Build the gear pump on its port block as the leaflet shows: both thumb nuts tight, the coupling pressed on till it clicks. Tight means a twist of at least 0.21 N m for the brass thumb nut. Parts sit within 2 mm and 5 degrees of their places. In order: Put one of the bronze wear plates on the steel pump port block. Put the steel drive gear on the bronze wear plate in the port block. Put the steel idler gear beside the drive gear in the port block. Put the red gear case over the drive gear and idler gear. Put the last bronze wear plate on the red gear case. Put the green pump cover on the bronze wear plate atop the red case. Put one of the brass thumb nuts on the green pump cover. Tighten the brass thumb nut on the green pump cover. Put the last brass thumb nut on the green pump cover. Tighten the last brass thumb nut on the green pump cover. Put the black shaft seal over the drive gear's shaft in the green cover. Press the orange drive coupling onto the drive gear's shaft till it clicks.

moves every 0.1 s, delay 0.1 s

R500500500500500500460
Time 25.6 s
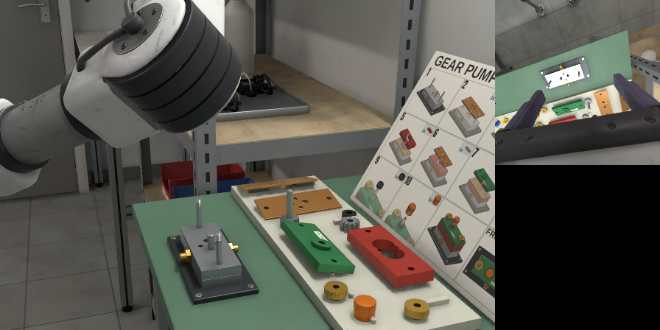C520 R468552459500600500480500598110e484525376

R504500502
R509501504501499500500
R519505509502498500500
R531512515503498500500
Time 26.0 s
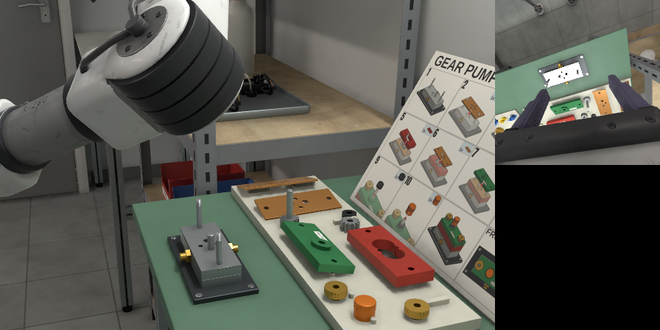C520 R472553461499600501478499598080e485527377

R542521521504497501500e510515507
R549529524504496501500e506509505
R552535525505496500500e509515508
R552538525505496500500e514525512
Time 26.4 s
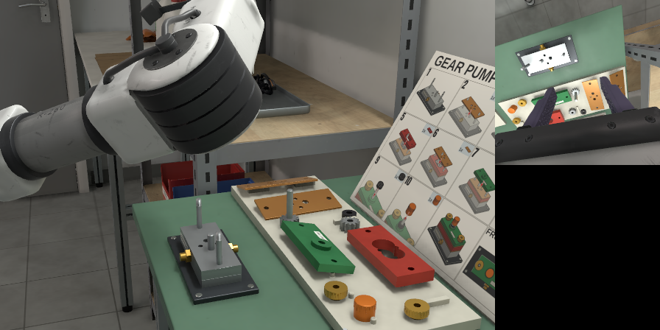C520 R489563469498600506474494596070e488531380

R552539525505496501500e515528515
R550539524505497500500
R541537520504497500500
R530533515503498500500
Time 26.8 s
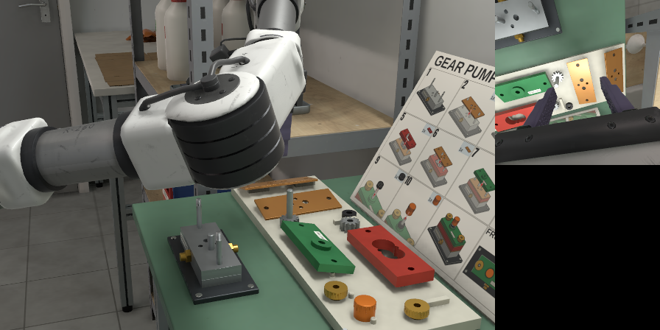C520 R511580480495599512469487594070e494542386

R519526510503499499500
R509517504
R502508501
R500502500500500500500
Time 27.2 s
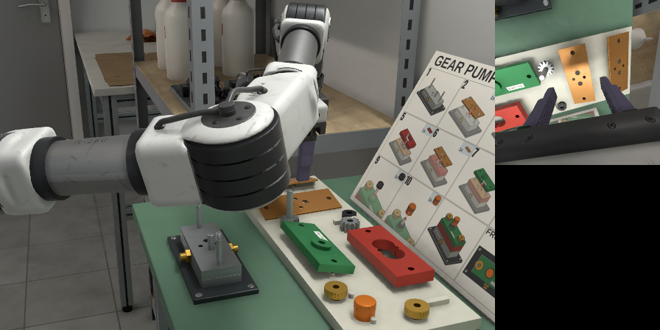C520 R517589483495599515467484593070e497549389

hold
hold
R501501500
R503503502
R506506504
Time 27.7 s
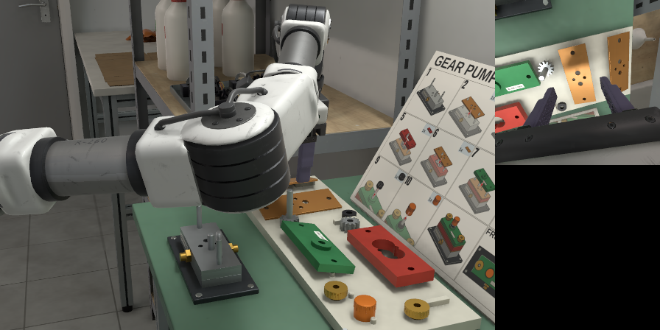C520 R518590483495599515467484593070e497550389

R508512506
R507518506
R504523505
R501526504
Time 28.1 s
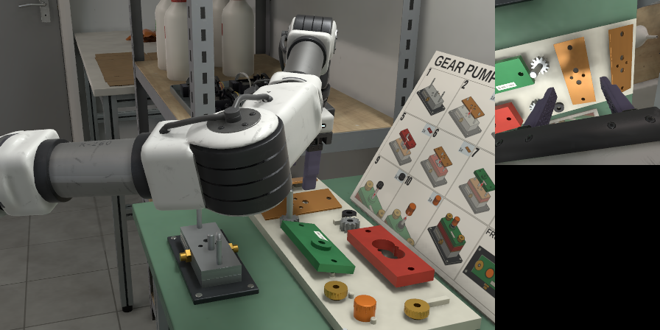C520 R521596486495599515467484593070e498554392

R499525504
R499521503
R499514502
R500508502
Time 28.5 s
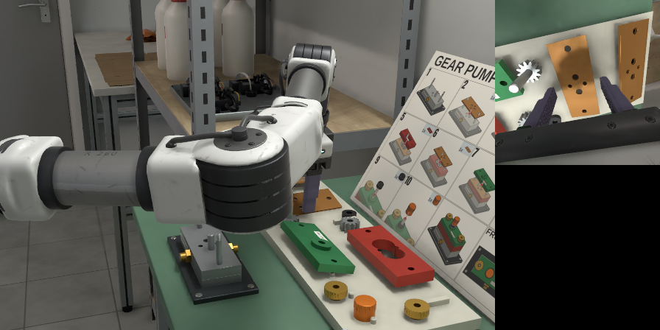C520 R520606487495599515467484593070e498558392

R500504501
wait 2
R500501500500500500460
R500501500500500500460
R500501500500500500460
hold
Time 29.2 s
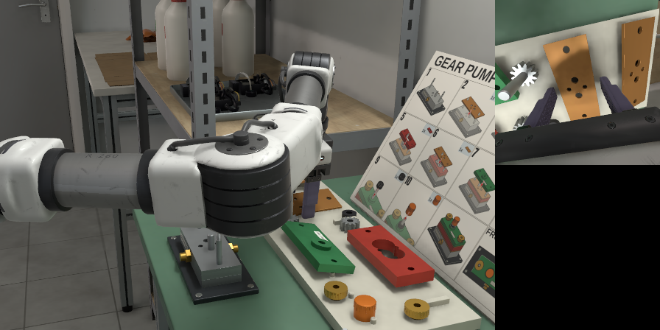C520 R520607487495599515467484593070e498558392

hold
R500500500500500500460
R500500500500500500490
R500500500500500500490
R500500500501500500490
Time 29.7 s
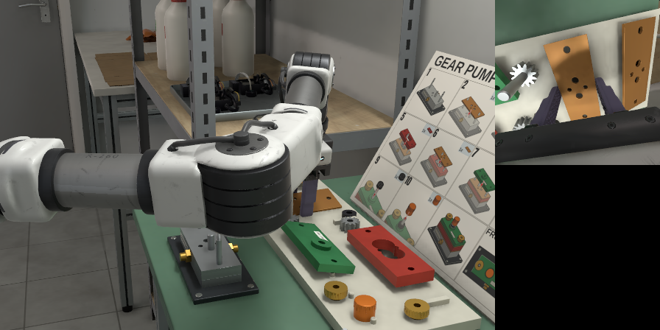C520 R520608487495599515467484593056e498558392

hold
hold
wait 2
R500493500
R500485500
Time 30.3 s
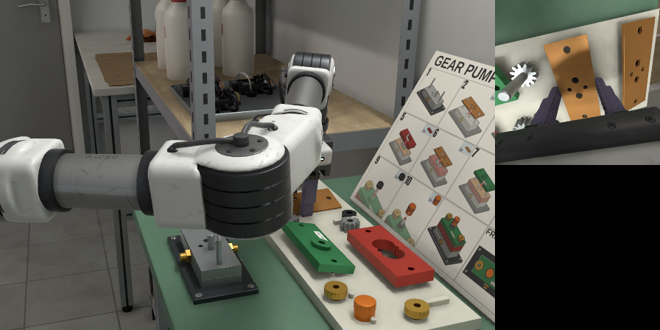C520 R520607487495599515467484593056e498558392

R499472500
R499462499500501500500
R498462497499504500500
R496469492498510499500
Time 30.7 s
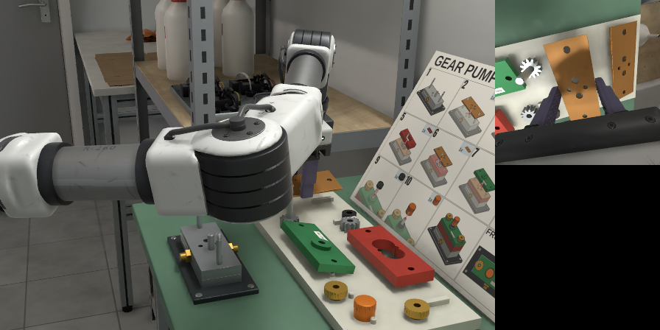C520 R520595487495599515469484594056e498551393

R491482483497521499500
R485492474496532500500
R481498467495540501500
R479501464495544502500
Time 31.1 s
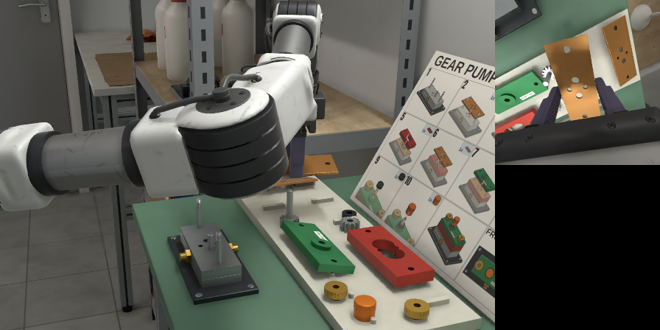C520 R515588478501599511505489599056e494543384

R478502462494546503500
R478501462494546504500
R477501463495546504500
R477502464496544505500
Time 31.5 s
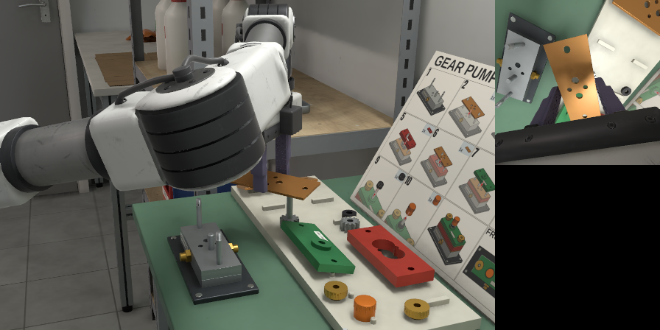C520 R506589462501600501568498574056e486536372

R481502471497536504500
R486501479498527504500
R492500488499516503500
R497500495500506501500
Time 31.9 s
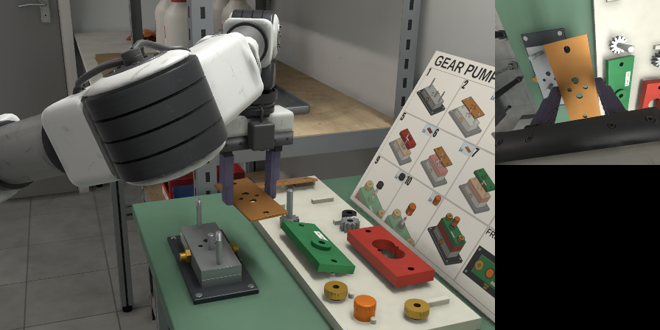C520 R498590451495600498594505533056e480533364

hold
hold
hold
R495500498
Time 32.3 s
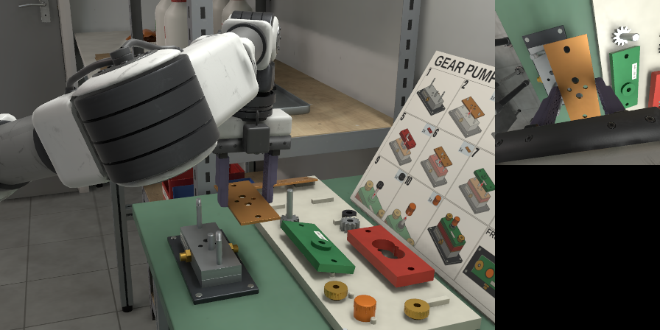C520 R498590450495600498595505531056e480533364

R487500495500501500500
R478501492500501501500
R472501491
R475501492
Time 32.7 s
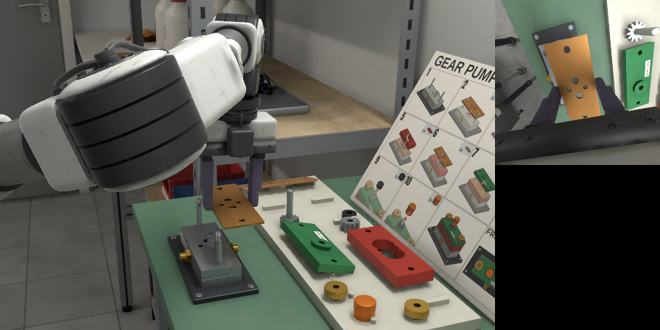C520 R489591447494600498595506530056e477532359

R483501495
R492500497500500501500
hold
hold
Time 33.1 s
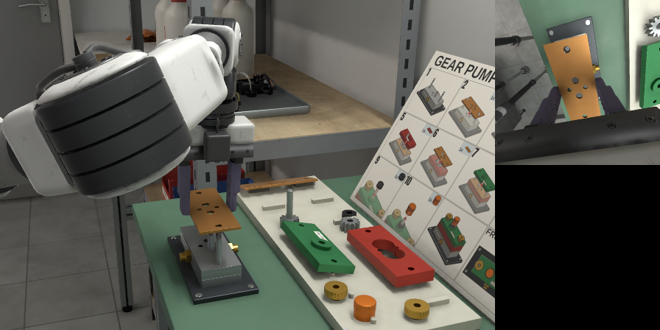C520 R485591446493600498595507530056e475532357

hold
R500500500
R500501500
R500503500
R500504500
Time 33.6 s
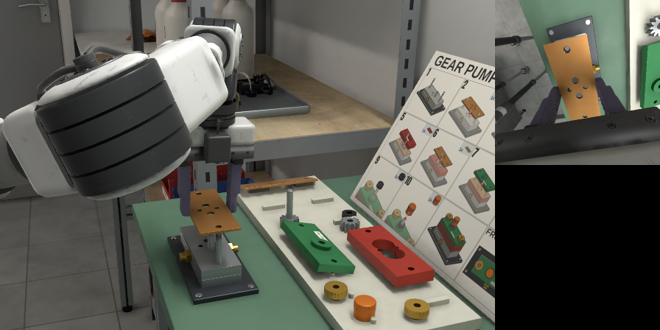C520 R485591446493600498595507530056e475533357

R499504500
R499504501
R500505500
R500505500
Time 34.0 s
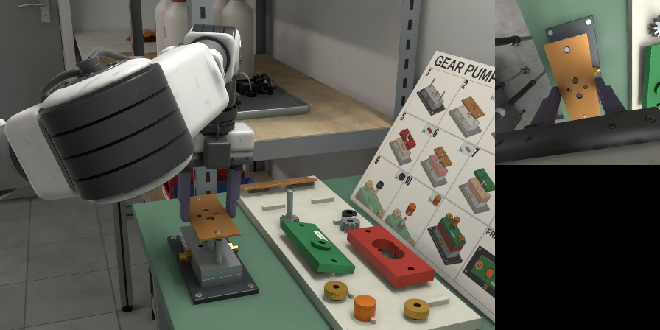C520 R485594446493600498595507530056e476534357

R501504500
hold
hold
R499500500
R499500501
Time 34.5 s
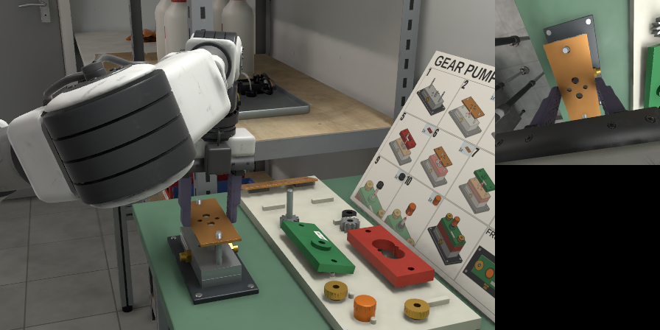C520 R485595446493600498595507530056e476534358

R500500501
R501499500
R500499499
hold
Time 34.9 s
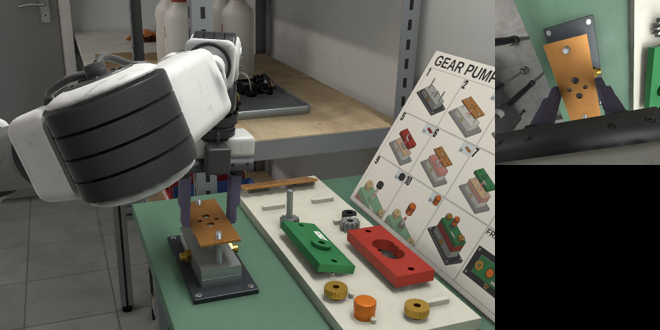C520 R485596446493600498595507530056e476534358

R500500499
R500501500
R500503500
R500504500
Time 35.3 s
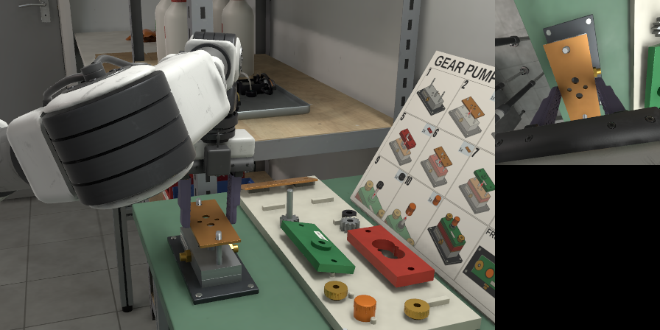C520 R485596446493600498595507530056e476535357

R500505500
R500505500
R500505500
R500504500
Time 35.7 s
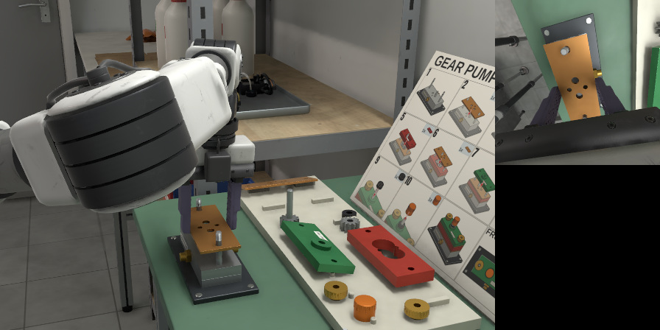C520 R485598446493600498595507530056e476536357

R500504500
R500504500
R500504500
R500505500
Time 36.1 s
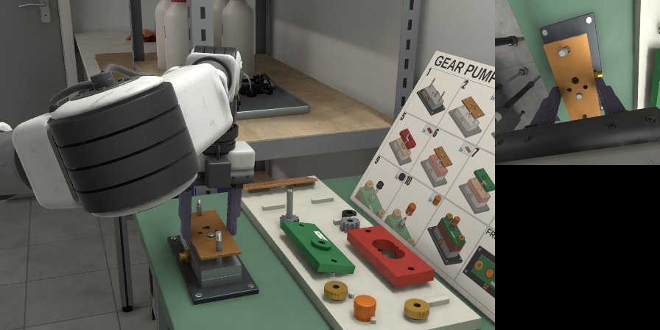C520 R485600446493600498595507530056e477536357

R500505500
R500504500
R500504500
R500504500
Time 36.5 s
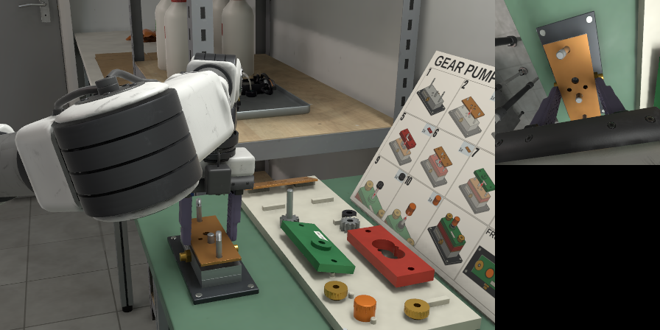C520 R485603446493600498595507530056e477538358

R500502500
R500501500
hold
R500502500500500500500
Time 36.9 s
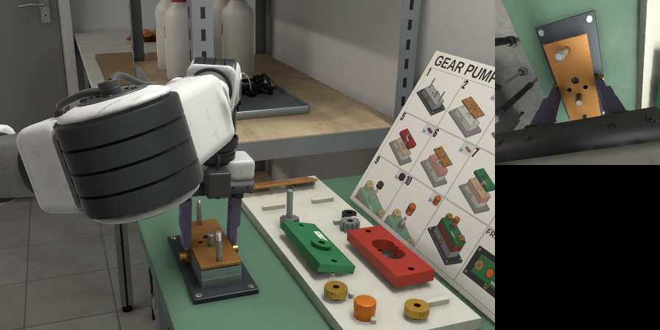C520 R485604446494600498595506530056e477538358

hold
hold
R500499500500500500500
hold
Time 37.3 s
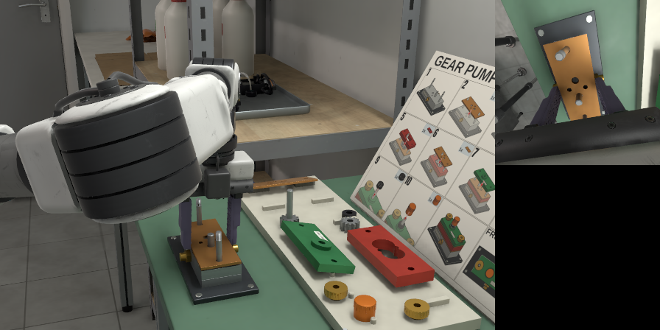C520 R485604446495600498595506530056e477538357

hold
hold
R500500500500500500514
R500500500500500500510
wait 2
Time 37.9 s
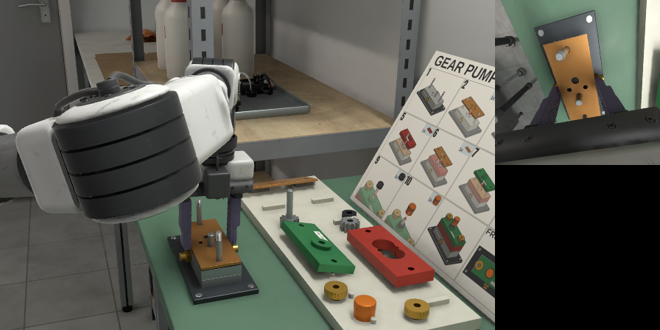C520 R485604446495600498595506530060e477538357

hold
hold
R500498500
R500494500
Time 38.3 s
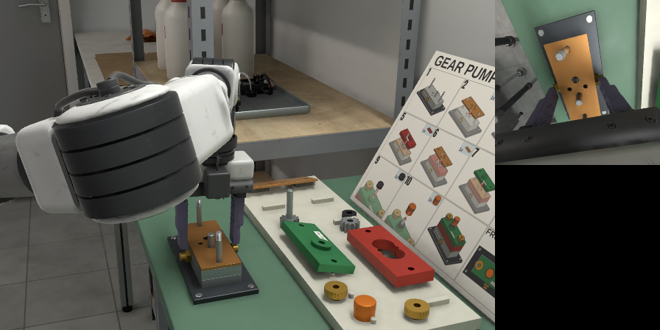C520 R484604446494600498595506530066e477538357

R500485500500500501500
R500472500
R502465502500500500460
R508469507500500499460
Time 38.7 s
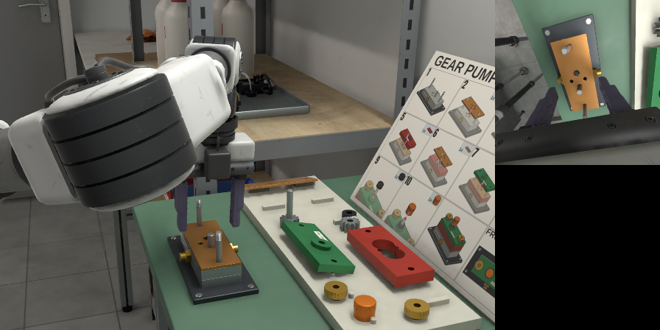C520 R485593446494600499595506530066e476533358

R518479514500500499460
R532491524500500499500
R543499532501500498466
R548503537501500497500
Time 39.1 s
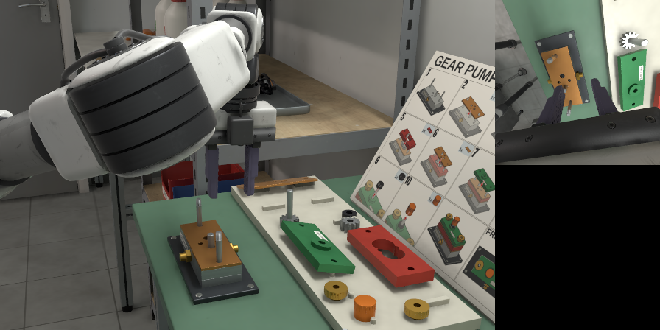C520 R498588456496600499595505530029e482531368

R546505536501500496500
R538505530
R527504521501500498500
R515503511
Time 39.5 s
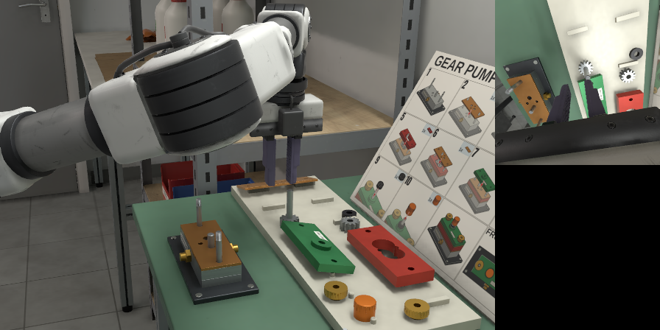C520 R514589468499600500595501530023e490533382

R505502504
R501501500500500499500
hold
hold
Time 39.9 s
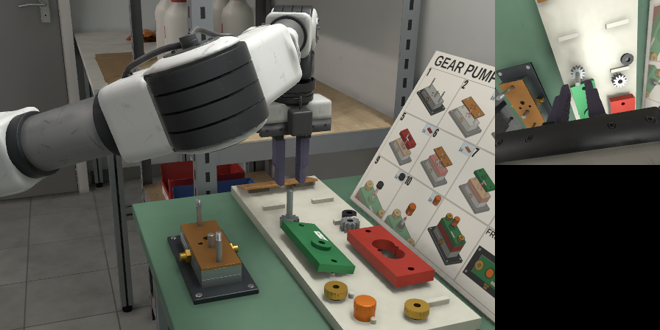C520 R515590469500600500595500530023e490533383

R501503500
R501507500
R500513500
R500517500
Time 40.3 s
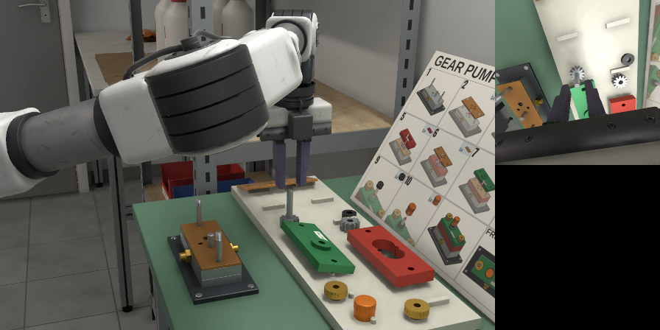C520 R515593469500600500595500530023e491534383

R500519500
R500519499
R500514500
R500508500
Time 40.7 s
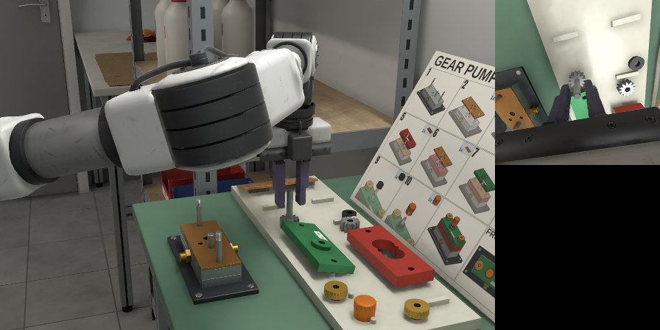C520 R515601469500600500595500530023e492538382

R500504500
hold
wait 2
R500499500500499500476
hold
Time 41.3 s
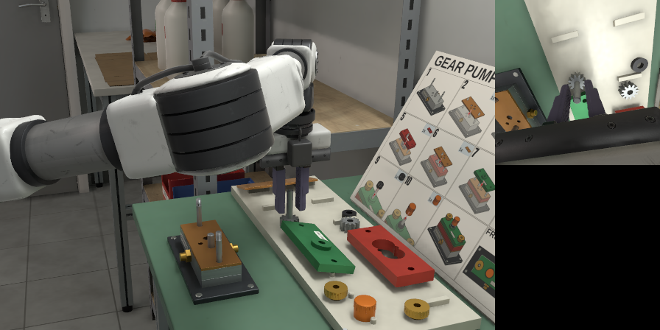C520 R515602469500600500595500530023e492538382

R500500500
hold
hold
hold
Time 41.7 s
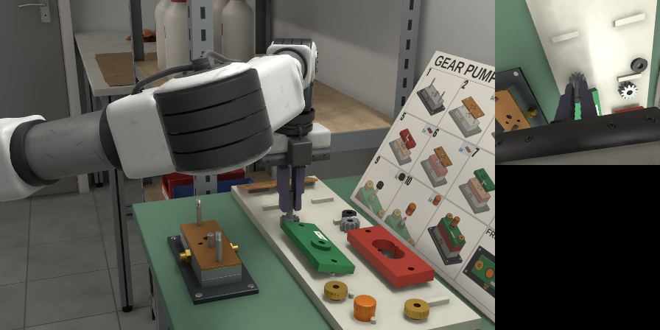C520 R515601469500600500595500531009e492538382

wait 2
R500495500
R500488500
R499476500
R498467499
R491461494
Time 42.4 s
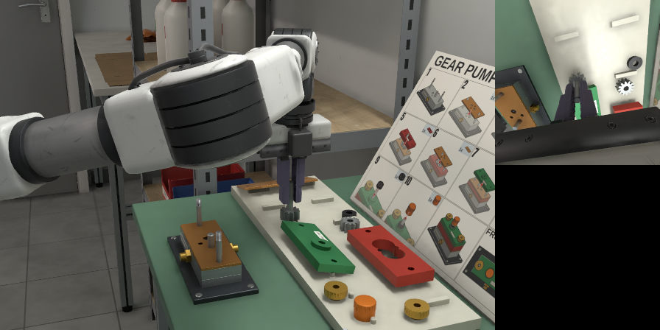C520 R515594469500600500595500531009e491534382

R481461488
R469470481
R459480475e487503471
R454490470500501500500e486511466
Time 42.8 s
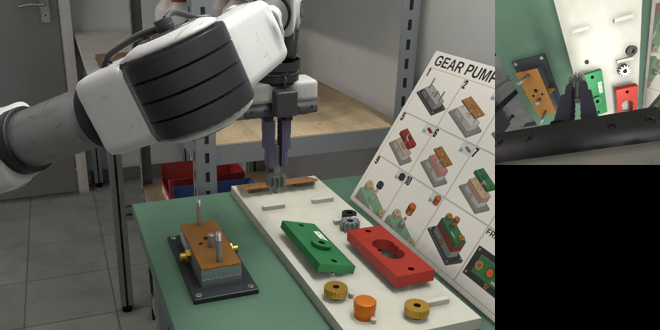C520 R505580463501600500595500531009e485529373

R454498470
R460501475
R469503481
R482508489
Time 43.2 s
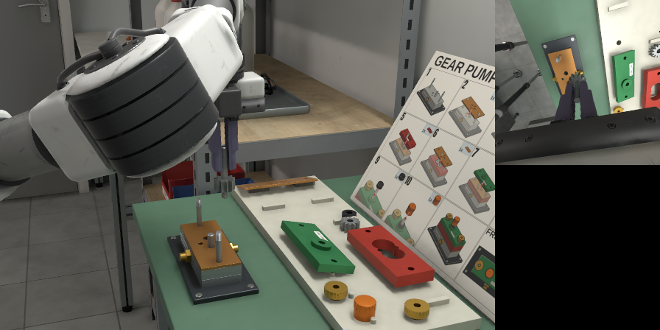C520 R487578451501600500595499530009e477531361

R492515495
R498522499
R500526500
R500521500
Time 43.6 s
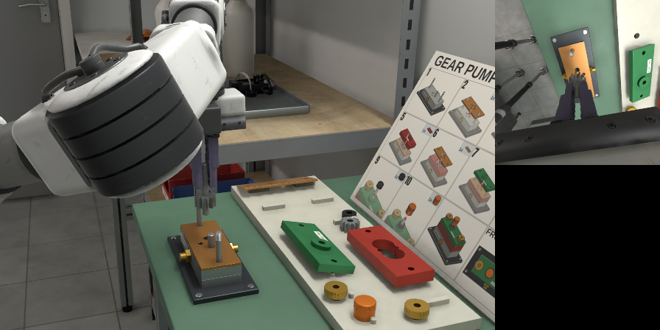C520 R484586449500600500596500530009e478535359

R500513500
R500506500
hold
hold
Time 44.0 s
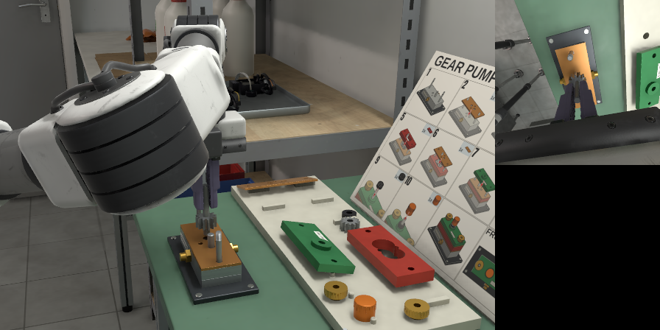C520 R484591449500600500595500530009e478536359

hold
R500500500
R500502500
R500504500
R500505500
R500505500
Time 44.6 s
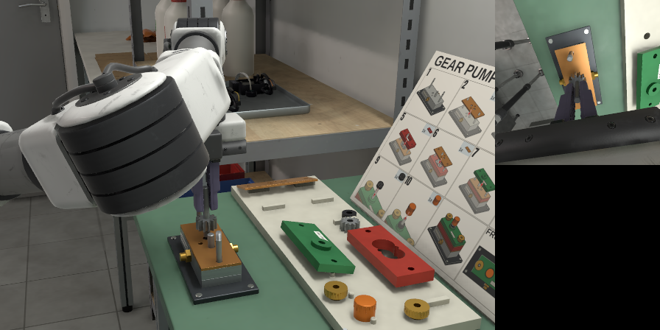C520 R484592449500600500595500530009e478537359

R500505500
R500505500
R500505500
R500504500
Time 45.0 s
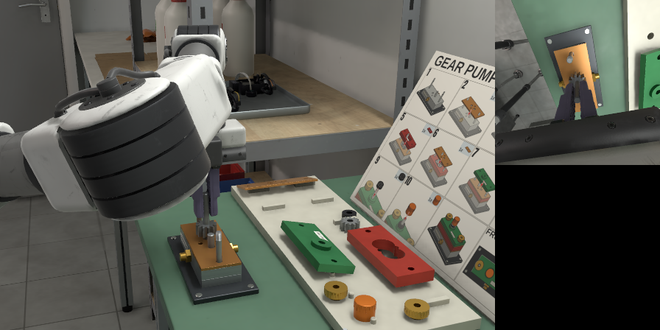C520 R484594449500600500595500530009e479538359

R500503500
R500502500
R500501500
hold
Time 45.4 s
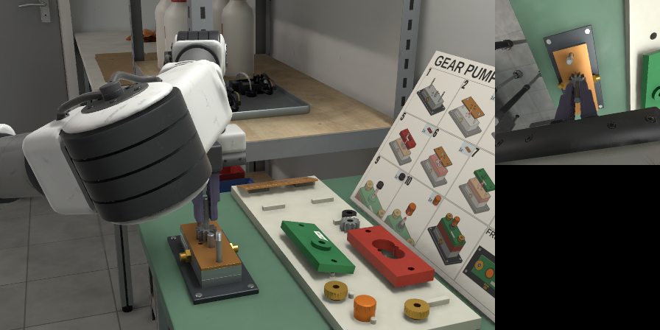C520 R484596449500600500595500530009e479538359

R500501500
hold
hold
R500500500
hold
hold
hold
R500500500500500500514
R500500500500500500510
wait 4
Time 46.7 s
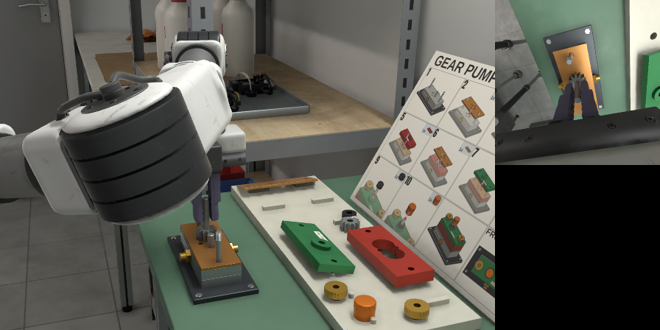C520 R484596449500600500595500530019e479538359

R500498500
R500492500
R501485500500500500525
R501475500
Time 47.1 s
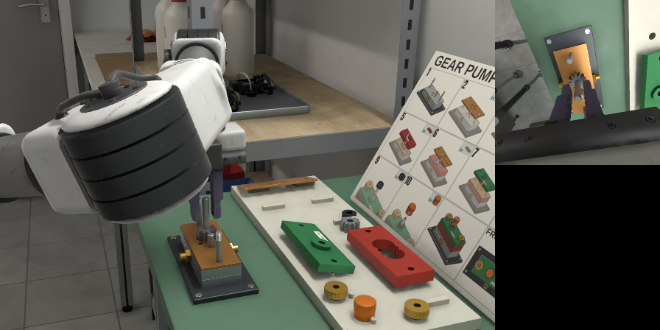C520 R484594449500600500595500530019e478538359

R507473502
R518481506500502500500
R533493511500503501481
R548503515500505500500
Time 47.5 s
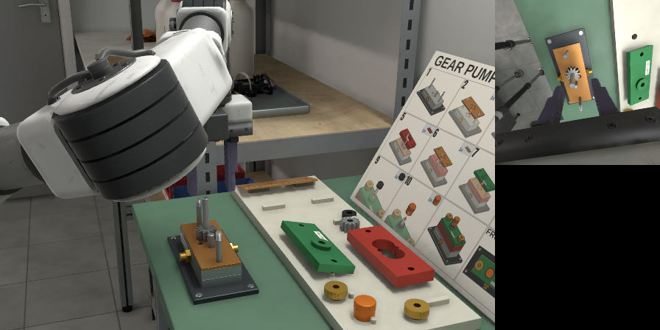C520 R489584451500600500596500528044e480534362

R557510518500506500500
R561514519500506500510
R563516519500506499500
R562516519500506499500
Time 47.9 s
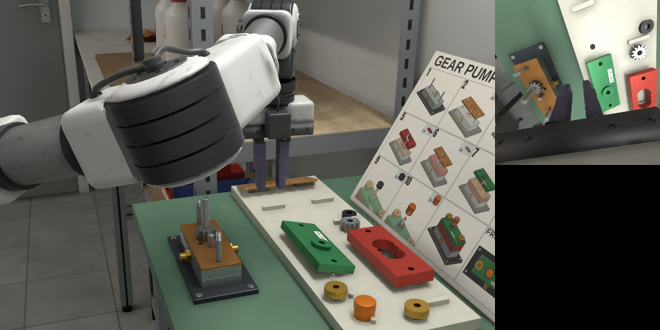C520 R514589459499600500598501520019e488537375

R557516518500505499500
R546515514500504499500
R532513510500503499500
R517509505500502499500
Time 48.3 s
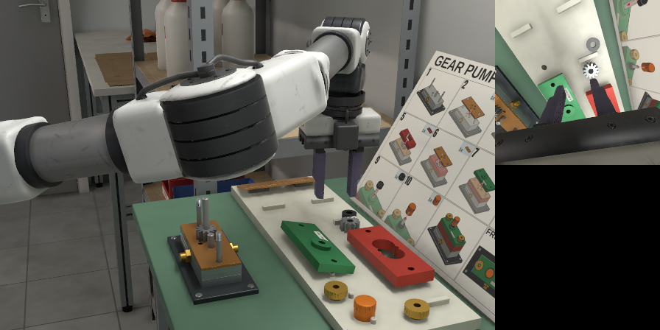C520 R536595465499600500599501513044e495542387

R507505502
hold
hold
R500503500
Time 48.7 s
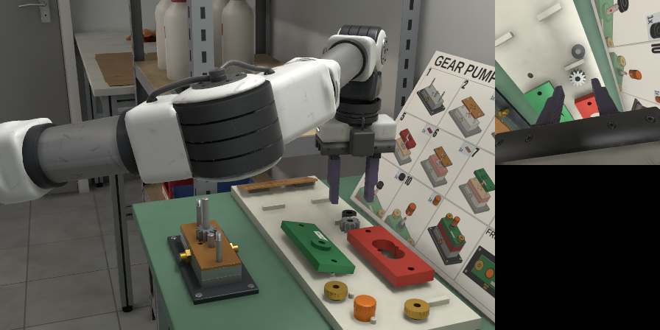C520 R539597466499600500599501512044e495542388

R501506500500501500500
R500512500
R500516500
R500518500
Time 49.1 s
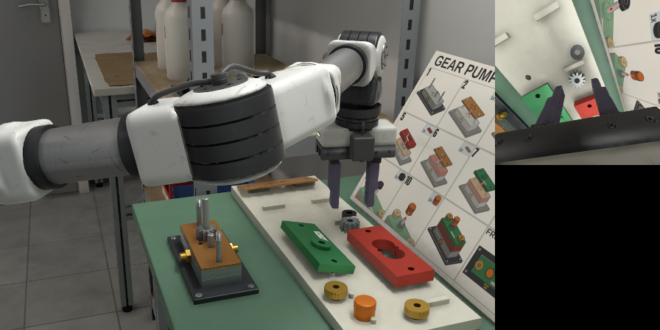C520 R539600466499600500599501511044e495543388

R500517500
R500513500
R500508500
hold
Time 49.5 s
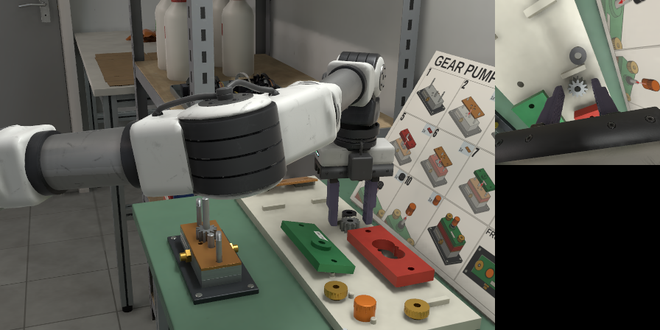C520 R539607466499600500599501511044e496547388

R500501500
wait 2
R500500500500500500460
R500500500500500500460
R500500500500500500460
hold
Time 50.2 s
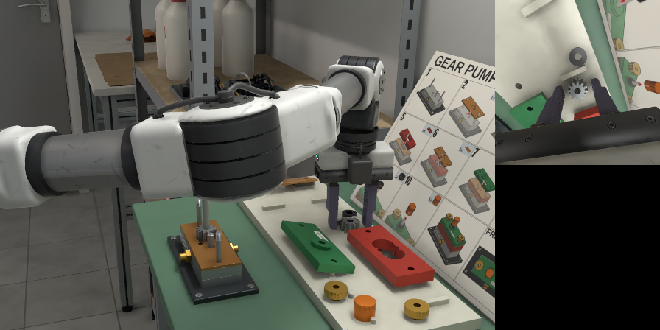C520 R539608467500600500599500511044e496547387

R500500500500500500463
hold
hold
hold
R500494500
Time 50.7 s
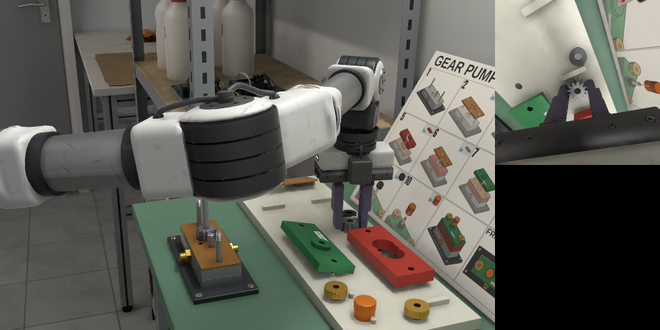C520 R539608467500600500599500511029e496547387

R500487499
R498475498
R493465497500499500500
R481459492500498500500
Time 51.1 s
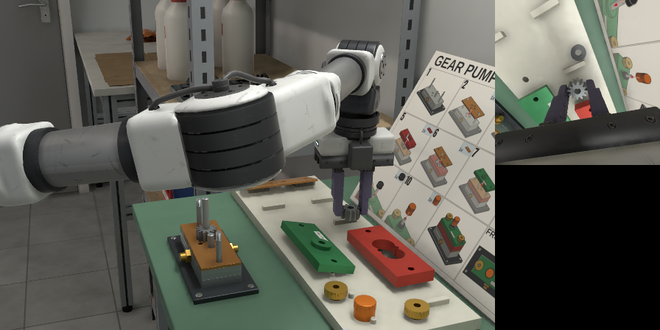C520 R538598466500600500599500511029e495542387

R468460487500497500500
R456468481500495500500
R448479477499494501500
R444490475499494501500
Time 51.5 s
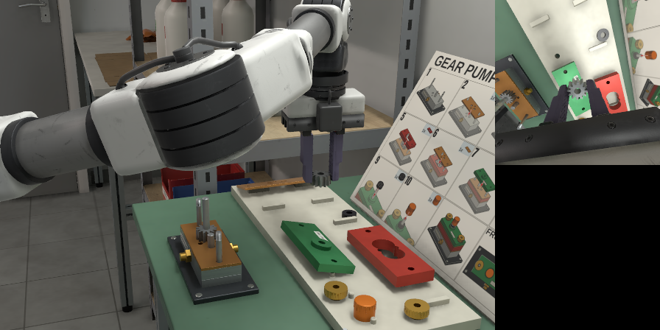C520 R520584458501600500598499518029e487534375

R444497475500494501500
R444500475500494501500
R445501476500495501500
R453501480500495501500
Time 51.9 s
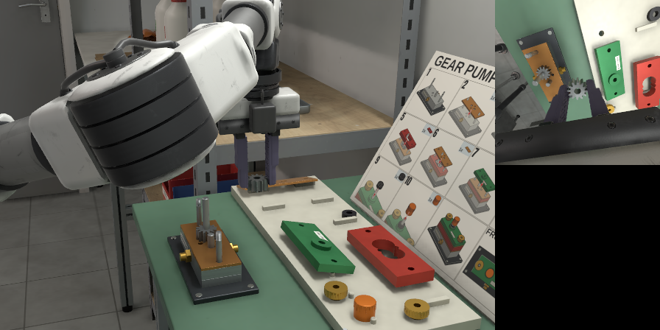C520 R496583447501600500597499526029e477533360

R465502484500496501500
R479507491
R490514496
R497522499
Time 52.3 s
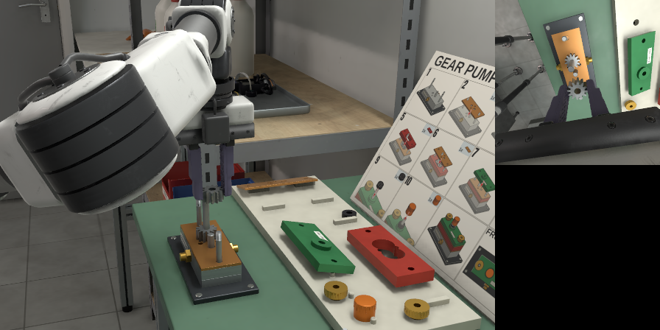C520 R486585443501600500596499530029e473534354

R499527499
R500523500
R500514500
R500506500500499500500
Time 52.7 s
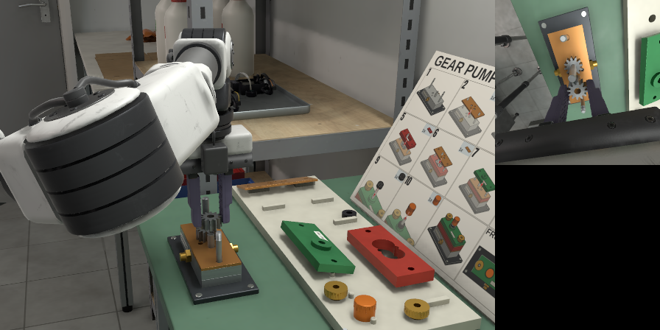C520 R486595443500600500596500530029e474538353

R500502500
hold
R500500500
hold
R500501500
R500503500
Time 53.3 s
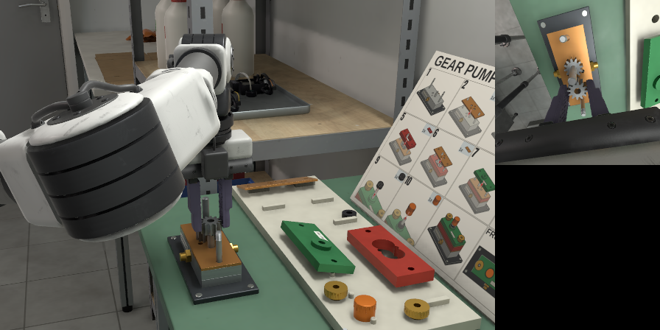C520 R486596443500600500595500530029e474539353

R500504500
R500504500
R500504500
R500505500500501500500
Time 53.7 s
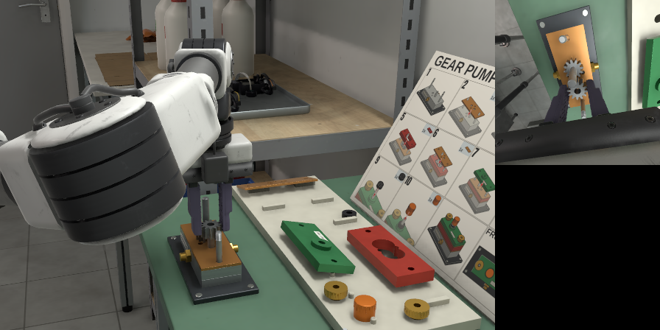C520 R486598443500600500595500530029e474540353

R500505500
R500505500
R500504500
R500504500
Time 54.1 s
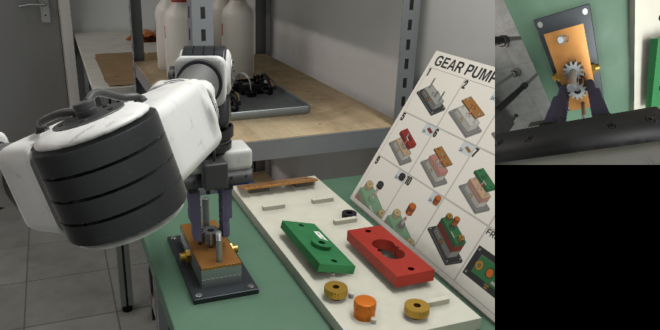C520 R486600443500600500596500530029e475540353

R500504500
R500504500
R500504500e501505498
R500503500e501505498
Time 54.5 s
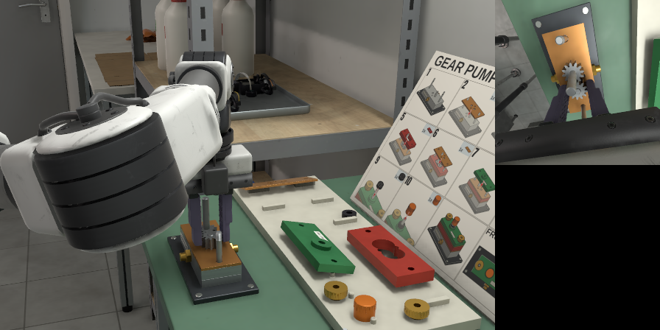C520 R485602443500600500596500530029e475542353

hold
R500501500
hold
hold
R500500500
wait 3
R500500500500500500514
R500500500500500500510
hold
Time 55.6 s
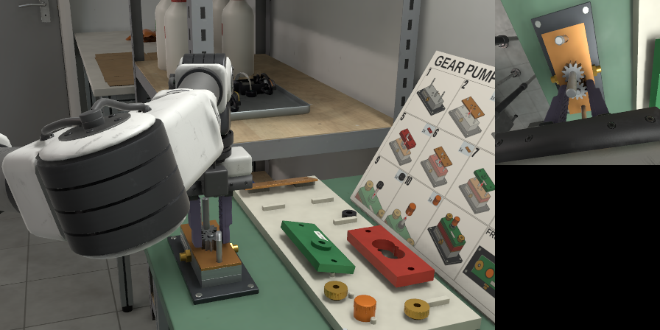C520 R485602443500600500596500530029e475542353

hold
R500498500
R500493500
R500484500
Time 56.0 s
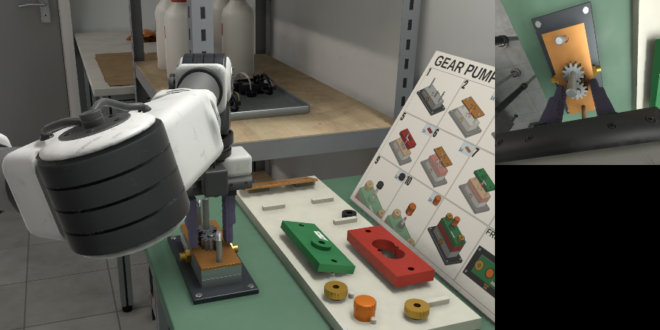C520 R485602443500600500596500530039e475542353

R500472500
R502465500500500500531
R505466500
R513475500
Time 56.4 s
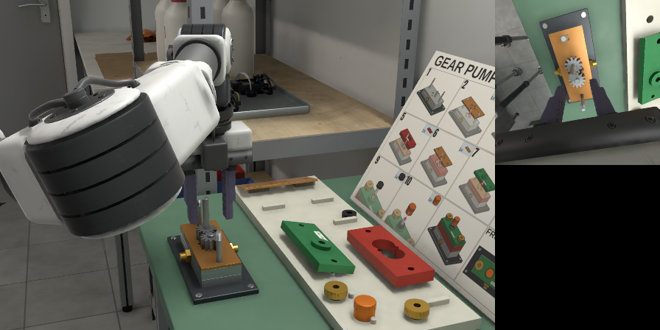C520 R486589443500600500596500529039e473536354

R528489500
R543501500
R555508500500499500500
R563512500
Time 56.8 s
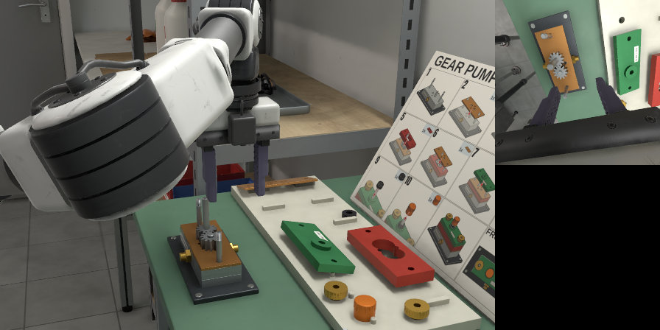C520 R500585443500600500595500530070e477537357

R565514500
R565515500
R564514500
R558514500
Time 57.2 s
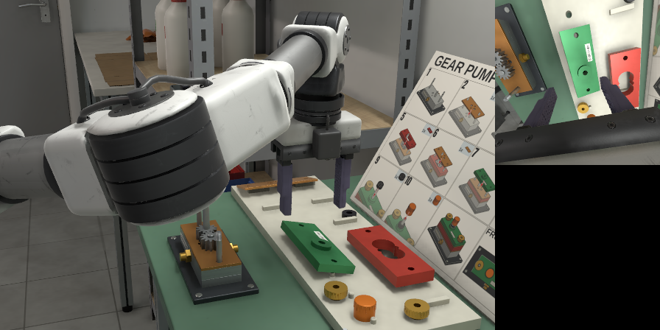C520 R528591443499600500595501530070e485542367

R547514500
R533512500
R517508500
R506505500
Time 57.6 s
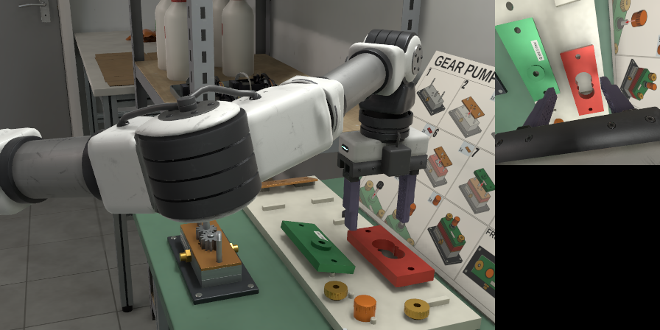C520 R546596443499600500595501530070e490545373

R502502500
hold
hold
hold
R501502497
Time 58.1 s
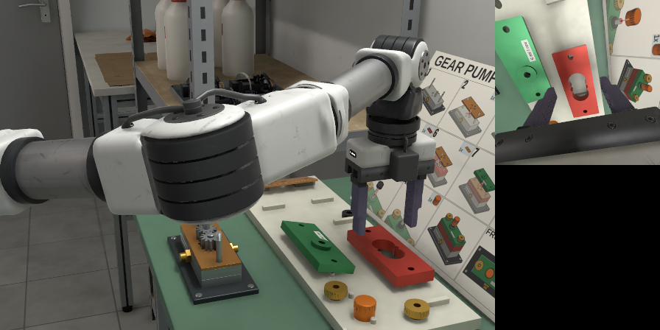C520 R547597443500600500595500530070e490546373

R502505494
R502510492
R502514492
R501516494
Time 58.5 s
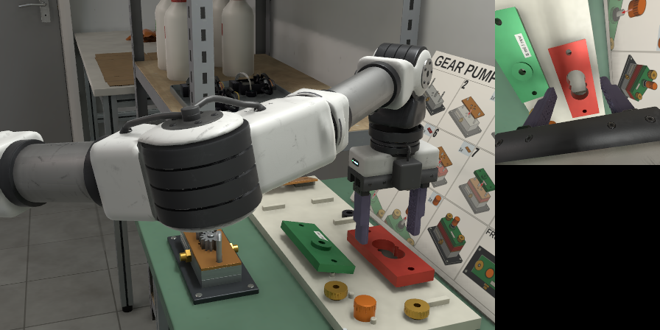C520 R548600440500600500595500530070e489547372

R500516498
R500512500
R500507500
hold
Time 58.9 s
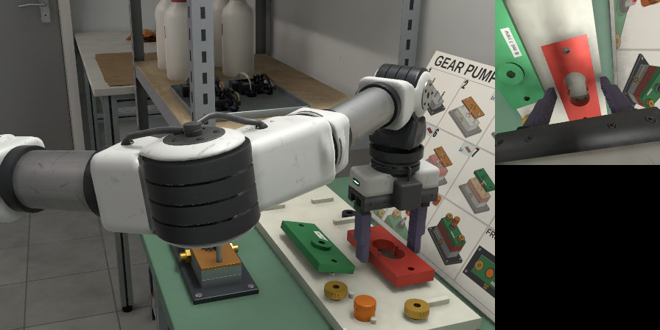C520 R548606439500600500595500530070e489550371

hold
hold
R500500500499499500460
R500500500499499500460
R500500500500500500460
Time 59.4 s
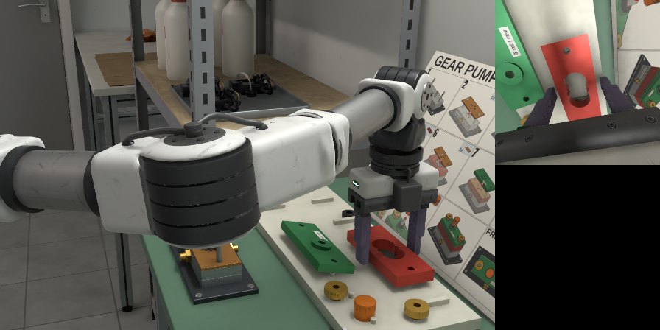C520 R548606439500600499595500531070e490550371

hold
R500500500500500500460
R500500500500500500460
R500500500500500500490
R500500500500500500490
R500500500500500500490
hold
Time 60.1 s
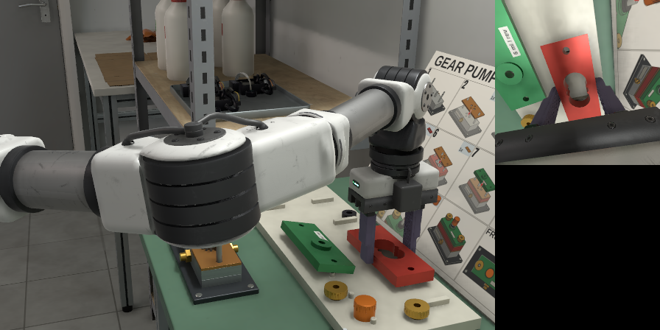C520 R548606439500600499595500531056e489550371

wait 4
R500494500
R499486501
R494472501
R486461502
R470458503
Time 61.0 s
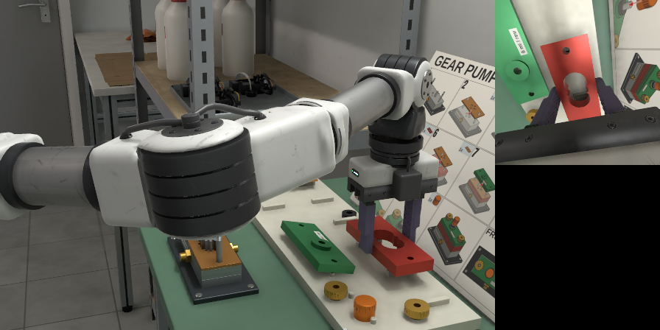C520 R547600439500600499595500531056e489547371

R455462504
R444473506
R439484507
R436493507
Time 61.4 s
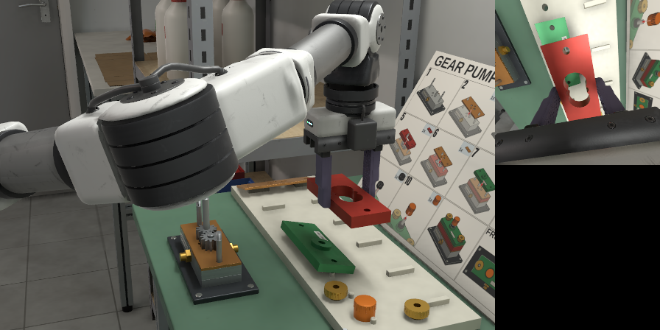C520 R526584442501600499595499531056e481537363

R436498507
R437500507501501501500
R439501506
R450502505
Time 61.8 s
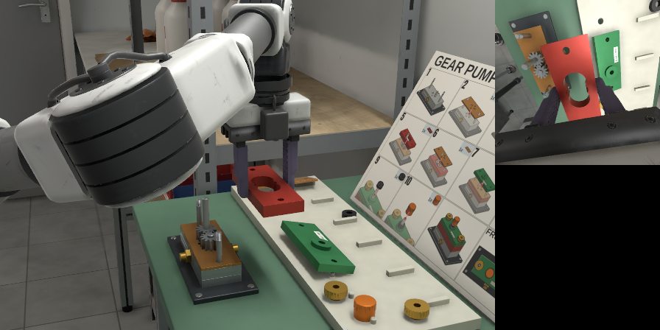C520 R498583444501600500595499530056e475534357

R463503504
R479508502
R491514501
R498514501
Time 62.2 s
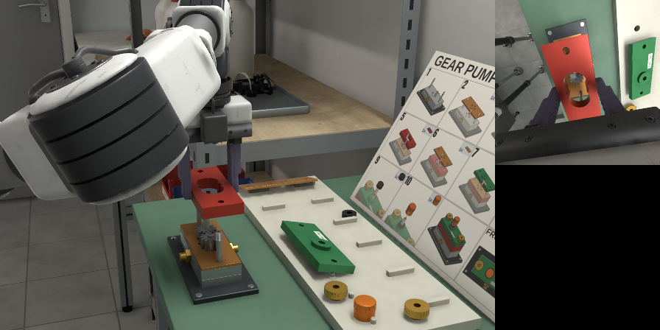C520 R485586446500600500595500530056e475534356

R500509501
R500504500
R500501500
hold
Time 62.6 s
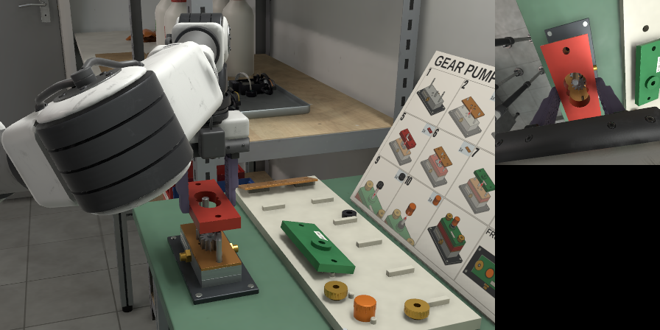C520 R485590446500600500595500530056e475535356

hold
hold
R500501500499500500500
R500503499
R500504499
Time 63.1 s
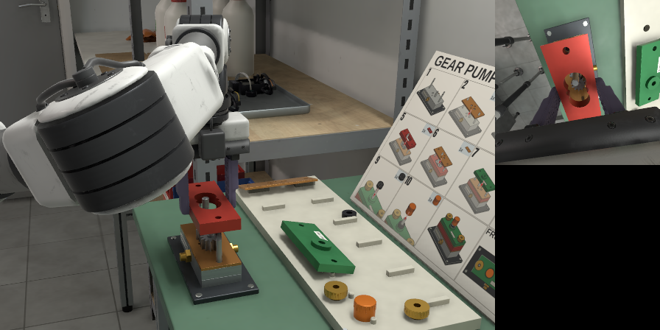C520 R485591446500600499595500530056e476535357

R500504500
R500504500
R500505500
R500505500
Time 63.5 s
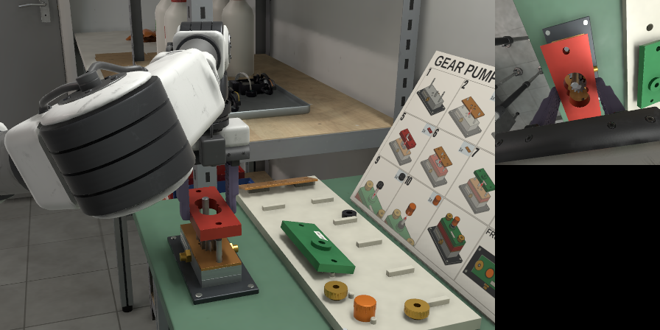C520 R485593446500600499595500530056e476536356

R500504500
R501502500
R501501499
R499500500
R498501501
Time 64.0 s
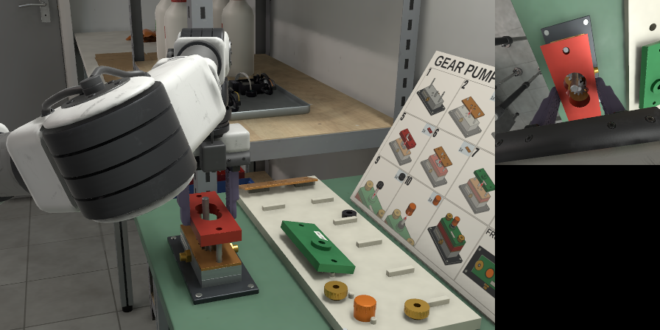C520 R485594446500600499595500530056e476537356

R499501501
R501500501
R501499499
R499499498
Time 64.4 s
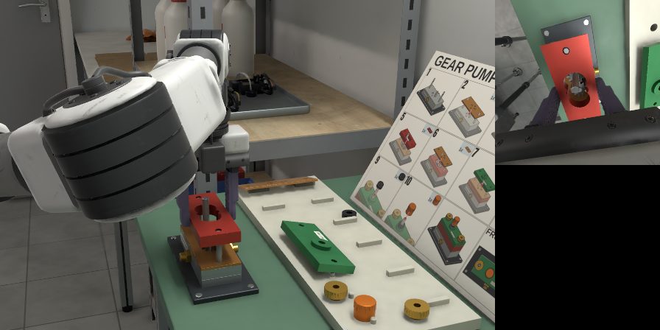C520 R485595446500600499595501530056e476537356

R499499499
R500500500
R500502500
R500504500
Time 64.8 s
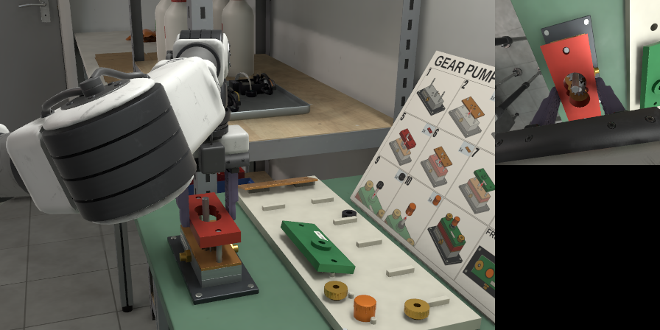C520 R485595446500600499595500530056e476537356

R500505500
R500504500
R500504500
R500505500
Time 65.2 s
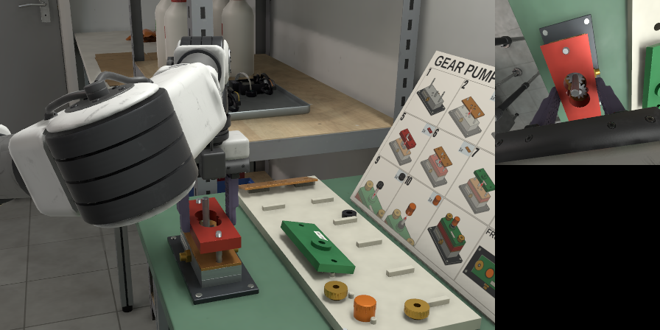C520 R485597446500600499595500530056e476538356

R500505500
R500504500
R500504500
R500505500
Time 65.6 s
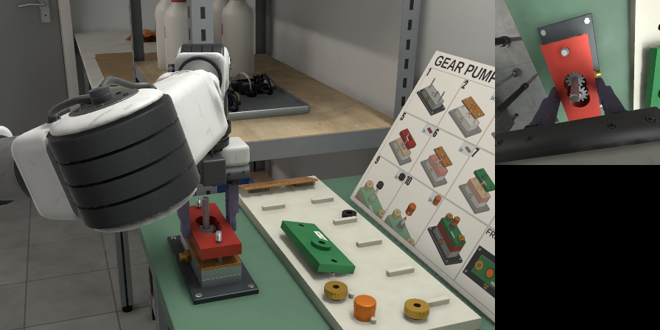C520 R485600446500600499595500530056e477539356

R500505500
R500504500
R500502500
R500501500
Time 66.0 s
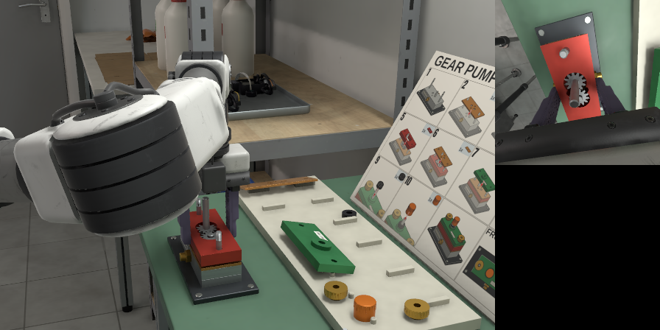C520 R485602446500600499595500530056e477540356

R500501500
R500501500
hold
hold
R500499500
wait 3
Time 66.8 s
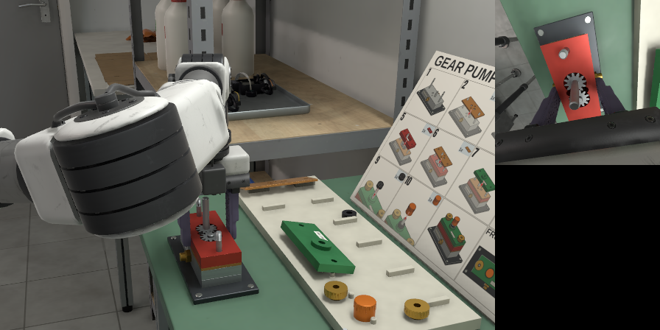C520 R485603446500600499595500530056e477540356

R500500500500500500514
R500500500500500500510
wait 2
R500498500
R500493500
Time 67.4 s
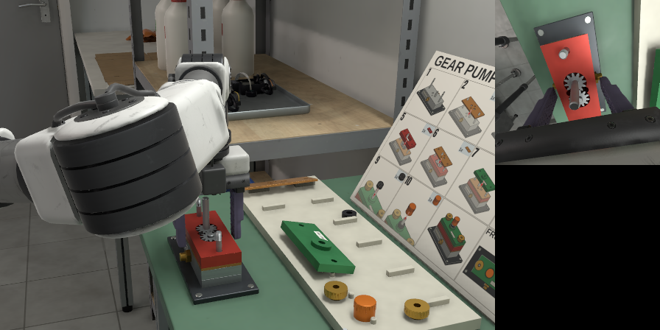C520 R485602446500600499595500530066e477540356

R500484500
R500471500
R500464501
R501466504500502499500
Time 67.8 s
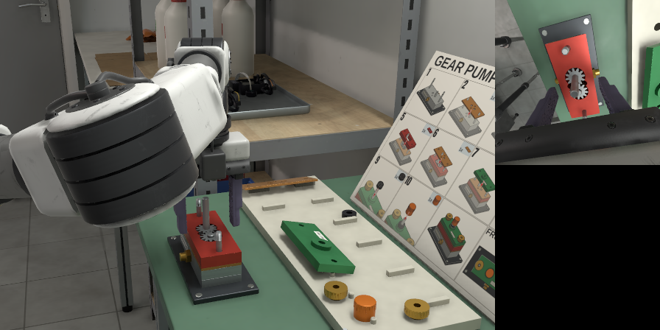C520 R485593446500600499595500530066e476535357

R505474511500508499500
R511486525500517498500e515490524
R518498539500525497500e526496537
R523506549500532496500e533503549
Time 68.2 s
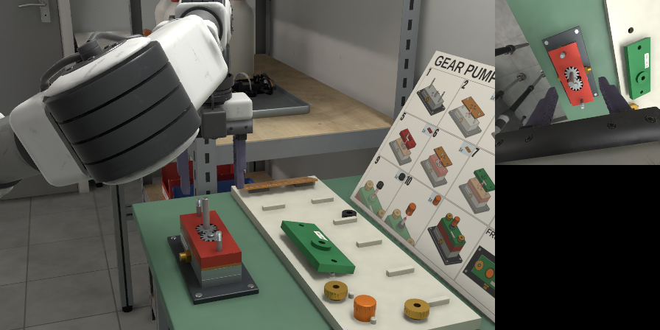C520 R488584454502600499599498512066e481530367

R526510555500537495500e532503558
R527512558500539494500e525496563
R527512559499539494500e522503566
R527511558498539495500e518508569
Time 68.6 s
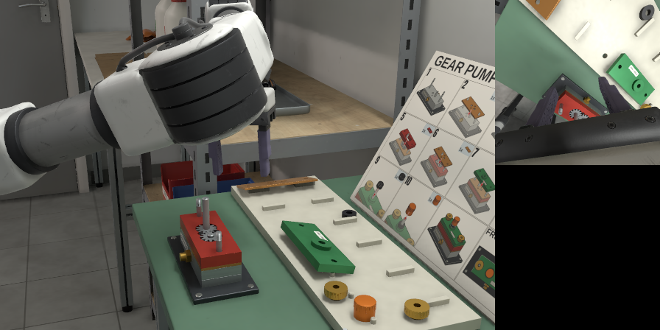C520 R498588474507600496593492465066e491530387

R526513557498539496500e511507570
R526512556497538496500e504505571
R523512551497535496500e499507567
R518511541497528497500e496509554
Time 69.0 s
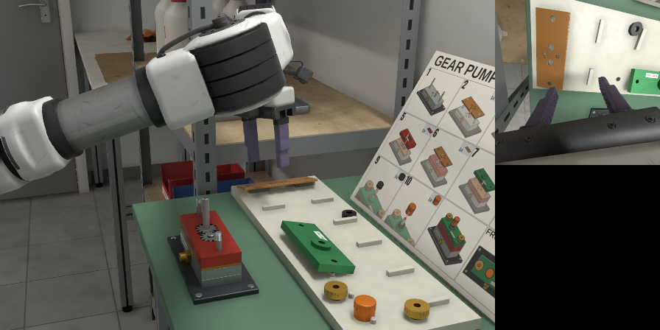C520 R510593502507599485553483417066e496534425

R513510528498519498500
R507507514499510499500
R503505505500504499500
hold
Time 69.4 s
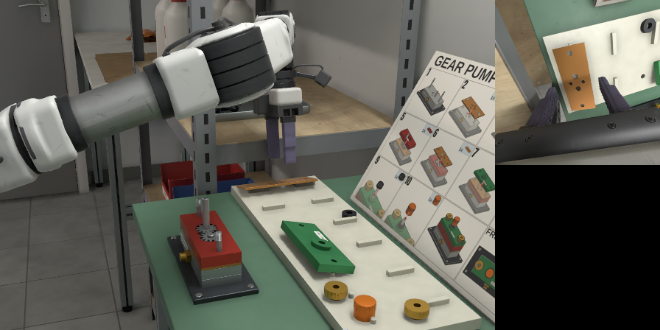C520 R515597512505598480530479407066e494537436

hold
hold
R497502499
R494506498499500500500
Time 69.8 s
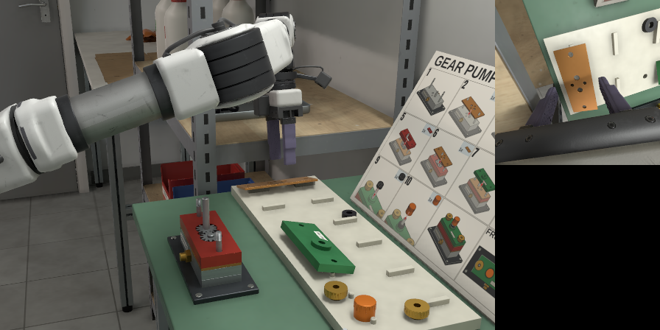C520 R515598512506598480530480407066e494537435

R493511496
R494515495499500500500
R497517495499500500500
R499517496
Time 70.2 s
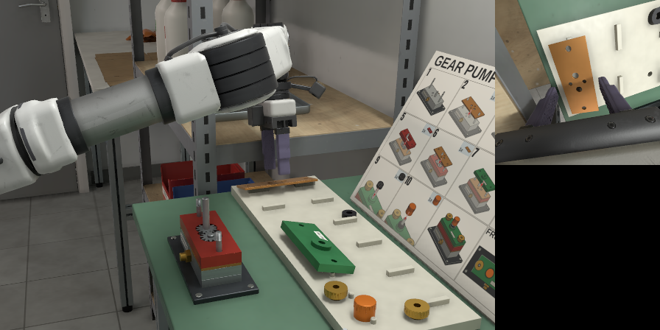C520 R512603510506598479530478407066e495539434

R500513498
R500508499
R500503499
hold
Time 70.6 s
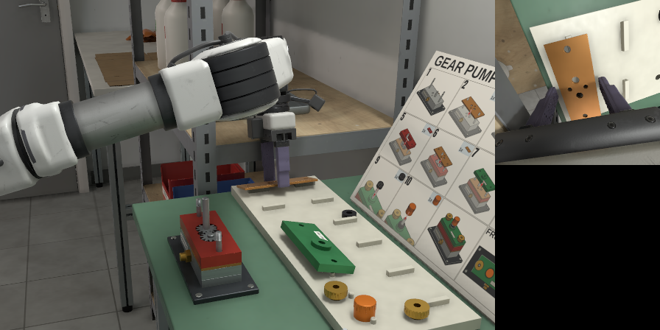C520 R512607510506598479530478407066e496541433

hold
R500501499499500500460
R500501499499500500460
R500501499500500500460
hold
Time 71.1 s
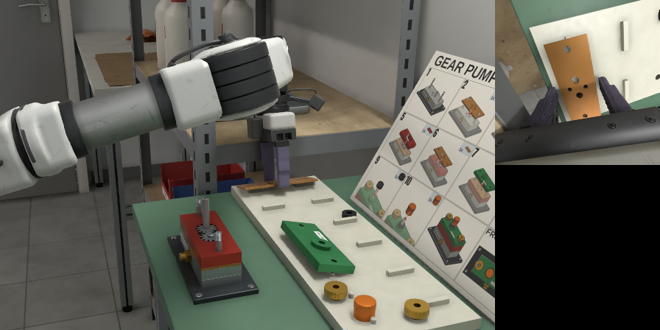C520 R512607510506598479530478407060e496541433

R501501499499500500460
R501501500499500500490
R501501500500500500490
R501501499500500500490
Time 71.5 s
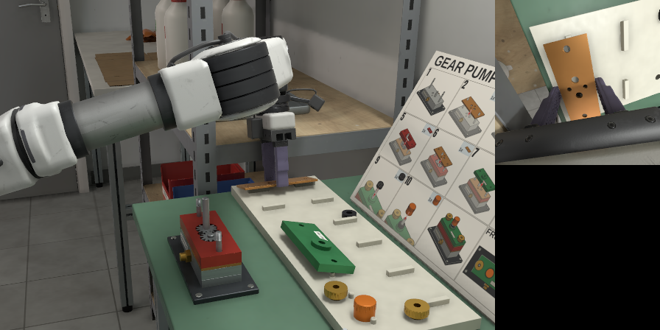C520 R512607510506598479530478407056e496541433

hold
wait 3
R501495500
R500488499
R498475496500497500500
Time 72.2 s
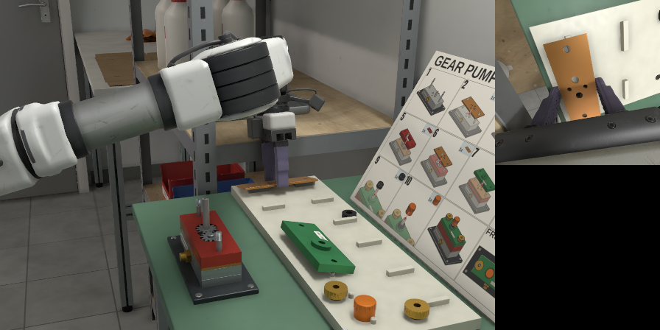C520 R512606509506598479530478407056e496540433

R496464491501493500500
R491459479503485501500
R486460467504476502500
R482468456504469503500
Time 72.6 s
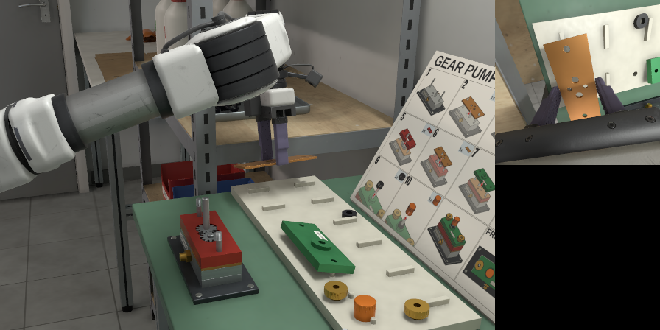C520 R510591503508598483545481413056e495530420

R478479449504464504500
R476491445504461506500e496509430
R476498444503461507500
R476501444503461507500
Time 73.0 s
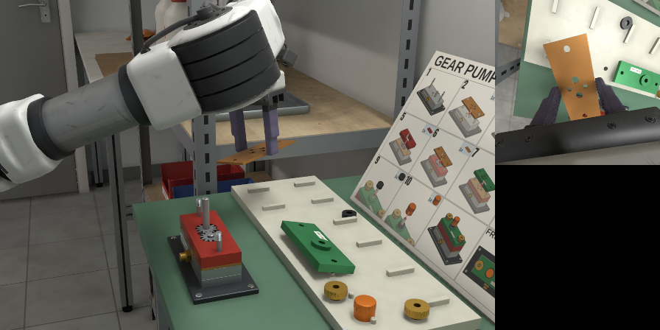C520 R501584484509599493581489442056e494530398

R475502445502461507500
R476503446501462507500e481522445
R477503448500464507500e475512450
R481503457499471506500e478509462
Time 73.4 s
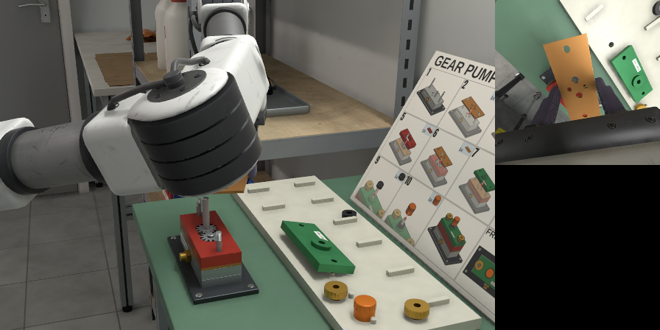C520 R490585457500600500600500503056e484541366

R486502469499479504500e482503474
R493501484499488503500e487492486
R497500494499495502500e493490495
R499500498e497495498
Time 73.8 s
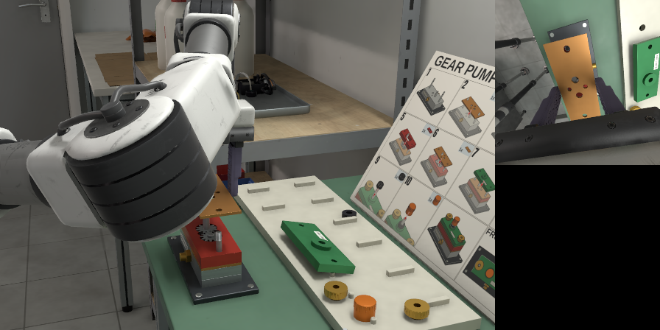C520 R485585446495600498595505529056e479539358

Re499499499
hold
hold
R500500501
R500502501501500499500
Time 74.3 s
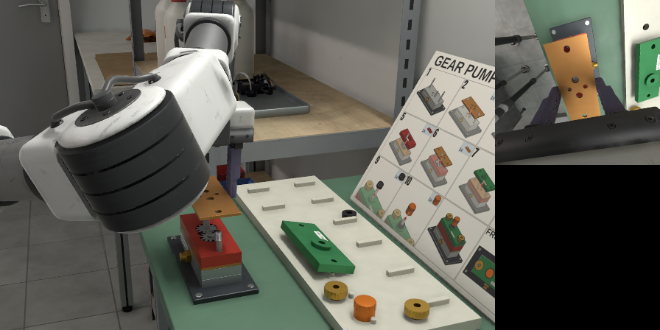C520 R485586446494600498595506530056e478539358

R500503500
R500504499
R500504500
R500505500
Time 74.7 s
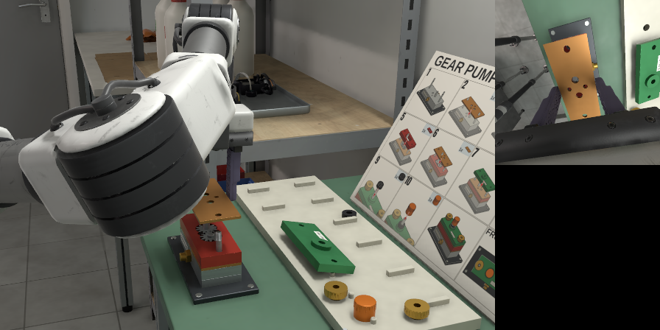C520 R485588446495600499595505530056e478540357

R500505500
R500505500
R500504500
R500504500
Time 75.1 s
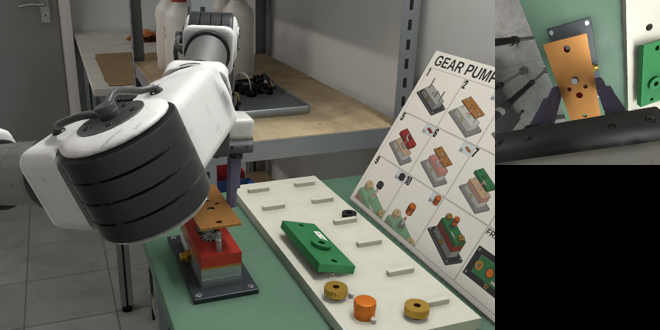C520 R485590446495600499595505530056e478541357

R500505500
R500505500
R500505500
R500505500
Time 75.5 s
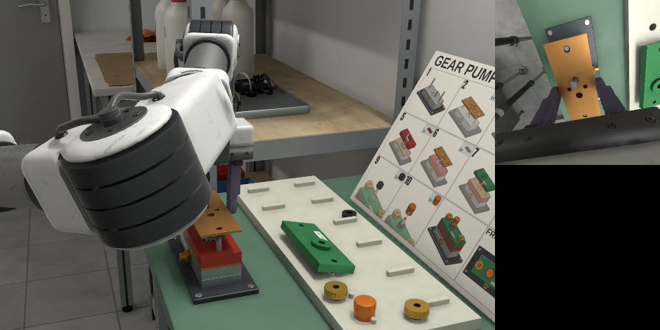C520 R485592446495600499595505530056e479543357

R500505500
R500504500
R500503500
R501502500
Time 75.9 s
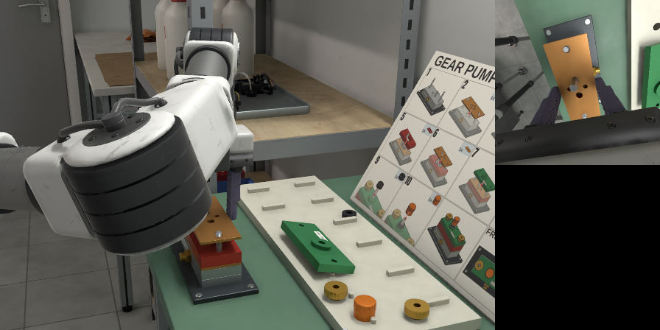C520 R485595446495600499595505530056e479544357

hold
R499500500
R499500501
R500500501
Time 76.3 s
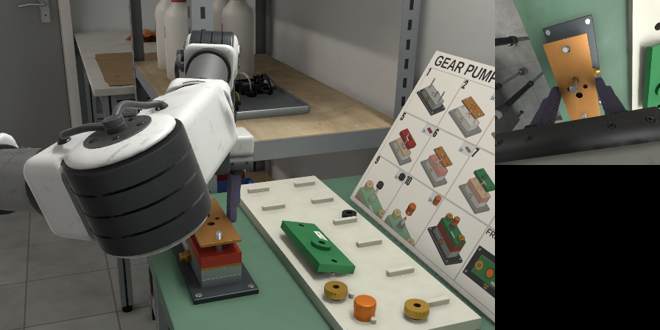C520 R485595446495600499595505530056e479544357

R501499500
R500499499
hold
R500500500
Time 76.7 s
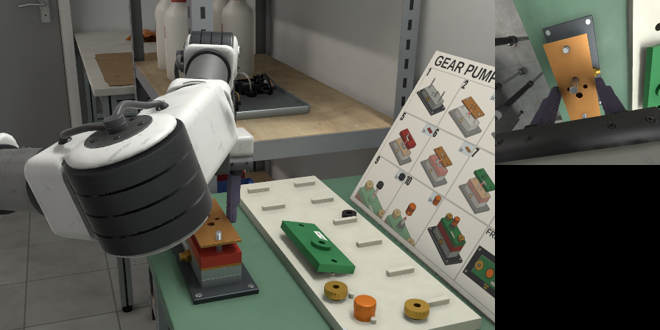C520 R485595446495600499595505530056e479544357

R500501500
R500503500
R500504500
R500504500
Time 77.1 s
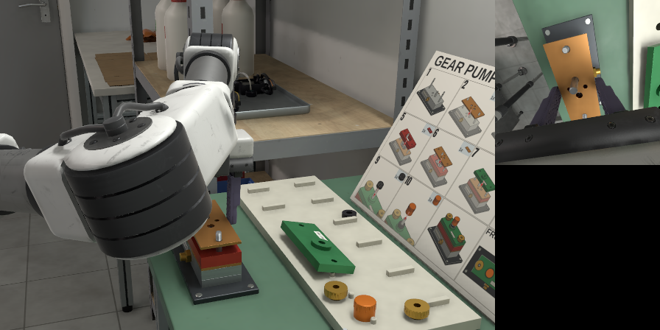C520 R485597446495600499595505530056e479545357

R500503500
R500503500
R500503500
R500502500
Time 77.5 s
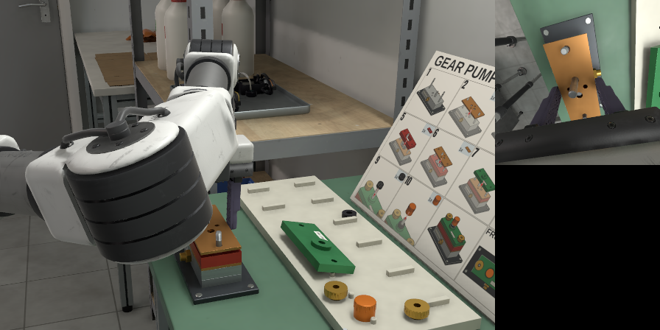C520 R485598446495600499595505530056e479545357

R500502500
hold
R500501500
hold
hold
R500499500
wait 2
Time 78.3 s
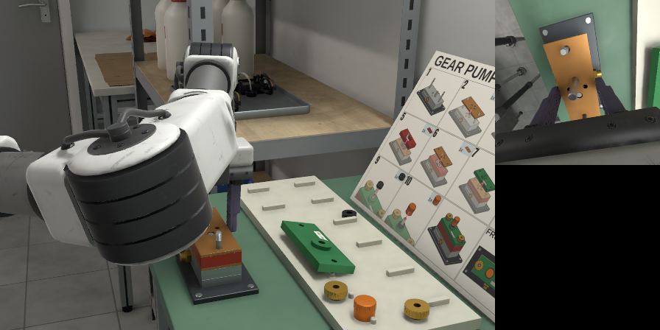C520 R485599446495600499595505530056e479545357

hold
R500500500500500500515
R500500500500500500510
hold
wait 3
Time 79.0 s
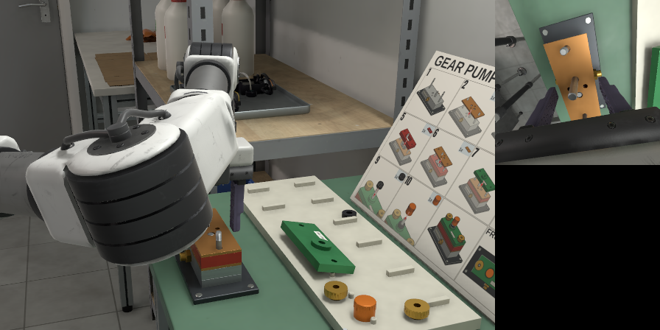C520 R485599446495600499595505530066e479545357

R500498500
R500494500
R500486500
R500475500
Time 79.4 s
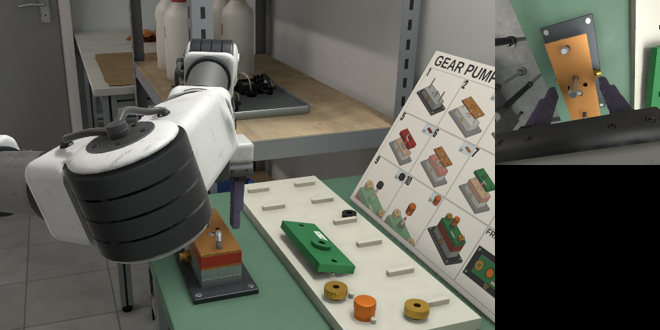C520 R485596446495600499595505530066e479544357

R501469500500501500504
R502471500500505500500
R506479500500512499500
R512489500501523498500
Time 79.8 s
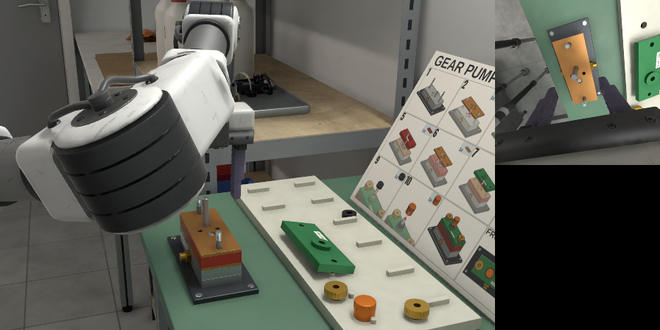C520 R486584446496600499598504521070e477537357

R516496500500532497500
R520499500499539496500
R522500500499542495500
R522500499499543495500e501495504
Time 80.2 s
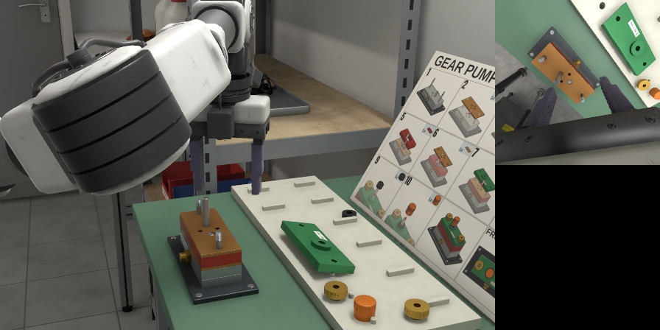C520 R494583446501600499594498466070e474529358

R522500498499544496500e505499506
R522502498498544497500e508500509
R521503498497544497500e509499512
R520505499496544498500e507494514
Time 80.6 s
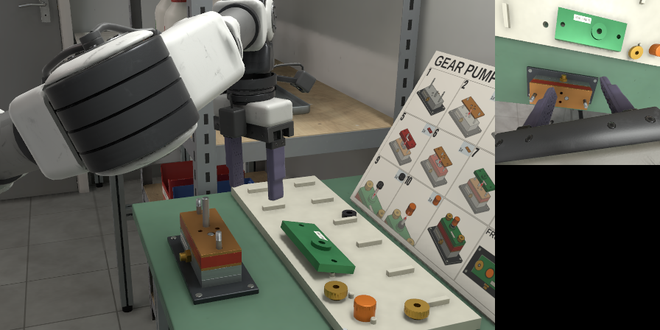C520 R504584445504600494553493416070e477529362

R520507498496544498500e508496514
R520509498496543499500e512505513
R520510498496543500500e511504513
R519511498496544500500e508498515
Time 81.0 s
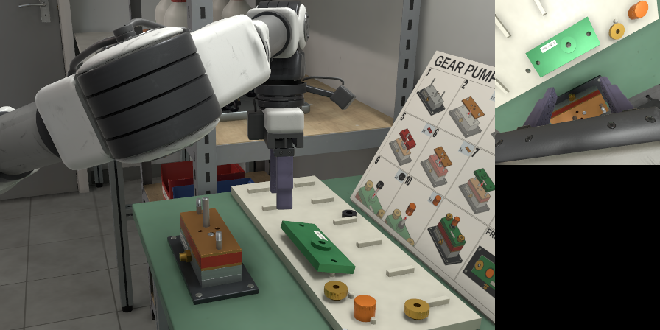C520 R511587444499599487498487401070e480529366

R519510499496544501500
R519509500496544502500
R519510500497543502500
R518510501497542502500
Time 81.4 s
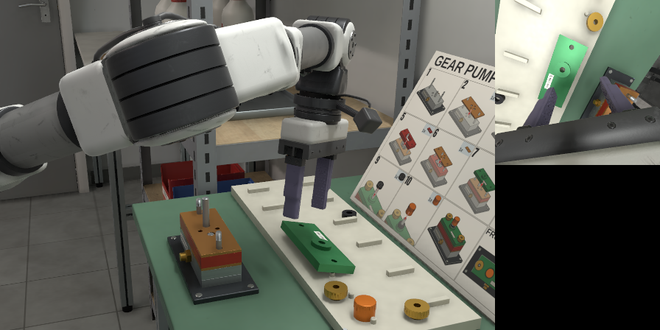C520 R521592444485598485432479430070e485528374

R516510501498538503500
R512509501499530502500
R508508500499520501500
R505505500500510501500
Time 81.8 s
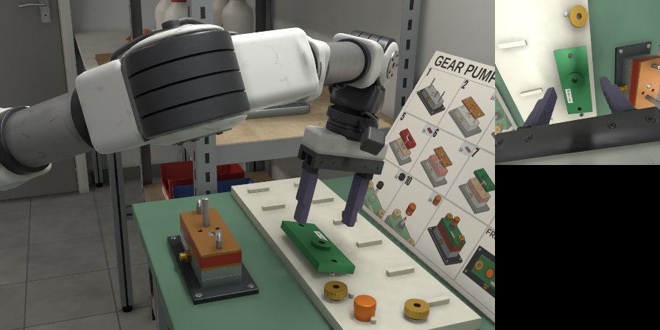C520 R526596444477597491410475465070e486530377

R502503500
R500501500500501500500
hold
R500500500
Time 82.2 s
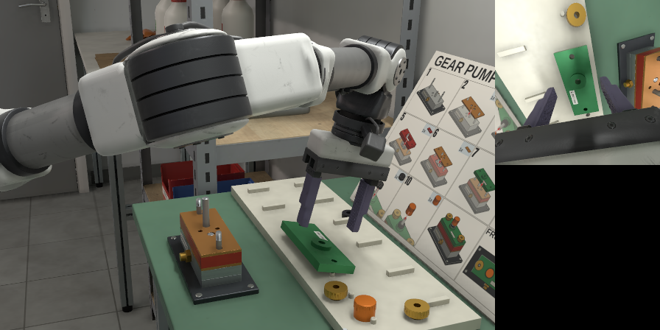C520 R527597444476597492408475471070e487530377

hold
R499501501
R498503504
R496507507
R494512508
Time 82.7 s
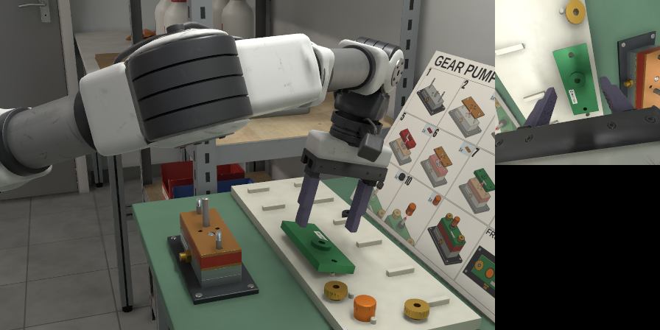C520 R526598446476597492408475471070e488531378

R494515507
R495516503
R496515500
R497511499
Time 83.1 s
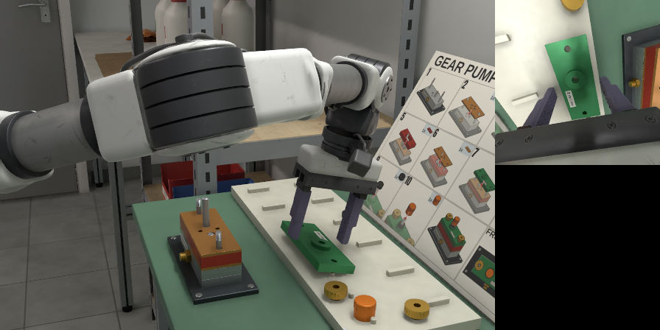C520 R524604447476597492408475471070e488533378

R498506500
R499502500
hold
hold
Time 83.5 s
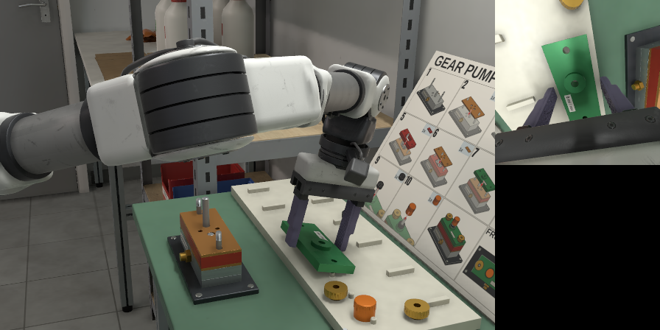C520 R523606447476597492408475471070e488534377

R500501500500499501460
R500501500500499501460
R500501500500500500460
R499501500500500500460
R500500500500500500490
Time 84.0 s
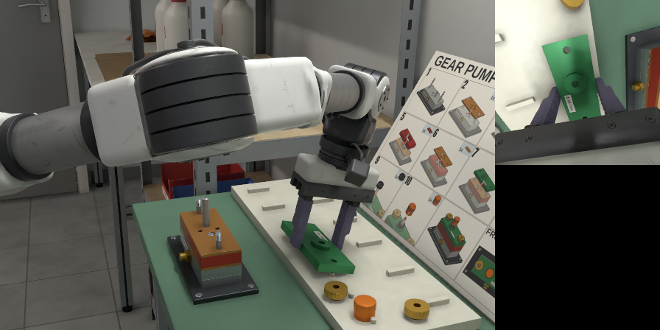C520 R523607447476597492408475470056e488534377

R500500500500500501490
R500500500500500500490
R500500500500500500500
hold
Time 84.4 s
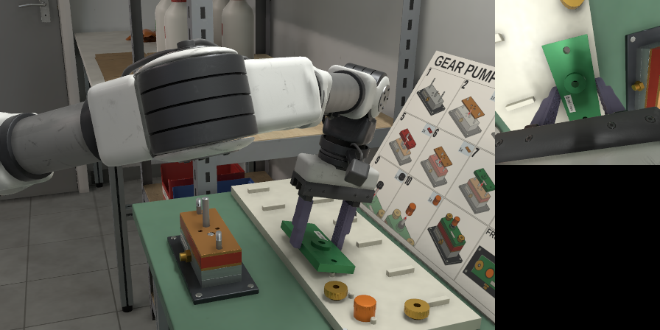C520 R523607447476597492408475470056e489534377

hold
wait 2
R500495500
R499487500
R498474500500497500500e497491500
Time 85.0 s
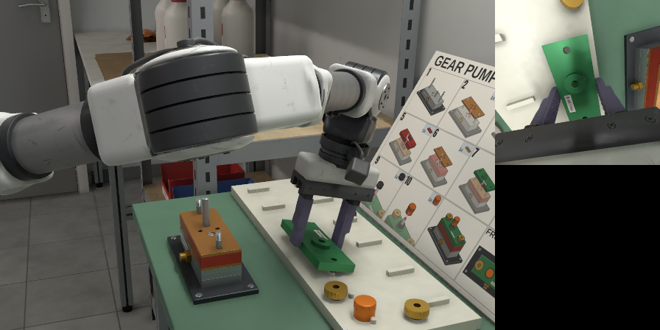C520 R523605447476597492408475470056e488534377

R497464499500492499500e495487500
R493459499500482498500
R488460498501472498500
R485469498502464498500
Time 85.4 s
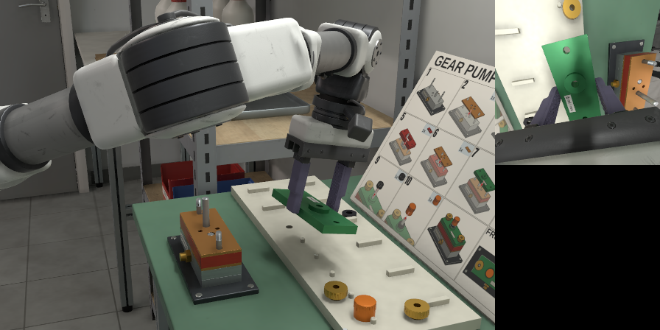C520 R521590447480597488415477452056e486528377

R484480498502459498500
R483491498502456498500
R483497499502456498500
R483500499503456499500
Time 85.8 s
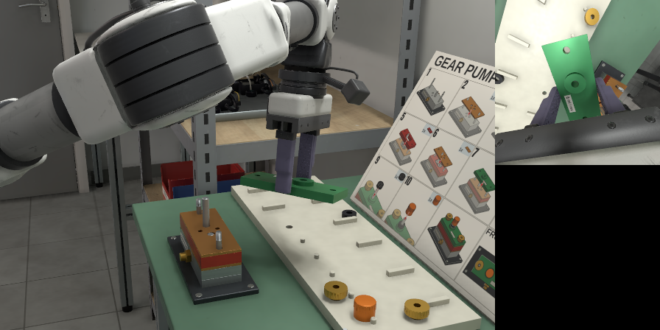C520 R513583446494598483466482408056e482525372

R482500500503456500500
R482500500503457501500e499518484
R482500500504457501500e499520485
R482501500504456502500
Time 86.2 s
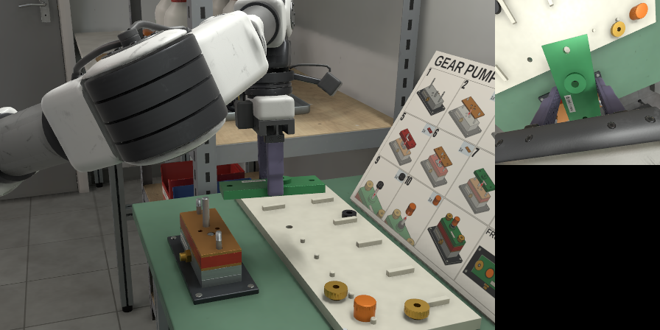C520 R505583446504599488531487406056e481532366

R481501501503456502500
R480501501502456502500
R480501500502456503500e494506489
R480501500502456504500e493503490
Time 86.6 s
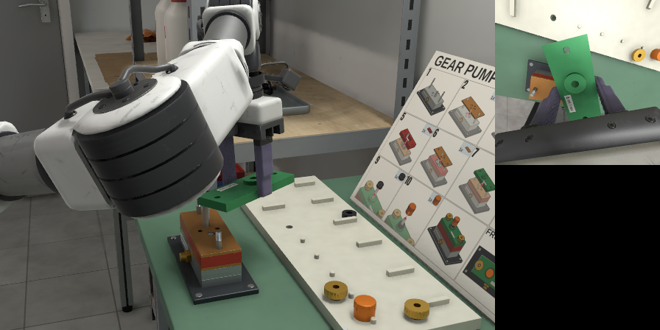C520 R497584446506600495579492439056e481538361

R480501500501456504500e497509492
R481502500501457504500e496503494
R481501500500460504500e497501495
R484500499500467503500
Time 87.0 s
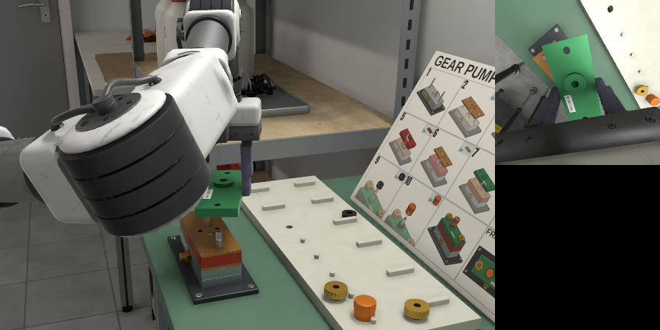C520 R488585446502600500600498506056e478540357

R489501499500476502500
R494501500500487501500
R497500500499495500500
hold
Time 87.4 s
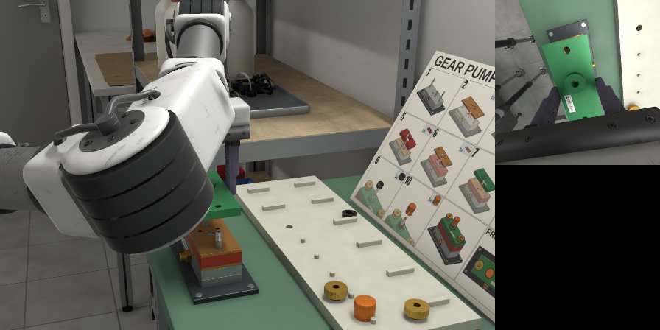C520 R485585446500600500596500530056e479543357

R501499500500500500500
hold
R500499500
hold
R500501500501499500500
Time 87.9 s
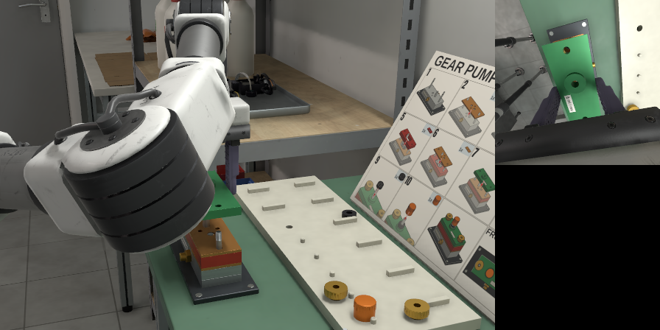C520 R485585446500600500595500530056e479543357

R500502500
R499503500
R499504500
R500504500
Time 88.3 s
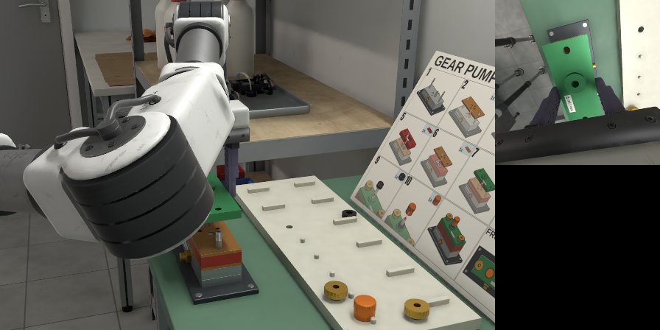C520 R485587446500600501595500531056e479544357

R500504500
R500504500
R500504500
R500504500
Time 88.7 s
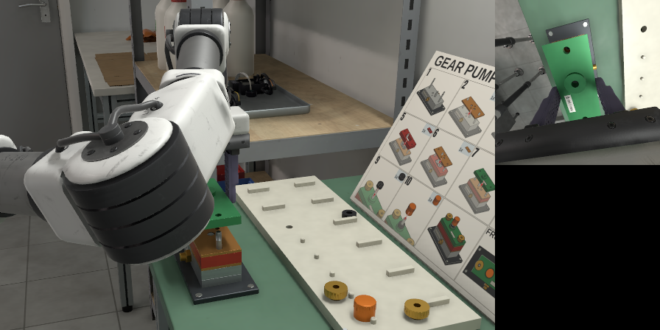C520 R485589446500600501595500531056e479545357

R500504500
R500505500
R500505500
R500504500
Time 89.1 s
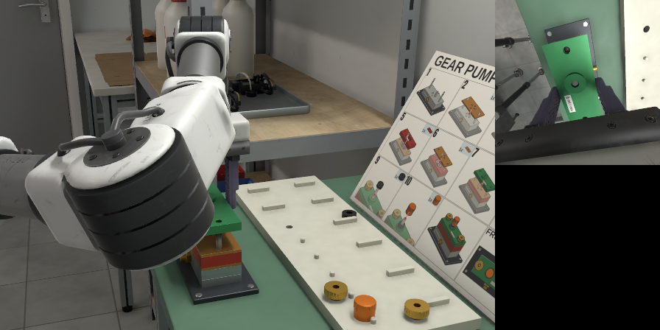C520 R485591446500600501595500531056e479546356

R500503500
R500504500
R500504500
R500504500
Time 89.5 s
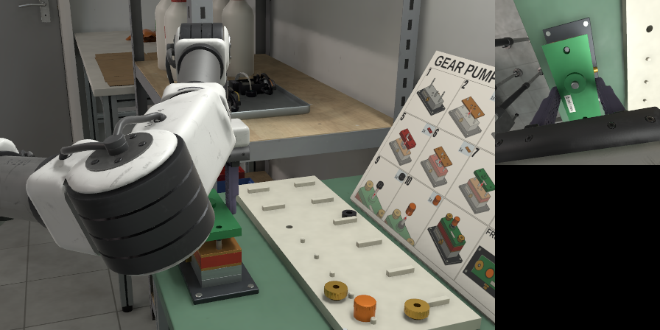C520 R485593446500600501595500531056e479547356

R500504500
R501503500
hold
R500500500
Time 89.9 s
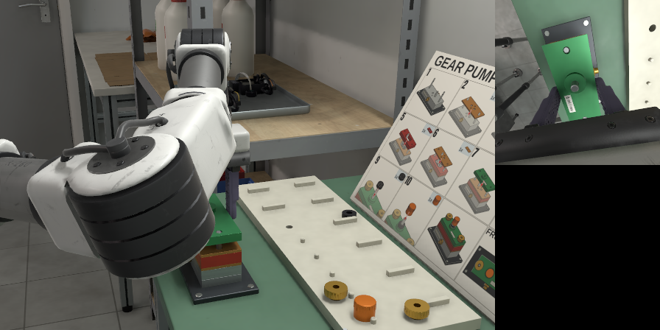C520 R485594446500600500595500530056e479548356

R499500501
hold
R501501501
R500500499
hold
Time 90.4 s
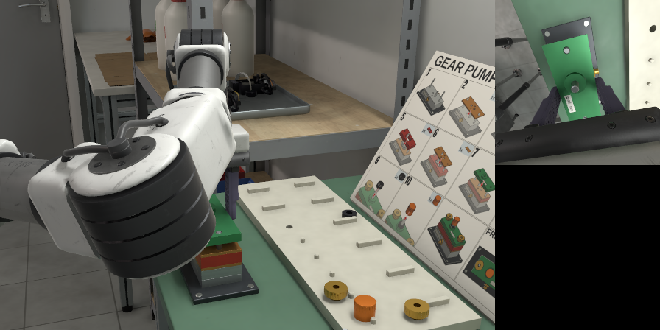C520 R485595446499600501595500530056e479548356

R500500499
R500501500
R500502500
R500503500
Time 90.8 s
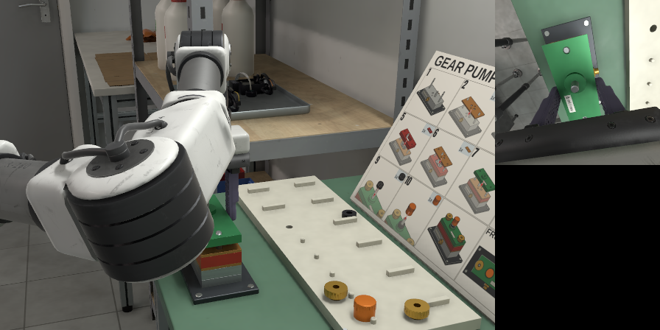C520 R485595446500600501595500531056e479548356

R500504500
R500504500
R500502500
R500501500
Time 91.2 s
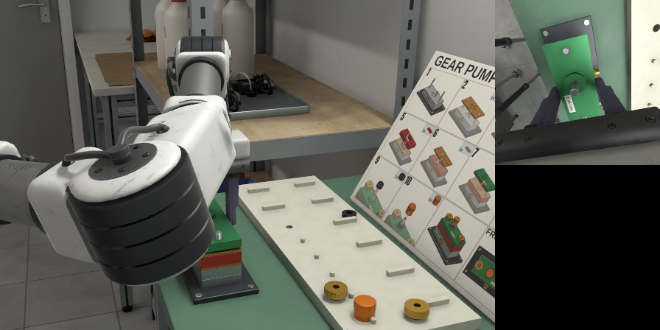C520 R485597446500600501595500531056e479549356

R500501500
R500501500
hold
hold
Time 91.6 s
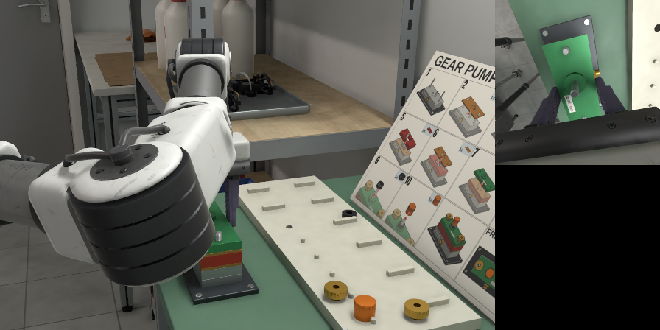C520 R485598446499600501595500531056e480549356

R500501500500500499515
R500501500500500499510
hold
hold
hold
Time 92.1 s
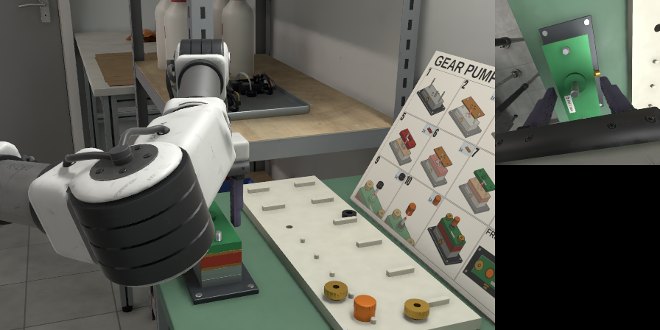C520 R485598446500600501595500531071e479549356

hold
R500497500
R500492500
R500484500
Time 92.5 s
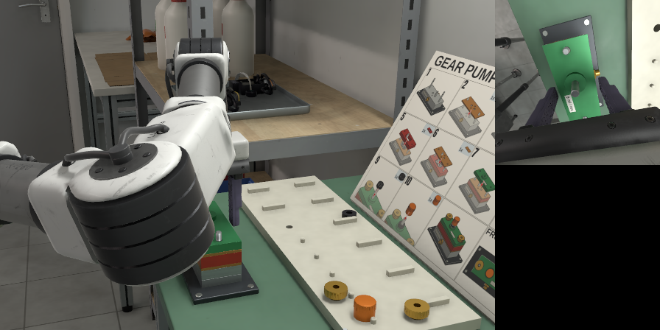C520 R485596446500600501595499531066e479549356

R500475500
R503471498500498500477e496483500
R508475495500496500500e492480497
R517484489500491500500e489486492
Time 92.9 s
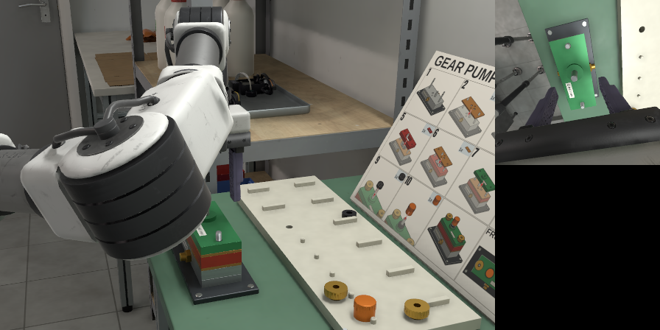C520 R486585445501600501594499533066e477542356

R529494481500485500500e490501489
R539502474499479500500e488501487
R546508470499476500500e489505487
R549511468500474500500e490504489
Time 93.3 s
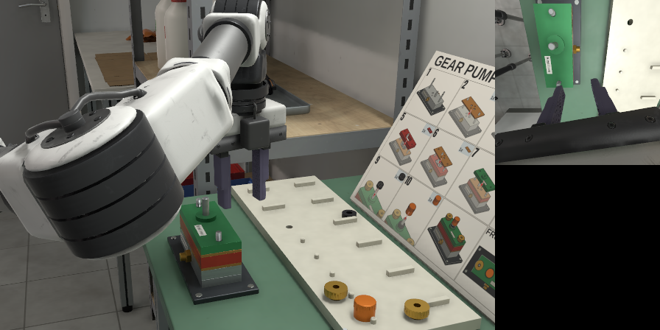C520 R502585435500600500581500559043e473542351

R549515468500473500500e493504492
R546516470499475499500
R540516474499479499500
R530516480500484499500
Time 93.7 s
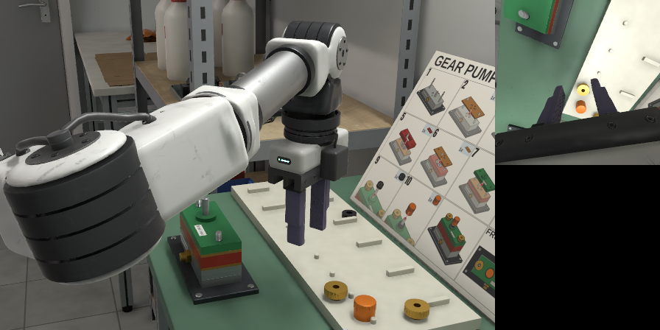C520 R522592422499600500554500584043e471546348

R518515488500490499500
R508511495499495499500
R503507499
R501504500
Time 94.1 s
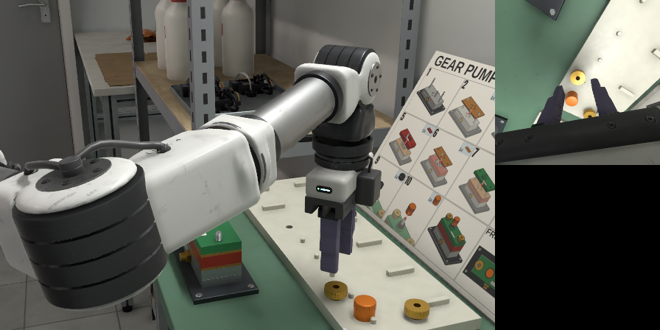C520 R527597418500600500546500589043e472549348

hold
hold
hold
R500503501
R500506501
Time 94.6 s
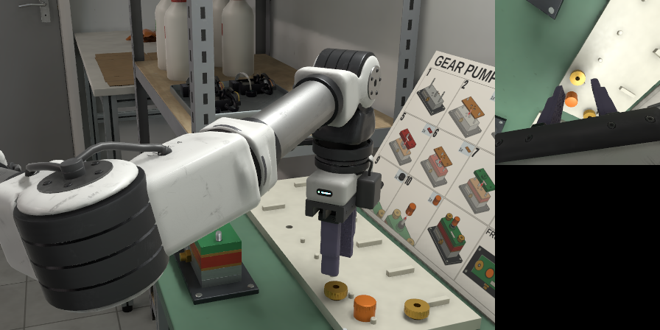C520 R527597419500600500546500589043e472550348

R500511500
R500515500
R501517500
R501516500
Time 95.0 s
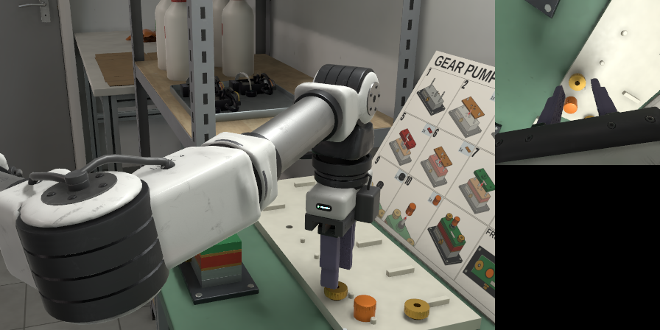C520 R527603419500600500546500589043e472553348

R500513500
R500508500
hold
R499501500
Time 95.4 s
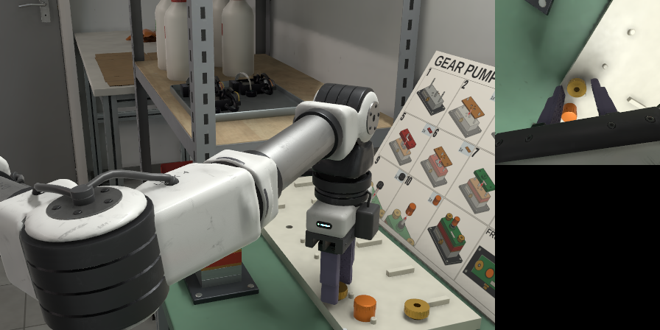C520 R527607419500600500546500589043e472554347

hold
R500500500
R500500500500500500460
R500500500500500500460
R500500500500500500460
hold
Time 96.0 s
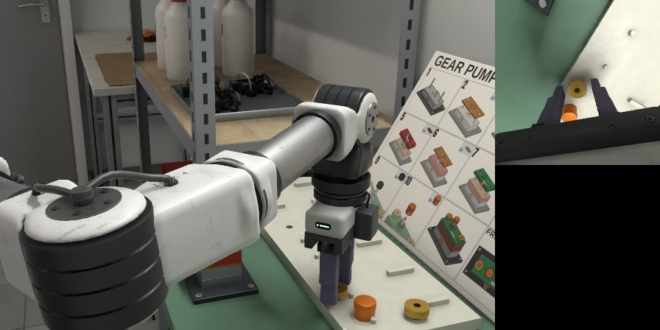C520 R527607419500600500546500589043e472555347

hold
R500500500500500500472
hold
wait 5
R500493500
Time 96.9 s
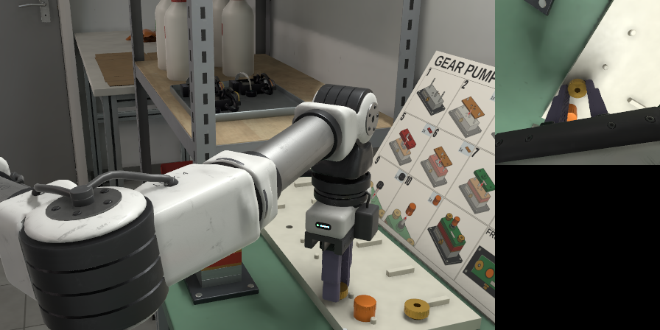C520 R527607419500600500546500589027e472555347

R500485500
R497473503500502500500
R492463507500504500500
R481458516500509500500
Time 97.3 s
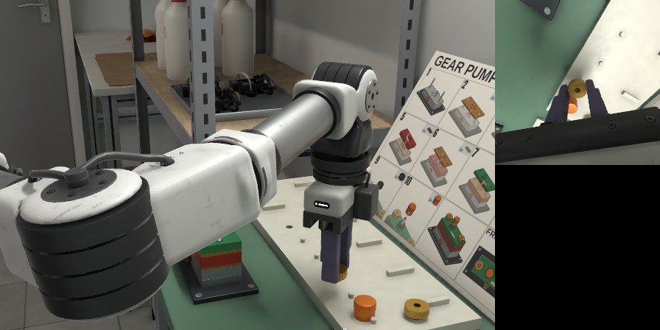C520 R525596420500600500549500587027e472549348

R470459527501514500500
R461470536500519501500
R455482541500522501500
R452492543501523500500
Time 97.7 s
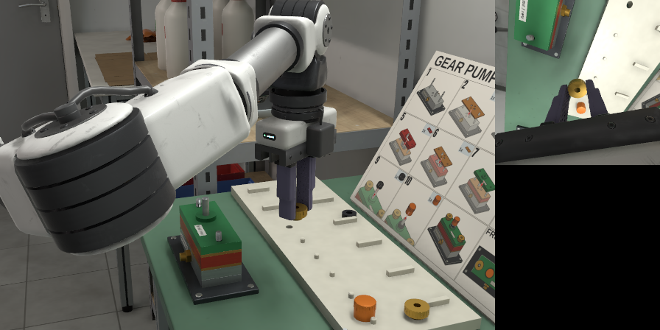C520 R509583434500600499570500571027e473538353

R451498543501523500500
R452500543501523501500
R454501542501523501500e518491528
R462501535501519501500e518497526
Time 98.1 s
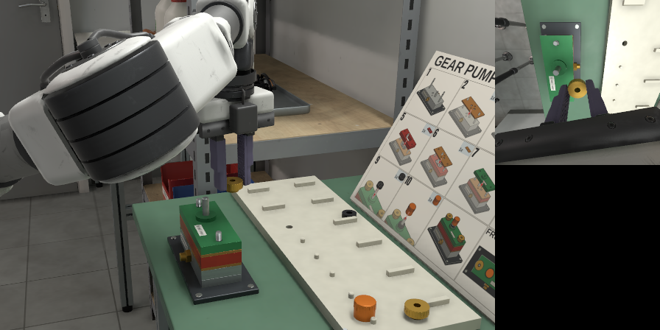C520 R489582452500600500590500543027e479530363

R471503525501514501500e516503522
R483509514500508500500e515513514
R494514506500503500500e510515506
R499514502e505511501
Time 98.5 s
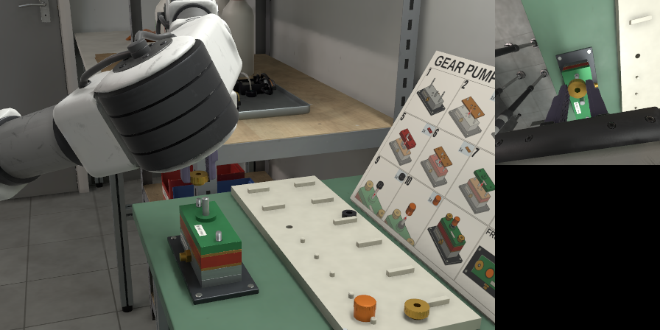C520 R480586460500600500595500531027e484533370

R500511501
hold
hold
R500500499
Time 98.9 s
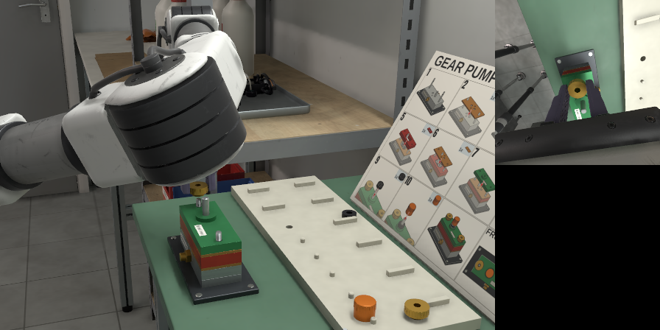C520 R480589460500600500595500530027e485535370

hold
R500500500
R500501500501500500500
R500503500
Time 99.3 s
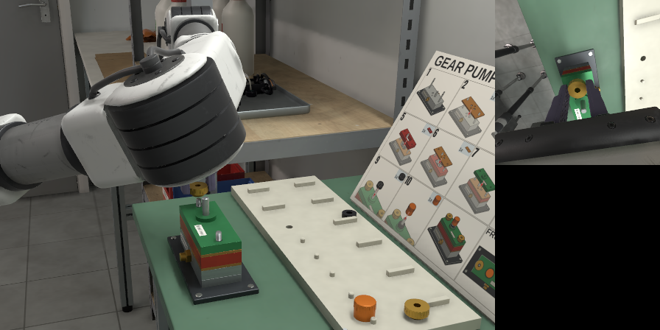C520 R480589460500600500595500531027e485535370

R500504500
R500505500
R500505500
R500505500
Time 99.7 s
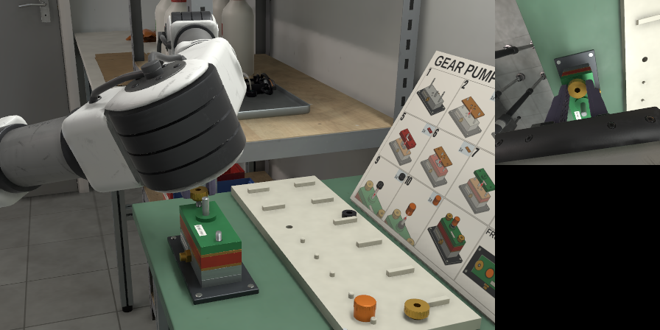C520 R480591460500600501595500531027e485536369

R500504500
hold
R500501500
R500501499
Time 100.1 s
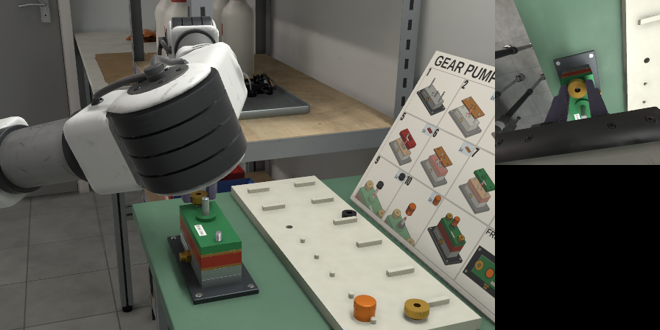C520 R480592460500600501595500530027e485537369

hold
hold
R500501500500525500500
R500501500500549500500
R500501500500558500500e497492498
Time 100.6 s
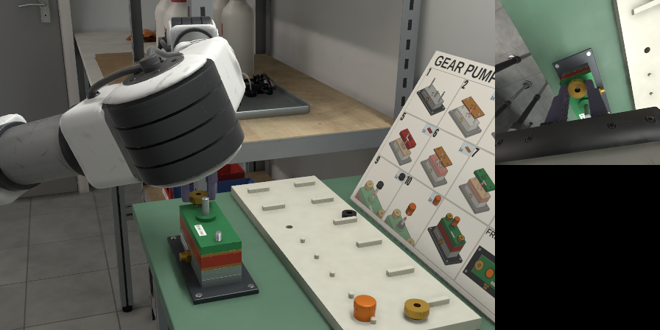C520 R480592460500600501600500495027e484532369

R500501499500558501500e498497499
R500501499501558501500e500502499
R500501500500558500500e499497499
R500501500500558501500e501501500
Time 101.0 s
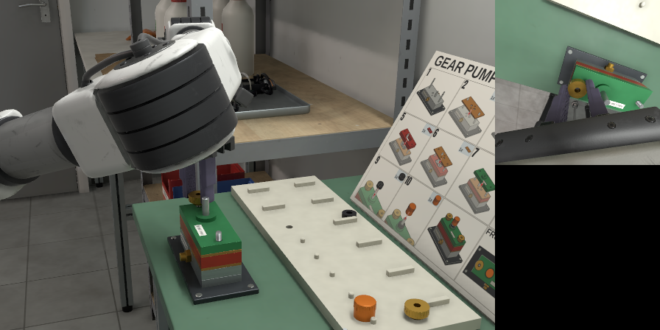C520 R480592460500600501560500420027e483531369

R500501500501559501500e501504499
R500501499501559501500e501505500
R500501499501558501500e499500499
R500501499500558501500e500500500
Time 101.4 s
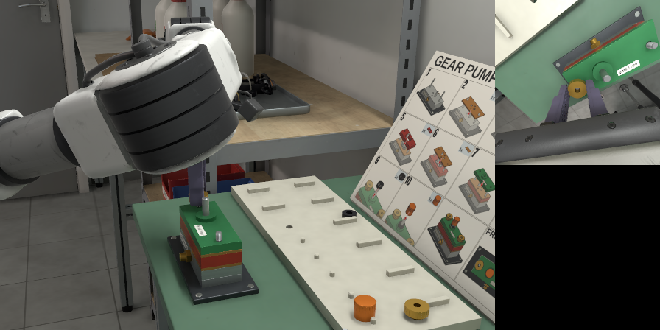C520 R480593460500600501477501403027e483532369

R500501499500559501500
R500501499500559501500e492482500
R500501499500554500514e497494499
R500501499500534500508e502506499
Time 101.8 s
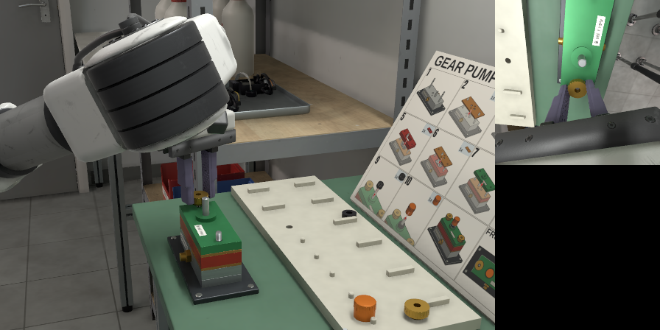C520 R480593460500600501411501454027e482528369

hold
R500501500500502500500
hold
hold
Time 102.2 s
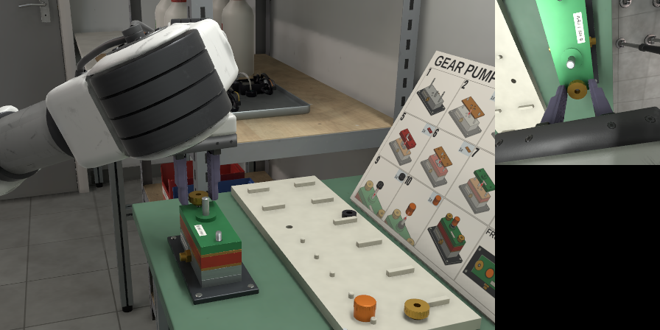C520 R480593460500600501407500464035e482529369

hold
hold
R500500500500475500500
R500500500500450500500
R500500500500441500500e511528502
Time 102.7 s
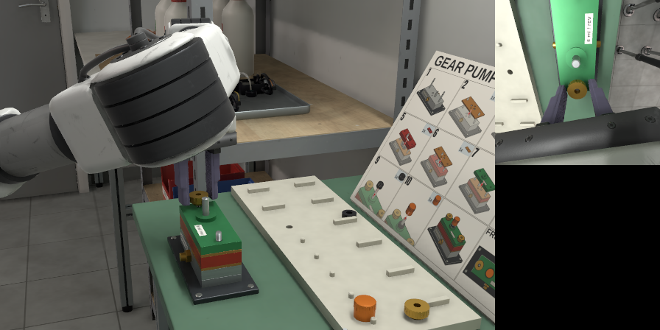C520 R480593460500600501426500433035e484533369

R500500500500441499500
R500500500500441499500
R500500500499441499500
R500500500499441499500e508523504
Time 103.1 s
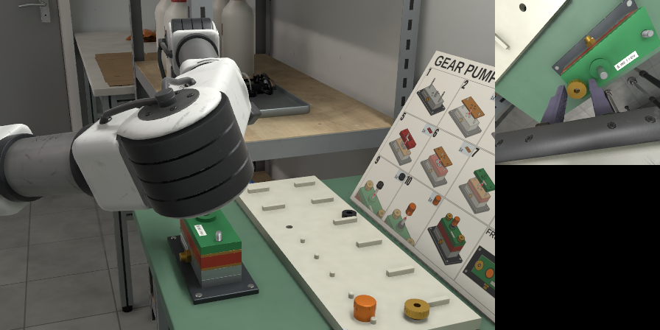C520 R480593460500600501505501400035e488544370

R500500500500441500500e505518503
R500500500500441500500e501504501
R500500500500441499500
R500500500500441499500e499497500
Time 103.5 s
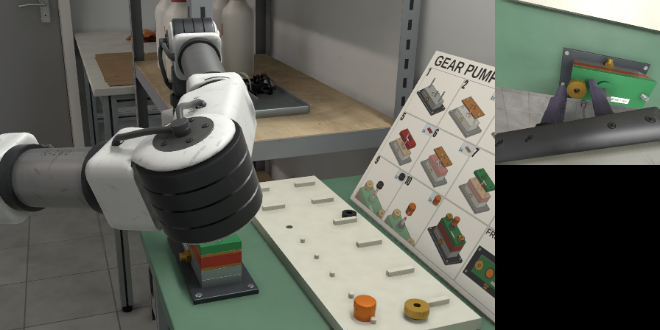C520 R480593460500600501581500441035e489549371

R500501500500441499500
R500500500499441499500e499494500
R500500500499441500500e500498500
R500500500500441500500e501505501
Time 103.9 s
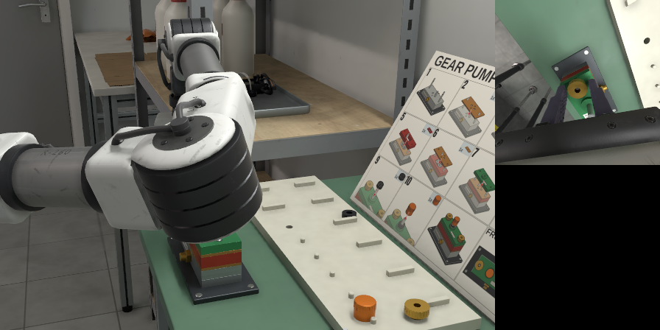C520 R480593460500600500599500515035e489548371

R500500500500441500500e500501500
R500500500500441499500
R500500500500441499500e499498499
R500500500500441500500e499497500
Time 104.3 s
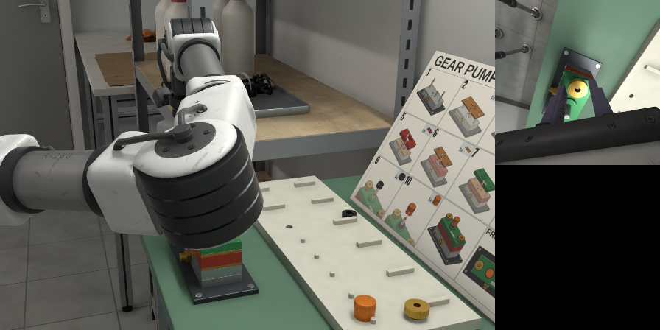C520 R480593460500600501540499592035e489549370

R500500500499441499500e499495499
R500500500499441499500e500498500
R500500500499441500500e501501501
R500500500500441500500e499498500
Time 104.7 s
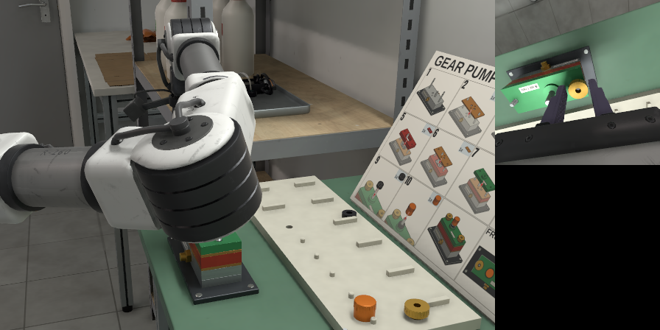C520 R480593460500600501454500589035e489548371

R500500500500441500500
R500500500500441499500
R500500500500445499465
R500500500499466499500
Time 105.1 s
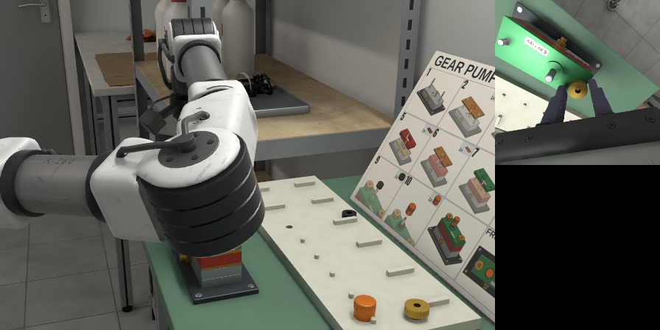C520 R480593460500600501403500522035e490553371

R500500500499488500500
hold
hold
hold
R500501500500525500500
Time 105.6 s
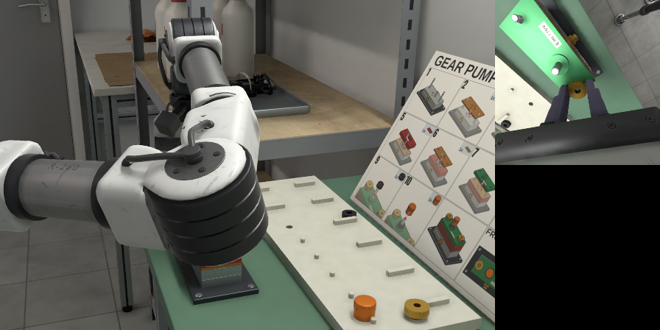C520 R480593460500600500401500512027e491554372

R500501500501549500500
R500501500501558500500
R500501500500559501500
R501501500501559501500e492476495
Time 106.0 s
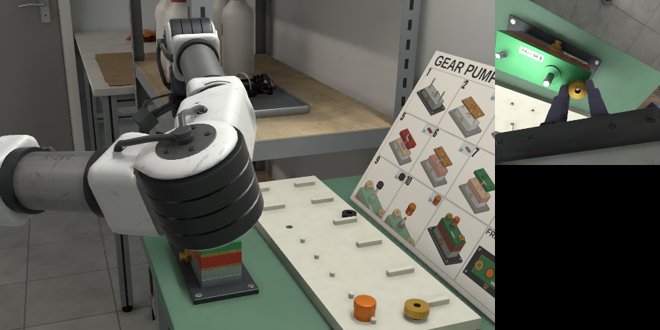C520 R480593460501600501423500564027e489549371

R501501500501559501500
R501501500501559501500
R501501500501558500500
R501500499500558500500
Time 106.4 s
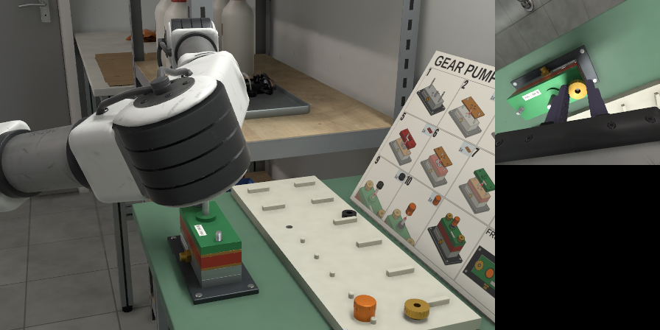C520 R480593460500600501502499600027e486538370

R501500499500559500500e494485499
R501500499501559500500e497495499
R501500499501559500500e501504499
R501500499500559501500e499499499
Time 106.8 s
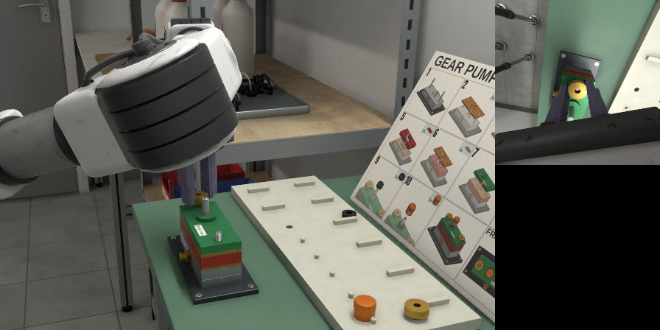C520 R480593460500600501585500553027e484533369

R500500499500559501500e500501499
R500500499500559500500e499498499
R500500498500559501500e500501499
R500500498500559501500e499499499
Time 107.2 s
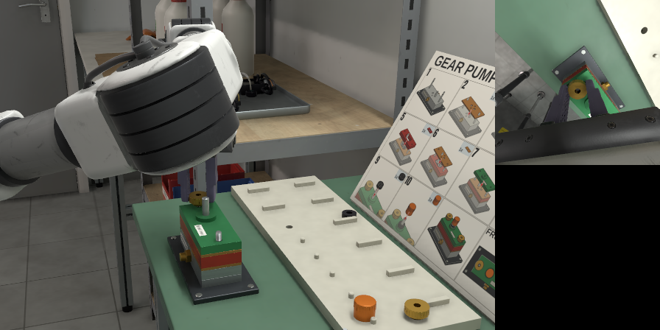C520 R480593460500600501595500468027e484532369

R500500499500559501500e501503499
R499500499500559501500e499499499
R499500499501558501500e500502499
R499500499501558501500e499499499
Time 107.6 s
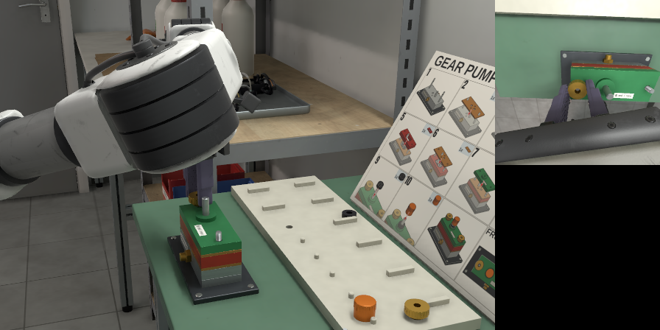C520 R480593460500600501535500406027e484532369

R499500499501559501500e500502499
R499500499501559501500e500504498
R499500499501559501500e500503499
R499500500501559501500
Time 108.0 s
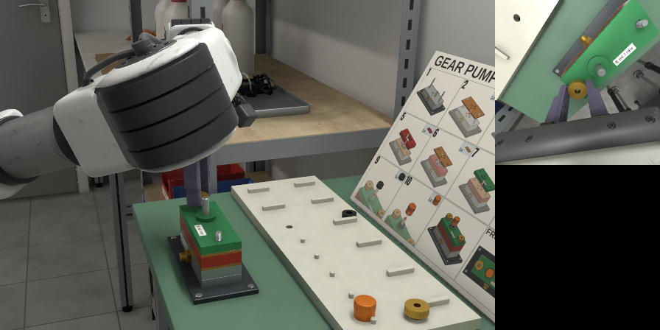C520 R480593460500600501450501414027e484532369

R499500500501554501515e492483500
R499500500500534500508
R500500500500512500500
hold
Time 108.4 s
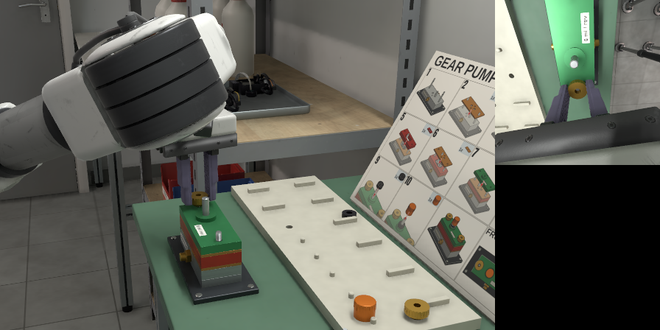C520 R480593460500600500408501460027e481527369

R500500500
R500500500500500500500
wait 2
R500500500500475500500
R500500500500450500500
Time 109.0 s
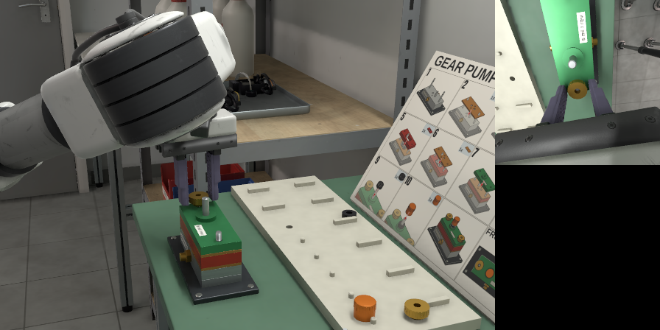C520 R480593460500600501410500457035e482528369

R500500500500442500500e511527500
R500500500500442499500
R500500500500441499500
R500501500499441499500e509524503
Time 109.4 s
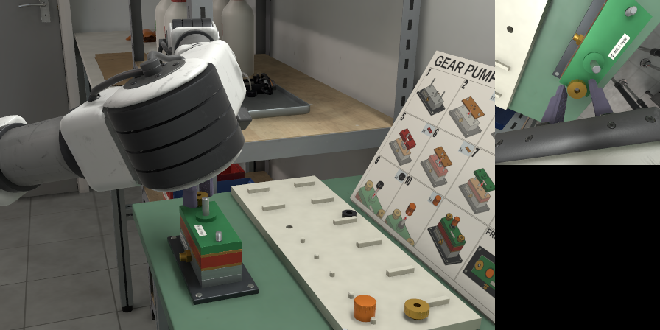C520 R480593460500600501475501403035e486539369

R500500500499441499500
R500500500500441499500
R500500500500441500500
R500500500499441500500e502504502
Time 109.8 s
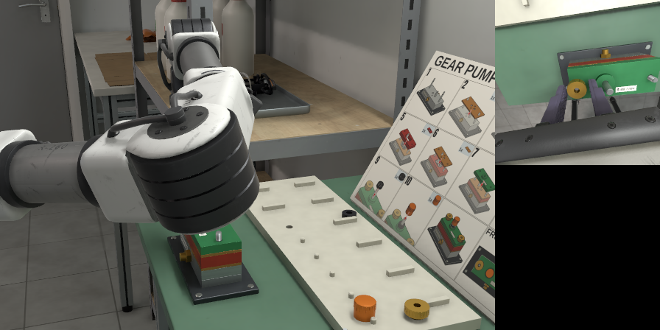C520 R480593459500600501560501420035e489549370

R500501500499441499500
R500500500500441499500e499497499
R500500501500441500500e500499499
R500500500500441500500e499497499
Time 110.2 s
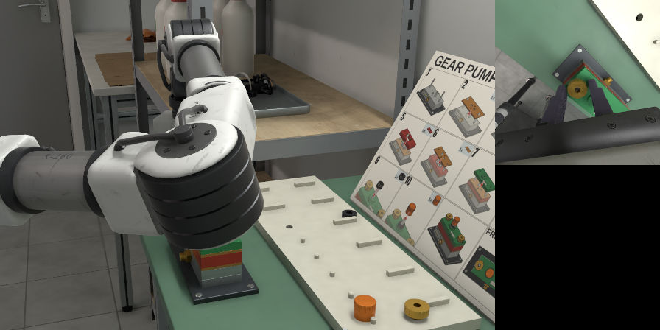C520 R480593460500600501599500485035e489549371

R500500500500441500500e499499499
R500500500500441499500e500501500
R500500500500441499500e499497500
R500500500499441499500
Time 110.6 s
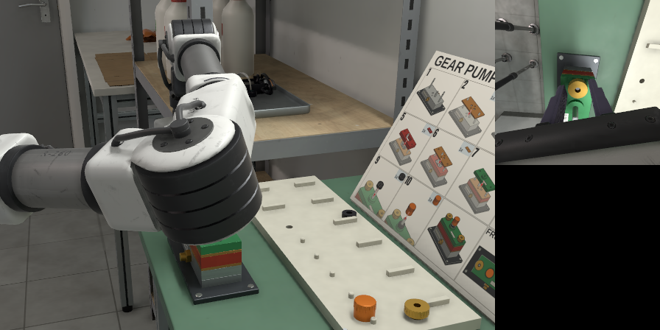C520 R480593460500600501574499568035e489548370

R500500500499441500500e501501501
R500500500500441500500e500502500
R500500500500441499500e499499498
R500500500500441499500e499497501
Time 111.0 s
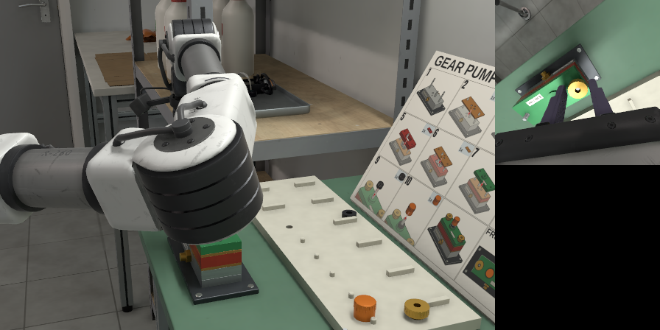C520 R480593460500600501494499600035e489549371

R500500500499441500500e501501501
R500500500499441500500e500498500
R500500500500441499500
R500500500500445499465e503512502
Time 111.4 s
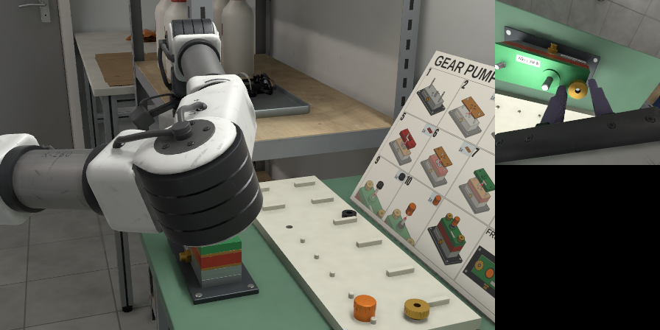C520 R480593460500600501418499558035e489548371

R500500500500466500500
R500500500499488500500
hold
hold
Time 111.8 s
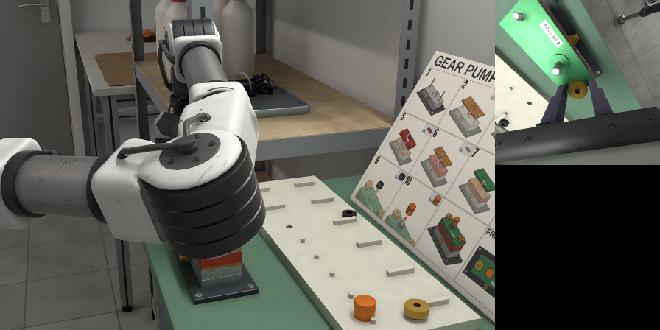C520 R480593460500600500400500509031e490551372

hold
hold
hold
R500500500501525500500
R500500500501550500500
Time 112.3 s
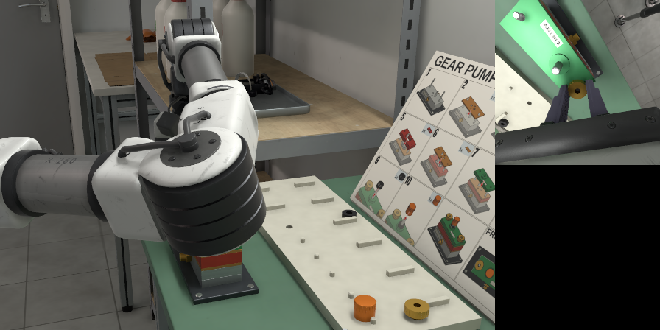C520 R480593460500600500401500513027e490551371

R500500500500558501500
R500500500500558501500
R500500500501559500500
R501500500501560500500
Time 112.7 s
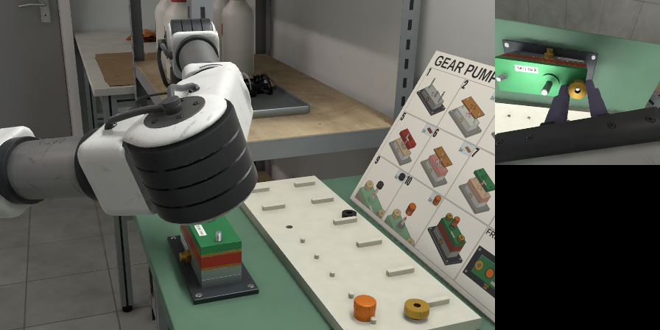C520 R480593460500600500446500584027e488544370

R501500500501559501500e490475497
R501500500501559501500
R501500499501559500500e494487498
R501500499501559500500e497495499
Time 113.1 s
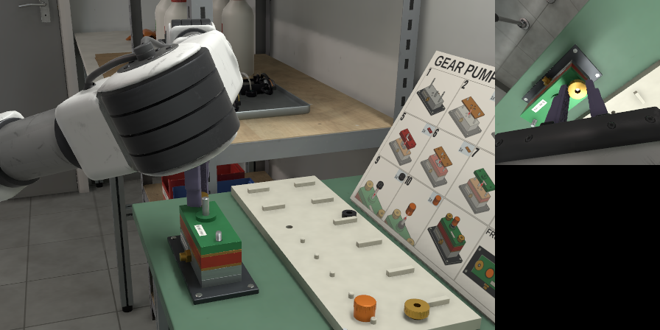C520 R480593460500600500542500591027e484532369

R501500499501559500500e501505499
R500500499501560500500e499500499
R500500499501560500500e500502499
R500500499500559501500e499498499
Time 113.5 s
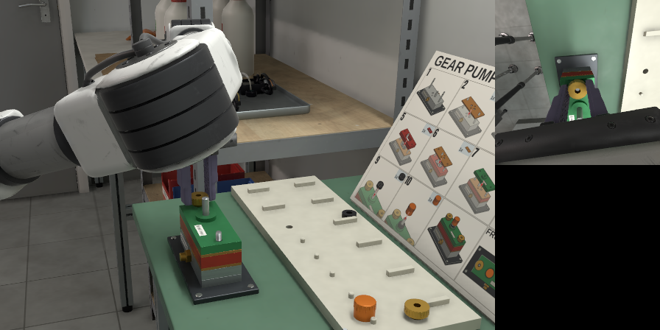C520 R480593460500600501597500523027e484532369

R500500499500559501500e500501498
R500500499500559500500e501503499
R500500499500559501500e501504499
R500500499500559501500e500500499
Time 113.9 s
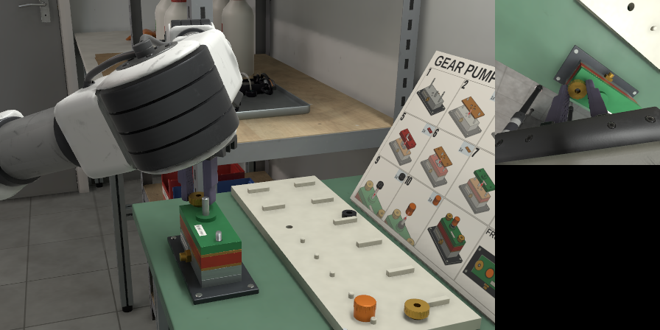C520 R480593460500600501586500449027e484532369

R500500499500559501500e500500499
R499500499501559501500e498497499
R499500499501559501500e499500499
R499500499501559501500e499500500
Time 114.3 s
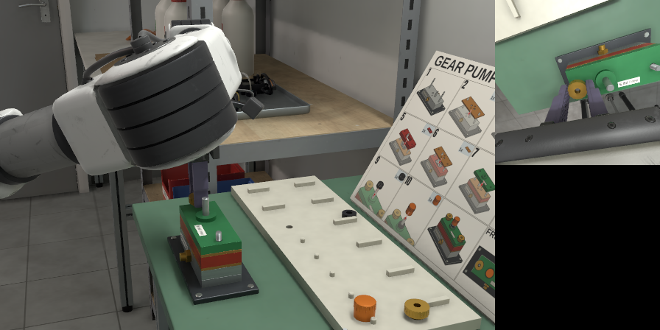C520 R480593460500600501514501401027e483531369

R499500499501559501500e500503499
R499500500501559501500e497495499
R499500500501559501500e499499499
R500500500501555501514e499499499
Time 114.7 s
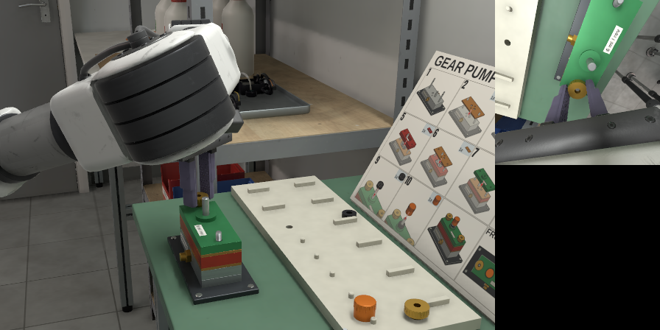C520 R480593460500600500424501435027e483530369

R500500500501534501508
R500500500500512500500
R500500500500502500500
hold
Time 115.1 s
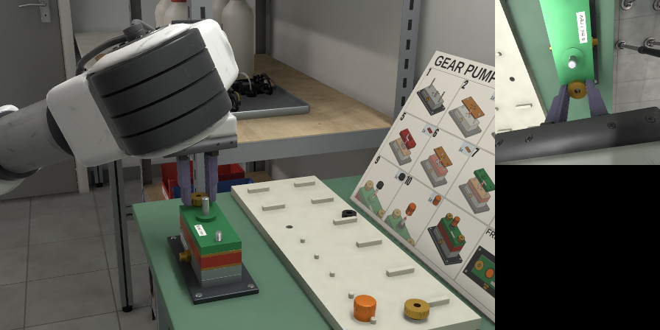C520 R480593460500600501408500461031e482529369

hold
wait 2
R500500500500475500500
R500500500500451500500
R500500500500442499500e510526501
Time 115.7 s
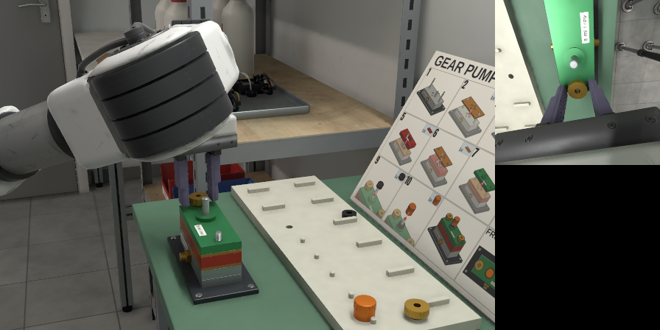C520 R480593460500600501421500439035e484533369

R500500500499441499500
R500500500499441499500
R500501500500441499500e507524502
R500500500500441500500
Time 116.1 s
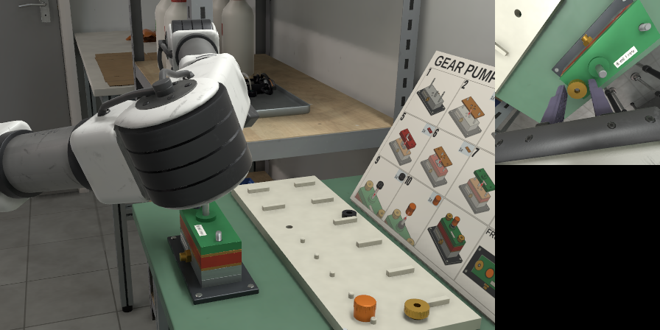C520 R480593460500600501486501401035e487541370

R500500500499441500500
R500500500500441499500e501504501
R500500500500441499500
R500500499500441499500e500502501
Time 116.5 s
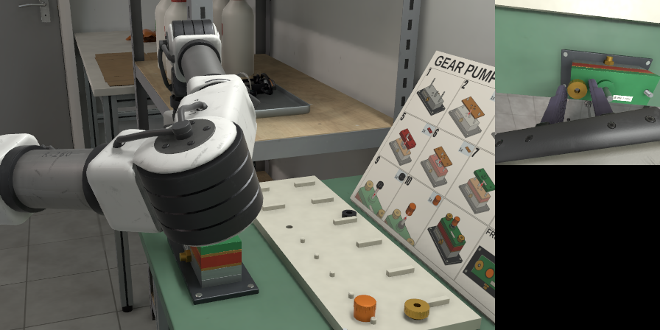C520 R480593460500600501576500435035e489549371

R500501500500441500500e499498499
R500500500499441500500
R500500500499441499500e500498500
R500500500500441499500
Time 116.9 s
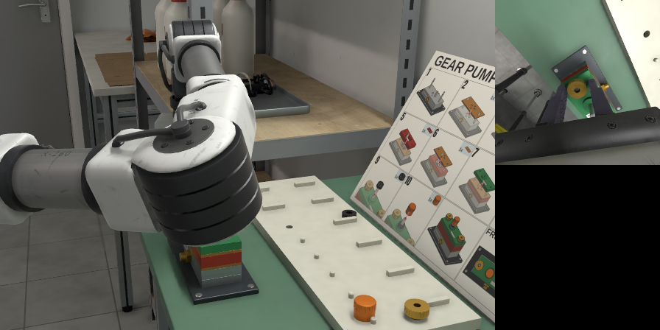C520 R480593460500600501598500518035e489549371

R500500500500441500500e499497498
R500500500500441500500e499497500
R500500500500441499500e500501500
R500500500500441499500e500501501
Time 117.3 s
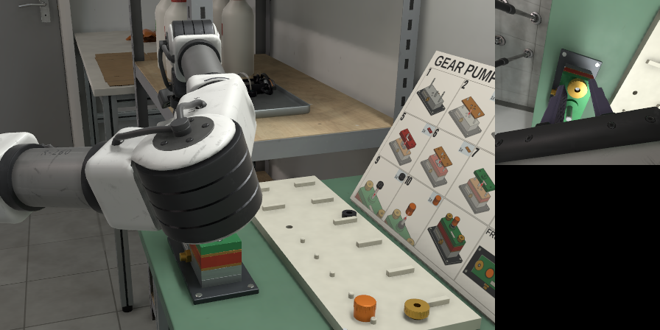C520 R480593460500600501557499582035e489548370

R500500500499441499500e501502500
R500500500499441500500e499495499
R500500500499441500500
R500500500500441499500e499497500
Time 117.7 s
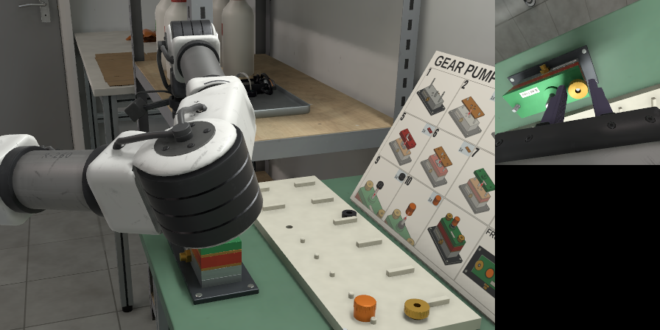C520 R480594460500600501472499596035e489548370

R500500500500441500500e500500500
R500500499499441499500
R500500500500445499465
R500500501500465500500
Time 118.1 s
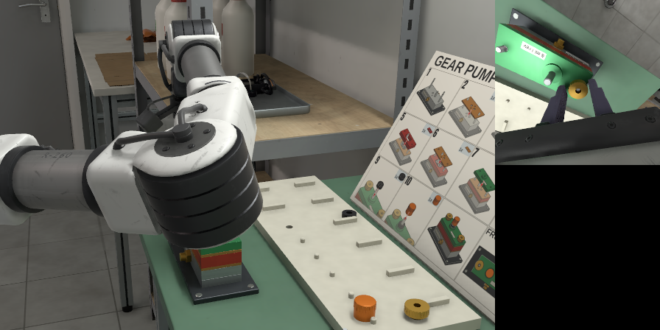C520 R480593460500600501404500529035e490553371

hold
R500500500
hold
hold
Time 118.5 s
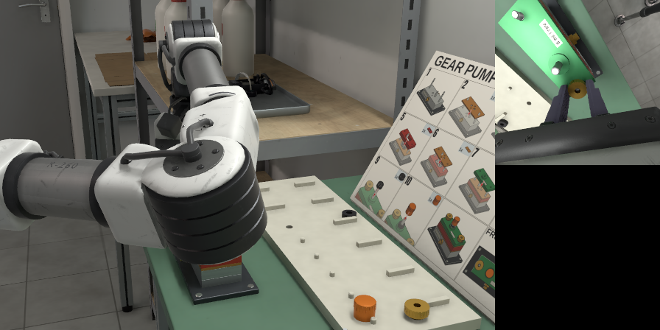C520 R480593460500600501400500509027e490554372

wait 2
R500500499500524500500
R500500499500549500500
R500500500500559500500e494476495
R500500500500559501500
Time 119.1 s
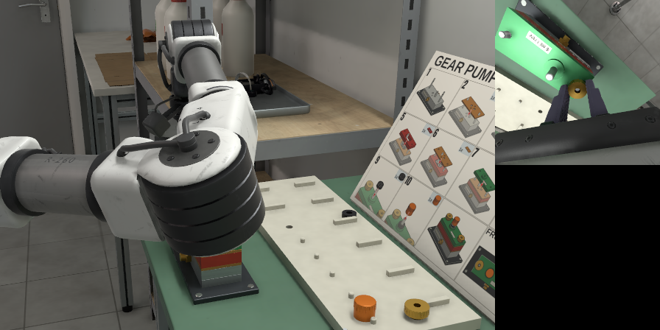C520 R480593460500600501415500553027e489547370

R500500500500559501500
R500500499501560501500
R500500499501560501500
R500500499500559501500
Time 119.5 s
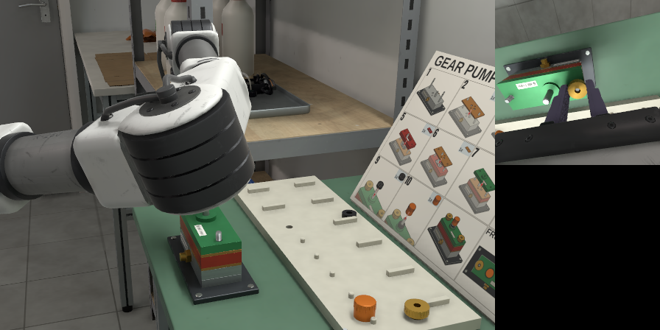C520 R480593460500600501477499597027e487540370

R500500500500559501500
R500500499501559500500e495490499
R500500499501559500500e496494499
R500500499501559501500e499501500
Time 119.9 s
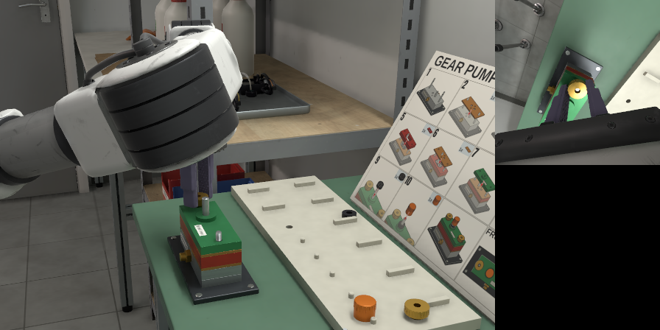C520 R480594460500600501570499572027e483532369

R500500499500559501500e501504499
R500500499500559500500e501503500
R500500499500559500500e500500500
R500500499500559501500e500499500
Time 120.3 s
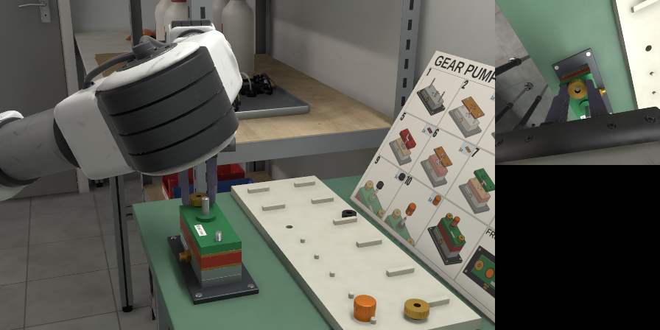C520 R480594460500600501600500491027e484532369

R500500499500559501500e500499499
R500500499500559501500e500500499
R500500499501559501500e499500499
R500500499501560501500e498498499
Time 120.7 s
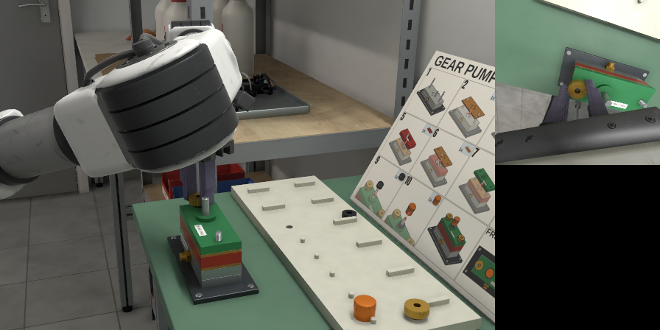C520 R480594460500600501556500417027e484532369

R500500499500560501500e501504499
R500500499500559501500e501503500
R500500499501559501500e500502499
R500500499501559501500e498498498
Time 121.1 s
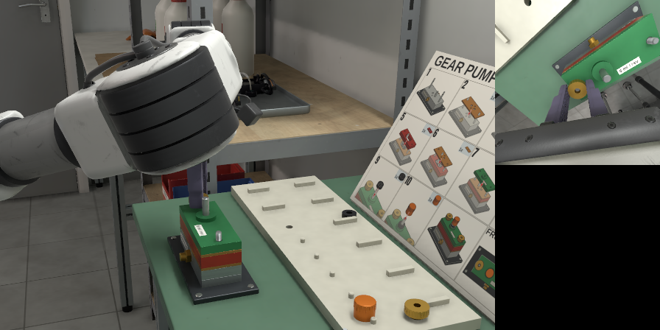C520 R480594460500600500481500402027e484532369

R500500500501559501500
R500500500500555500515e491478501
R500500500500534500508
R500500500500512500500
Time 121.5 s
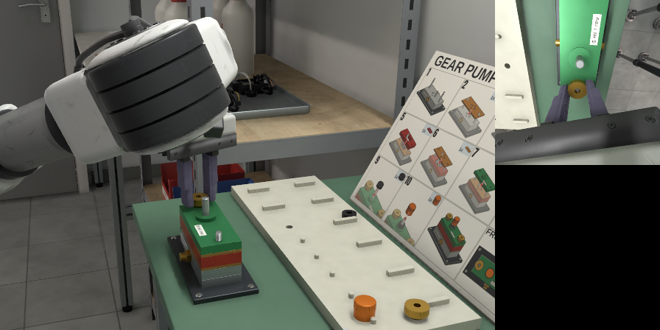C520 R480594460500600501410500457027e481526370

hold
R500500500500500500500
hold
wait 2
R500500500500475500500
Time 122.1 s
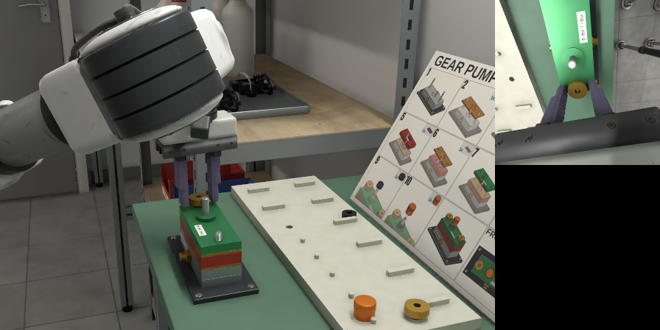C520 R480594460500600501408500461035e481526370

R500500500500451500500
R500500500500442499500e511528499
R500500500500441499500
R500500500499441499500
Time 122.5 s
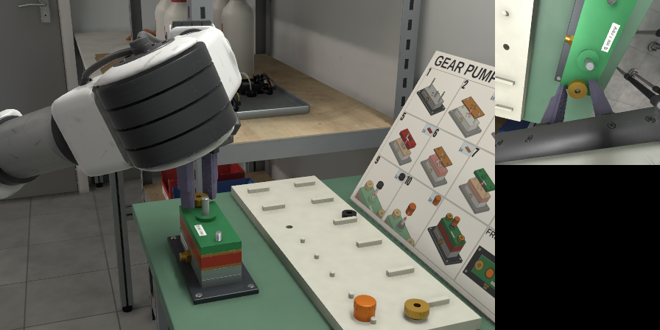C520 R480594460500600501454501411035e485536369

R500500500499441499500
R500501500499441500500e509525502
R500500500500441500500
R500500500500441499500
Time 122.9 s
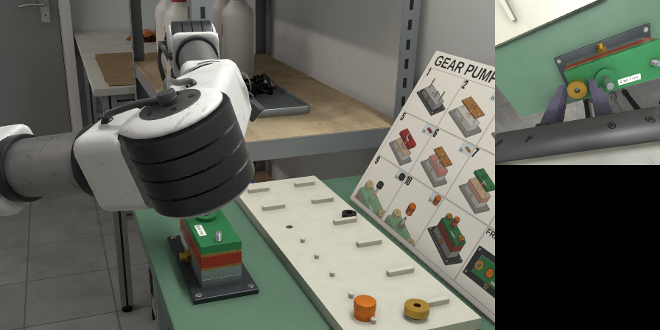C520 R480594460500600501541501409035e488546370

R500500499500441499500e502509502
R500500500499441499500e501502500
R500500500499441499500e501501502
R500500500500441500500e499498499
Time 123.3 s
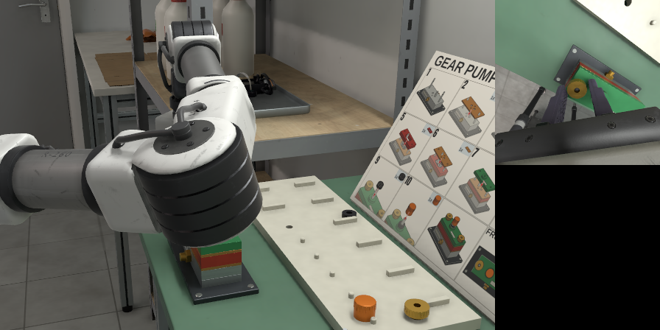C520 R480594460500600501597500474035e489549371

R500500500500441500500
R500500500500441499500e499498500
R500500500500441499500e499498499
R500500499499441500500e500499500
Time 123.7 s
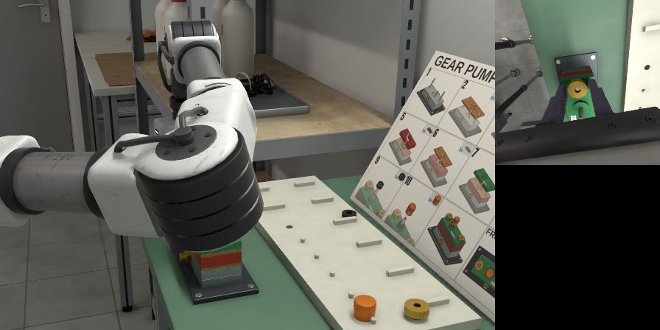C520 R480594460500600501581499559035e489549370

R500500500499441500500e500498500
R500500500500441499500
R500500500500441499500e499498500
R500500500499441500500
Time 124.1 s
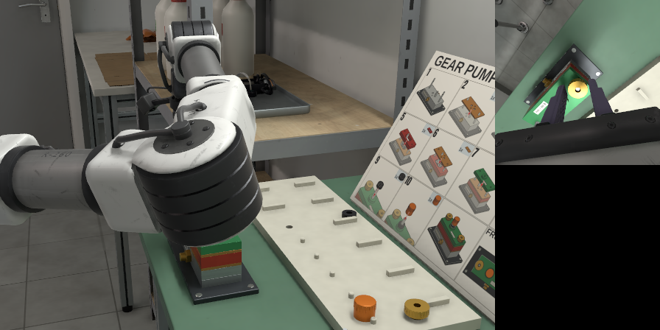C520 R480594460500600501505499600035e489549370

R500500500499442500500e500497500
R500501501500441500500e499496498
R500500500500441499500
R500500500500441499500
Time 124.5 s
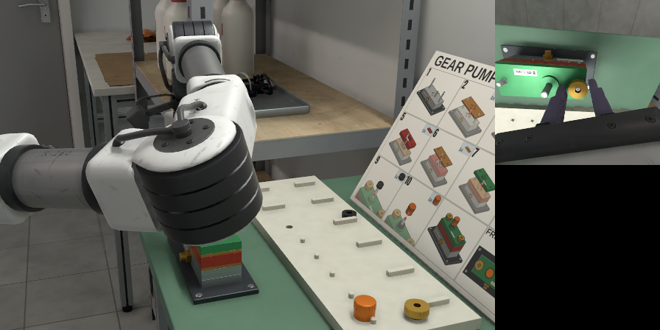C520 R480594460500600501426499567035e489550371

R500500500500445499465
R500500500499466500500
R500500500499488500500
hold
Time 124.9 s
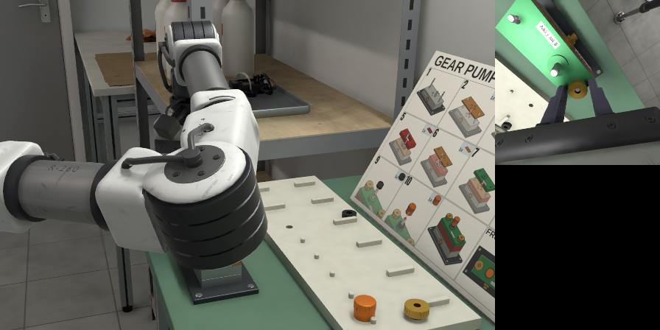C520 R480594460500600501400500510028e491555372

hold
hold
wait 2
R500500500500523500500
R500500500500546500500
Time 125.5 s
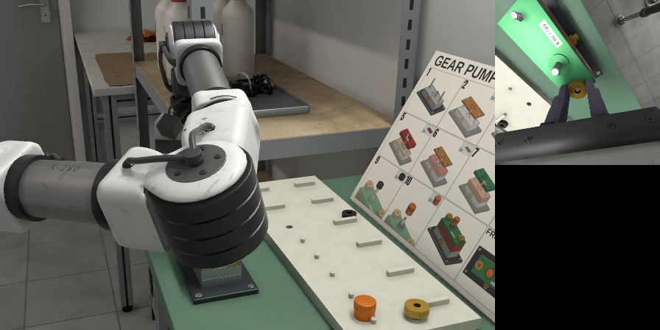C520 R480594460500600500403500523027e490553372

R500500500501555500500
R500500500501555500500
R500500500500555500500
R500500500500555501500
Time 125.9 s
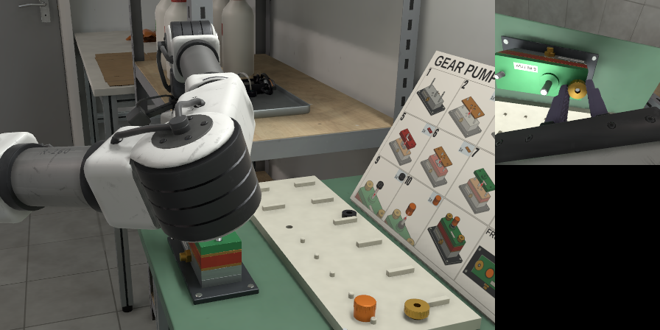C520 R480594460500600501451500587027e488545370

R501500500501555501500
R501500499501555501500
R501500499501555500500
R501500499500555500500
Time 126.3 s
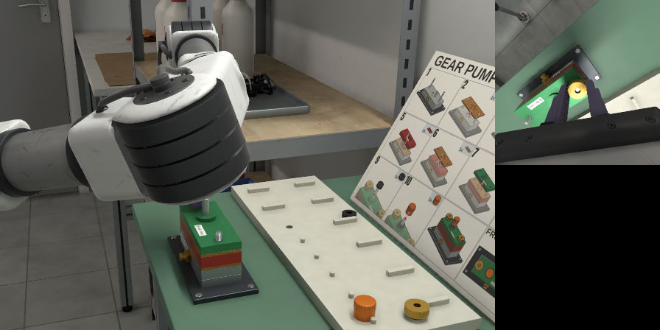C520 R480594460500600501521499598027e486539370

R500500499500555500500
R500500499501555500500e496493499
R500500499501555500500e499500498
R500500499501555500500e500502499
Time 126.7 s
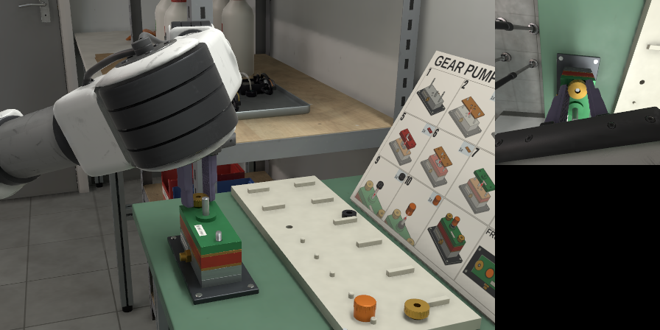C520 R480594460500600501591500541027e484532369

R500500499500555501500e500500499
R500500499500555501500e501503499
R500500499500555501500e500501500
R500500499500555501500e501503500
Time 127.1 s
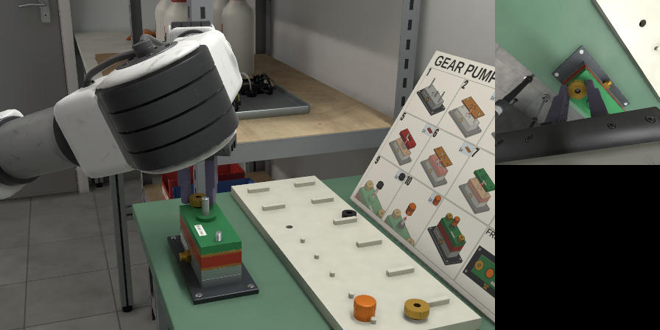C520 R480594460500600501596500470027e484532369

R500500499500555501500e499498499
R500500499500555501500e500501499
R500500499500556501500e499498499
R500500499501552501500e501505499
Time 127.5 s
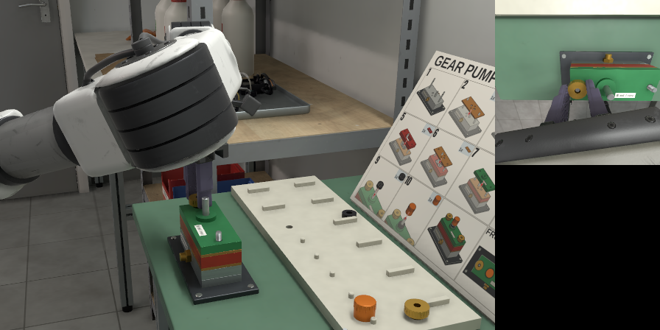C520 R480594460500600500533500405027e483531369

R500500499501532501500e502508498
R500500499500511500500
hold
hold
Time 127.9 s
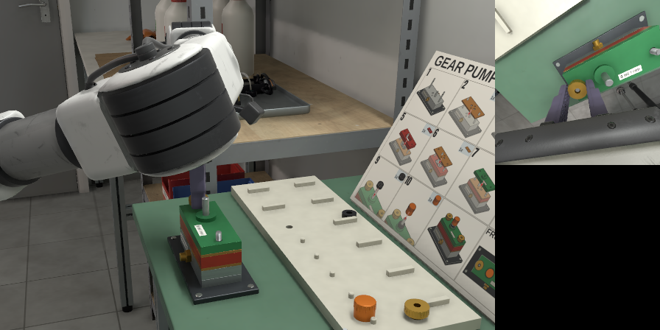C520 R480594460500600501504501400027e484533369

R500500499500510500500
R500500499500520500500e497494498
R500500499500524500500e499499498
R500500499501525501500e503511499
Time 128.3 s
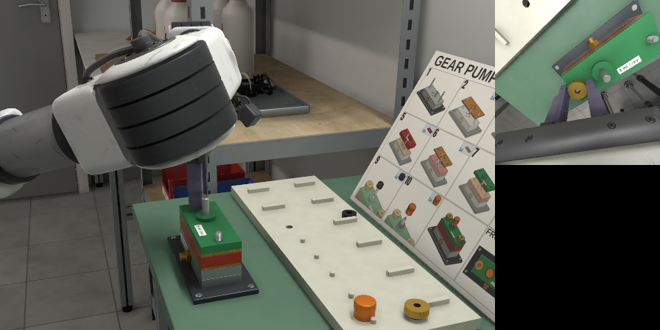C520 R480594460500600500480500402027e483531369

R500500500501525501500
R500500500500525500500e499497500
R500500500500525500500
R500500500500523500500
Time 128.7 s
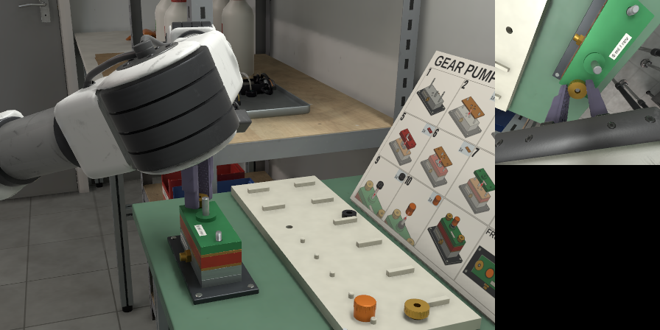C520 R480594460500600501446500416027e483532369

R500500500500515500500
hold
hold
R500500500500501500515
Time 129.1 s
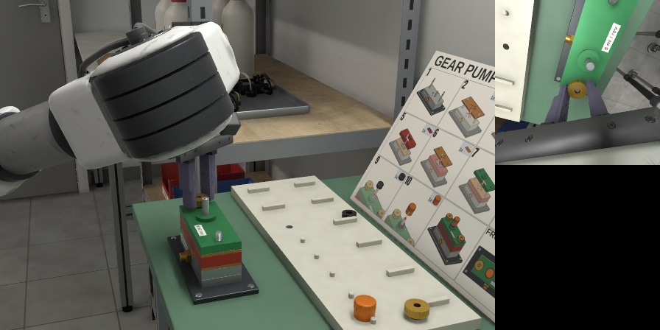C520 R480594460500600500436500423027e483530369

R500500500500501500510
hold
hold
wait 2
R500499500
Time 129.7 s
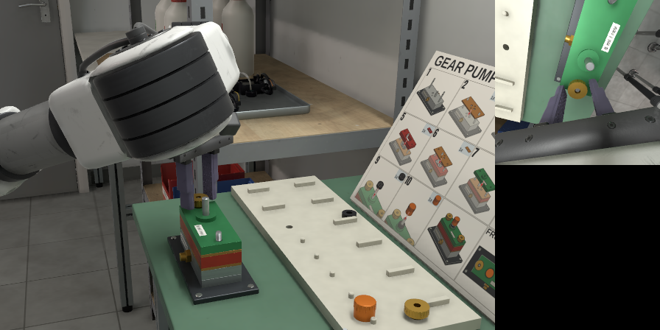C520 R480594460500600500436500424037e483530369

R500494500e501503497
R500487499500500500505e502506499
R502480498500499500500
R506476496500497500500
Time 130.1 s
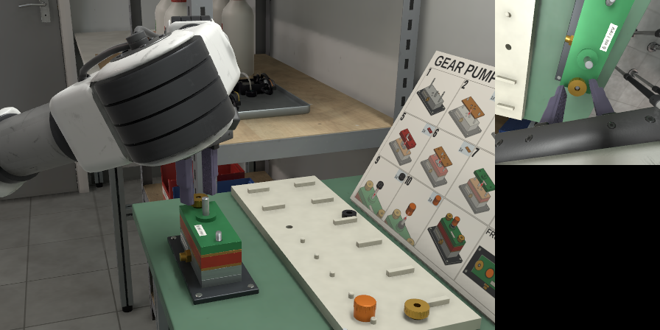C520 R480590459500600500436500423040e483531369

R515482488500491500500
R527493479500484500500
R540502471500477500500
R548507465499473500495
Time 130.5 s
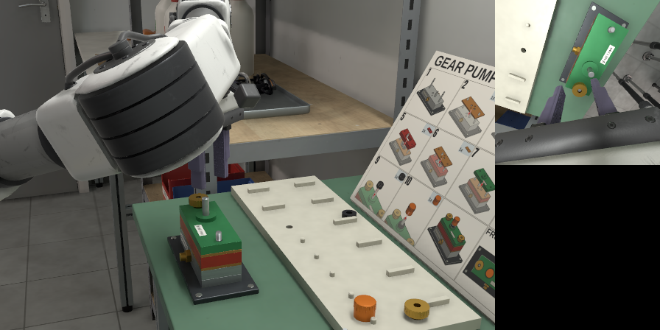C520 R489584453500600501450501413042e480535362

R551509462499471500500
R551510461499470500500
R551511461500470499514e490509486
R552511462500470499500e492504490
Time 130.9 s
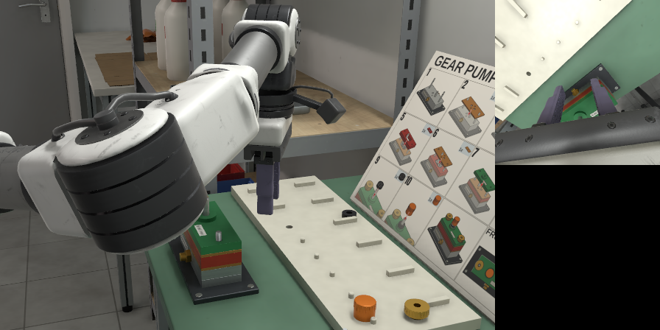C520 R511588437499600501492501400037e476544354

R552509462499470499505e497510494
R551510462499470499500
R551511462500471499500
R549510464500472499500
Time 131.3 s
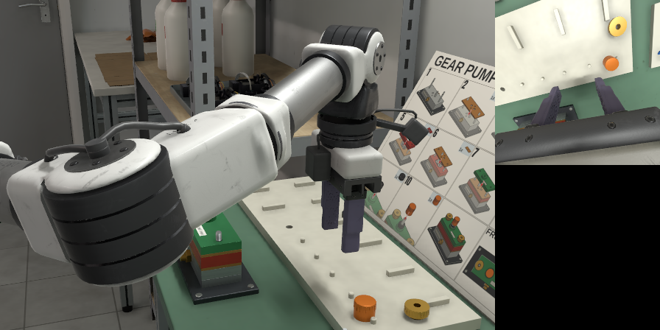C520 R533593420499600500536501407043e476549353

R540509471499477498500
R530509479499483498500
R517506488500490499500
R507503496
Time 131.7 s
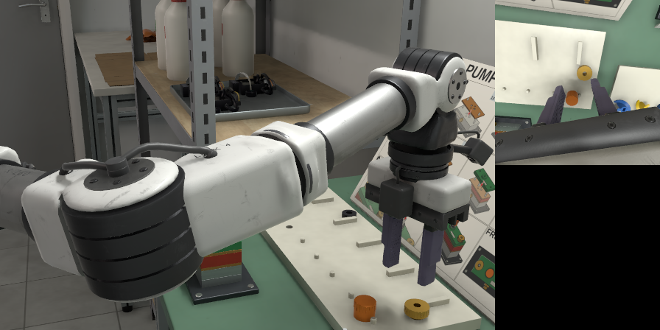C520 R549597409500600500563501422042e478552354

R502501500
hold
hold
R500503500
R500506500
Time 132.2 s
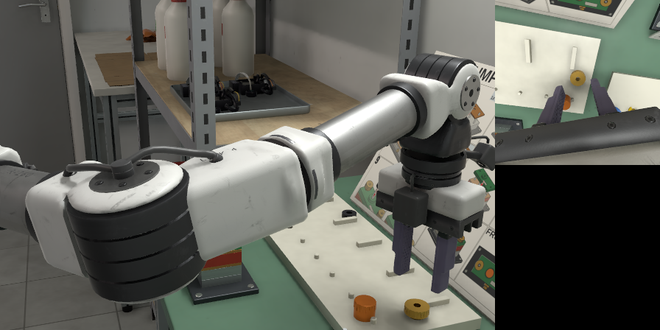C520 R550597408500600500564500423042e479552354

R500511500
R500515500
R501518500
R500517499499500500500
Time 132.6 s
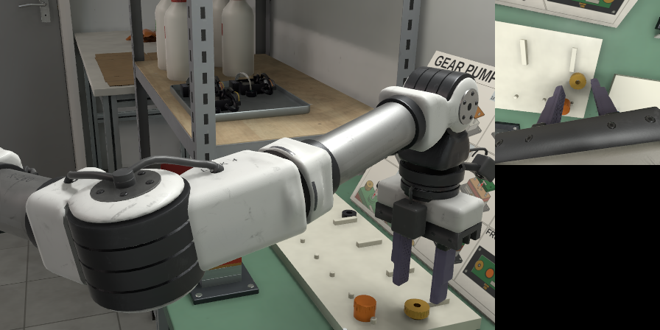C520 R550602408500600501564500423042e478555354

R500513500
R500507500
R500503500
hold
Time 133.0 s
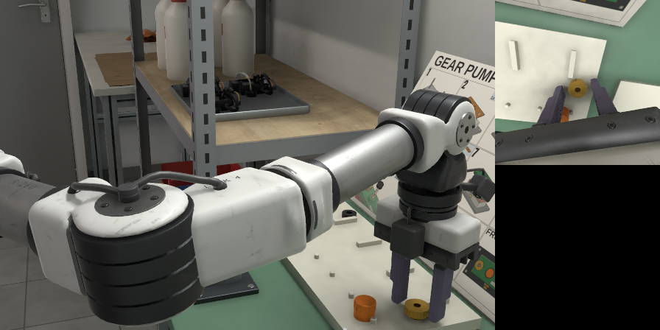C520 R550607408500600500564500423042e479557354

hold
R500500500500500500460
R500500500500500500460
R500500500500500500460
R500500500500500500466
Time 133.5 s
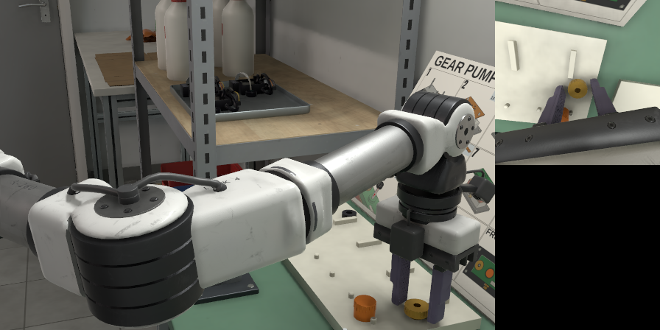C520 R550607408500600500564500423029e479557354

hold
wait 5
R500495500
R500487500
R498476501500498500500
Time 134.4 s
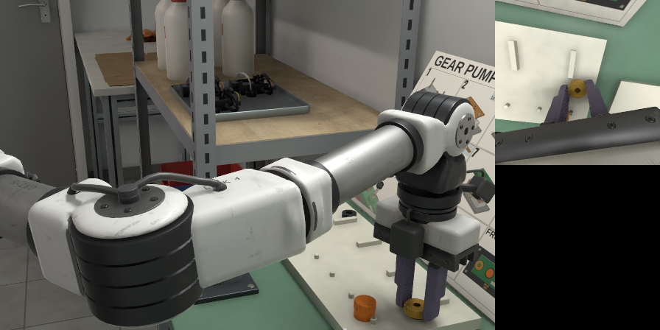C520 R550606408500600500564500423028e478556354

R494467503500496500500
R483461507500491500500
R471459511500484500500e487469493
R458467516500477501500e484472490
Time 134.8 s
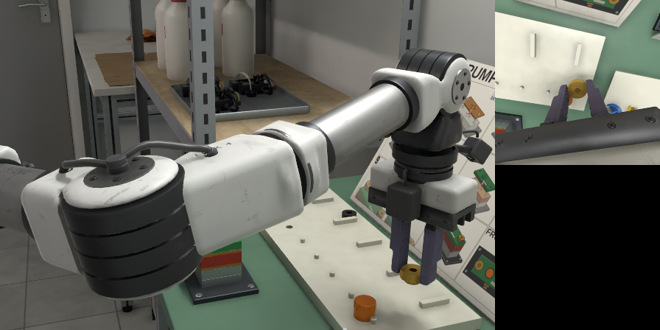C520 R546593410500600500569500428028e477550354

R449477521500472501500e481477488
R445489522500469501500e481480489
R444496522500469501500e484490489
R443500523500469501500
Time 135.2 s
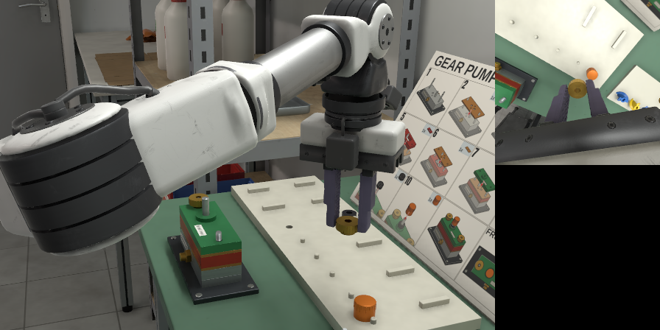C520 R523583419501600499594499466028e468538348

R444501522500469501500
R446501521501470501500
R450501520501472501500
R461502516500478501500
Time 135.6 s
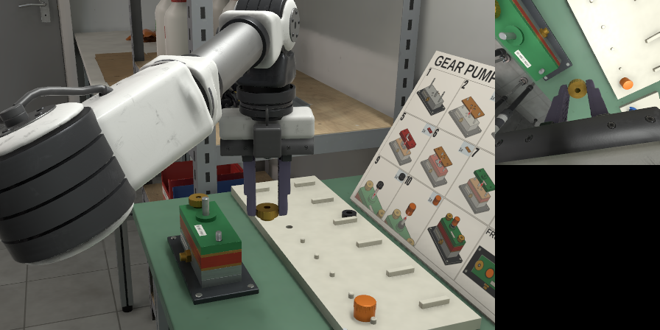C520 R502583427501600500600499505028e466539346

R472505512500484501500
R485511507500491501500
R494514503
R499513501
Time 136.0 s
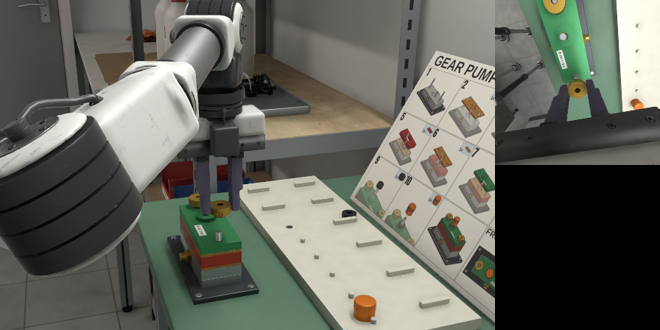C520 R489586432500600500595500530028e468542346

R500509500
R500505499
hold
R500500500
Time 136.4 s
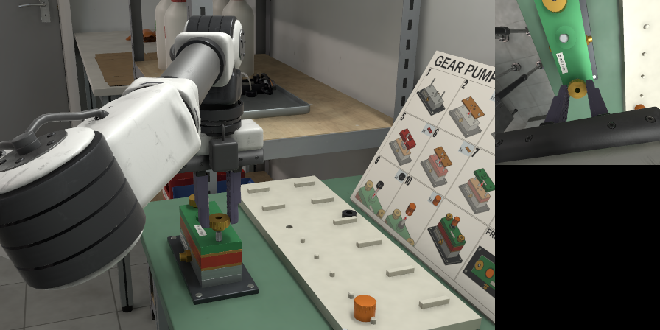C520 R489589432500600500595500530028e468543346

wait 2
R500501500
R500503501
R500504501
R500504500
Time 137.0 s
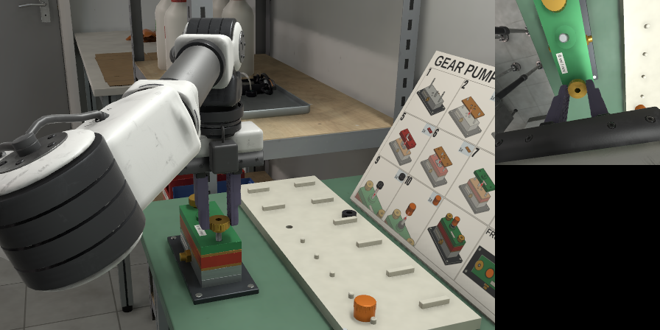C520 R489590432500600500595500530028e468544346

R500504500
R500504500
R500504500
R500503500
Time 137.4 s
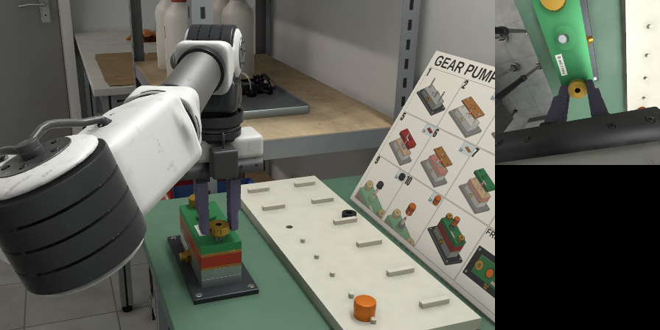C520 R489592432500600500595500530028e468545346

hold
R500502500
hold
R500500500
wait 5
R500500500500523500500
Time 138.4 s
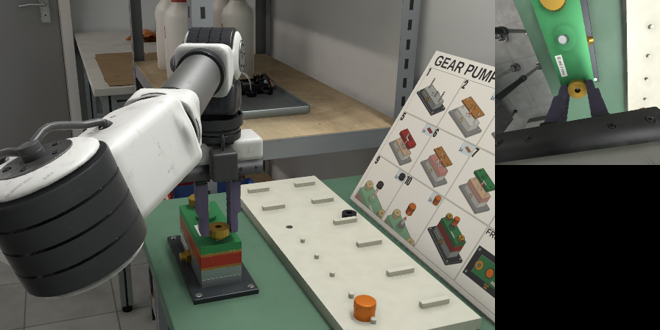C520 R489592432500600500595500530028e468545345

R500500500500547500500
R500500500500555500500
R500500500501555500500
R500500500501556500500
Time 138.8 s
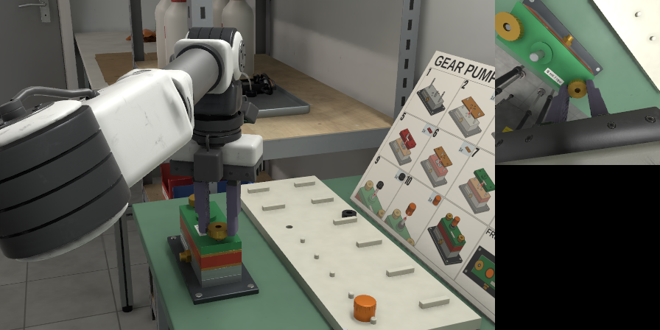C520 R489592432500600500590500456028e464536345

R500500500500556500500e495487501
R500500500500556500500e498495501
R500500500500556500500e500500500
R500500500500556500500e499498499
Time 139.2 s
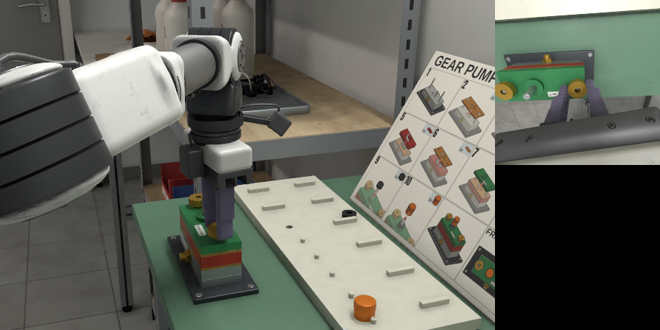C520 R489592432500600500527500404028e463532346

R500500500501555500500e501503499
R500500500501555500500e499498500
R500500500501556500500e500502500
R500500500501556500500e498499500
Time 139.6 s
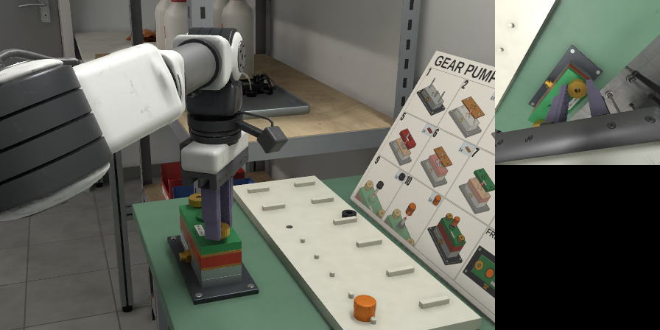C520 R489592432500600500446500416028e463532346

R500500500501556500500e500502500
R500500500501556500500e498498500
R500500500500552500515
R500500500500533500507
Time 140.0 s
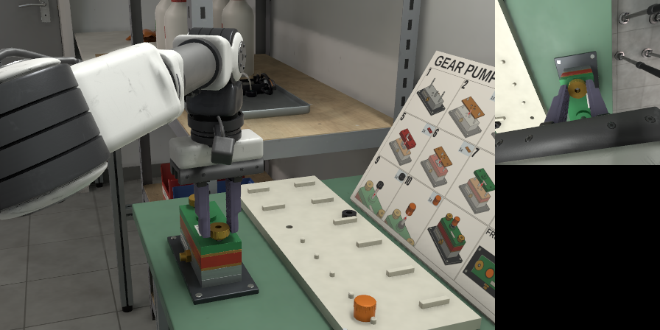C520 R489592432500600500402500482028e462529346

R500500500500512500500
hold
hold
hold
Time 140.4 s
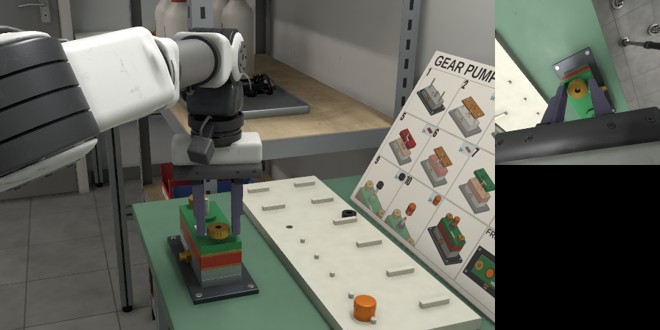C520 R489592432499600500400499492035e461527347

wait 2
R500500501500475500500
R500500500500451500500e510525496
R500500500500442500500
R500501500500441500500
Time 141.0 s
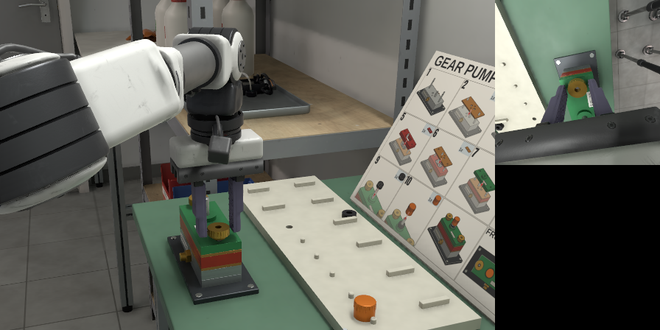C520 R489592432499600500415500448035e464535346

R500500500500441500500
R500500500500441500500e509525499
R500500500500441500500
R500500500500441500500e505513501
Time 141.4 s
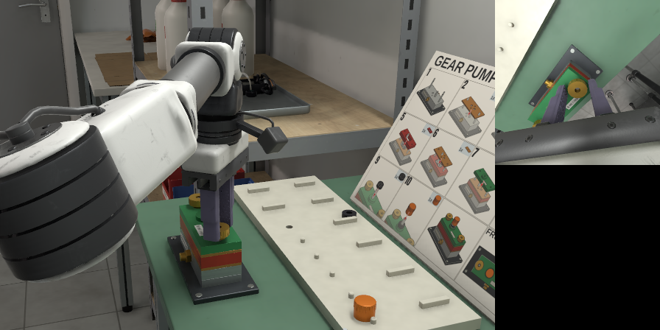C520 R489592432499600500487500401035e468546345

R500501500500442499500e502506501
R500500500500442499500e501504500
R500500500500441500500e500499501
R500500500500441500500e499498500
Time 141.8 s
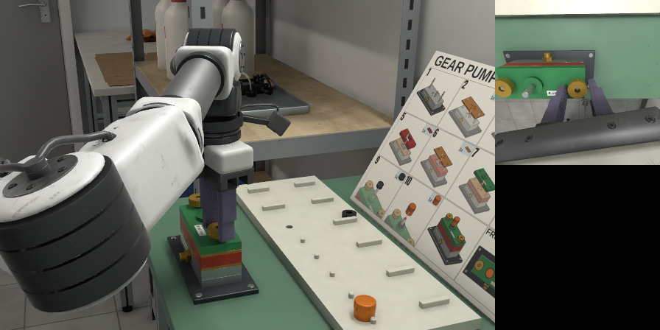C520 R489592432500600500569500427035e469547345

R500500500500441500500e499497500
R500500500500441500500
R500500500500441500500e500500500
R500500500500441500500e500500500
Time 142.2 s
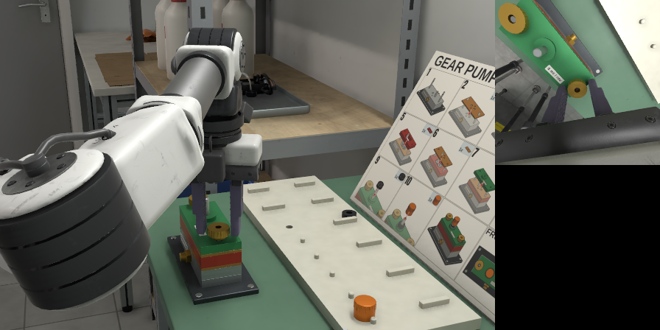C520 R489593432500600500600500508035e469548345

R500500500500441500500e499497500
R500500500500441500500e500501500
R500500500500441500500e499497500
R500500500500441500500e500499500
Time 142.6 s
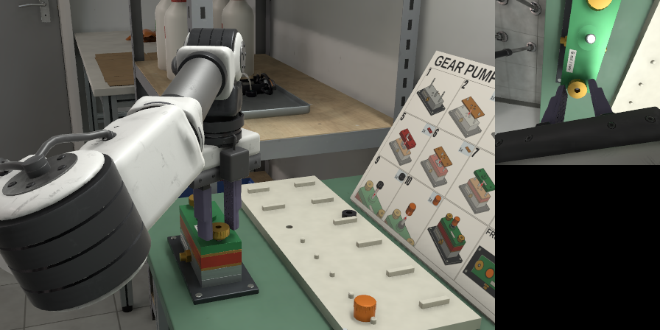C520 R489593432499600500557500582035e468547345

R500500500500441499500e500501500
R500500500500441500500e500501499
R500500500499441500500e501500500
R500500500500441500500e500498501
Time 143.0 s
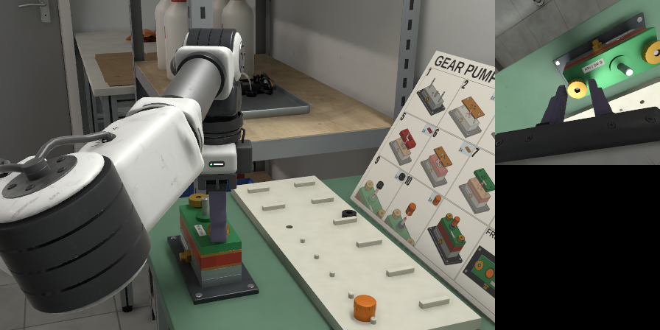C520 R489592432499600500472499596035e469548345

R500500500500441500500
R500500499500446500465
R500500500500466500500
hold
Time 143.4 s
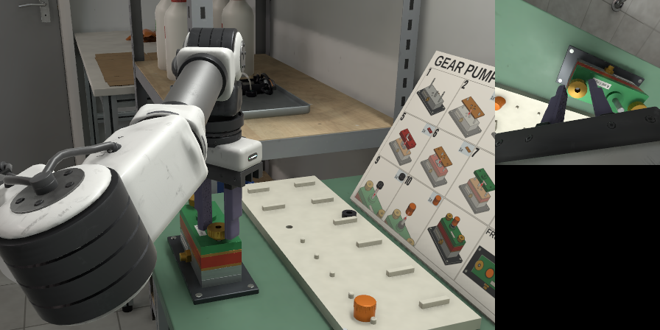C520 R489593432499600501411499545035e470552346

hold
R500500500500500500500
hold
hold
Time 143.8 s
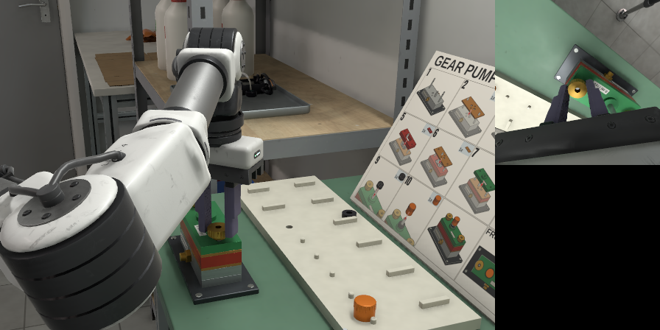C520 R489592432499600500409499541028e470552346

hold
R500501500500525500500
R500501500500549500500e493479498
R500501500500558500500
R501501500500559500500
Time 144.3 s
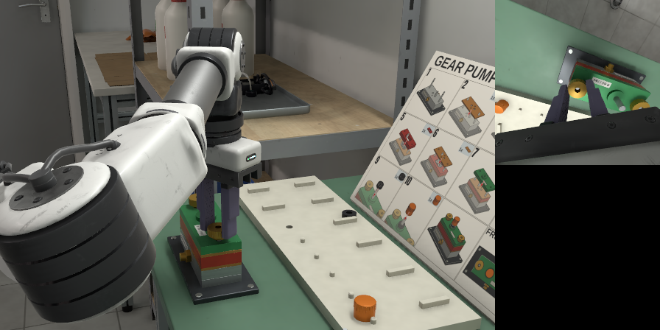C520 R489592432500600500429499571028e469548345

R501501500500559500500
R501501500500559500500
R501501500500559500500e489472502
R501501500500559500500e491477502
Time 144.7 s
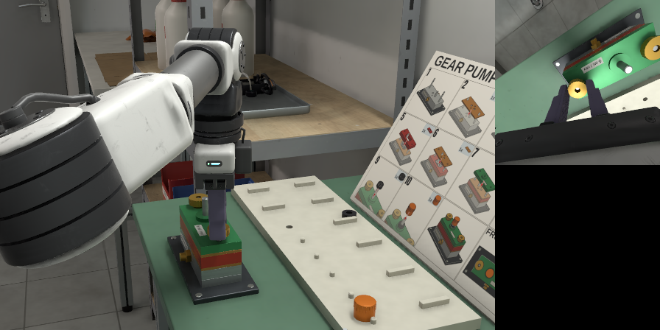C520 R489592432499600500521500598028e464535346

R501501500500559500500e496491500
R501501500500559500500e498496500
R500501500500559500500e499499499
R500501500500559500500e501503499
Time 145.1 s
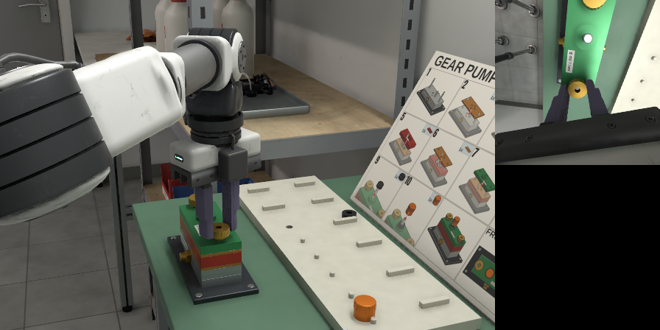C520 R489593432500600500589500545028e463532346

R500501500500559500500e500500500
R500501500500560500500e501503499
R500501500500560500500e499498500
R500501500500559500500e500500499
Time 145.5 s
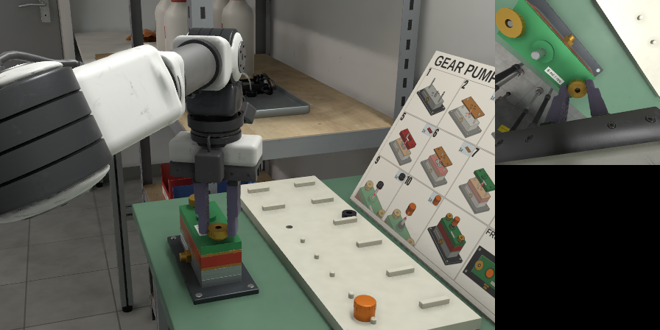C520 R489593432500600500591500458028e463532346

R500501500500559500500e500499500
R500501500500559500500e501502499
R500501500500559500500e501503499
R500501500500559500500e500501499
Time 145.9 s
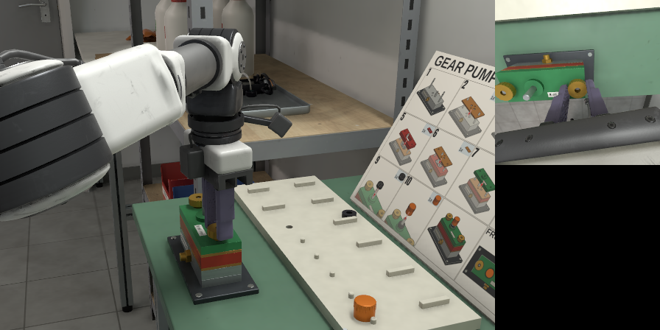C520 R489593432500600500536500407028e463532346

R500501500500559500500e499498500
R500501500500559500500e499498500
R500501500500559500500e501503499
R500501500500559500500e499498500
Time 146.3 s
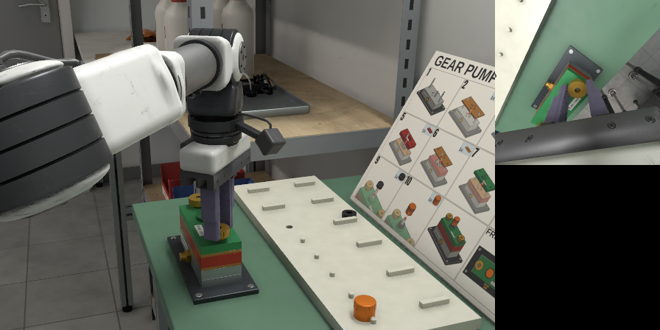C520 R489593432499600500450500413028e463532346

R500501500500559500500
R500501500500555500514
R500501500500535500507e494486503
hold
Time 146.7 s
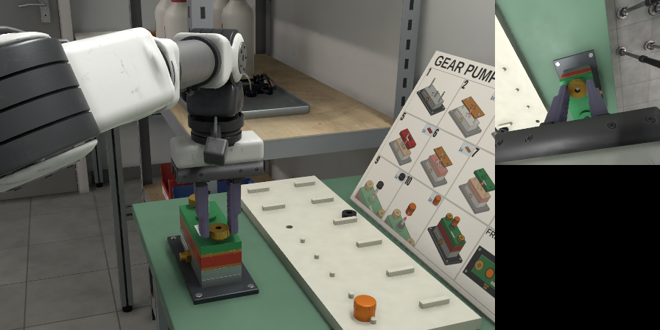C520 R489593432499600500402499482028e460526347

hold
hold
hold
hold
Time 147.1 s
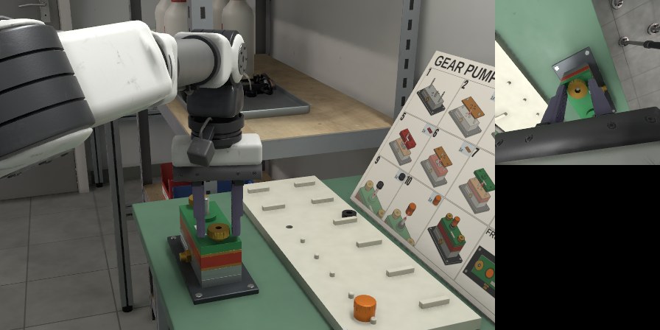C520 R489593432499600500400499493035e460525347

hold
R500500500500476500500
R500500500500451500500
R501500501500442500500
R500500501500441499500e511528496
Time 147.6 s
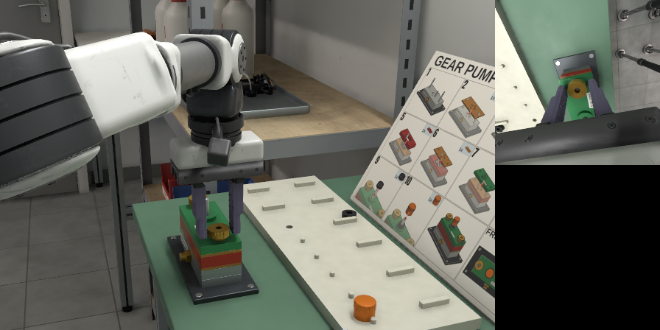C520 R489593432499600500414499448035e463532346

R500500500500441499500
R500500500500441500500
R500500500500441500500
R500500500500441500500e508525500
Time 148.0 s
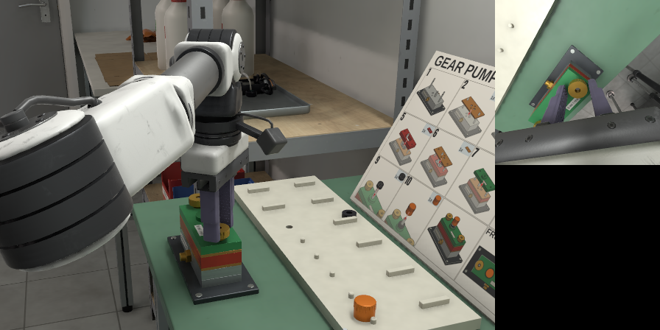C520 R489593432500600500486500401035e467544345

R500500500500441500500e506516502
R500500500500442500500e502505501
R500500500500442500500e501503500
R500500500500441500500e500498501
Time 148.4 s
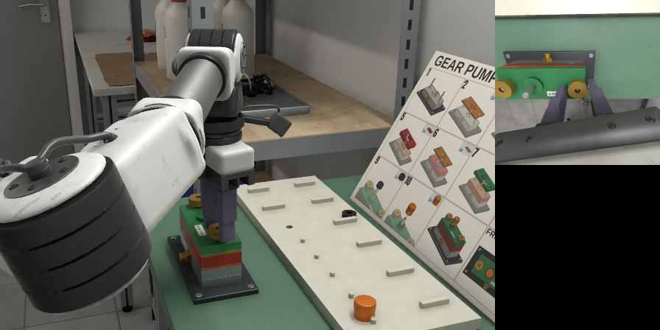C520 R489593432499600501559501420035e469548345

R500500500500441500500e500500500
R500500500500441499500e498496499
R500500500500441499500
R500500499500441500500e499498500
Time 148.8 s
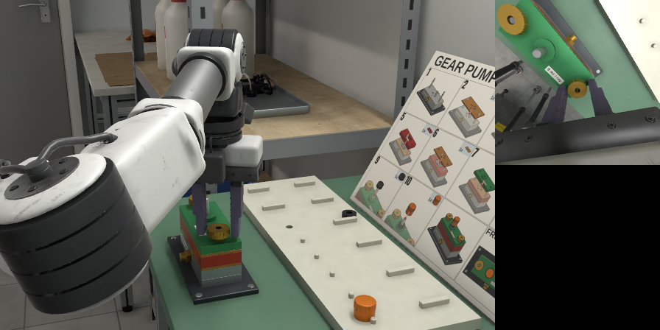C520 R489593432500600500600500507035e469548345

R500501500500441500500
R500500500500441500500e499496500
R500500500500441500500e500497502
R500500500499442500500e500498499
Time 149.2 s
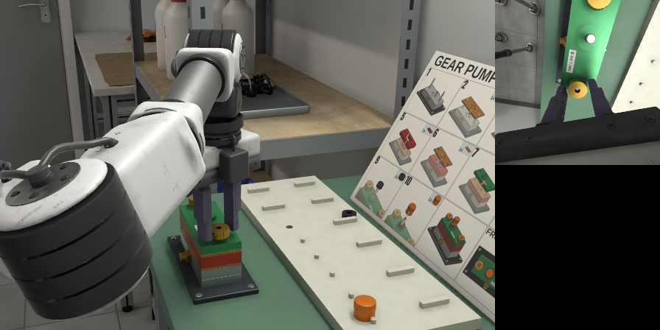C520 R489593432500600500558500582035e468547345

R500500500500441500500e501502501
R500500500500441500500e501503500
R500500500500441500500e500500500
R500500500500441500500
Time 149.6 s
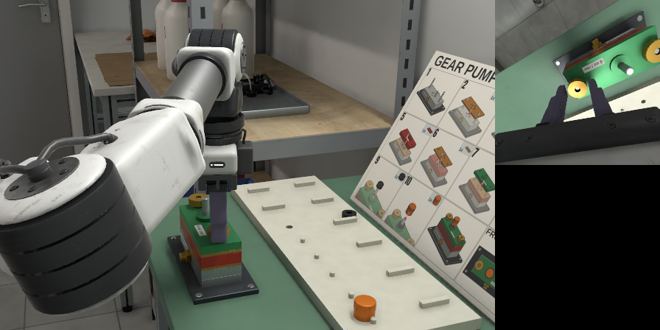C520 R489593432499600500473500596035e469548345

R500500500500441500500e505516501
R500500500500445500465
R500500500500466499500
hold
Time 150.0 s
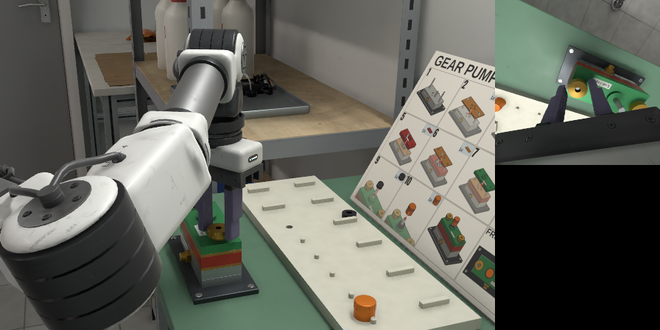C520 R489593432499600501414499551035e470553346

R500500500500498500500
hold
hold
R500500500500525500500
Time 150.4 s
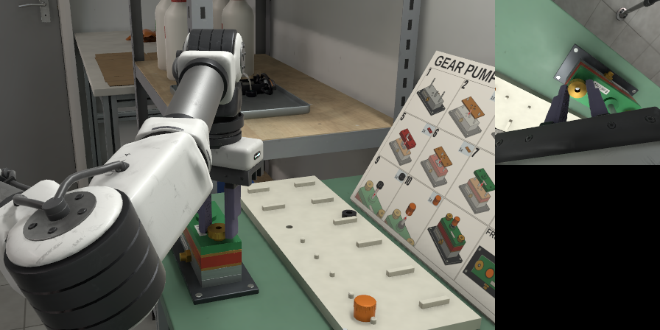C520 R489593432500600501409499542028e471555346

R500500500500550500500
R500500500500558500500
R500500500500559500500
R500500500500559500500e491474499
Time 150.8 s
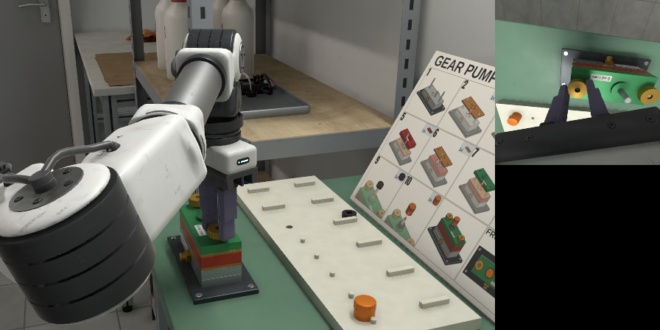C520 R489593432500600500457500590028e468546345

R500500500500559501500
R500500500500559501500
R500500500500559500500
R500500500500559500500
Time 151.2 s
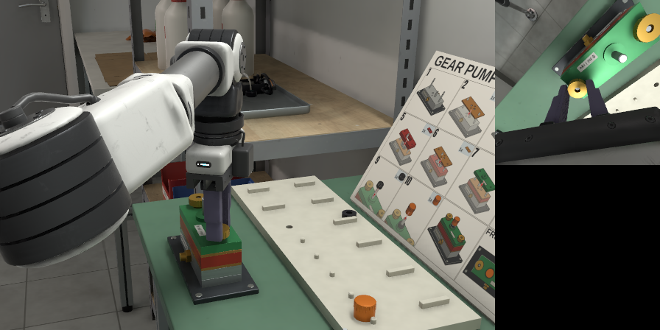C520 R489593432499600500543500590028e464535346

R500500500500559500500e496490501
R500500500500558500500e498495501
R500500500500558500500e500500499
R500500500500559500500e501502500
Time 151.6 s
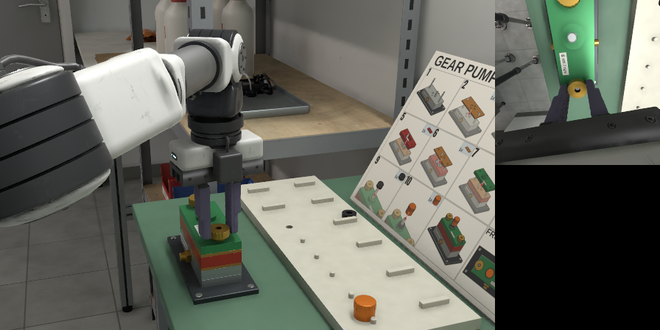C520 R489593432500600500597500524028e463532346

R500500500500559500500e501501500
R500500500500559500500e501503499
R500500500500559500500e499498500
R500500500500559500500e500500500
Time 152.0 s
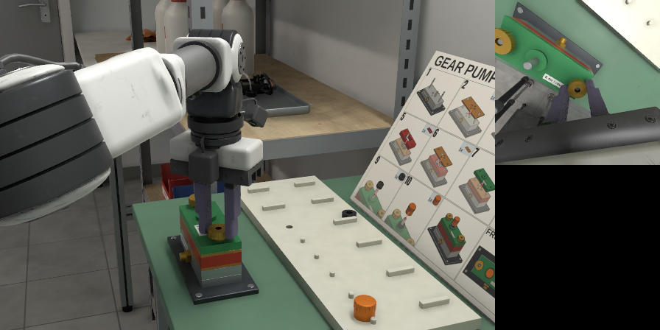C520 R489593432500600500586500449028e463533346

R500500500500559500500e499498500
R500500500500559500500e501502500
R500500500500559500500e499497500
R500500500500559500500e500500499
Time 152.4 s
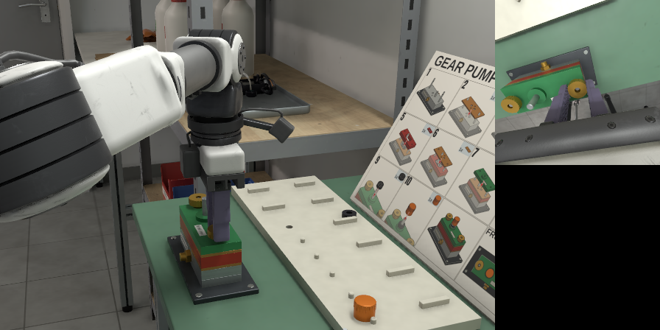C520 R489593432500600500503500400028e463532346

R500500500500559500500e500500499
R500500500501559500500e500502500
R500500500501559500500
R500500500500559500500e497494501
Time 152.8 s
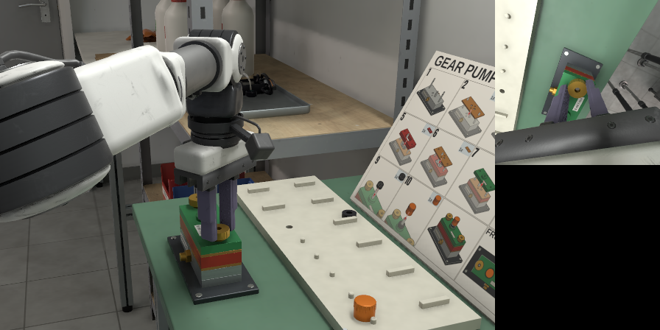C520 R489593432499600500424500435028e462530346

R500500500500555500514e499497501
R500500500500534500507
R500500500500512500500
R500500500500502500500
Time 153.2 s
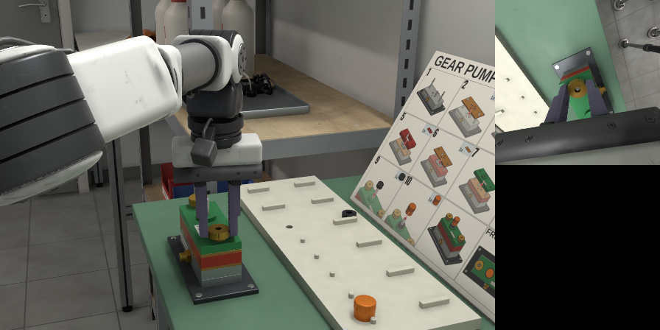C520 R489593432499600500400499492028e462529346

hold
hold
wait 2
R500500500500475500500
R500500500500451500500e510525497
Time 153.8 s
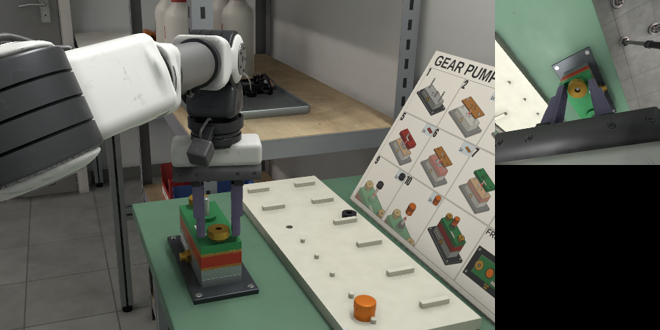C520 R489593432500600500401500488035e462530346

R501500500500442500500
R501501500500441500500
R500500500500441499500
R500500500500441499500e509525501
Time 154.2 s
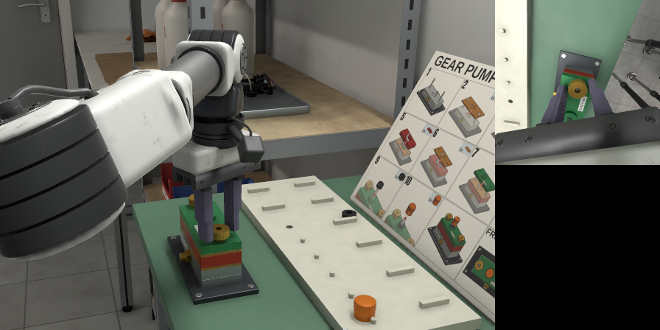C520 R489593432499600500436500423035e466539345

R500500500500441500500
R500500500500441500500e504511501
R500500500500441500500e501502501
R499500500499441500500e502502501
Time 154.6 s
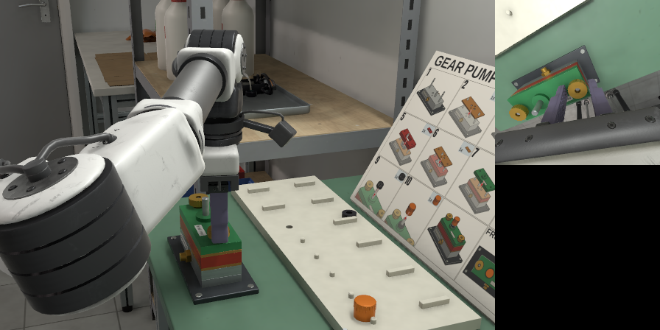C520 R489593432500600501520501402035e468548345

R500501500500441500500e500500500
R500501500500441500500e500500500
R500500500500441500500e499497499
R500500500500441500500
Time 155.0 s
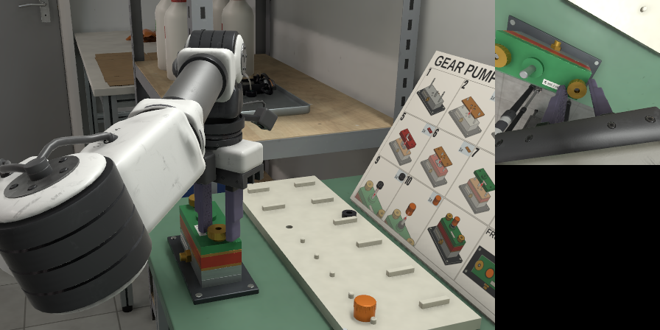C520 R489593432499600500589501454035e469548345

R500500500500441500500e499499499
R500500500500441500500e500501500
R500499500500441500500e499498499
R500500500500441500500e500500500
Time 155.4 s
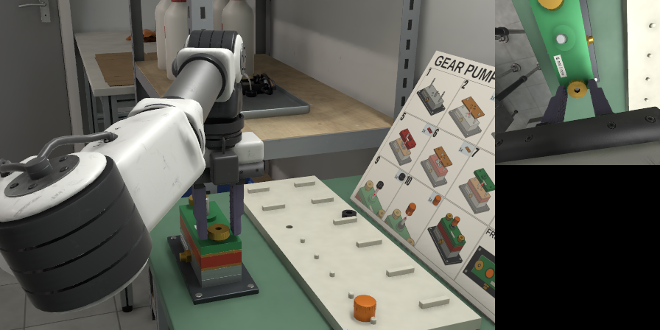C520 R489593432500600500592500540035e469548345

R500500500500441500500e498496498
R500500500500441500500e500500500
R500500500500441500500e500500500
R500500500500441500500e500500500
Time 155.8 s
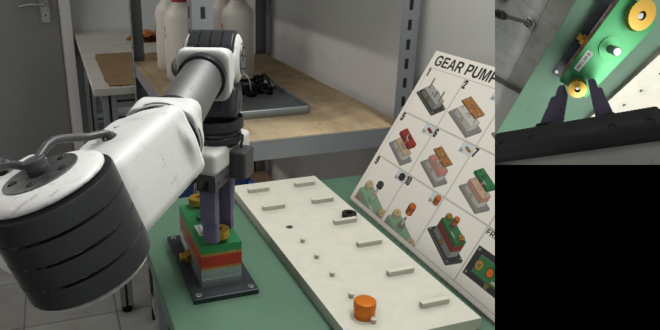C520 R489593432500600500516500599035e469548345

R500500500500441500500e501504500
R500500500500441500500e500499501
R500500500500441500500
R500500500500445500465e504512501
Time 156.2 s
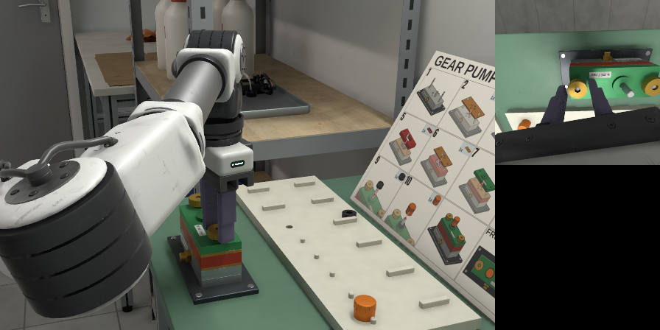C520 R489593432499600500442499581035e469548345

R500501500500465500500
R500500500
hold
R500500500500500499500
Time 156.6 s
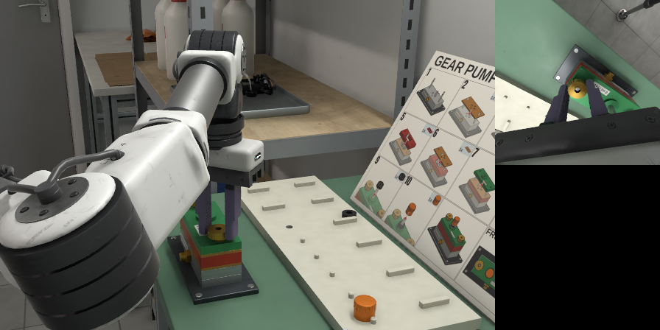C520 R489593432499600500409499540028e470552346

hold
hold
R500500500500525500500
R500500500500550500500
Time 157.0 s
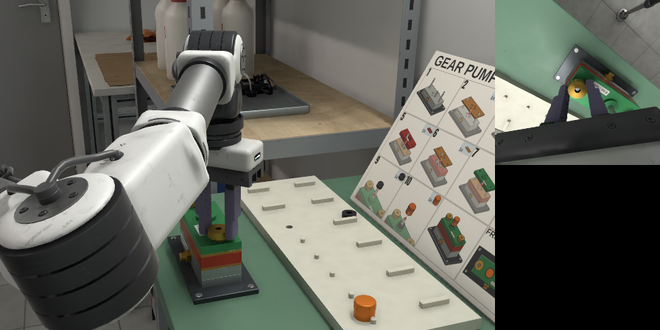C520 R489593432499600501410499544028e469550345

R500500500500558500500
R500500500500558500500
R500500500500559500500
R500500500500559500500e491473501
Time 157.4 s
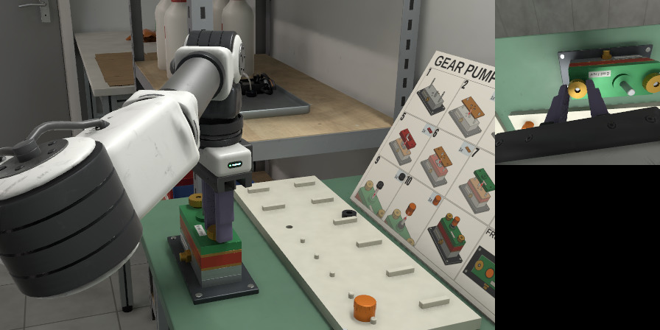C520 R489593432500600500476500597028e466541345

R500500500500559500500
R500500500500559500500e492479502
R500500500500559500500e497492501
R500500500500560500500e499496501
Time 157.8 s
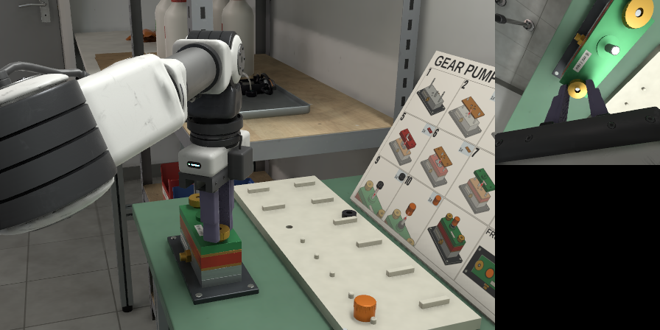C520 R489593432500600500561500580028e463533346

R500500500501559500500e499499500
R500500500501559500500e500503499
R500500500500559500500e500500500
R500500500500559500500e500499500
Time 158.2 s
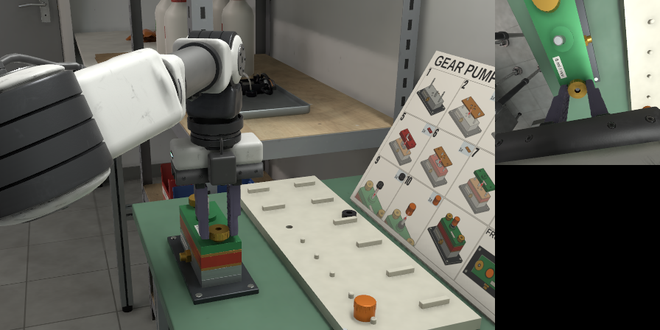C520 R489593432500600500599500514028e463532346

R500500500500559500500e499497500
R500500500500559500500e501503499
R500500500501560500500e498498500
R500500500501560500500e499500499
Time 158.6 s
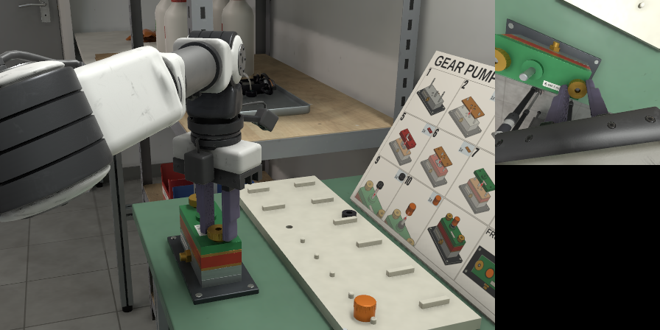C520 R489593432500600500573500432028e463532346

R500500500500559500500e500499500
R500500500500559500500e501503499
R500500500500559500500e501503499
R500500500501559500500e500501500
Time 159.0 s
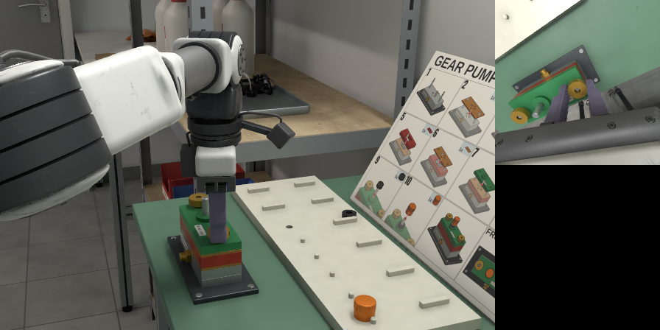C520 R489593432500600500481500402028e463532346

R500500500501559500500e498498500
R500500500501559500500e498498500
R500500500501559500500
R500500500500555500514e492481503
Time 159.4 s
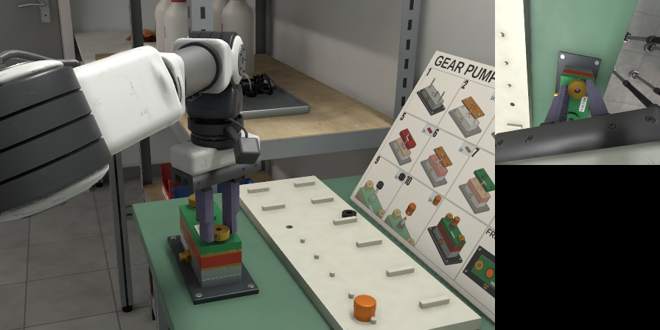C520 R489593432500600500412500453028e462529346

R500500500500535500507
hold
R500500500500502500500
hold
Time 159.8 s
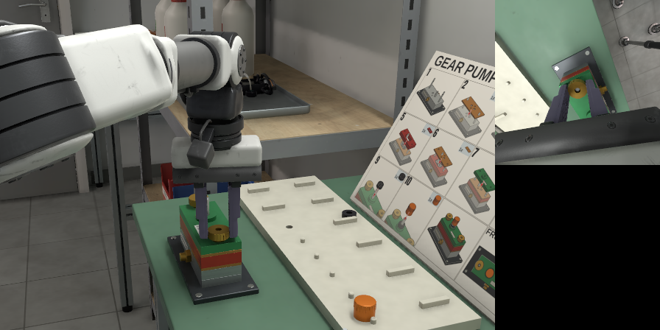C520 R489594432500600500400500493039e460526347

hold
hold
hold
R500500500500475500500
R500500500500450500500
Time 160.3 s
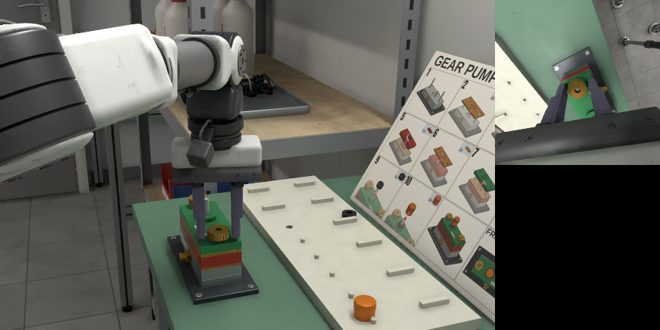C520 R489593432500600500401500489035e461528347

R500500500500442500500
R500500500500442500500e511528497
R500500500500441500500
R500500501500441500500
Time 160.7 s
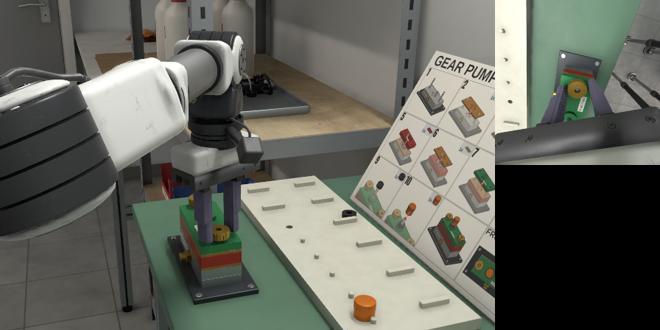C520 R489593432499600500445500417035e465539345

R500500500500441499500
R500500500500441499500
R500500500500441500500e505515500
R500500500500441500500e503507502
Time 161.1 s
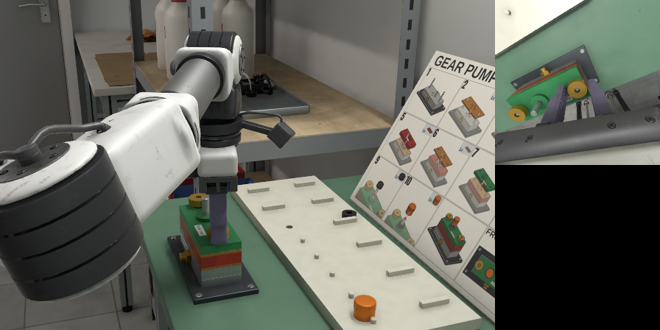C520 R489593432500600500520500402035e468546345

R500500500500441500500e502505501
R500500500500441500500e499498499
R500500500500441500500
R500500500500441500500e500498501
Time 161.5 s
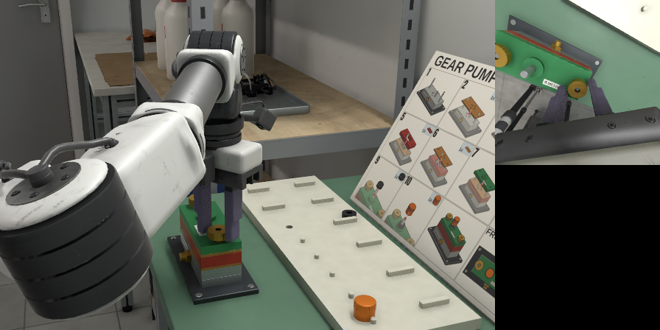C520 R489593432499600500593501464035e469549345

R500501500500441500500e500500500
R500500500500441499500e498494500
R500500500500441500500e500499500
R500500500500441500500e500500500
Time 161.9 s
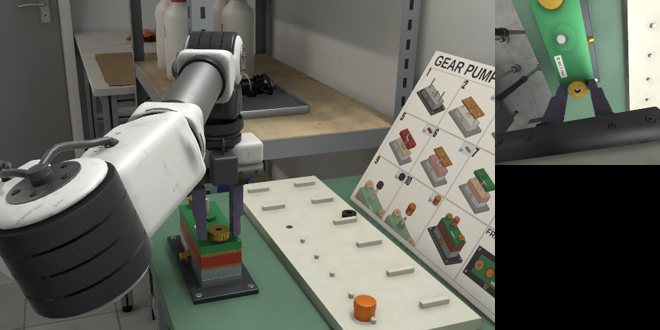C520 R489593432500600500587500550035e469548345

R500500500500441500500e500501500
R500500500500441500500e501503500
R500500500500441500500e500498501
R500500500500442500500
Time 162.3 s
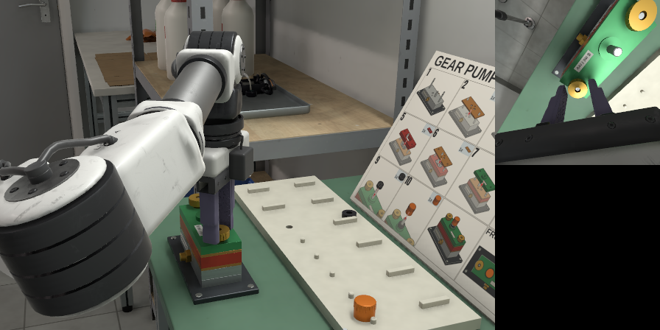C520 R489593432499600500516500599035e469548345

R500500500500442500500e499498499
R500500500500441500500
R500500499500441499500e503512501
R500500500500445500465
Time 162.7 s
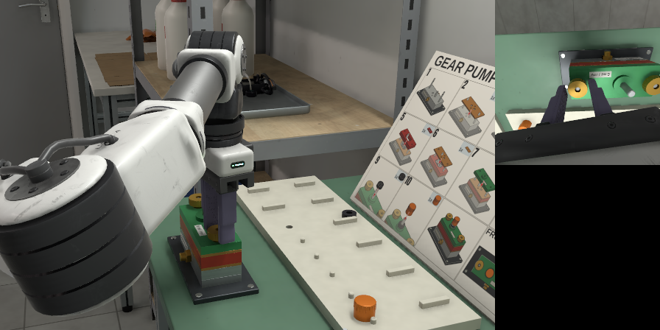C520 R489593432499600500434499575035e469551345

R501500500500466500500
R500500501500488500500
hold
hold
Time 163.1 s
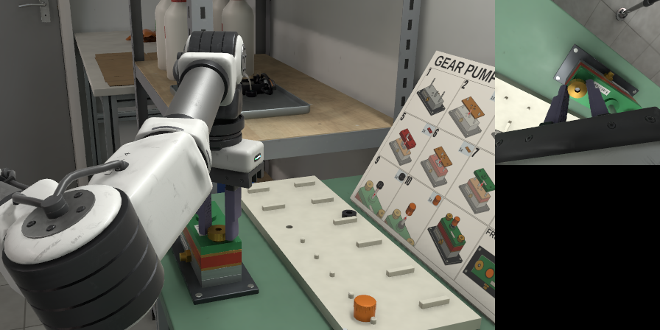C520 R489593432499600501409499542028e471554346

hold
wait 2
R500500500500523500500
R500500500500547500500
R500500500500556500500
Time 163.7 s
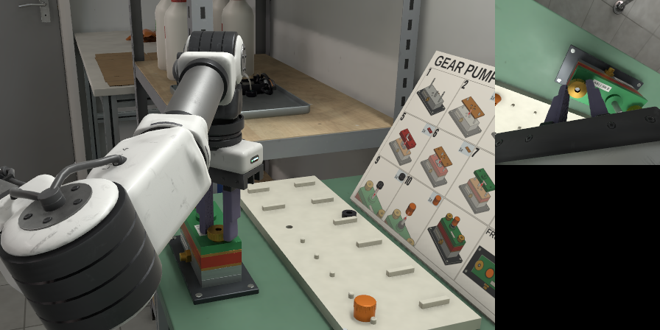C520 R489593432499600501429499570028e469551346

R500500500500556500500
R500500500500556500500
R500500500500557500500e492475501
R500500500500557500500
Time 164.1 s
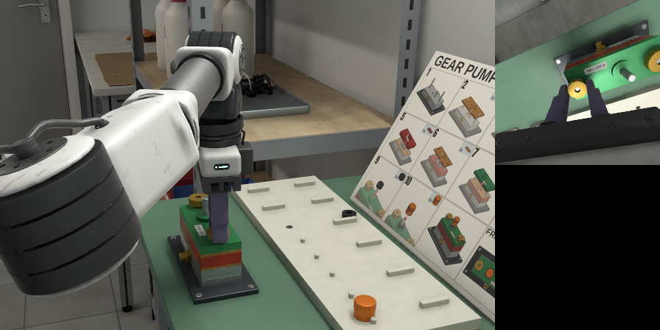C520 R489593432500600501506499600028e466541345

R500500500500556500500
R500500500500556500500
R500500500500557501500e496488502
R500500500500557501500e497492501
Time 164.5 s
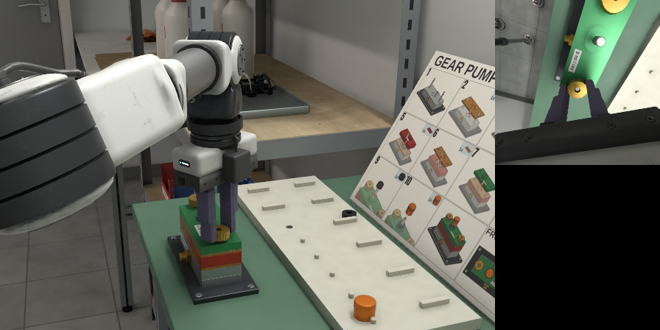C520 R489594432500600500572500570028e463534346

R500500500500556500500e501500501
R500500500500556500500e500498501
R500500500500557500500e501501500
R500500500500557500500e499497501
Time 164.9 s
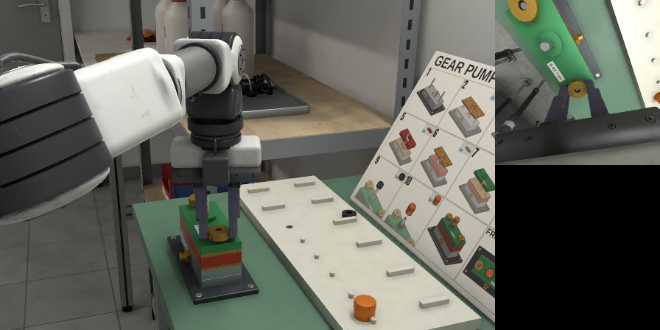C520 R489594432500600500600500492028e463532346

R500500500500557500500e500501499
R500500500500557500500e500500500
R500500500500556500500e501504498
R500500500501556500500e499499500
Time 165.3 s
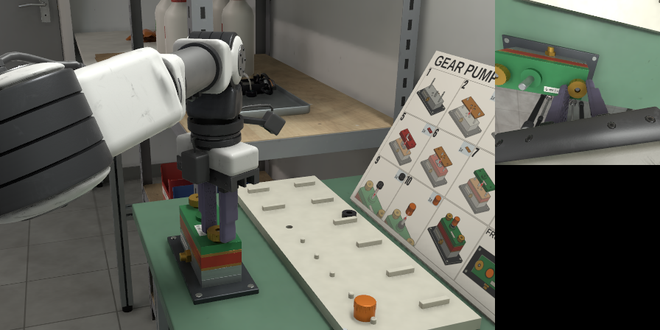C520 R489594432500600500550500414028e463532346

R500500500501553500500e500503499
R500500500500533500500
R500500500500512500500
hold
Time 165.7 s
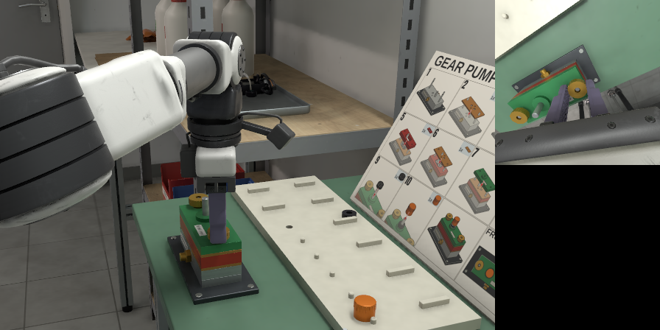C520 R489594432500600500502500400028e463532346

hold
R500500500500510500500e500500500
R500500500500520500500
R500500500500524500500e498496500
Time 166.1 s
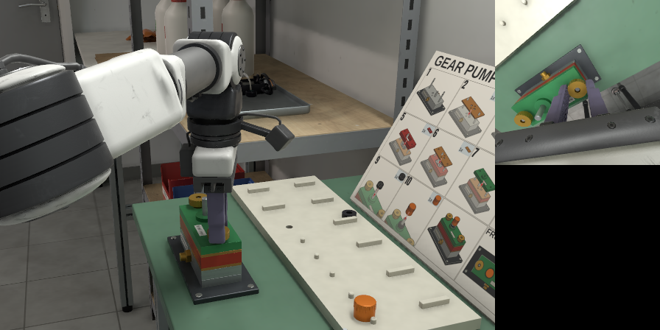C520 R489594432500600500487500401028e463531346

R500500500500525500500e502506499
R500500500500525500500
R500500500501525500500
R500500500501525500500e499498501
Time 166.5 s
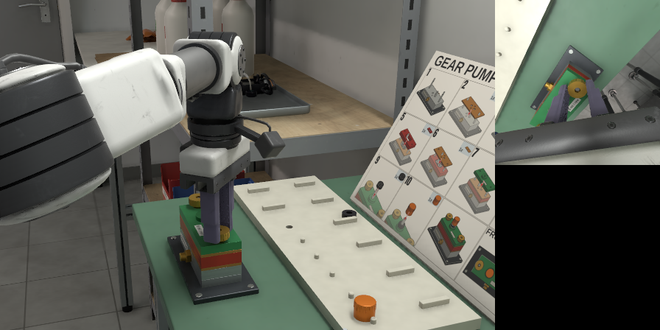C520 R489594432500600500452500412028e462531346

R500500500500524500500e504510498
R500500500500515500500
R500500500500506500500
hold
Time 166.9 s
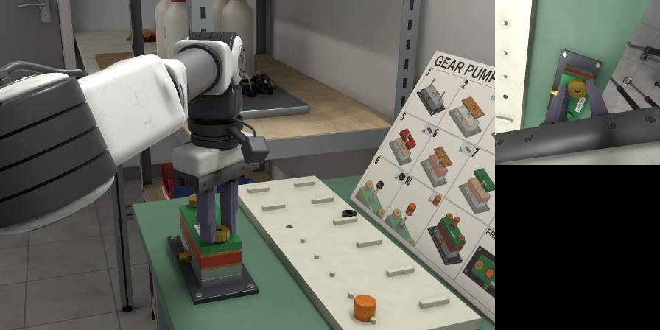C520 R489594432500600500434500425028e463533346

hold
R500500500500507500500
R500500500500513500500e499498500
R500500500500516500500
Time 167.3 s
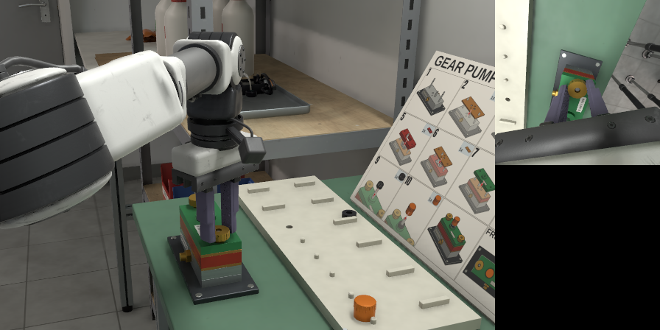C520 R489594432500600500427500432028e463533346

R500500500500515500500
R500500500500509500500
hold
hold
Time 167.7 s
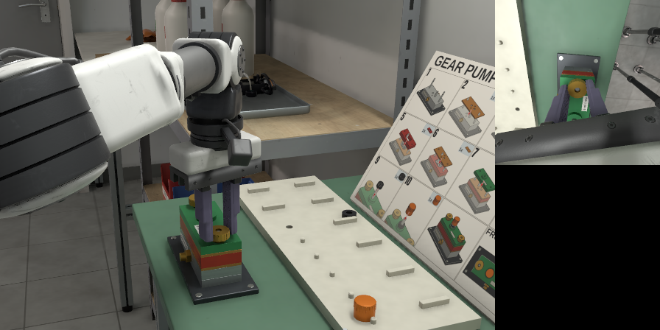C520 R489594432500600500418500442027e463531346

R500500500500509500500
R500500500500518500500
R500500500500521500500
R500500500500520500500e500500499
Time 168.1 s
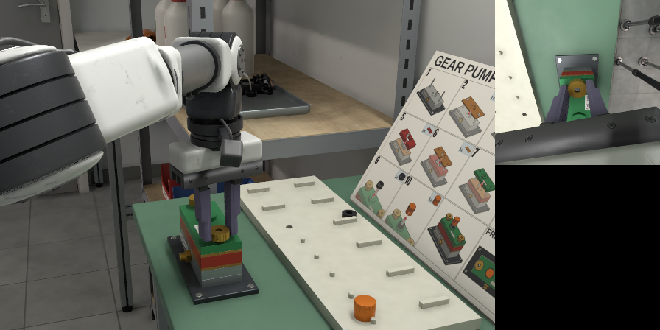C520 R489594432500600500410500456027e462529346

R500500500500513500500
hold
hold
R500500500500501500514
R500500500500501500510
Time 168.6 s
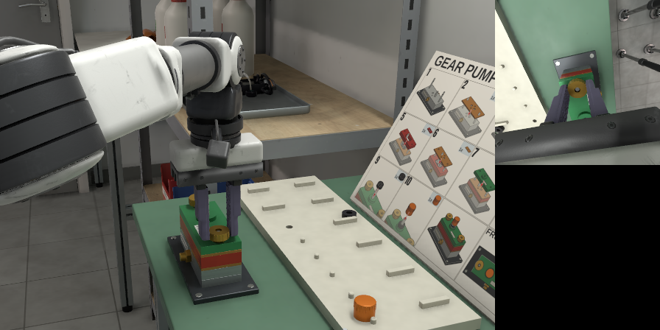C520 R489594432500600500405500469028e462529347

hold
hold
R500499500
R500494500
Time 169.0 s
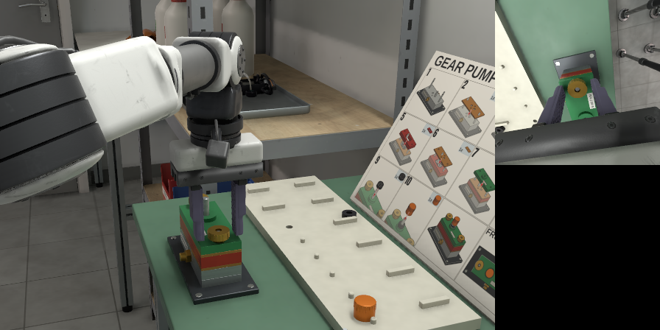C520 R489594432500600500405500470038e462529347

R500488500
R501481501500499500500
R503477502500496500500
R507482506500488500500
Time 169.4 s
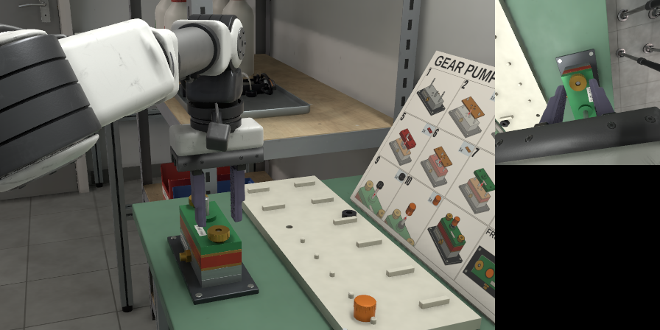C520 R489586433500600500405500467038e461526347

R513491512500478500500e519510510
R519499517500468501500
R523504521500461501500
R525506523500458500500
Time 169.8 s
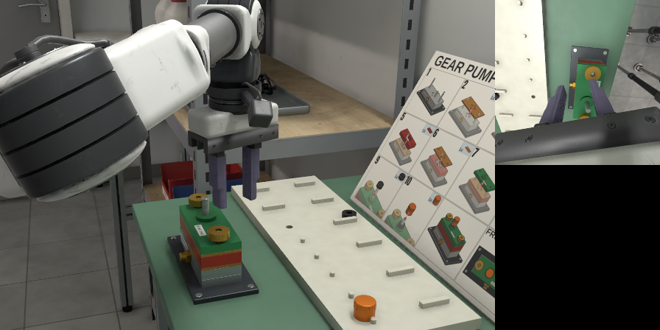C520 R497584440499600500429499429038e471532354

R526507523500457499500
R526507523500456499500
R526507523500456499500
R526507523500456499500
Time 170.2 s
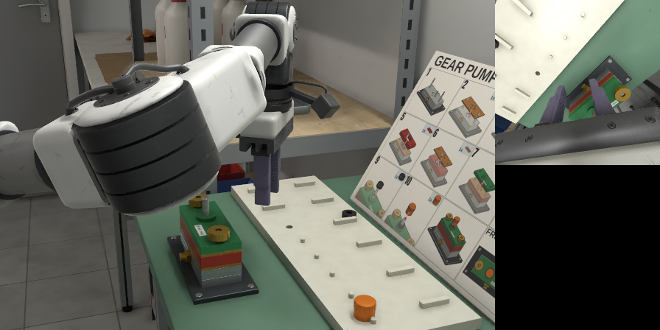C520 R508587450499600500487500401038e483539364

R526507524500456499500e521518526
R526507524500456500500
R526507523500456500500
R526506523500456499500
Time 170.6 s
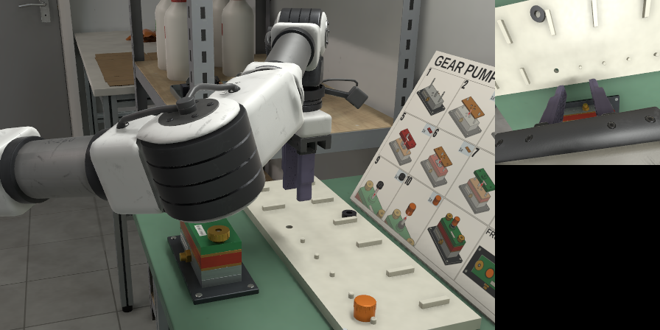C520 R520591460499600499551500414038e491546376

R526506523500456499500
R526507523501456499500
R526507523501457499500
R525507523500458500500
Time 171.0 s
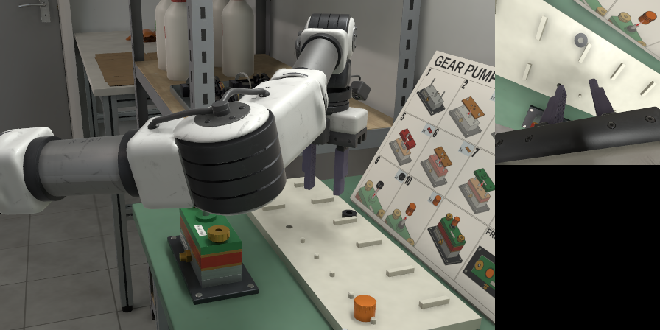C520 R531594470500600500593500464038e496549388

R524506521500459500500
R519506517500467499500
R514505512500476499500
R508504507501487499500
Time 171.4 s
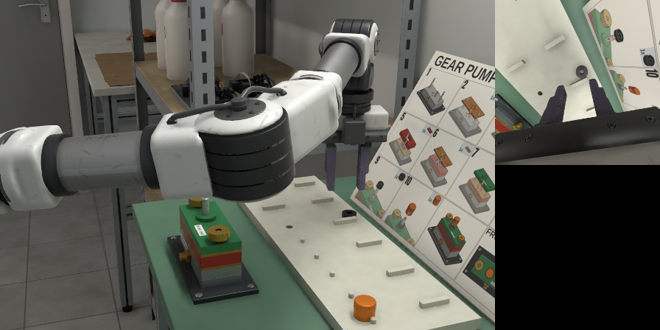C520 R539596478500600499599501513038e499551399

R503502503501495499500
hold
R500500500500500500500
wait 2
R501503499
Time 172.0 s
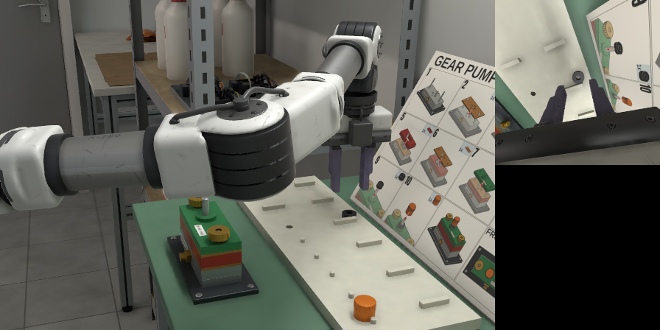C520 R540597479500600500598500518038e499552399

R502506499
R501512500499500501500
R500518500
R500521500500500500500
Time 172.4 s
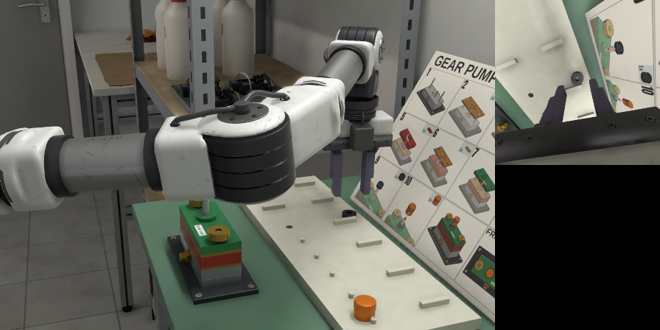C520 R541600478499600499598501517038e499553400

R500519500
R500514500
R500509500
R500504500
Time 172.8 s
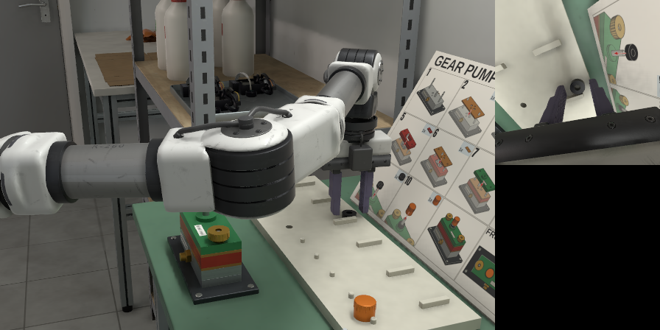C520 R541608478499600499598501517038e500557399

hold
hold
R500500500500500500462
hold
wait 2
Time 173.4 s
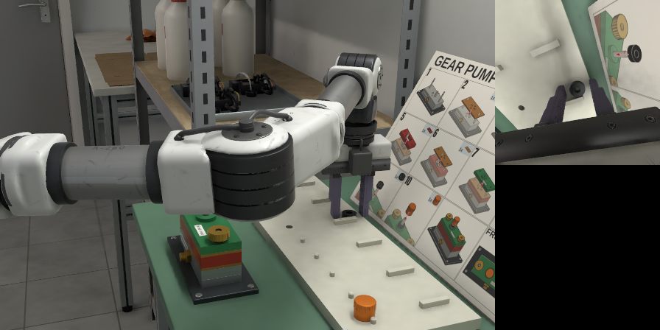C520 R541609478500600499598501517032e500557399

hold
hold
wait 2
R500494500
R499486499
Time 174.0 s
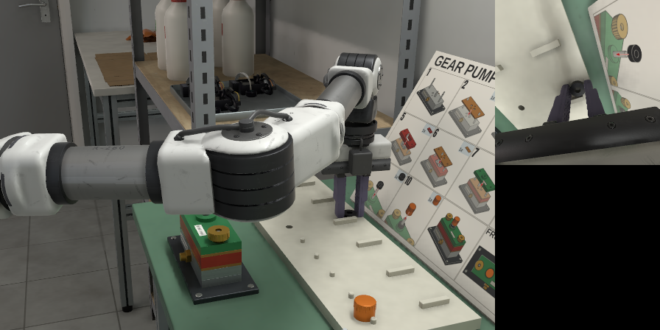C520 R541609478499600499598501517022e500557399

R497475498e499490499
R494465497e498487497
R482459492500499500500e495477488
R469459485500497500500e490466477
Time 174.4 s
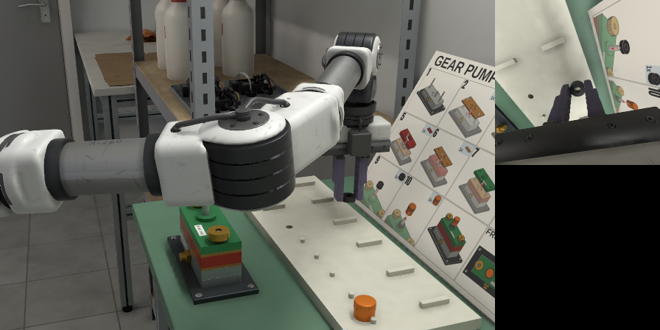C520 R538596477500600500598500518022e498550396

R457468478500497500500e487473467
R449479474500497501500e486485463
R445491472500496502500
R444499472500496501500
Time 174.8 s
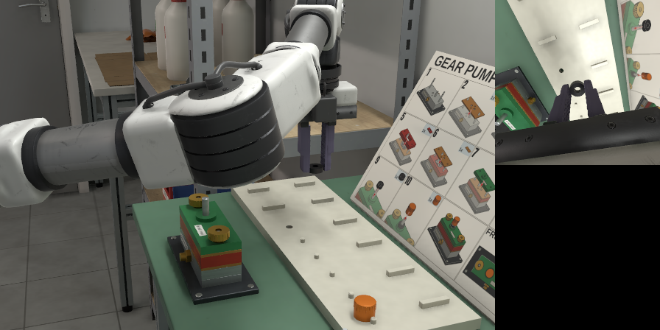C520 R519584467501600500597499522022e492542380

R444502472500496501500e481495463
R444502472500496501500e476484465
R449502474499497501500e478488469
R456503478499498501500e482495475
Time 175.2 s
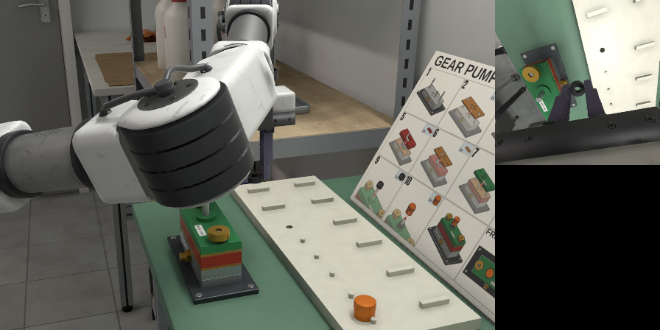C520 R495584455501600500596499528022e483538365

R469504485500498501500
R482502491
R492501496
hold
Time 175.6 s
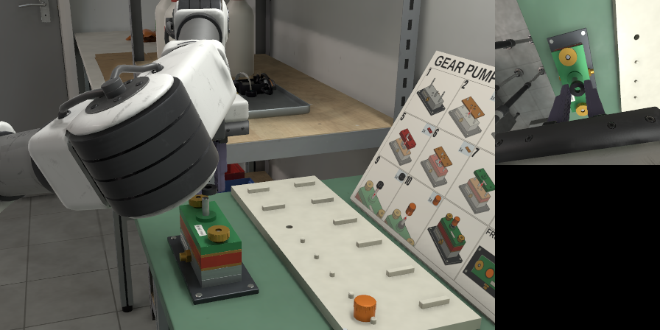C520 R484585449501600500595500530022e480537360

hold
hold
R500501500
R500502500501500501500
R500503500
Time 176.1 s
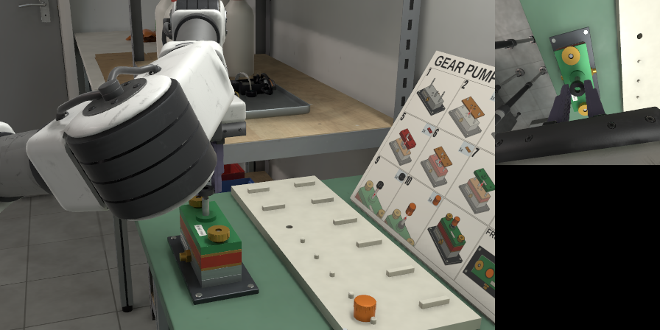C520 R484585449500600500595500530022e479538360

R500504500
R500505500
R500506500
R500506500
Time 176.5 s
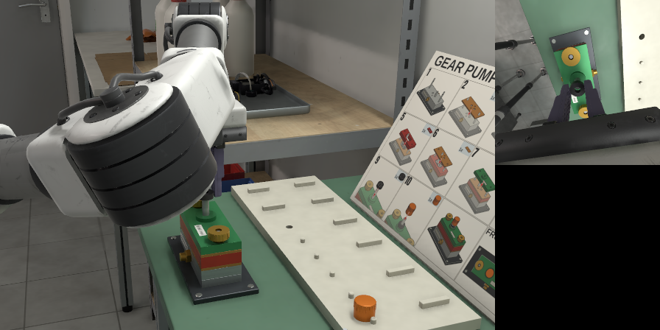C520 R484587449499600501595501530022e480539360

R500506500
R500505500
R500505500
R500505500
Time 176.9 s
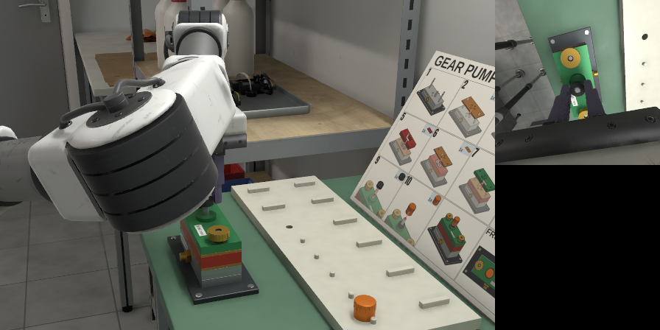C520 R484590449499600501595501530022e480540359

R500506500
R500506500
R500505500
R500504500
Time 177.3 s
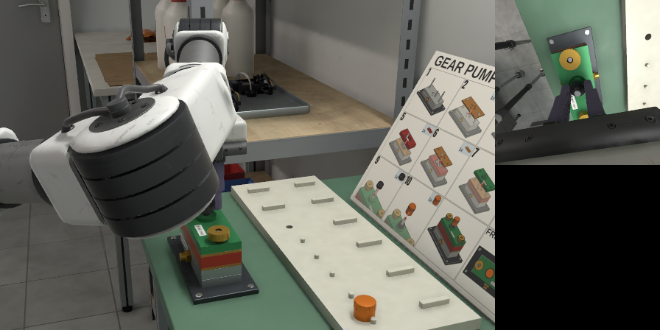C520 R484592449499600501595501530022e480541359

R500503500
R500502500
R500502500
hold
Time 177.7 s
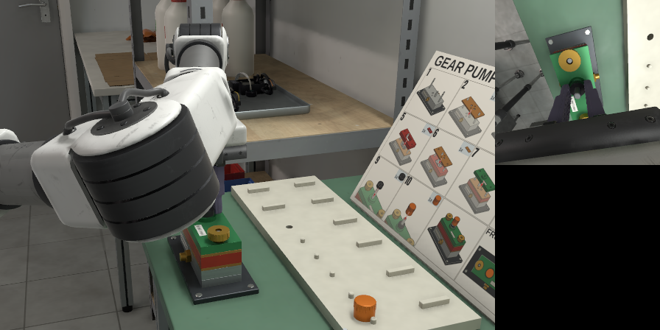C520 R484593449499600501595501530022e480542359

hold
R500501500500500500514
R500501500500500500511
hold
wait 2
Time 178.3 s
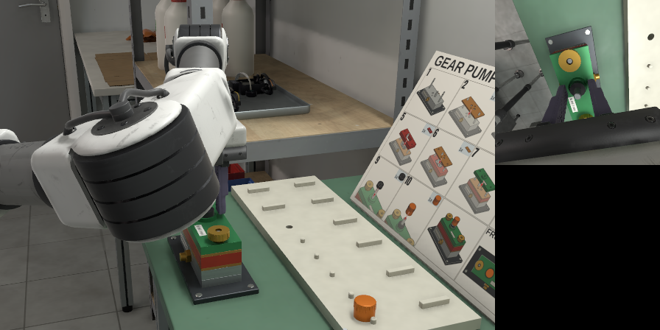C520 R483594449499600501595501530036e480542359

hold
R500497500
R500492500
R501485499500499500506
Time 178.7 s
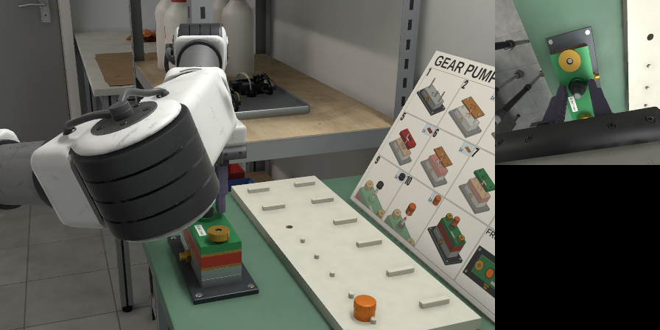C520 R483593449499600501595501530033e480542359

R502477498
R508478493
R517487486500499500500
R527497478500498500500
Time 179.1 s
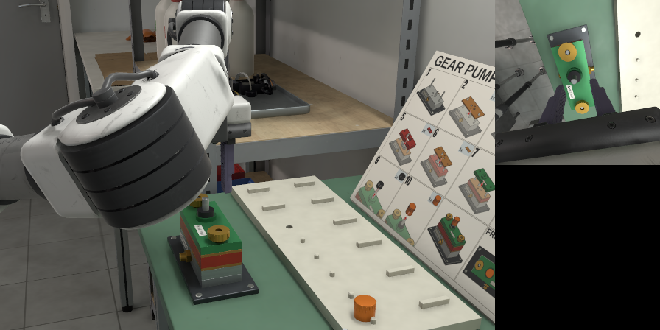C520 R487584446499600501595500531039e478539357

R537504470500497500500
R544509464499497500500e482501480
R546512462499497499500e482498483
R546512462500497499500e488507487
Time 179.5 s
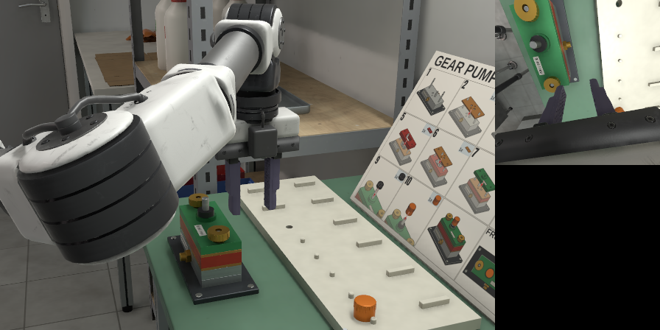C520 R505587432499600500593501535039e471542349

R547513462500497499500
R546513462499497499500
R544513463499496499500
R539512468
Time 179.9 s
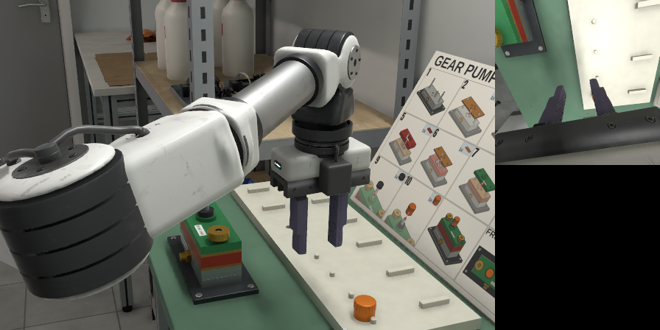C520 R525593415499600500591500540039e469547346

R530511476500498499500
R519509485
R509506493499499500500
hold
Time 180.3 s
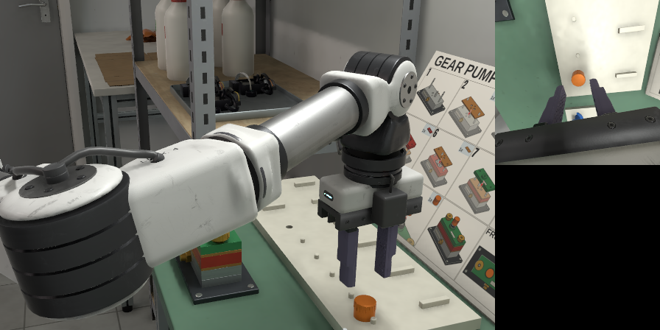C520 R534597408499600500591500542039e470550346

hold
hold
R500503501
R500507501
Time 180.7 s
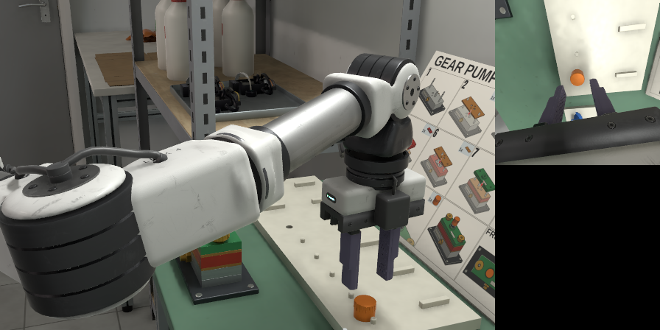C520 R534597408500600500591501542039e470550346

R500512501
R500515500
R500517500
R500517500
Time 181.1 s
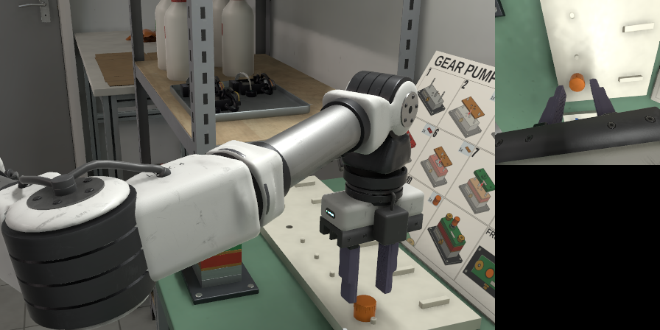C520 R534603408499600500591501542039e470553346

R500513500
R501508500
R500504500
hold
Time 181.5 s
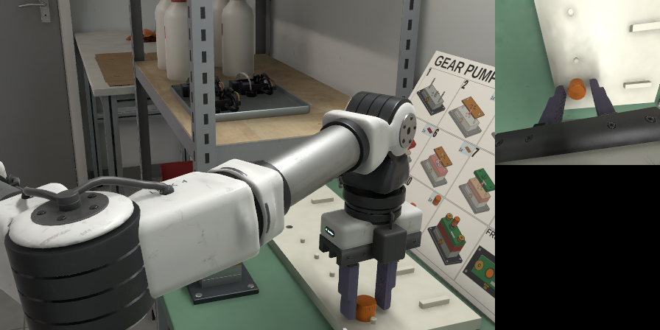C520 R534608408499600500591501542039e470555346

hold
hold
R500500500500500500461
hold
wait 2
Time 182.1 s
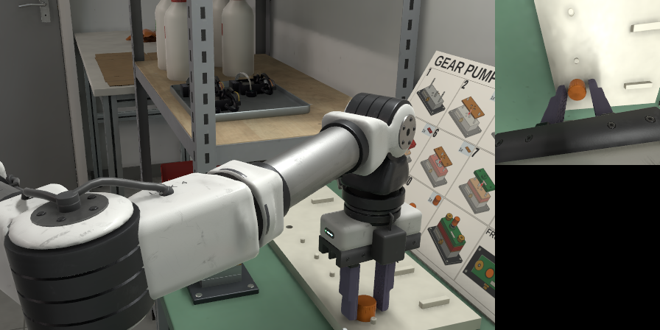C520 R534608408499600500591501542025e470555345

hold
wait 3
R500495500
R500488500
R498477501
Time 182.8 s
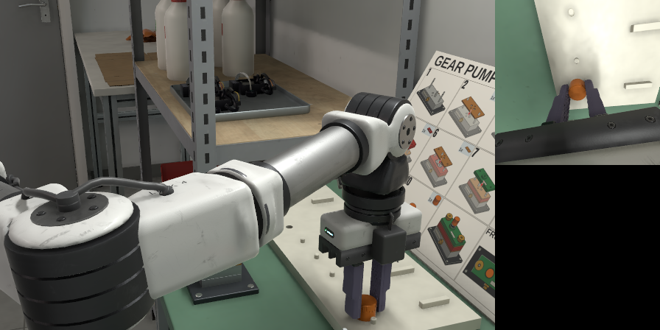C520 R534607408499600500591501542025e470554345

R495467504
R486460511500501500500
R477459520500502500500
R466467528500503500500
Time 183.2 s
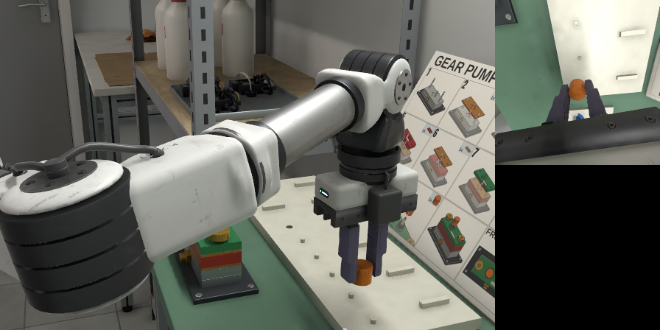C520 R530591412500600500591500541025e469545347

R459476534500503501500
R455487537500503501500
R454496538500503501500
R454501538501503501500
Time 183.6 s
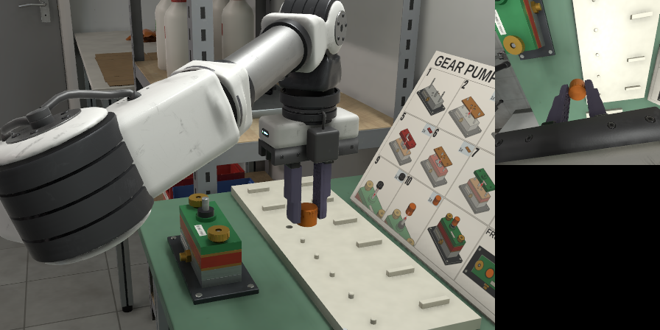C520 R515583424500600499593500538025e469539348

R455502538501503500500
R456503537501504500500
R458504535
R466504528500502501500
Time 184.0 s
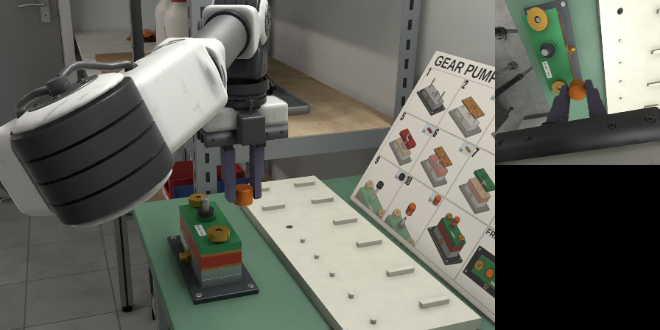C520 R493583442500600500595500532025e474533356

R476503520500502501500
R487502511
R495501504
hold
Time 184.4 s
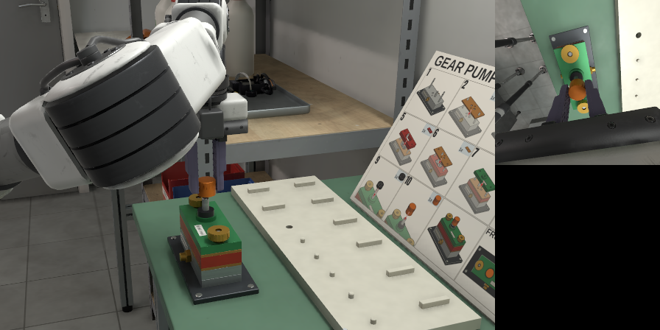C520 R484584449500600499595501530025e477531360

hold
hold
R500501501
R500502501501500500500
R500503500
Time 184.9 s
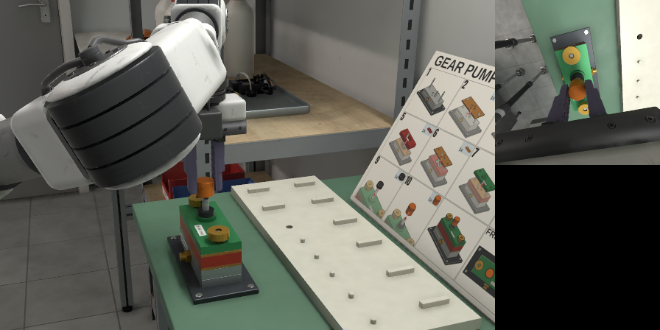C520 R484585449499600500595501530025e477532360

R500504499
R500505500
R500505500
R500504500
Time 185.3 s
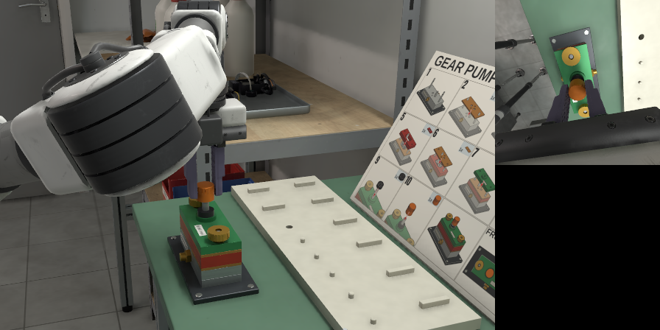C520 R484587449499600500595500531025e477533359

R500503500
hold
R500503500
hold
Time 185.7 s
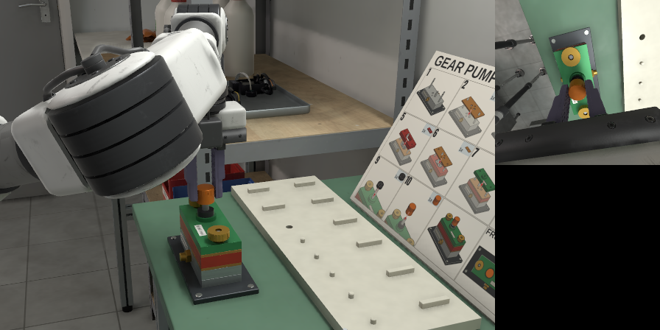C520 R484587449500600501595500530025e477533359

hold
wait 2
R500503500
R500506500
R500507500
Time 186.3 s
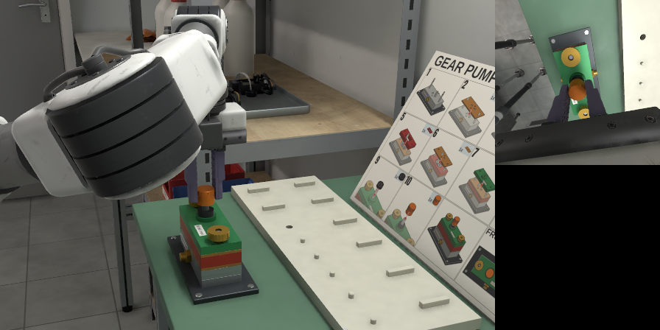C520 R484588449499600501595500530025e477533359

R500507500
R500509500
R500510500
hold
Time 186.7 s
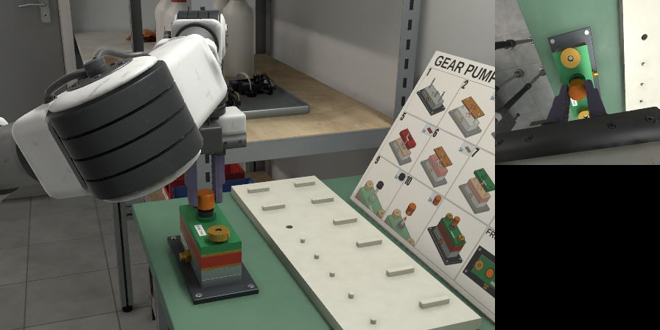C520 R484590449500600501595500530025e477534359

hold
R500504500
R500502500
R500500500
R500499500
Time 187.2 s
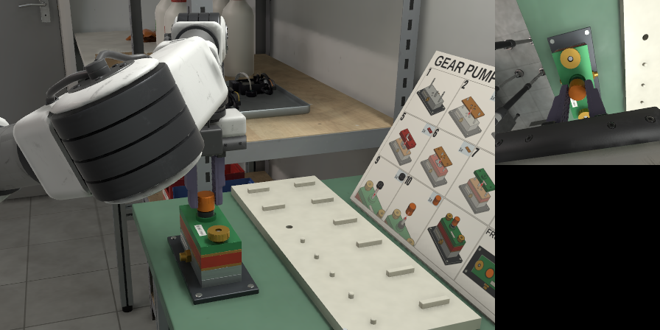C520 R484590449499600501595500530025e477534359

hold
hold
hold
R500499500500500500514
R500499500500500500510
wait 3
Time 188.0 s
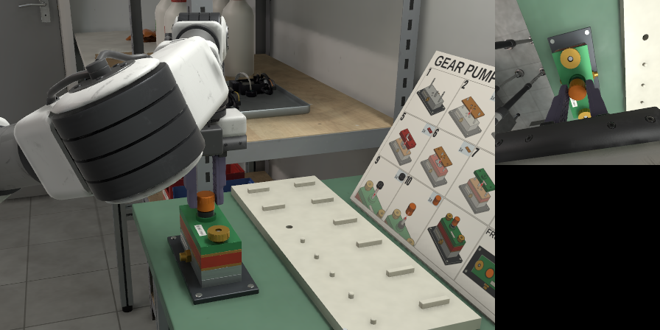C520 R484590449499600501595500530035e477534359

hold
R500497500
R500492500
R498484499
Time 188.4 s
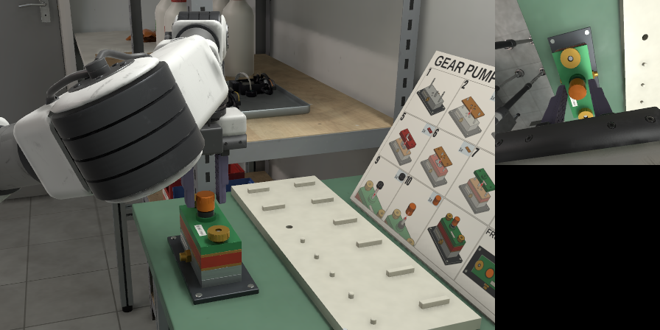C520 R484589449499600500595501530035e477533359

R496474498
R489465495
R478459489
R472461486
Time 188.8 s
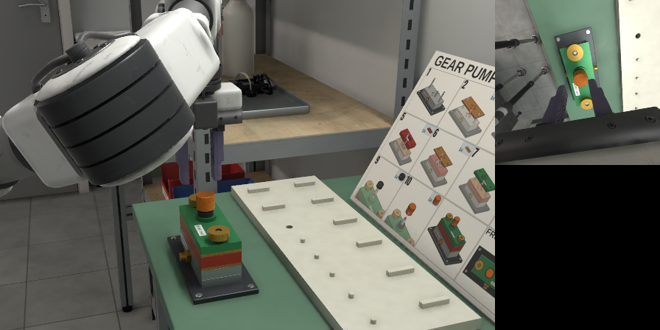C520 R480576448500600501595500530035e473527357

R473469487
R481481491
R491493496
R497500499
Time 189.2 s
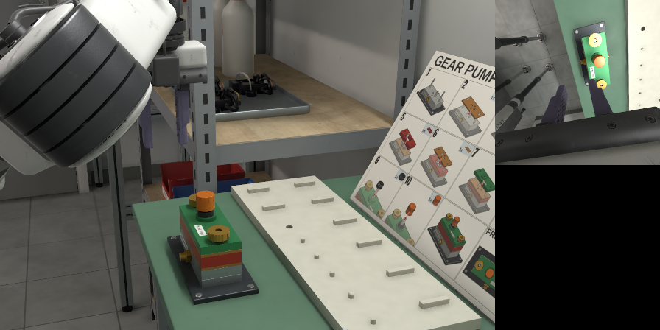C520 R470564443500600501595500530035e468524354

hold
hold
hold
hold
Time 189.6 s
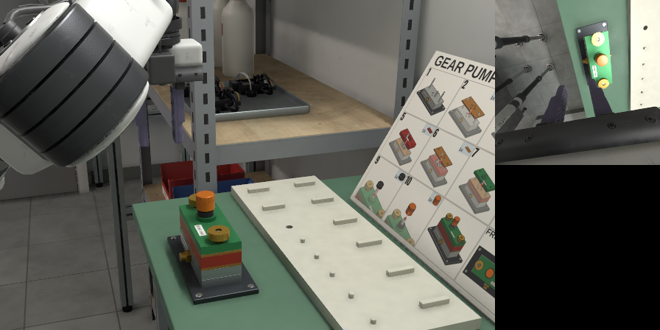C520 R470565443499600500595500530035e468524354

hold
hold
hold
hold
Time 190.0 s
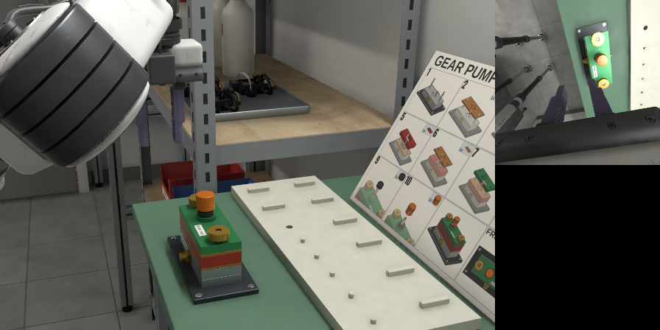C520 R470565443499600500595500530035e468524354

hold
hold
hold
hold
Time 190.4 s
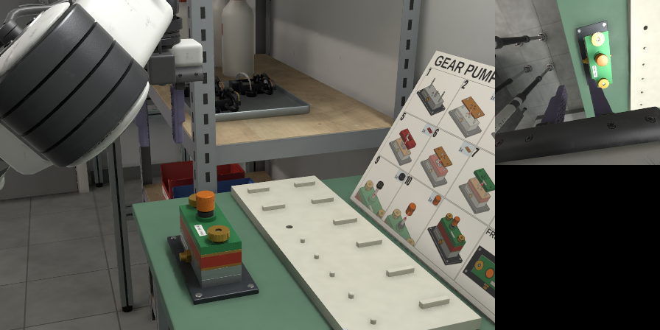C520 R470565443499600500595500530035e468524354

done
